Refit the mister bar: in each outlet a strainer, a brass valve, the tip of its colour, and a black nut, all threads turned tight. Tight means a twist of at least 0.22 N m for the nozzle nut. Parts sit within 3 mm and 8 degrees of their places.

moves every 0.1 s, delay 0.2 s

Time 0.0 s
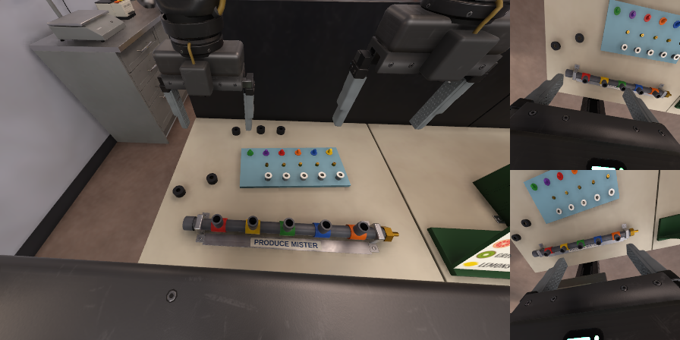C555 R551548299500600500600500495110e610481273 L485558309500600500600500495110e426473283

hold
R500498500 L500498500
R500495500e500495500 L500495500e500495500
R500489500e500489500 L500489500e500489500
R500483500e500482501 L500483500e500482501
R500478499e500478500 L500478500e500478501
R500474499e499475499 L500474500e500476499
R500471500e498473495 L500471499e500475497
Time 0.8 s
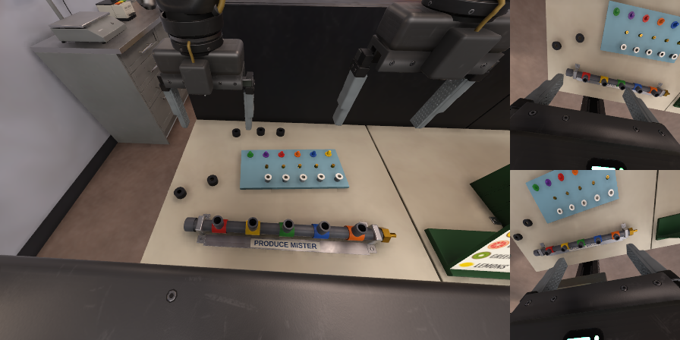C555 R551547299500600500600500495110e610479273 L485558309500600500600500495110e426472283

R500472500e498472494 L500472499e500475497
R500474500e499474496 L500475499e500476499
R500476500e500476500 L499476500e500476500
R500476500e500477502 L500476501e500476500
R500476500e500476500 L500476501e500476500
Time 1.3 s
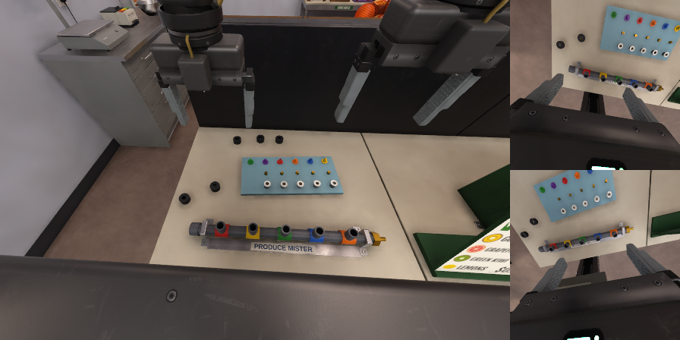C555 R551546299500600500600500495110e610478271 L486556309500600500600500495110e426471282

R500476500e500475498 L500476500e500476500
R500477500e500478504 L500477499e500476501
R500477499e500478504 L500477499e500476500
R500477500e500477501 L500476500e500476500
R500475501e500475498 L500476501e500476500
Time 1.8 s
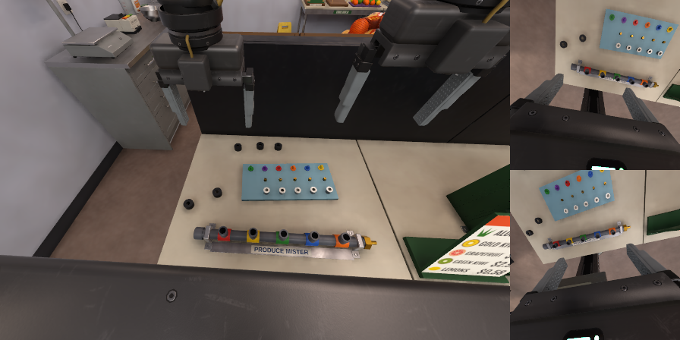C555 R551546299500600500600500495110e610479273 L486557309500600500600500495110e426471282

R500474500e499473497 L500475500e500476500
R500475499e500477503 L499476499e500476500
R500476499e500478503 L499476499e500476500
R500477500e500476500 L500476500e500476500
R500477501e500476500 L500476501e500476500
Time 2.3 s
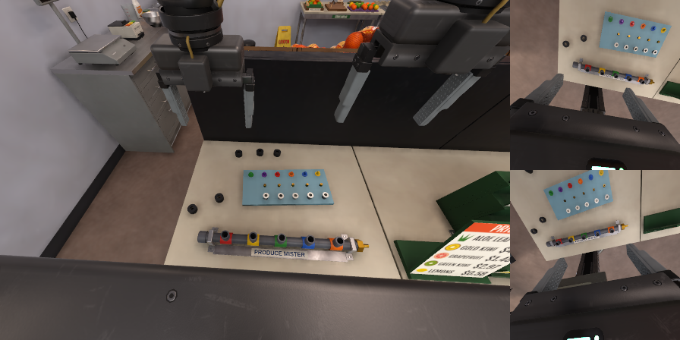C555 R551546299500600500600500495110e610479273 L485557309500600500600500495110e426471282

R500476500e500477501 L500476500e500476500
R500478500e501479503 L500478499e500477501
R499482500e501480503 L500483499e500479504
R499489500e501486503 L500489500e500485503
R500495500 L500495501e500493502
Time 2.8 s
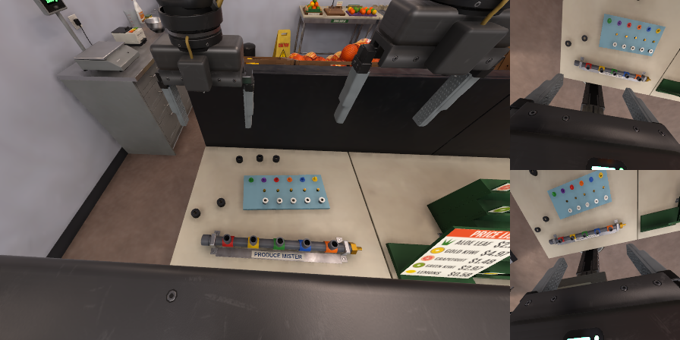C555 R551546299500600500600500495110e610479273 L485557309500600500600500495110e426472282

hold
hold
hold
hold
B500500496
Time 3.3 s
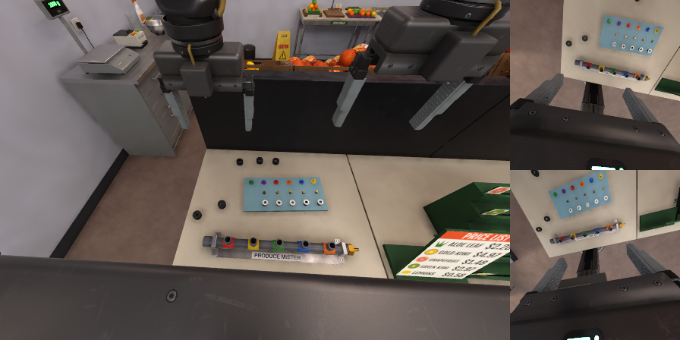C555 R551548299500600500600500495110e610481273 L485559309500600500600500495110e426473283

B498500482
L501499500 B496500464
R502499499 B495500450
R504499497 B495500448
B496500457
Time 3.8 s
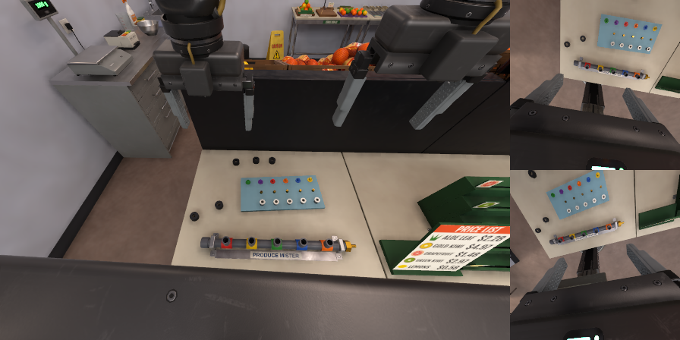C555 R551548299500600500600500495110e612481270 L486558309500600500600500495110e428473284

B498500475
hold
R494500503 L494501502 B500500500
B499500499
B499500496
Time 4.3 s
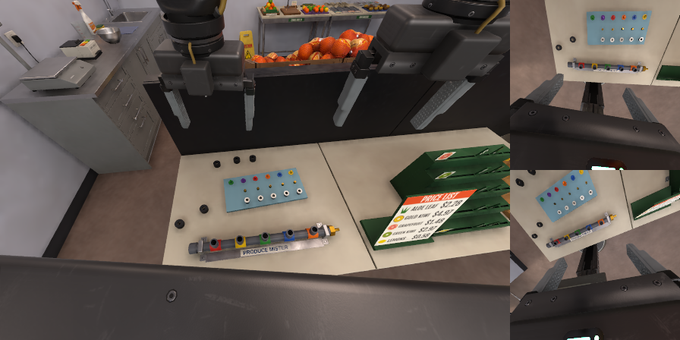C555 R551548299499600500600501495110e610481274 L485558309499600500600501495110e425473283

B499500493
B500500491
B499500490
B499500489
B499500488
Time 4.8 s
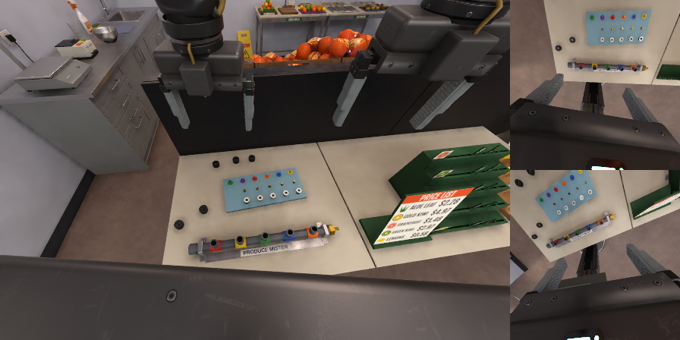C555 R551548299500600500600501495110e610481273 L485558309500600500600500495110e425473284

B499500487
B498500486
B498500485
B499500484
B499500483
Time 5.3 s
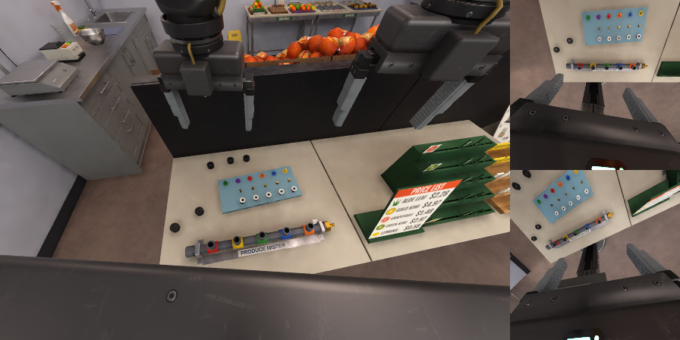C555 R551548299500600500600500495110e611481272 L485558309500600500600500495110e426473283

L499500501 B498500483
B498500482
B498500482
B498500482
B498500482
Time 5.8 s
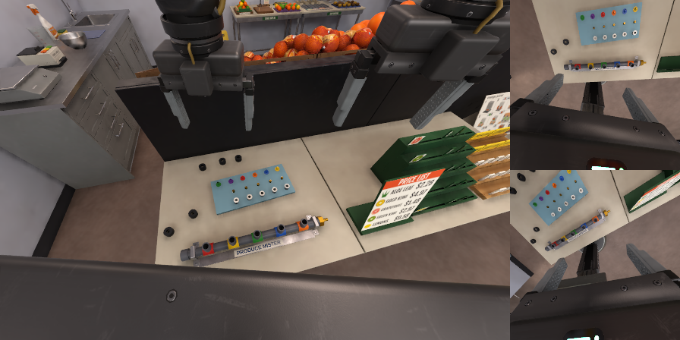C555 R551548299500600500600500495110e611481272 L485558309500600500600500495110e426473283

B498500482
B498500482
B499500482
B499500483
B498500483
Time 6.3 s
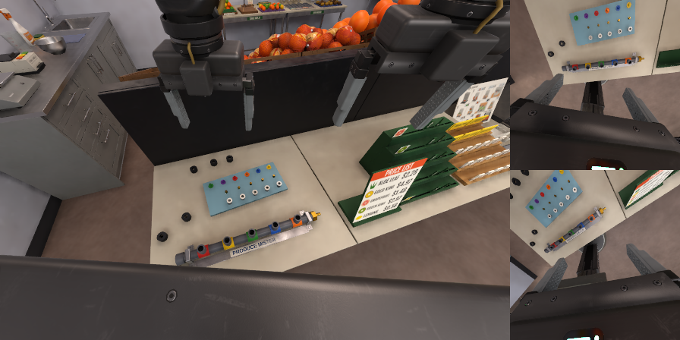C555 R551548299500600500600500495110e611481272 L485558309500600500600500495110e426473283

B498500484
B499500485
B499500486
B499500487
B499500489
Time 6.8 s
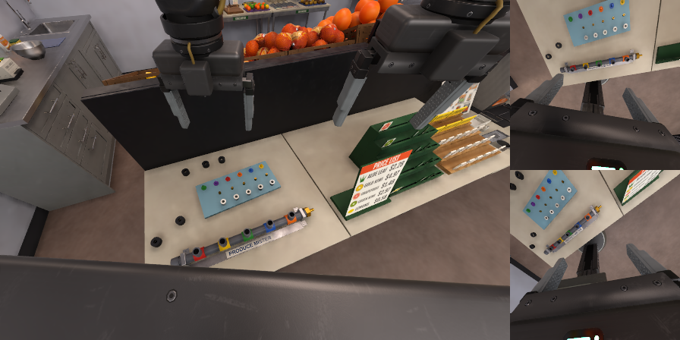C555 R551548299500600500600500495110e610481273 L485558309500600500600500495110e426473283

B499500490
B499500491
B499500492
B499500495
B499500496
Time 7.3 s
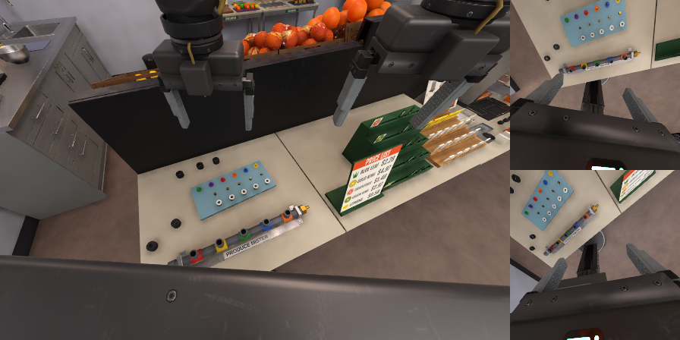C555 R551548299500600500600500495110e610481273 L485558309500600500600500495110e426473283

hold
B500500498
hold
hold
hold
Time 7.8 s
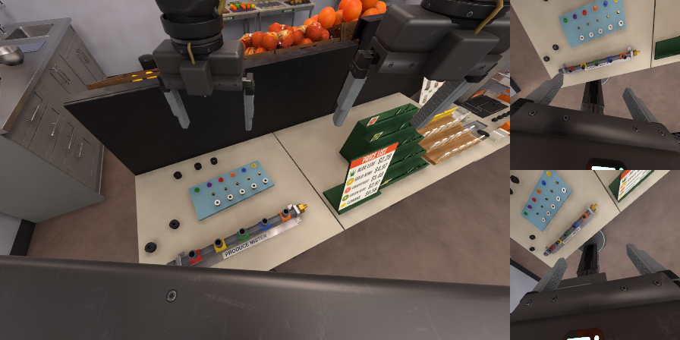C555 R551548299500600500600500495110e610481273 L485558309500600500600500495110e426473283

hold
hold
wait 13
B499500500
B491500500
B476500500
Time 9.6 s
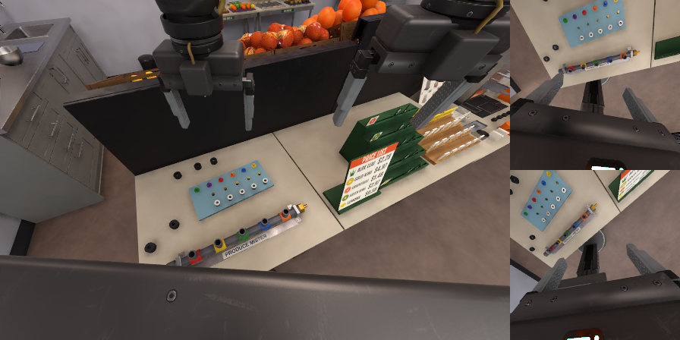C555 R551548299500600500600500495110e610481273 L485558309500600500600500495110e426473283

B460500499
B450500499
B449500499
B456500500
B469500500
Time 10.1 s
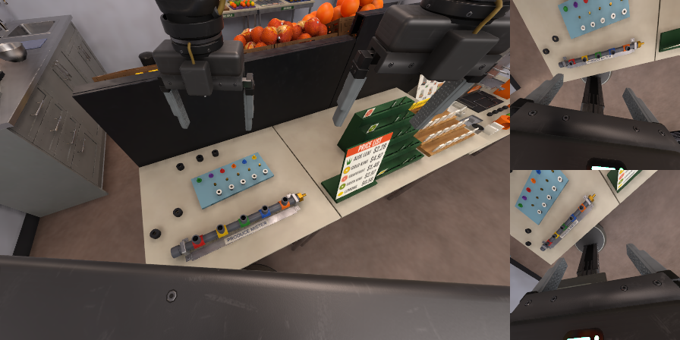C555 R551547299500600500600500495110e610481274 L485558309500600500600500495110e426473284

B486500499
B498500492
B502500478
B501500462
B500500447
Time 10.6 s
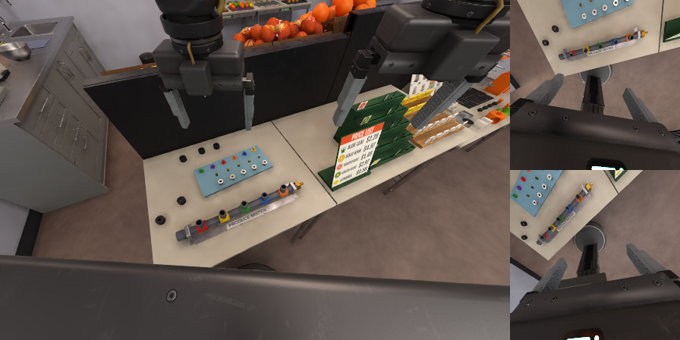C555 R551548298500600500600500495110e611481272 L485559309500600500600500495110e426473281

R504498491 L504497492 B499500437
B499500430
R501500500 B500500427
B500500428
L498501503 B500500433
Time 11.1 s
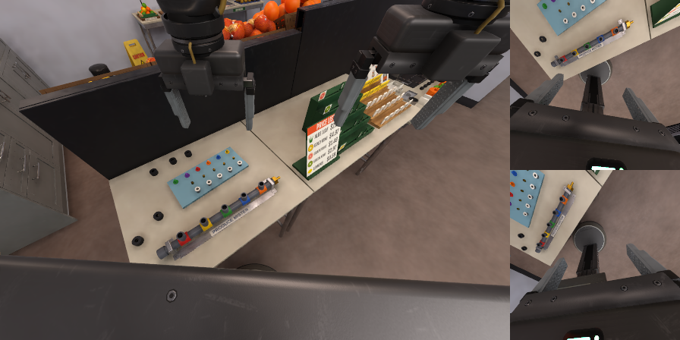C555 R551548299500600501600501495110e610481274 L486558309500600500600500495110e426473284

R499500500 B500500441
B500500452
B500500466
B500500482
R497500502 L497501501
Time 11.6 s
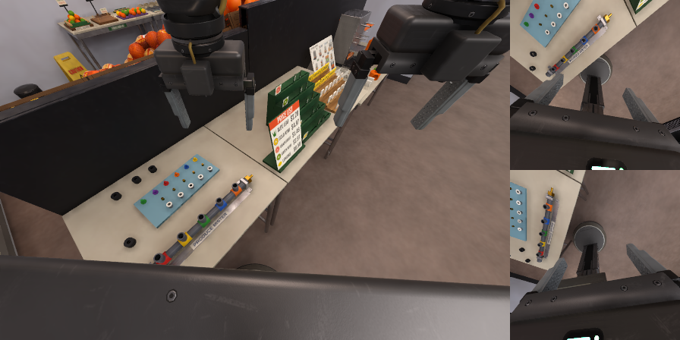C555 R551548299499600500600501495110e610481274 L486558309499600500600501495110e425473283

R495500503 L496501502
hold
hold
hold
hold
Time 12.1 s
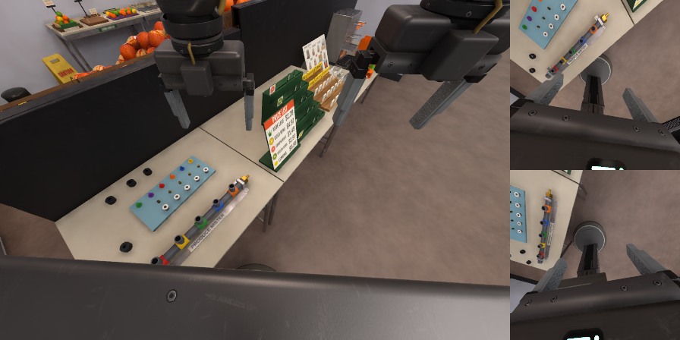C555 R551548299500600500600500495110e611481273 L486558309500600500600500495110e426473283

hold
hold
hold
hold
L499501500500499500460
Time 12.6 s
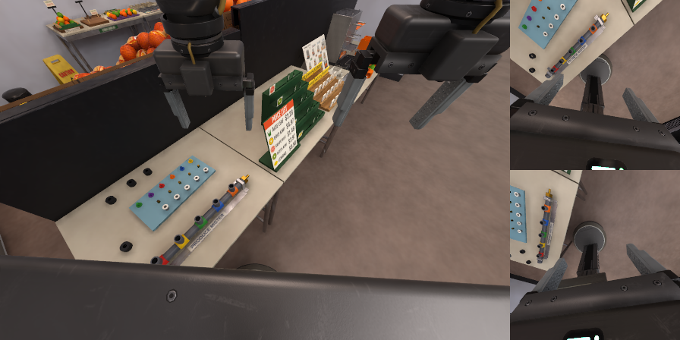C555 R551548299500600500600500495110e610481273 L486558309500600500600500495110e426473283

L495509501500493500460
L488519503500487500460
L479532507500482500460
L471542510500481500465
L467549511500481500500
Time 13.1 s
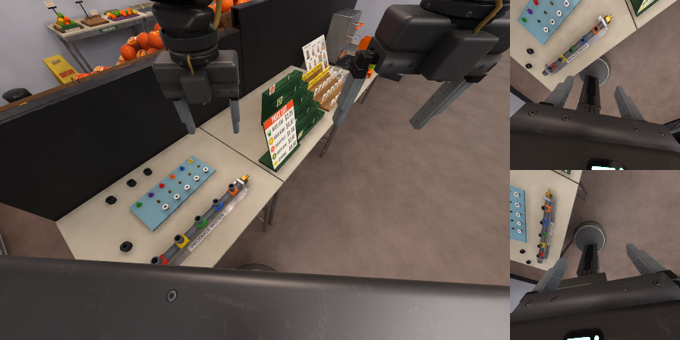C555 R551548299500600500600501495110e610481274 L481565310500600500600500509061e422476287

L467550510500482500500e479525523
L468549510500482500500e481525522
L469549509500482500500e481527522
L468550509501481500500
L468550510501481500500e476539525
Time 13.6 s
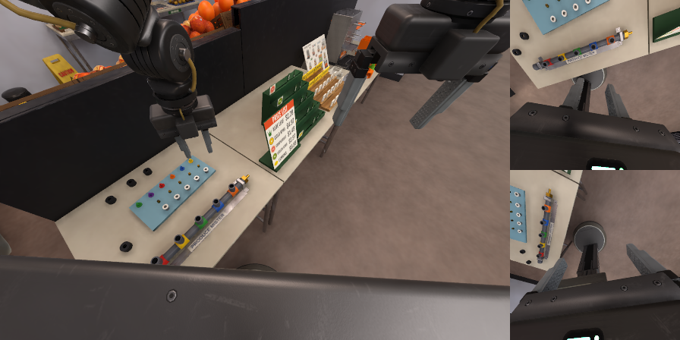C555 R551548299500600500600500495110e610481273 L466588315500600499592500540041e413488298

L467550511500481500500e471547525
L467550511500482500500e467556524
L467550510500482500500e468555518
L468550509501482500500e468557513
L469550509501481501500e471552508
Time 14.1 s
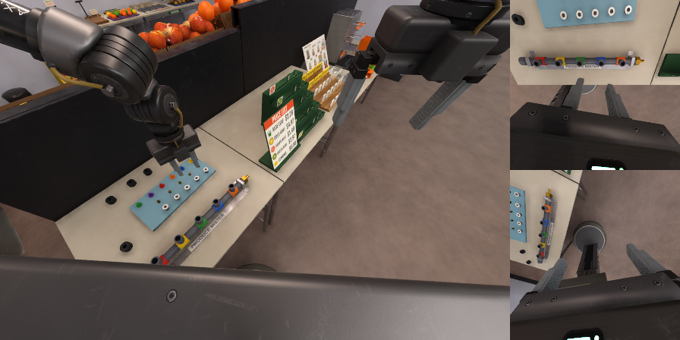C555 R551548299500600500600500495110e610481273 L451613320500600499575500566041e399512309

L469550510501481501500e473553504
L468550510500481500500e471551498
L468550510500482500500e473549495
L468550510500482500500e475549492
L469551510501482500500e479545491
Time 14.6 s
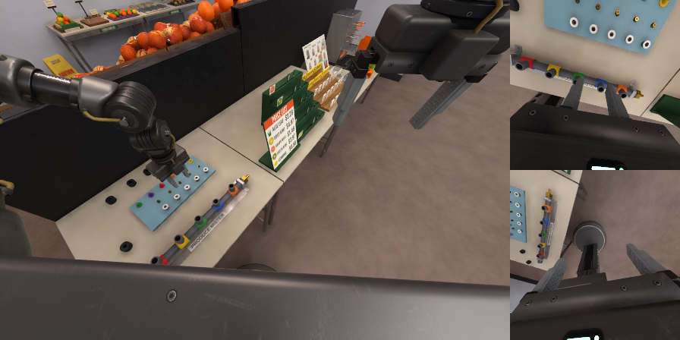C555 R551548299500600500600500495110e610481273 L435637325500600499551500586041e385537311

L469551509501482500500e482539490
Re500500501 L470550509501482500500e487535491
L472549509500481500500
L475546508501481500500
L481538506501482500500e493531491
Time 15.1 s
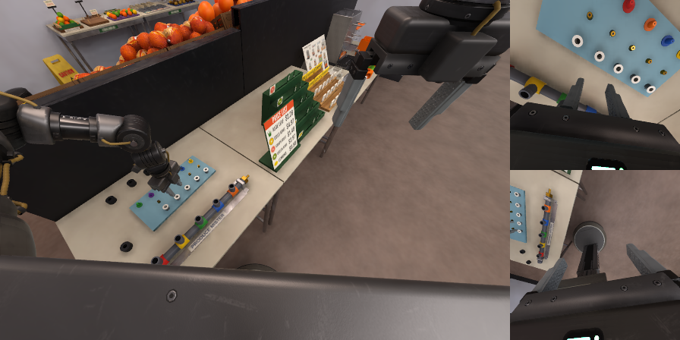C555 R551548299500600500600500495110e610481274 L421662330500600499522500597041e377556307

L487528504501483500500e496527493
L494515502500489500500
L498505501500495500500
hold
L501499500
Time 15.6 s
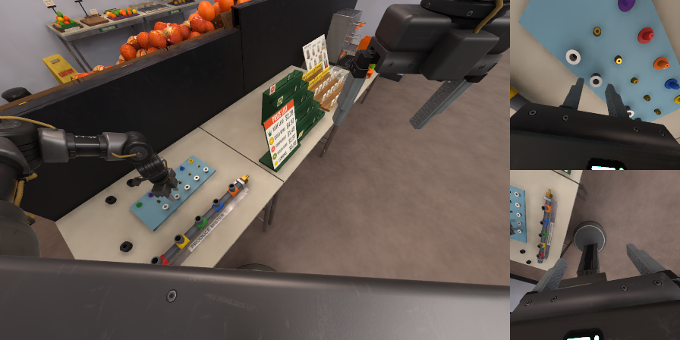C555 R551547299500600500600500495110e610481273 L415674331500600500500500600041e376566304

hold
hold
L500509501
L500517501
L500517501
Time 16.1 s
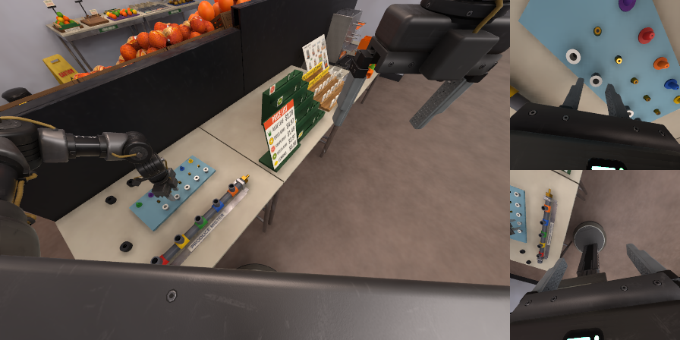C555 R551547299500600500600500495110e610481273 L415675332500600500500500600041e376567304

L500510501501500500500
L500504500
L500501499
hold
L500499500500500500479
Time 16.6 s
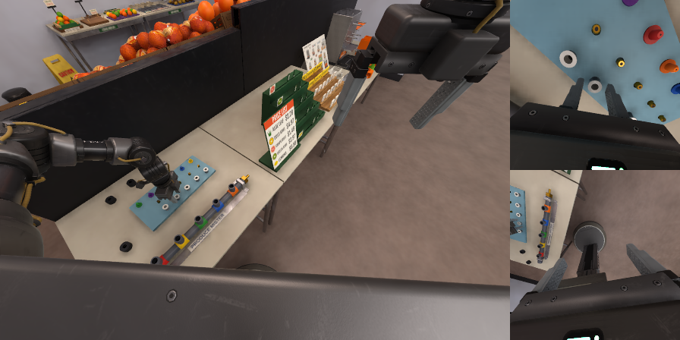C555 R551547299500600500600500495110e610481273 L415680332500600500500500600041e377570305

L500500500
hold
hold
hold
hold
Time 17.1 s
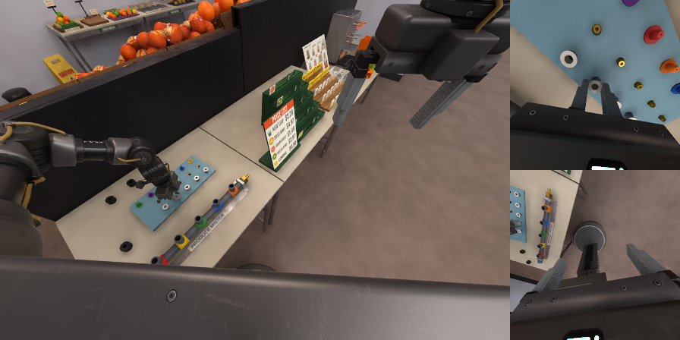C555 R551547299500600500600500495110e610481273 L415680332500600500500500600023e377570305

L500500500500500500494
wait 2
L500493500
L501485499
L507479494
L515478486
L525477478
L532476473
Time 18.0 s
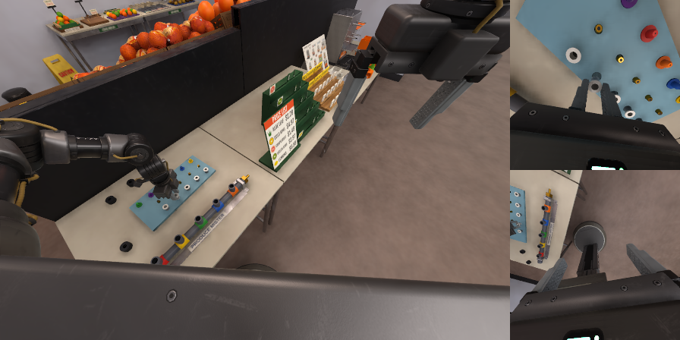C555 R551547299500600500600500495110e610481273 L417673329500600501500499600023e376566304

L535477470
L535479469499500501500
L536480468e522493519
L536482468e527492522
L535485469
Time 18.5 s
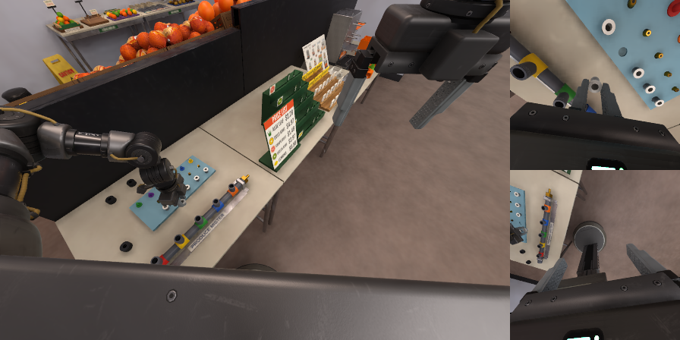C555 R551547299500600500600500495110e610481273 L433662315499600500500500600023e381563309

L532489471
L525495477
L516501485
L508503492
hold
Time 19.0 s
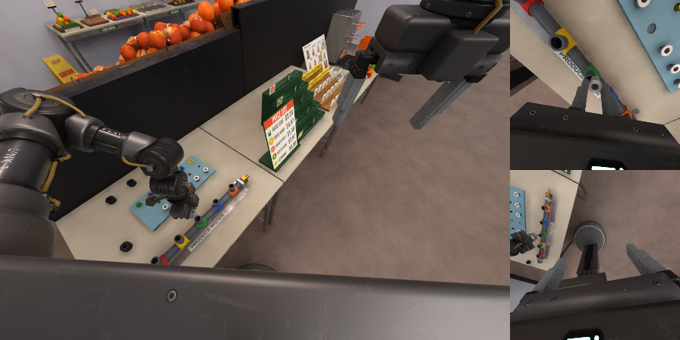C555 R551548299500600500600500495110e610481273 L446658303499600500500500600023e394562318

hold
hold
hold
L501505499
L501510499500500499500
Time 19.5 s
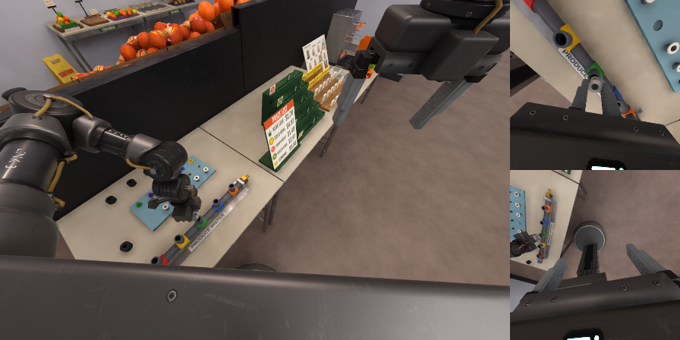C555 R551548299500600500600500495110e610481273 L447659303499600500500500600023e396563319

L501512499
L500511499
L500511500
L500512500
L500511499
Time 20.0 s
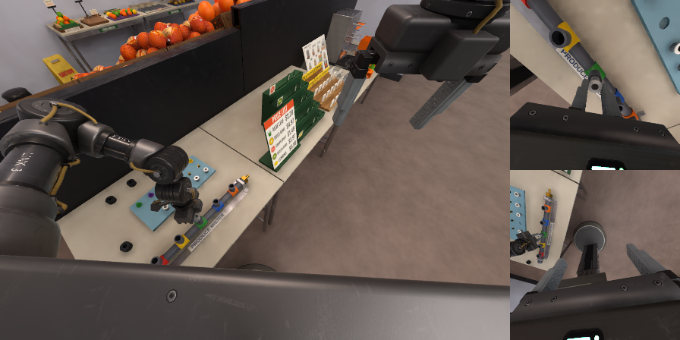C555 R551548299500600500600500495110e610481273 L448664302500600500500500600023e395568318

L500509500500500500510
L500506500500500500508
hold
hold
hold
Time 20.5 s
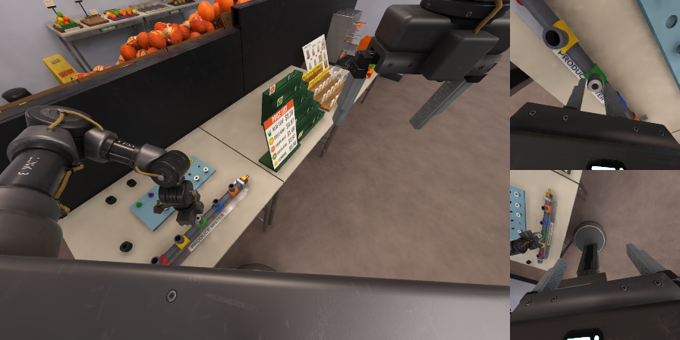C555 R551548299500600500600500495110e610481273 L448668302500600500500500600031e395571317

hold
L500494500
L499489502500500500509
L494488511
L487492522500499500500
L480497535
L475501542500499500500e480488489
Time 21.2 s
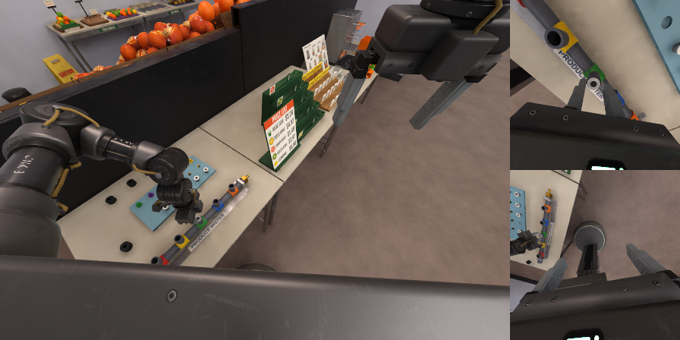C555 R551548299500600500600500495110e610481273 L446664305500600500500500600040e392567316

L473505546500499500500
L473506547
L474509546501499500500
L474510545501499500500
L475513542
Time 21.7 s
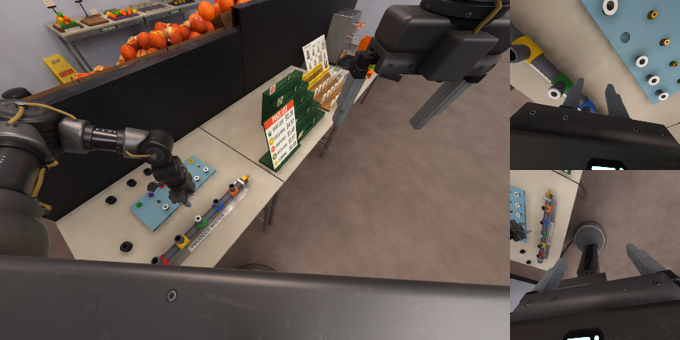C555 R551548299500600500600500495110e610481273 L434666325500600499498501600040e385564312

L478515538500499500500
L484516528501499500500
L490515518501499500500
L496509508
L499503502
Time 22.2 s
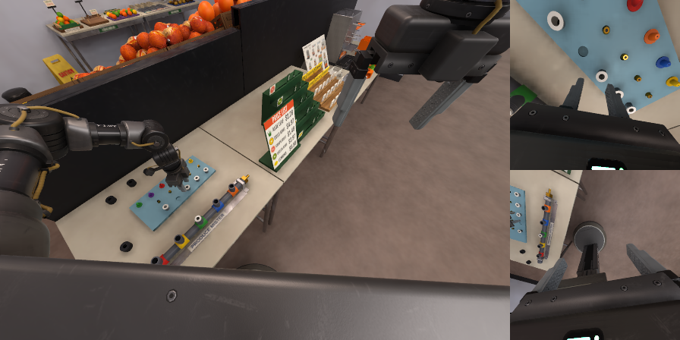C555 R551548299500600500600500495110e610481273 L424672343500600500497500600040e386567312

hold
hold
L500500500
L500505500
L500514500
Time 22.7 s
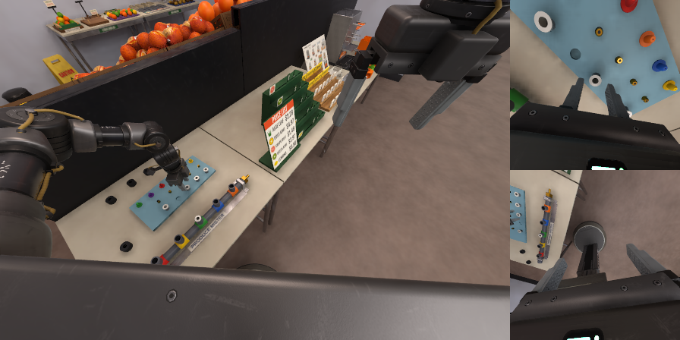C555 R551548299500600500600500495110e610481274 L423674344500600500496500600040e386568312

L500518500
L499514500
L500507500
hold
hold
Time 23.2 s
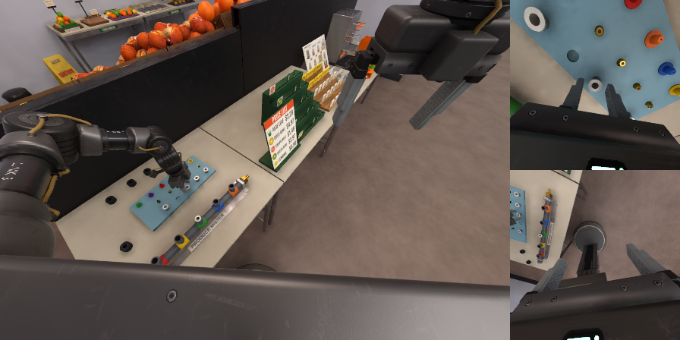C555 R551548299500600500600500495110e610481273 L423680344500600500496500600040e388571312

hold
L500500500500500500479
hold
hold
hold
hold
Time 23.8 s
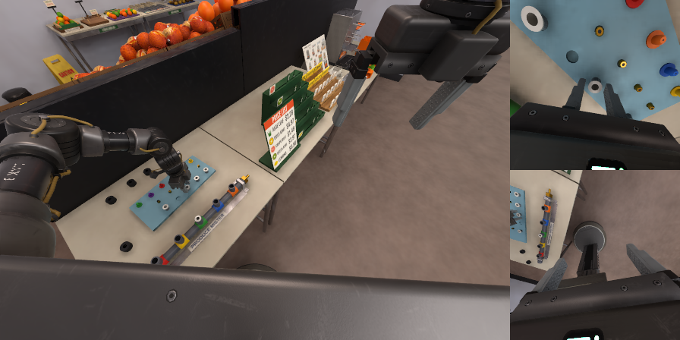C555 R551548299500600500600500495110e610481273 L423680344500600500496500600024e388572312

hold
L500500500500500500494
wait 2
L500492500
L502484499
L509479495
L518478489
L529478483e507486507
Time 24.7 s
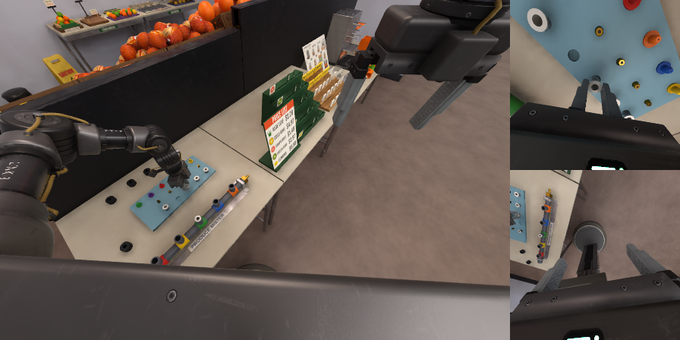C555 R551548299500600500600500495110e610481273 L425675344500600500496500600024e387569312

L537477479
L541477476
L542478475
L542480475
L543482475
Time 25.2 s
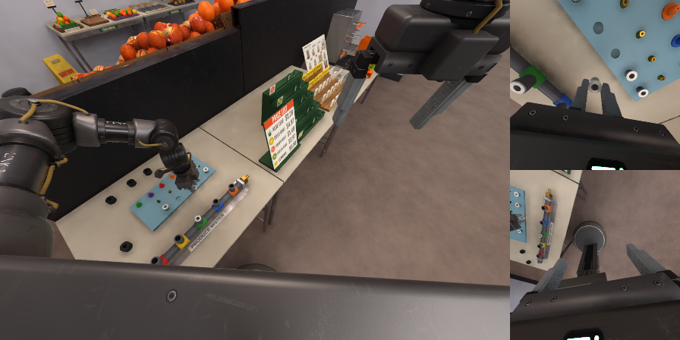C555 R551548299500600500600500495110e610481273 L441664334500600501496499600024e392563317

L541485476
L539488477
L529495482
L520502488
L509504494
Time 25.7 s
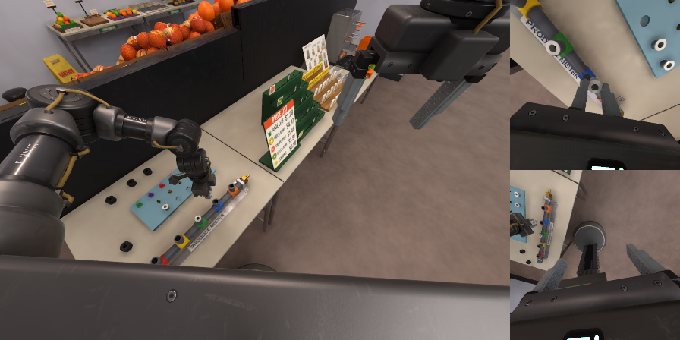C555 R551548299500600500600500495110e610481273 L460658323500600501496499600024e405562323

L503502498
hold
hold
hold
L501504499
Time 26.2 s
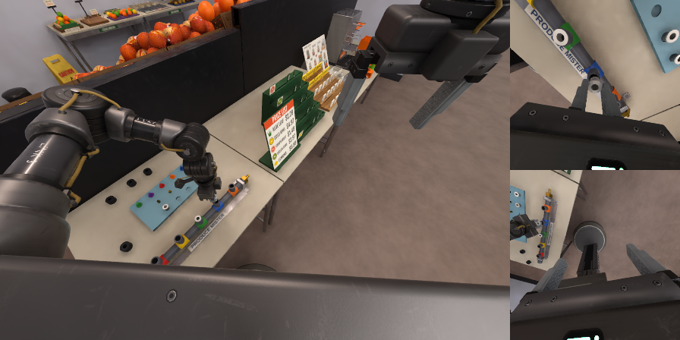C555 R551548299500600500600500495110e610481273 L462659321500600500496500600024e408563324

L501509498
L501512498
L500511499
L500511500
L500511500
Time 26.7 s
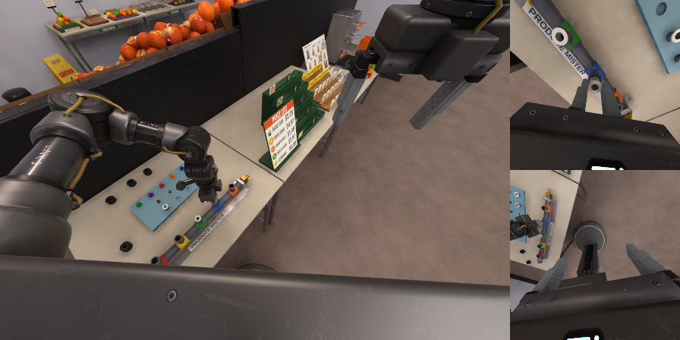C555 R551548299500600500600500495110e610481273 L462663321500600500496500600024e409566324

L500511499
L500509500500500500510
L500506500501500500508
hold
L500501500500500500500
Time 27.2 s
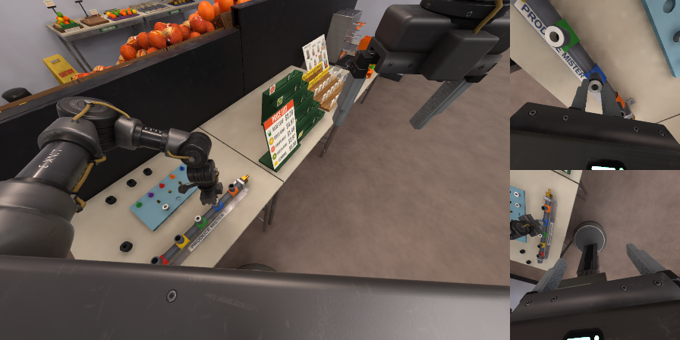C555 R551548299500600500600500495110e610481273 L462667321500600500496500600026e409570323

L500500500
Le502497501
hold
hold
hold
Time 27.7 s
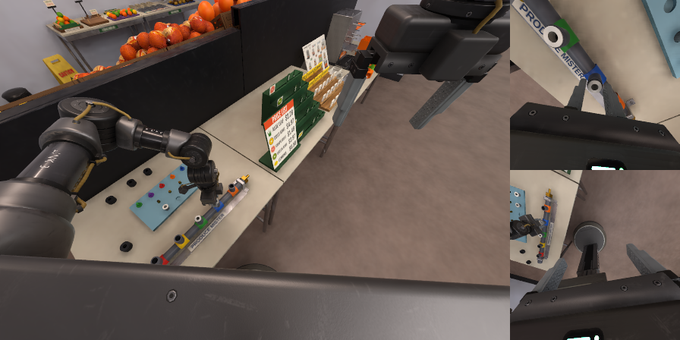C555 R551548299500600500600500495110e610481273 L462668321500600500496500600032e409569324

L500494500
L498488501500500500509
L492487510500499500500
L484492520500498500500
L475498531500498500500
L468501538500498500500
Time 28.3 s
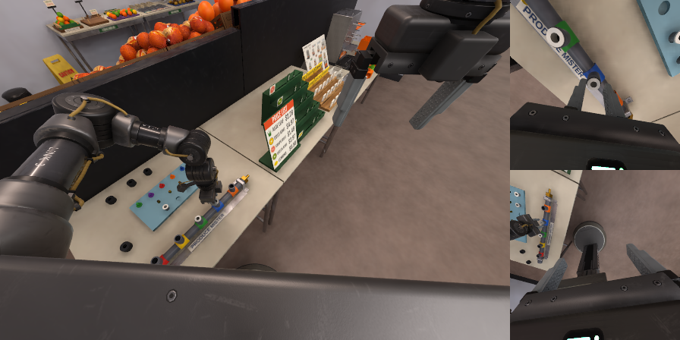C555 R551548299500600500600500495110e610481274 L461664323500600500496500600040e406566323

L465505541500498500500
L465507541500497500500
L467509540
L467510539500498500500
L468513537501498500500
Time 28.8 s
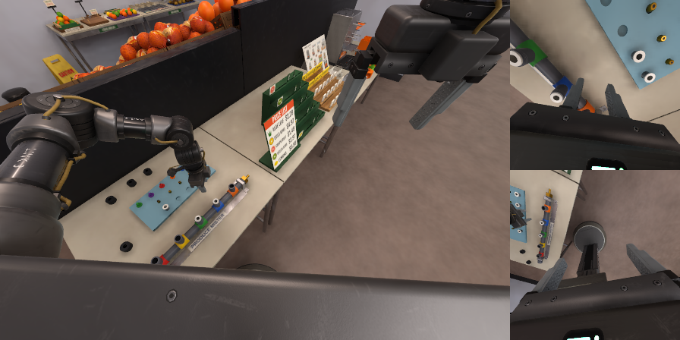C555 R551548299500600500600500495110e610481273 L446666341500600500492500600041e398565319

L471515533501498500500
L479516525501498501500
L487515516500498501500
L495509507
L499503502
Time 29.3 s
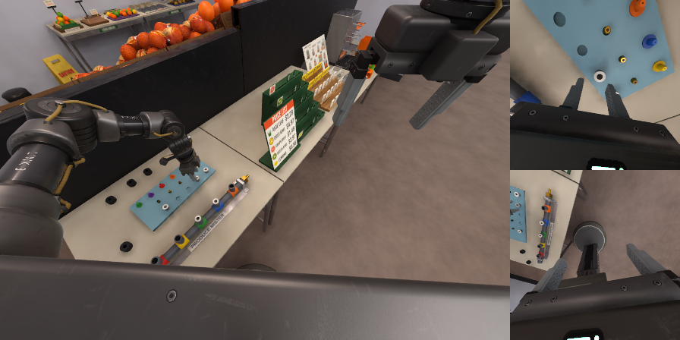C555 R551548299500600500600500495110e610481273 L432672357500600500488500599041e399569319

hold
hold
hold
L501509499
L502518498500500499500
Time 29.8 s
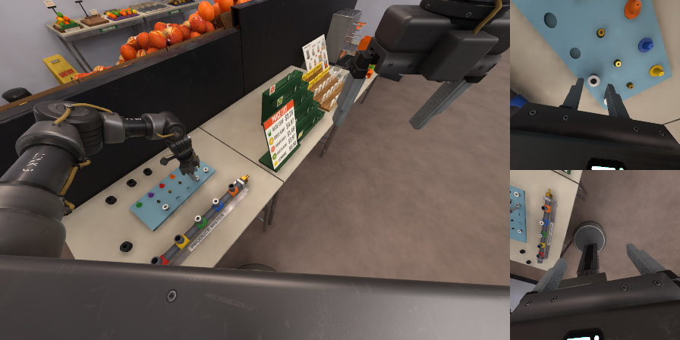C555 R551548299500600500600500495110e610481274 L432674358499600500488500599041e399569320

L502518497
L501511499
hold
hold
hold
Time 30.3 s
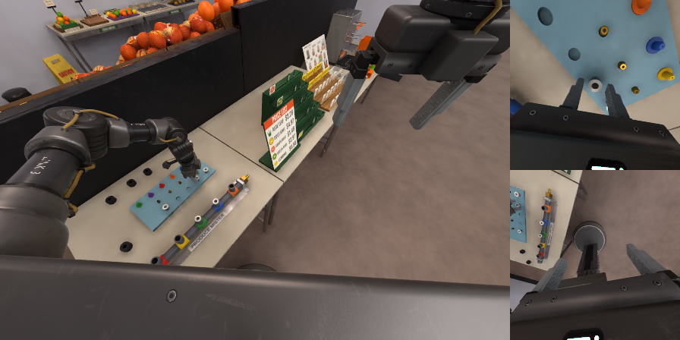C555 R551548299500600500600500495110e610481273 L432680357500600500488500599041e401573319

L500500500500500500479
hold
hold
hold
hold
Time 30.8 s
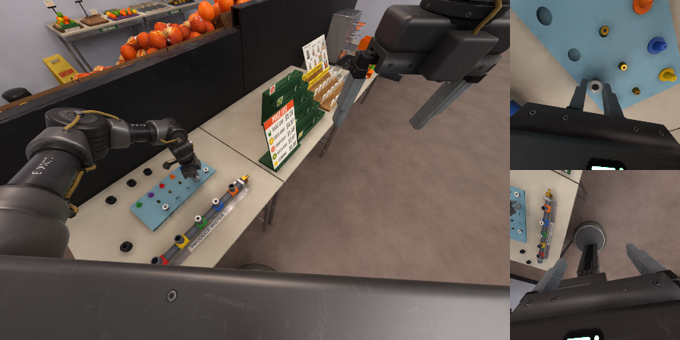C555 R551548299500600500600500495110e610481273 L432680357500600500488500599024e401573319

hold
L500500500500500500494
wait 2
L500492500
L502484499
L509477497
L518475493
L531474489e509483507
L541476484
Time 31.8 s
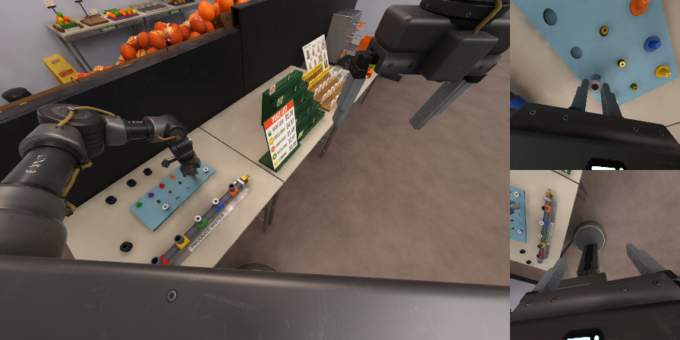C555 R551548299500600500600500495110e610481273 L434674356500600500488500599024e400569320

L547479481
L549482481499500500500
L550484481
L549486481
L549488481499500500500
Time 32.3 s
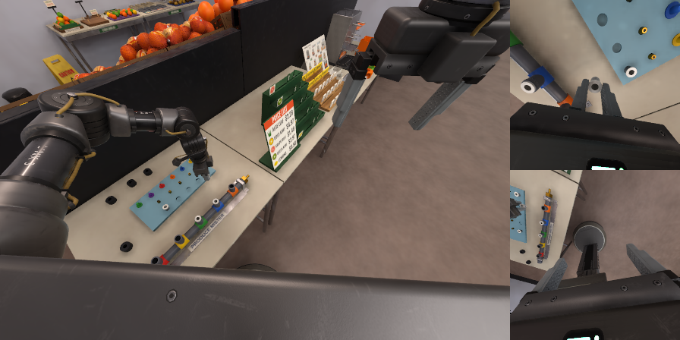C555 R551548299500600500600500495110e610481274 L454664349500600500488500599024e409564324

L545490482
L536495486
L525498490499500500500
L512501495
hold
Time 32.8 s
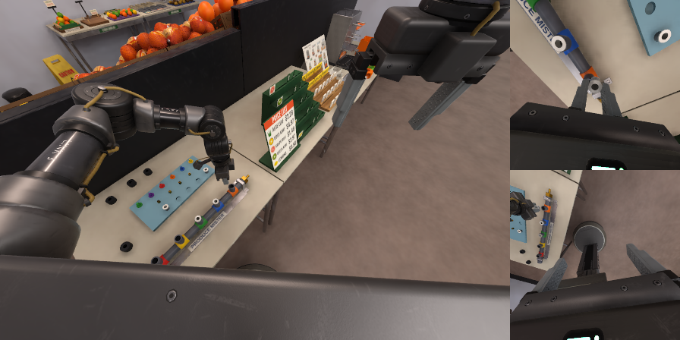C555 R551548299500600500600500495110e610481274 L475659341500600499488501599024e423564328

L500500500
hold
hold
L501505499
L501509498
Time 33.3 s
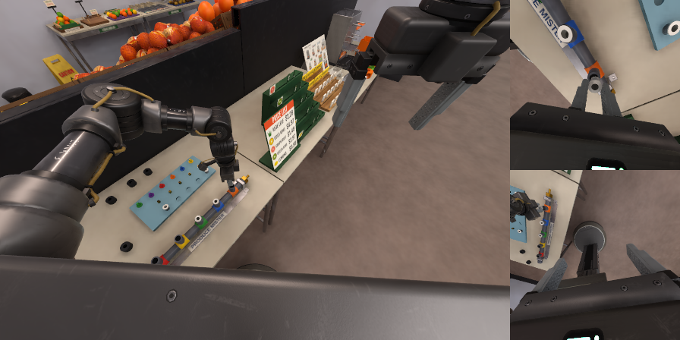C555 R551548299500600500600500495110e610481274 L477659340500600498488502599024e425564328

L501512498
L500511499
L499511500
L499511500
L500510500
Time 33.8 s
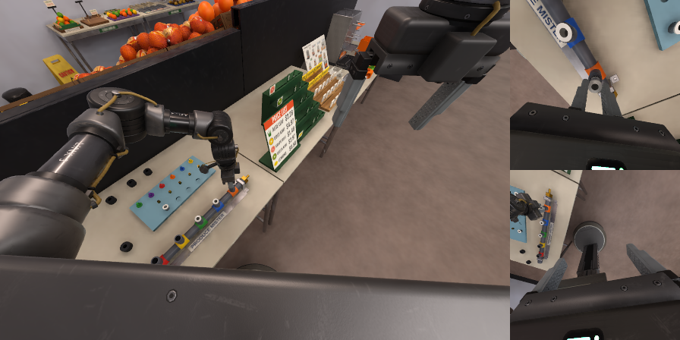C555 R551548299500600500600500495110e610481274 L478664339500600498488502599024e425568328

L500509500500500499510
L500505500500500499508
hold
hold
hold
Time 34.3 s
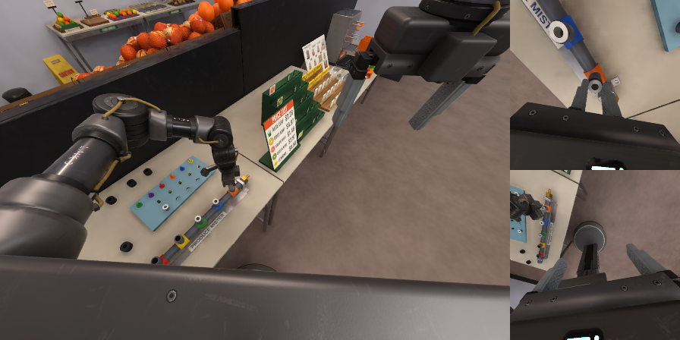C555 R551548299500600500600500495110e610481274 L477668339501600498488502599032e425570327

hold
L500495500
L498490500500500500495
L486488500500499500500
L471492500501498501500
L455497501501497501500
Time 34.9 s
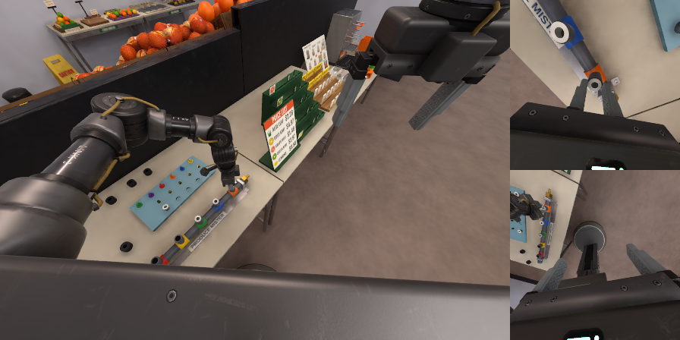C555 R551548299500600500600500495110e610481274 L477665339501600498488502599027e423568327

L447502501500497500500e455493489
L442504502
L441505501500498500500
L442505501500498500500
L443507501501497501500
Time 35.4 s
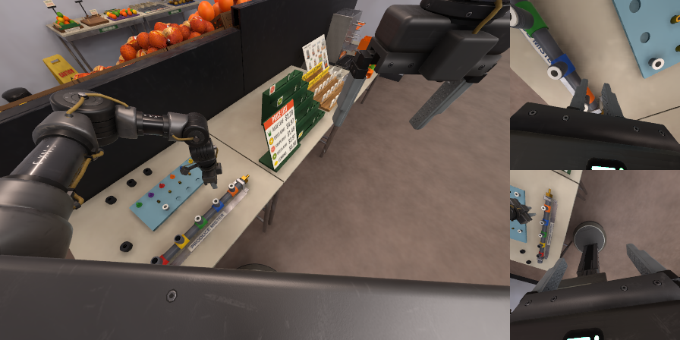C555 R551547299500600500600500495110e610481273 L455664340500600499484501599027e403565322

L443508501
L443508501501497500500
L443509501500497500500
L444511501
L446513501500498500500
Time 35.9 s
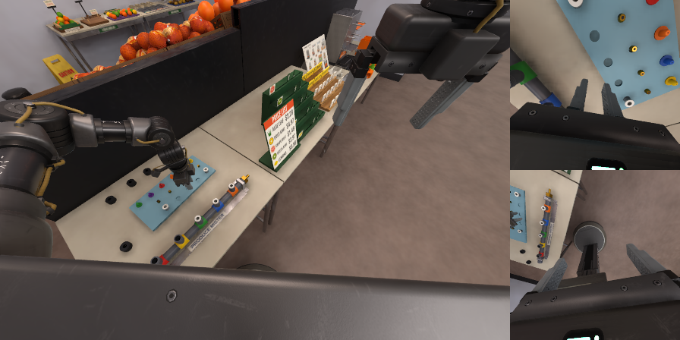C555 R551547299500600500600500495110e610481273 L427668340500600500479500598027e383565310

L450514501501497500500
L462515501
L476513501501498501500
L489509500
hold
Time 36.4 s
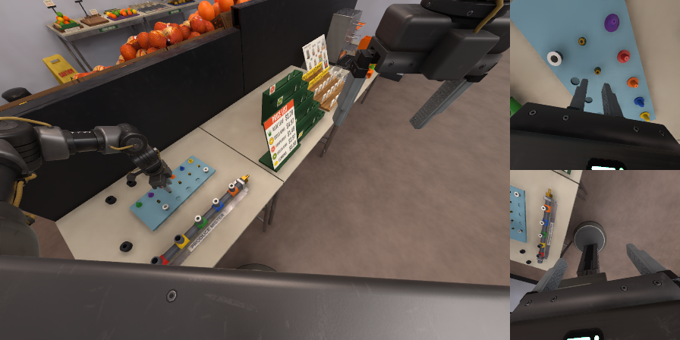C555 R551547299500600500600500495110e610481273 L404674341500600500476500597027e374568302

hold
hold
hold
L501510499e504503503
L502519498499500499500
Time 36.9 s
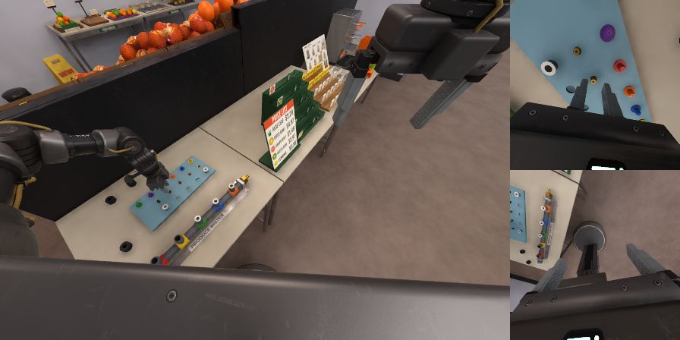C555 R551547299500600500600500495110e610481273 L402676341499600500475499597027e374568302

L502519497
L501511499
L501504500
hold
hold
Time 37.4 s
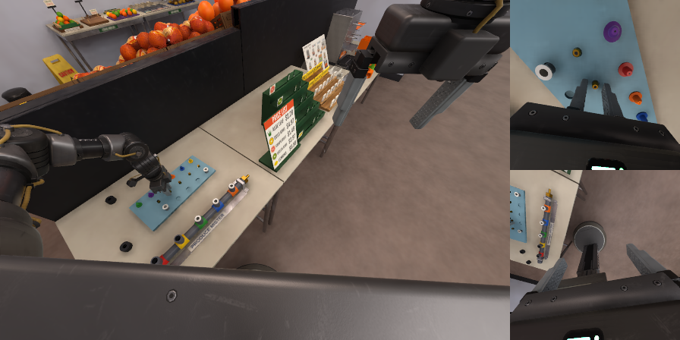C555 R551548299500600500600500495110e610481273 L403682340500600499475501597027e376571303

L500500500500500500482
hold
L500501500
hold
L500500499500500500497
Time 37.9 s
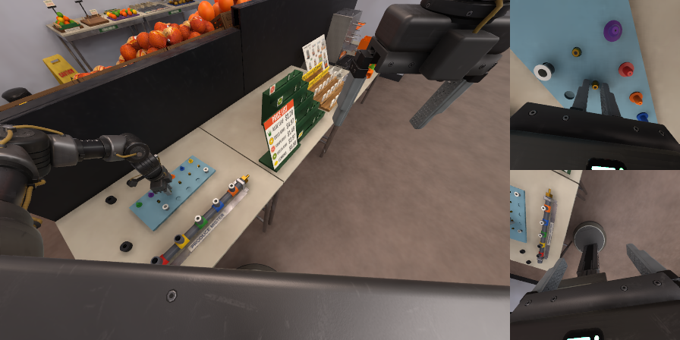C555 R551547299500600500600500495110e610481273 L403682340500600499475501597011e376571303

hold
L500500500500500500497
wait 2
L500493500
L502485499
L509479493
L518479485
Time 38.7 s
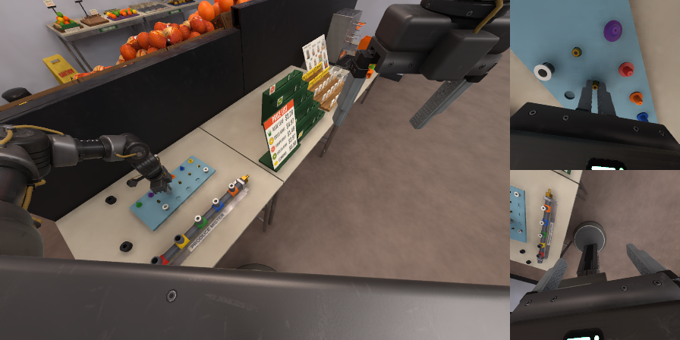C555 R551547299500600500600500495110e610481273 L403681340500600499475501597011e375570303

L528480475500500501500
L535480471
L539481467
L540482467
L540483466
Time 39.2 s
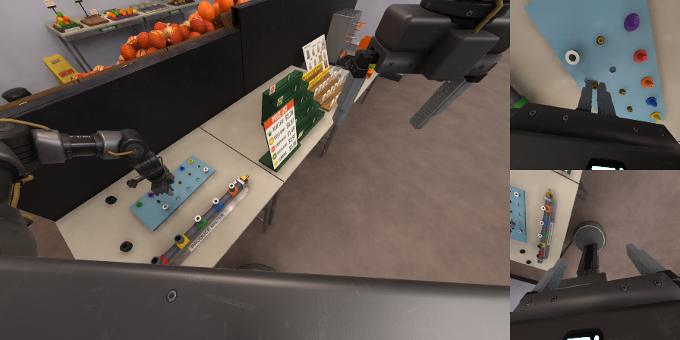C555 R551547299500600500600500495110e610481273 L415671331499600500475500597011e374566303

L540483466e518495516
L540485466499500501500
L540486466
L539489467
L536492469
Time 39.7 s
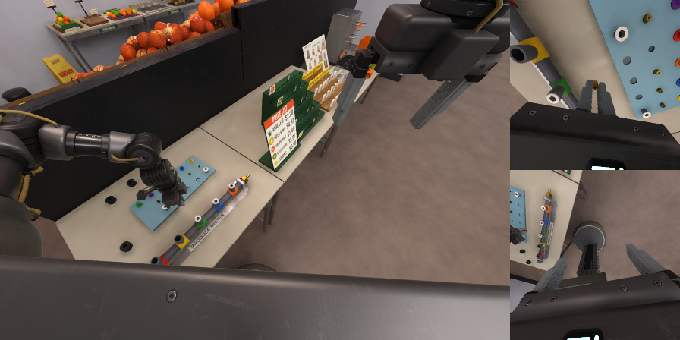C555 R551547299500600500600500495110e610481273 L434663314499600500475500597011e384564311

L528498476
L519502483
L509503492
L503502497
hold
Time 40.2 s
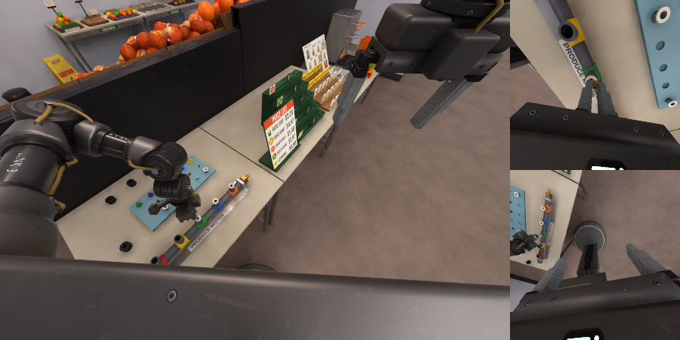C555 R551547299500600500600500495110e610481273 L447661303498600500475500597011e396567318

hold
hold
L500503500500500499500
L500506500500500498500
L499508500
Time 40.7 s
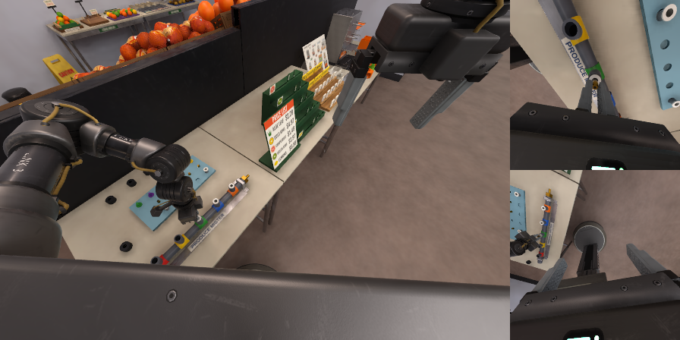C555 R551547299500600500600500495110e610481273 L448662302499600499475500597011e396568318

L499508500
L500508500
L500508499500500500510
L501506500
hold
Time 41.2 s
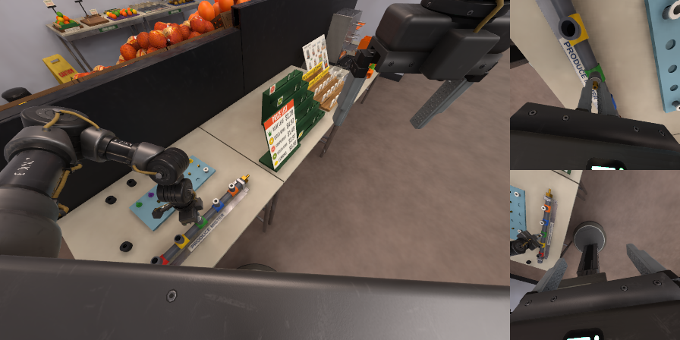C555 R551547299500600500600500495110e610481273 L448666302500600499475501597016e394571317

hold
hold
hold
L500494500
L498489502500500500506
L492488511500499500500
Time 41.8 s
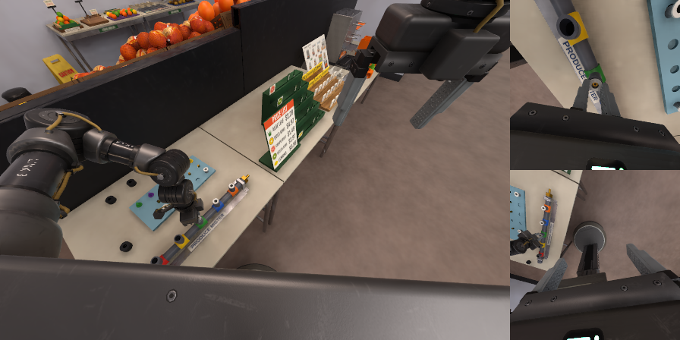C555 R551547299500600500600500495110e610481273 L448666302500600499475501597021e394571317

L483493523e480486491
L474499535e473487486
L469503543e474489485
L467506546500499500500e478493486
L467507547e484495489
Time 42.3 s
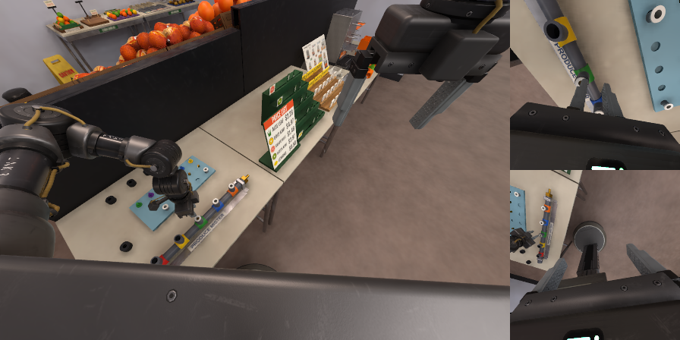C555 R551548299500600500600500495110e610481274 L440663312500600499474501597027e385566312

L466508546
L467509546501499500500
L467511545
L468512545
L469514543
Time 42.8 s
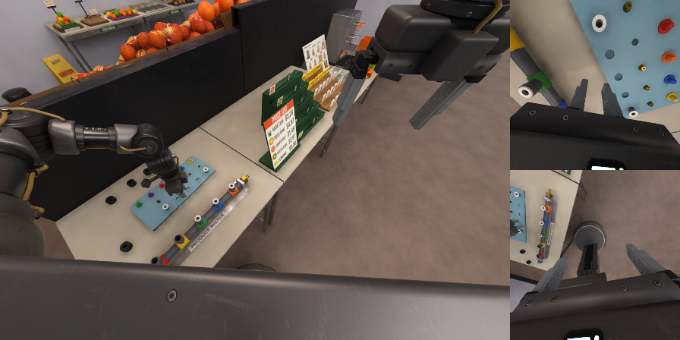C555 R551548299500600500600500495110e610481273 L425667334501600499473501596027e380565309

L472516539
L479517529501499500500
L487515518
L494509508
hold
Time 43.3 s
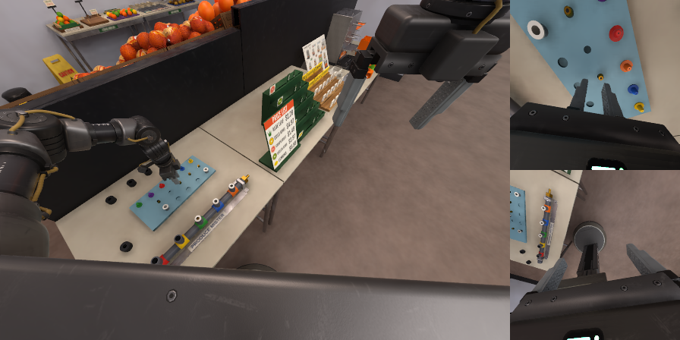C555 R551548299500600500600500495110e610481273 L412675352501600499472501596027e385569311

hold
hold
hold
L502510499500500501500
L502519498
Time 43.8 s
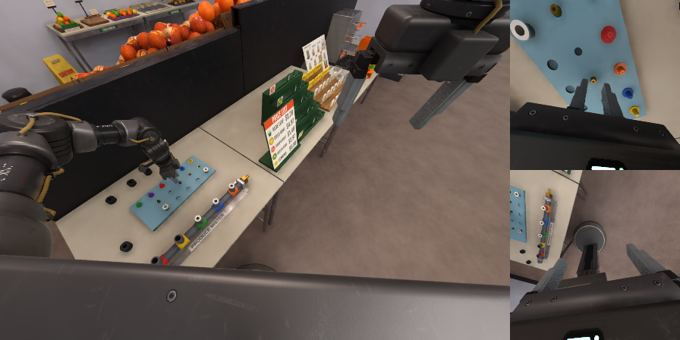C555 R551548299500600500600500495110e610481273 L411676353501600500472500596027e385570311

L502520497500500501500
L500512498
hold
hold
L501500500
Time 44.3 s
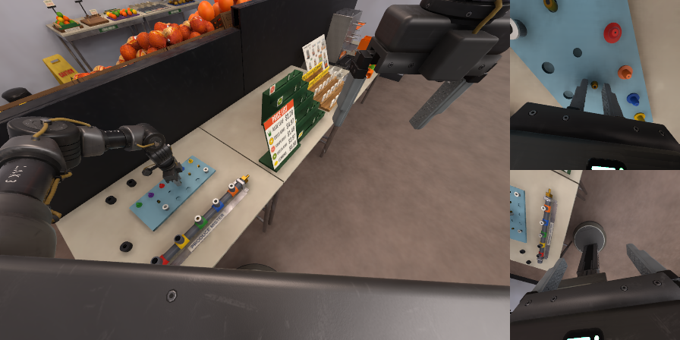C555 R551548299500600500600500495110e610481273 L411682353500600500472500596027e387574312

L501500500500500500482
hold
L500500500
hold
hold
L500500500500500500497
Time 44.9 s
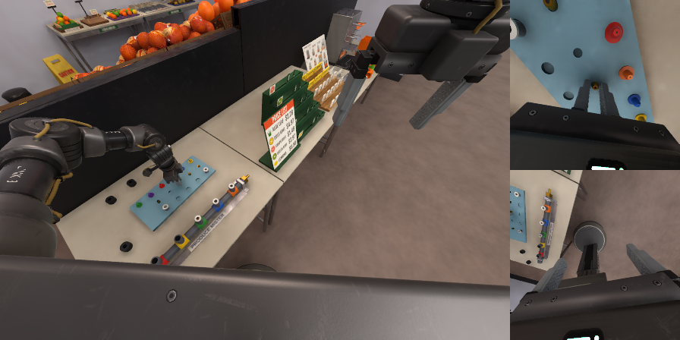C555 R551548299500600500600500495110e610481273 L411683353500600500472500596011e388574312

hold
hold
L500492500
L502485499
L510479494
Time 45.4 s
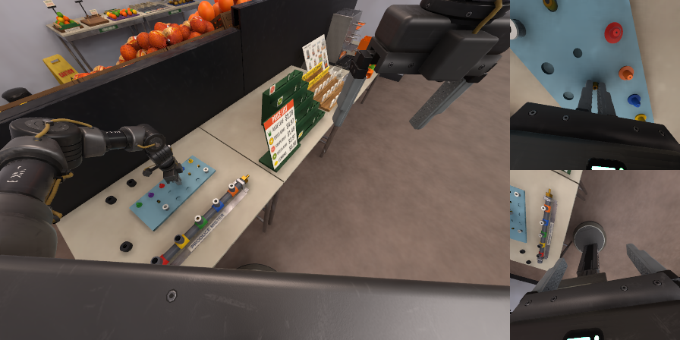C555 R551548299500600500600500495110e610481273 L411682353500600500472500596010e387574312

L520480486
L532479480
L540480475500500501500e504488505
L545480473e509489508
L546482472e513491510
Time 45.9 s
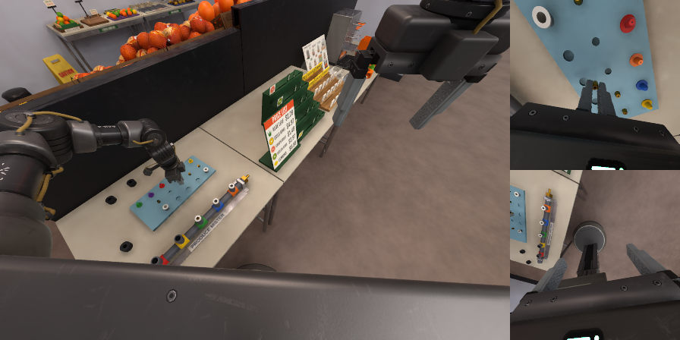C555 R551548299500600500600500495110e610481273 L422672346499600500472499596010e386568312

L546483472
L546484471
L545485471
L545486471
L545489472499500501500
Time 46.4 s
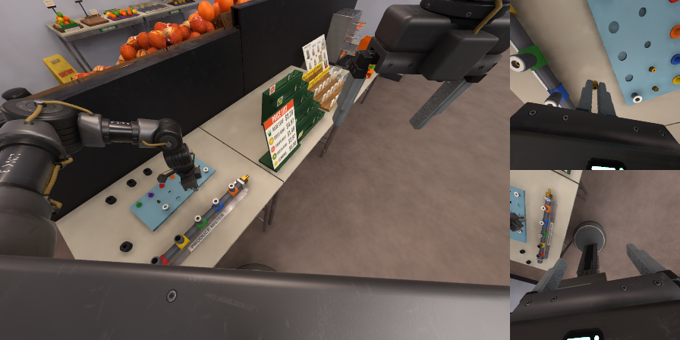C555 R551548299500600500600500495110e610481273 L444664332498600501472499596010e394565318

L542492474
L533498480
L522502486
L510503493
L503502497
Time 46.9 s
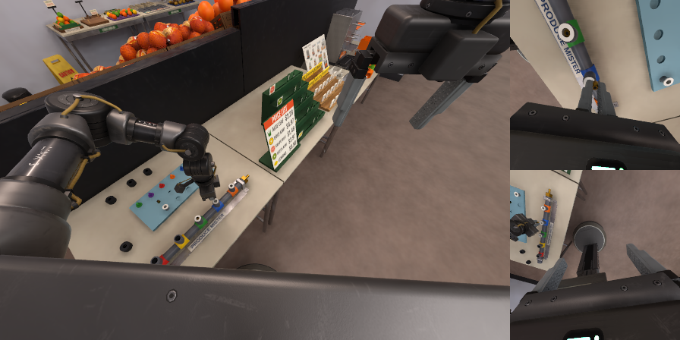C555 R551548299500600500600500495110e610481273 L461661322497600500472499596010e408567324

hold
hold
hold
L501502500499500499500
L500505500499500498500
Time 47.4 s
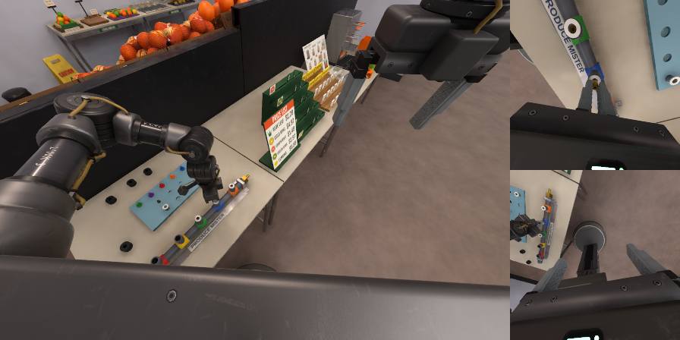C555 R551548299500600500600500495110e610481273 L463662321498600500472500596010e410567324

L499508500
L499509500
L500509500
L501508500500500500510
hold
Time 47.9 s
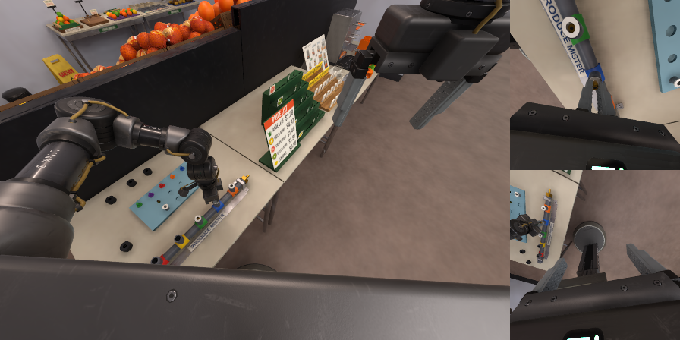C555 R551548299500600500600500495110e610481273 L463665321499600499472501596010e409570323

L500502500
hold
hold
hold
hold
L500494500
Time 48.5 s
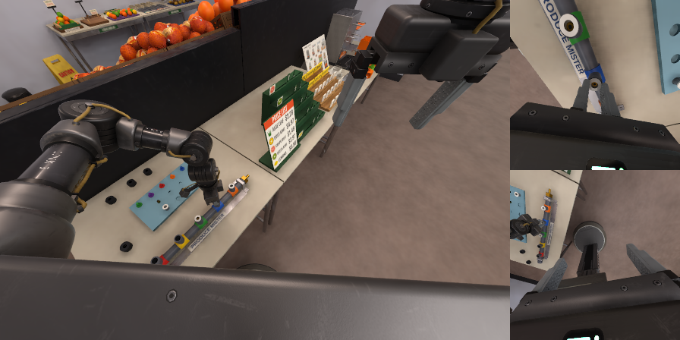C555 R551548299500600500600500495110e610481273 L463667321499600499472501596020e409571323

L498489501500500500506
L491489510
L481494520500499500500e483488496
L471499532
L464502538501499500500
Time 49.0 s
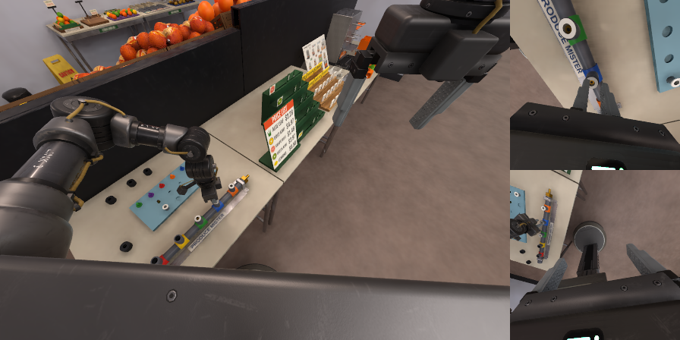C555 R551548299500600500600500495110e610481274 L459663324499600499471501596026e405567323

L461506540
L460507541501499500500
L461508541
L462509541500498500500
L463511540
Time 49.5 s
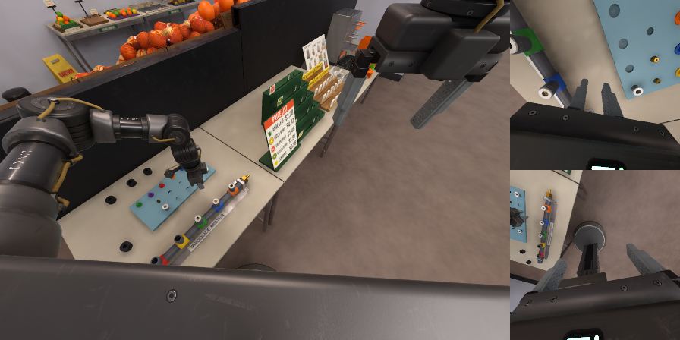C555 R551547299500600500600500495110e610481273 L441665343499600499470501595026e396565318

L463513540501499500500
L464515538501499500500
L467516534
L476516526501499500500
L485514516
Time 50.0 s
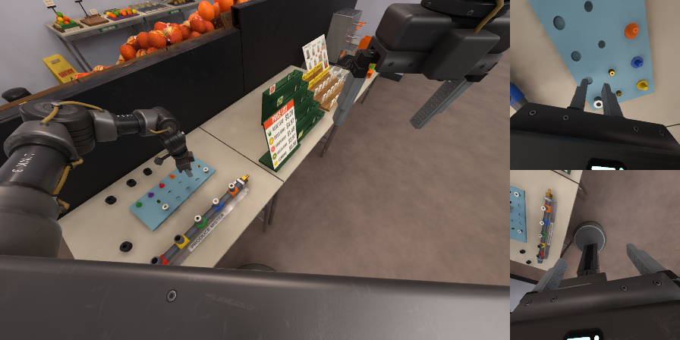C555 R551547299500600500600500495110e610481273 L424672362500600499468501595026e397569319

L494509507
hold
L499500500
L500500500
hold
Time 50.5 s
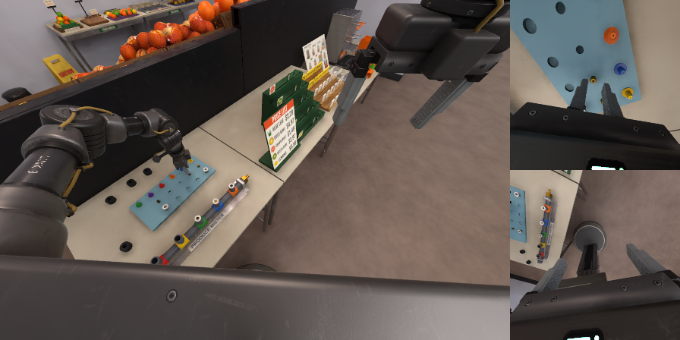C555 R551547299500600500600500495110e610481273 L420676366500600500467500595026e400572319

hold
L501510499
L502519497
L502520497
L501512499
hold
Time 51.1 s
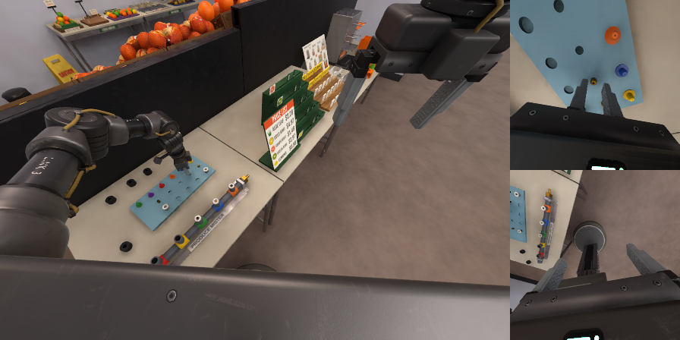C555 R551547299500600500600500495110e610481273 L420680366500600500467500594026e402575319

hold
hold
L500500500500500500482
hold
hold
hold
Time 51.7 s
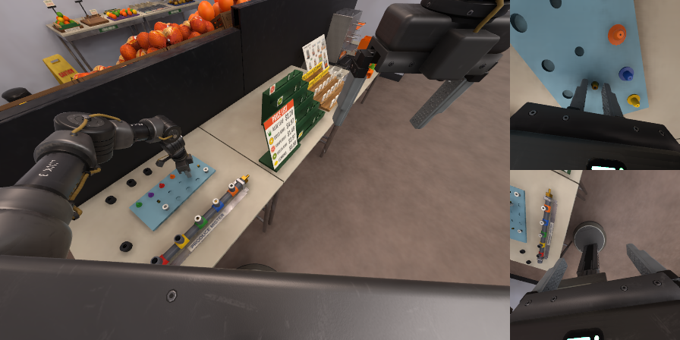C555 R551547299500600500600500495110e610481273 L420682366500600500467500594024e402576319

hold
hold
L500500500500500500497
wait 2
L500492500
L502484499
L512479495
L524480488
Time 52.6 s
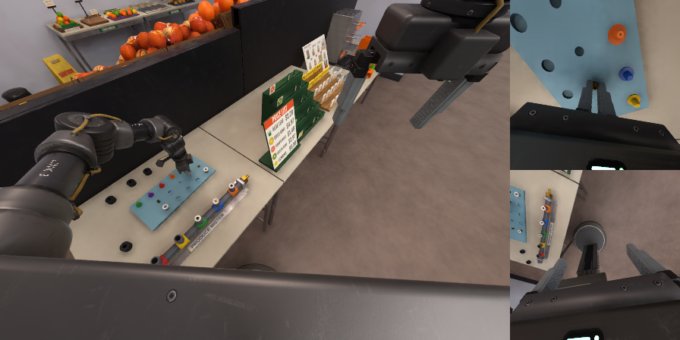C555 R551547299500600500600500495110e610481273 L420681366500600500467500594010e401574319

L537480483
L544480479
L550480477e511488507
L551481477
L551483476500500500500
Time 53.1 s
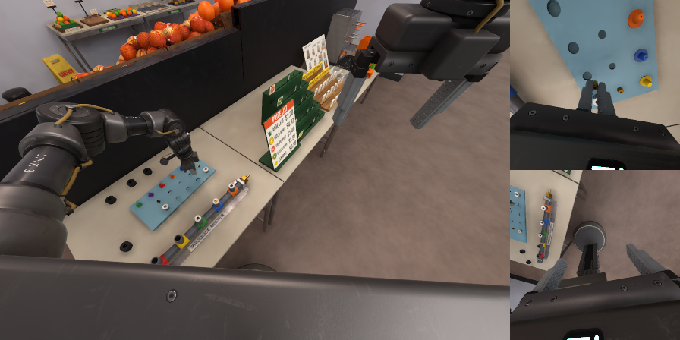C555 R551547299500600500600500495110e610481273 L435671359500600500467500594010e401569321

L551484477
L550485476
L550486477
L549489477500500501500
L546492479
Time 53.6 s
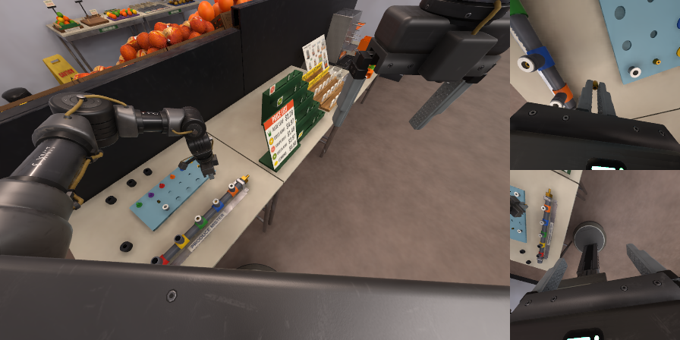C555 R551548299500600500600500495110e610481274 L460663348500600501467499594010e412566325

L537497483
L525502488
L512504494
hold
hold
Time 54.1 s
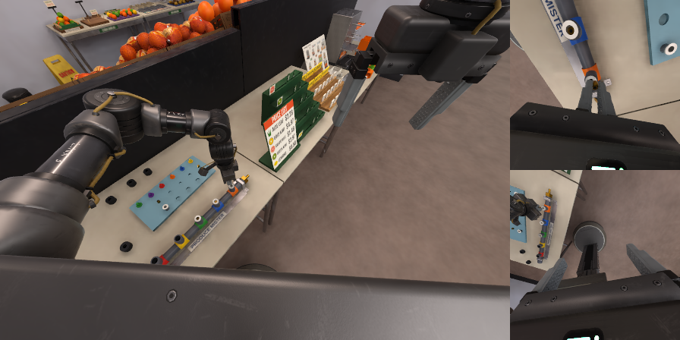C555 R551548299500600500600500495110e610481274 L477661340498600501467499594010e424568328

hold
hold
L500502499499500500500
L500505499
L500508499499500499500
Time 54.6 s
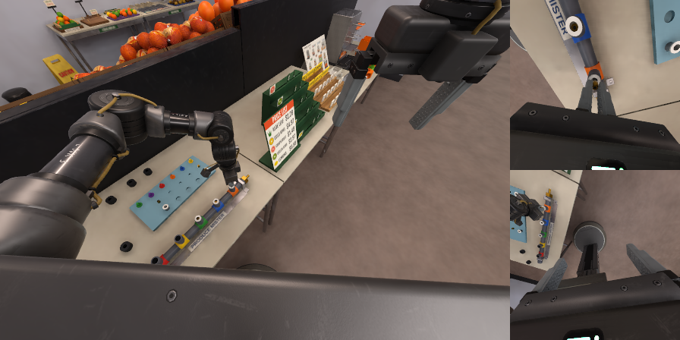C555 R551548299500600500600500495110e610481273 L478662339499600501467499594010e425568328

L500509500
L499509500
L500508500500500500510
L500506500
hold
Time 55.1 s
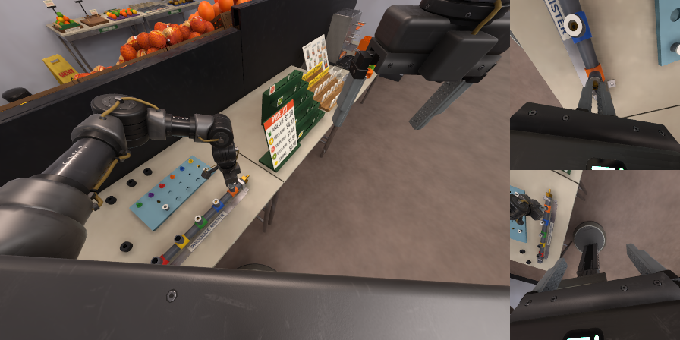C555 R551548299500600500600500495110e610481273 L478666339499600499467500594010e425571327

hold
hold
hold
hold
hold
L500494500
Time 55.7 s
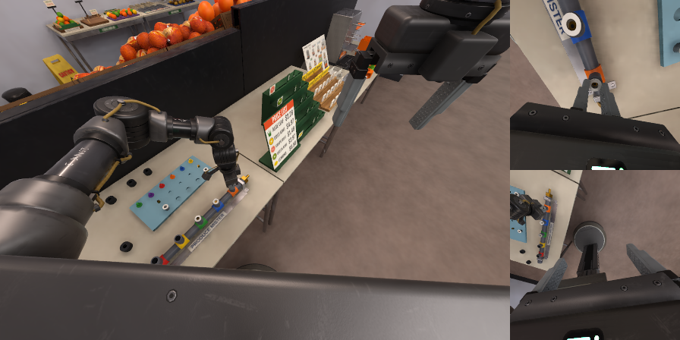C555 R551548299500600500600500495110e610481273 L478667339499600499467500594020e425571327

L498489499500500500509
L485488497500499500500
L468492495500498500500
L452496493500497500500e456492491
L443499492500496500500
L439501490
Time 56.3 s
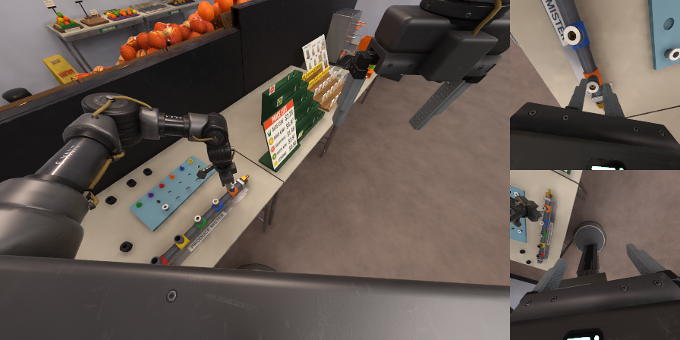C555 R551548299499600500600501495110e610481273 L470663338499600500465500594029e414568325

L438502490500497500500
L439503490500497500500
L439504490500497500500
L440504491500497500500
L439504491500497500500
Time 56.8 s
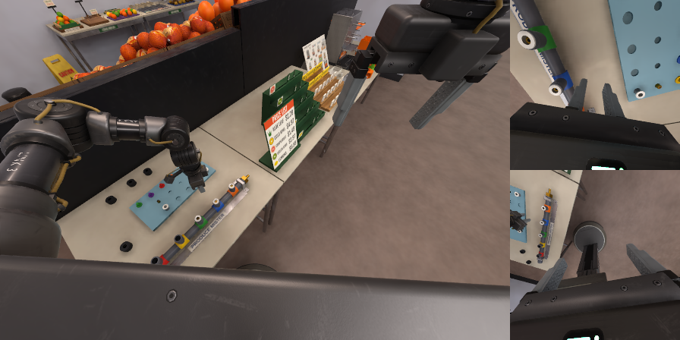C555 R551548299500600500600500495110e610481273 L441663334500600500460500592029e388566314

L439505491500497500500e459495466
L439506490500497500500e463494466
L439506491500497501500
L440506491500497500500
L440507491500497500500
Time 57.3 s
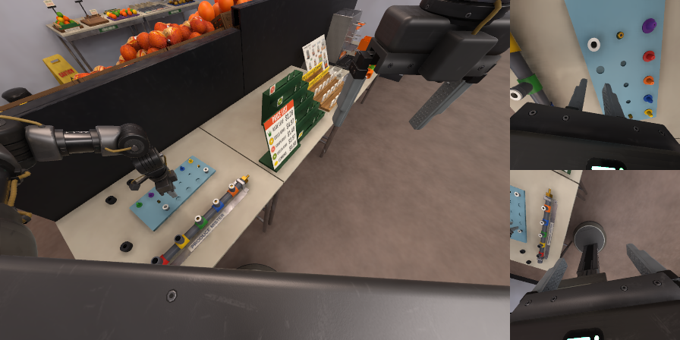C555 R551548299500600500600500495110e610481273 L412666329500600500456500590029e369564297

L440508490500497500500
L441510491500497501500
L446511492500497500500
L458513493500497500500
L471512495500497500500
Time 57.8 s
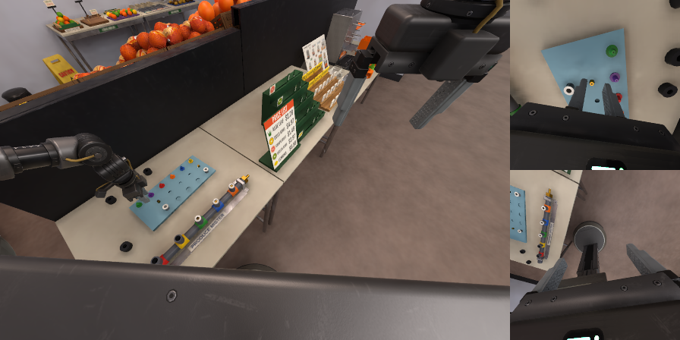C555 R551547299500600500600500495110e610481273 L383670325500600500452500587029e358564282

L486508498
hold
hold
hold
hold
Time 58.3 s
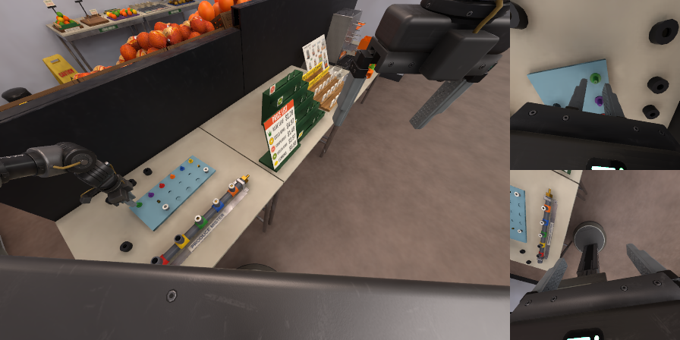C555 R551547299500600500600500495110e610481273 L373674323500600499449501586029e356565279

hold
L500513501
L500525502
L500526501
L501514501501499500500
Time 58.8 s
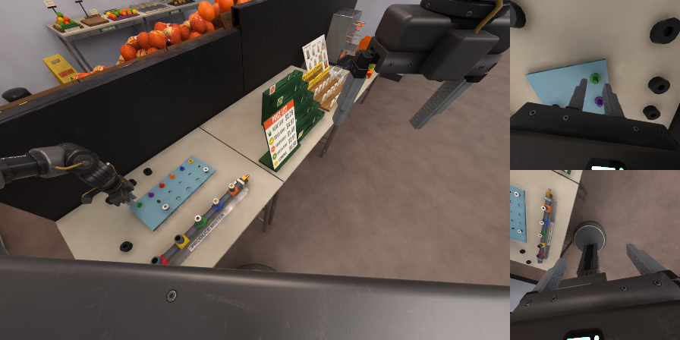C555 R551547299500600500600500495110e610481274 L373678323500600499449501586029e357567281

L500504500
hold
L500500499
L500500500500500500479
hold
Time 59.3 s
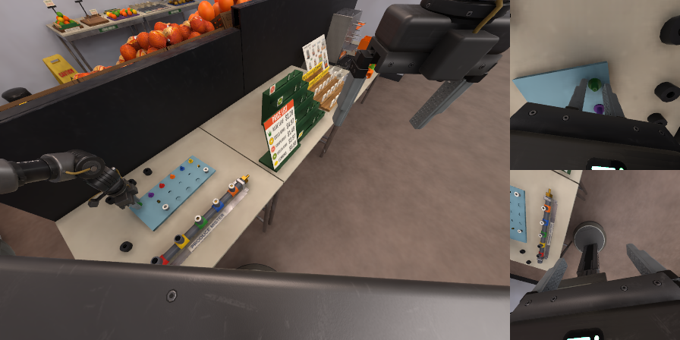C555 R551547299500600500600500495110e610481274 L373682324500600500448500585029e358569282

L500500500
hold
hold
hold
L500500500500500500496
hold
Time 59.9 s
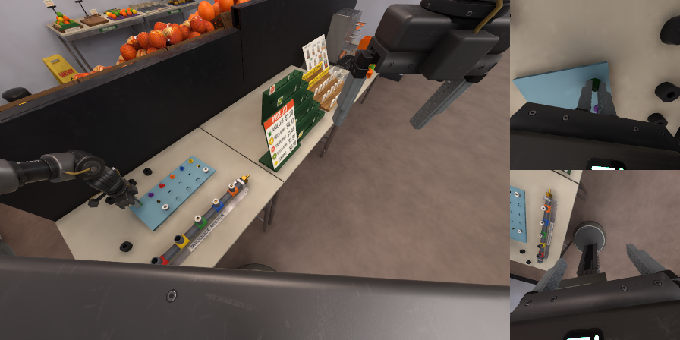C555 R551547299500600500600500495110e610481273 L373682323500600500448500585012e358570282

hold
L500492500
L502485499
L513479496e496487497
L526479493
L541481489
L550482486
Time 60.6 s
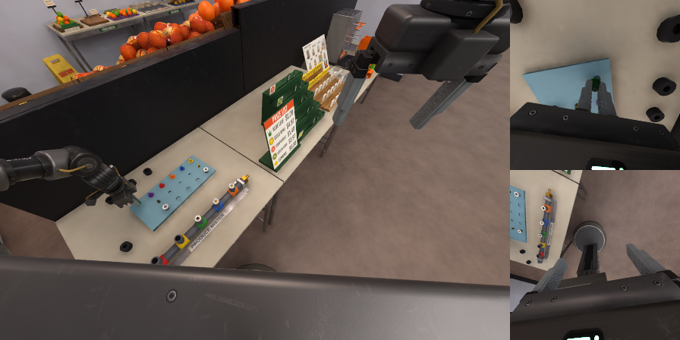C555 R551547299500600500600500495110e610481273 L377675322500600500448500585012e357566280

L555484485
L556486484
L556488484
L556488484e520500529
L556488484
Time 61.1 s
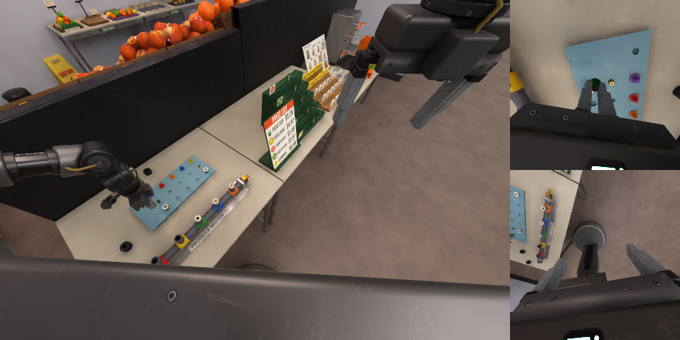C555 R551547299500600500600500495110e610481273 L403668315500600501448499585012e360565286

L556489484
L557490484
L556490484500500500500
L555491484
L552493485e552504539
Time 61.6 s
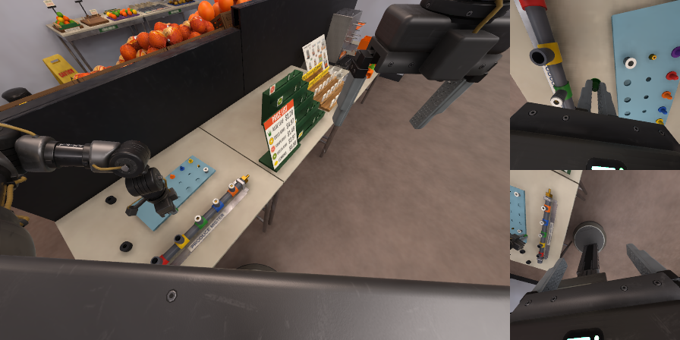C555 R551547299500600500600500495110e610481273 L430663307499600501448499586012e375567304

L541496488e546500531
L529499492e537498522
L515500496e520498511
L505500498e508499504
Le501499500
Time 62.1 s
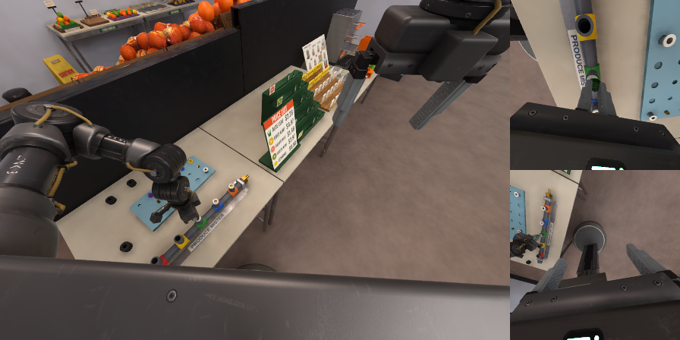C555 R551548299500600500600500495110e610481273 L447661302499600501448499586012e394568317

hold
hold
L500505500
L500509500
L500510500
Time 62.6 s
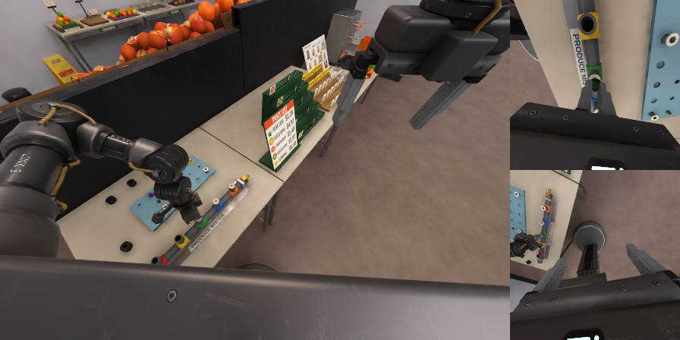C555 R551548299500600500600500495110e610481274 L448661302499600501448499586012e395568318

L500508500
L500506500
L500504500500500500511
hold
hold
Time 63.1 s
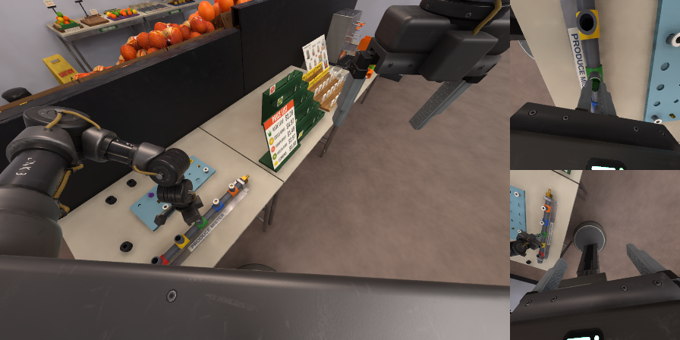C555 R551548299500600500600500495110e610481273 L448665302499600500448499586014e395571317

hold
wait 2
L500489499
L499480502500500500507
L493481514
L485490528
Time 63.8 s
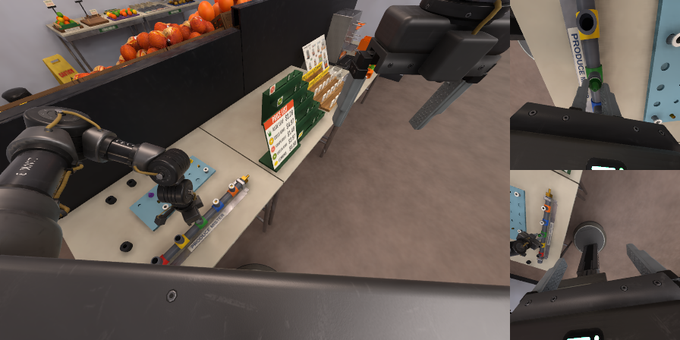C555 R551548299500600500600500495110e610481273 L448663302499600500448499586023e395568317

L477499542
L472503550e478490487
L470506554e482492489
L470506555e489494493
L471507554
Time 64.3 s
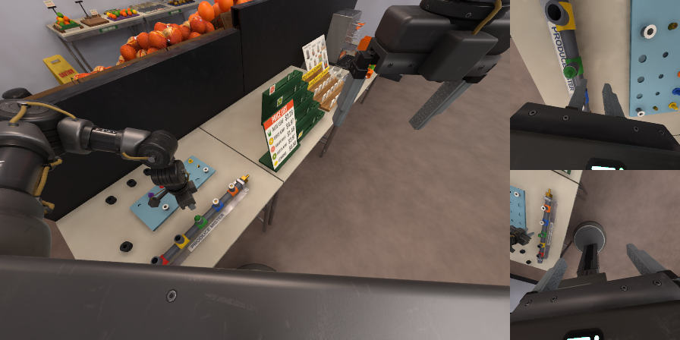C555 R551548299500600500600500495110e610481273 L439660319499600500448500586030e385563312

L471508554
L472509553
L472510554
L471511554
L471513553
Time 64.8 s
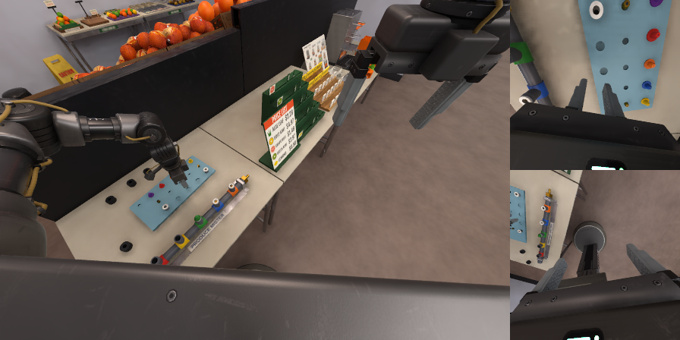C555 R551548299500600500600500495110e610481273 L424664345500600500448500586030e385563313

L473515550
L475516547
L481516537
L487515524
L494511512
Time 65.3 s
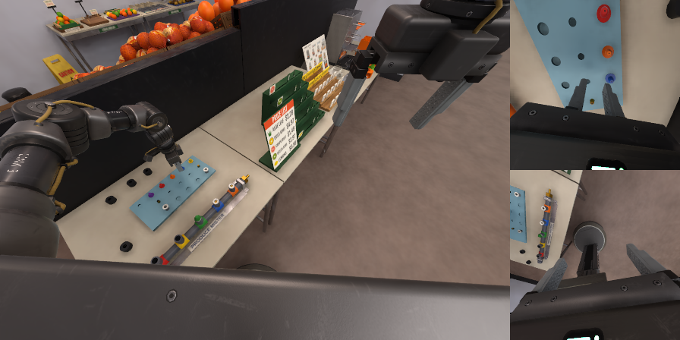C555 R551548299500600500600500495110e610481273 L411670369500600500448500585030e399569319

hold
hold
hold
hold
L501513500
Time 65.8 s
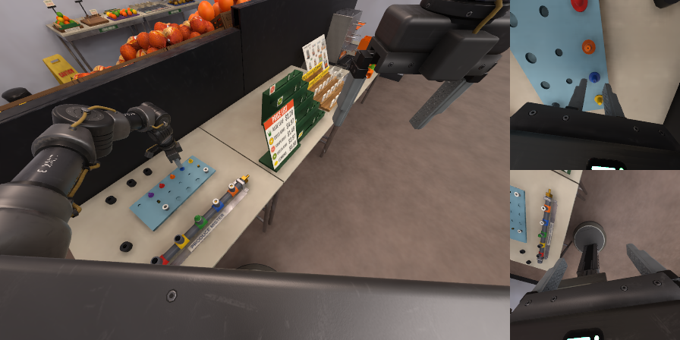C555 R551548299500600500600500495110e610481273 L409674374500600500448500585030e404572321

L501525500
L501526499
L500514500
L499505500
hold
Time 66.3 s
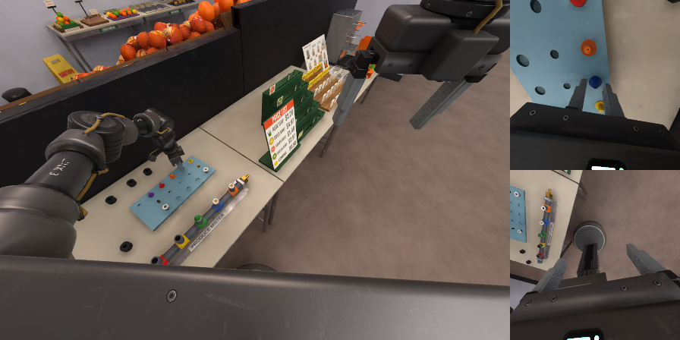C555 R551548299500600500600500495110e610481273 L409681374500600500448500586030e408579321

hold
L500500500500500500479
hold
hold
hold
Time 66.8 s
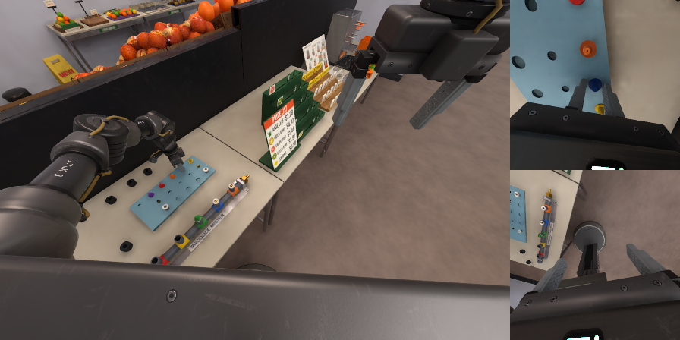C555 R551548299500600500600500495110e610481273 L409682374500600500448500585021e408579321

hold
hold
L501492500500500500496
L502485498
L509479491
L518479481
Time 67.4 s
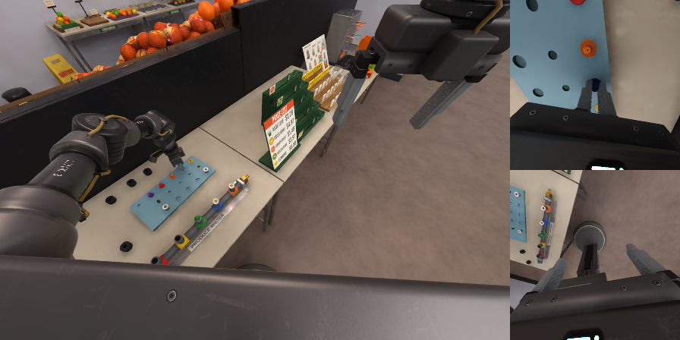C555 R551548299500600500600500495110e610481273 L409680374500600500448500586012e406577321

L528480471
L535482465
L539484461
L541485460e490487497
L541487460e497491500
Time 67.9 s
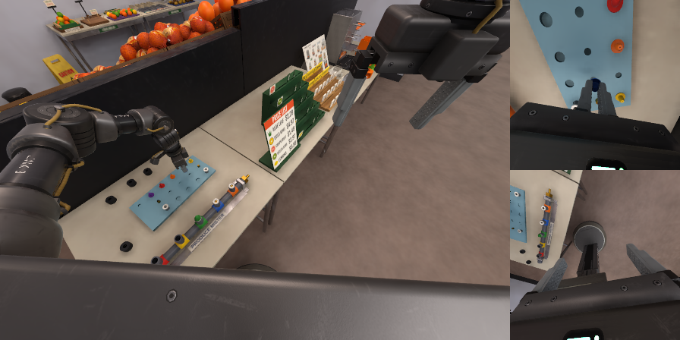C555 R551548299500600500600500495110e610481274 L422671361499600501448499585012e394568317

L542488459
L541489459
L541489459
L541490459
L541491459
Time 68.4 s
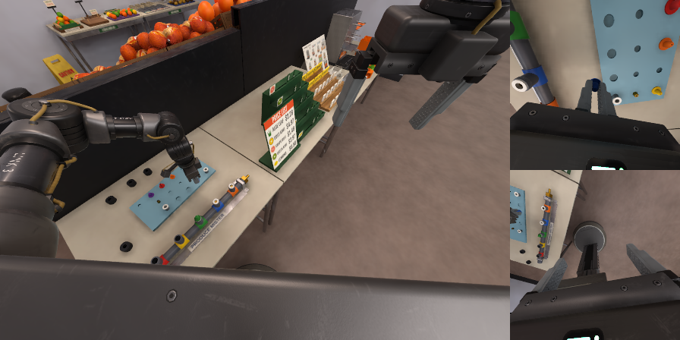C555 R551548299500600500600500495110e610481274 L442665341499600501448499585012e395566318

L540492461
L537493464
L529496470e524500510
L521499478e522496509
L510500490
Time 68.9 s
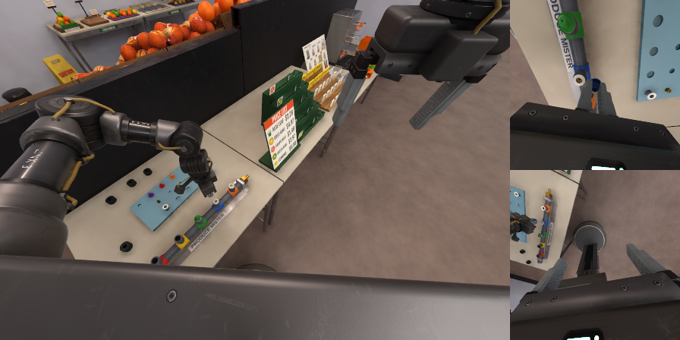C555 R551548299500600500600500495110e610481274 L460661323499600501448499586012e405567323

L504500496
hold
hold
hold
L500504500
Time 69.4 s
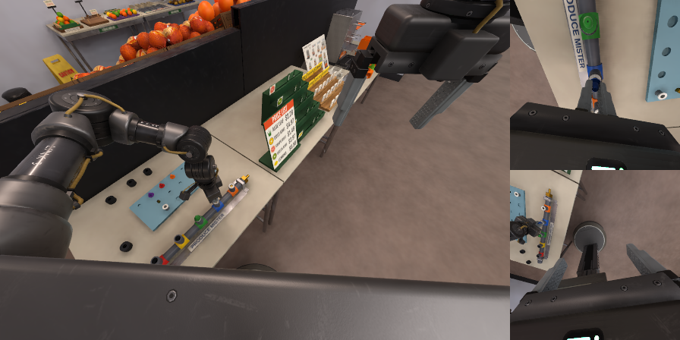C555 R551547299500600500600500495110e610481273 L463661321499600500448500586012e409566324

L500508500
L500510500
L500509500
L500506500
L500503500500500500511
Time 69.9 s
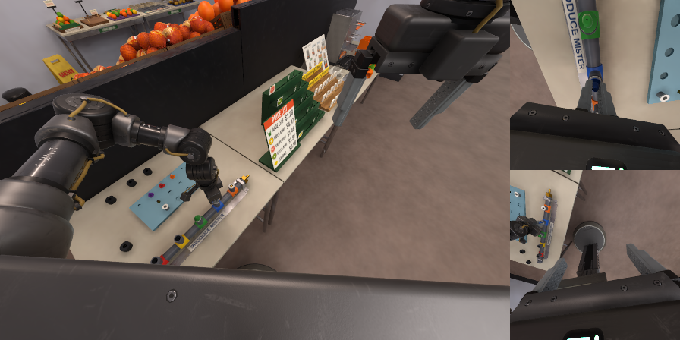C555 R551548299500600500600500495110e610481273 L463664321499600500448500586012e409568324

hold
hold
L500500500
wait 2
L500490500
L498480501500500500507
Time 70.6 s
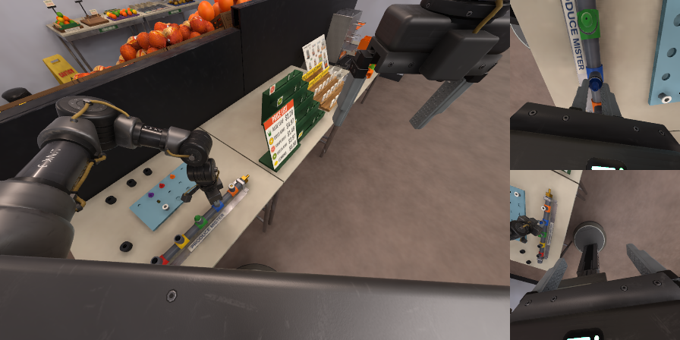C555 R551548299500600500600500495110e610481273 L463665321499600500448500586023e409569323

L488481508
L476490515
L463499524
L455503529
L451506531
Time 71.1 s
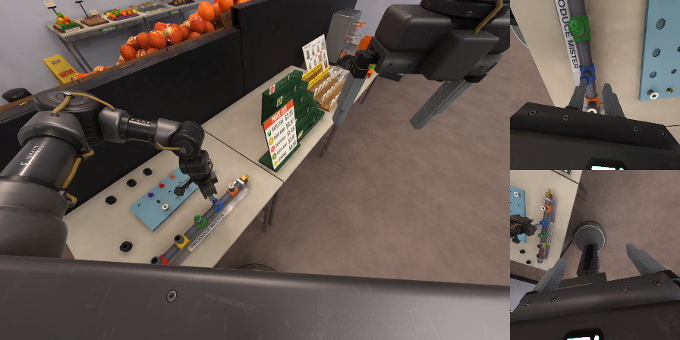C555 R551548299500600500600501495110e610481274 L455659326499600500448500586030e401564321

L452507531e470496484
L452507531e474496485
L453508531e479497487
L452509531e483500489
L453510531e489501492
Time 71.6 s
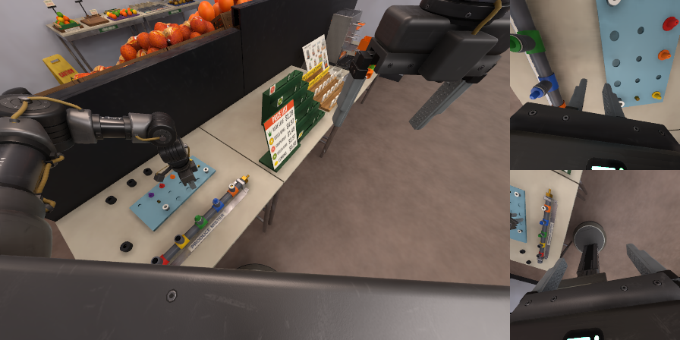C555 R551548299500600500600500495110e610481274 L432663341500600500448500586030e387562314

L452511531
L453513530
L455515528
L459515526
L470515520
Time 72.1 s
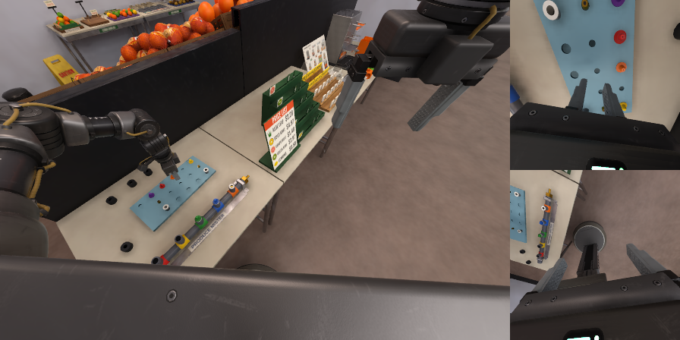C555 R551548299500600500600500495110e611481274 L409669355500600500448500586030e385565311

L481514513
L491509507
hold
L500501499500500500500
hold
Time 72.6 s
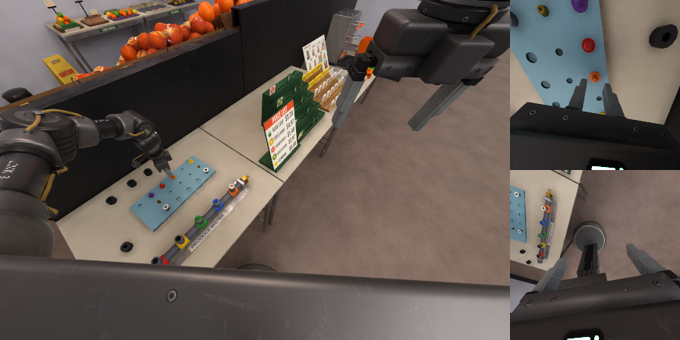C555 R551548299500600500600500495110e610481274 L400675361500600500448500586030e387569313

hold
L500513500
L501525500
L501525499
L500514500
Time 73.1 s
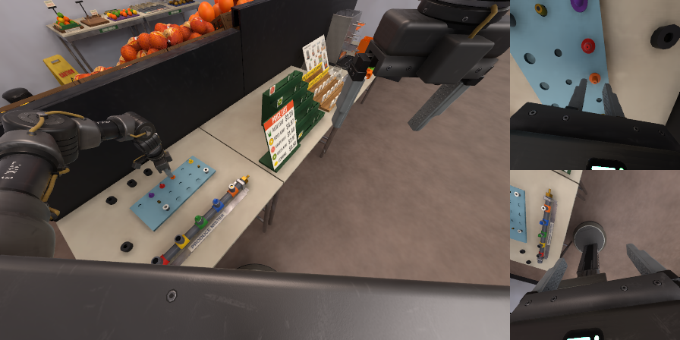C555 R551548299500600500600500495110e610481274 L400679361500600500448500585030e389572313

L500505500
hold
hold
L500499500500500500479
L500500501
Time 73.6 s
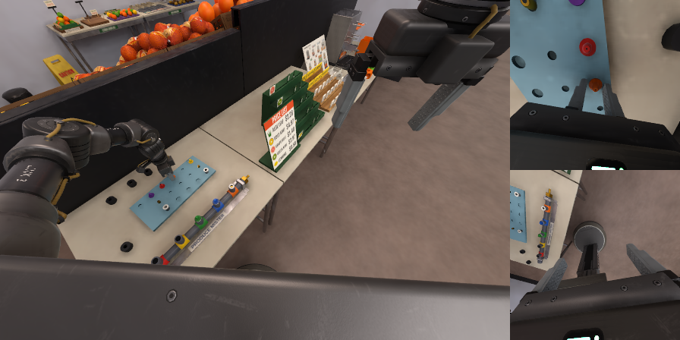C555 R551548299500600500600500495110e610481274 L400683361500600500448500586030e391575314

hold
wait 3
L500500499500500500496
hold
hold
hold
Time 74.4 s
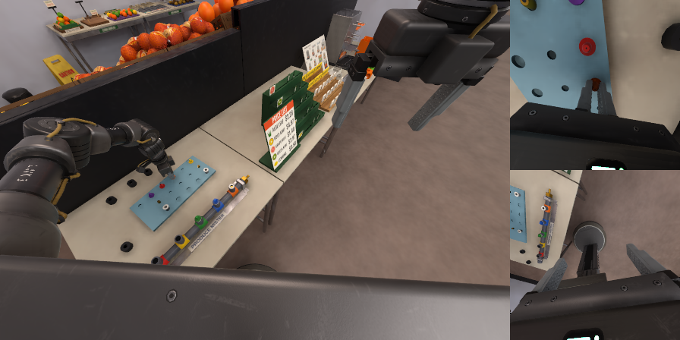C555 R551548299500600500600500495110e610481274 L400683361500600500448500586012e391575313

L500492500
L502485500
L513479497
L527479492
L542480488
L552482485
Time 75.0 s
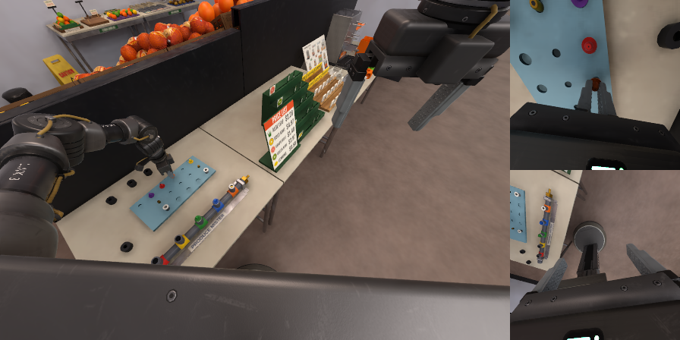C555 R551548299500600500600500495110e611481274 L403677361500600500448500586012e388570313

L558484484
L559486483
L559487483
L558488483e524495514
L558488483e528495515
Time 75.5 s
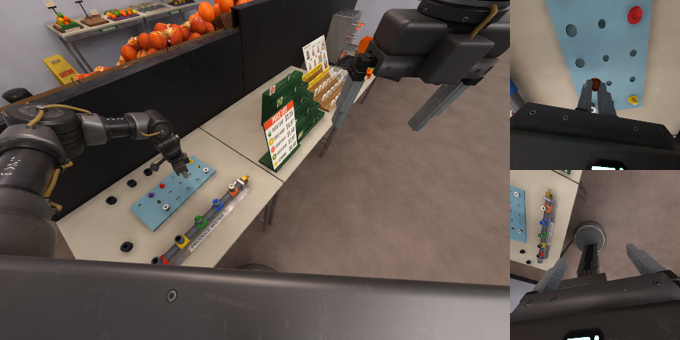C555 R551548299500600500600500495110e610481274 L428669353500600500448500586012e394567317

L558489483500500500500e532497515
L559489484e535500514
L559491483e539500514
L557492483
L553493485
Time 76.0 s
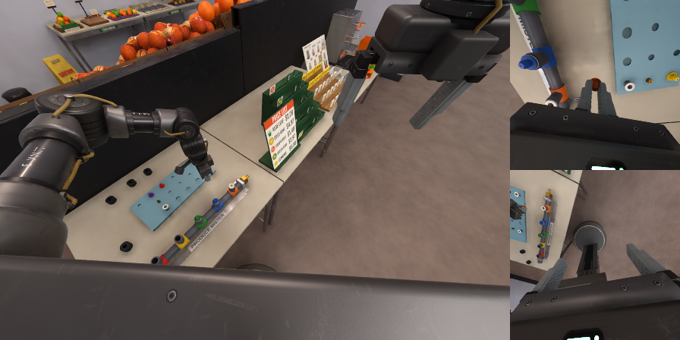C555 R551548299500600500600500495110e610481274 L456663345500600500448500586012e409566324

L543495488
L531498491
L516500495
hold
hold
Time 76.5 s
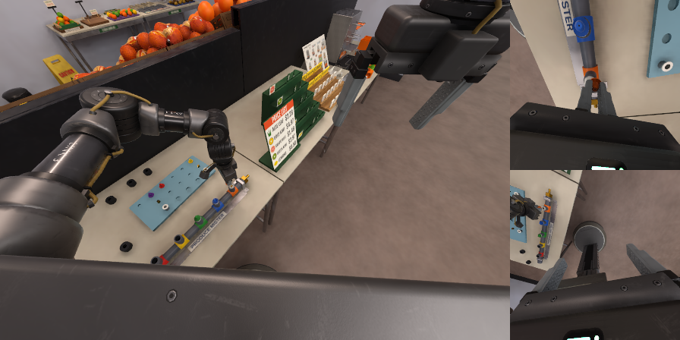C555 R551548299500600500600500495110e610481273 L477661340499600500448500586012e424566328

hold
hold
L501504500
L500508500
L500510499
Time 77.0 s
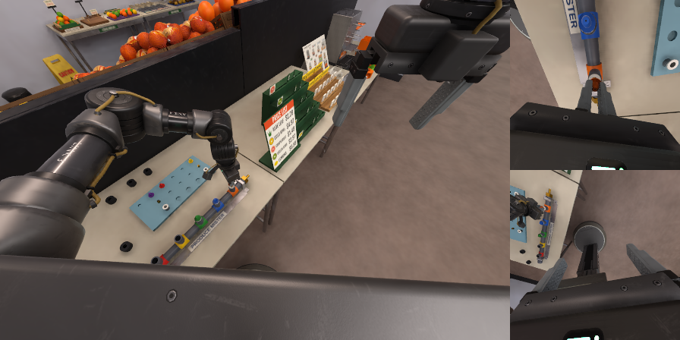C555 R551548299500600500600500495110e610481273 L478661339500600500448500586012e424567328

L500509500
L500506500
L500503500500500500511
L500501500
hold
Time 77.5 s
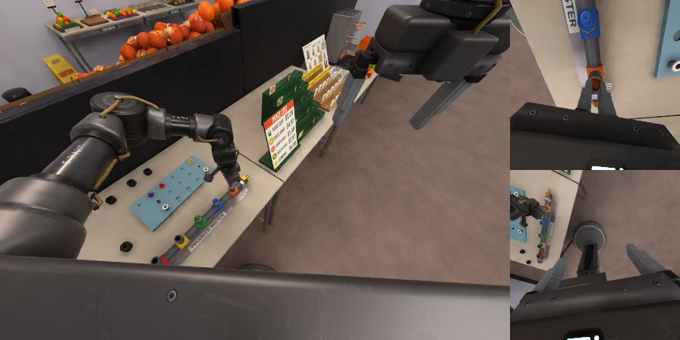C555 R551548299500600500600500495110e610481273 L478665339500600500448500586012e425569327

hold
hold
hold
hold
hold
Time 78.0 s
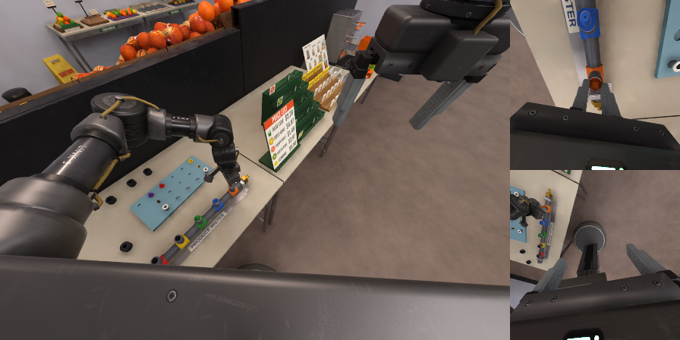C555 R551548299500600500600500495110e610481273 L478665339500600500448500586023e425569327

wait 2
L499489500
L497480499500498500529
L485479495500487500500
L470488489500475500500e468488495
L454495484500466500500e457489491
L446499481500464500500e449491486
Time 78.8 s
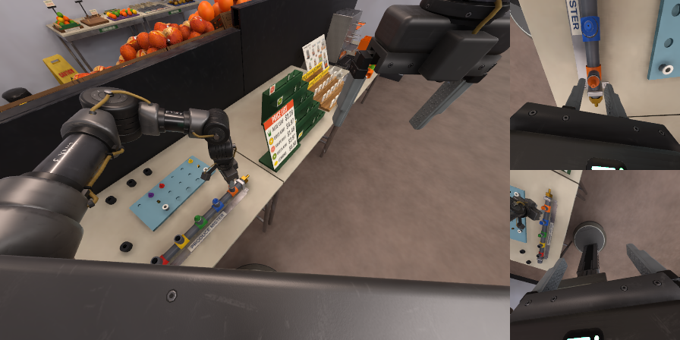C555 R551548299499600500600501495110e610481273 L472659337500600500436500577050e418565327

L442502477500464500500
L443504475500465500500
L445504473500465500500
L445505471499464500500
L446505469500465500500
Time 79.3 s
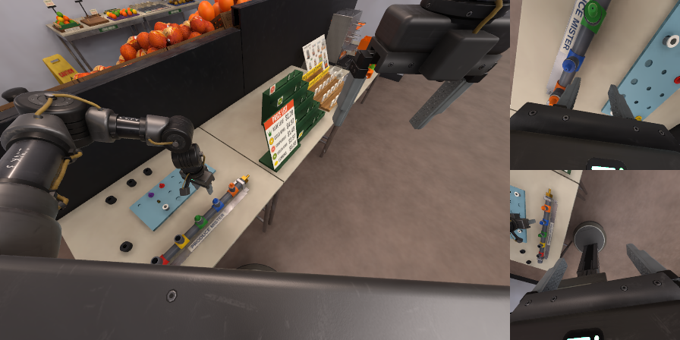C555 R551548299500600500600500495110e610481273 L446659327500600500404500527052e393564317

L447506467500464500500
L448507466500465500500
L450507465499465500500e456499455
L451507462499465500500e458499450
L453507461500464500500e459501444
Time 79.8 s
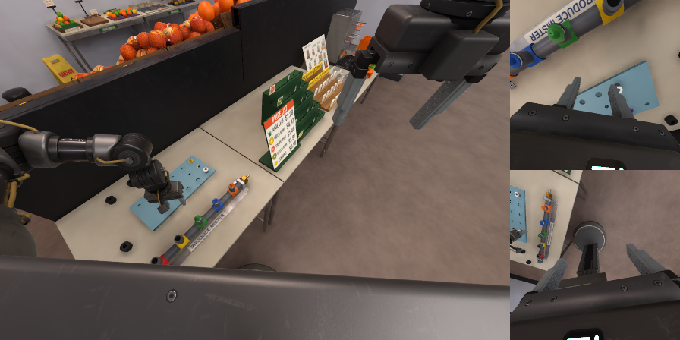C555 R551548299500600500600500495110e610481273 L421662311500600500405500469052e369566297

L454508459500464501500
L455508458500465501500
L457508456500466500500
L458509455500465500500
L460509453500465500500
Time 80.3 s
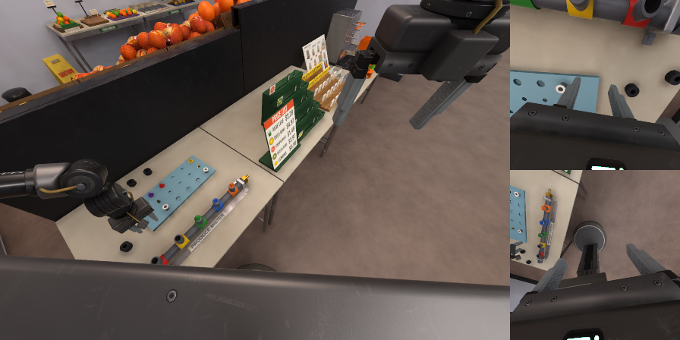C555 R551548299500600500600500495110e610481273 L399666291500600500439500420052e351565269

L462510453500465500500
L463510451500465500500
L465511450500465500500
L468512450500465500500
L471513453500465500500e499485462
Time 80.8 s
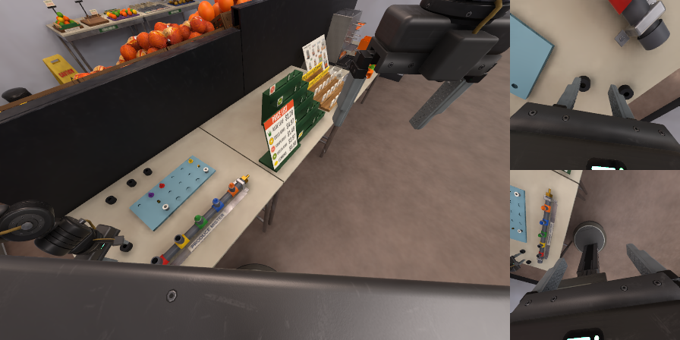C555 R551548299500600500600500495110e610481274 L380671268500600500494500400052e345558241

L478513463500465500500e499490476
L485512475500467500500e500496490
L493507488500478500500e500497500
hold
L500500500
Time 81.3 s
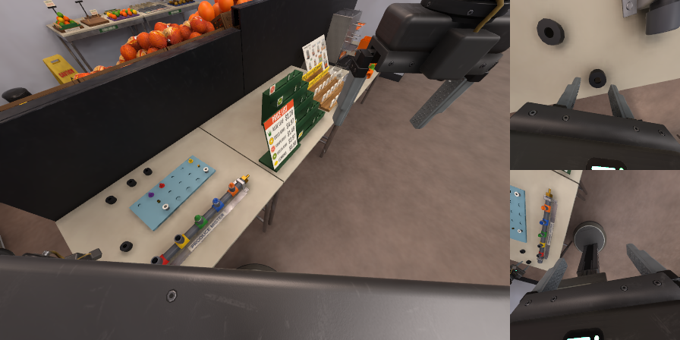C555 R551547299500600500600500495110e610481274 L371677252500600500546500411052e345554231

L500500500500500500500
hold
L501504500
L504511500
L505518500
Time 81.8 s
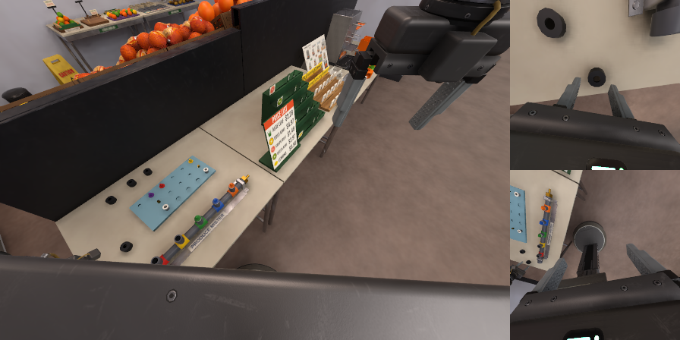C555 R551548299500600500600500495110e610481274 L371678252500600500548500412052e344554231

L503521500
L501518500
L500511499
L500505499
hold
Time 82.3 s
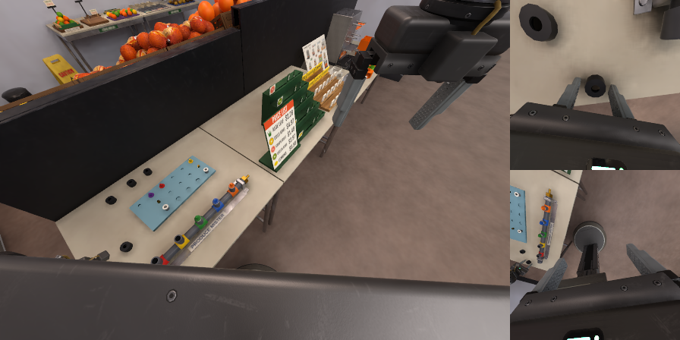C555 R551548299500600500600500495110e610481273 L372686252500600500548500412052e345560239

hold
hold
L500500501500500500480
hold
hold
hold
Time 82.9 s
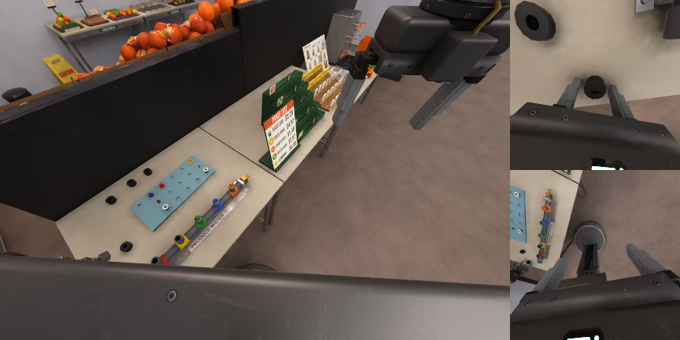C555 R551548299500600500600500495110e610481273 L372686252500600500548500412049e345560240

hold
hold
L500500500500500501494
hold
L501500499500500500500
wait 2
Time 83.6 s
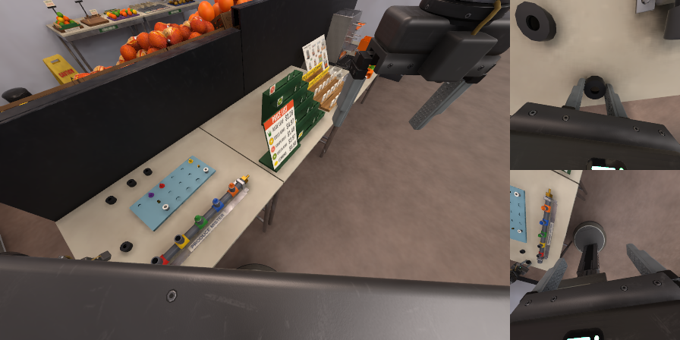C555 R551548299500600500600500495110e610481274 L372686252500600500548500412036e345560240

L500492500
L500485502
L504481514500497500500
L509482529500495500500
L515483543500493500500
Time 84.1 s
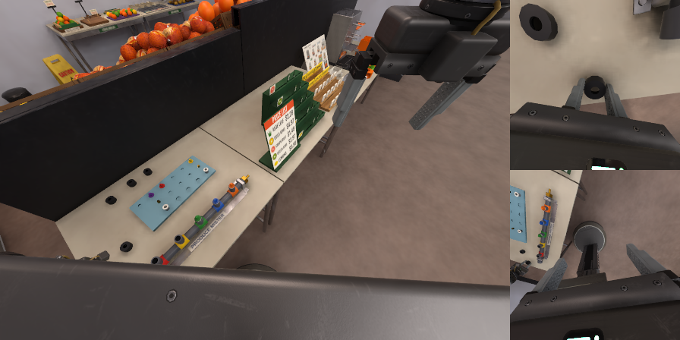C555 R551548299500600500600500495110e610481274 L372683252500600500548500412036e345557236

L519483551500493500500
L524483554500493500500
L527483553500493500500
L532483549500493500500
L537483546500493500500
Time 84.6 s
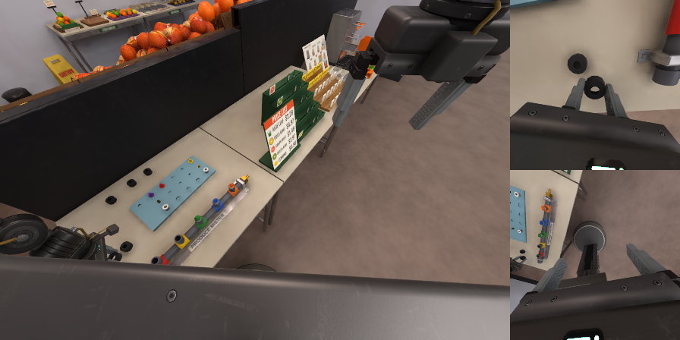C555 R551548299500600500600500495110e610481273 L380674274500600500558500418036e346561248

L541484542500493500500
L544484538500493500500
L549484533500493499500
L552484528500493499500e529505558
L555485521500493500500
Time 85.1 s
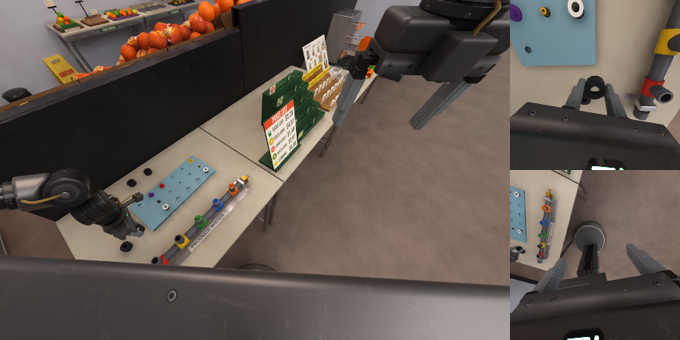C555 R551548299500600500600500495110e610481274 L399666295500600500567500425036e353567272

L557486516500493500500
L559488510499493500500e544501559
L561489505499493499500e553491561
L559490501500493500500e558487559
L555493498500492500500e558487551
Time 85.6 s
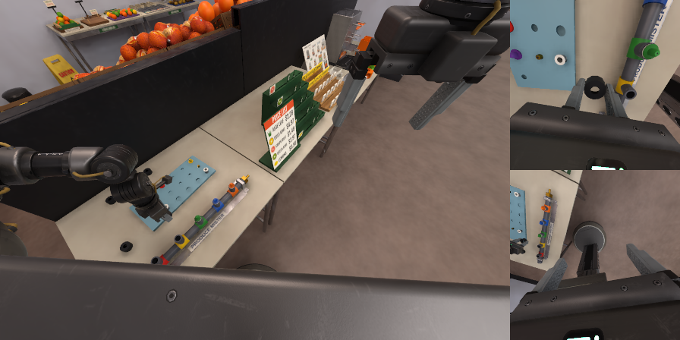C555 R551548299500600500600500495110e610481274 L426660303501600500575500434036e373567301

L544498496500492499500e549493536
L530502495499493499500
L515502496
L505501498500498500500
hold
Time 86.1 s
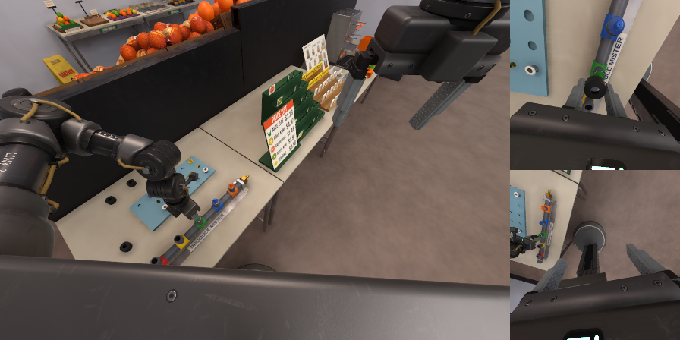C555 R551548299500600500600500495110e610481273 L447658302501600500582499443036e393564317

hold
hold
L500507501500492499500
L500514501499485499500
L499518500499484499500
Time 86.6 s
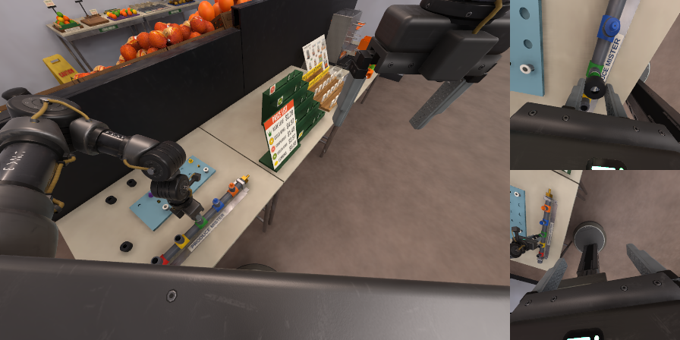C555 R551548299500600500600500495110e610481273 L448658302501600500583499444036e394565317

L499517500500489500500
L500513501501494500500
L501509500
L501506500
L500505499
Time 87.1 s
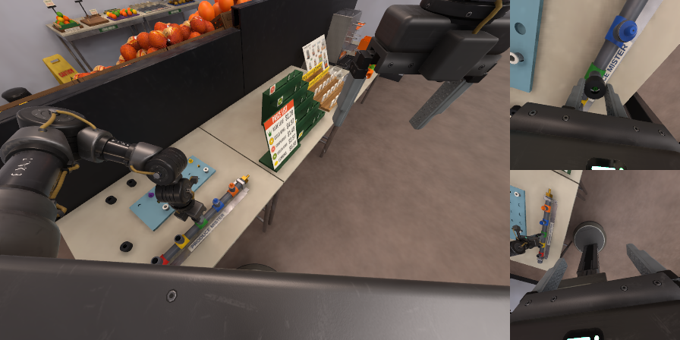C555 R551548299500600500600500495110e610481273 L448666302502600500592498461036e393571316

L500505500
L499505500
L499505499
L499504499
hold
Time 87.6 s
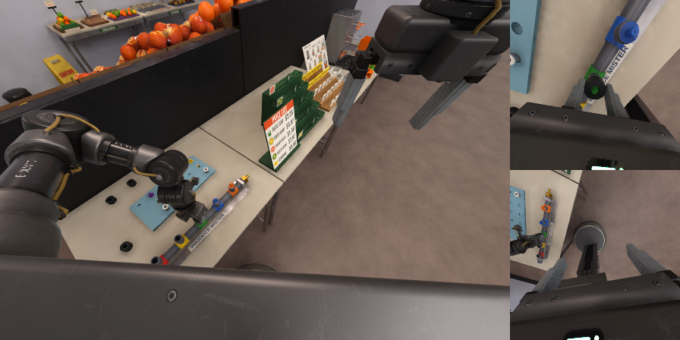C555 R551548299500600500600500495110e610481274 L448667303502600500592499461036e393573316

hold
hold
L500501500500524500500
L500501500500548500500e503496502
L500501500500563500500
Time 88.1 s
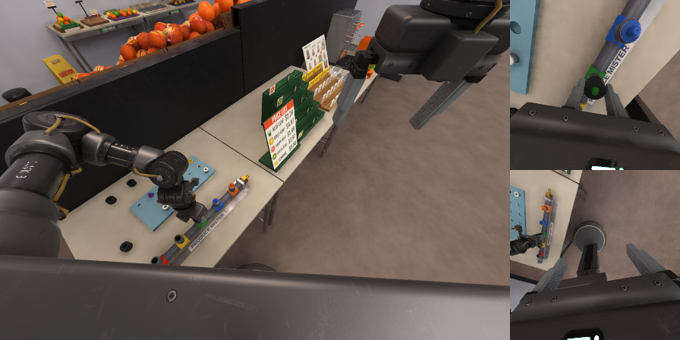C555 R551548299500600500600500495110e610481274 L448668303502600500589499454036e393573315

L500501500500565500500
L500501500500566501500
L499501500500566501500
L499501500500566500500e505498502
L499501500500565500500
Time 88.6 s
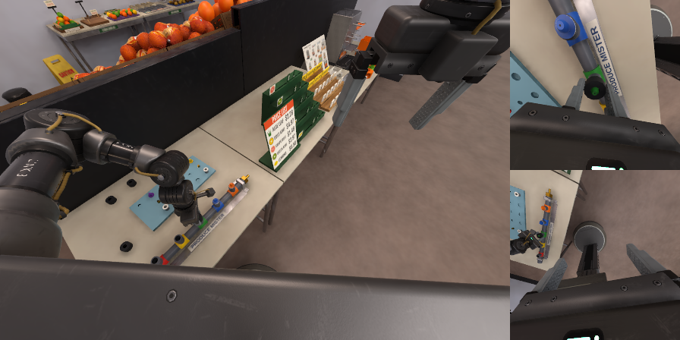C555 R551548299500600500600500495110e610481274 L448668302501600499503499400036e394572317

L499501500500566500500
L499501500500566500500e506497503
L499501500500566500500
L499501500500566500500
L499501501500565500500
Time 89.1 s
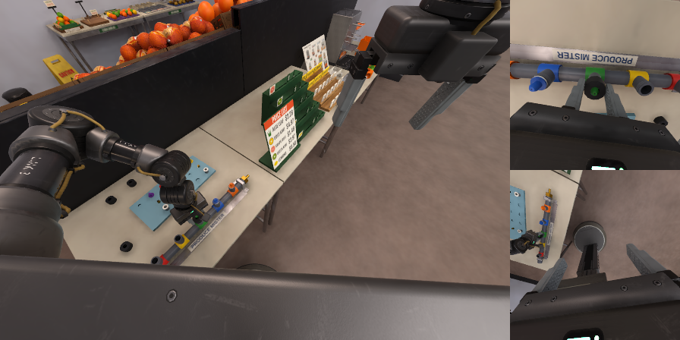C555 R551548299500600500600500495110e610481274 L448668302499600499413499450036e396570318

L499501501500565500500e504497502
L499501501501565500500
L500501501501566500500
L500501501500566500500
L500501501500565500500e502498501
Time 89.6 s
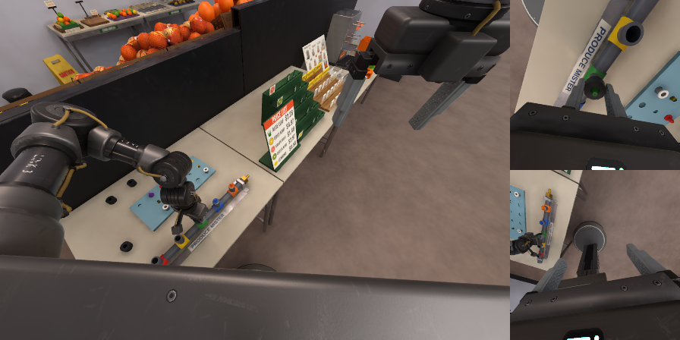C555 R551548299500600500600500495110e610481274 L447668302499600500415499553036e397570319

L500501501500565500500
L500501501500565500500
L500501501500565500500
L500501501501565500500e500497500
L500501500501565500500
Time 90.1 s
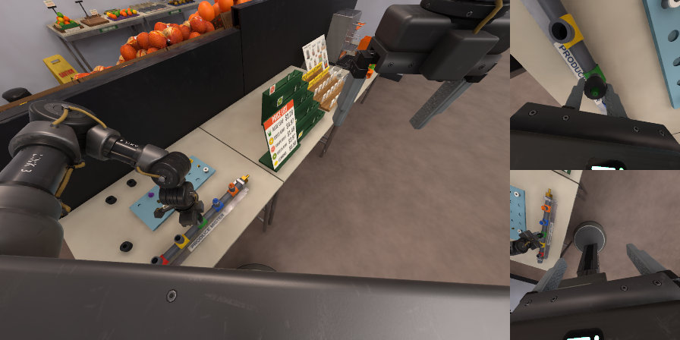C555 R551548299500600500600500495110e610481274 L447668303500600501507499600036e397569319

L500501500500566500500
L500501500500565500500
L500501500500561500510
L500501500500543500507
L500500500500521500500e502498501
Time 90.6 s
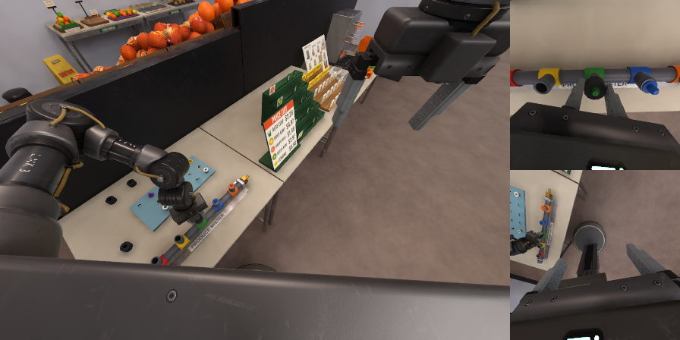C555 R551548299500600500600500495110e610481274 L448669303501600501591499542036e396568318

hold
hold
L500500500500500500500
L500500500
hold
hold
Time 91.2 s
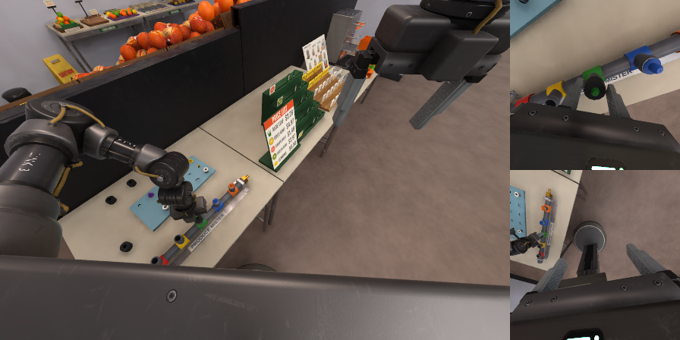C555 R551548299500600500600500495110e610481274 L448668303501600501597499524043e396567318

hold
L500499500500476500500
L500499499499451501500
L500499499499436501500e503500502
L500500500500434500500
L500500500500433500500
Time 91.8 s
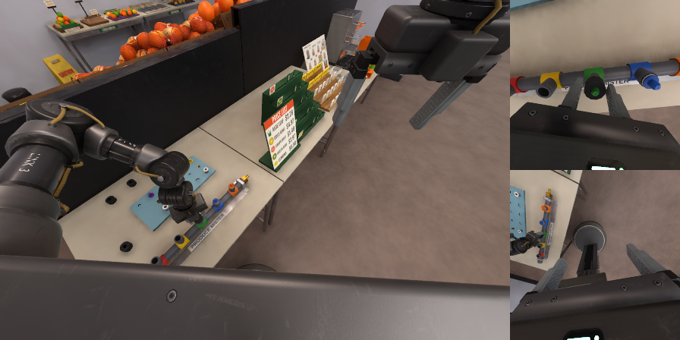C555 R551548299500600500600500495110e610481274 L448668302500600500573500568043e397568319

L500500500500433500500e500503499
L500500500500433500500
L500500500500433500500e500500500
L500500500500434500500
L500500500500434500500
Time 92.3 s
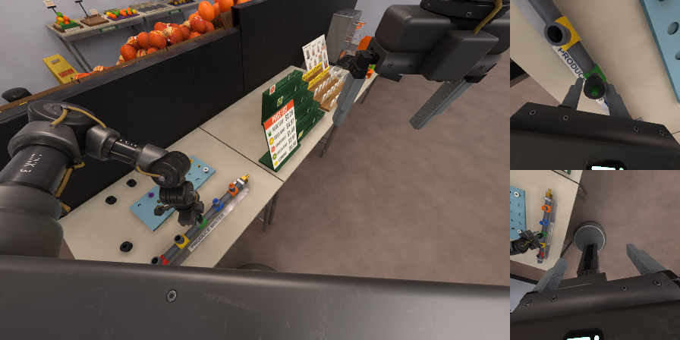C555 R551548299500600500600500495110e610481274 L448668302500600500471500596043e397569318

L500500500500433500500
L500500499500433500500e500500500
L500500499500433500500
L500500500500434500500
L500500500500434500500
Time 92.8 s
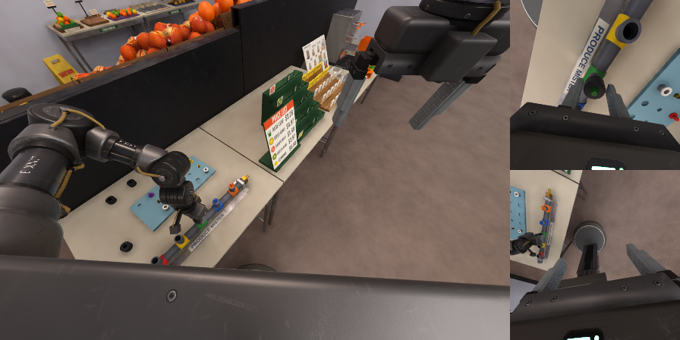C555 R551548299500600500600500495110e610481274 L448668302500600500401500517043e396570318

L500500500500434500500
L500500500500433500500e500500500
L500500500500433500500
L500500500500433500500
L501500500500434500500
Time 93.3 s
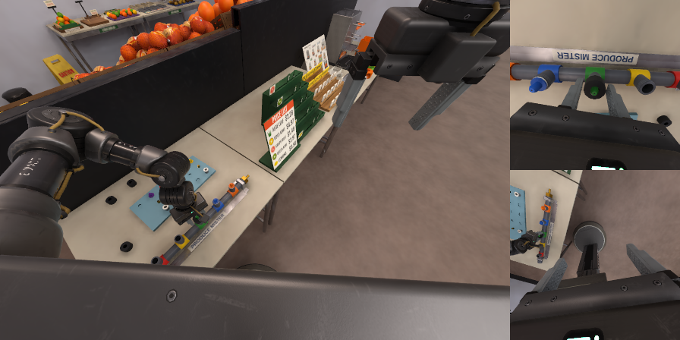C555 R551548299500600500600500495110e610481274 L448669303500600500441500419043e395571317

L500499500500433500500e499502499
L500500500500437500489
L500500500500456500500
L500500499500482500500
L500500500500518500500
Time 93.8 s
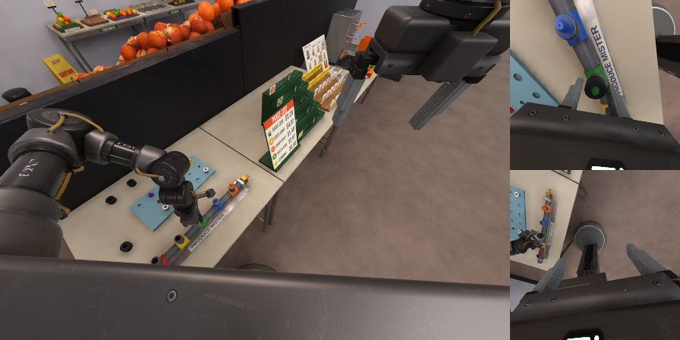C555 R551548299500600500600500495110e610481274 L448668303500600500537500407042e395572316

L500500500500546500500e502496502
L500500500500562500500
L500500500500567500494
L500500500500567500500
L500500500500567500500e503496502
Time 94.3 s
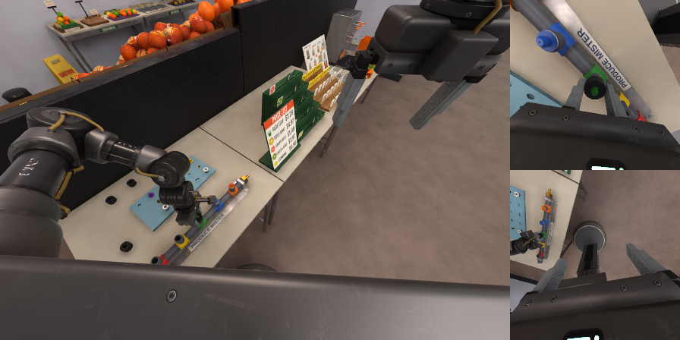C555 R551548299500600500600500495110e610481274 L448668302500600500471500404036e395571317

L500500500500566500500
L500500500500567500500
L500500500500567500500
L500500500500567500500e503497502
L500500500500566500500
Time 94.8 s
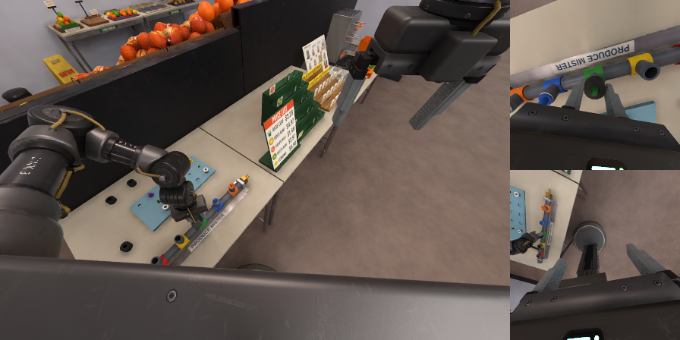C555 R551548299500600500600500495110e610481274 L448668302500600499401500484036e396571317

L500500500500566500500
L500500500501567500500
L500500500501567500500e502498501
L500500500500567500500
L500500500500567500500
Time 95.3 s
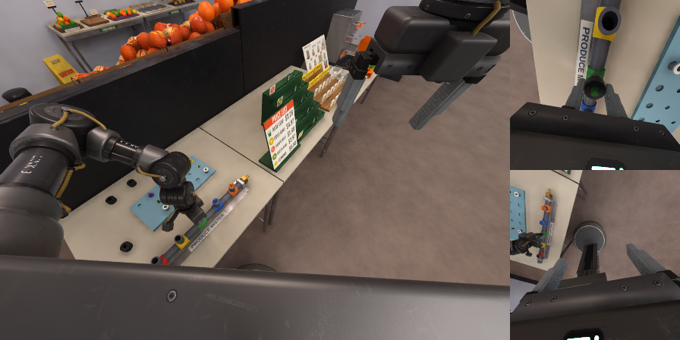C555 R551548299500600500600500495110e610481274 L448669302500600500441500581036e397570318

L500500500500567500500e501497501
L500500500500566500500
L500500500500567500500
L500500500500567500500e501498501
L500500500500567500500
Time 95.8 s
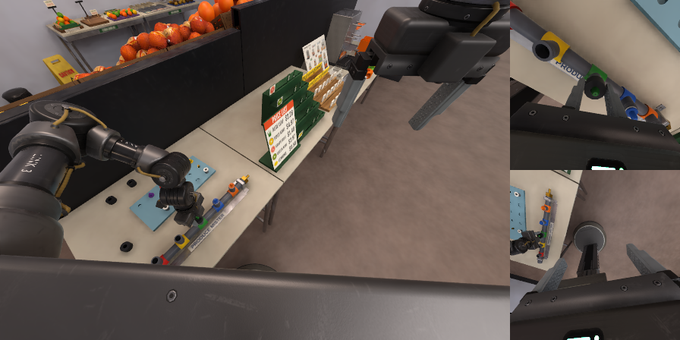C555 R551548299500600500600500495110e610481274 L448669302500600500546500589036e397569318

L500500500500563500510
L500500500500544500507e501497501
L500499500500522500500
hold
L500500500
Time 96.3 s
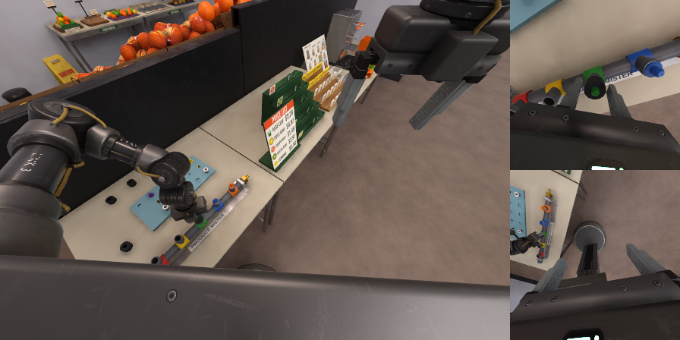C555 R551548299500600500600500495110e610481274 L448669302500600500597500525045e398568319

hold
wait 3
L500500500500476500500
L500500500500451500500
L500500500500435500500e500501500
L500500500500433500500
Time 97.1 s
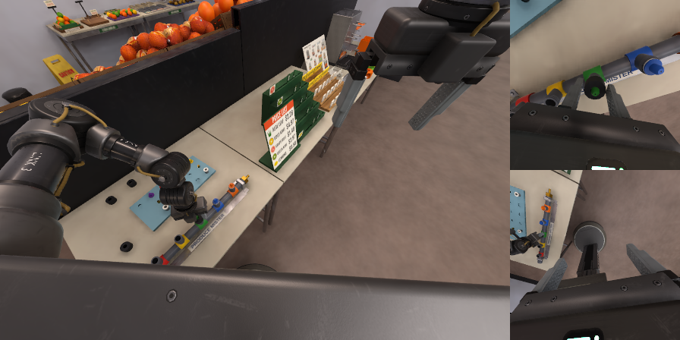C555 R551548299500600500600500495110e610481274 L448669302500600500591500541043e397568319

L500500500500434500500
L500500500500433500500
L500500500500433500500e500502499
L500500500500432500500
L500500500500433500500
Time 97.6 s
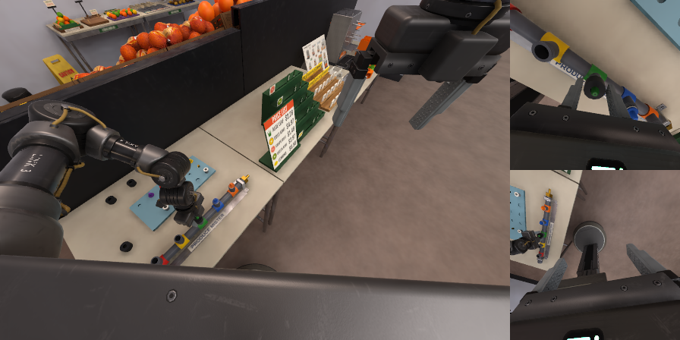C555 R551548299500600500600500495110e610481274 L448669302500600500504500600043e397569318

L500500499500433500500e499503499
L500500499500433500500
L500500500500434500500
L500500500500434500500e499502499
L500500500500433500500
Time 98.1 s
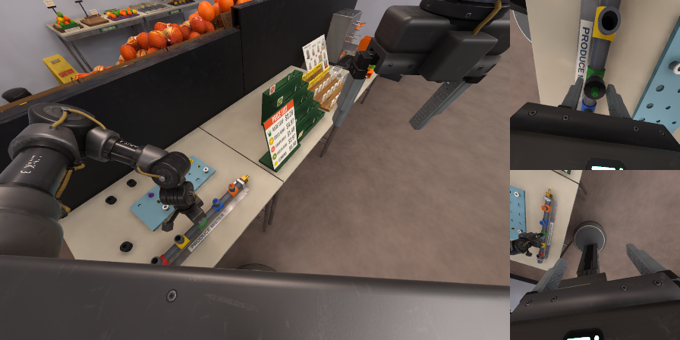C555 R551548299500600500600500495110e610481273 L448669302500600500412500548043e396570318

L500500500500434500500
L500500500500433500500e499502499
L500500500500433500500
L500499500500433500500
L500499500500433500500e499502499
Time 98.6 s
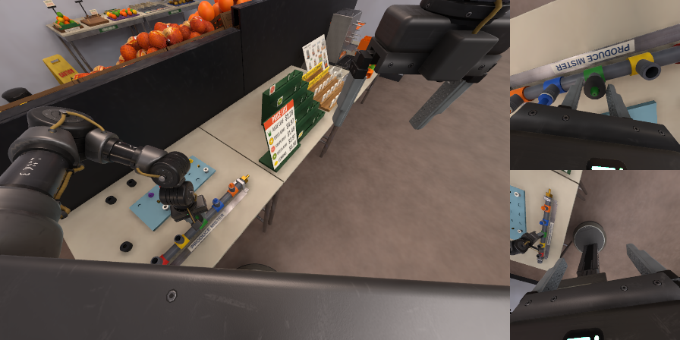C555 R551548299500600500600500495110e610481274 L448669302500600500418500443043e395571317

L500500500500434500500
L500500500500434500500
L500500499500437500489e499501500
L500500500500456500500
L500500500500482500500
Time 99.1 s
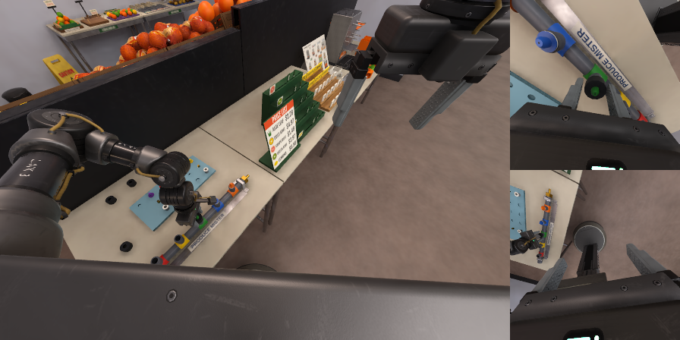C555 R551548299500600500600500495110e610481274 L448669302500600500514500401043e394573316

L500500500500518500500
L500500500500546500500
L500500500500562500500e501497501
L500500500500566500494
L500500500500566500500
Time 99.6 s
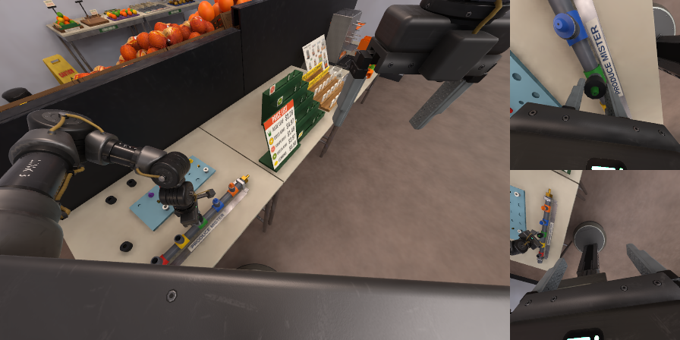C555 R551548299500600500600500495110e610481274 L448669302500600500503500400036e395572317

L500500500500567500500e502497501
L500500500500567500500
L500500500500567500500
L500500500500567500500e503497502
L500500500500567500500
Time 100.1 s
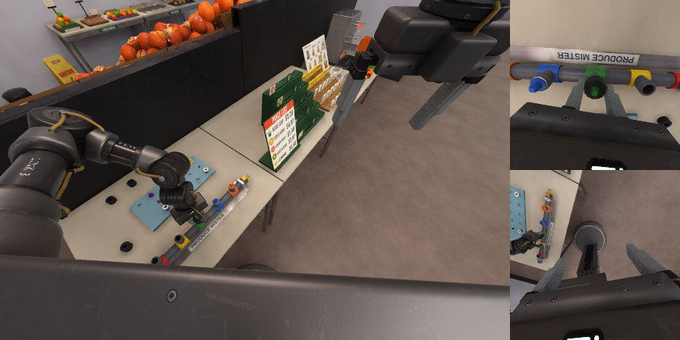C555 R551548299500600500600500495110e610481274 L448669302500600500412500452036e395571317

L500500500500567500500
L500500500500566500500
L500500500500566500500e504497502
L499500500500567500500
L499500500501567500500
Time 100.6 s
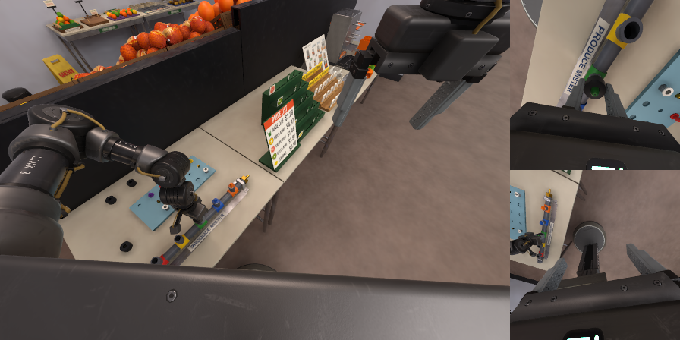C555 R551548299500600500600500495110e610481274 L448669302500600500418500557036e396570318

L499500500501566500500e502497501
L499500500501566500500
L499500500500567500500
L499500500501567500500
L499500501501567500500e503495502
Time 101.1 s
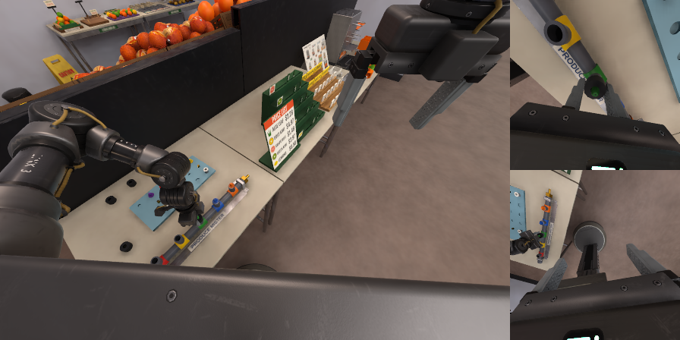C555 R551548299500600500600500495110e610481274 L448669302500600500514500599036e397569318

L499500501501567500500
L499500501501563500510
L499500501501544500507
L500500501501522500500
hold
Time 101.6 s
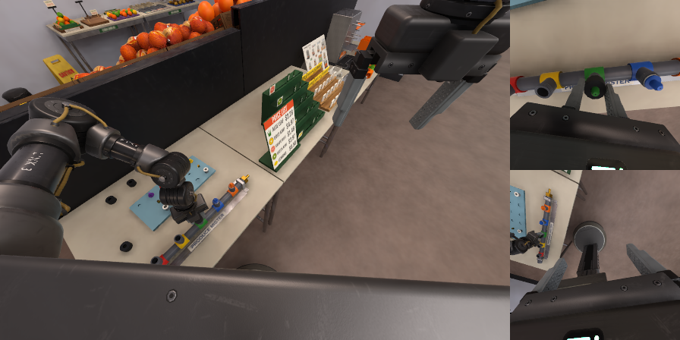C555 R551548299500600500600500495110e610481274 L447669302500600500594500535043e397567319

hold
L500499499500500500500
hold
hold
hold
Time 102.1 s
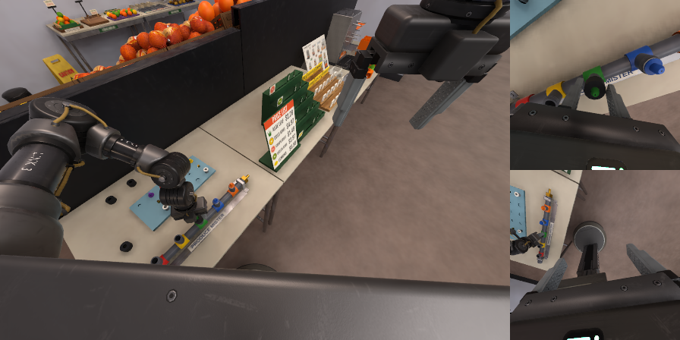C555 R551548299500600500600500495110e610481274 L448669302500600500597500524043e397567319

hold
L500500500500476500500
L500500500499452500500
L500500500499436500500e500501499
L500500500500435500500
L500500500500435500500
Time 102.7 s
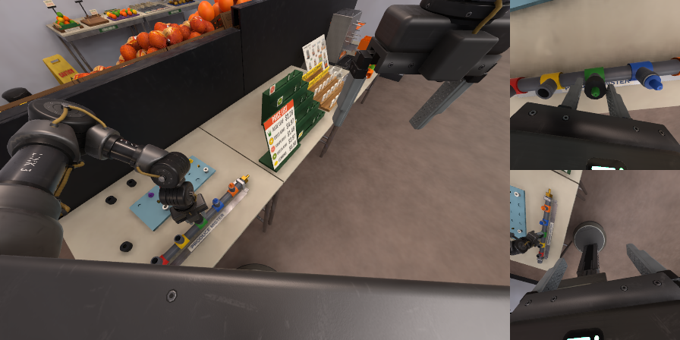C555 R551548299500600500600500495110e610481274 L448669302500600500573500568043e397568319

L501501500500434500500
L500500500500434500500e499503499
L500500500500435500500
L500500499500435500500
L500500500500435500500e499502499
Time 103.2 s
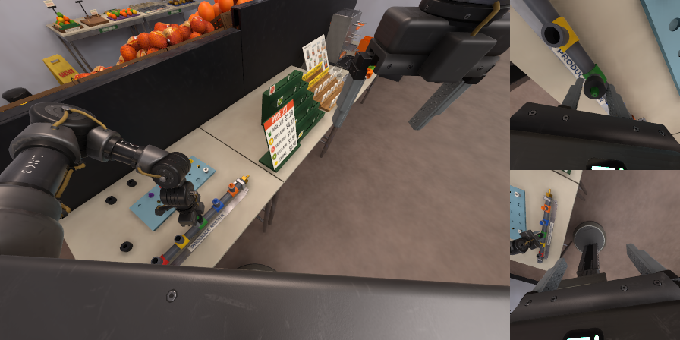C555 R551548299500600500600500495110e610481274 L448669302500600500474500597043e396569318

L500500500500435500500
L500500500500435500500
L500500499500435500500e499502499
L500500500500435500500
L500499500500435500500
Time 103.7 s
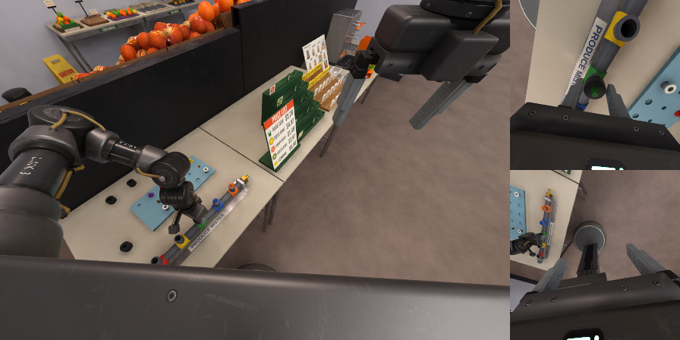C555 R551548299500600500600500495110e610481274 L448669302500600500403500523043e395571317

L500500500500434500500e500500500
L500500500500434500500
L500500500500434500500
L500500500500435500500
L500500500500435500500
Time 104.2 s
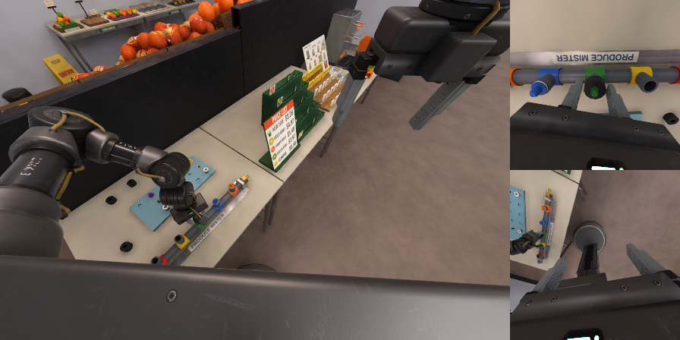C555 R551548299500600500600500495110e610481274 L448669302500600500435500424043e395572317

L500500500500435500500e501501500
L500500500500438500485
L501499500500458500500
L500500500500482500500
L500500500500517500500
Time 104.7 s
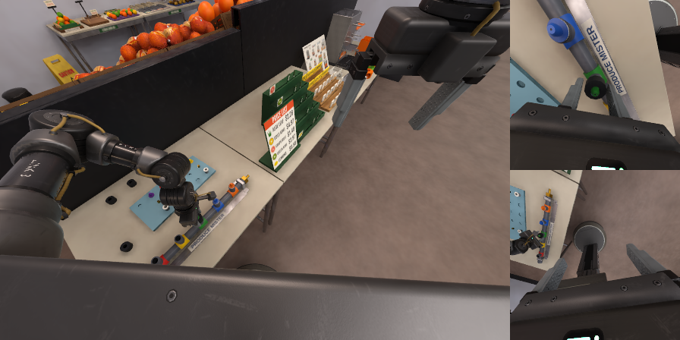C555 R551548299500600500600500495110e610481274 L448669302500600500527500404036e395573316

L500500500500544500500
L500500500500560500500e502496502
L500500500500564500490
L500500500500563500500
L500500500500563500500
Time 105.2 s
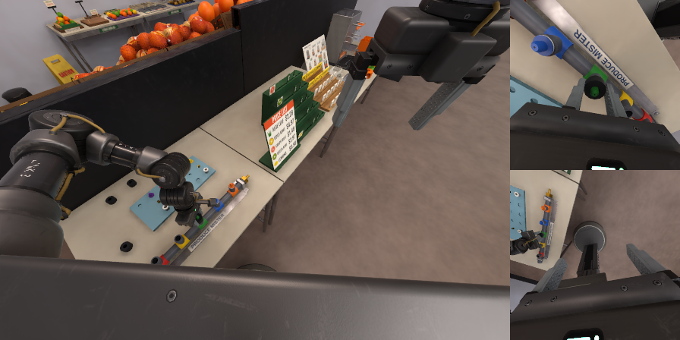C555 R551548299500600500600500495110e610481274 L448669302500600500464500407035e395572317

L500500500500563500500e502498501
L500500500500564500500
L500500500500564500500
L500500500500564500500e502496502
L500500500500564500500
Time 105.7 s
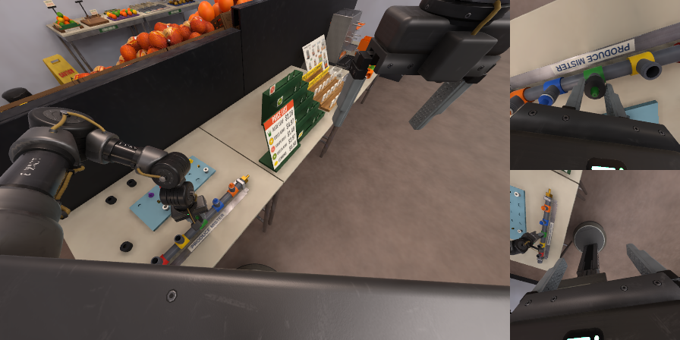C555 R551548299500600500600500495110e610481274 L448669302500600500401500485035e395572317

L500500500500564500500
L500500500500563500500
L500500500500564500500e502497502
L500500500500563500500
L500500500500564500500
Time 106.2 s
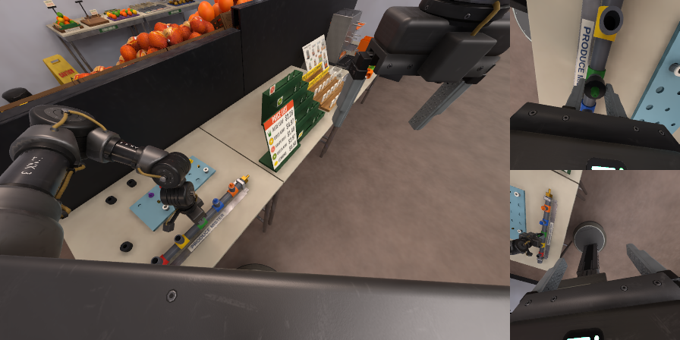C555 R551548299500600500600500495110e610481274 L448669302500600500438500578035e396570318

L499500500500564500500e502497501
L499500500500563500500
L499500500500564500500
L499500500500561500500e502496502
L499500500500547500500
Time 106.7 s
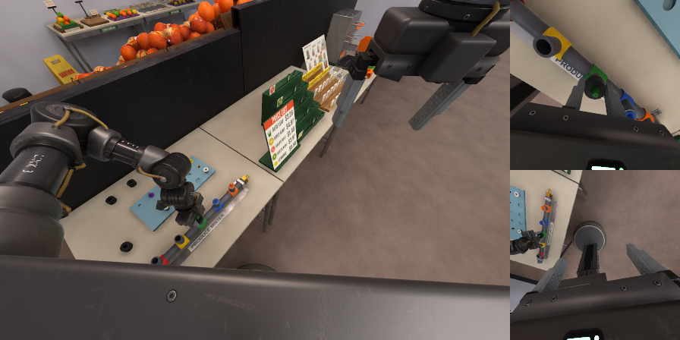C555 R551548299500600500600500495110e610481274 L448670302500600500538500592035e397569318

L500500500500531500500
L500500500500516500500
L500500500500508500500
hold
hold
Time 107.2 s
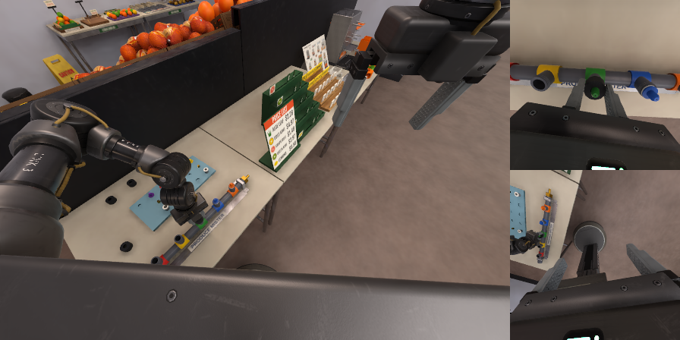C555 R551548299500600500600500495110e610481274 L448669302500600500575500566035e398568319

L500500500500502500517
L500499500
hold
hold
hold
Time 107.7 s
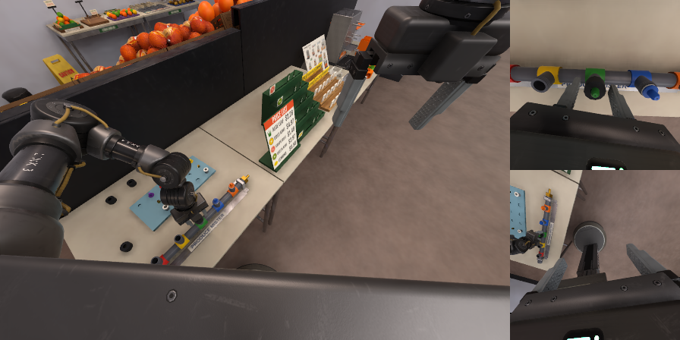C555 R551548299500600500600500495110e610481274 L448669302500600500576500564052e398568319

hold
L500498500
L500493500
L500487500
L500479500
L498475500500496500500
L488479500500477500500
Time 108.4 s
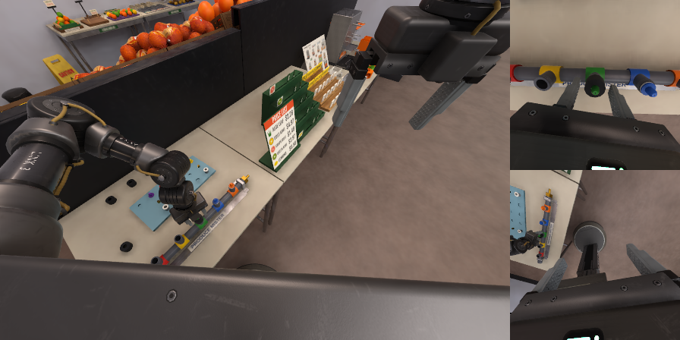C555 R551548299500600500600500495110e610481274 L448666302500600500577500564052e397564319

L476488500500455500500e474487486
L461496500500441500500e457492475
L452502499500438500500e446503463
L447506497500438500500e442510453
L447508494500437500500e445507450
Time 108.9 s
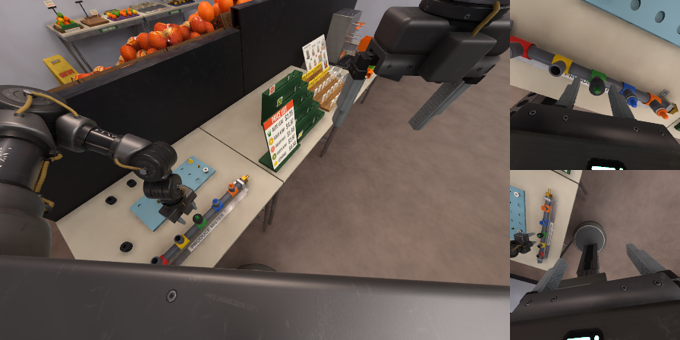C555 R551548299499600500600501495110e610481274 L437659302500600500528500596052e382559311

L448509491500437500500e454502450
L449510488500437501500
L450510486500437501500
L451511483501438500500
L453512481501438500500
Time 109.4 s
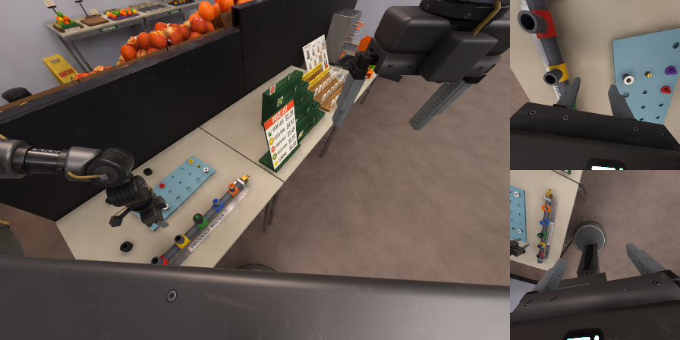C555 R551548299500600500600500495110e610481274 L412663299500600499431500572052e360561286

L453514478500438500500
L455514477500439500500
L457515475500439501500
L461516474500438501500
L466516476500438500500
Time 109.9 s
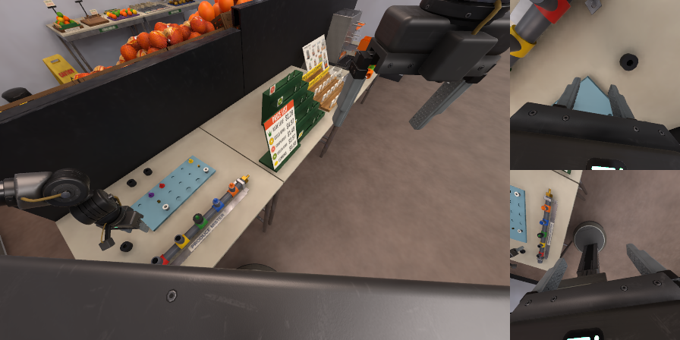C555 R551548299500600500600500495110e611481274 L390670289500600500403500477052e348562260

L475516481500438500500
L484513488501442500500
L493508494500461501500
L498503498
L501501501500497500500
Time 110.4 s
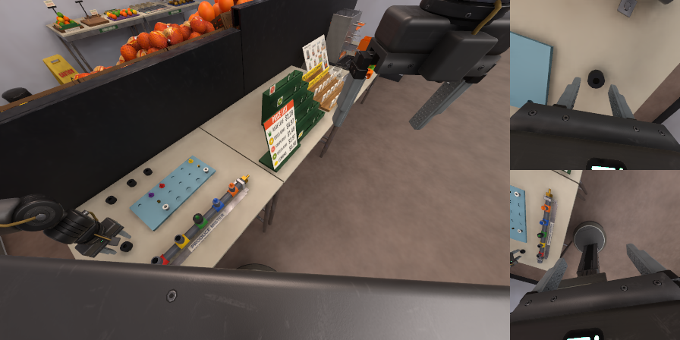C555 R551548299500600500600500495110e610481274 L377677280500600500467500405052e346562250

hold
hold
hold
L501514500
L502527502
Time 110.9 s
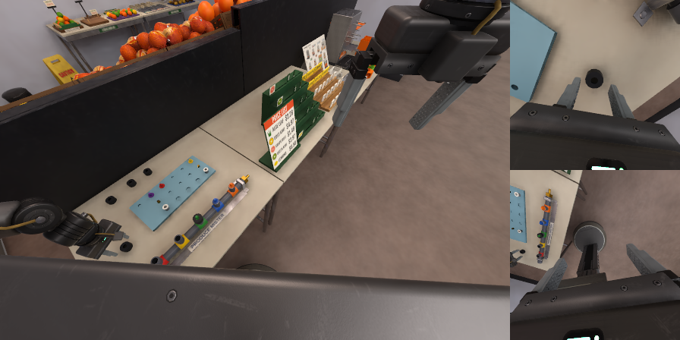C555 R551548299500600500600500495110e610481274 L377677279500600500475500403052e346562250

L501527501
L500515501
hold
hold
hold
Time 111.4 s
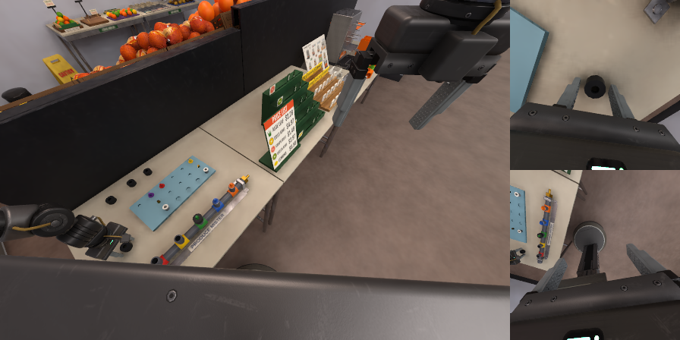C555 R551548299500600500600500495110e610481273 L377686280500600500474500403052e348566256

L501500500500500500480
hold
hold
hold
hold
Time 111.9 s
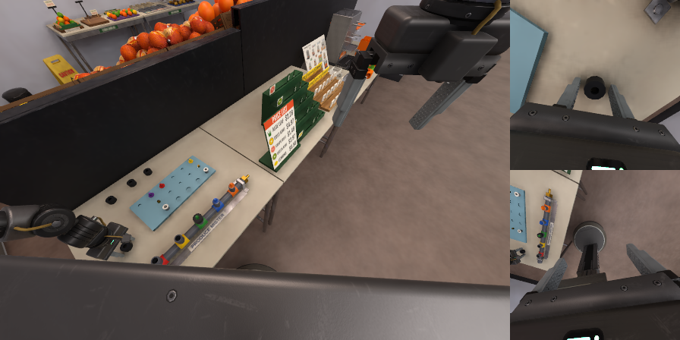C555 R551548299500600500600500495110e610481274 L377686280500600500474500403052e348566256

hold
hold
hold
hold
L500500500500500500494
hold
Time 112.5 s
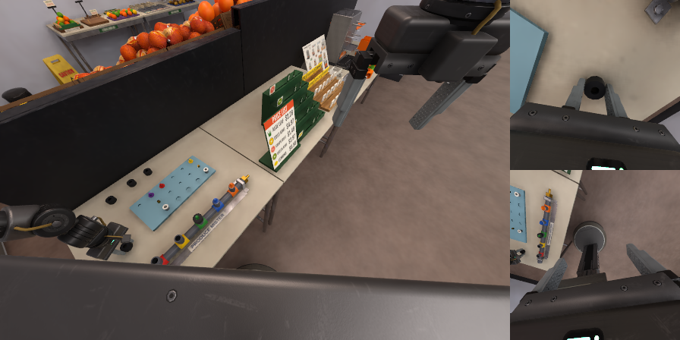C555 R551548299500600500600500495110e610481274 L377686280500600500474500403036e348566256

hold
L500492500
L502484501500499500500
L511478505500492500500
L522478510500485500500
L535478517500481500500
L544479522500480500500
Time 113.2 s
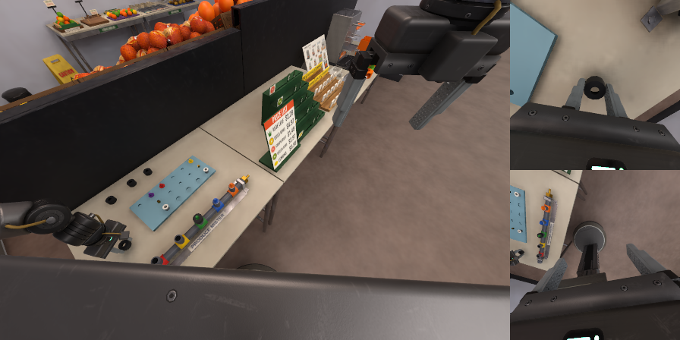C555 R551548299500600500600500495110e610481274 L381679282500600500484500401036e347564255

L548480524500480500500
L550481524500479500500
L550482524500479500500e525505555
L551483523500479500500
L550483524500480500500
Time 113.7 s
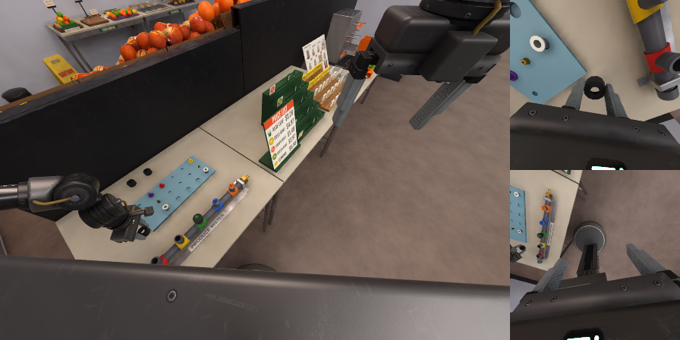C555 R551548299500600500600500495110e610481274 L403670292500600500518500402036e354567274

L551484524499480499500
L551484524499479499500
L551485524500479500500
L551486523500479500500e548494548
L552487524500480500500e551491545
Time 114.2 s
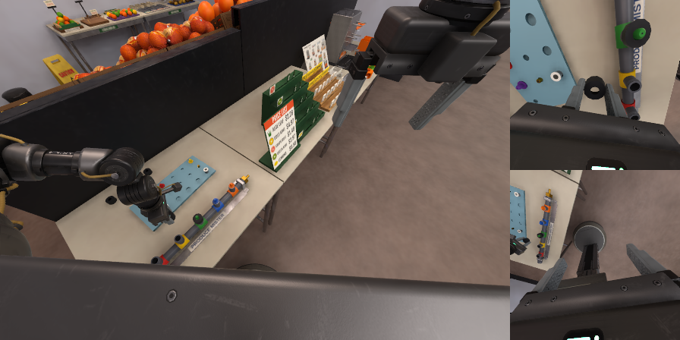C555 R551548299500600500600500495110e610481274 L427662304500600500549500413036e372568300

L552488524500480500500e553484542
L551489524500480499500e553484535
L549493523500479499500
L546496521500479499500
L536502516500479500500
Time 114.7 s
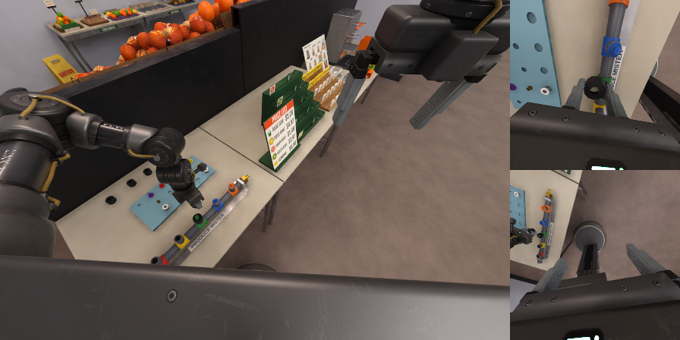C555 R551547299500600500600500495110e610481273 L452656316500600500575500434036e397561319

L524506511500481500500
L511506505500488500500
L504503502500495499500
hold
L499500500
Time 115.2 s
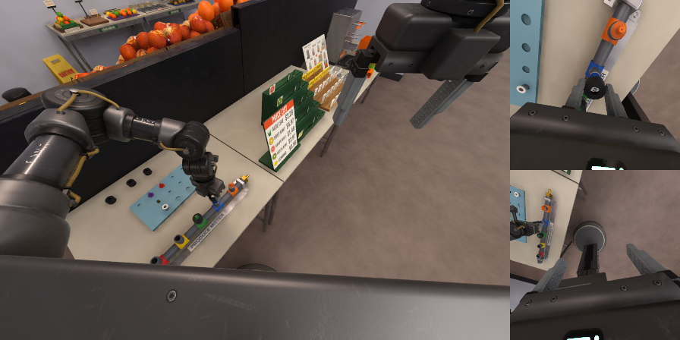C555 R551547299500600500600500495110e610481273 L463658321500600500589500455036e408564324

hold
L500503500500496500500
L500510500500489500500
L500516500500485500500
L500518500500487500500
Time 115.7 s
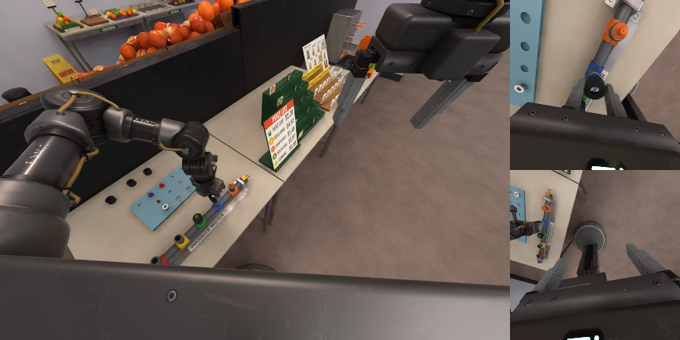C555 R551547299500600500600500495110e610481273 L463659321501600500592499460036e407565323

L500516500501492500500
L500511500
L500507500
L500505500
L499505500
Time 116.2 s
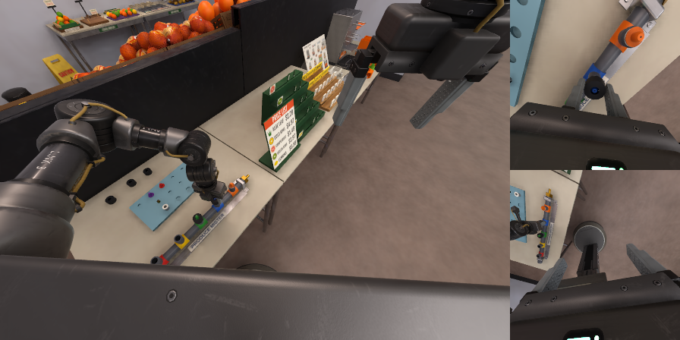C555 R551547299500600500600500495110e610481273 L463666321501600501596499472036e408571323

L499504500
L500503500
hold
hold
L500501499500524500500e502496501
L500502499500548500500
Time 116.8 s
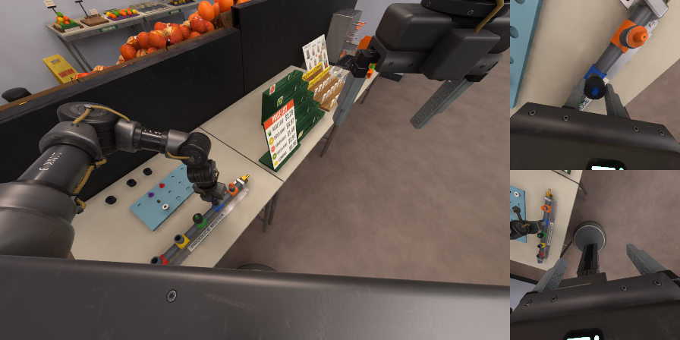C555 R551547299500600500600500495110e610481274 L463667321501600501596499472036e408572323

L500502499500564500500e505490503
L500502499500565500500
L500502499500566500500
L500502499500566500500e507493503
L500502499500566500500
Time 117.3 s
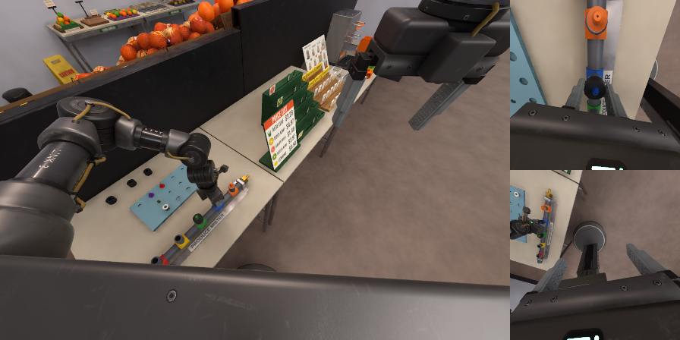C555 R551548299500600500600500495110e610481274 L463668321501600500545499411036e409568324

L500502499500566501500
L499502499500565501500e508491504
L499502500500566500500
L499502500500567500500
L499502500500566500500e511489504
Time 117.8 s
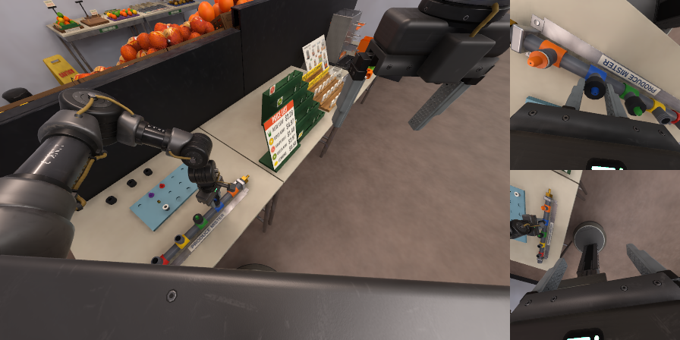C555 R551548299500600500600500495110e610481274 L463668321500600499442499418036e412564325

L499502500500565500500e504495502
L499502500500566500500e502502500
L499502500500566500500
L499502500500566500500e502502500
L500502501501565500500e501502500
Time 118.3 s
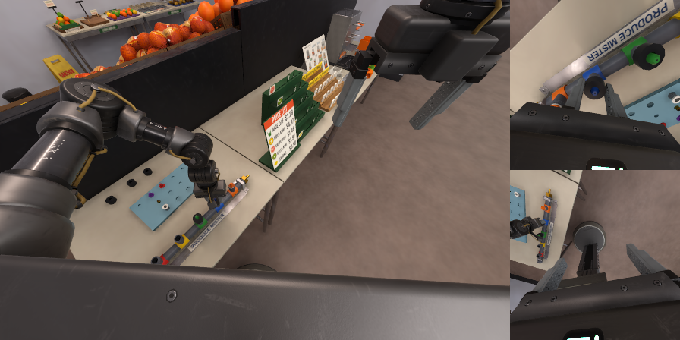C555 R551548299500600500600500495110e610481274 L462668321499600499401499514036e414562326

L500502501501566500500
L500502501501566500500e501501500
L500502501500567500500e498504499
L500502501500566500500
L500502501501565500500
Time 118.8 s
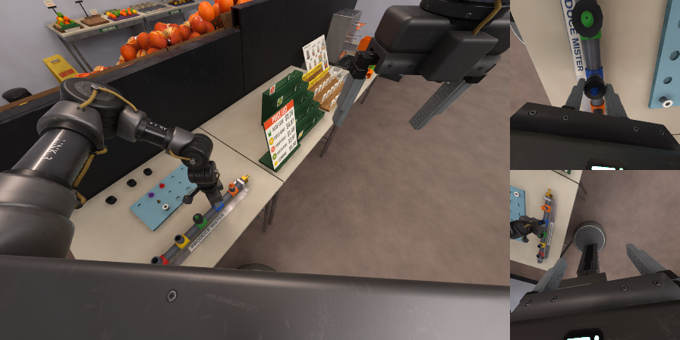C555 R551548299500600500600500495110e610481274 L462668321499600500466499594036e414562326

L501502501501566500500e499501500
L501502500501566500500
L501502500501566500500
L501501500500562500510
L501501500500543500507
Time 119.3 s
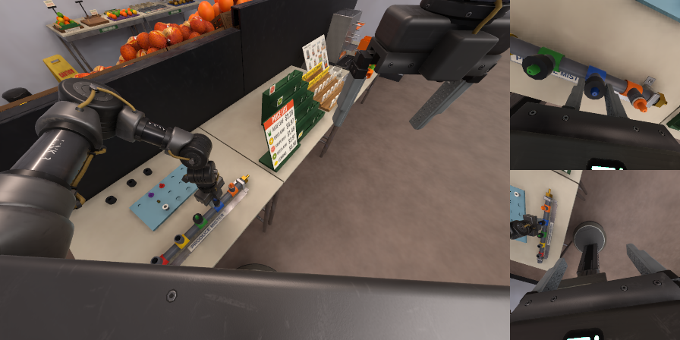C555 R551547299500600500600500495110e610481274 L462668321500600501567499574036e414560326

L500501500501522500500
L500500500
L500499500500501500500
hold
L500500501500500500500
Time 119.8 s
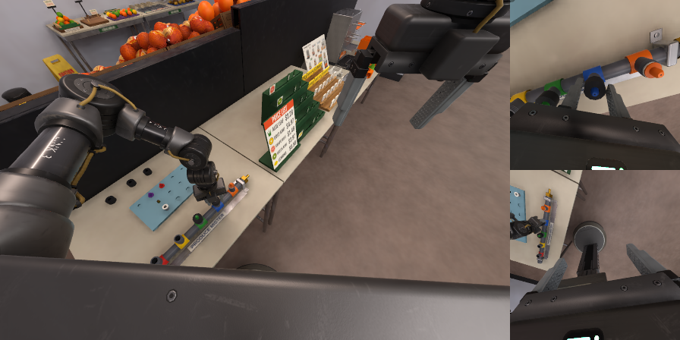C555 R551547299500600500600500495110e610481273 L463668321501600501595499532043e415559326

hold
hold
hold
L500499499499476500500
L500499499499451500500
L500499499499435500500
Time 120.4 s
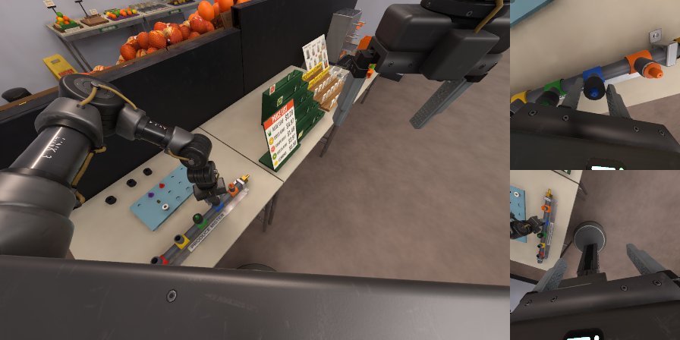C555 R551547299500600500600500495110e610481273 L463668321501600501594499533043e415560326

L500500499500434500500
L500500500500434500500e494507498
L500500500500433500500
L500500500500433500500
L500500499500433500500
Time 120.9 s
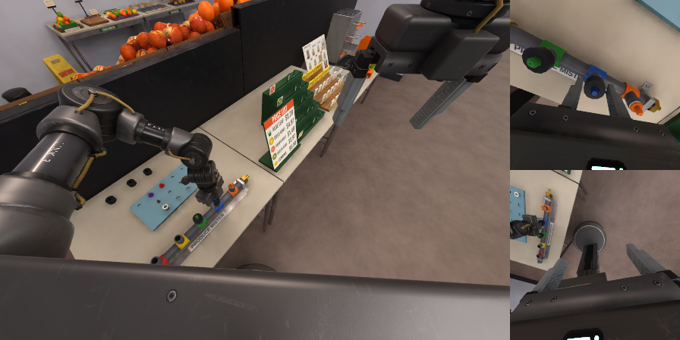C555 R551548299500600500600500495110e610481274 L463668321500600500519500598043e412564325

L500500499500434500500
L499500500500433500500e496506498
L500500500500433500500
L500500500500433500500
L501500500500433500500
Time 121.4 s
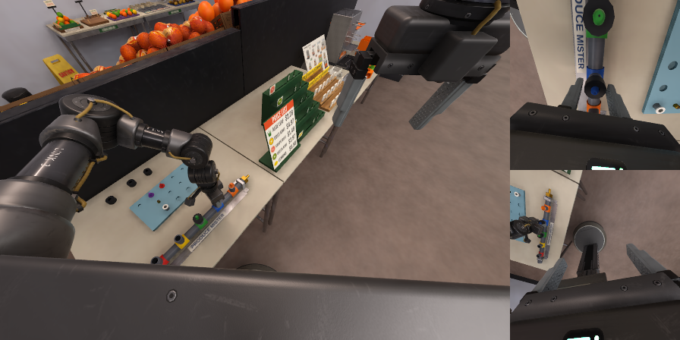C555 R551548299500600500600500495110e610481274 L462668321500600500420500561043e410569324

L500500500500434500500
L500500500500434500500e497509497
L500500500500433500500
L499500499500433500500e498505498
L500500500500434500500e501497501
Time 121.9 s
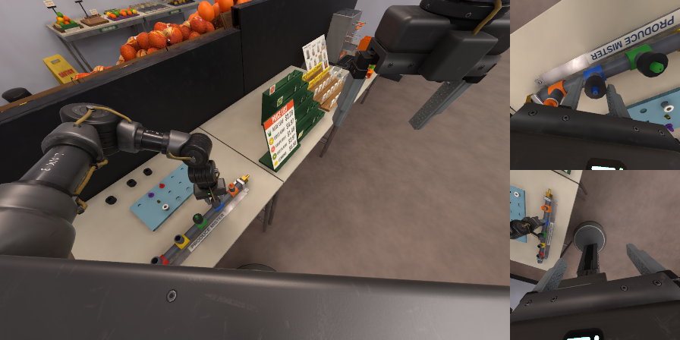C555 R551548299500600500600500495110e610481274 L463668321500600500410500455043e408574322

L500500500500433500500
L501500500500433500500e500501500
L500500499500433500500
L500500500500437500489e502495502
L499500500500457500500
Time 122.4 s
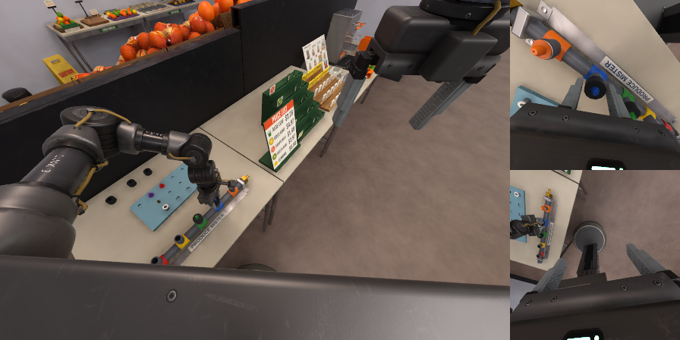C555 R551548299500600500600500495110e610481274 L463668321500600500500500400043e407574322

L500500500500483500500
L500500500500518500500
L500500500500546500500e502493502
L500500500500563500494
L500500500500566500500
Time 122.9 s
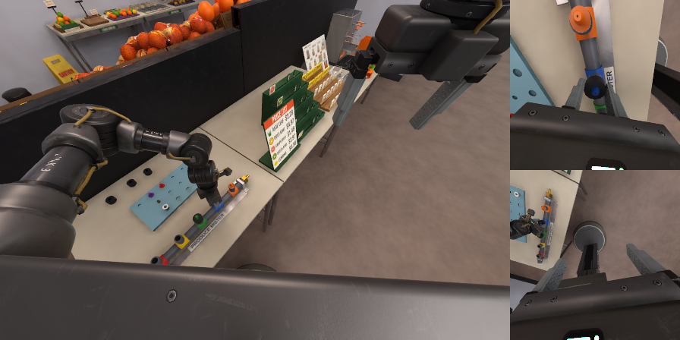C555 R551548299500600500600500495110e610481274 L463668321500600500532500405036e408572323

L500500500500567500500e506489504
L500500500500566500500
L500500500500567500500
L500500500500567500500
L500500500500567500500
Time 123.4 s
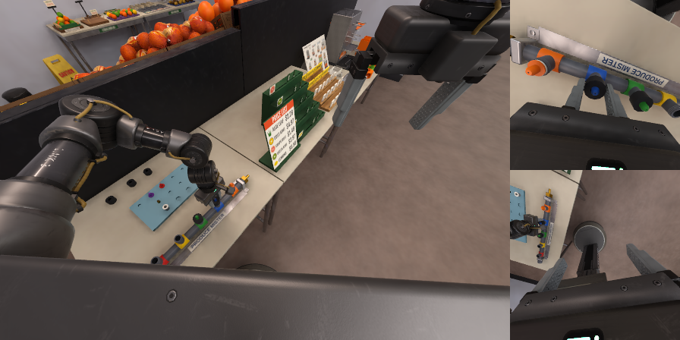C555 R551548299500600500600500495110e610481274 L463668321500600500430500428036e410567324

L500500500500567500500e507490503
L500500500500567500500
L500500500501567500500
L500500500501567500500e508490503
L500500500500566500500e505494502
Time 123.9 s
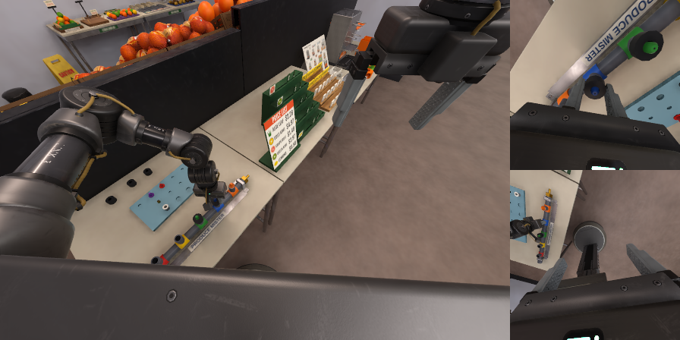C555 R551548299500600500600500495110e610481274 L463669321500600500405500531036e413564326

L500500500500567500500e501500500
L500500500501567500500
L500500500501567500500e501500500
L500500500501567500500e500500500
L500500500501567500500
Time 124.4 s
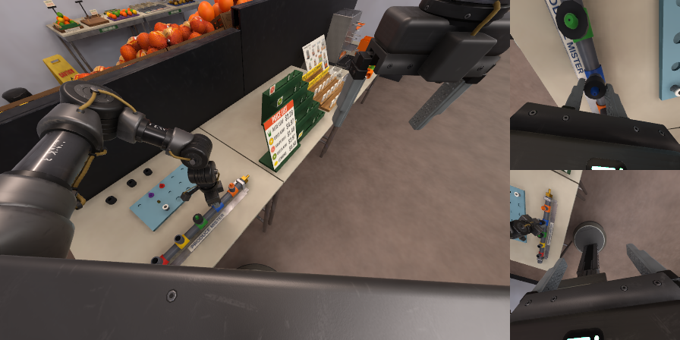C555 R551548299500600500600500495110e610481274 L463669321500600500484500599036e414562326

L500500500501567500500
L500500500501567500500
L500500500501563500510
L500499500501544500507
L500499500500522500500
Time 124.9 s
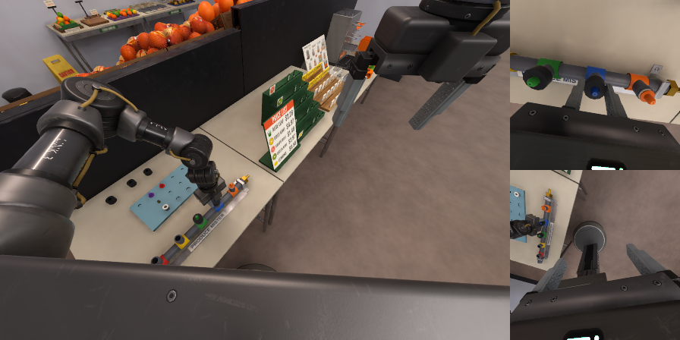C555 R551548299500600500600500495110e610481274 L463669321500600500581500558036e416560327

hold
L500500500500501500500
hold
L500500500
hold
hold
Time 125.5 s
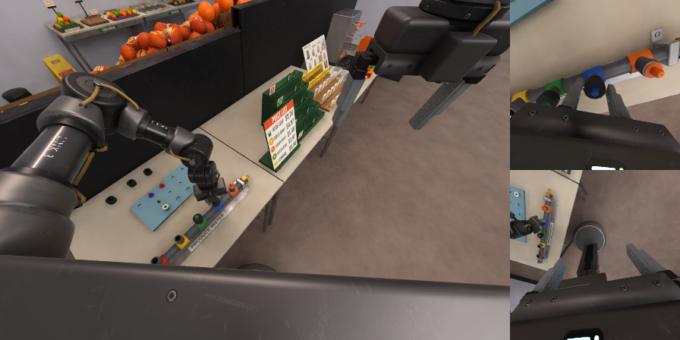C555 R551548299500600500600500495110e610481274 L463669321500600500595500532043e416559327

hold
L500500500500476500500
L500500500500451500500
L500500500500435500500e493508498
L499500500500434500500
L500500500500433500500
L500500500500434500500
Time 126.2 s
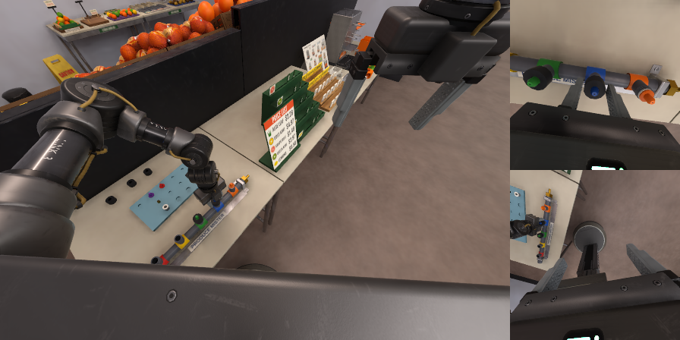C555 R551548299500600500600500495110e610481274 L463669321500600500549500587043e414562326

L500500500500433500500e494510497
L500500500501434500500
L500500500501433500500
L500501499500434500500e496507498
L500500500500433500500
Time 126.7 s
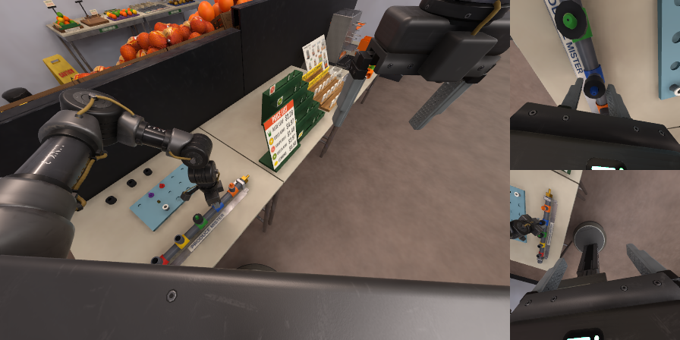C555 R551548299500600500600500495110e610481274 L463669321500600500445500583043e411567324

L500500500500433500500
L500500500500434500500
L500500500500433500500
L500500499500433500500e496509497
L500500500500433500500
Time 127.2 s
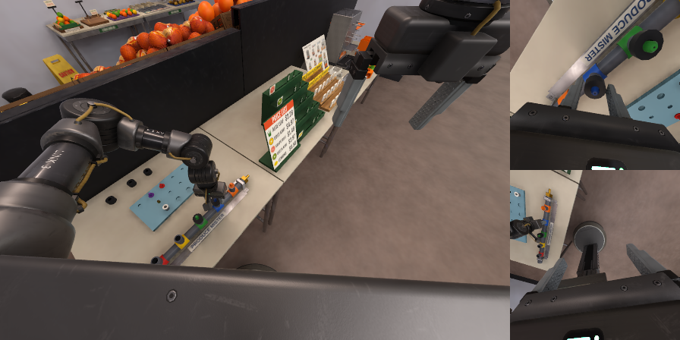C555 R551548299500600500600500495110e610481274 L463669321500600500401500488043e409571323

L500500500500433500500
L500500500500433500500e496508497
L500500500500433500500e500500500
L500500500500433500500e502495502
L500500500500434500500
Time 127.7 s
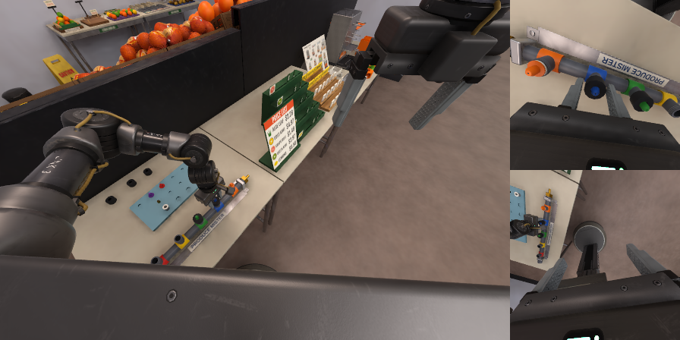C555 R551548299500600500600500495110e610481274 L463669321500600500467500406043e407575322

L500500499500437500489
L500500499500456500500
L500500500500481500500
L500500500500518500500e502494502
L500500500500546500500
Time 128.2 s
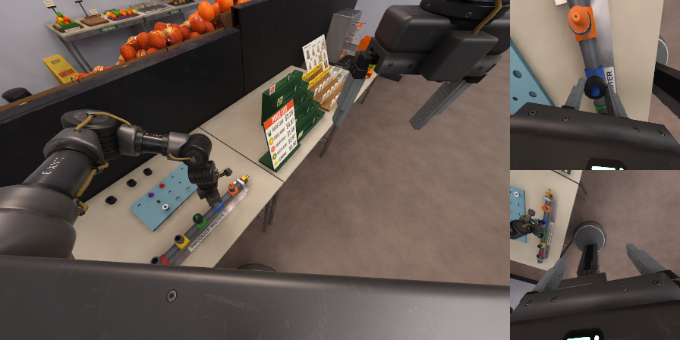C555 R551548299500600500600500495110e610481274 L463669321500600500547500412036e407576321

L500500500500562500494
L500500500500566500500
L500500500500568500500e505490504
L500500500500567500500
L500500500500567500500
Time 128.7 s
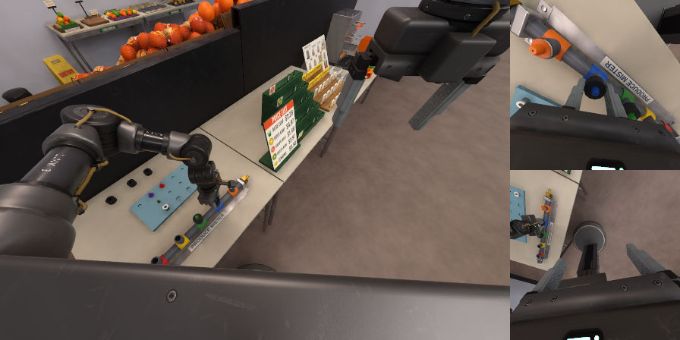C555 R551548299500600500600500495110e610481274 L463669321500600500457500409036e409572323

L500500500500567500500
L500500500500567500500e507488504
L500500500500566500500
L500500500500567500500
L500500500500567500500
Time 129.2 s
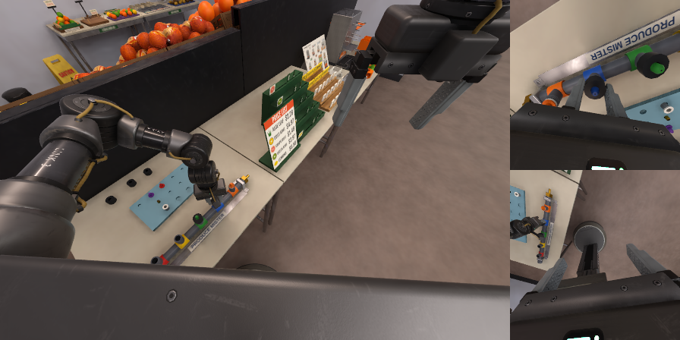C555 R551548299500600500600500495110e610481274 L463669321500600500400500498036e411567325

L500500500500567500500
L500500500500566500500e506490503
L500500500500566500500
L500500500500567500500
L500500500500567500500e499500500
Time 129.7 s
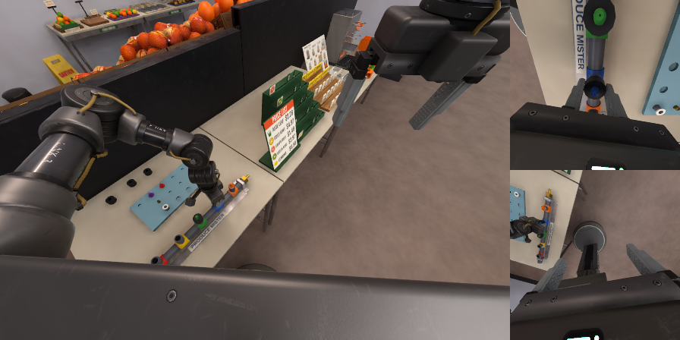C555 R551548299500600500600500495110e610481274 L463669321500600500453500588036e414563326

L500500500500566500500
L500500500500567500500
L500500500500567500500e499500500
L500500500500567500500
L500500500500562500510
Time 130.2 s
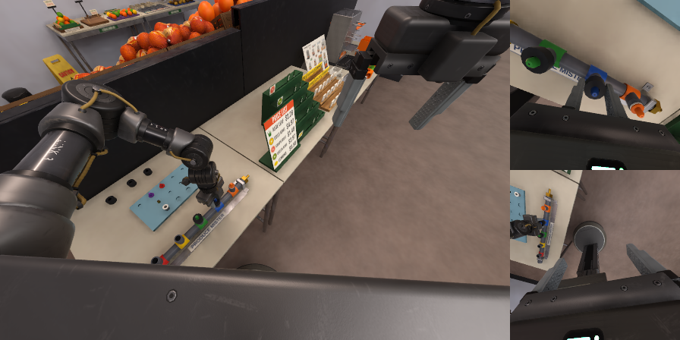C555 R551548299500600500600500495110e610481274 L463669321500600500559500581036e414562326

L500500500500544500507
L500499500500522500500
hold
L500500500500501500500
hold
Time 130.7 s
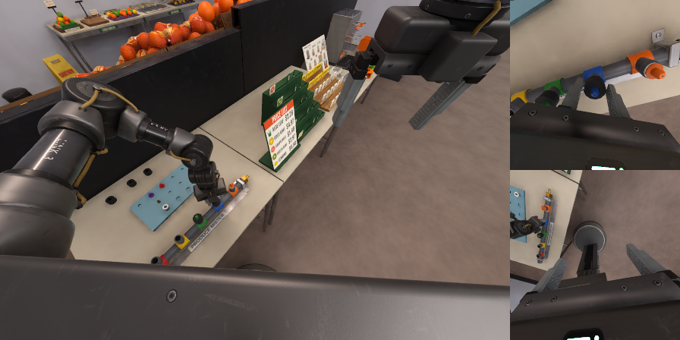C555 R551548299500600500600500495110e610481274 L463669321500600500595500532043e415561326

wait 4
L500500500500476500500
L500500500500451499500
L500500500500436499500
L499500500500434500500
L499500500500434500500e498507498
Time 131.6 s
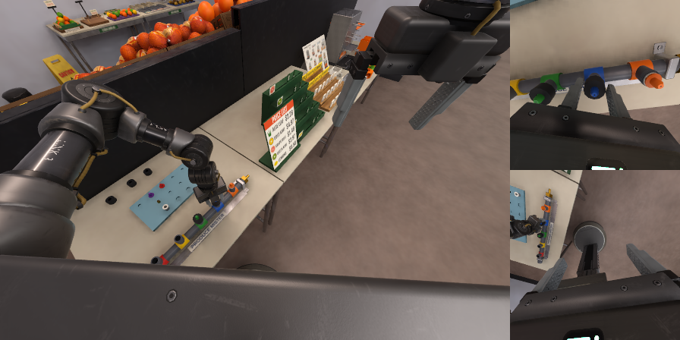C555 R551548299500600500600500495110e610481274 L463669321500600500575500566043e413564325

L500500500500434500500
L501500500500434500500
L500500499500434500500
L500500500500434500500
L499500500500433500500
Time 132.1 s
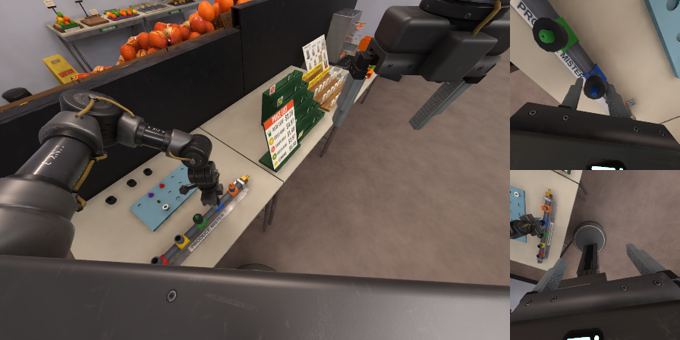C555 R551548299500600500600500495110e610481274 L463669321500600500475500597043e410568324

L500500500500434500500e498507498
L500500500500434500500
L501500500500434500500
L500500500500434500500
L500500499500433500500
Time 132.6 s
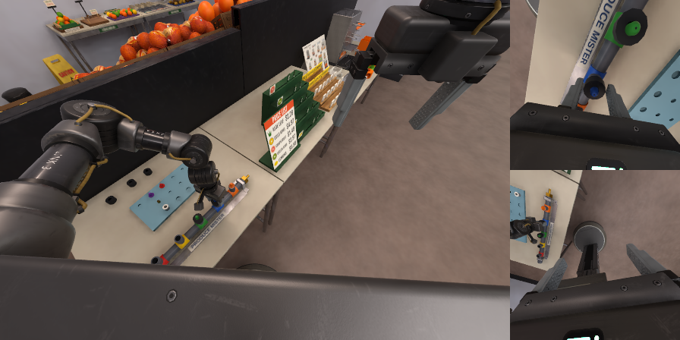C555 R551548299500600500600500495110e610481274 L463669321500600500402500522043e409572323

L499500499500433500500e498508497
L500500500500433500500e501498501
L500500500500433500500e502495502
L501499500500434500500
L500500500499438500485
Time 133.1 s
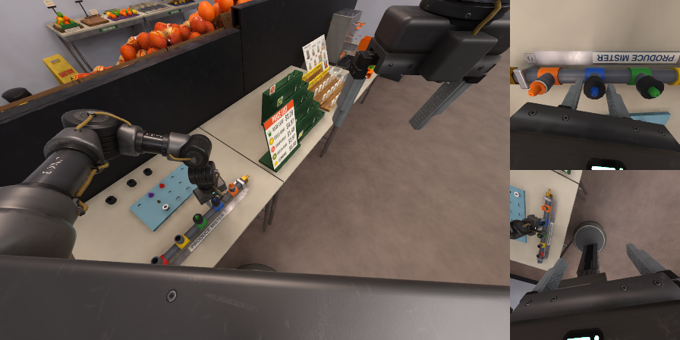C555 R551548299500600500600500495110e610481274 L463669321500600500437500423043e408574322

L500500500500456500500
L499500500500482500500
L500500500500518500500e502495502
L500500500500546500500
L500500500500561500500
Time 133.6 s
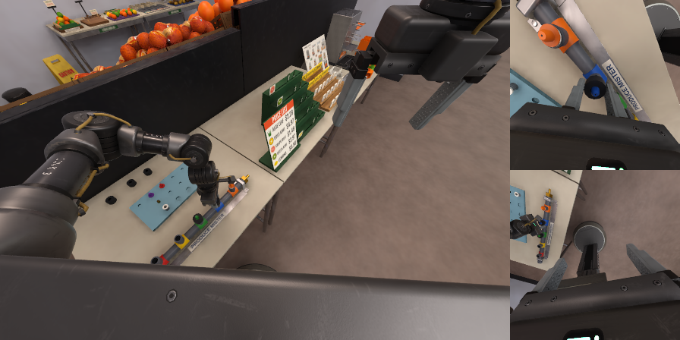C555 R551548299500600500600500495110e610481274 L463669321500600500500500400035e407576321

L500500500500564500500
L500500500500565500490e505490504
L500500500500566500500
L500500500500565500500
L500500500500565500500
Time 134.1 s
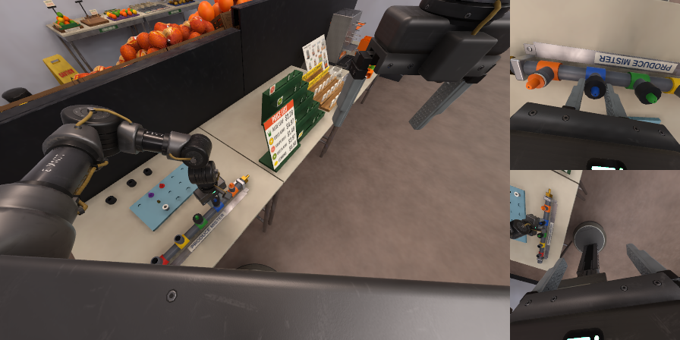C555 R551548299500600500600500495110e610481274 L463669321500600500416500446035e409571323

L500500500500565500500e506491503
L500500500500566500500
L500500500500565500500
L500500500500565500500e506488504
L500500500501565500500
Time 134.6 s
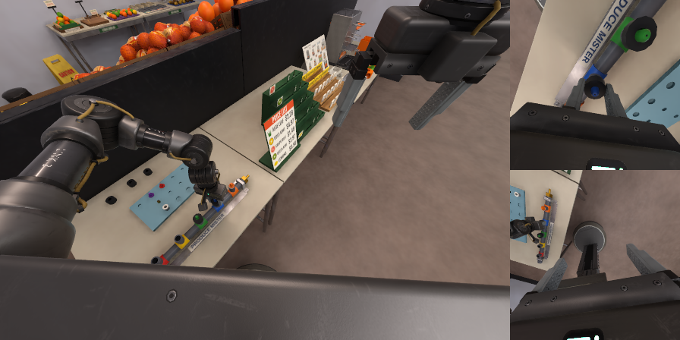C555 R551548299500600500600500495110e610481274 L463669321500600500413500549035e411568324

L500500500501566500500
L500500500500565500500
L500500500500564500500
L500500500500565500500e501496501
L500500500501565500500e500499500
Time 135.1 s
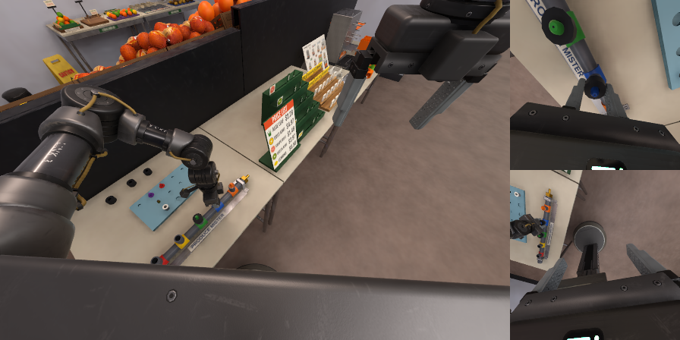C555 R551548299500600500600500495110e610481274 L463669321500600500502500600035e414563326

L500500500501566500500
L500500500501562500500
L500499500501549500500
L500499500500532500500
L500499500500516500500
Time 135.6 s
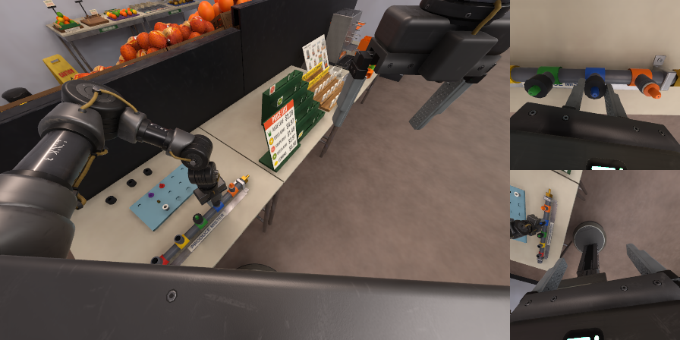C555 R551548299500600500600500495110e610481274 L463669321500600500588500548035e415561326

hold
hold
hold
hold
hold
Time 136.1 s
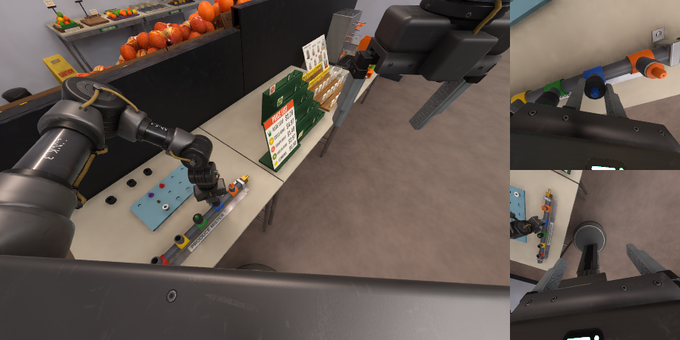C555 R551548299500600500600500495110e610481274 L463669321500600500595500531035e415561326

hold
hold
L500498500500502500517
hold
hold
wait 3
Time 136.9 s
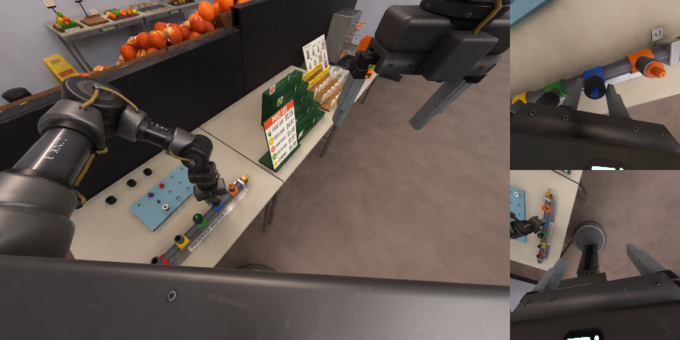C555 R551548299500600500600500495110e610481274 L463669321500600500596500529052e415560326

hold
hold
L500496500
L500490499
L500482500
L500476500
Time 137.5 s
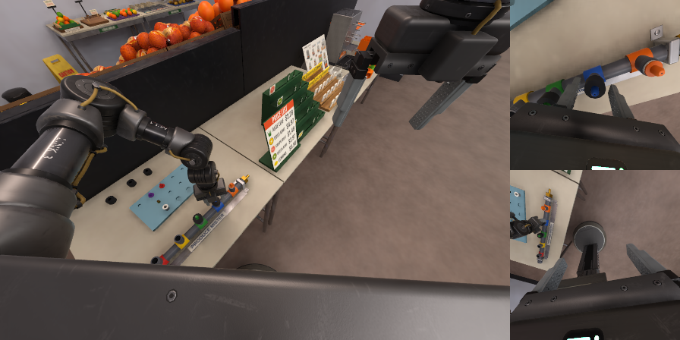C555 R551548299500600500600500495110e610481274 L463667321500600500596500529052e415559326

L492477501500488500500
L477485502500467500500
L460495503500450500500
L448501504500443499500
L441503504500442499500e439510470
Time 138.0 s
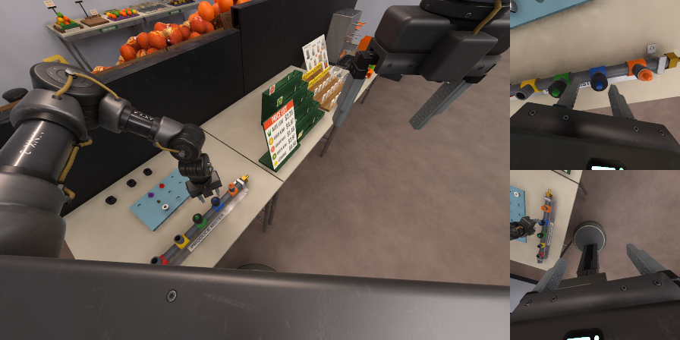C555 R551548299499600500600501495110e610481274 L455659321500600500579500561052e405554324

L438504504500441500500e441511466
L438505504500442500500e447508464
L440505505500442500500
L440506504500442500500
L440506505500442500500
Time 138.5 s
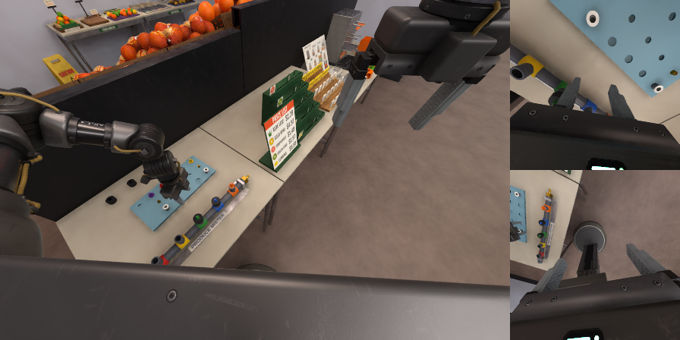C555 R551548299500600500600500495110e611481274 L426661324500600500495500600052e379557308

L440507504500442500500
L440507505500442500500
L441507504500442500500e477503470
L440507504500442501500e481502473
L440507505500442501500e484502476
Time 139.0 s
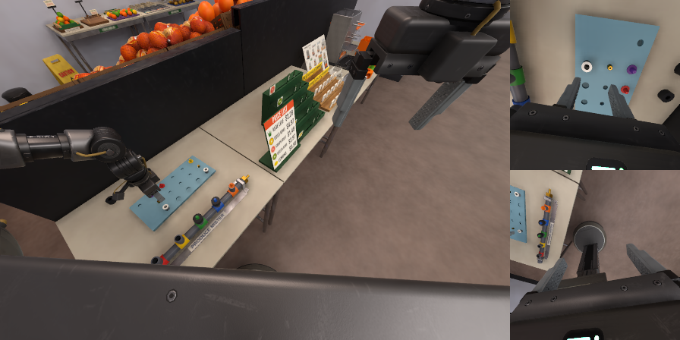C555 R551548299500600500600500495110e611481274 L398665326501600500414500551052e363560290

L440508505500442500500e487505479
L440509505500442500500e490507482
L440509504500442500500e493507486
L441510504500443501500e497508492
L440510504500442501500e500509497
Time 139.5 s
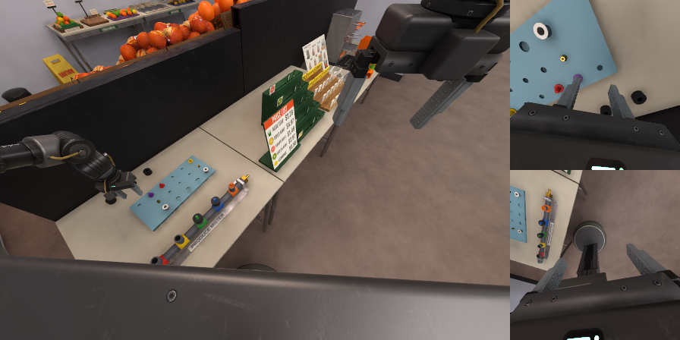C555 R551548299500600500600500495110e610481274 L369669328501600500409500458052e357562281

L442511505500442501500
L444512505500442501500
L453513504500442501500
L465513503501442501500
L480511501501454501500
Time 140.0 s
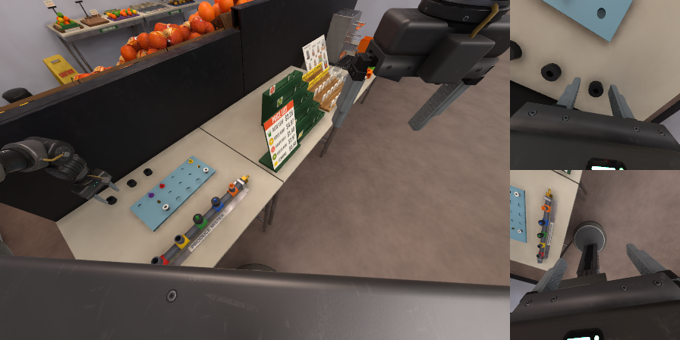C555 R551548299500600500600500495110e610481274 L341675330501600499484499401052e359569282

L491506500500474501500
hold
L501499501500499500500
hold
hold
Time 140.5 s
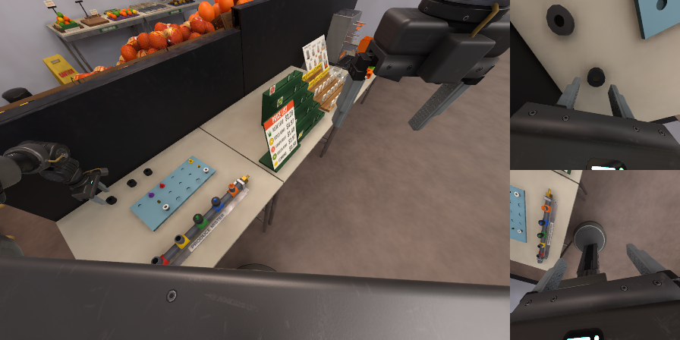C555 R551548299500600500600500495110e610481274 L336678330500600500526500404052e361574284

hold
hold
L502515499
L503529499
L503529499
L501516500
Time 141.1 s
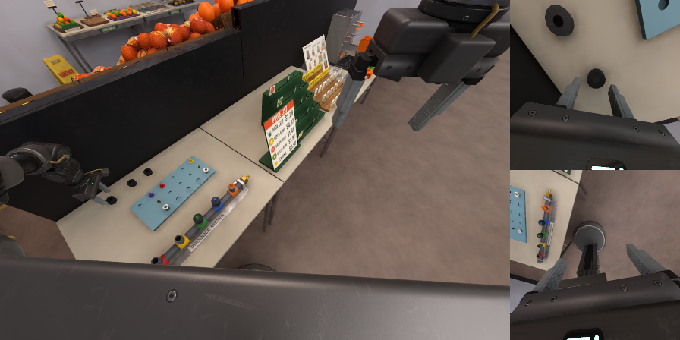C555 R551548299500600500600500495110e610481274 L337683330500600500526500403052e363578286

L500505500501500501500
hold
hold
L500499500500500500480
hold
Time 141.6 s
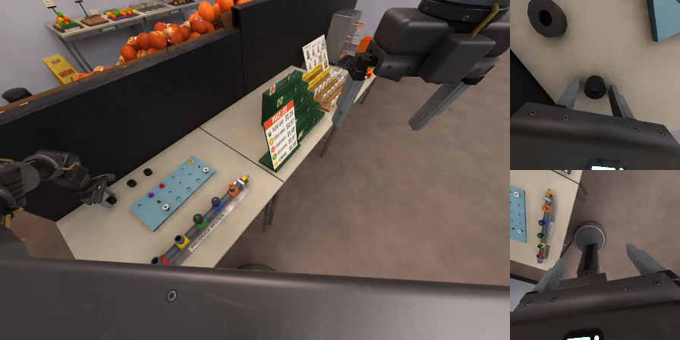C555 R551548299500600500600500495110e610481274 L337687330499600500526501403052e364581286

hold
hold
hold
hold
L501500499500500500494
L501499500
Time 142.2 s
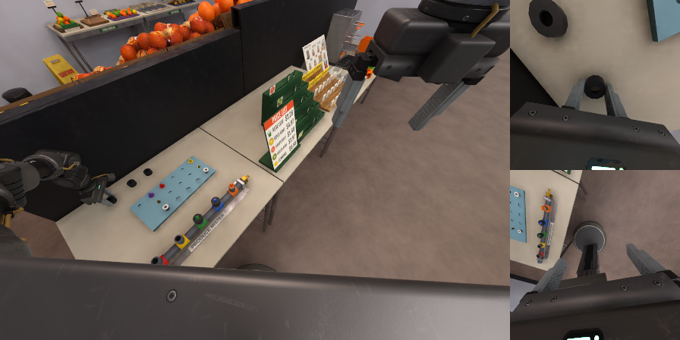C555 R551548299500600500600500495110e610481274 L337687330499600500526500403036e364581286

L500492500
L502485500
L515483500500496500500
L531484502500491500500
L547486503500489499500
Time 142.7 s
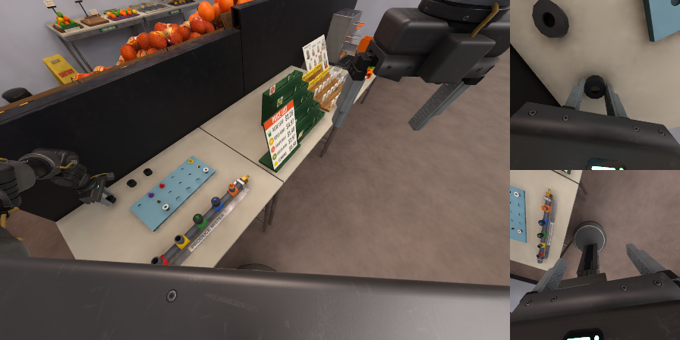C555 R551548299500600500600500495110e610481274 L338683330499600500527500404036e362577284

L556486504500488499500e493487494
L560487504500488499500
L561487504500488500500
L561488503500488500500
L561489503500488499500
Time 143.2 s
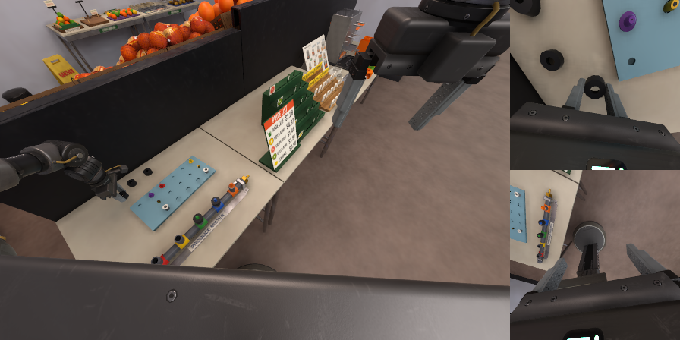C555 R551548299500600500600500495110e610481274 L361676332499600501544501410036e358572281

L560490503499488499500
L561490504499488499500
L561489504500488500500e517502524
L561489504500488500500
L561489504500488500500
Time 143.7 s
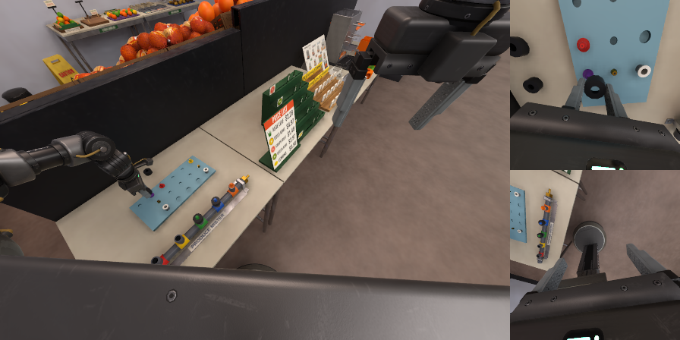C555 R551548299500600500600500495110e610481274 L391671333500600500561500421036e364573289

L561490503499488499500
L560490503500488499500e531495534
L561490504500488499500e537489538
L561490504500488500500e540487538
L561490504499488500500e544489536
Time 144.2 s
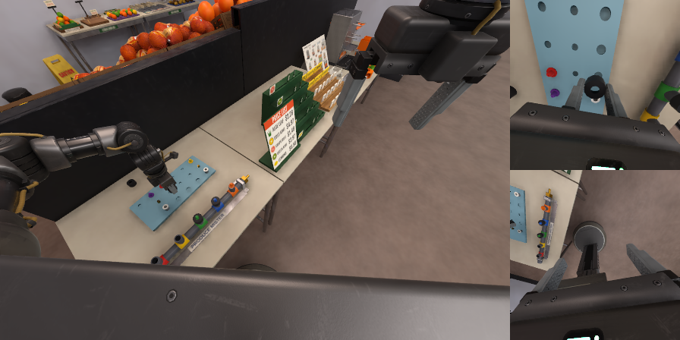C555 R551548299500600500600500495110e610481274 L420666335500600500576500434036e377572304

L562490503500488500500e548486535
L562490503500488500500e550486532
L561491503500488500500e550492527
L560492504500488500500e551495523
L559492504500488499500e554490521
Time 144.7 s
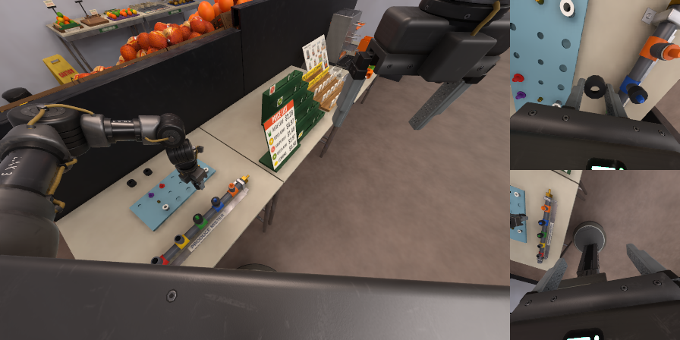C555 R551548299500600500600500495110e610481274 L449661337499600500587501451036e400567320

L556493503500488499500e552491517
L545495502500488500500
L532498501500488500500
L516500500
L505500501500497499500
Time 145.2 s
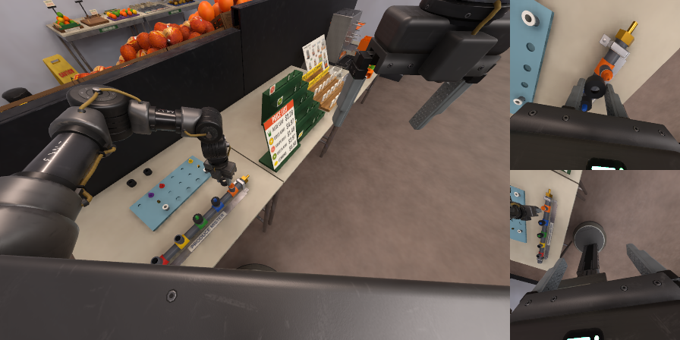C555 R551548299500600500600500495110e610481274 L475658339499600500595501469036e422565328

hold
hold
hold
hold
hold
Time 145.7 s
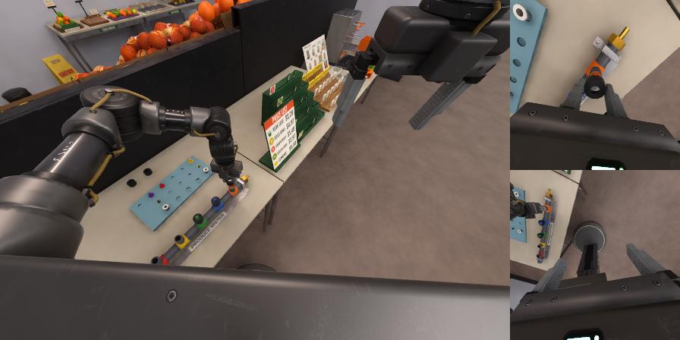C555 R551548299500600500600500495110e611481274 L477658339500600500597500474036e423565328

L501500500
hold
hold
hold
hold
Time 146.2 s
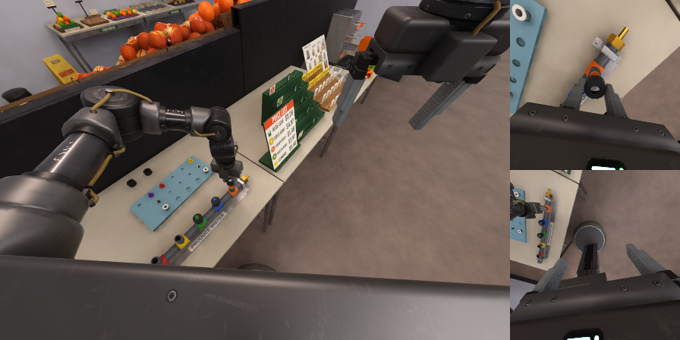C555 R551548299500600500600500495110e610481274 L478658339500600500596500474036e423565328

L500507500500494501500
L499513500500488501500
L499518500500487500500
L500517500500491500500
L500514500500495500500
L500510499
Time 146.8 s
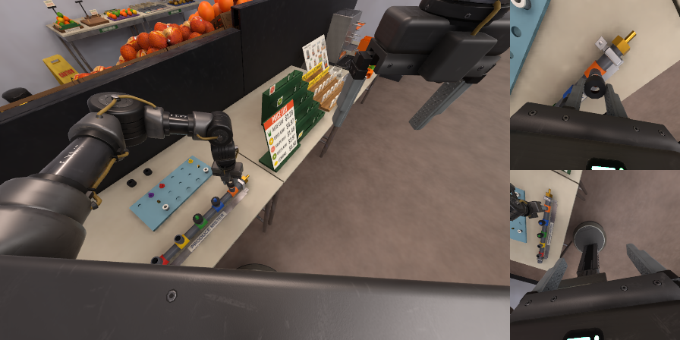C555 R551548299500600500600500495110e610481274 L477664339499600500599500488036e424570327

L500506499
L500505500
L500504500
L500504500
hold
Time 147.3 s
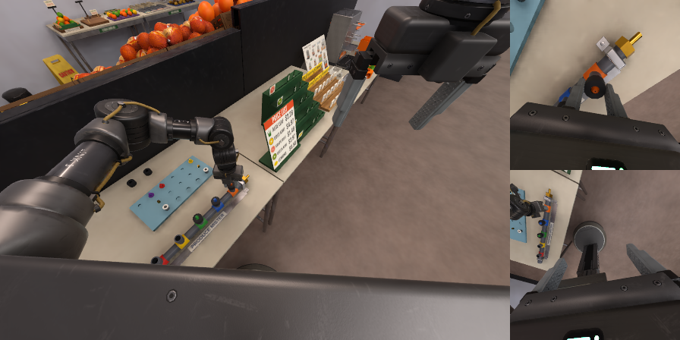C555 R551548299500600500600500495110e610481274 L477668339499600499599501489036e425573327

hold
hold
L500502500500524500500e503493502
L500502500500548500500
L500502500500564500500
L500502500500566500500e506486503
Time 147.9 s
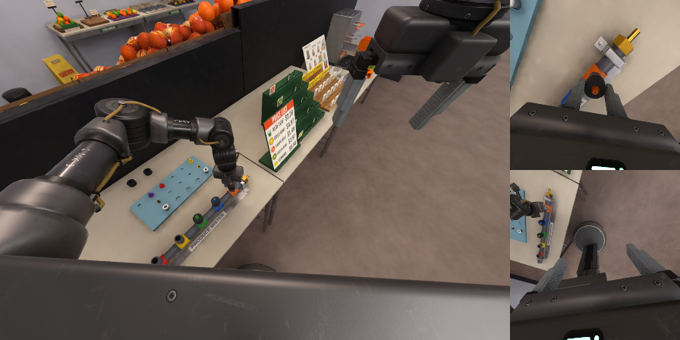C555 R551548299500600500600500495110e610481274 L478668339499600500593500463036e426570328

L500502500500567500500
L500502500500567500500
L500502500500567500500e510485503
L500502500500566500500
L500502500500566500500
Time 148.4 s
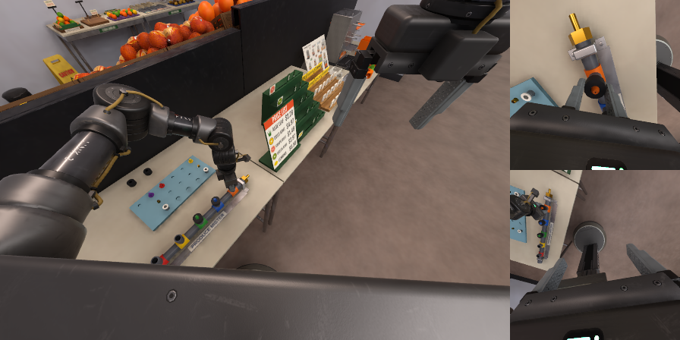C555 R551548299500600500600500495110e610481274 L477668339500600500510500400036e429564329

L500502500500567500500e504496501
L500502500501567500500e499502500
L500502500501566500500
L500502500500566500500e501501500
L500502500500566500500e501499500
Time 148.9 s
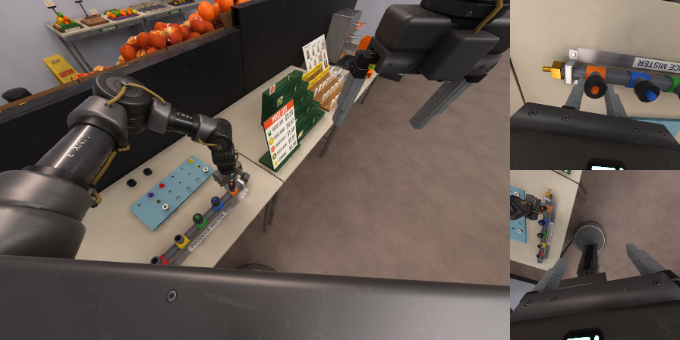C555 R551547299500600500600500495110e610481274 L477668340500600501416501446036e430560329

L500502500500566500500e499504500
L500502500500566500500e500502500
L500502500500566500500e500504500
L500502500500566500500e501501500
L500502499500566500500e501501500
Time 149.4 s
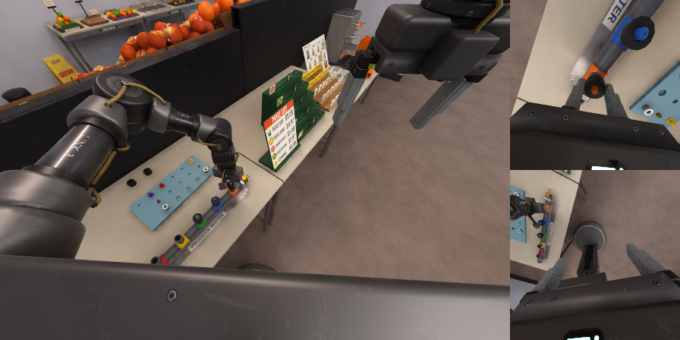C555 R551548299500600500600500495110e610481274 L478668340501600500413501549036e430560329

L500502499500566500500e501502500
L500502499500566500500e501502500
L500502499500566500500e501503500
L500502499501566500500e501501500
L500502499501566500500e501501500
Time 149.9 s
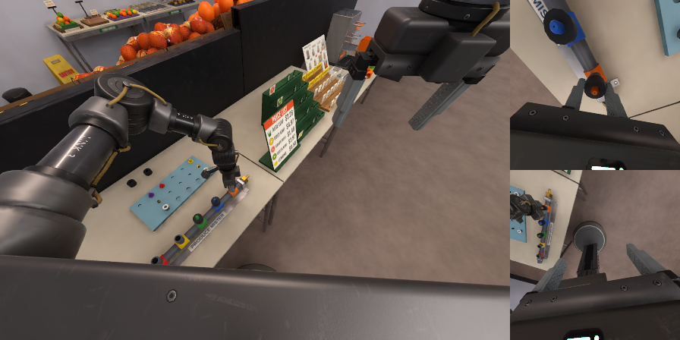C555 R551548299500600500600500495110e610481274 L478668339501600499503501600036e431560329

L500502500500566500500
L500502500500563500510
L500502500500543500507
L500501500500522500500
L500500500500507500500
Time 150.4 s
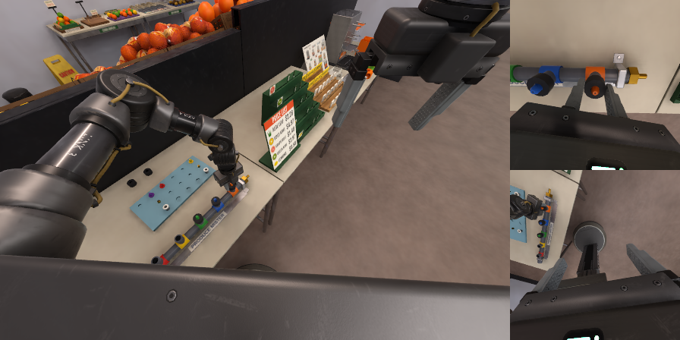C555 R551548299500600500600500495110e610481274 L478669339500600499586500552046e433558330

hold
hold
hold
hold
hold
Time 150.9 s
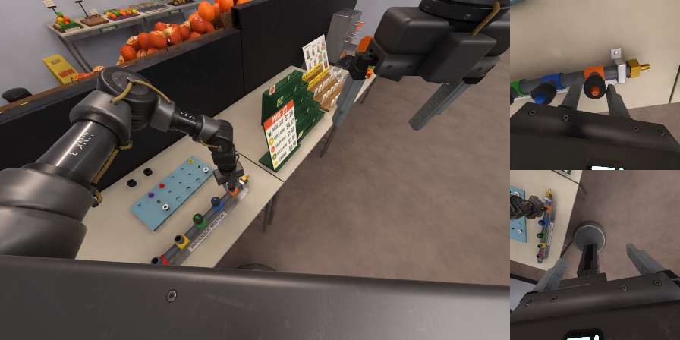C555 R551548299500600500600500495110e610481274 L478669339500600499589500546043e433558330

hold
L499500501500475500500
L499499501500451500500
L499499500500435500500
L500500500500434500500
L499501500500433500500
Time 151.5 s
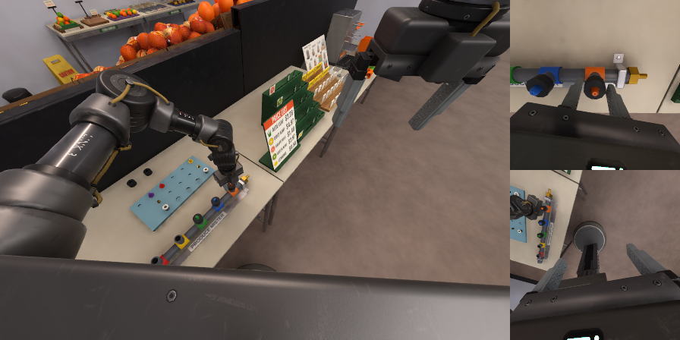C555 R551548299500600500600500495110e610481274 L478669339500600499563500577043e430561329

L500500500500434500500
L500500500500434500500
L501500499500433500500
L500500500500433500500
L500500500500434500500
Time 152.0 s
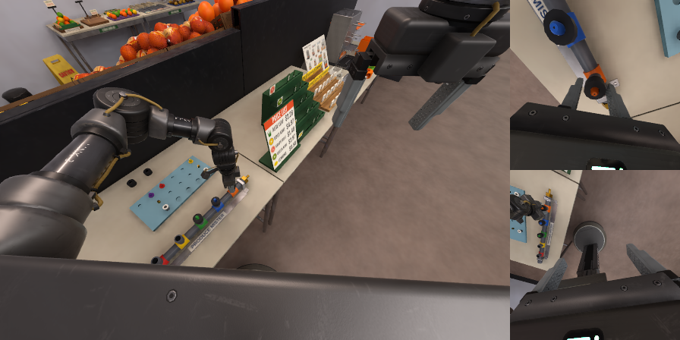C555 R551548299500600500600500495110e610481274 L478669339501600500459501591043e426570327

L500500500500434500500e496512497
L500500500500433500500e498508498
L500500500500434500500e500501500
L500500500500433500500
L500500500500433500500e500500500
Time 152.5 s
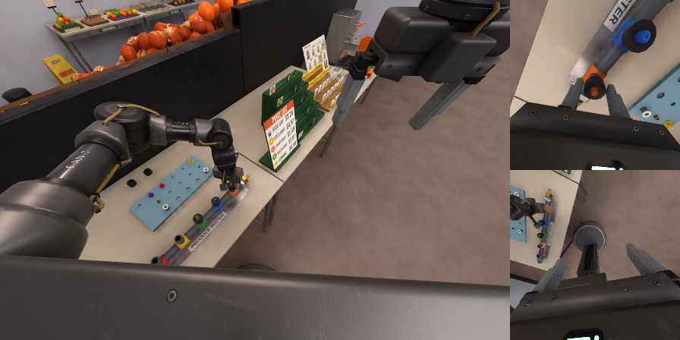C555 R551548299500600500600500495110e610481274 L477669339501600500400501505043e424574326

L500500500500434500500
L500500500500434500500e502497501
L500500499500433500500e501500500
L500500500500433500500e503494502
L500500500500434500500
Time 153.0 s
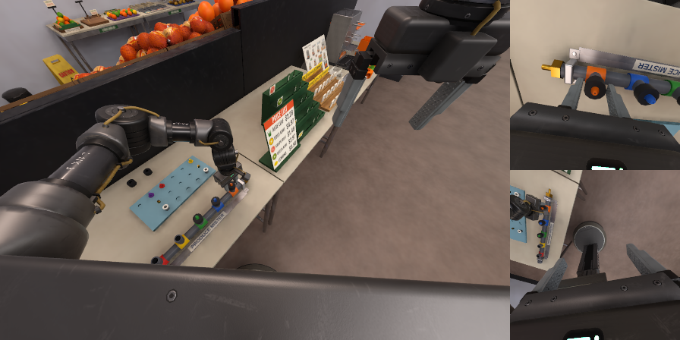C555 R551548299500600500600500495110e610481274 L477669339500600501452501412043e424575326

L500500500500433500500e502497501
L500499499500437500489
L500499500500457500500
L500500500500482500500
L500500500500518500500
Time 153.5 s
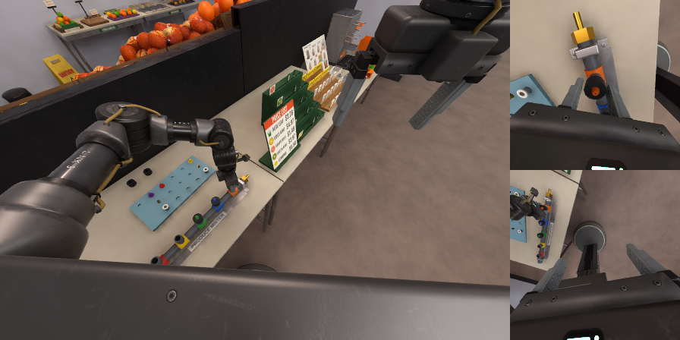C555 R551548299500600500600500495110e610481274 L478668339499600500553501415039e424575326

L500501500500546500500e502488503
L500501500500563500494
L500501500500566500500
L500501500500567500500
L500501500500567500500e506485503
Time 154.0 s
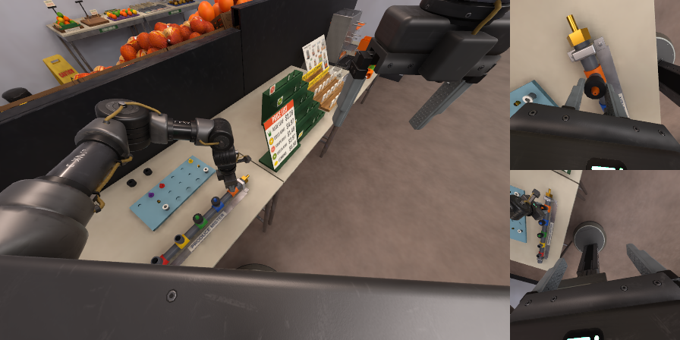C555 R551548299500600500600500495110e610481274 L477668339500600501505501400036e425571327

L500501500500567500500
L500501500500567501500
L500501500500567501500e510484503
L500500499500567501500
L500500499500567500500e507490502
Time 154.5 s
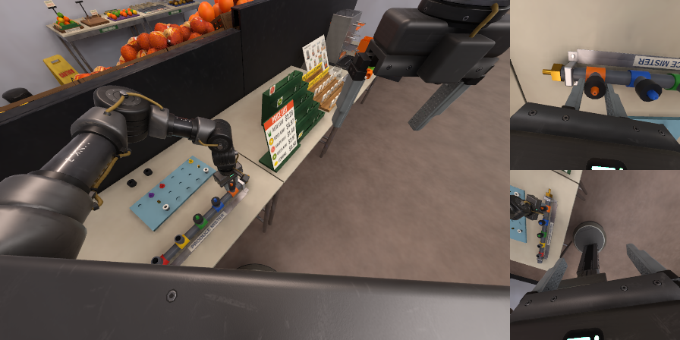C555 R551548299500600500600500495110e610481274 L478669340500600501413501451036e428564329

L500500499500567501500
L500500499500566501500e501501500
L500500499500567501500
L500500500500566500500e500503500
L500500500500566500500e500503500
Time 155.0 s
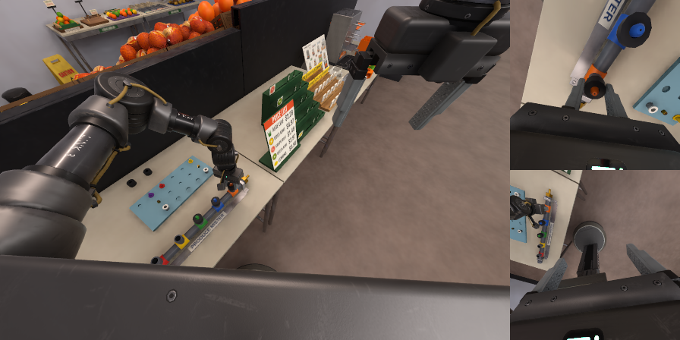C555 R551548299500600500600500495110e610481274 L478668339501600500417500556036e430560329

L500500500500566500500
L500500500500566500500e501500500
L500500500501567500500e501499500
L500500500501567500500e500502500
L500500500501567500500
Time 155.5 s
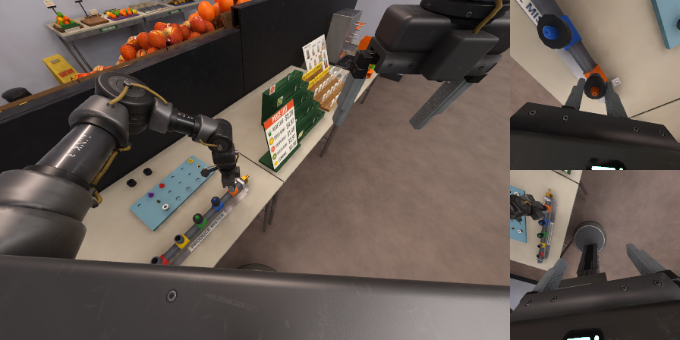C555 R551548299500600500600500495110e610481274 L478669339500600499513501599036e431561329

L500500500500562500510
L500500500500544500507
L500500500501521500500
L500500500501507500500
L499500500
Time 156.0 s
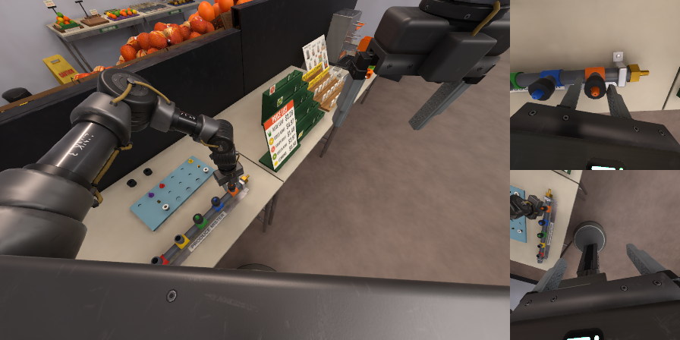C555 R551548299500600500600500495110e610481274 L478669339500600499587501549046e433558330

hold
hold
hold
hold
hold
L500500500500475500500
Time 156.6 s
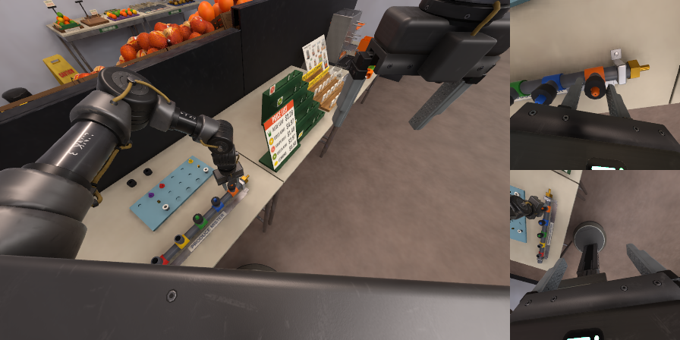C555 R551548299500600500600500495110e610481274 L477669339500600500589500546043e433558329

L500500500500450499500
L500500500500436499500
L500500500500434500500
L500500500500434500500
L500500500500434500500
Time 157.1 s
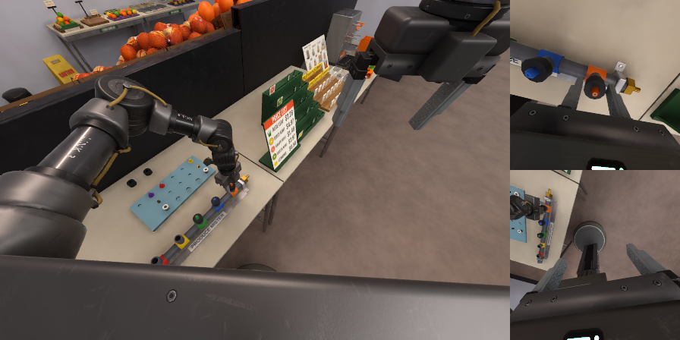C555 R551548299500600500600500495110e610481274 L478669339500600500535500594043e429563329

L500500500500434500500
L500501500500433500500
L500500500500433500500
L500500500500433500500
L500500499500433500500e495511497
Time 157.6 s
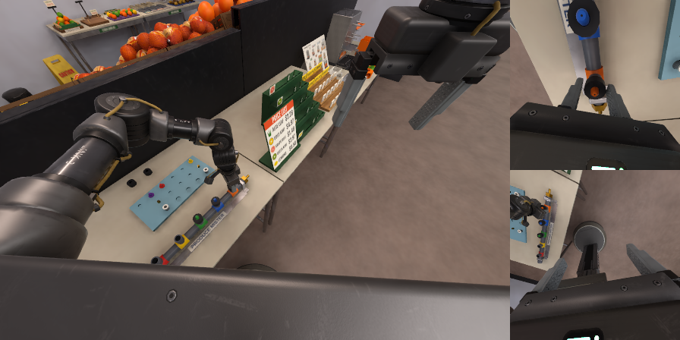C555 R551548299500600500600500495110e610481274 L478669339500600500432500573043e425571327

L500500500501434500500
L500500500500434500500e499504499
L500500500500434500500e501501500
L500500500500434500500e502497501
L501500499500433500500e501500500
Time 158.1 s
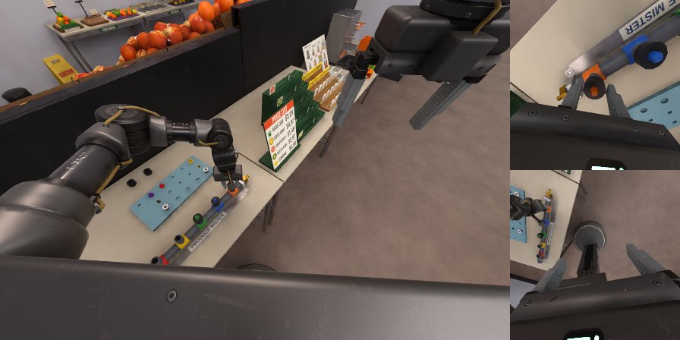C555 R551548299500600500600500495110e610481274 L477669339500600500404500472043e424575326

L500500500500433500500e502498501
L500500500500434500500e501500500
L500500500500433500500e502497501
L500499499500433500500
L500500500500434500500e500500500
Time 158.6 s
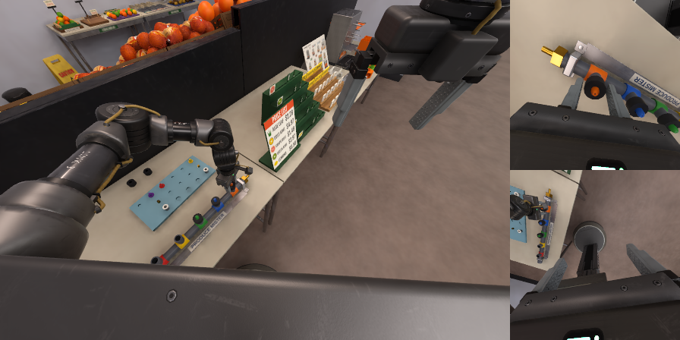C555 R551548299500600500600500495110e610481274 L478669339500600500483500401043e424574326

L500500500500437500489
L500500500500457500500
L500500499500482500500
L500500500500518500500e502493502
L500500500500546500500
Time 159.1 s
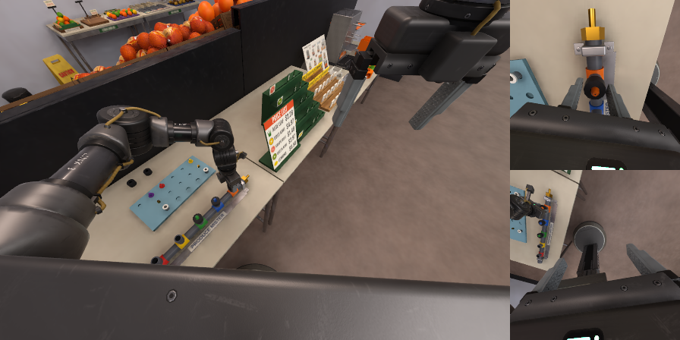C555 R551548299500600500600500495110e610481274 L477669339500600500560500420036e424576326

L500500500500563500500
L500500500500566500494
L500500500500566500500e506483504
L500500500500566500500
L500500500500567500500
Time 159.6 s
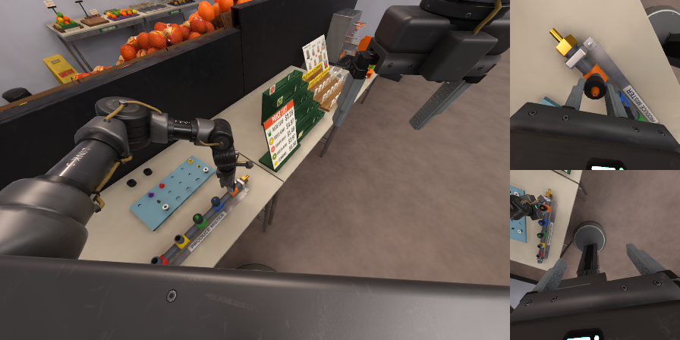C555 R551548299500600500600500495110e610481274 L478669339500600500472500404036e426570327

L500500500500567501500
L500500500500566501500e511484503
L500500500500566500500
L500500499500566500500e507490502
L500500499500566501500e505495501
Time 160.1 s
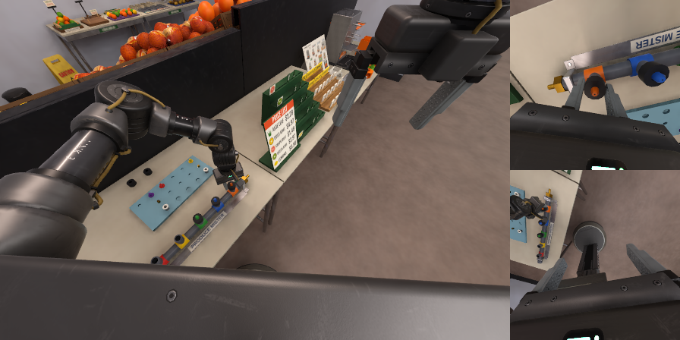C555 R551548299500600500600500495110e610481274 L478669339500600500402500482036e430562329

L500500499500567501500e501501500
L500500499500567500500
L500500500500566500500e501499500
L500500500500566500500e500502500
L500500500500566500500e500502500
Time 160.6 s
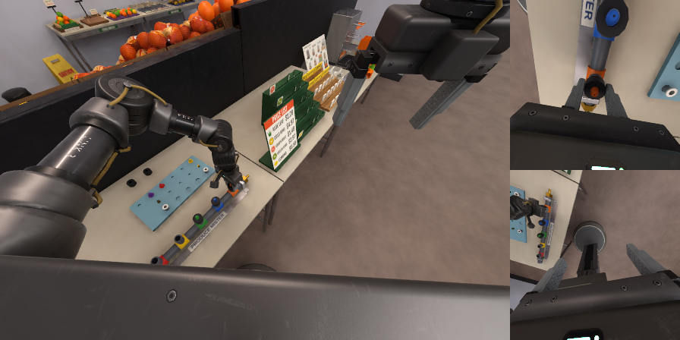C555 R551548299500600500600500495110e610481274 L478669339500600500440500580036e431561329

L500500500500567500500e500503500
L500500500501567500500
L500500500501566500500e500501500
L500500500501567500500
L500500500500562500510
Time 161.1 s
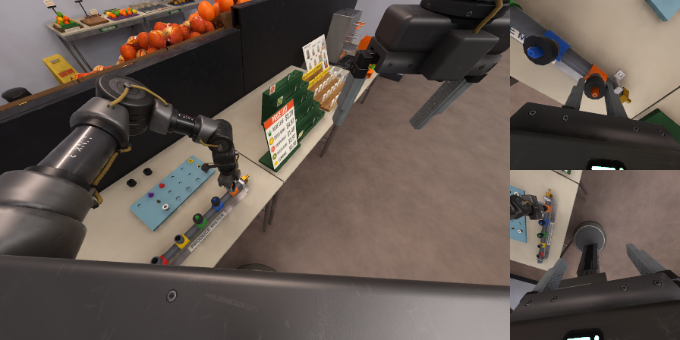C555 R551548299500600500600500495110e610481274 L478669339500600499545500589036e431561329

L500499500500544500507
L500499500500522500500
hold
hold
hold
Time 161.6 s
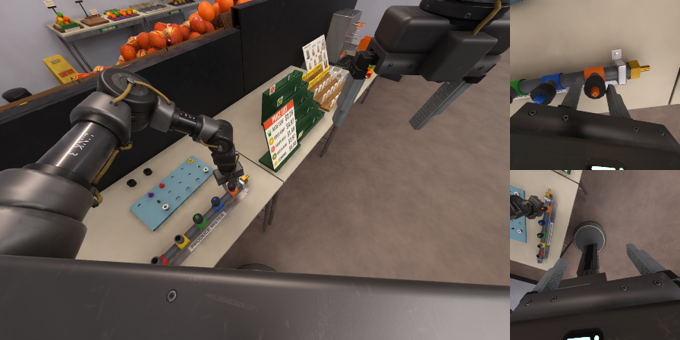C555 R551548299500600500600500495110e610481274 L478669339500600499589501546043e433558329

hold
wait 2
L500500500501477500500
L500501500501453500500
L499501500501437500500
L499500500501435500500
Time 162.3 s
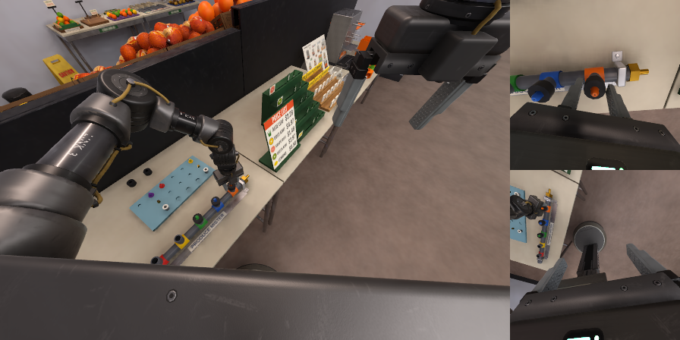C555 R551548299500600500600500495110e610481274 L477669339500600500572500569043e431560329

L500500500500436500500
L501500499500436499500
L500500500500436500500
L499500500500435500500
L500500500500435500500
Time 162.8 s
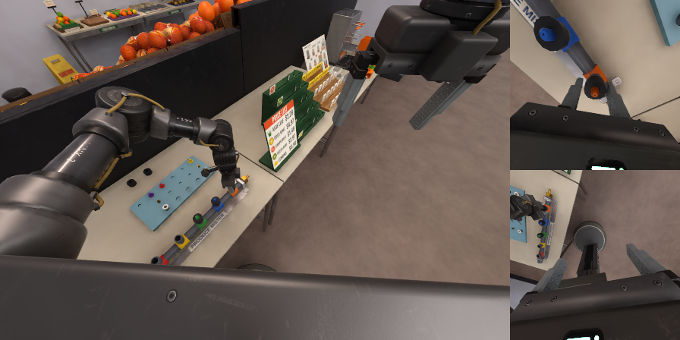C555 R551548299500600500600500495110e610481274 L477669339500600500474500596043e427568328

L500500500500435500500e496512497
L500500499500436500500
L500500500500435500500
L500500500500436500500e499505499
L500500500500436500500
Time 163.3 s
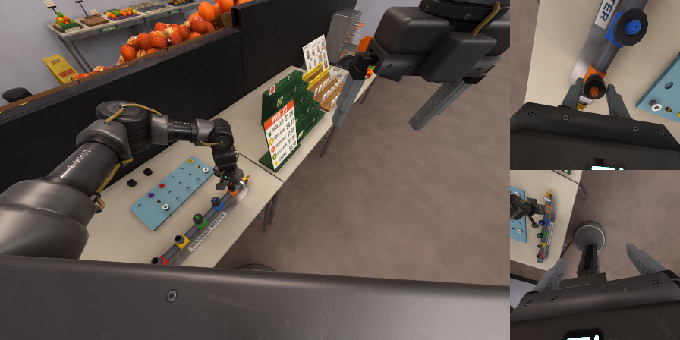C555 R551548299500600500600500495110e610481274 L477669339500600500402500522043e424575326

L500500500500437500500e501497501
L500500499500435500500
L501499500500435500500e501496501
L500500499500435500500e500500500
L500500500500435500500e502498501
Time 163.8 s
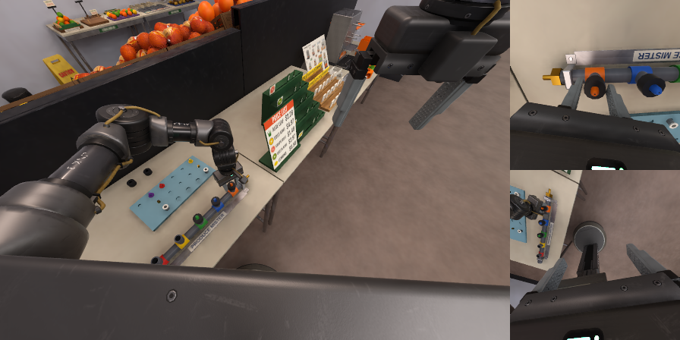C555 R551548299500600500600500495110e610481274 L478669339500600500434500425043e424576326

L500500500500435500500e500501500
L500500500500436500500e500500500
L500500500500440500485e500499500
L500500500500458500500
L500500500500483500500
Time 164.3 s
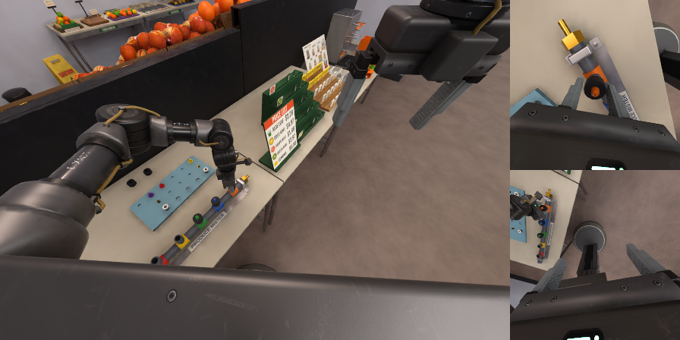C555 R551548299500600500600500495110e610481274 L477669339500600500533500406043e424575326

L500500500500517500500
L500500500500544500500
L500500500500560500500e505485504
L500500500500564500500
L500500500500565500490
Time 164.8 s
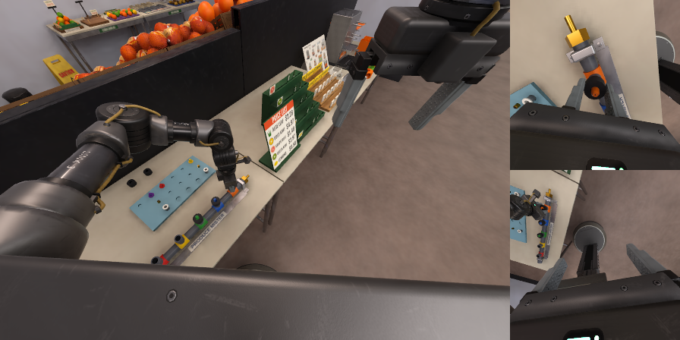C555 R551548299500600500600500495110e610481274 L478669339500600500504500400036e425573327

L500500500500564500500
L500500500500564501500e508484503
L500500500500563501500
L500500500500564501500
L500500500500564501500
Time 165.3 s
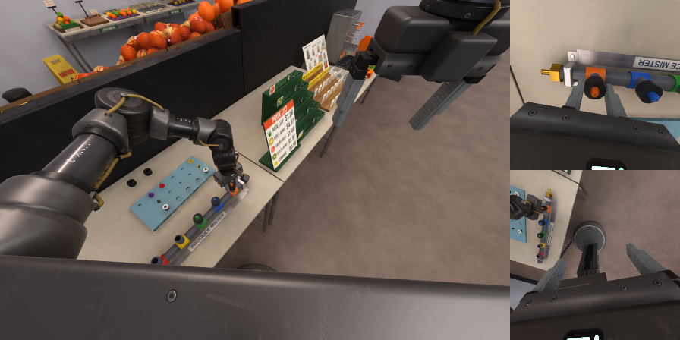C555 R551548299500600500600500495110e610481274 L478670339500600500414500448036e428566328

L500500500500564501500e508492502
L500500500500564501500
L500500500500564501500e502496500
L500500500500564501500e502499500
L500500500500564501500e501501500
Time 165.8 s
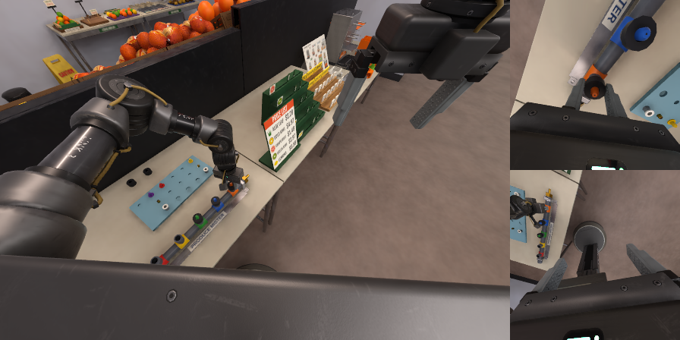C555 R551547299500600500600500495110e610481274 L478669339500600500413500549036e431561329

L500500500501564501500e501501500
L500500500501564500500e500499500
L500500500501564500500e500502500
L500500500501564500500
L500500500501561500500e499502500
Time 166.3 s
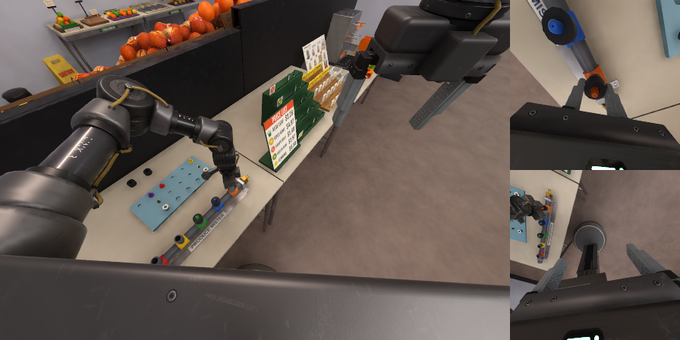C555 R551548299500600500600500495110e610481274 L478670339500600500501500600035e431561329

L500500500501548500500
L500500500500531500500
L499500500500516500500
hold
hold
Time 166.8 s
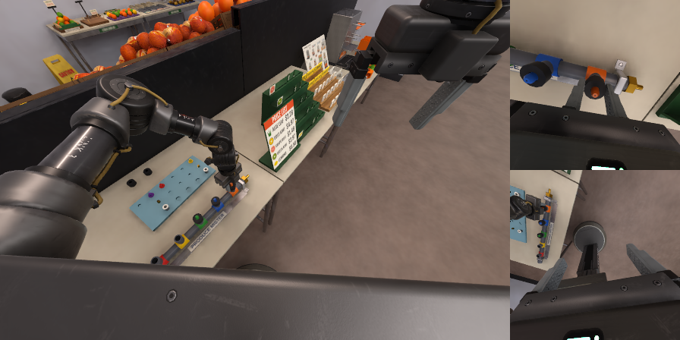C555 R551548299500600500600500495110e610481274 L478669339500600500563500577035e431561329

hold
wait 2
L500500500500502500517
hold
L500499500
L500499500
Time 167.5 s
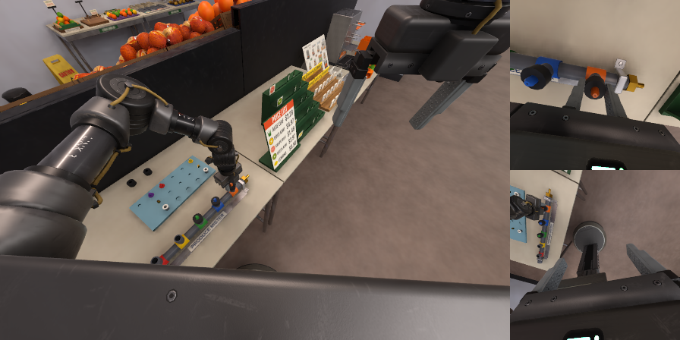C555 R551548299500600500600500495110e610481274 L477669339500600500565500576043e431561329

hold
hold
L500499500
L500493500
L500487500
L500479500
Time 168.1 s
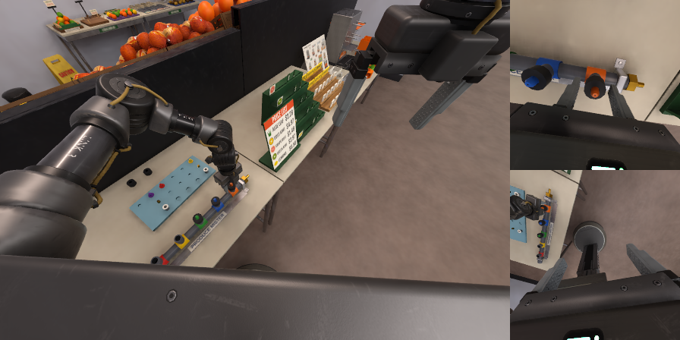C555 R551548299500600500600500495110e610481274 L477668339500600500566500575052e431560329

L498474499500500500518
L491472496
L481474492
L468475487
L460474484
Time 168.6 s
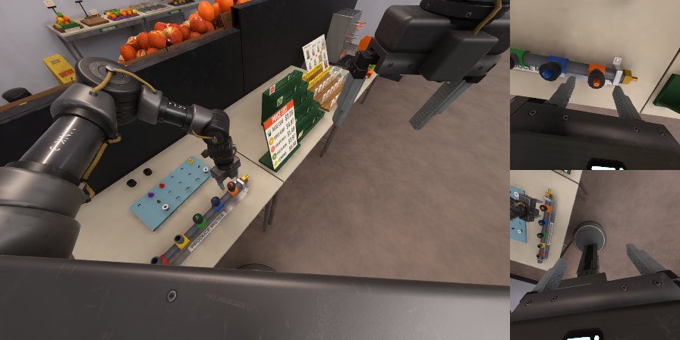C555 R551548299500600500600500495110e610481274 L474657338500600500566500576070e425551329

L456474482
L455474482
L455475482
L456476482
L458477482
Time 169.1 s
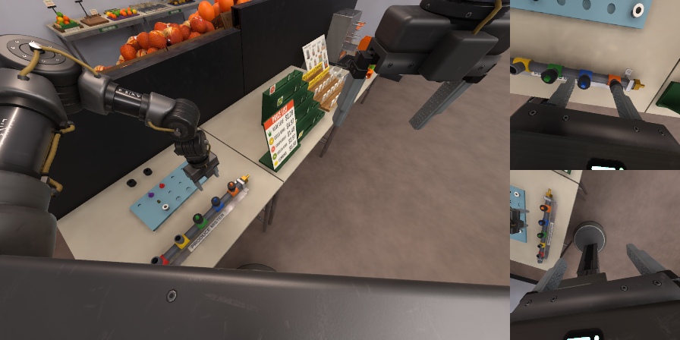C555 R551548299500600500600500495110e610481274 L454644330501600501566499576070e404541322

L460479483500500501500
L468483487
L478489491
L489494496e488501492
hold
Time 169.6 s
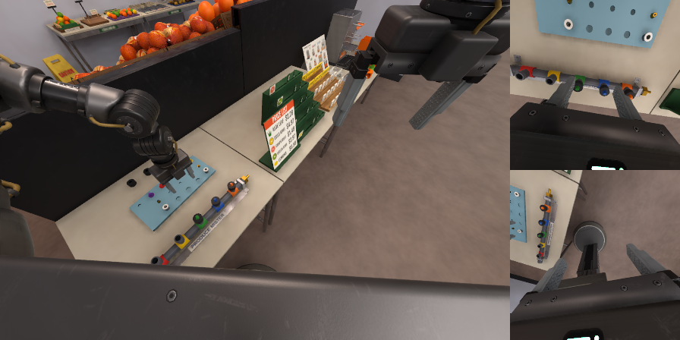C555 R551548299500600500600500495110e611481274 L437635323500600501565499576070e386535311

hold
hold
hold
B504500499
B514500495
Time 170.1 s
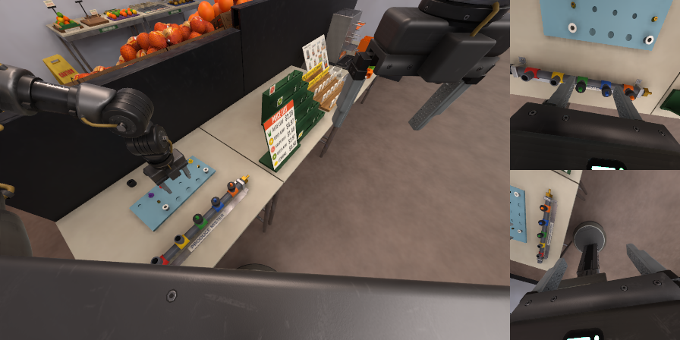C555 R551548299500600500600500495110e610481274 L436635322500600500566500576070e385536310

B529500490
B543499485
B554499482
B560499481
B559499482
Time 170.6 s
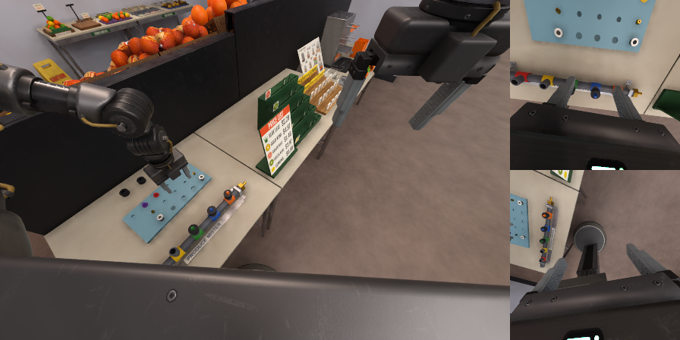C555 R551548299500600501600500495110e611481275 L436635323500600501566499576070e385536312

B554499482
B544499485
B532500490
B516500495
B505500501
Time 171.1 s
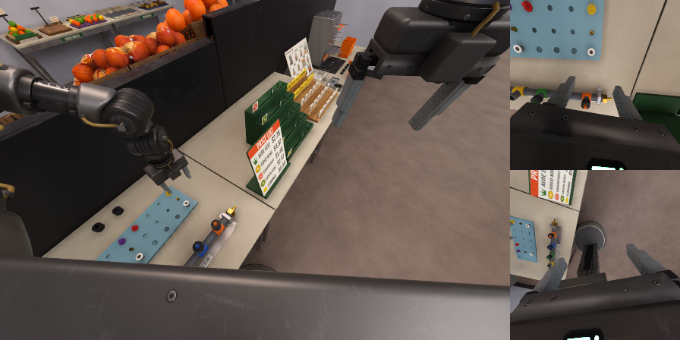C555 R551548298500600500600500495110e610481273 L436635322500600500566500576070e385535309

B499500506
B499500514
B499500520
L499501501 B500500527
R499501504 B500500533
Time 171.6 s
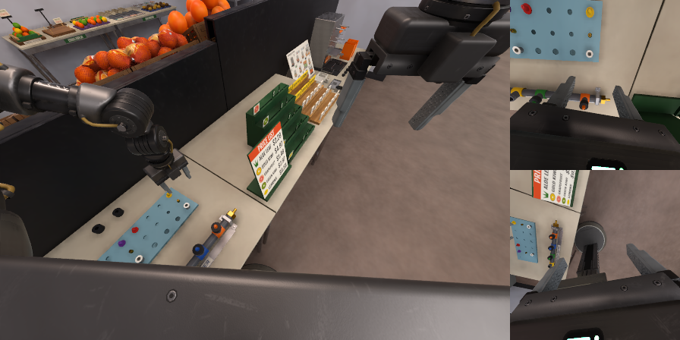C555 R551548299500600501600500495110e610481275 L436635323500600501566500576070e385536311

B501500539
B500500544
B500500551
B500500555
B500500559
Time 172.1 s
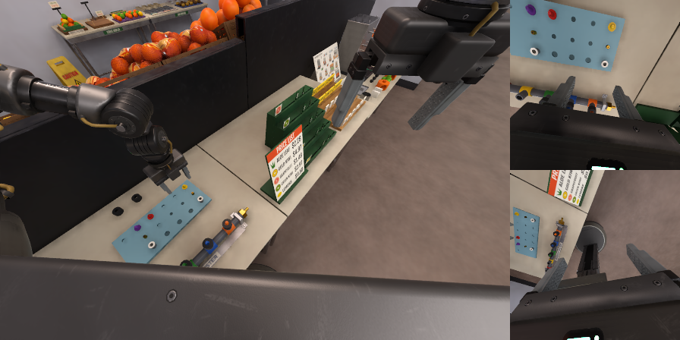C555 R551548299500600500600500495110e610481274 L436635322500600500566500576070e384536310

B500500565
L499500500 B500500570
B500500573
B500500577
R499499499 B500500580
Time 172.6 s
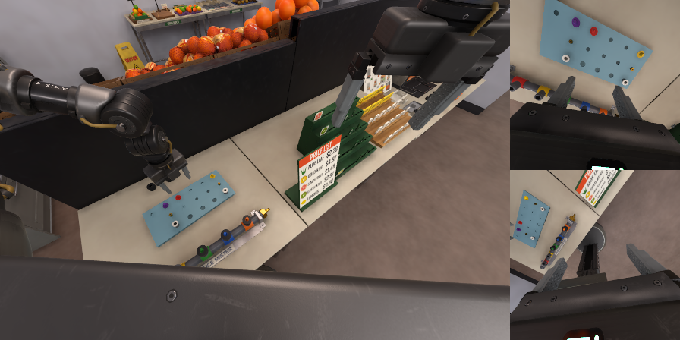C555 R551548299500600500600500495110e610481274 L435635322500600500565500576070e384536310

B500500582
R500500500 B500500584
B500500586
B500500588
L499500499500499500500 B500500589
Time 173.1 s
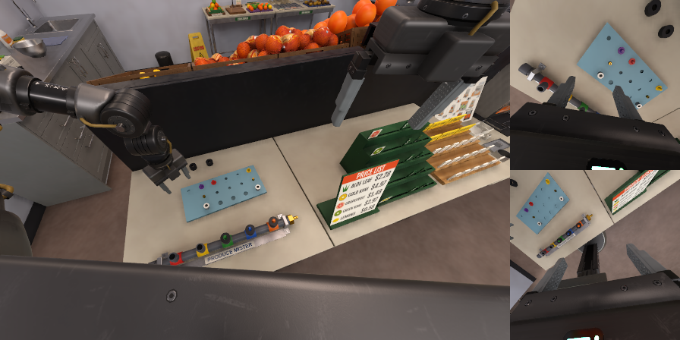C555 R551548299500600500600500495110e610481274 L435635322500600500566500576070e384536310

L499500499 B500500588
B500500589
B500500588
B500500587
B500500585
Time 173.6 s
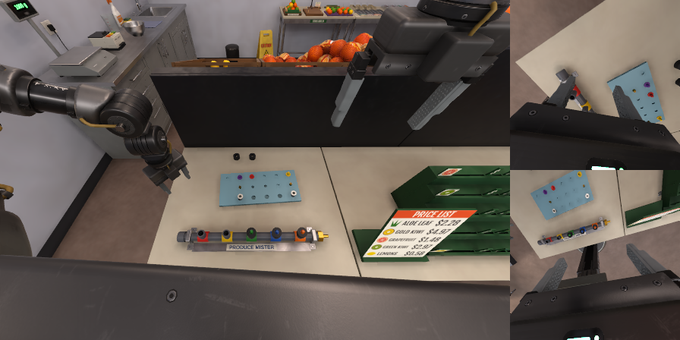C555 R551548299500600500600500495110e610481274 L435635322500600500565500576070e384536310

B500500583
B500500580
B500500578
B500500576
B500500570
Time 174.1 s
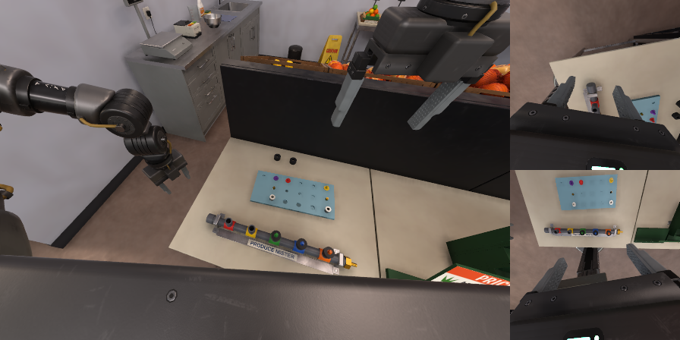C555 R551548299500600500600500495110e610481274 L435635322500600500565500576070e384536310

B500500567
L501500500 B500500562
B500500556
B500500551
L501499500 B500500546
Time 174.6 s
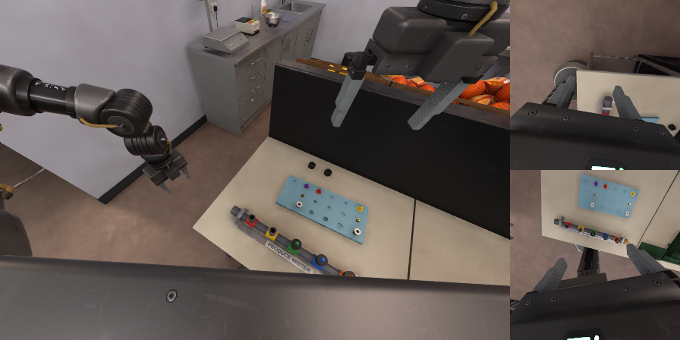C555 R551548299500600500600500495110e610481274 L436635322500600500565500576070e385536310

L501499500500501500500 B500500541
R501500499 B500500535
B500500529
L501500500 B500500522
B500500516
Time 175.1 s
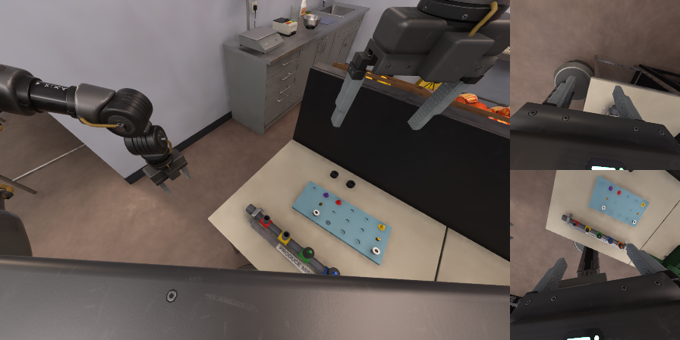C555 R551548299500600500600500495110e610481274 L436635322500600500565500576070e385536310

R502500500 L502500500 B500500509
hold
hold
hold
hold
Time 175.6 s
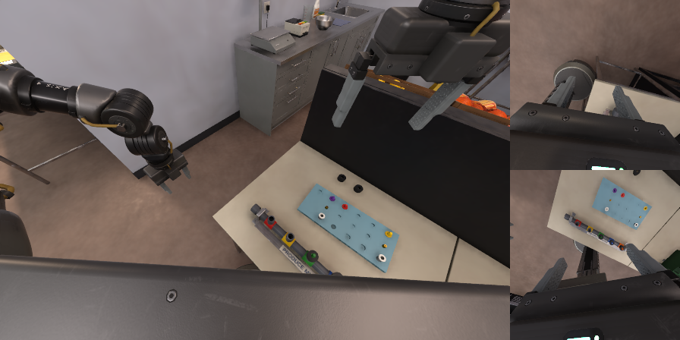C555 R551548299500600500600500495110e610481274 L436635322500600500565500576070e385536310

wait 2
R501501501
R504505505500503501500
R508513513500507504500
R513523521500511506500
R520533528500516508500
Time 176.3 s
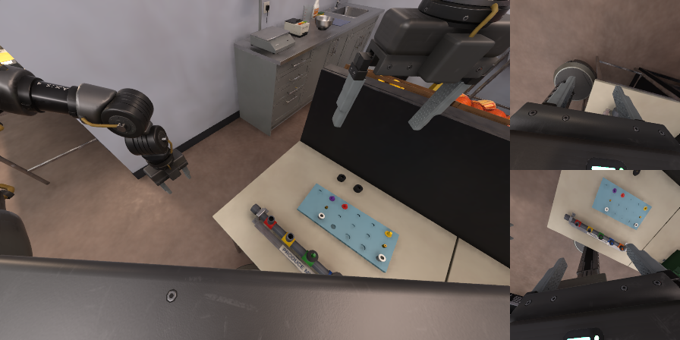C555 R552549300499600500600501493110e613483275 L436635322500600500565500576070e385536310

R526544532500521509500
R532556533499526510500
R538568530498531509500
R543578524497535509500
R548588515496539508500e548568491
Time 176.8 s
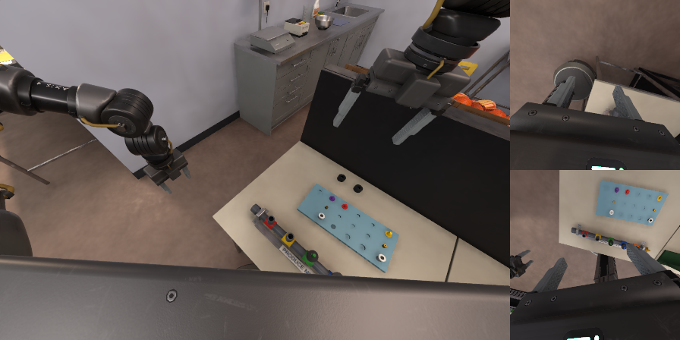C555 R563569314485599502591514461110e630505282 L436635322500600500565500576070e385536310

R553595503495542506500
R557598488495543503500
R558598472494544501500
R558594457493544498500
R555585446492542496500
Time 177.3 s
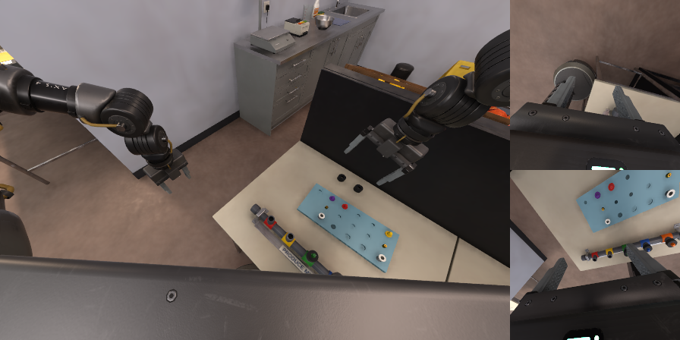C555 R587613317478597506545516412110e651537273 L436635322500600500566500576070e384536310

R551574438492539494500
R546562434493535493500
R540548435494530492500
R534537440494525492500
R525525450495519493500
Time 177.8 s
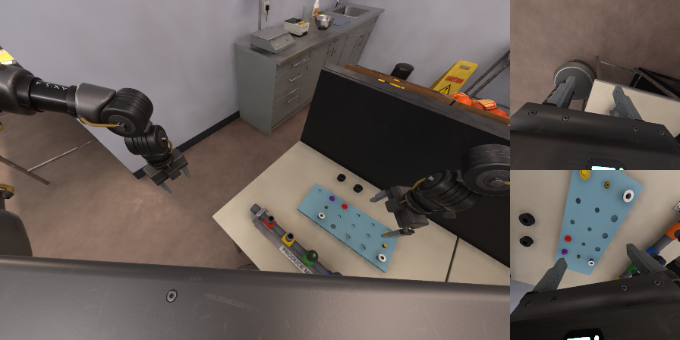C555 R612650290490599505482503402110e662556248 L436635322500600500565500576070e384536310

R518517463496513494500
R510509479498507496500
R504504491499503498500
hold
hold
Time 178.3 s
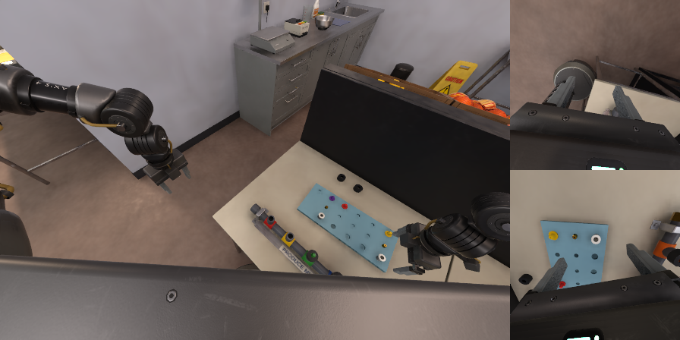C555 R622660271500600500459500409110e663559238 L436635322500600500565500576070e384536310

R500501501500500500460
R500507501500500500460
R500516500500500500460
R500525500500500500460
R500530501500500501460
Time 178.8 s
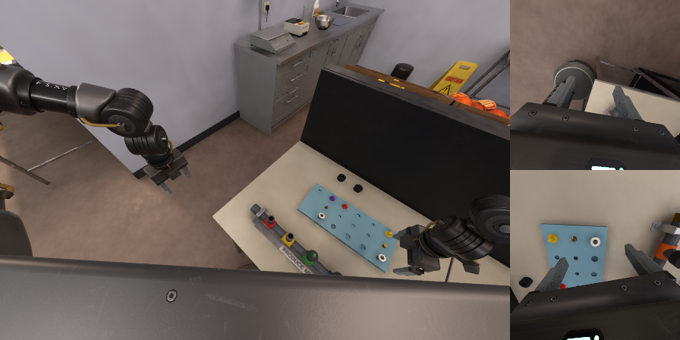C555 R622663271500600500458500409090e663560240 L436635322500600500565500576070e385536310

R500527501500500501465
R500520501
R500510500501500500500
R500504499
hold
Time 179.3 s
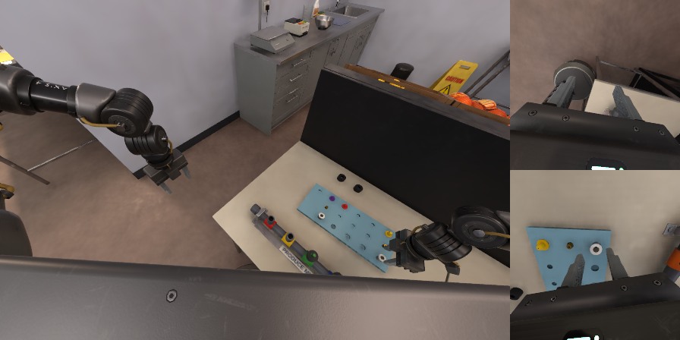C555 R622674271500600500458500409041e662563245 L436635322500600500566500576070e384536310

hold
hold
R499509500
R499517499e496512506
R499518498e497512505
R500511499e498507503
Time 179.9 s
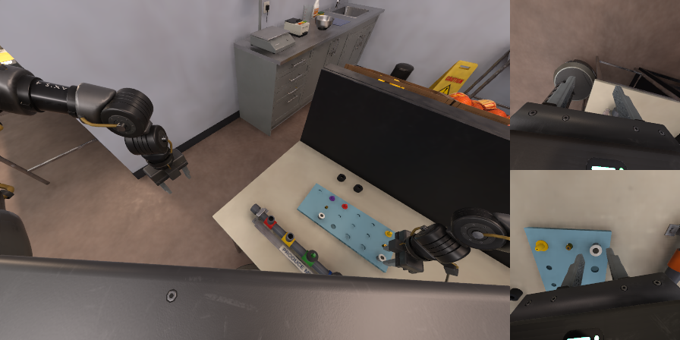C555 R622676271500600500458500409041e662565246 L436635322500600500565500576070e385536310

R500504500500500500500e499503502
hold
hold
R500500500500500500479
hold
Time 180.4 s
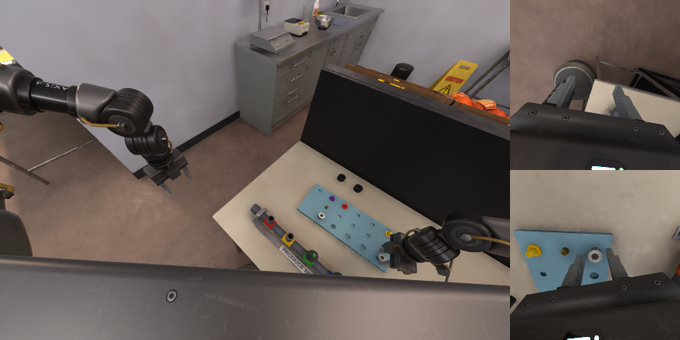C555 R622680270500600500458500409041e661567247 L436635322500600500565500576070e385536310

hold
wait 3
R500500500500500500495
hold
hold
R500493500
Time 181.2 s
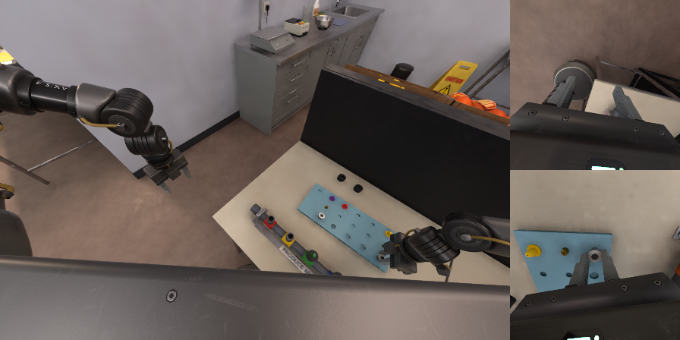C555 R622680270500600500458500409023e661567247 L436635322500600500565500576070e385536310

R498485502
R491482511
R482485522
R473487532
R465488538
R460488539499500499500
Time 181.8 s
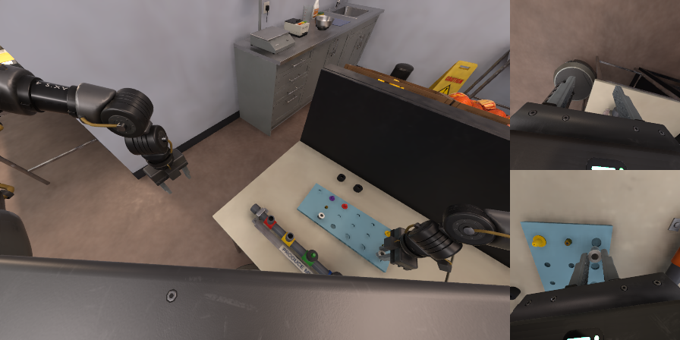C555 R618674276500600500458500409023e660566254 L436635322500600501565500576070e384536311

R457488536
R454488532
R451489527e466501557
R449489522e462500555
R447489517e458499553
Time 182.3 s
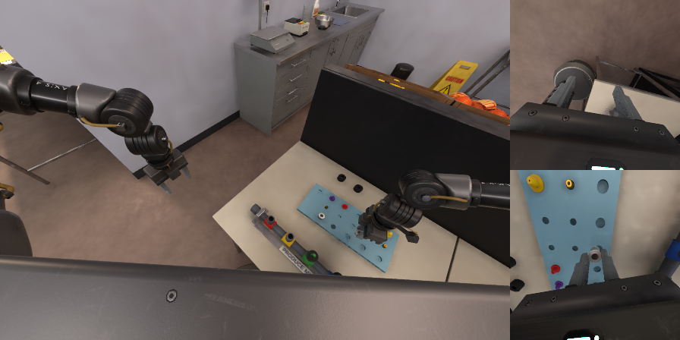C555 R598668293500600499458500409023e647569281 L436635322500600500565500576070e385535310

R445489511
R444489505
R443490498e444501544
R444490492e437491544
R446491487e434489540
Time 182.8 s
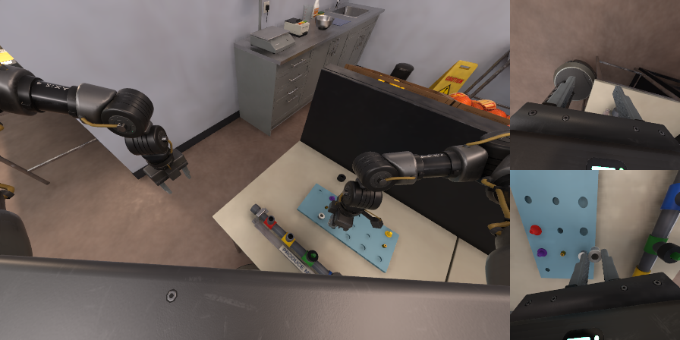C555 R572663299500600499458500409023e623569305 L436635322500600500565500576070e385536310

R447492484e430493533
R449494480499500500500e428491528
R453495478e429491522
R464497481e444496513
R475499486
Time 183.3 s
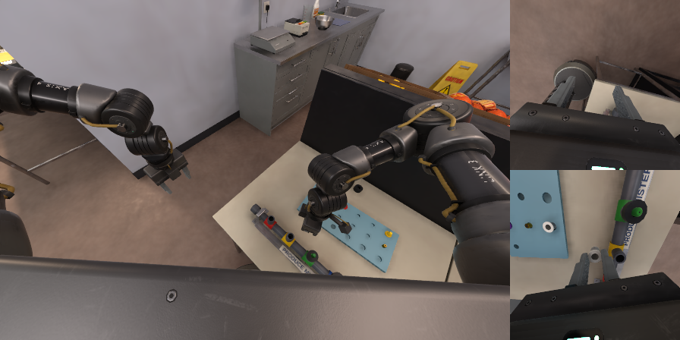C555 R546659292501600499458500409023e590565320 L436635322500600500565500576070e385536310

R488500493
R496500497
hold
hold
hold
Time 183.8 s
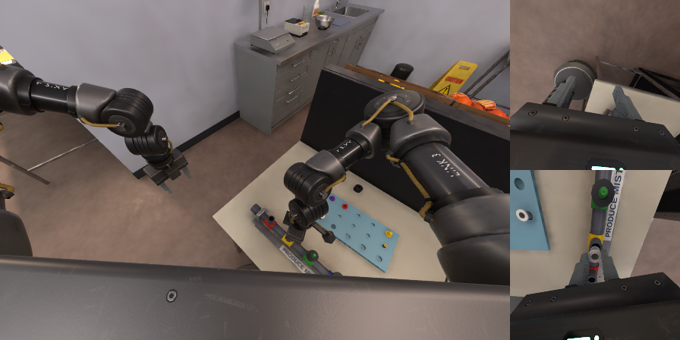C555 R537659287500600499458499409023e580565322 L436635322500600500566500576070e385536310

R499505499501500500500
R499509498
R499512498
R500511500501500501500
R500512500
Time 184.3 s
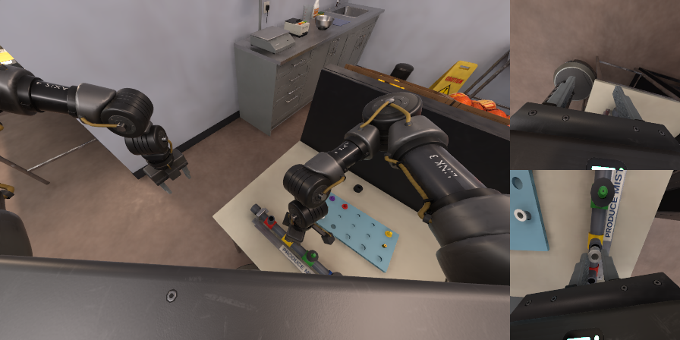C555 R537661286500600500458500409023e579568322 L436635322500600500565500576070e385536310

R501512500
R500511500
R500509500500500500510
R500506500500500500509
hold
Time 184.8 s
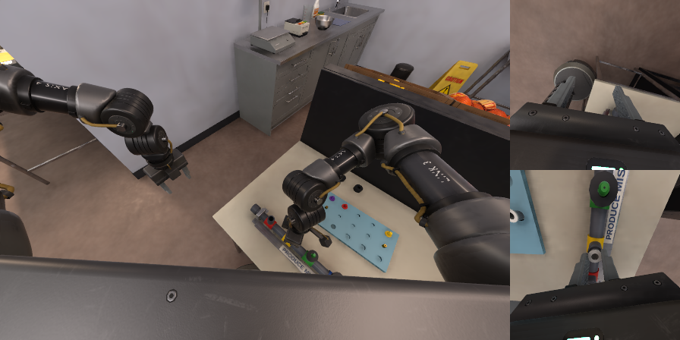C555 R537667286500600500458500409023e580573321 L436635322500600500565500576070e385536310

hold
R500500500
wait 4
R500494500
R502489501500500500509
R513488508
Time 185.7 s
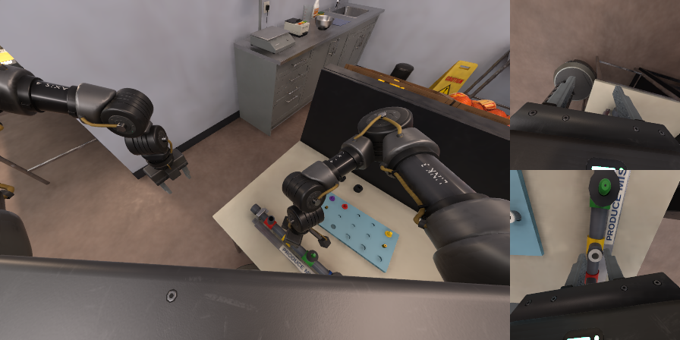C555 R537668286500600500458500409032e581574321 L436635322500600500565500576070e385536310

R526492516
R540498524
R548504530
R551508531e565492477
R550511531
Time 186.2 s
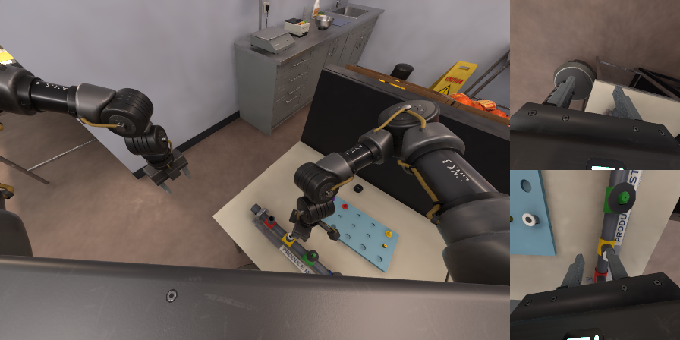C555 R548664293500600500458500409041e600568317 L436635322500600500565500576070e385536310

R548514531500500499500
R544517528
R533517521
R521516513
R510511506
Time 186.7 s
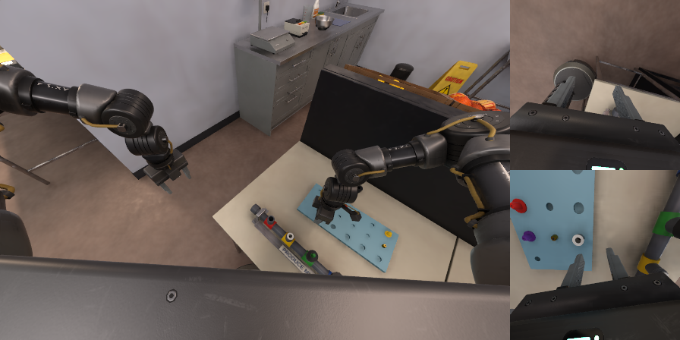C555 R570671308500600500458500409041e622568306 L436636322500600500565500576070e385536310

hold
hold
hold
hold
R501510500
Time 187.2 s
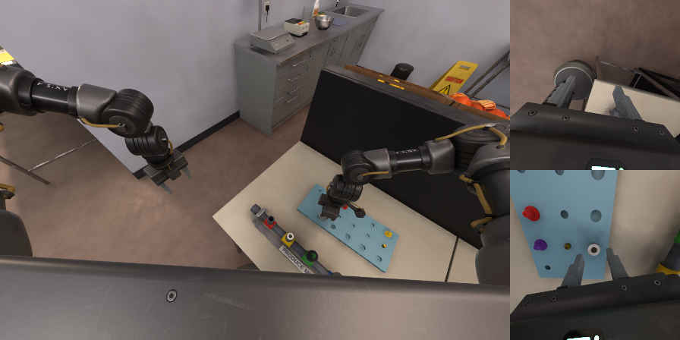C555 R574675310501600500458500409041e624570305 L436636322500600500565500576070e385536310

R503518500500500501500
R502518500
R502510501
R500504500
hold
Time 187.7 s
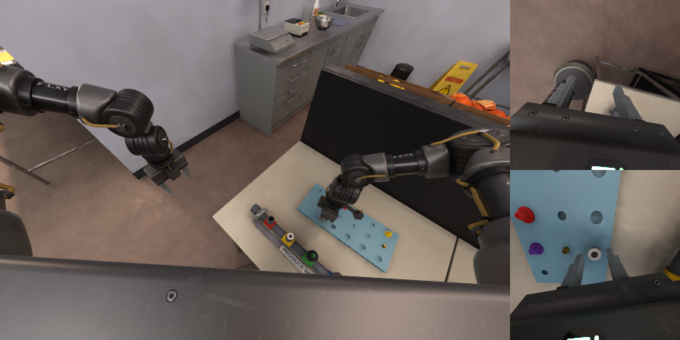C555 R575680310500600500458500409041e624574304 L436635322500600500566500576070e385536310

hold
R500500500500500500478
hold
hold
hold
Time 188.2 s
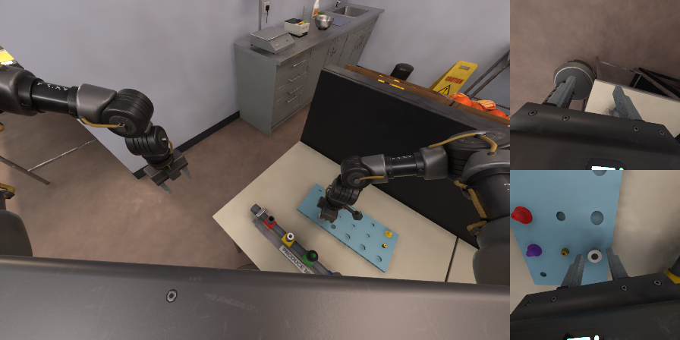C555 R575681310500600500458500409030e624574304 L436635322500600500565500576070e385536310

hold
hold
R500500500500500500495
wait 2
R500492499
R498485499
R486478498
R472478496e477487518
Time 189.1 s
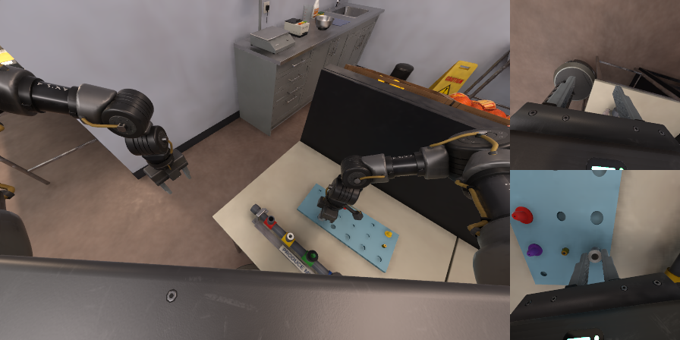C555 R575678310500600500458500409023e624572304 L436635322500600500565500576070e385536310

R457477495
R448477494
R442477493
R442479492
R442481492
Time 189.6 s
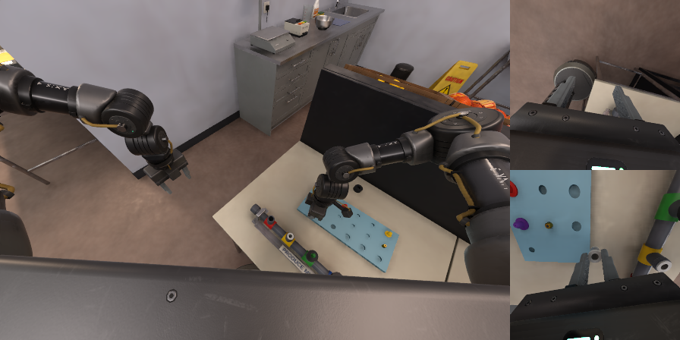C555 R555667308500600500458500409023e607567314 L436635322500600500565500576070e385536310

R441482492
R442485492499500500500e437491514
R445488493
R457495494
R470501495
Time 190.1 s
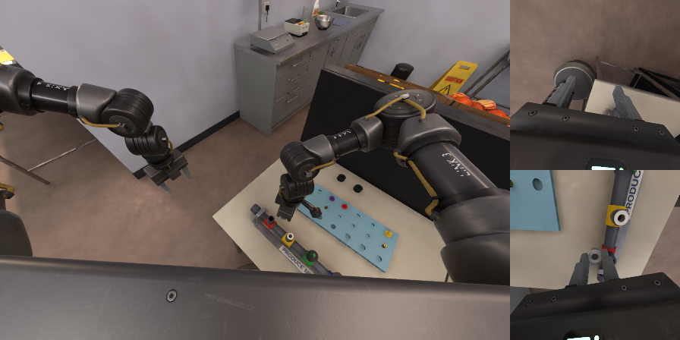C555 R527659304500600499458499409023e578563323 L436635322500600500565500576070e385536310

R485503497
hold
hold
hold
hold
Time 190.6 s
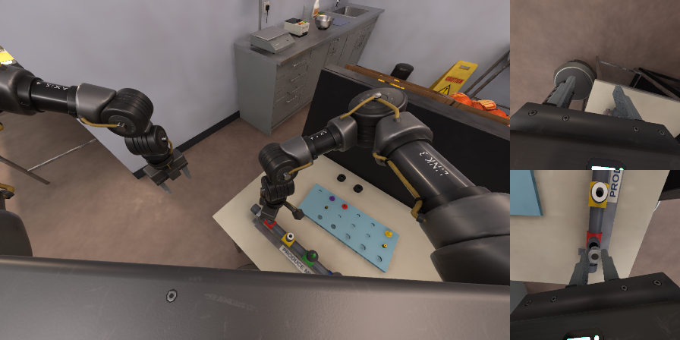C555 R519659303500600499458499409023e570564323 L436635322500600500566500576070e384536310

R501505500500500499500
R503509500
R503512500
R502511501
R501511500
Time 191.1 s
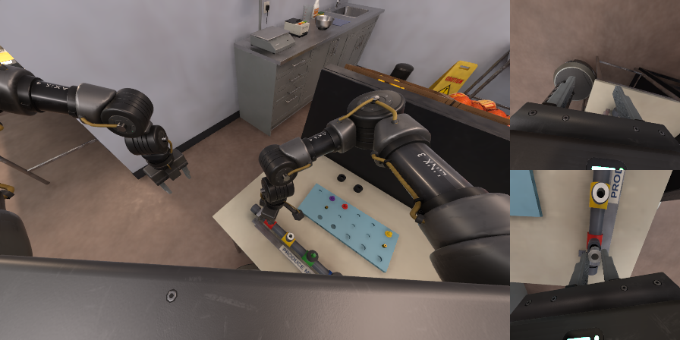C555 R520662303501600499458500409023e570566323 L436635322500600500565500576070e385536310

R500511500
R500511500
R500509500500500500510
R500506500500500500509
hold
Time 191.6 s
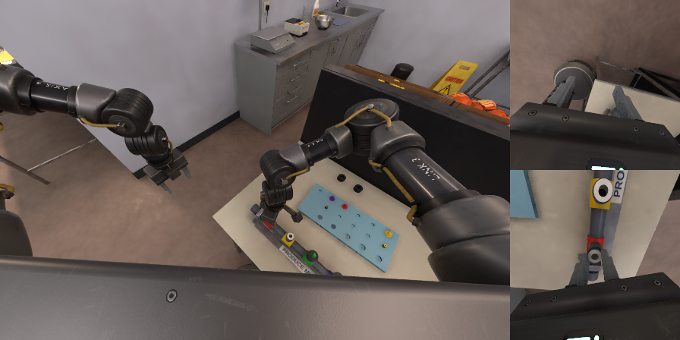C555 R520667303501600499458500409023e570570322 L436635322500600500565500576070e385536310

hold
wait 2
R500494499
R503489499500500500495
R515488499
R531492499
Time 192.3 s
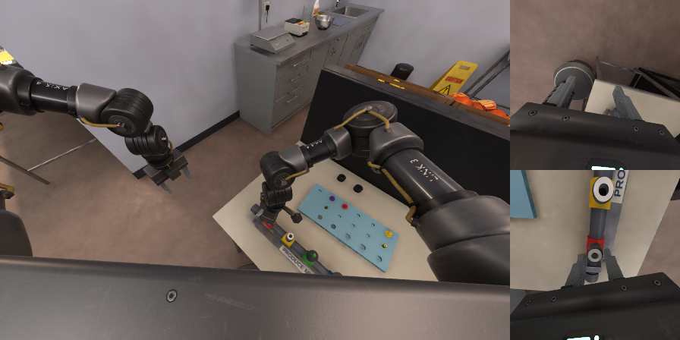C555 R520667303501600499458500409027e570570322 L436635322500600500565500576070e385536310

R547497498
R556500497
R560502495e559495489
R560502494
R560503493
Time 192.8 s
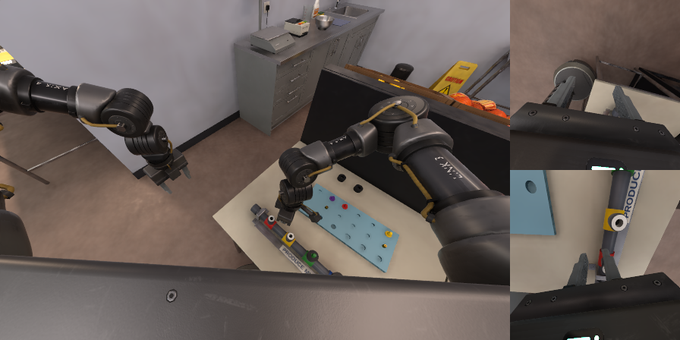C555 R538664302500600499458500409027e592567320 L436635322500600500565500576070e385536310

R559503492
R559504491
R559505490
R559505489e559496459
R558505488e555495455
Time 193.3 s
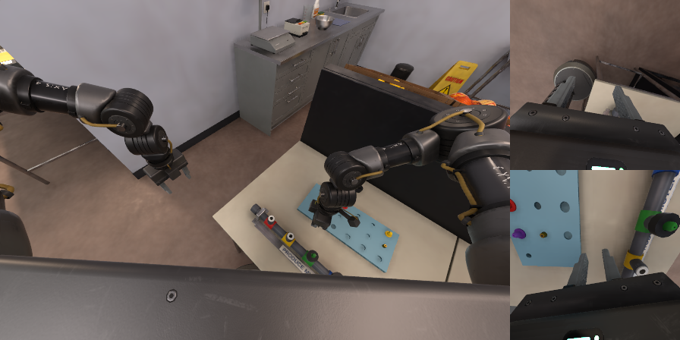C555 R567666299501600499458500409027e622566306 L436635322500600500565500576070e385536310

R558505488501500500500
R558506487e553504438
R558507485
R559507484
R557508483
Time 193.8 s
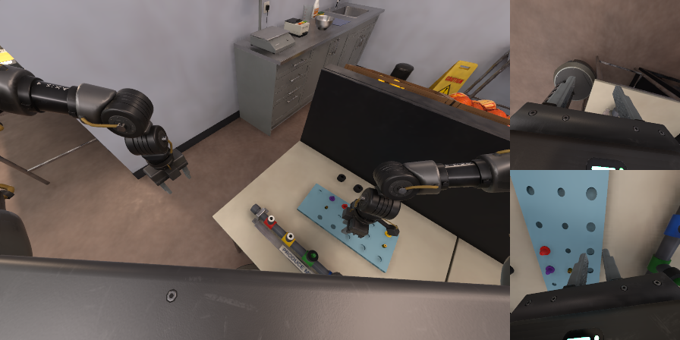C555 R595668293500600500458500409027e648566280 L436635322500600500565500576070e385536310

R555509483
R553510483
R549511484
R538512487
R526512491
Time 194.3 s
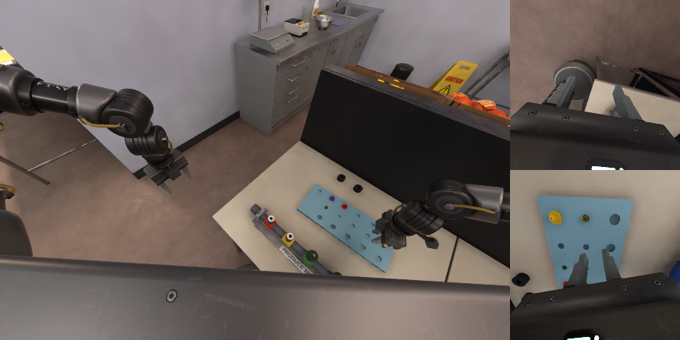C555 R622673285500600500458500409027e660564254 L436635322500600500565500576070e385536310

R513508495
hold
hold
hold
R500500500
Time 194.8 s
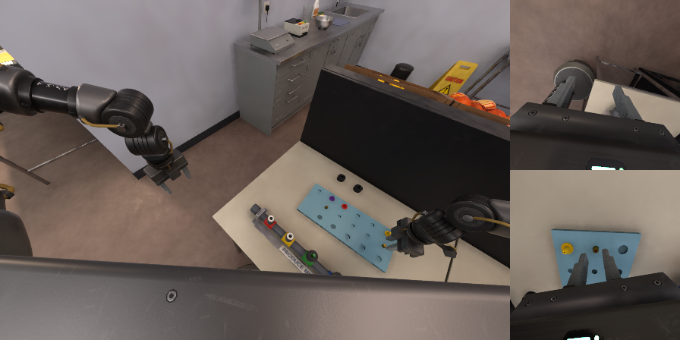C555 R631677282500600500458500409027e661564249 L436635322500600500565500576070e385536310

R500505500
R500515499501500501500
R499519498
R500515499
R500507500
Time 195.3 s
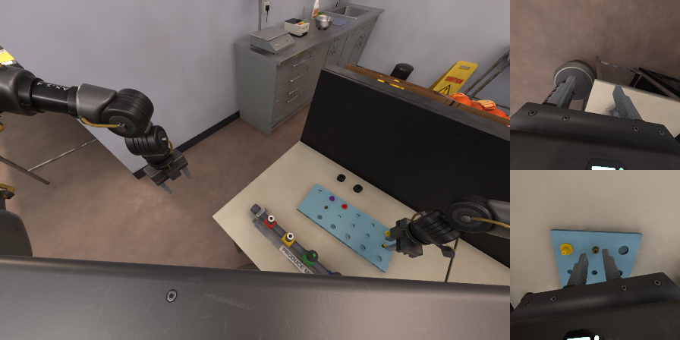C555 R631680281500600500458500409027e661566250 L436635322500600500565500576070e385536310

hold
hold
hold
R500500500500500500481
hold
R500501500
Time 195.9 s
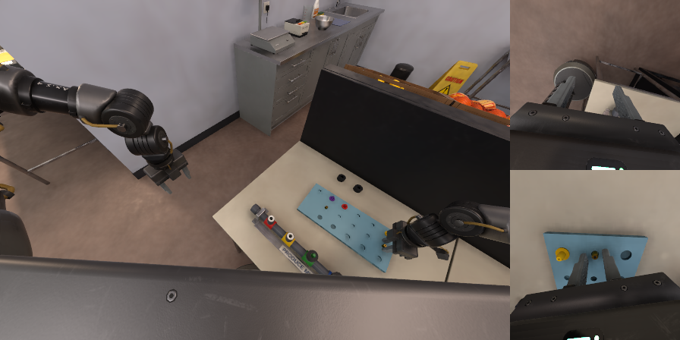C555 R631683281500600501458501409027e660567251 L436635322500600500565500576070e385536310

hold
hold
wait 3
R499493499
R498485501
R488482507
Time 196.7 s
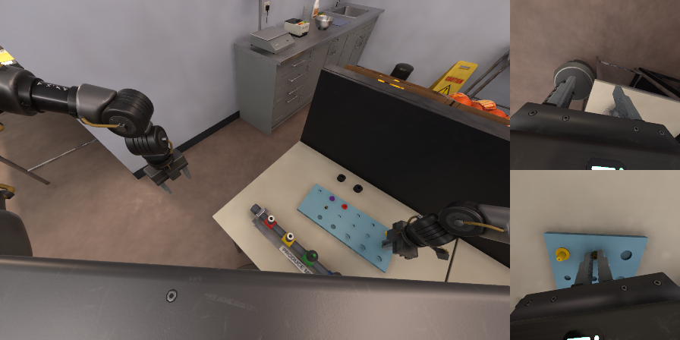C555 R631683281500600501458501409011e661567251 L436635322500600500565500576070e385536310

R475483514
R461485521
R454485524e485501545
R449486524e480503551
R447487521499500499500e475503556
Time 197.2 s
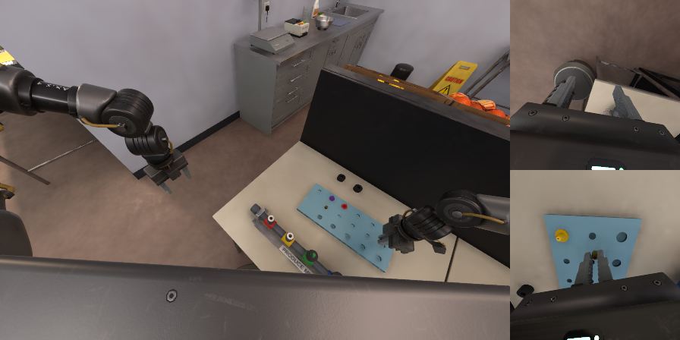C555 R621675287500600501458501409011e658566260 L436635322500600501565500576070e384536311

R446488517
R445488514
R443488510
R443488507
R443489503e453501551
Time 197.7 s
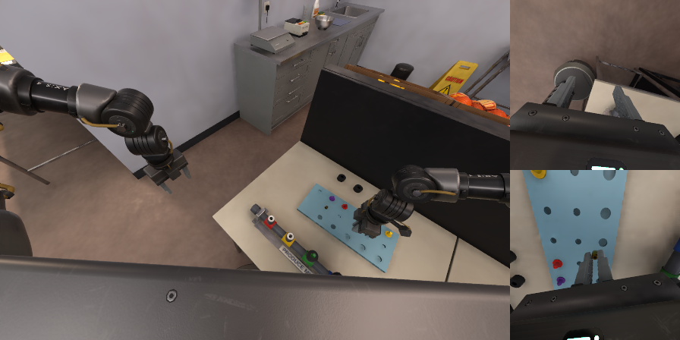C555 R595669296501600500458500409011e643568286 L436635322500600500565500576070e385536310

R443489500
R443490496
R442490492
R443492488e430501538
R444493485e425491537
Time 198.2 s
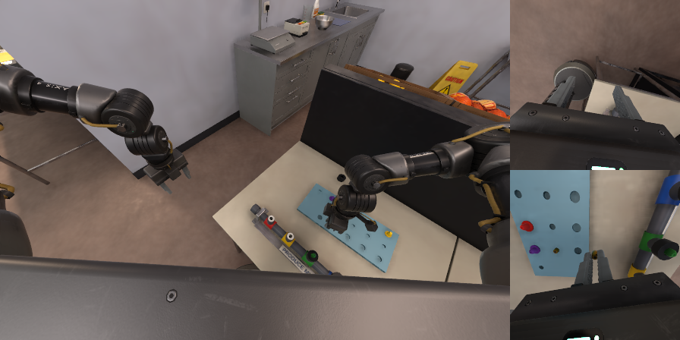C555 R567664296500600500458500409011e618569309 L436635322500600500565500576070e385536310

R446494483e422491530
R451496482499500499500
R462500484
R474504488
R488504494
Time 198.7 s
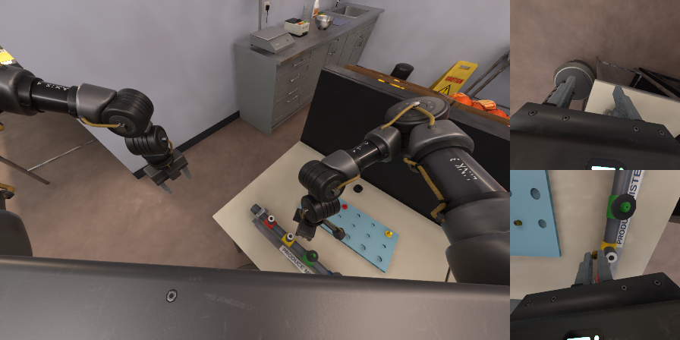C555 R542661289501600500458500409011e584568321 L436635322500600500565500576070e385536310

hold
hold
hold
hold
R499503499501500501500
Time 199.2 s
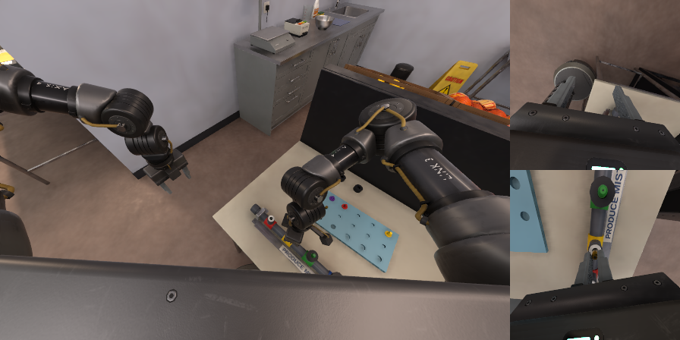C555 R537662286501600499458500409011e579569322 L436635322500600500566500576070e384536310

R500506500501500502500
R501508500
R501508500
R500508500
R500508500500500500510
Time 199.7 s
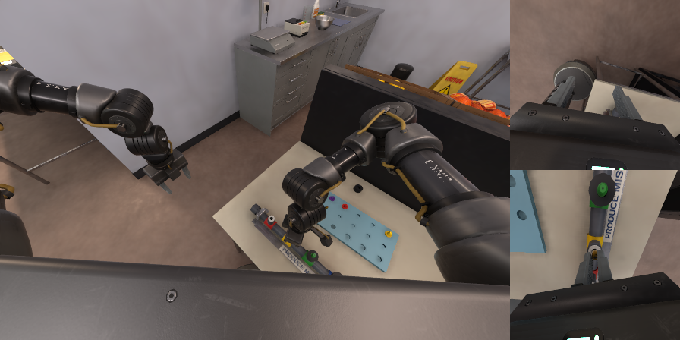C555 R537664286500600500458500409011e581572321 L436635322500600500565500576070e385536310

R500505500
R500503500
hold
hold
hold
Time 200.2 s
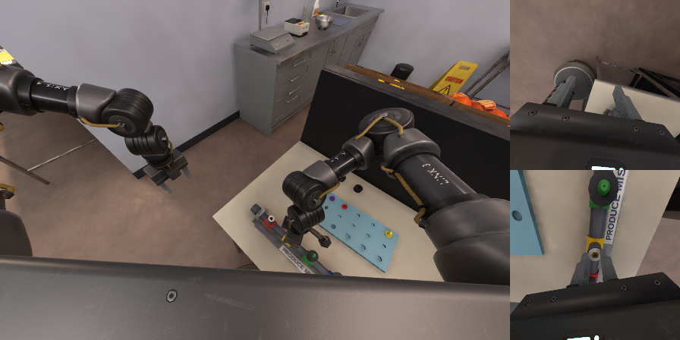C555 R537667286500600500458500409021e581574320 L436635322500600500565500576070e385536310

R500494499
R502489501500500500506
R510488508
R522493516
R533498524
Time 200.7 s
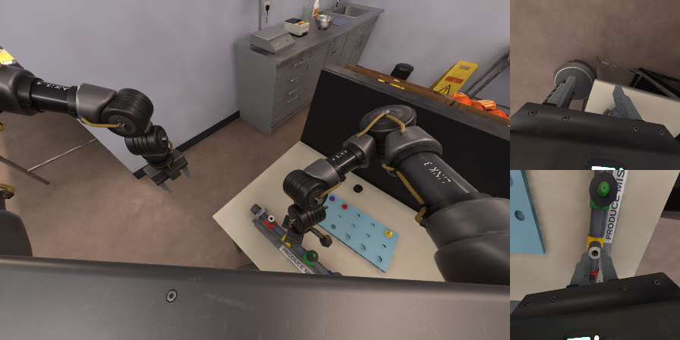C555 R538664287500600500458500409026e583572321 L436635322500600500565500576070e385536310

R540503529
R543506531e558491482
R544508531
R544508532
R543509532
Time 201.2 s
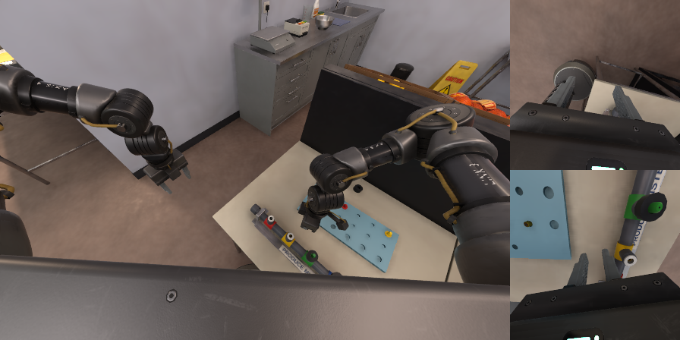C555 R556666301499600500458500409027e608568314 L436635322500600500565500576070e384536310

R542511533
R541513531
R540515529
R536516526
R526516520
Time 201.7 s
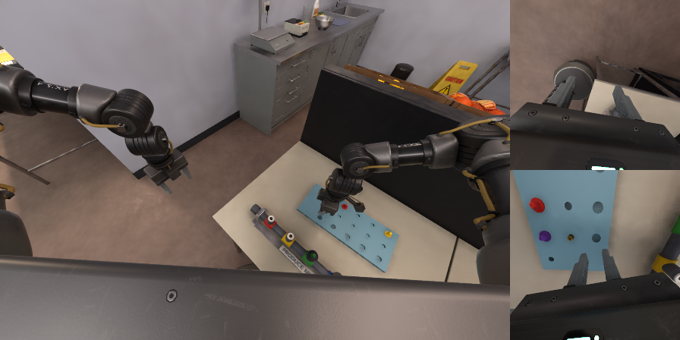C555 R576671316500600500458500409027e625567304 L436636322500600500565500576070e384536310

R516514512
R507508506
hold
R500500500
hold
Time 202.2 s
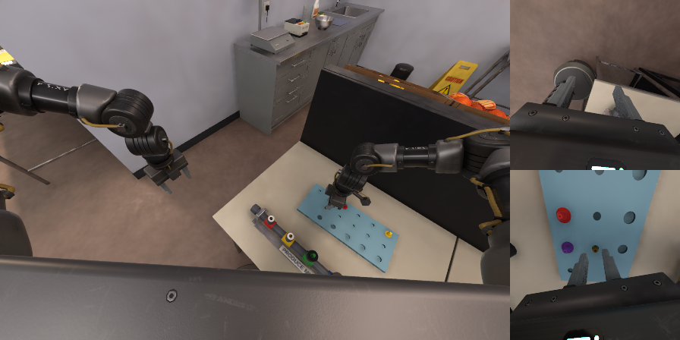C555 R584677322500600500458500409027e628570301 L436636322500600500565500576070e385536310

hold
R500510499
R499519498e493511503
R499520498
R500511500
R500504500
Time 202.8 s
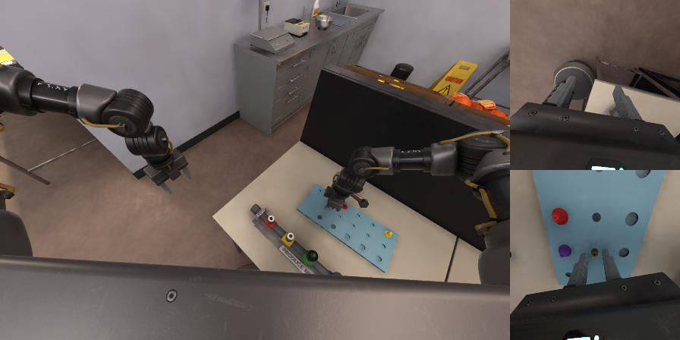C555 R584682321500600500458500409027e626572302 L436635322500600500566500576070e385536310

R500501500
hold
R500500500500500500482
hold
hold
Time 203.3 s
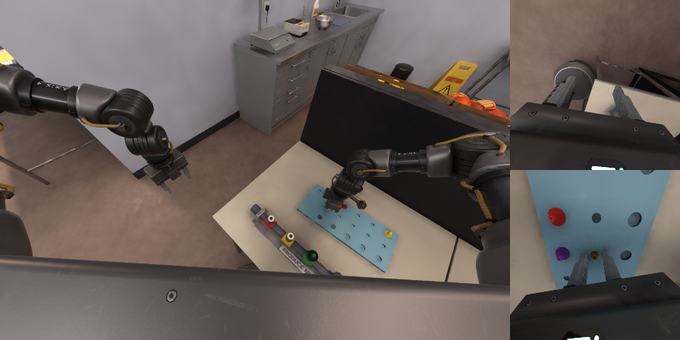C555 R584683322500600500458500409022e626573302 L436635322500600500565500576070e385536310

hold
hold
R500500500500500500497
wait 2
R500492500
R498485499
R487479496
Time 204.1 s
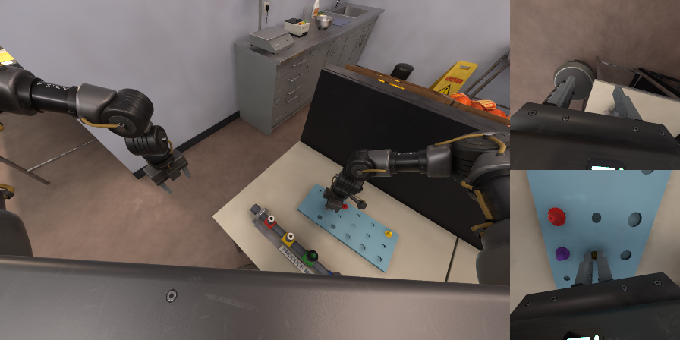C555 R584683321500600500458500409011e626573302 L436635322500600500565500576070e385536310

R474480491
R458479489
R450480486499500499500
R445481485
R444482484e452494527
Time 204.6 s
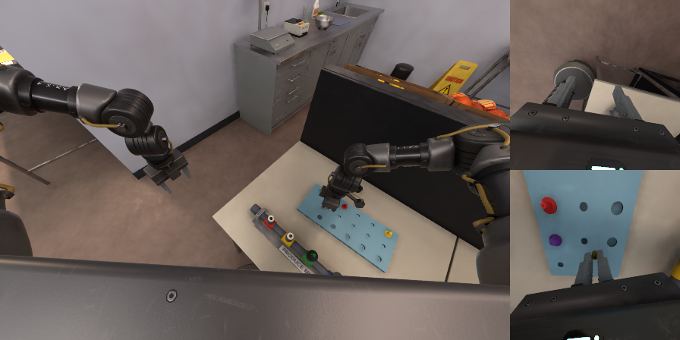C555 R572674318500600500458500409011e619569308 L436635322500600500565500576070e384536310

R444483484e449494525
R444484484
R444485484
R444487483
R445489484499500499500
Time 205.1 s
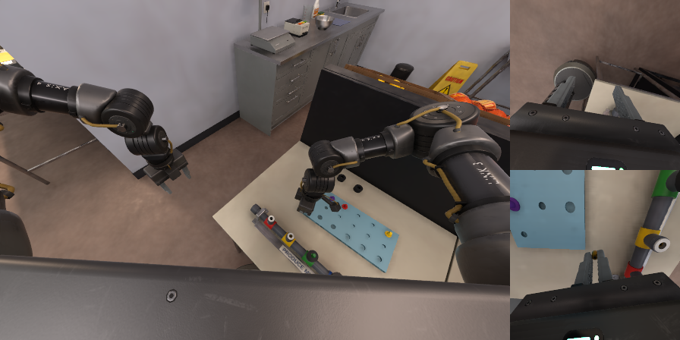C555 R546665311500600500458500409011e595567319 L436635322500600500565500576070e385536310

R448492485
R459497489
R472502492
R486503495
hold
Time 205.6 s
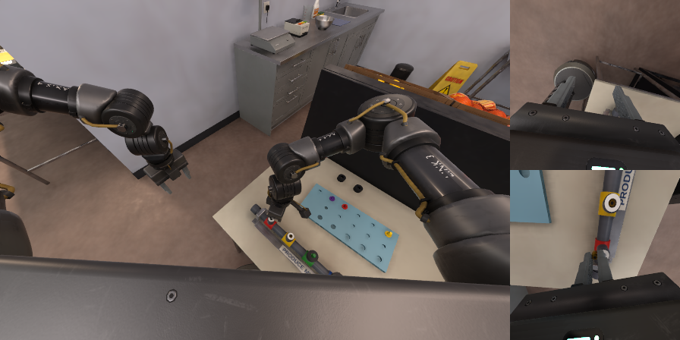C555 R522662304502600499458499409011e573568322 L436635322500600500565500576070e385536310

hold
hold
R500500500
R500501500500500501500
R500504500500500502500
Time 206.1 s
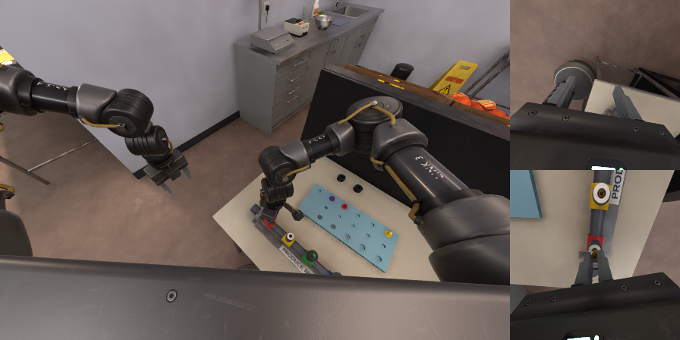C555 R520662303501600499458499409011e570568322 L436635322500600500565500576070e385536310

R501507500500500502500
R501508501
R500508501
R500509500
R500507499500500500510
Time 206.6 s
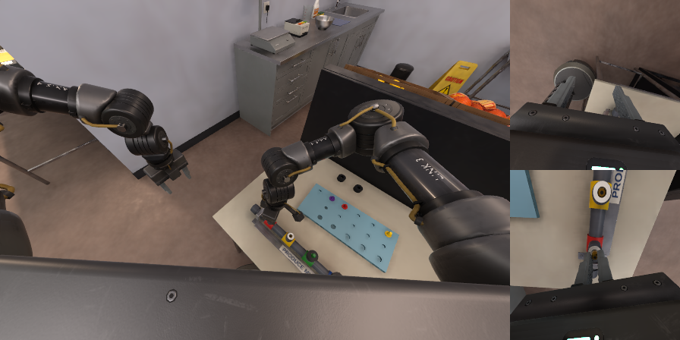C555 R520665303499600499458498409011e572571322 L436635322500600500565500576070e384536310

R500504499
R500501500
hold
hold
hold
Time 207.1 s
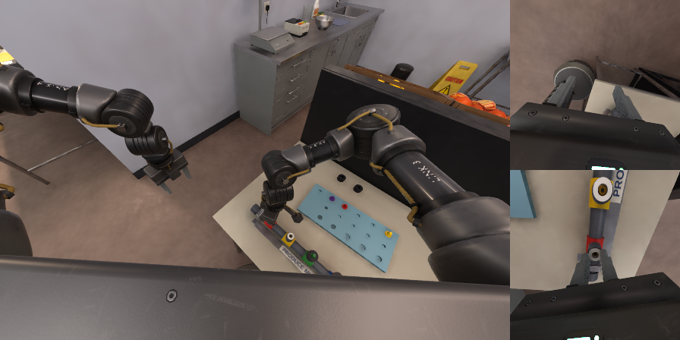C555 R520667303499600499458498409021e572573321 L436635322500600500565500576070e385536310

R500494500
R503489500500500500509
R515488499
R529492497500501500500
R545496496e544491497
R554499495500501500500
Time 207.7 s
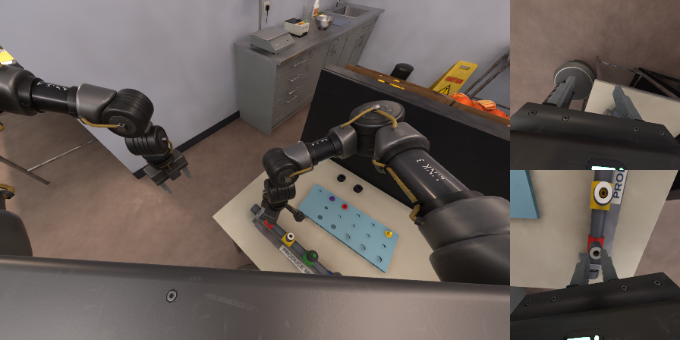C555 R523664303499600499458498409029e578570322 L436635322500600500565500576070e385536310

R559501495500501500500
R558501494500502500500
R557501495
R557502495500502500500
R558503495
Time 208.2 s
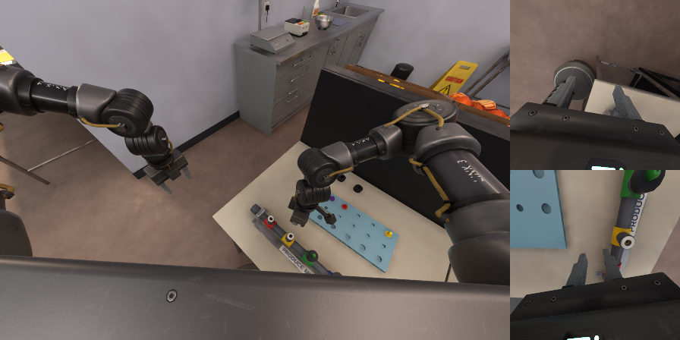C555 R548663301499600499456499410030e604568315 L436635322500600500565500576070e384536310

R558504494e558494465
R558504495501501499500
R558503495501502499500
R557503495
R557504495500502500500
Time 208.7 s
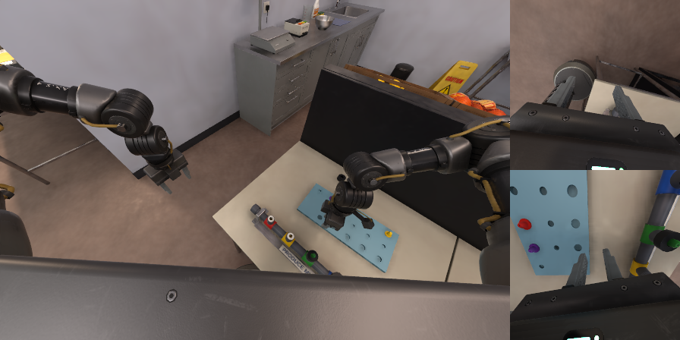C555 R576665298499600500454499411030e633565298 L436635322500600500566500576070e384536310

R558505495
R558505495500502500500
R557506495
R556506495e524493455
R557507495500501500500e520494457
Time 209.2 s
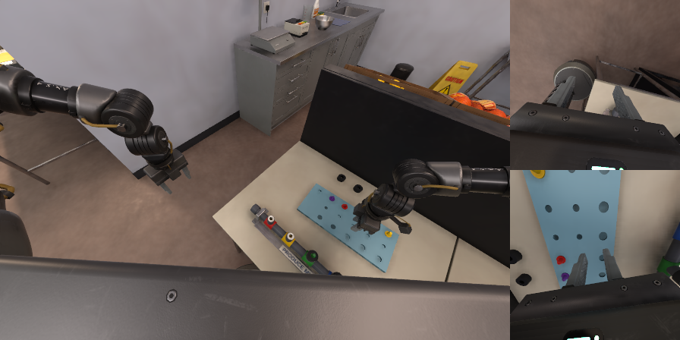C555 R604667296499600500451499413030e652563273 L436635322500600500565500576070e384536310

R556507496501502500500e516494461
R554509495
R550510495501501499500
R539512496500501499500e505504482
R526511498e502507490
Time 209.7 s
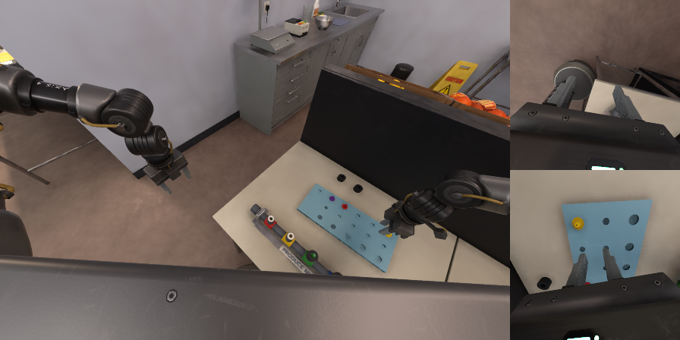C555 R631671294499600500450500414030e660561255 L436635322500600500566500576070e385536310

R513507500500501500500
hold
hold
hold
hold
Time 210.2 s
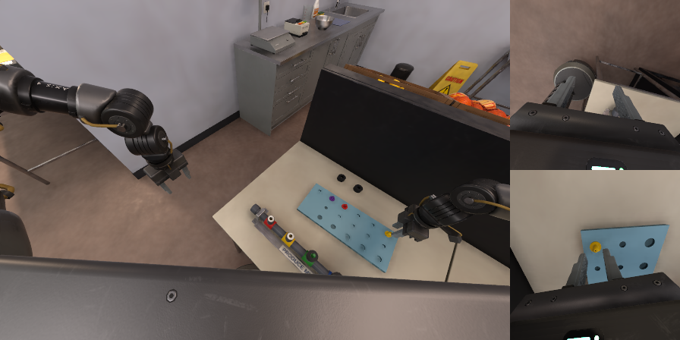C555 R641675293499600500448500414030e661563252 L436635322500600500565500576070e385536310

hold
R500513499500500499500
R500525498
R500525498
R500514499
R499505500
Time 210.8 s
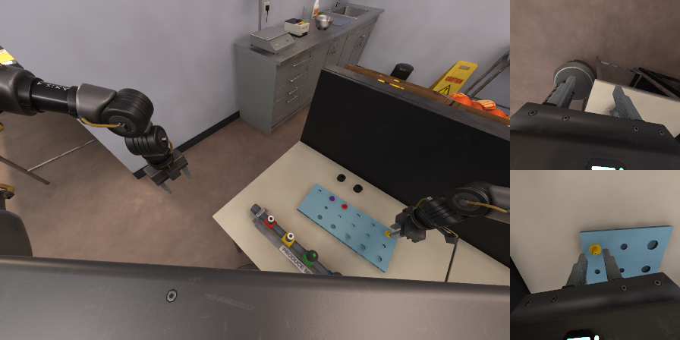C555 R641680293500600500448500414030e659566255 L436635322500600500566500576070e385536310

hold
hold
R500499500500500500479
hold
R501500500
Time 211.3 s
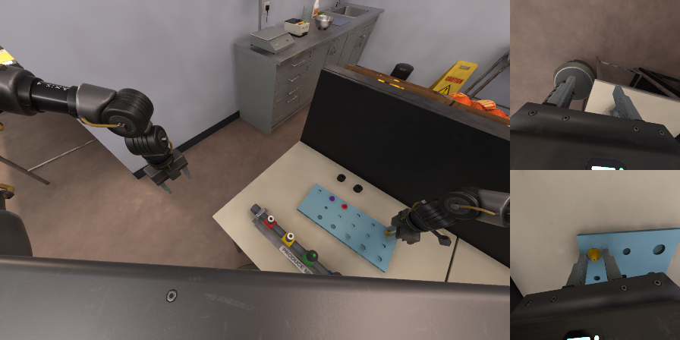C555 R640683293500600500448500414030e659567256 L436635322500600500565500576070e385536310

hold
hold
hold
R500500500500500500496
hold
hold
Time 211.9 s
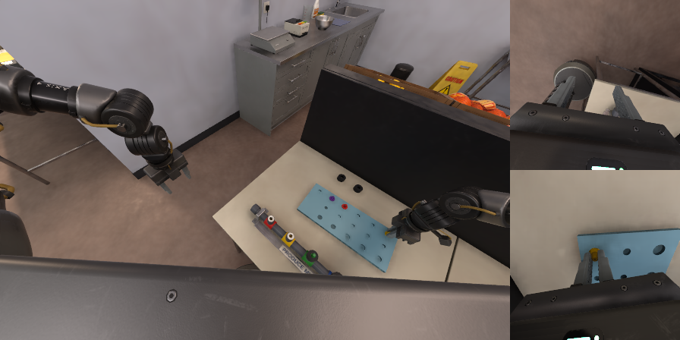C555 R641683293500600500448500414012e659567256 L436635322500600500565500576070e385536310

R499493500
R497485500
R485482504
R470484506
R454486510
R446487511e489500532
R441488509
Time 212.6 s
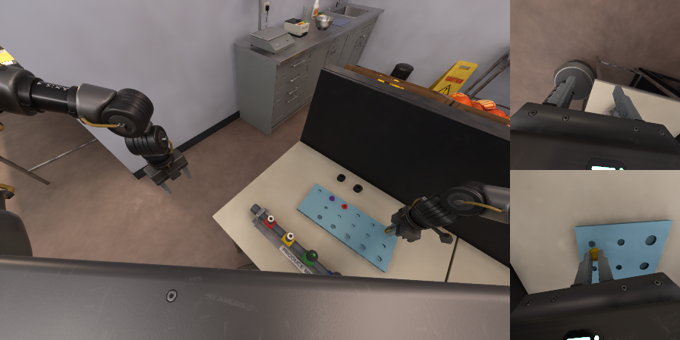C555 R633676294500600501448501414012e658565258 L436635322500600501565500576070e384536311

R440488507
R439489505
R439489503
R440490501e467505549
R439490499e462504551
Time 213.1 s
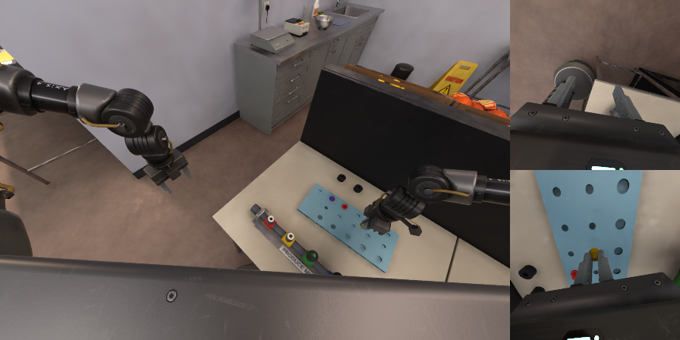C555 R605671298500600501448501414012e649567278 L436635322500600500565500576070e385536310

R439490496e455504552
R440491494
R440491492
R440491490
R441491488
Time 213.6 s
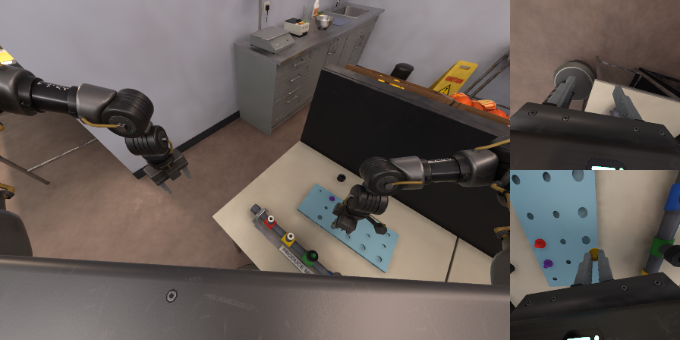C555 R576666296500600501449501414012e627570302 L436635322500600500565500576070e385536310

R441492486e424496540
R442493484e418489536
R446494483
R457496485
R470499488
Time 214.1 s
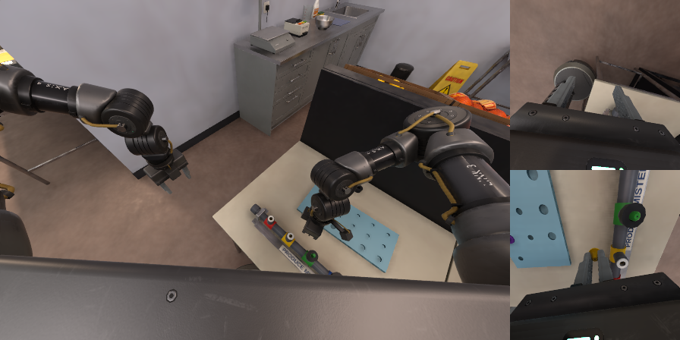C555 R547662290500600501449501414012e591568320 L436635322500600500565500576070e385536310

R485500494
hold
R500500500
hold
hold
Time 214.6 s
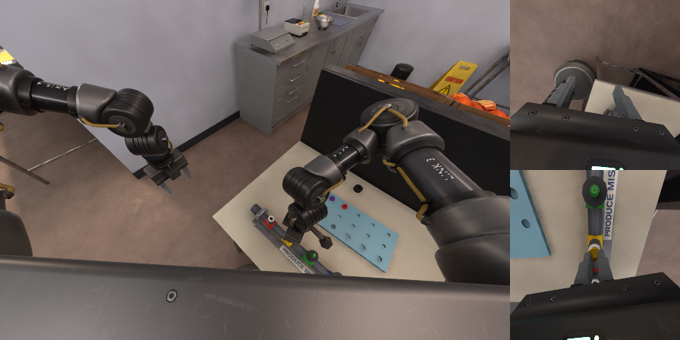C555 R537661286500600500448500414012e580569322 L436635322500600500566500576070e385536310

R500504500
R500508500
R501510500
R500509500
R500506500
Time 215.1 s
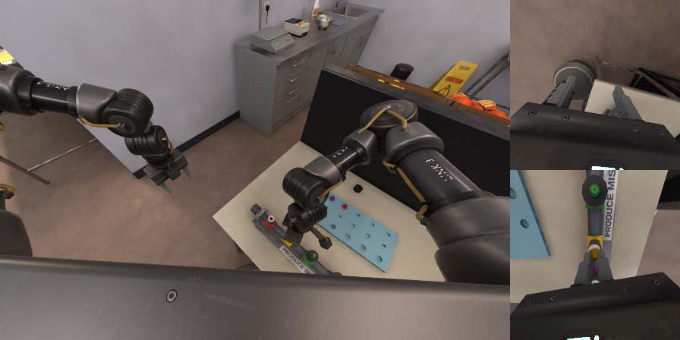C555 R537663286500600500448500414012e581572321 L436635322500600500565500576070e385536310

R500503500500500500511
R500501500
hold
hold
hold
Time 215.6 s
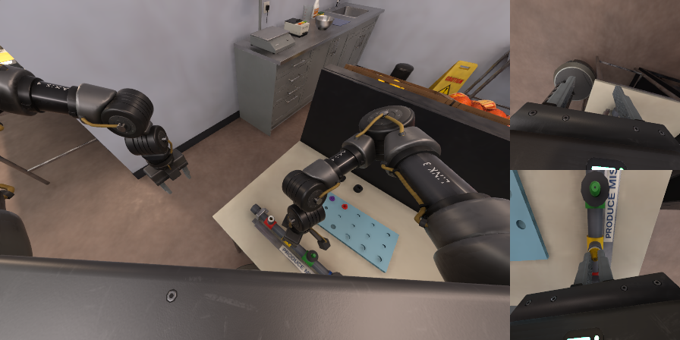C555 R537666286500600500448500414019e581573321 L436635322500600500565500576070e385536310

R500500500
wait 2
R500489500
R503480501500500500507
R513481507
R527490514
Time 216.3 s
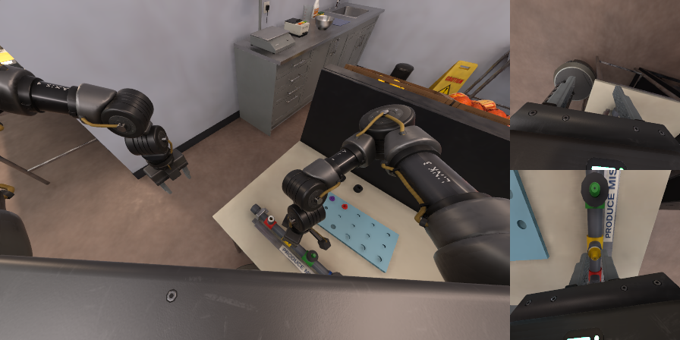C555 R537662286500600500449500414023e581570321 L436635322500600500565500576070e385536310

R540499521
R549503526e569492481
R553506527e570491476
R552506527
R551508527
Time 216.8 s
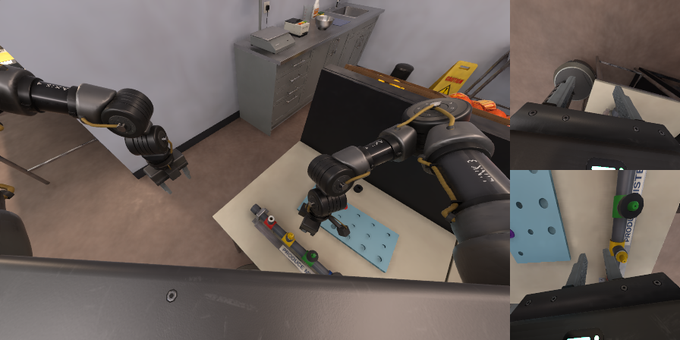C555 R555661296500600500448500414030e606565315 L436635322500600500566500576070e384536310

R551508528
R552509528
R552510527
R551511527
R550513526e525497477
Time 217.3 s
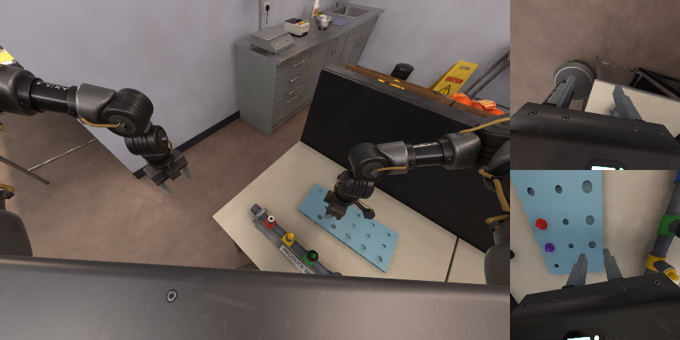C555 R580665310500600500448500414030e631563300 L436635322500600500566500576070e385536310

R548514526
R545515524
R534516518
R523515512
R510510506
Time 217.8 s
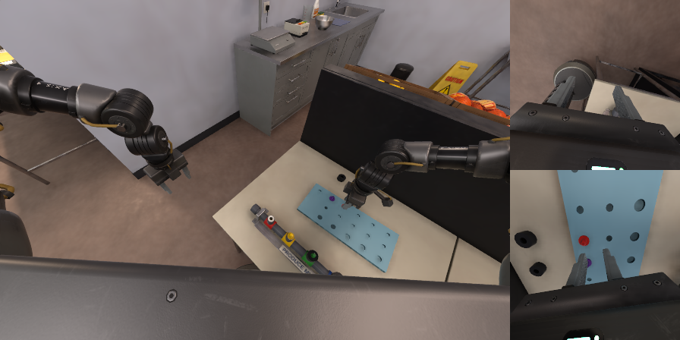C555 R602672322500600500448500414030e639564291 L436635322500600500565500576070e385536310

hold
hold
hold
hold
hold
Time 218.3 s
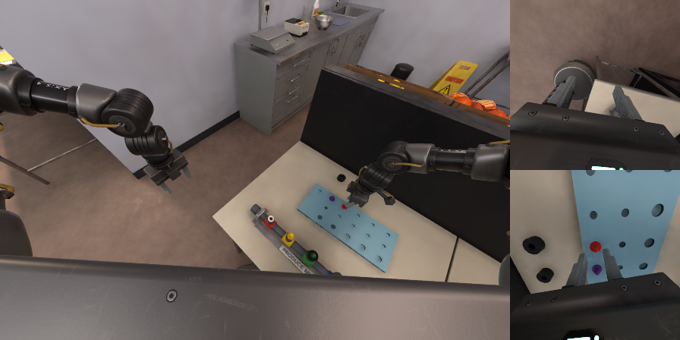C555 R605674323500600500448500414030e640565291 L436635322500600500565500576070e385536310

R501514499500500501500
R501525499
R501525498
R500513500
R500505500
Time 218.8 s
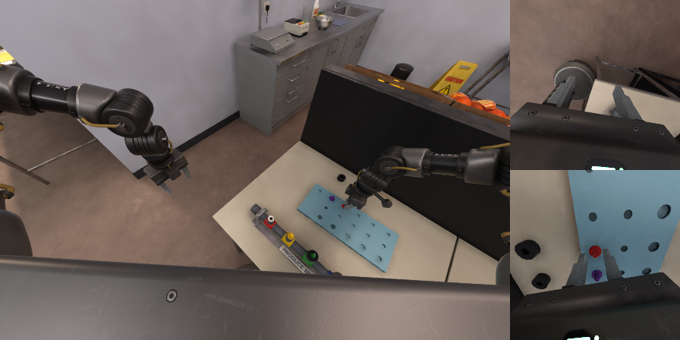C555 R605681323499600500448500414030e638570292 L436635322500600500566500576070e385536310

hold
hold
R500500500500500500479
R500500500
hold
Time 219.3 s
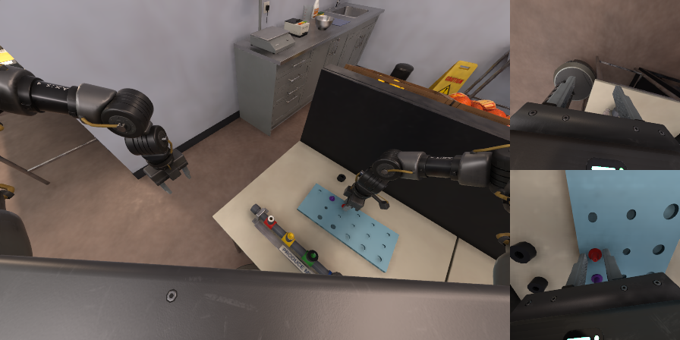C555 R605683323499600500449500414030e638571292 L436635322500600500565500576070e385536310

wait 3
R500500500500500500496
hold
hold
R500492500
R498485499
R487481497
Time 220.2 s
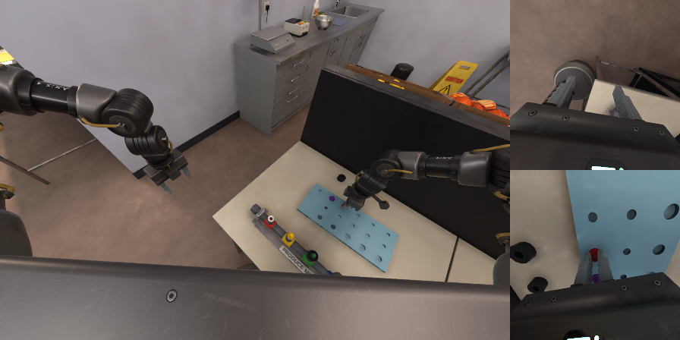C555 R605683323499600500449500414012e638570292 L436635322500600500565500576070e385536310

R473483493
R458484491
R450486488e479496522
R445487487
R444487487
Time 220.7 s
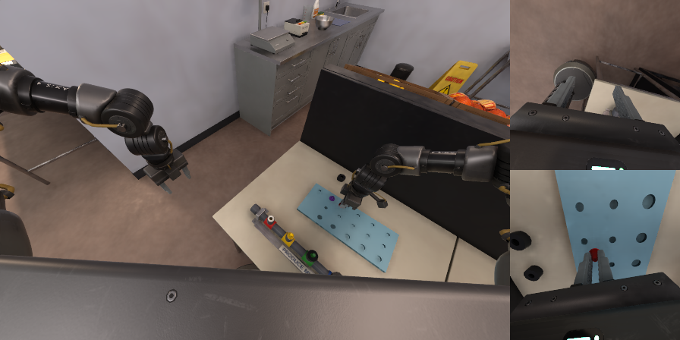C555 R594675320499600500448500414012e634567296 L436635322500600500565500576070e384536310

R444488487
R444488487
R444489487
R444489487e452501527
R444490487e448499526
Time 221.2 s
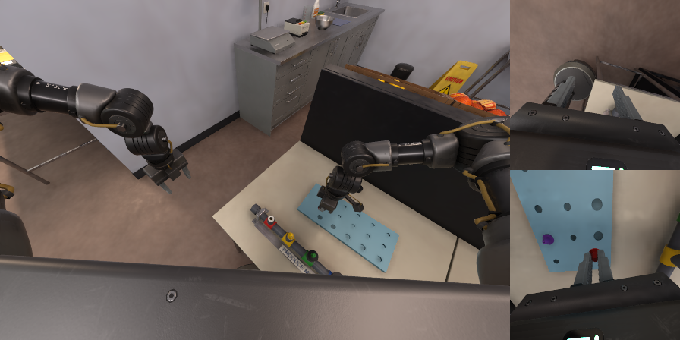C555 R567669314499600500449500414012e617568309 L436635322500600500565500576070e385536310

R444490487e445498524
R445490487
R444490487
R446491487
R449493488
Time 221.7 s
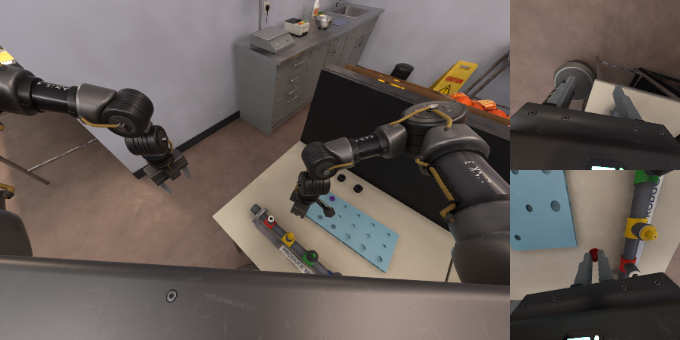C555 R540664308499600500449500414012e591567320 L436635322500600500565500576070e385536310

R460496491
R471498493e467496503
R486500496e482493502
hold
hold
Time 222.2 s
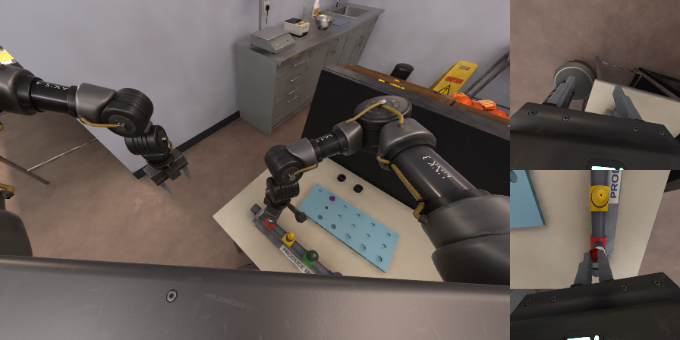C555 R520661303499600500448500414012e572567322 L436635322500600500565500576070e385536310

hold
hold
R500504501
R500508501499500500500
R500510500
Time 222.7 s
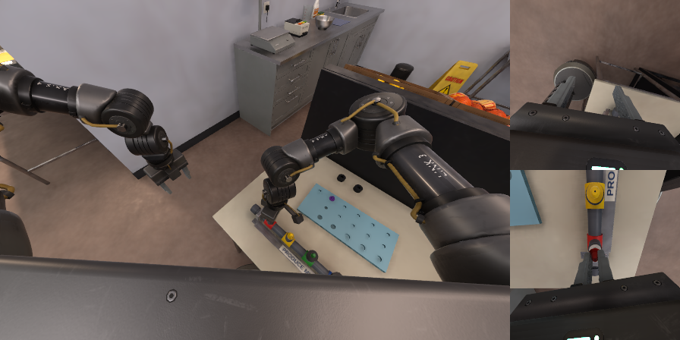C555 R520662303499600500449500414012e571567323 L436635322500600500565500576070e385536310

R500509500
R500506499
R500503500500500500511
R500501500
hold
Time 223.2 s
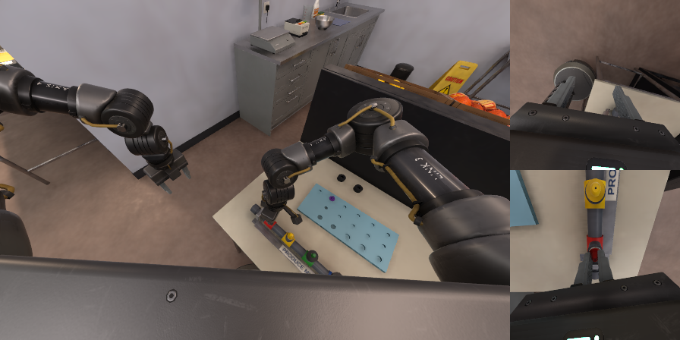C555 R520665303499600499449499414012e571570322 L436635322500600500565500576070e385536310

hold
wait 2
R500490500
R502480501500504500529
R515481506500524500500
R530490511500546499500
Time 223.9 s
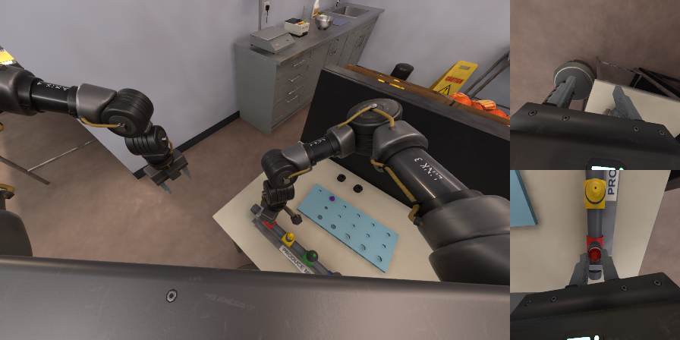C555 R520664303499600499448499414023e572567322 L436635322500600500565500576070e385536310

R546499517500561499500
R554503521500563499500e558500490
R558505523499564499500e563501485
R558505523500563500500e560501481
R556506523500564499500e558504478
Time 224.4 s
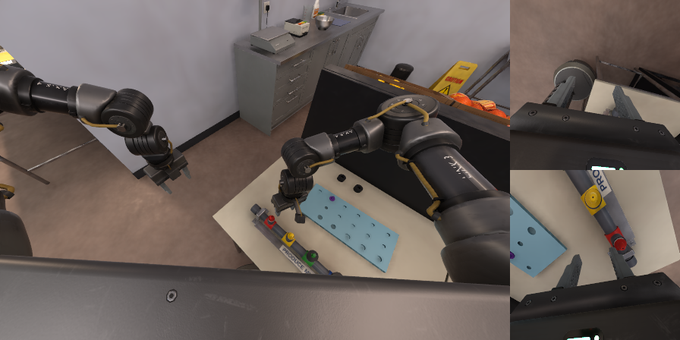C555 R538661310500600499402500479052e595566319 L436635322500600500566500576070e384536310

R557506522500564499500e552503476
R557507523499564499500e547502475
R557508523500563500500
R558508523500564499500
R557508522500563499500
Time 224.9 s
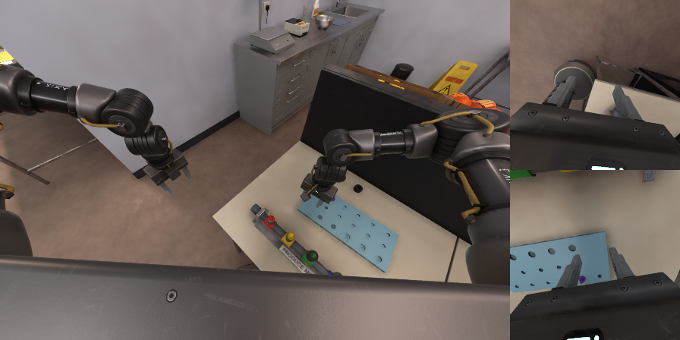C555 R565664321500600499435501576052e620568307 L436635322500600500566500576070e385536310

R556508522500563499500
R557509523500564499500e524503479
R556509523500563499500
R557510523500563499500
R556511523500563500500
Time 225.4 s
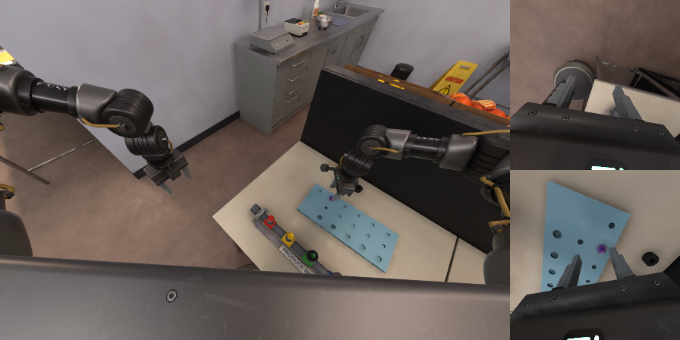C555 R593668333500600499535501594052e633570297 L436635322500600500565500576070e385536310

R556511523501564500500
R554513522501563499500
R550514520500563499500e495511500
R538514516500563499500
R526512512500559499500
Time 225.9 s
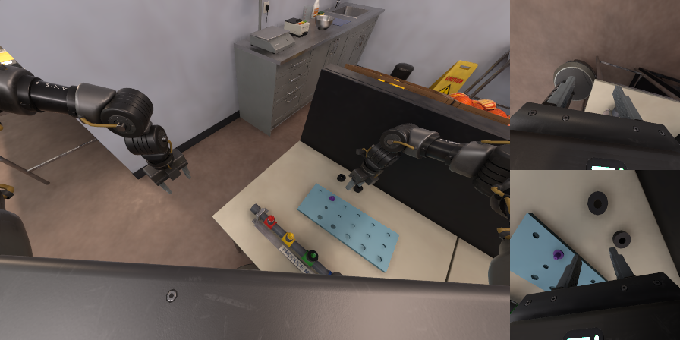C555 R620673344499600500599501515052e635576293 L436635322500600501565500576070e384536310

R513509505500540499500
hold
R500500500501503500500
hold
hold
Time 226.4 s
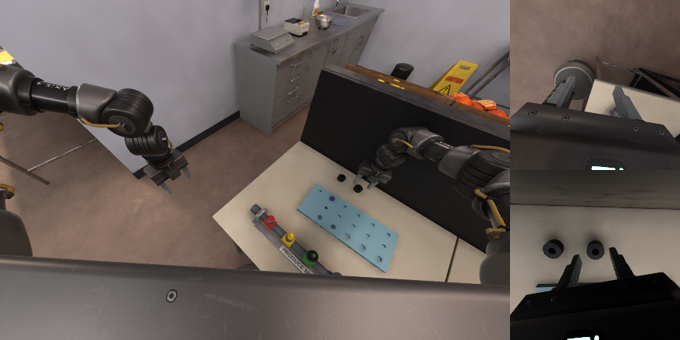C555 R629678347500600500587500450052e633580294 L436635322500600500565500576070e385536310

R499515499
R500528498500500499500
R500528498
R500515500
hold
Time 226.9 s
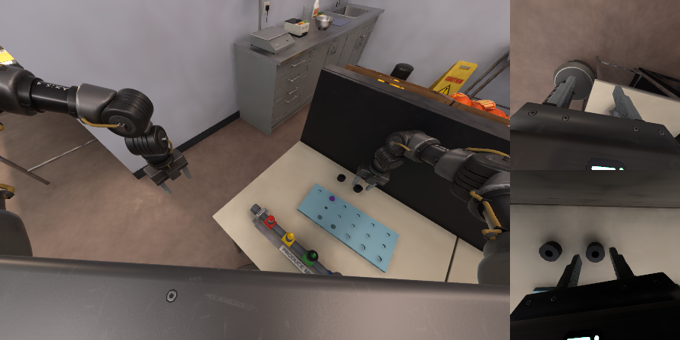C555 R629684347500600500587500450052e630585294 L436635322500600500565500576070e385536310

hold
hold
R500500500500500500480
hold
hold
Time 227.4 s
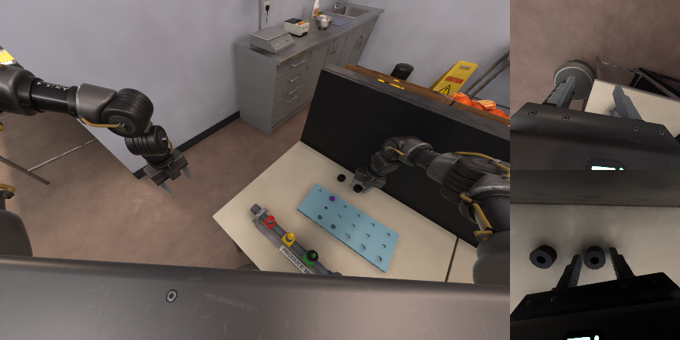C555 R629687347500600500587500450052e630586295 L436635322500600500565500576070e385536310

hold
hold
R500500500500500500494
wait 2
R500492500
R498485499500496500500
R493483496500476500500
R486486490500453500500e512482497
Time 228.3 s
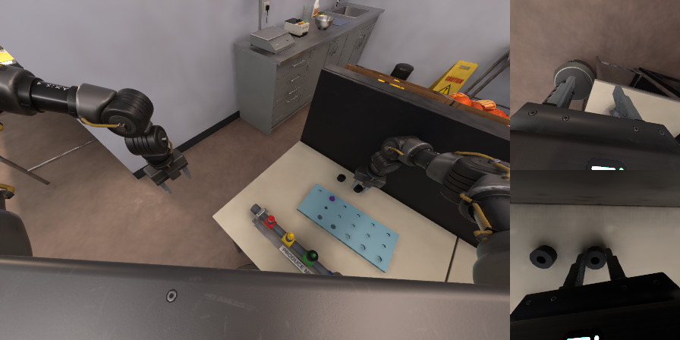C555 R629685347500600500587500450036e631584294 L436635322500600500565500576070e385536310

R478488485500438500500
R473487481500435500500
R469488480499436500500
R468488479499436500500
R467489479499436500500e503484502
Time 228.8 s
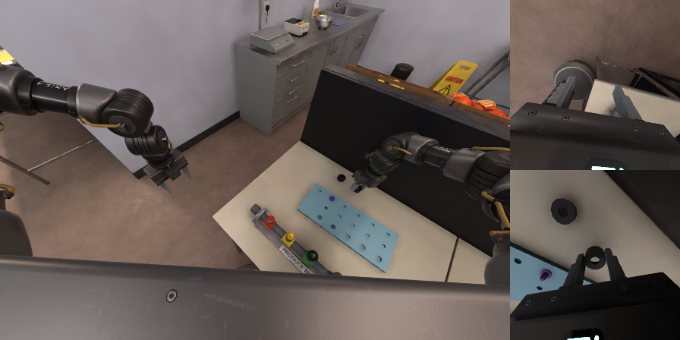C555 R620678341500600501595499531036e637576291 L436635322500600500565500576070e385536310

R467489478499435500500e501484504
R467489478499435500500e499485505
R467490478499435500500e497488506
R467490479500435500500e495488508
R467490479500435500500
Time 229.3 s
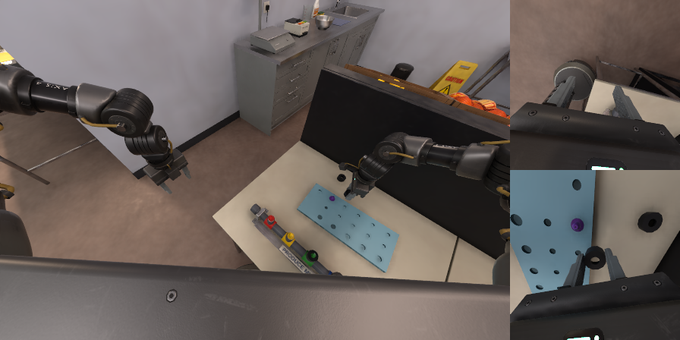C555 R604673330501600500518500598036e637569293 L436635322500600500565500576070e385536310

R467490479499436500500
R467490478499436500500
R467491478499435500500e487491514
R467491479500435500500e484490516
R467491479499435500500
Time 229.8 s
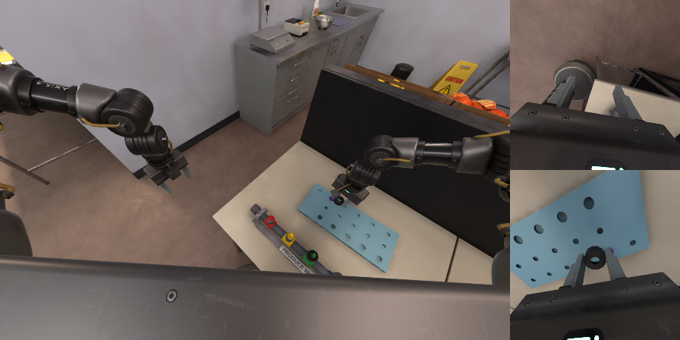C555 R588668320501600500422501562036e633565298 L436635322500600500565500576070e385536310

R467491478499435500500
R467491479499435500500
R467491479500436500500e473496519
R466491478499435500500e469495521
R466492478499436500500e467496521
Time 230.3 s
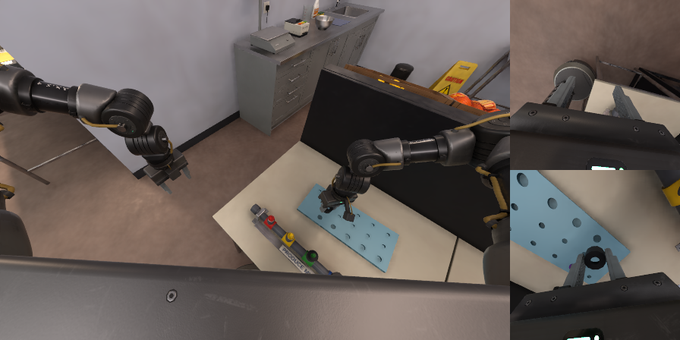C555 R573664310501600501409501459036e622562307 L436635322500600500565500576070e385536310

R467492479499436500500e464498519
R467493478499436500500e462499519
R467493478500435500500e459498519
R467493478499436500500
R467493478499435500500
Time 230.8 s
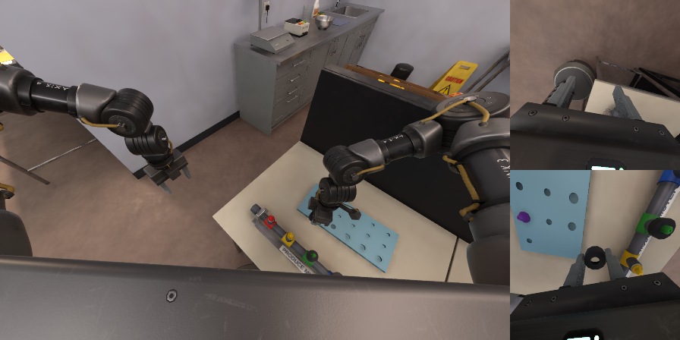C555 R556660299501600501493501400036e604561317 L436635322500600500565500576070e385536310

R467494479499436500500
R470497481499436500500e456503510
R474498484499435500500e460502507
R482501488499435500500e471505503
R488503492500439501500e483506501
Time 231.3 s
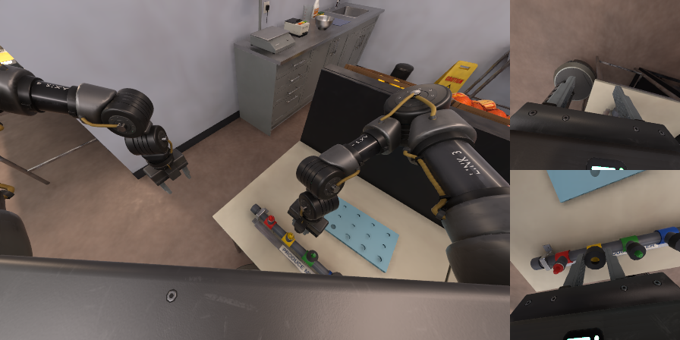C555 R541657289501600500585499447036e583561322 L436635322500600500565500576070e385536310

R495503496500460501500e492505499
R498501498500482500500
hold
hold
hold
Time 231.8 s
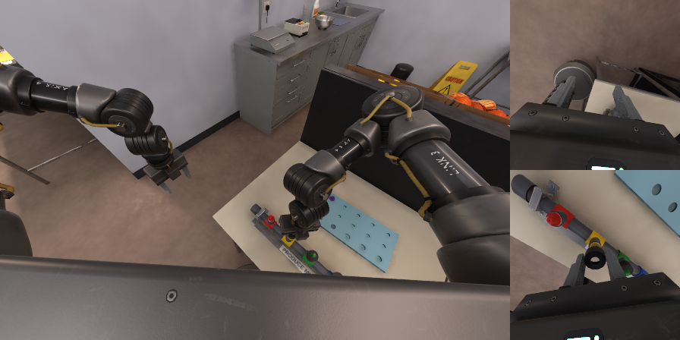C555 R537658287500600500599500513036e577563323 L436635322500600500565500576070e384536310

R501507500500494501500
R501514500500488501500
R501518500500486501500
R500517501500490500500
R499513500500495500500
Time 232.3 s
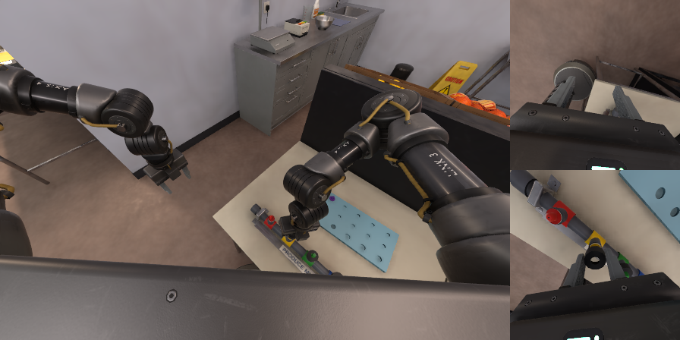C555 R537662287500600500597500522036e579567322 L436635322500600500565500576070e385536310

R499509500
R500506500
R501505500
R501505499
R500504499
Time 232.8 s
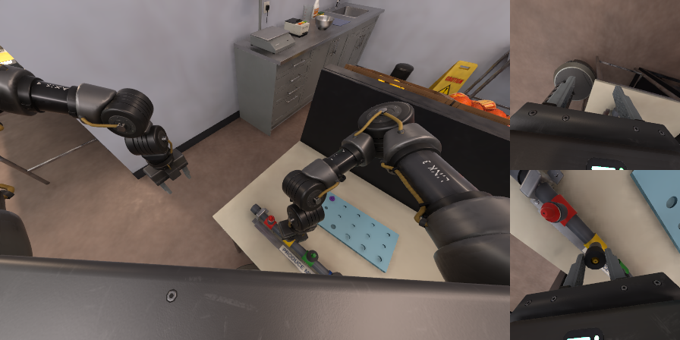C555 R537667287500600500596500529036e580572321 L436635322500600500565500576070e385536310

hold
R500501500
hold
hold
R500501500500524500500
R500501500500549500500
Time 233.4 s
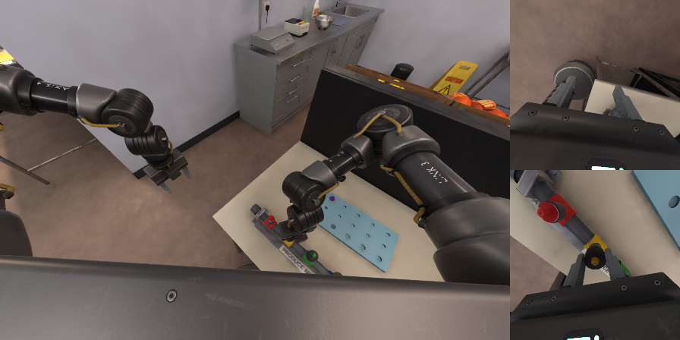C555 R537668287500600500596500529036e580573321 L436635322500600500565500576070e385536310

R501501500500565500500
R501501500500567500500e501501500
R500501500500567500500
R500501500500567500500
R500501500500567500500
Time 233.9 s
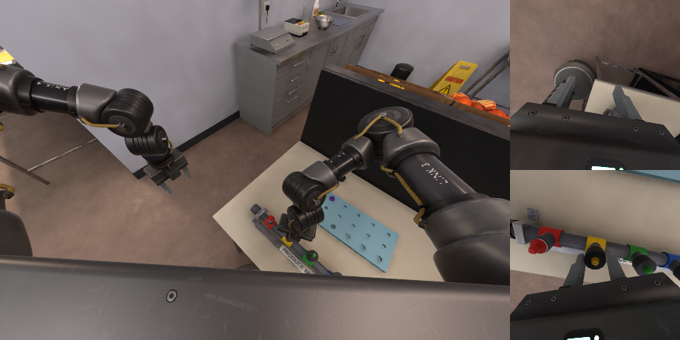C555 R537668287500600500585500448036e581573321 L436635322500600500566500576070e385536310

R500501500500568500500
R500501500500568500500e500502499
R500501500500568500500
R500501500500568500500
R500501500500568500500
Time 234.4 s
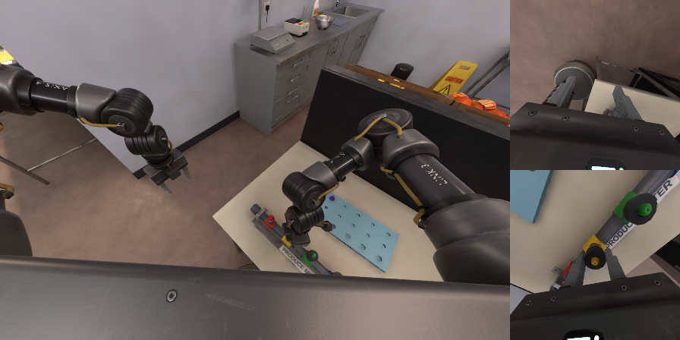C555 R537668287500600500492500400036e581575320 L436635322500600501565500576070e385536310

R500501500500567500500e501502500
R500501500500567500500
R500501500500566500500
R500501501500567500500
R500501501500567500500e501502499
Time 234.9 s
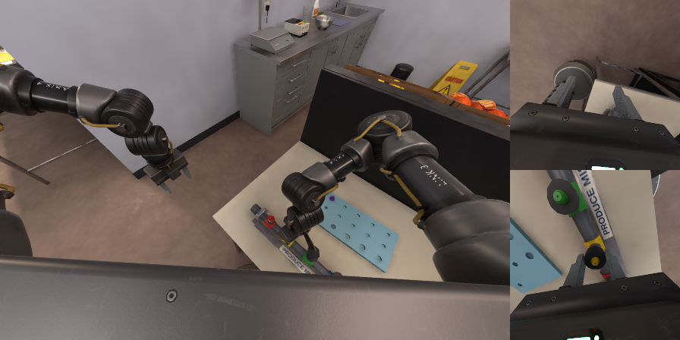C555 R537668286500600500407500463036e582576320 L436635322500600500565500576070e385536310

R500501501500567500500
R500501501500567500500e499497501
R500501501500567500500e495491503
R500501501500566500500
R500501501500567500500e500497501
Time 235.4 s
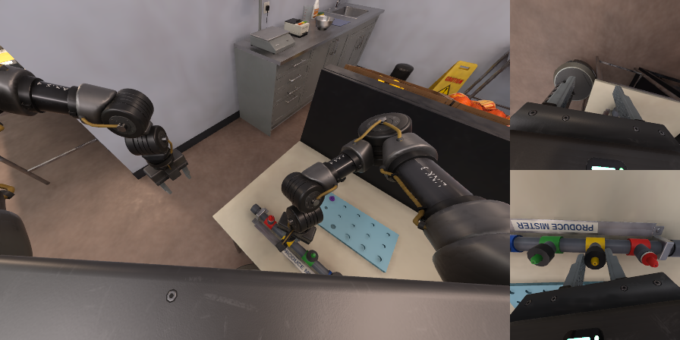C555 R537668286500600500426500567036e581576320 L436635322500600501565500576070e385536310

R501501501500567500500
R501501501500567500500
R501501500500566500500
R501501500500563500510e501502499
R501501500500544500507
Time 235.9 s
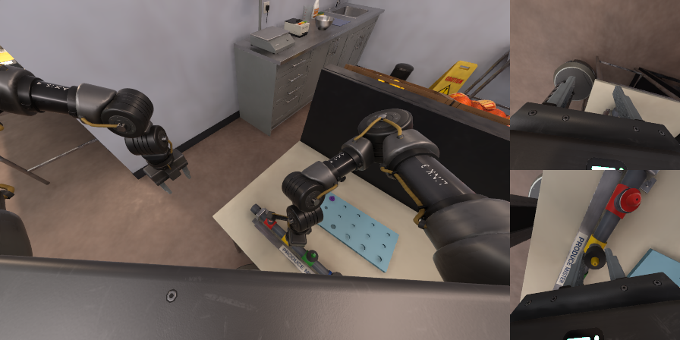C555 R537669287500600499526501596036e582576320 L436635322500600500566500576070e385536310

R501501500500522500500
R500500500500507500500
hold
hold
hold
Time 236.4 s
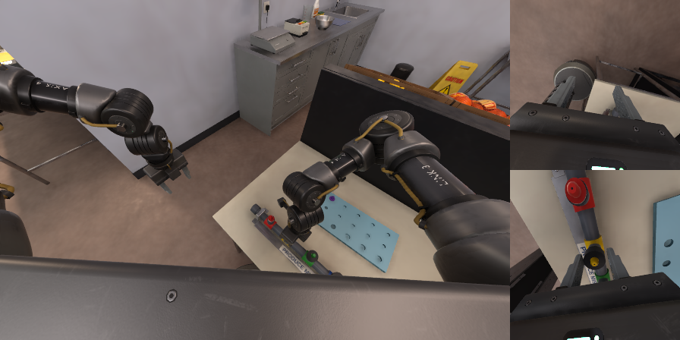C555 R537669287499600500571501570043e582576320 L436635322500600500565500576070e385536310

hold
hold
R500500500500475500500
R500499500501450500500
R500499500501435500500
R501500499500434500500e497496501
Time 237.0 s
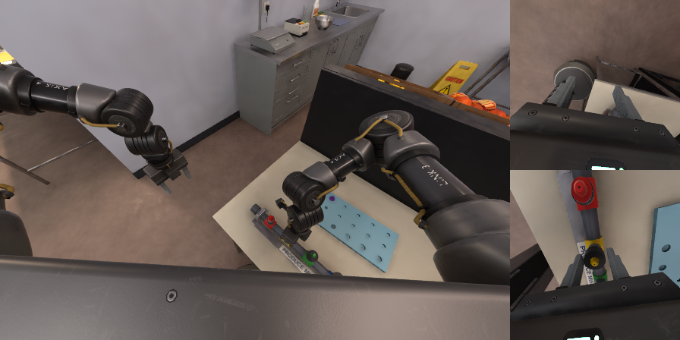C555 R537669287500600500547500588043e582576320 L436635322500600500565500576070e385536310

R501500499500433500500
R500500500500433500500
R500500500500434500500
R500500500500434500500
R500500500500433500500e499496502
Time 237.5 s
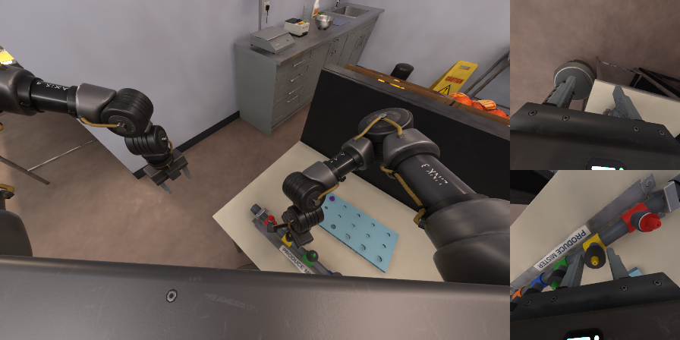C555 R537668287500600500443500582043e581575320 L436635322500600500565500576070e385536310

R500500500500433500500
R500500500500434500500
R500500500500433501500e499497500
R500500500500433501500
R501500500500433500500
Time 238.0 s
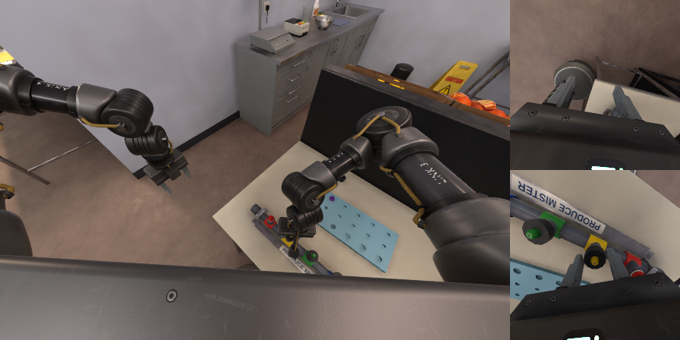C555 R537669286500600500401500485043e580573321 L436635322500600500565500576070e385536310

R500500499500434500500
R500500500500434500500e498496502
R500500500500433501500
R500499500500433500500
R500500499500433500500
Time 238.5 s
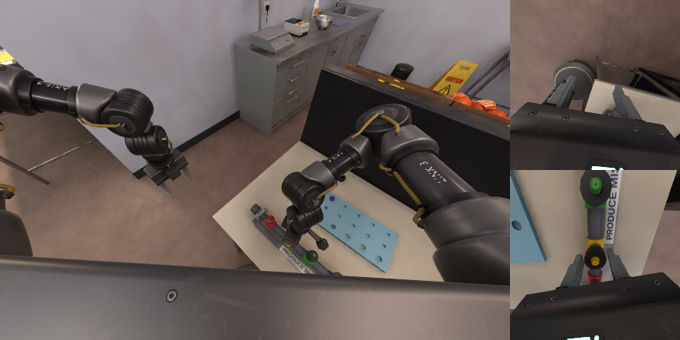C555 R537669287500600500469500405043e579572321 L436635322500600500565500576070e385536310

R500500500500433500500e496496501
R501500500500433500500
R501499501500437500489
R500500500500456500500
R500500500500482500500
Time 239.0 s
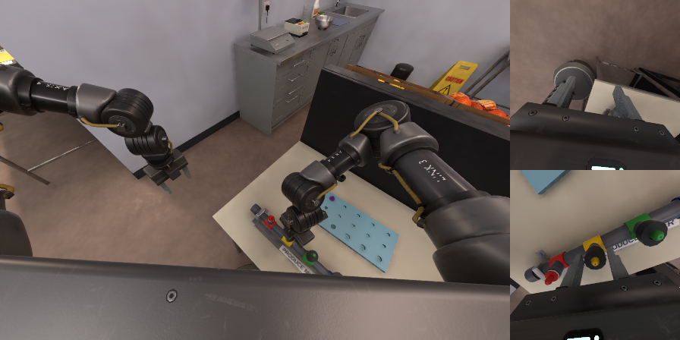C555 R537669287500600500570500429043e578571321 L436635322500600500565500576070e385536310

R500500500500518500500
R500500499500546500500e502502500
R500500499500563500500
R500500500500566500494e502501500
R499500500500567500500
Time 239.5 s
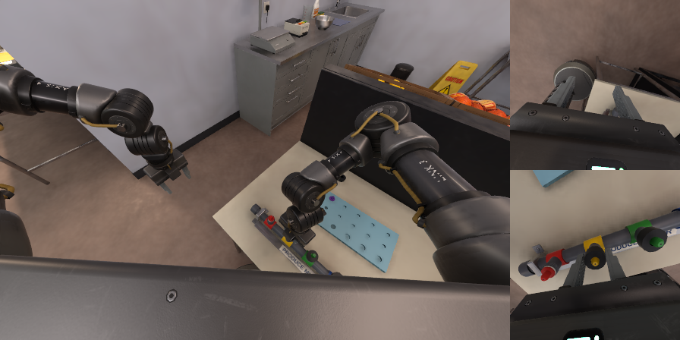C555 R537669286500600500545500411036e578571321 L436635322500600500565500576070e385536310

R499500500500566500500
R499500500500567500500e504502500
R499500501500567500500
R499500501500567500500
R500500501500567500500e503502499
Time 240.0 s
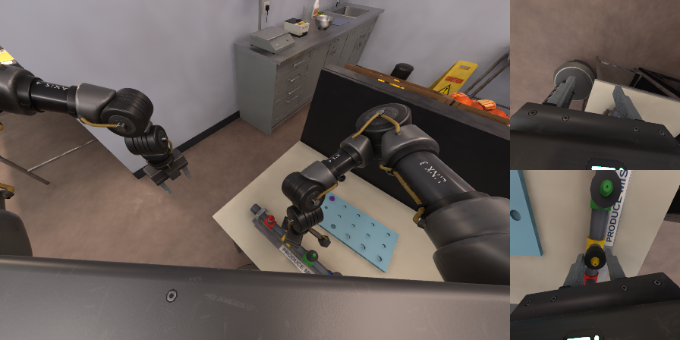C555 R537669286500600500441500420036e579573321 L436635322500600501565500576070e385536310

R500500501500566500500
R500500501500567500500
R500500501500567500500e502502499
R500500502500567500500
R501500502501567500500
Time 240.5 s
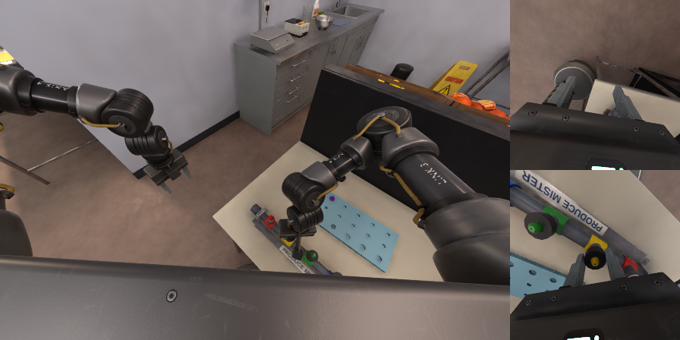C555 R537669286500600500402500517036e580574321 L436635322500600500565500576070e385536310

R501500502501567500500
R501500501500567500500e501501499
R501500501500567500500
R501500501500566499500
R502500501500567499500
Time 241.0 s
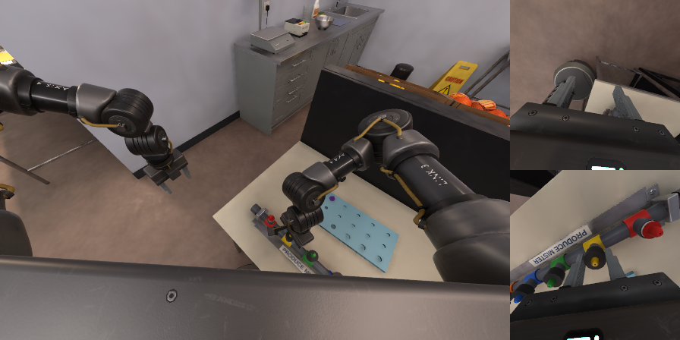C555 R537669286499600500472500596036e581575320 L436635322500600500566500576070e385536310

R502500501500567499500e500502499
R502500500500562500510
R502500500500544500507
R501500500500522500500
R500500500500507499500
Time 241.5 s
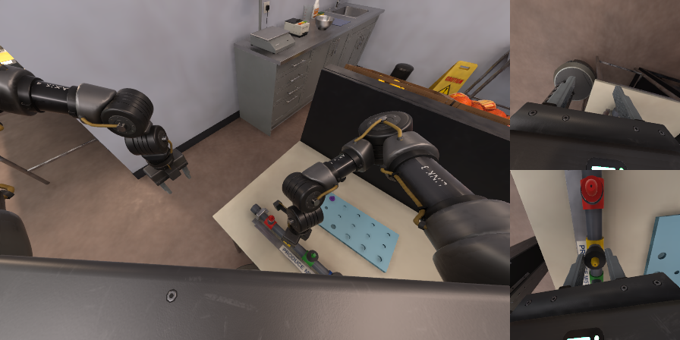C555 R537669287499600500566500575046e583577320 L436635322500600500565500576070e385536310

hold
hold
hold
hold
hold
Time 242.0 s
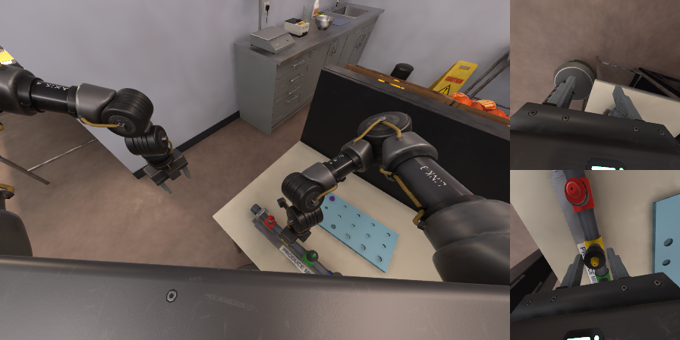C555 R537669287500600500571500571043e582577320 L436635322500600500565500576070e385536310

hold
hold
R500500500500475501500
R500500500500451501500e502496501
R500500499500435500500
R500500500500434500500
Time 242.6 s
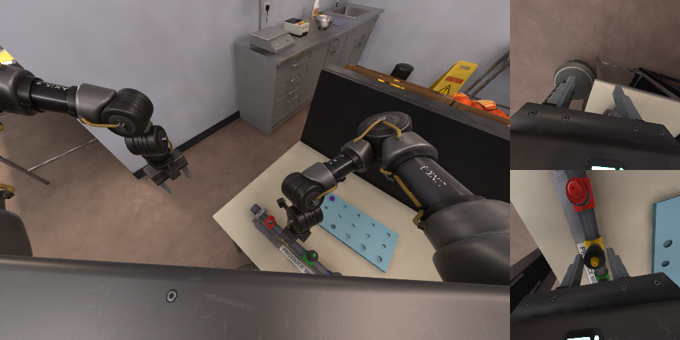C555 R537669287500600500556500583043e582576320 L436635322500600500565500576070e385536310

R500500499500433500500
R500500500500433500500e499497501
R500500500500434500500
R501500500500434500500
R500500500500433500500e496496501
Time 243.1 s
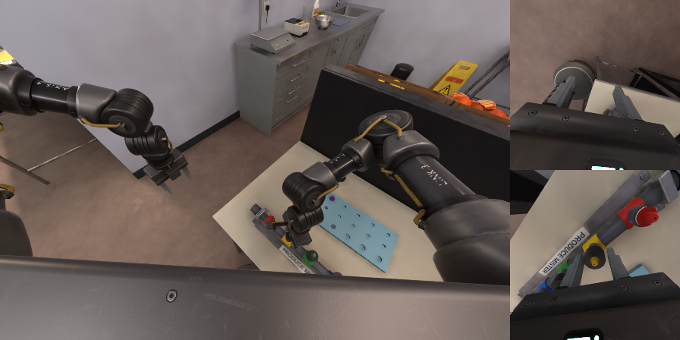C555 R537669286500600500452500587043e581575320 L436635322500600500565500576070e385536310

R500500500500433500500
R500499500500434500500
R501499500500434500500
R501500500500434500500e497496501
R500500500500433500500
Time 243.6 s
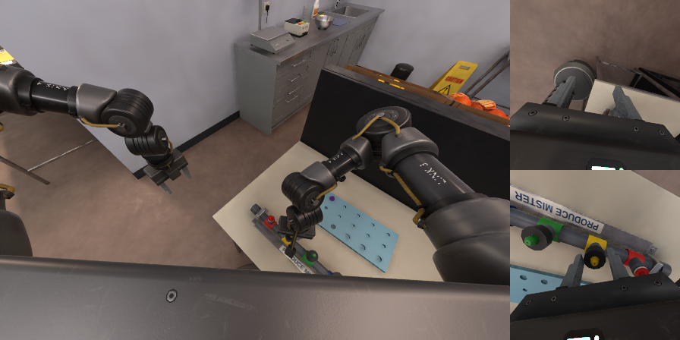C555 R537669287500600500400500496043e580574321 L436635322500600500565500576070e385536310

R500500500500433500500
R499500499500433500500
R500500500500434500500
R500500500500434500500e498496502
R501500500500434500500
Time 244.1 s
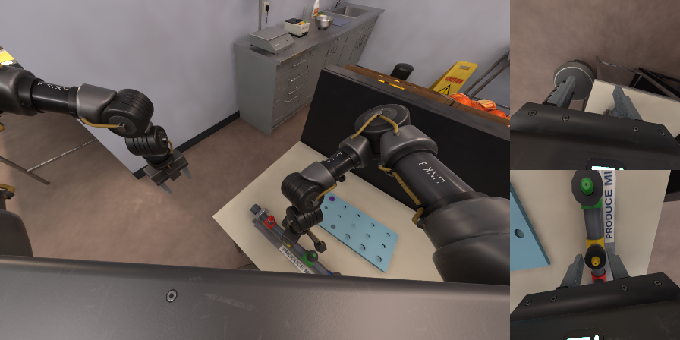C555 R537669287501600500459501409043e578573321 L436636322500600500565500576070e385536310

R500500499499433500500
R500499500499433500500
R500500501500437501489e501496500
R500500500500456501500
R500500500500482500500
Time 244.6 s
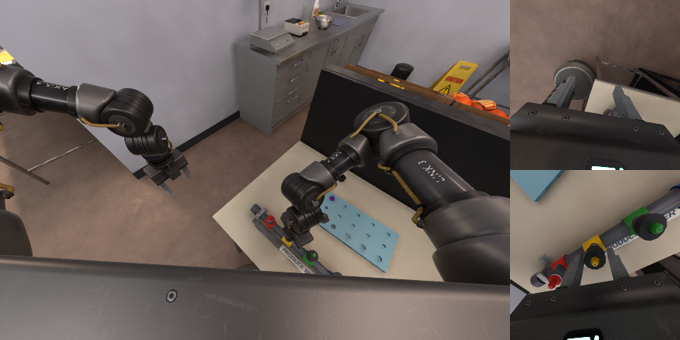C555 R537669287500600500563500422043e578571321 L436635322500600500566500576070e385536310

R500500500500518500500
R500500500500546500500
R500500500500562500494
R500500500500566500500
R500500500500567500500e500501500
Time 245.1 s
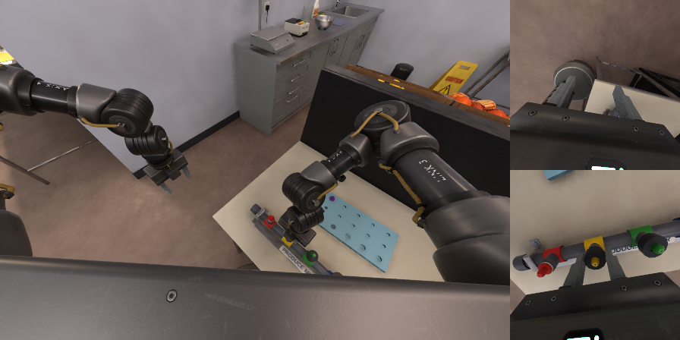C555 R537669287500600500555500416036e579572321 L436635322500600500565500576070e385536310

R500500500500568500500
R500500500500567500500
R500500501500566500500
R500500501500566500500
R500500501500567500500e502500500
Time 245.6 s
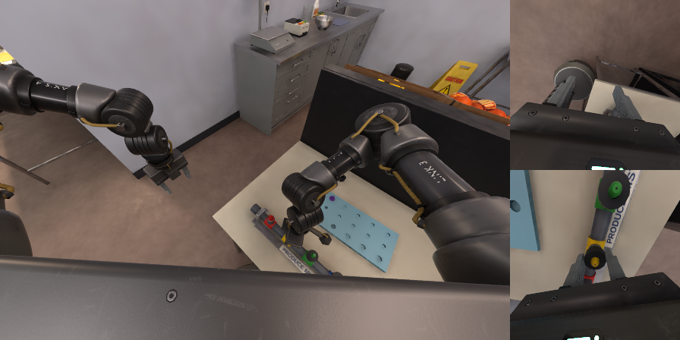C555 R537669286500600500450500414036e579573321 L436635322500600500566500576070e385536310

R500500501500567500500
R500500501500567500500
R500500501500567500500
R500500501500567500500e504502500
R501500501500567500500
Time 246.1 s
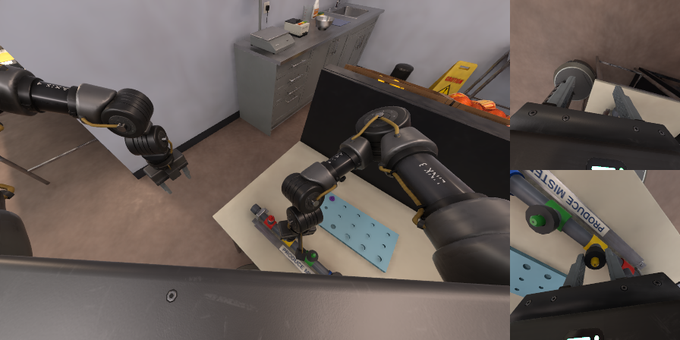C555 R537669286500600500400500506036e580575321 L436635322500600501565500576070e385536310

R501500501500567500500
R501500501500567500500e502501499
R501500501500567500500
R501500501500567500500
R501500501500567500500
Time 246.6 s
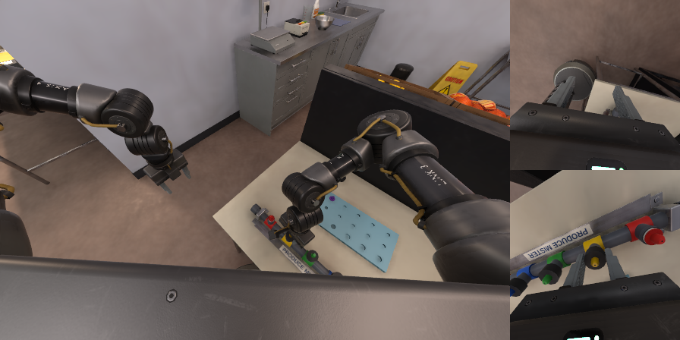C555 R537669286500600500461500592036e581575320 L436635322500600500566500576070e385536310

R501500501500566500500
R501500500500563500510e502501500
R501500500500543500507
R501500500500522500500
hold
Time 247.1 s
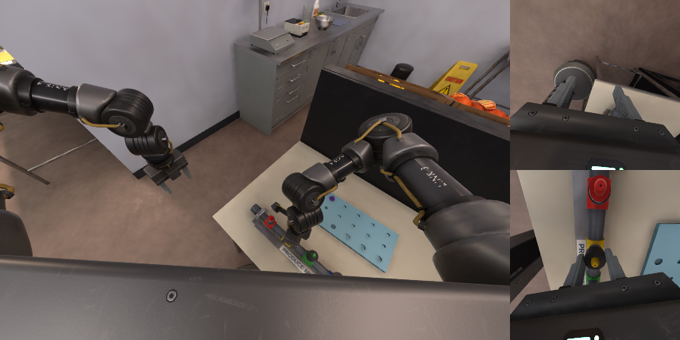C555 R537669287500600500562500578036e582577320 L436635322500600500565500576070e385536310

hold
R500499499500500500500
hold
hold
hold
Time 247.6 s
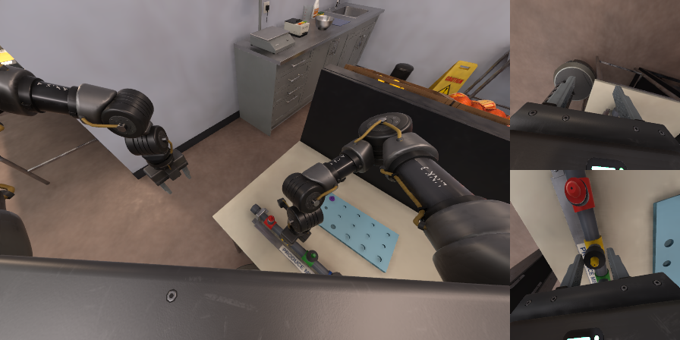C555 R537669286500600500571500571043e582577320 L436635322500600500565500576070e385536310

hold
R500500500499476500500
R500500500499451499500
R500500500500436500500e497495502
R500500500500435500500
R500500500500435500500
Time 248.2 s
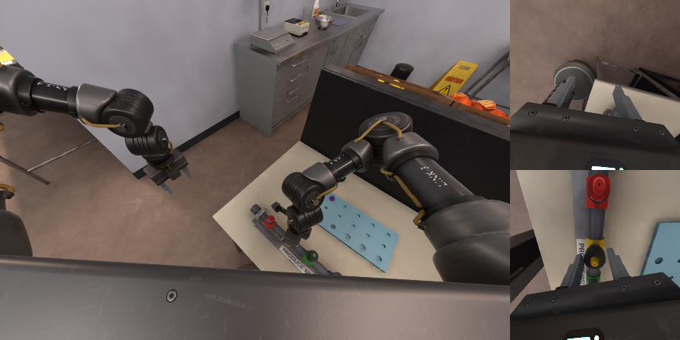C555 R537669286500600500527500596043e581576320 L436635322500600500565500576070e385536310

R501500500500434500500
R501500500500434500500
R501500500500434500500e497497501
R500500500500435500500
R500500500500434500500
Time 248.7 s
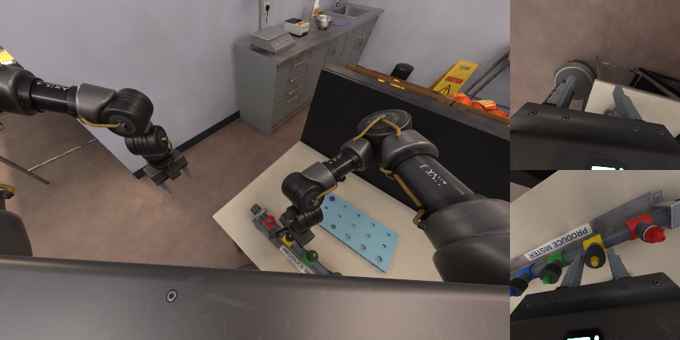C555 R537669287501600500427501568043e580575320 L436635322500600500565500576070e385536310

R500500500500434500500e498497501
R500500500500434501500
R500500500500435501500
R500500500500435500500e499497501
R500500500500434500500
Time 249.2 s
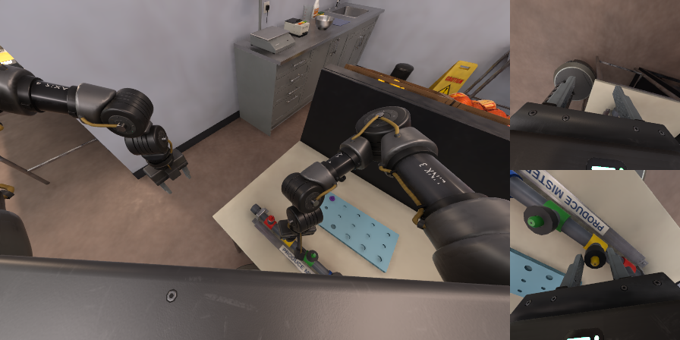C555 R537669287500600500406500467043e580574321 L436635322500600500565500576070e385536310

R500500500500434500500
R500500499500434500500e498497501
R500500499500434500500
R500499500500434500500
R500500500500438500485
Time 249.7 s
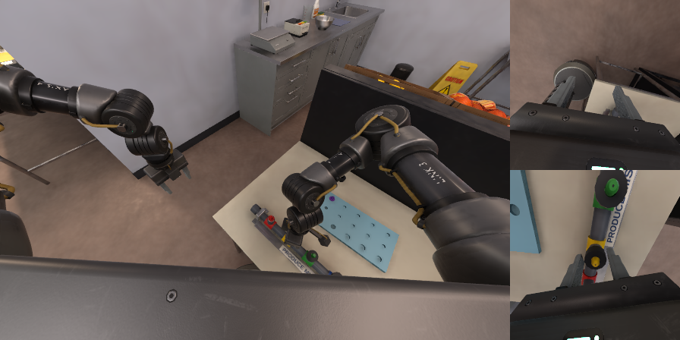C555 R537669287500600501486501401043e579573321 L436635322500600500565500576070e385536310

R500500500500457500500e500498501
R500500500500482500500
R500500500500516500500
R500500500500543500500
R500500500500559500500e502502500
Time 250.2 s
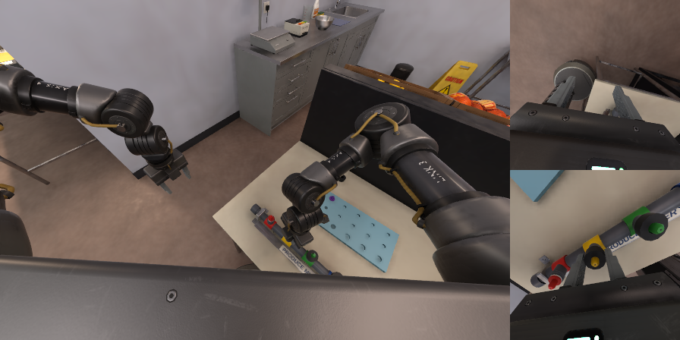C555 R537669287500600500538500407035e579572321 L436635322500600500565500576070e385536310

R500500500500562500490
R500500500500563500500
R500500501500562500500e501502499
R500500501500562500500
R500500501500563500500
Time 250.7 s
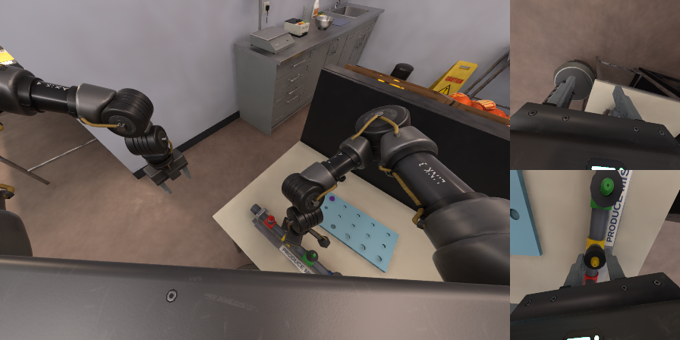C555 R537669286500600500442500418035e580574321 L436635322500600500565500576070e385536310

R500500501500562500500e502501500
R500500501500562500500
R500500501500563500500
R501500501500563500500e503500500
R501500501500562500500
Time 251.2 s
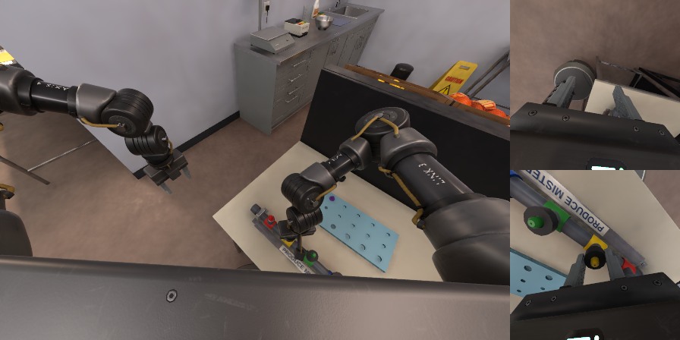C555 R537670286500600500400500508035e580575321 L436635322500600500565500576070e385536310

R501500501500561500500
R501500501500563500500
R501500501500562500500
R501500501500563500500e502501499
R501500501500562500500
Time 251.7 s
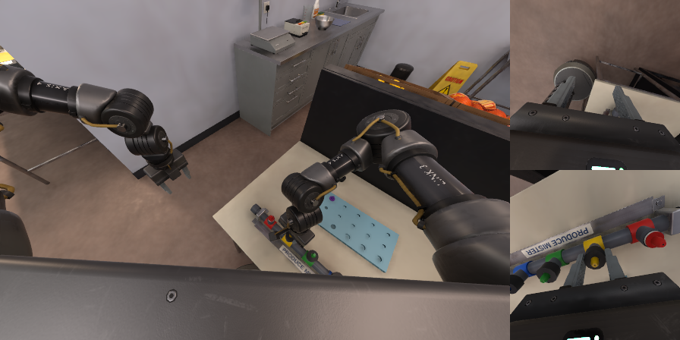C555 R537670286500600499456501590035e581576320 L436635322500600500565500576070e385536310

R501500500500563500500
R501500500500560499500
R501500500500546499500
R501500500500531500500
R500500500500516500500
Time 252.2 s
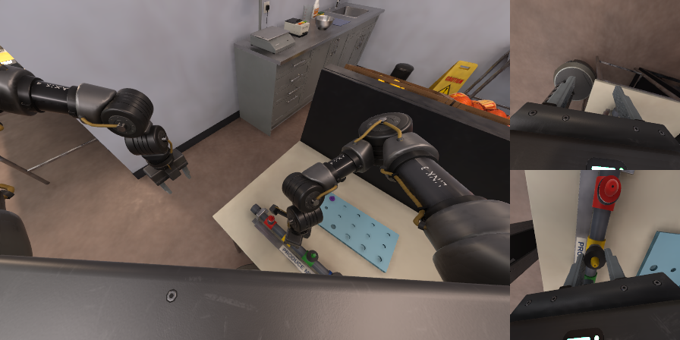C555 R537670286500600499548500588035e582577320 L436635322500600500566500576070e385536310

hold
hold
R500500501500503500500
hold
R500500501500502500517
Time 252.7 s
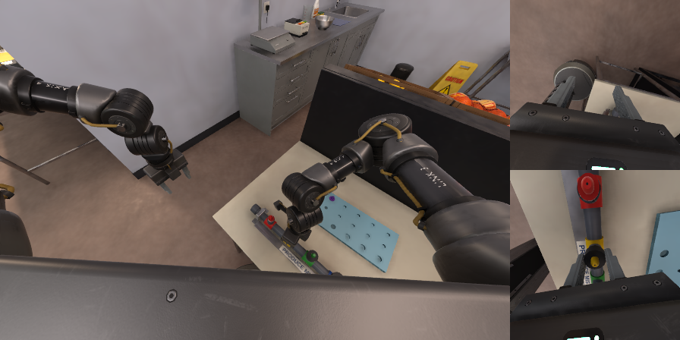C555 R537670286500600500558500581035e582578320 L436635322500600500565500576070e385536310

hold
hold
R500499500
hold
hold
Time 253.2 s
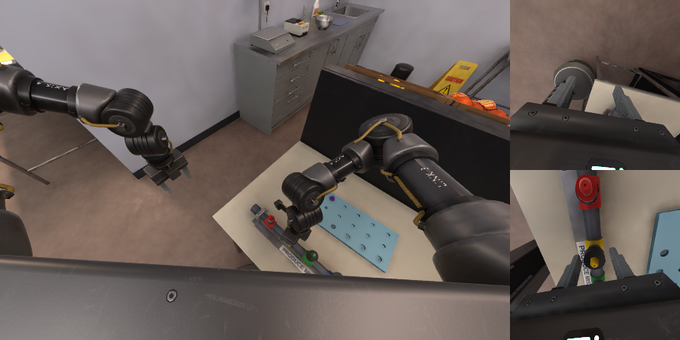C555 R537670287500600500560500580052e582577319 L436635322500600500565500576070e385536310

hold
hold
R500497500
R500491500
R500483500e495481505
R500476500e492471507
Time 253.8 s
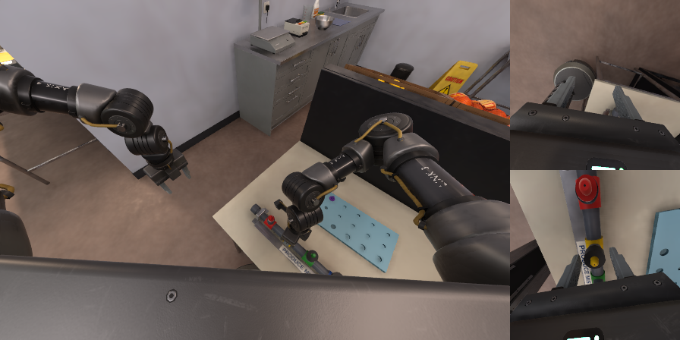C555 R537668286500600499560500580052e582576320 L436635322500600500565500576070e385536310

R506477505500504500500e502469505
R515485515500511500500
R527494525500517500500
R536501534500520500500
R541504538500520500500
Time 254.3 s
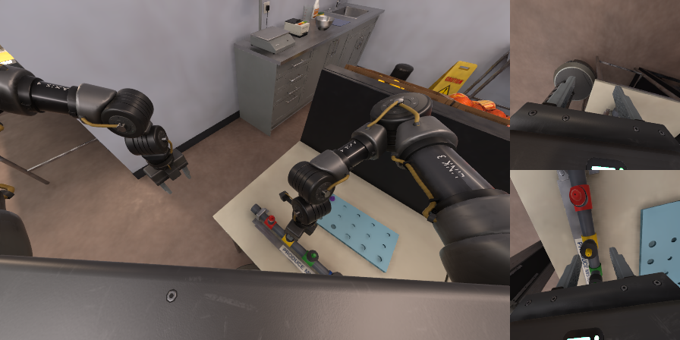C555 R542660292500600500569500572052e589565321 L436635322500600500565500576070e385536310

R541505540500520500500
R540505540500520500500
R539506539500519500500
R540507540500519500500e534495482
R540507540500519500500
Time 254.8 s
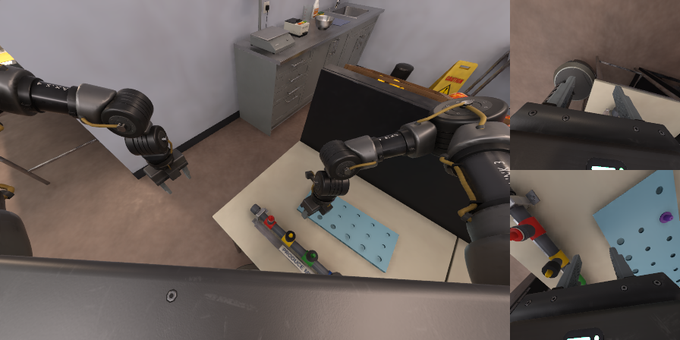C555 R561662311500600499589500545052e614563312 L436635322500600500565500576070e385536310

R541507540501520500500
R541508539501520499500
R540508539501519499500
R539508540500519500500
R540509540500520500500e504503496
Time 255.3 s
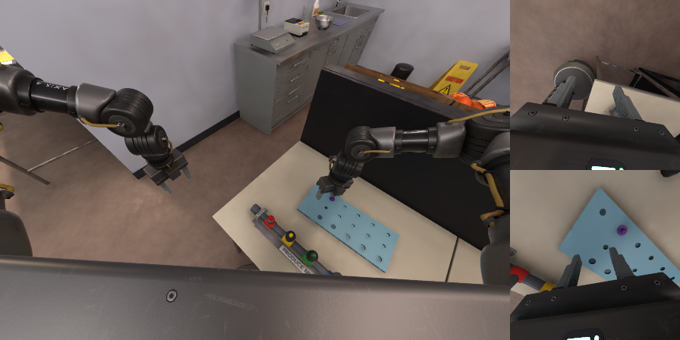C555 R580666330500600500599500515052e624562305 L436635322500600500565500576070e384536310

R540510539500520500500e499504500
R540511540501520499500
R539512539501519500500
R538512538501519500500
R537513537501520500500
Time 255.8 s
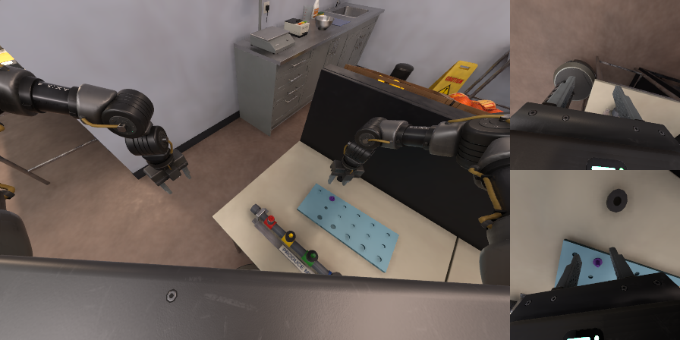C555 R600671349500600499598500481052e623566305 L436635322500600500566500576070e385536310

R530514531501520499500
R522513522500520499500
R512510512500515499500
R505506505
R501502501501503500500
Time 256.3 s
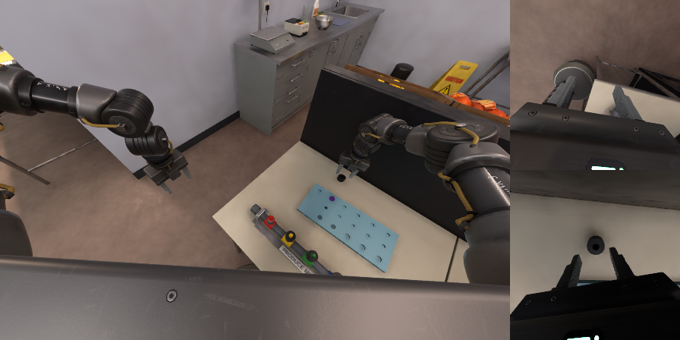C555 R613677362500600499588500452052e613575310 L436635322500600500565500576070e385536310

R500500500
hold
hold
hold
hold
hold
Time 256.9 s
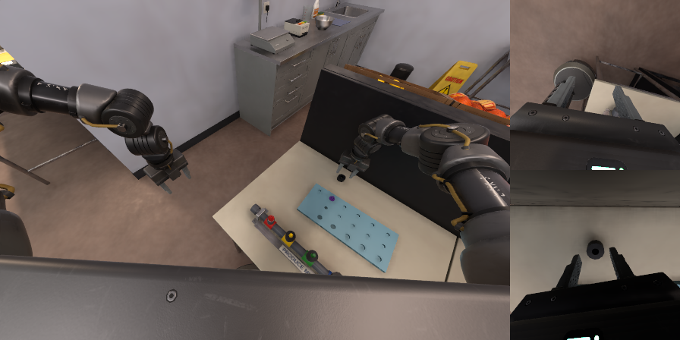C555 R613678362500600500586500449052e613576310 L436635322500600500565500576070e385536310

R499500500
hold
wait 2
R500515499
R501528497500499499500
R501528497
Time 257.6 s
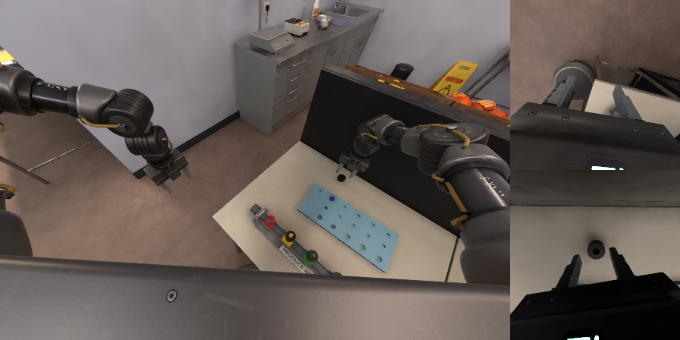C555 R613678363500600500586500449052e612577310 L436635322500600500565500576070e385536310

R501514499
hold
hold
R500499500
R500500500500501500480
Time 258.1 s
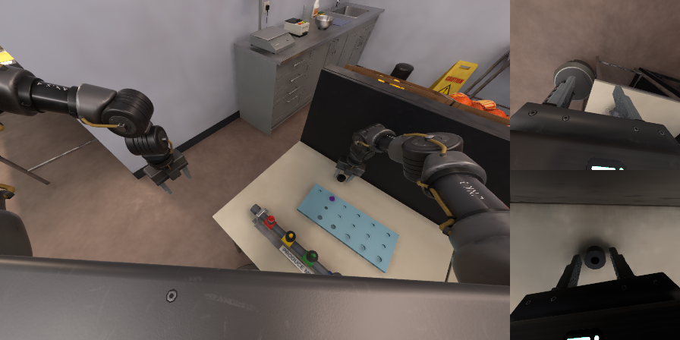C555 R613687362500600500587500450052e608583310 L436635322500600500565500576070e385536310

hold
R500501500
hold
hold
R500500500500500500495
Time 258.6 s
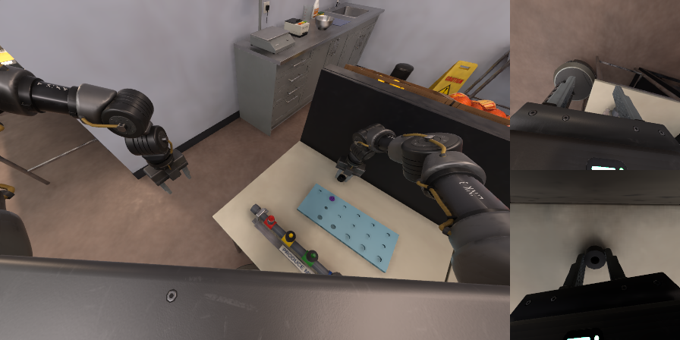C555 R613687362500600500586500449036e608583310 L436635322500600500565500576070e385536310

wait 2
R500492500
R499485499500496500500
R494482496500476500500e516476500
R486486490500454500500e515473501
R478488485499441500500e513475499
R472488482499438501500
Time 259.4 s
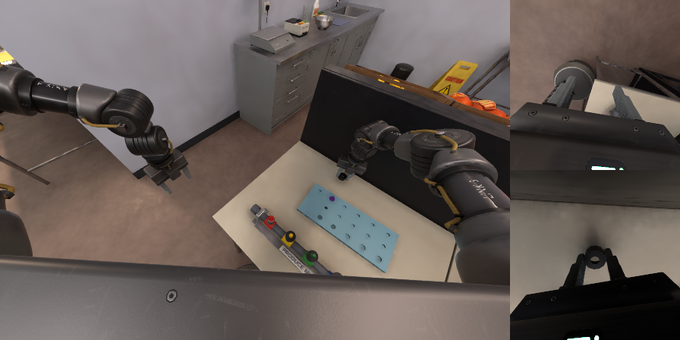C555 R612682361501600500594499467035e613575310 L436635322500600500565500576070e384536310

R469488480499438501500
R468488480500438500500e507482499
R466489479500438500500e505489499
R466489479500438500500e502489500
R467489479499438500500e500492501
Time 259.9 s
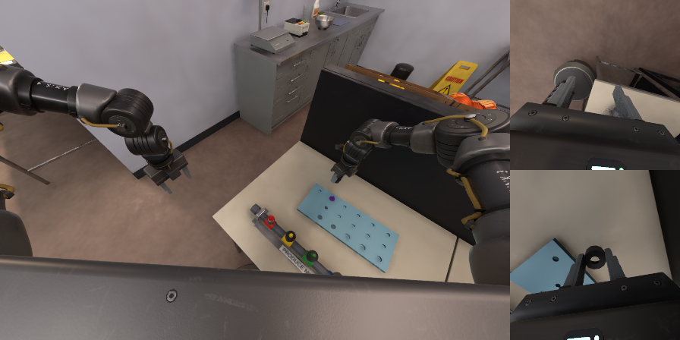C555 R598676352501600500576499564035e618566309 L436635322500600500565500576070e385536310

R467490479499438501500e499495501
R467490480499438501500e496496503
R467490479500437500500e493492505
R467490479500437500500e491494506
R466491478500437500500
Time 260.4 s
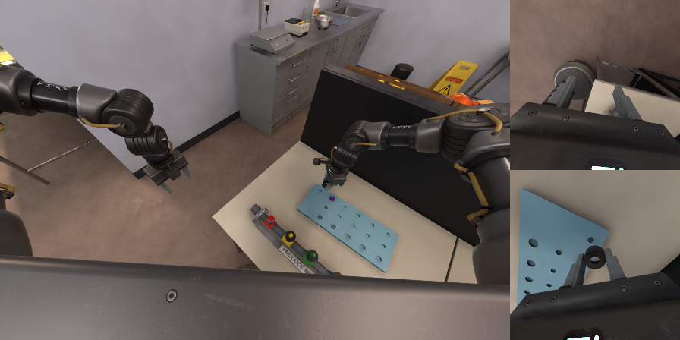C555 R582671342500600500483500599035e616563310 L436636322500600500565500576070e385536310

R466490479500437501500
R466491479500437500500e485496508
R467491479500438500500e482496509
R467491479500438500500
R467491479500437500500
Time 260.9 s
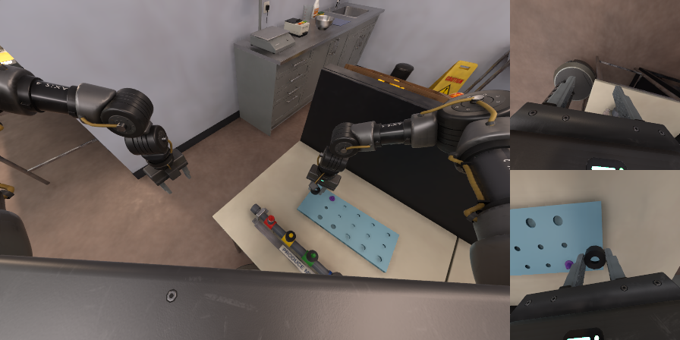C555 R566667332500600501406500534035e610560314 L436635322500600500565500576070e385536310

R466491479499437500500
R466492478499437500500
R466492479500437500500e472497509 Le500501500
R467492479500438500500
R467492479500438500500
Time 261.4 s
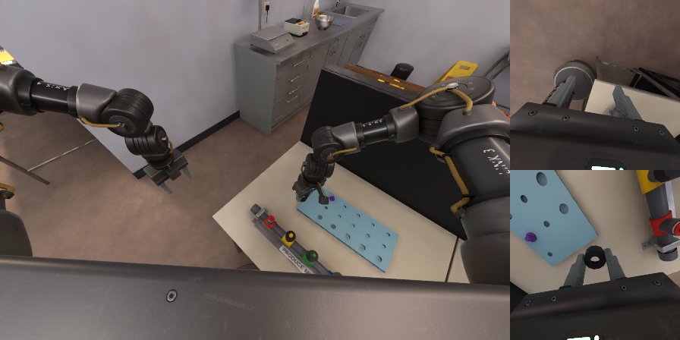C555 R549662322500600500424500435035e596555319 L436635322500600500565500576070e385536310

R466492479500438500500
R466493478500437500500
R466494478499437500500
R467495479499438500500e460489504
R470496482500438501500
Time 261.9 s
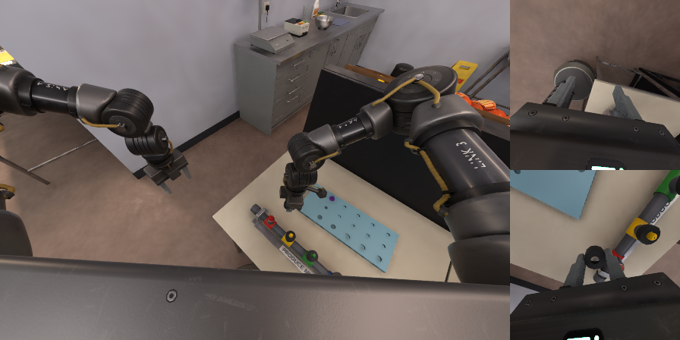C555 R533659311500600501518501402035e579553323 L436635322500600500565500576070e385536310

R475498484500438501500
R482501488500438500500
R488502492500442500500
R494502496500460500500
hold
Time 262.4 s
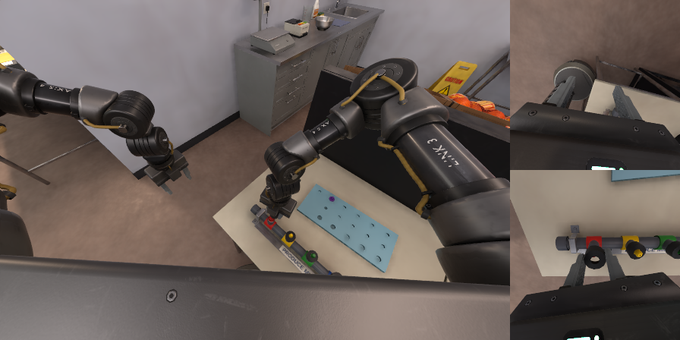C555 R521659304500600500594500466035e564551323 L436636322500600500565500576070e385537311

hold
R500500500500500500500
R500500500
R500504500500495500500
R500510500500487500500
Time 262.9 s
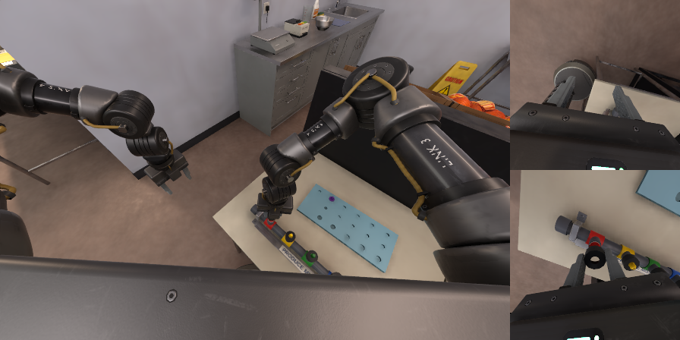C555 R520659303500600500600500490035e562551323 L436636322500600500565500576070e385537310

R500516500500483500500
R500518500500485500500
R501516500500490500500
R500511500
R500507499
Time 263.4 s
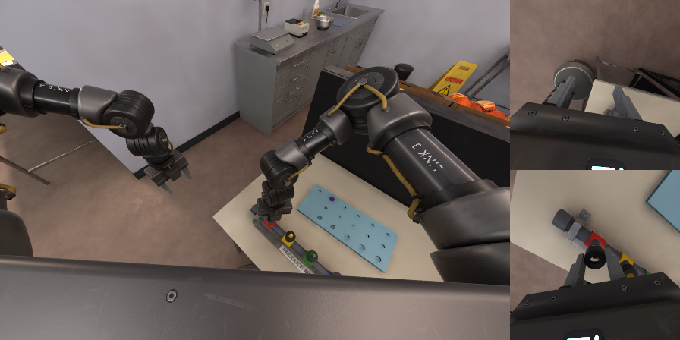C555 R520666303500600500599500511035e561556323 L436636322500600500565500576070e385537310

R500505500
R500505500
R500505500
hold
R500501500
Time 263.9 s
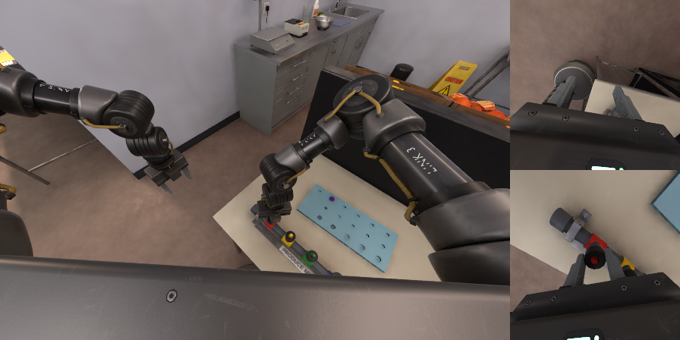C555 R520669303500600500599500512035e561558323 L436636322500600500565500576070e385537311

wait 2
R500501500500525500500
R500501500500549500500
R500501500500565500500
R500501500500567500500e507512499
R500501500500568500500
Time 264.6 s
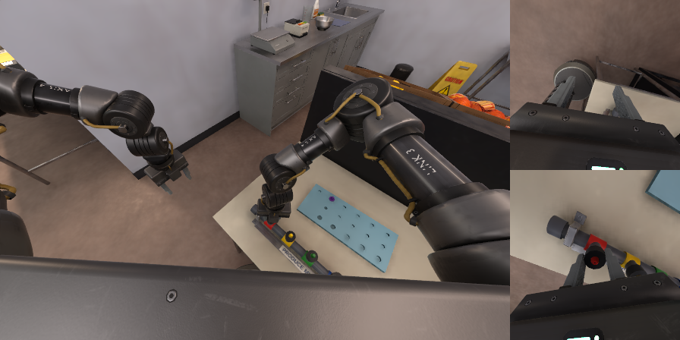C555 R520669303500600500596500474035e564561323 L436636322500600500565500576070e385537311

R500501500500567500500
R500501501500568500500
R500501501500568500500
R500501501500568500500
R500501501500568500500e505511498
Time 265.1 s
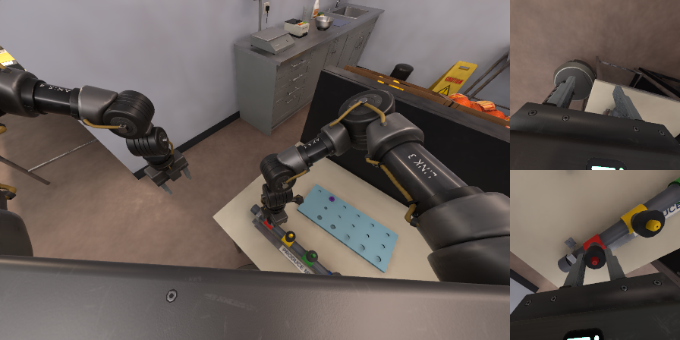C555 R520669303500600500519500402035e568568322 L436636322500600500565500576070e385537311

R500501501500567500500
R500501501500567500500
R500501501500567500500
R500501501500568500500
R501501501500568500500e502507498
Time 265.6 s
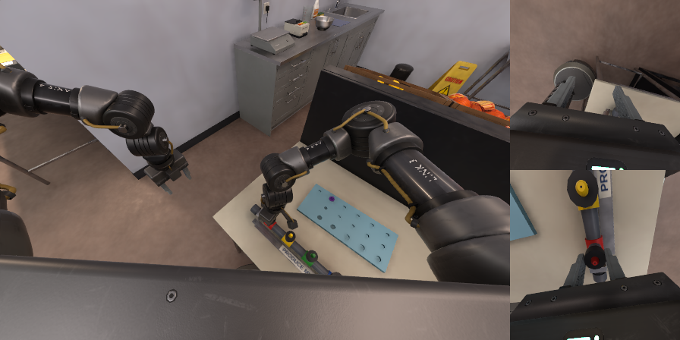C555 R520669303500600500421500439035e571573322 L436636322500600500565500576070e385537311

R501501501500567500500e499498500
R501501501500567500500
R501501500500567500500e501503499
R501501500500568500500e499500500
R501501500500568500500
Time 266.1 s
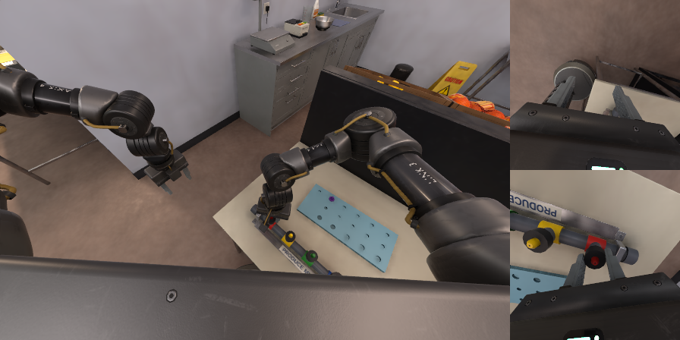C555 R520670303500600500410500543035e572575321 L436637322500600501565500576070e385537311

R501501500500568500500e501504499
R501501500500567500500e499499500
R500501500500566500500
R500501500499567500500e501503499
R500501500500567500500e500498501
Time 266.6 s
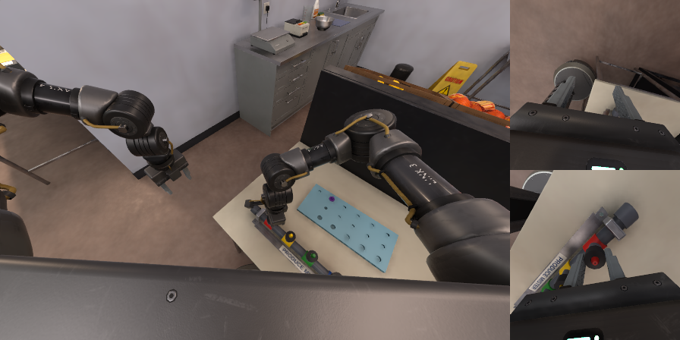C555 R520670303500600500499500600035e571575321 L436636322500600500565500576070e385537311

R500501500500563500510
R500501500500544500508e500500500
R500501500500522500500
R500500500500506500500
hold
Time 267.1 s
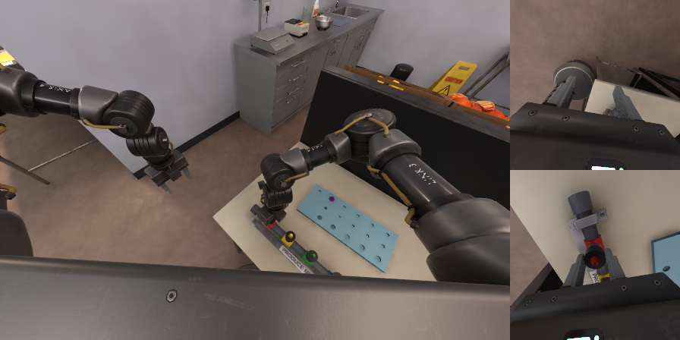C555 R520670303500600500580500560045e571575321 L436636322500600500565500576070e385537311

hold
R500500500500500500500
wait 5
R501500499
hold
hold
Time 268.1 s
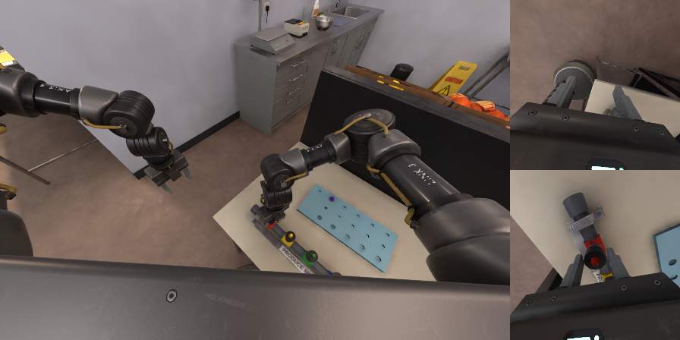C555 R520670303500600500581500558043e571575321 L436636322500600500565500576070e385537311

hold
R500499500500476500500
R500499500500451500500
R500499500500435500500e494487503
R500500500500433500500
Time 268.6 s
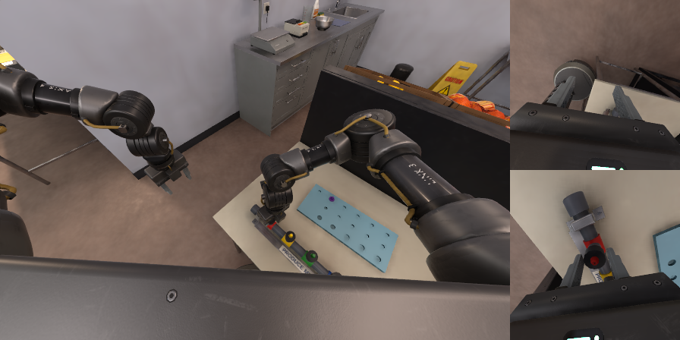C555 R520670303500600500570500572043e571574321 L436636322500600500565500576070e385537311

R500500500500433500500
R500500499500434500500e492488502
R501500500500433500500
R500499500500433500500
R500500500499434500500e492486502
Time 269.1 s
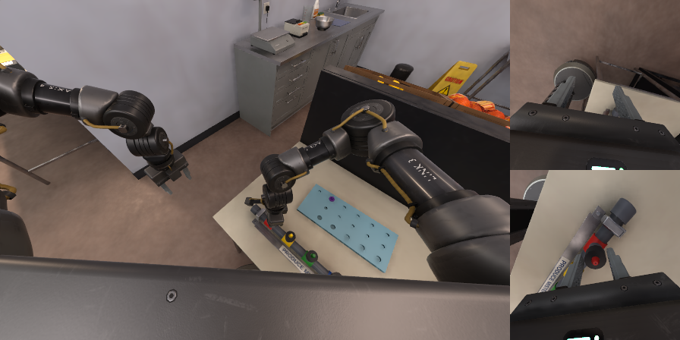C555 R520670303500600500467500594043e568568322 L436636322500600500565500576070e385537311

R500500500500433500500
R501500500500433500500
R500499500500433500500
R500499500500434500500e496495500
R500500500500434500500
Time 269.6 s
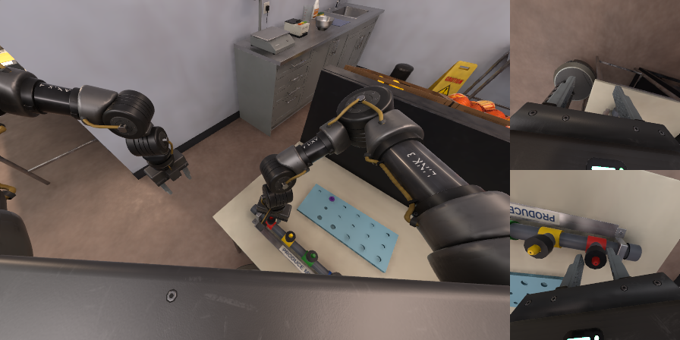C555 R520670303500600500401500513043e564562323 L436636322500600500565500576070e385537310

R500500499500434500500e499496501
R500500500500434500500e501502500
R501500500500433500500
R501500500499433500500e503502500
R500500500500433500500e502502500
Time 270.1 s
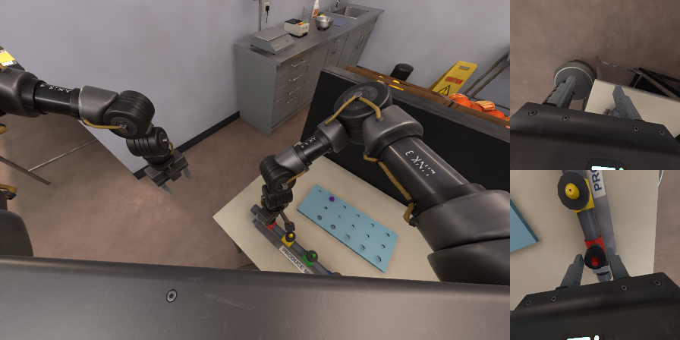C555 R520669303501600500444501417043e563562323 L436636322500600500566500576070e385537310

R500500499500434500500
R500500499500434501500e502500500
R500500500500438500489
R500500500500456500500e501501500
R500500501500482500500
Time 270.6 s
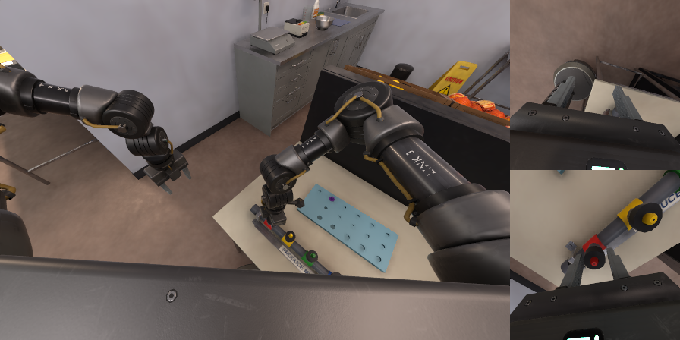C555 R520669303500600500549500413043e563562323 L436636322500600500565500576070e385537311

R501500499499518500500
R501500499500546500500
R501500499500562500495
R501500499500566500500
R501500499500568500500e508510499
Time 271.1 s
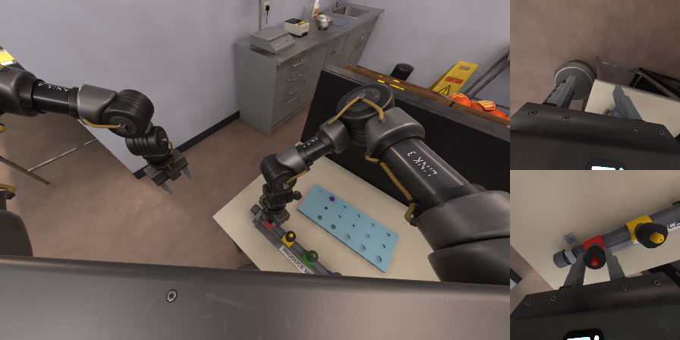C555 R520669303500600501540501408035e566564323 L436636322500600500566500576070e385536310

R501500500500567500500
R501500500500567500500
R501500500500567500500
R501500500500567500500
R501500500500568500500e505510498
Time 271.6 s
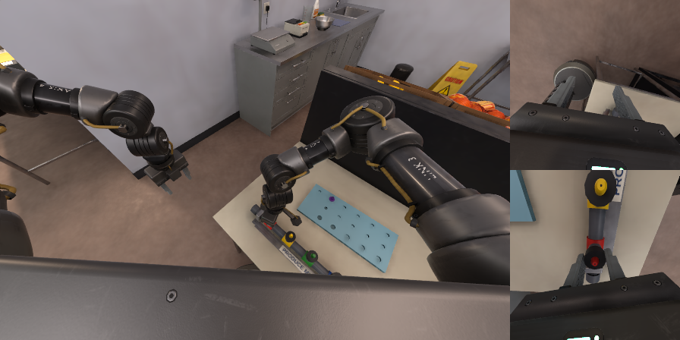C555 R520670303500600500436500423035e569571322 L436636322500600500565500576070e385537310

R501500500500567500500
R501500500500567500500
R501500500500567500500e502504499
R501500500500566500500e499499500
R501500500500566500500
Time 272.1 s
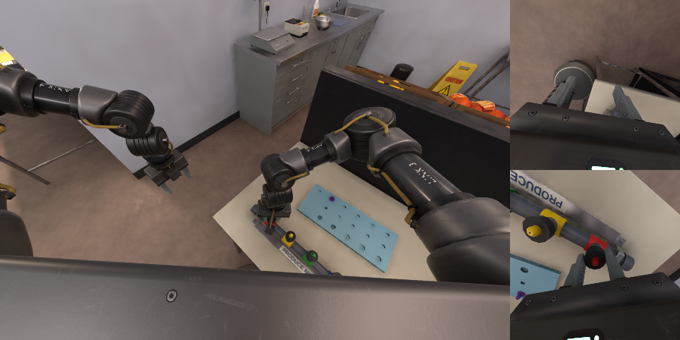C555 R520670303500600500403500524035e572575321 L436636322500600500566500576070e385537310

R501500500500566500500e500499500
R501500500500567500500e499497501
R501500500500567500500
R501500500500567500500e502501500
R501500500500567500500e500496501
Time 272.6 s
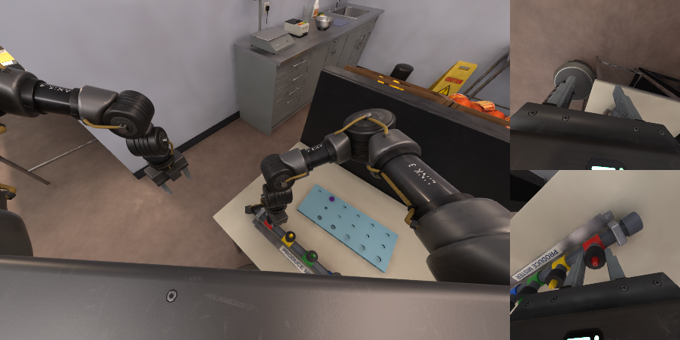C555 R520670303500600500477500597035e572575321 L436636322500600500565500576070e385537310

R501500500500566500500
R501500499500563500510
R501500499500544500508
R501499499500522500500
hold
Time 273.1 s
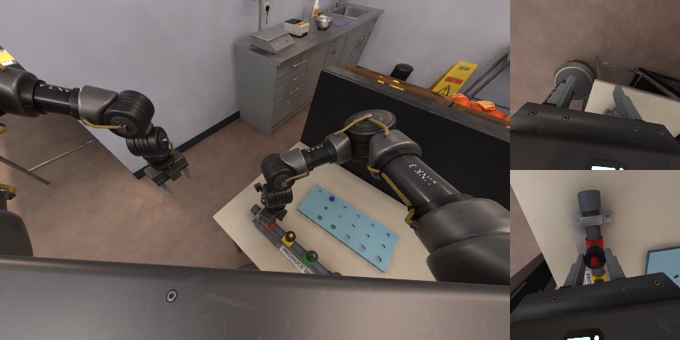C555 R520670303500600500575500566035e573577320 L436636322500600500565500576070e385537310

hold
hold
hold
hold
hold
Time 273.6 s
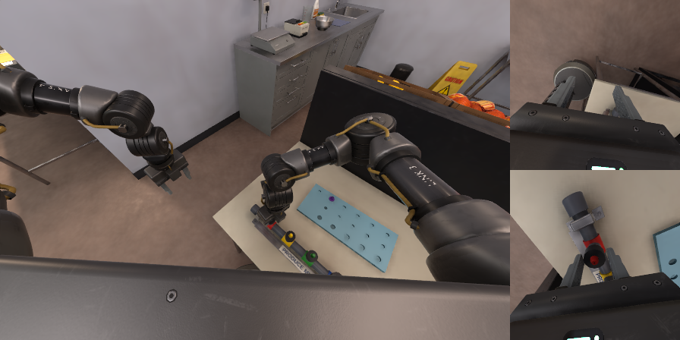C555 R520670303500600500581500558043e573577320 L436636322500600500565500576070e385537311

R500500500
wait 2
R500500500500476500500e497493502
R500500500500451500500
R500500500500436500500
R500500500500434500500e495487503
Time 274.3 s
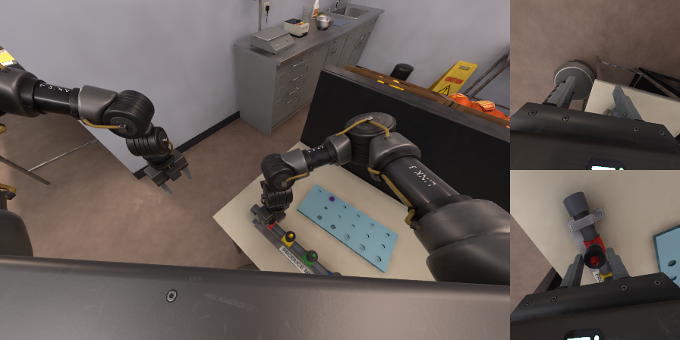C555 R520670303500600500569500572043e572575321 L436636322500600500566500576070e385537310

R501500500500434500500
R501500500500433500500
R500500499500433500500
R500500500500434500500e491487502
R500500500500433500500
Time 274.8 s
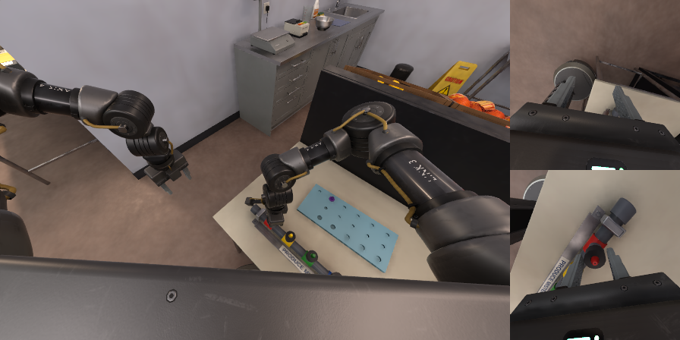C555 R520670303500600500467500594043e569570322 L436636322500600500565500576070e385537311

R500500500500433500500
R500499500500434500500e491488501
R500499500500434500500
R500500500500434500500e490487501
R500500500500433501500e495493500
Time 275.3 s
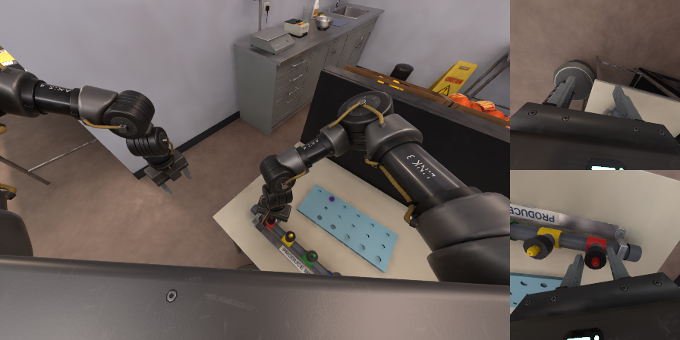C555 R520670303500600500401500513043e565564323 L436637322500600500565500576070e385537311

R501500500500433500500e499499500
R501499500500433500500
R500500500500433500500e502502500
R500499500500434501500
R500500499500433500500e502502500
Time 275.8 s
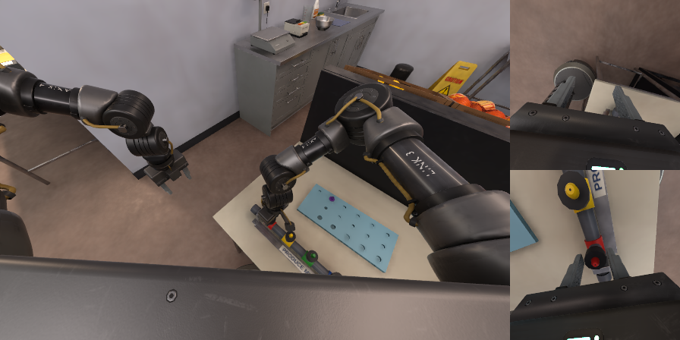C555 R520670303500600500444501417043e563562323 L436636322500600500566500576070e385536310

R500500500500433500500e501501500
R500500500500433500500
R500500500500437500489e503503500
R500500500500456500500
R500500499500482500500
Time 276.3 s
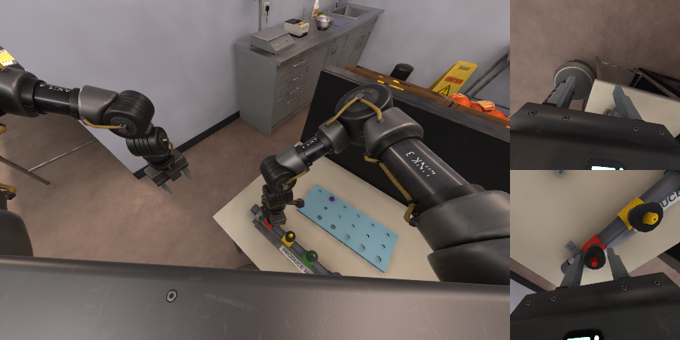C555 R520670303500600500549500413043e564562323 L436636322500600500565500576070e385537311

R501500499499518500500
R501500499499546500500
R501500499500562500495
R501500499500567500500
R501500500500567500500
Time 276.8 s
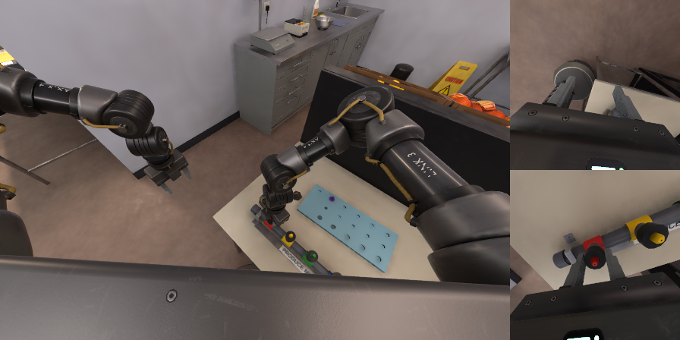C555 R520670303500600500540500408035e567566323 L436636322500600500566500576070e385537310

R501500500500566500500
R501500500500567500500
R501500500500567500500e505510498
R501500500500567500500
R501500500500567500500
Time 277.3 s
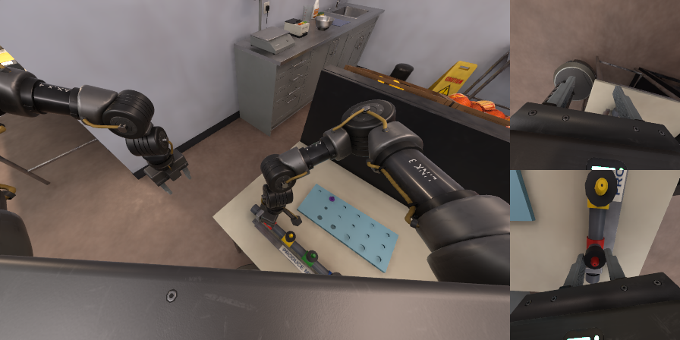C555 R520670303500600500436500423035e570572322 L436636322500600500565500576070e385537310

R501500500500567500500
R501500500500567500500e500500500
R501500500500567500500
R501500500500567500500e500500500
R501500500500567500500e499496501
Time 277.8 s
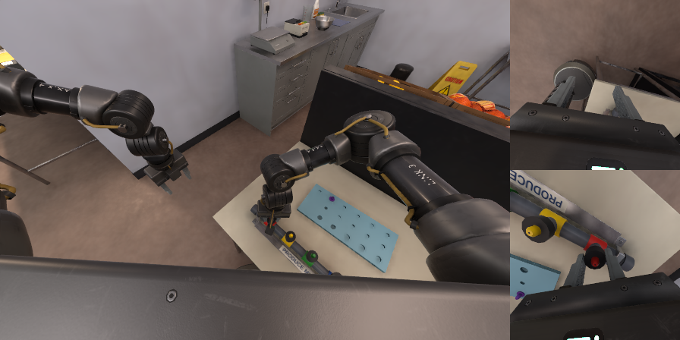C555 R520670303500600500403500523035e571575321 L436636322500600500565500576070e385537310

R501500500500567500500
R501500500500567500500e502503499
R501500500500567500500e501500500
R501500500500566500500e500497501
R501500500500566500500
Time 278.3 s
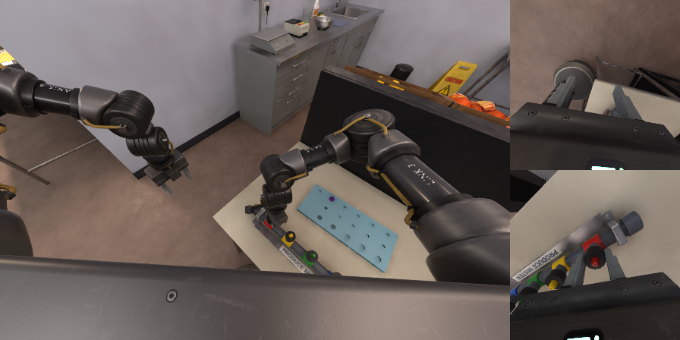C555 R520670303500600500478500598035e572576321 L436636322500600500565500576070e385537310

R501500499500567500500e504505499
R501500499500563500510e499499500
R501500499500543500508
R501500499500522500500
hold
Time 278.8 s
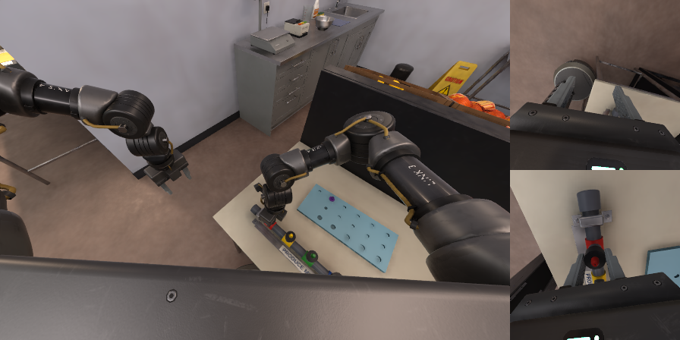C555 R520670303500600500575500566035e572576321 L436636322500600500565500576070e385537310

hold
hold
hold
hold
R500500500500476500500e497492502
R500500500500451500500
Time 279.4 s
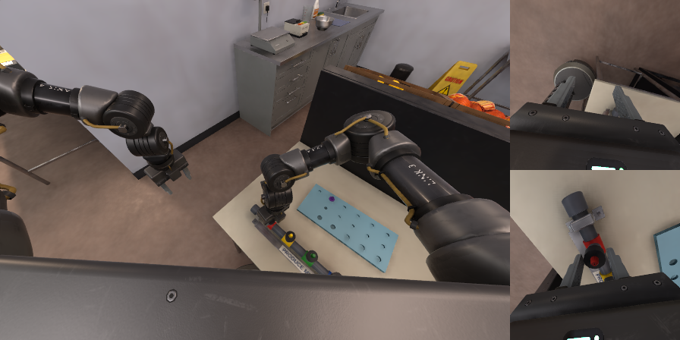C555 R520670303500600500581500558043e572576321 L436636322500600500565500576070e385537310

R500499500500436500500
R500500499500435500500e494488503
R500500500500435500500
R500500500500434500500
R500499500500434500500e493487502
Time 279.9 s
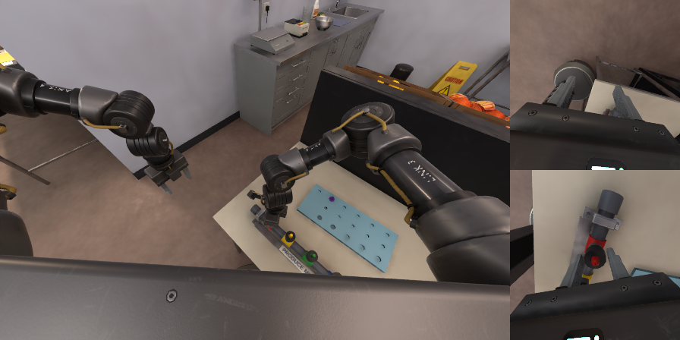C555 R520670303500600500501500600043e569570322 L436636322500600500566500576070e385537310

R501500500500434500500
R500500500500434500500e492486502
R500500500499435500500
R500499500499435500500e490486501
R500500500500434500500e496493501
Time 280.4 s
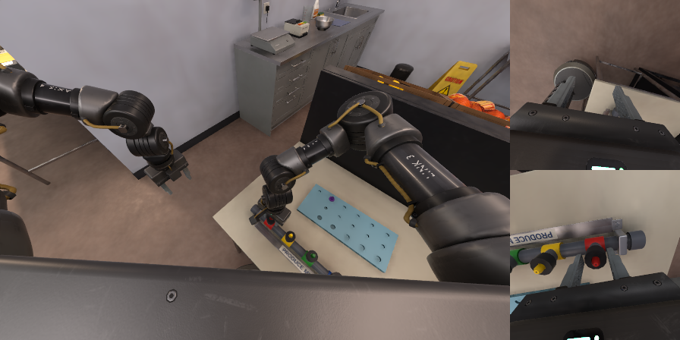C555 R520670303500600500411500547043e565565323 L436636322500600500565500576070e385537311

R500500500500434501500
R500500500500435501500
R501499500500434500500e500500500
R501500499500434500500
R500500499500434500500e500500500
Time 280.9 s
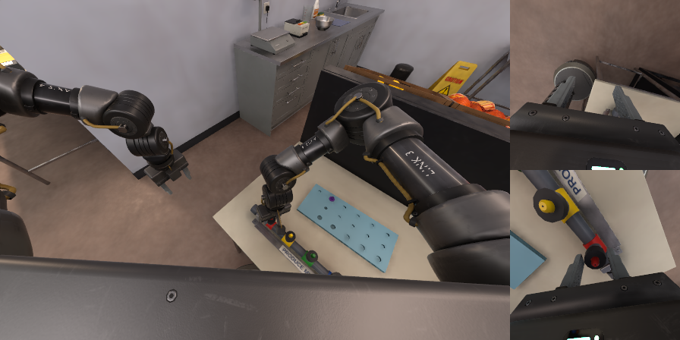C555 R520670303500600500418500443043e563562323 L436636322500600500565500576070e385537310

R500500501500434500500e502502500
R500500500500435500500
R500500500500438500485e501501500
R500499500500457500500
R500500500500481500500
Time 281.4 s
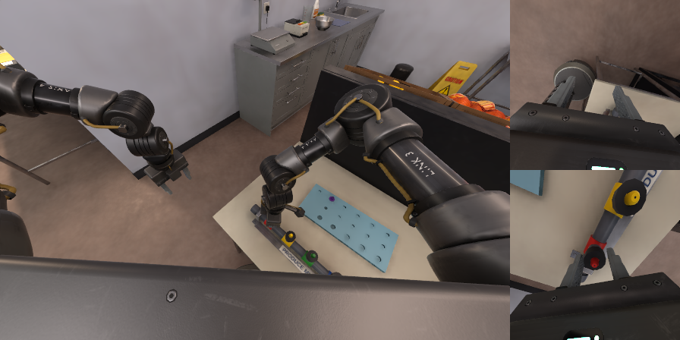C555 R520670303500600500512500401043e563562323 L436636322500600500565500576070e385537310

R500501500500515500500
R500501499500542500500
R500501499500557500500
R500501499500562500500
R500501500500562500490
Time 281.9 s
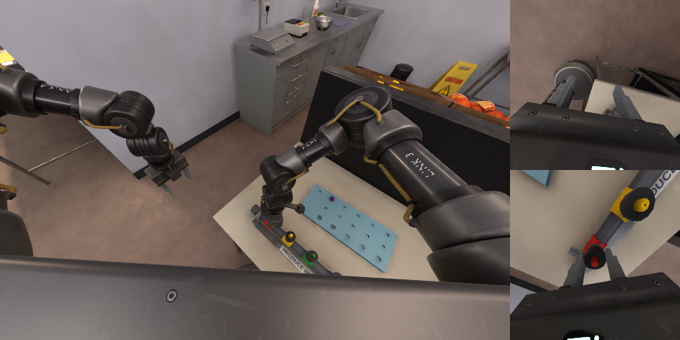C555 R520671303500600500486500401036e565565323 L436637322500600500565500576070e385537311

R500501500500562500500e508511499
R500500500500561500500
R500500500500561500500
R501500500500562500500
R501500500500561500500
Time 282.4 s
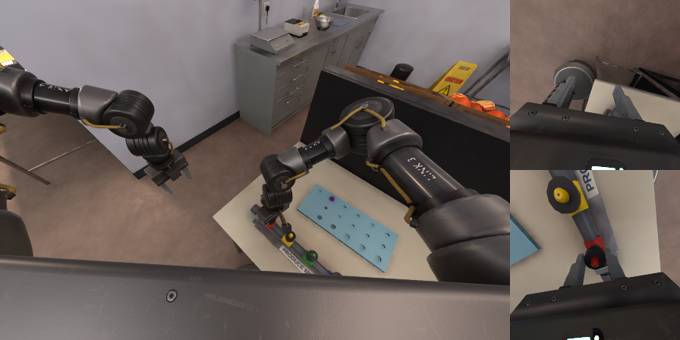C555 R520670303500600500409500459036e569570322 L436636322500600500566500576070e385537310

R501500500500561500500e505508498
R501500500500560500500
R501500500500561500500
R501500500500561500500e502504499
R501500500500561499500e500498501
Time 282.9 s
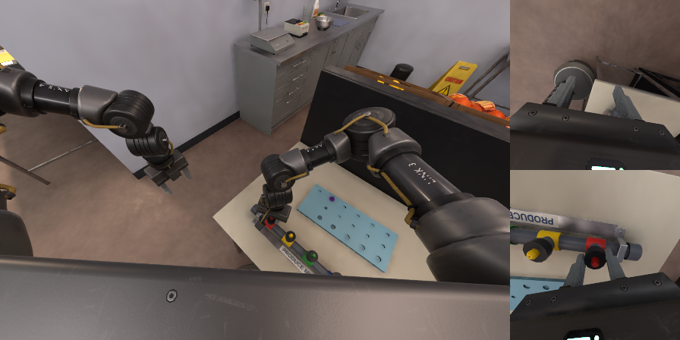C555 R520670303500600500417500556036e572576321 L436636322500600500565500576070e385537310

R501500500500560499500
R501500500500560499500e501504499
R501500500500561500500e499496501
R502500500500561500500
R502500500500559500500
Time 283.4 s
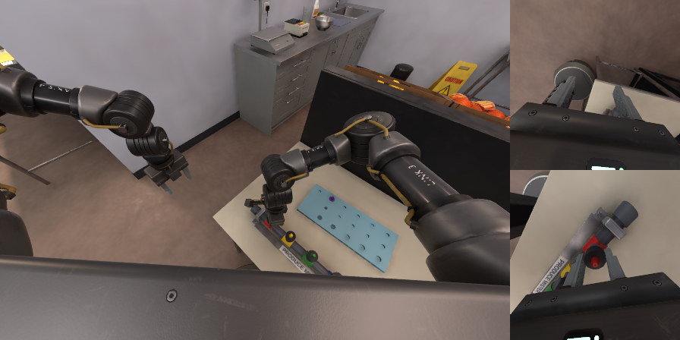C555 R520671303500600500503500600036e572576321 L436636322500600500565500576070e385537310

R502500499500545500500
R501500499500530500500e501504499
R500500500500516500500
hold
hold
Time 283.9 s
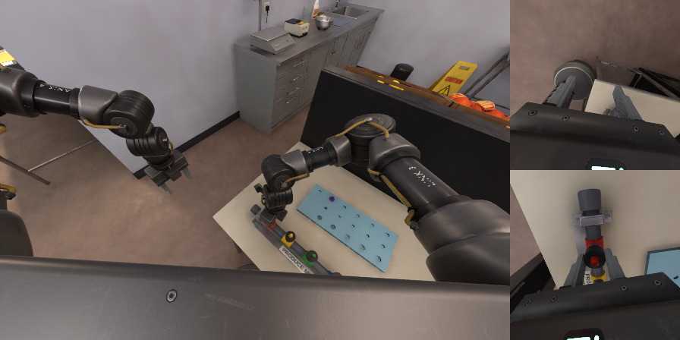C555 R520671303500600500563500578035e573578320 L436636322500600500565500576070e385537310

hold
hold
R500500500500502500517
hold
hold
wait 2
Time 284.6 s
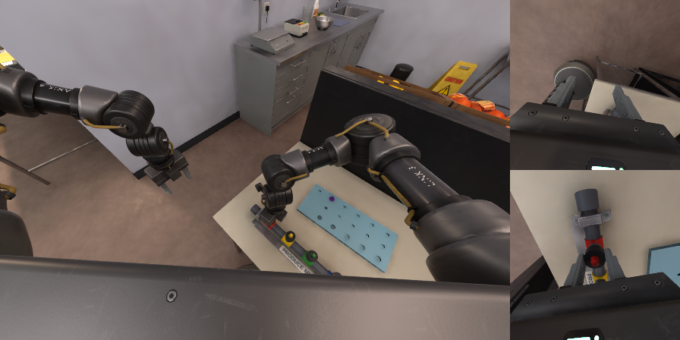C555 R520671303500600500564500576048e573578320 L436636322500600500565500576070e385537311

hold
R500498500
R500493500e497488503
R500487500e495476506
R500479500e495472506
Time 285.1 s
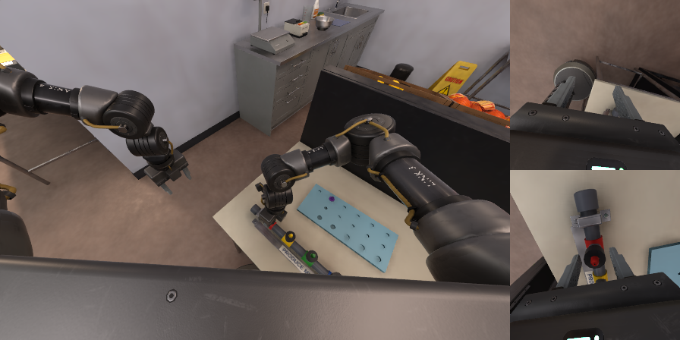C555 R520670303500600500565500576052e572577321 L436636322500600500565500576070e385537311

R501473499500499500518e499473505
R502470498e501473504
R503469496499497500500e497467503
R505464493499497499500e496459503
R506458491500496499500e499456502 Le500501500
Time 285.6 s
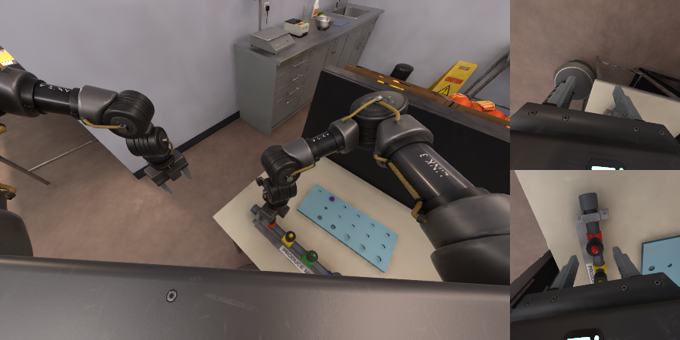C555 R520658302499600500564500577070e571563323 L436636322500600500565500576070e385537311

R507457490500497500500e502459499
R506461490500497500500
R505470492499497500500
R504480495499497500500
R502490498
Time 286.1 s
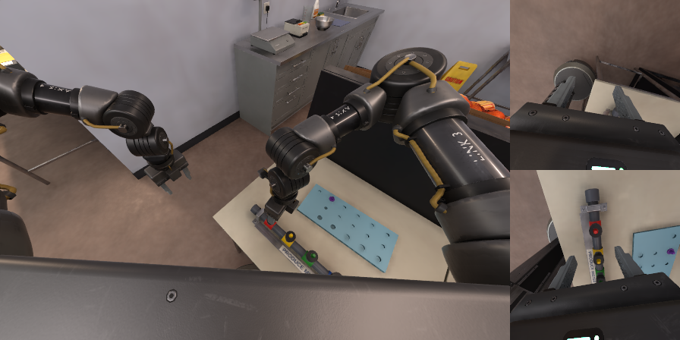C555 R523639298500600500559500580070e572544323 L436636322500600500565500576070e385537311

R501496499
hold
hold
hold
R500500500500499500500
hold
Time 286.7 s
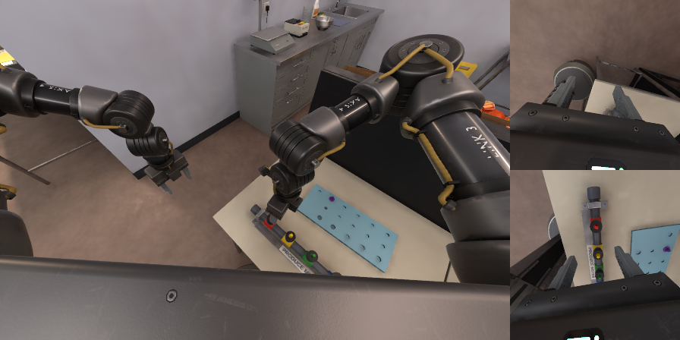C555 R524636297500600500558501581070e573542323 L436636322500600500565500576070e385537311

hold
hold
R500500499
hold
hold
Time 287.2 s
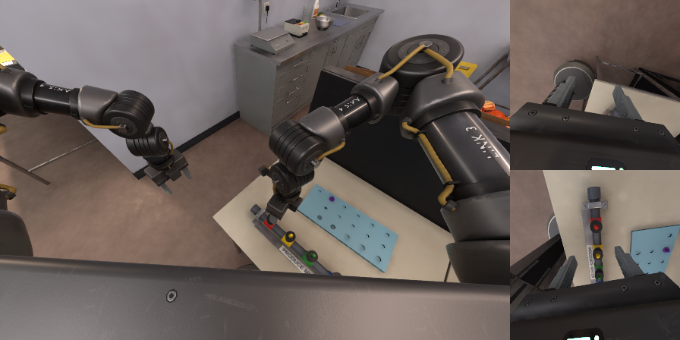C555 R524636297500600499558501582070e573542323 L436636322500600500565500576070e385537310

hold
hold
hold
hold
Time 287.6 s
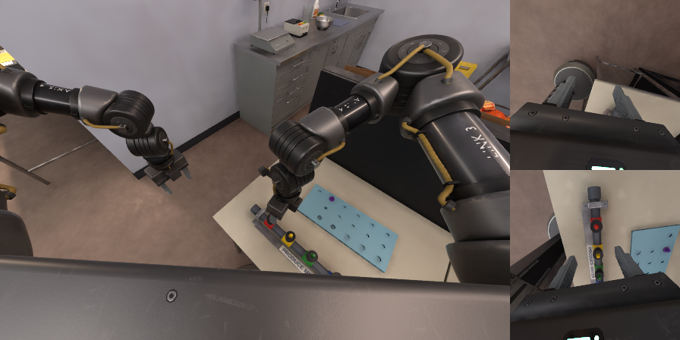C555 R524636297500600499558501582070e573542323 L436636322500600500565500576070e385537310

R500500500
done
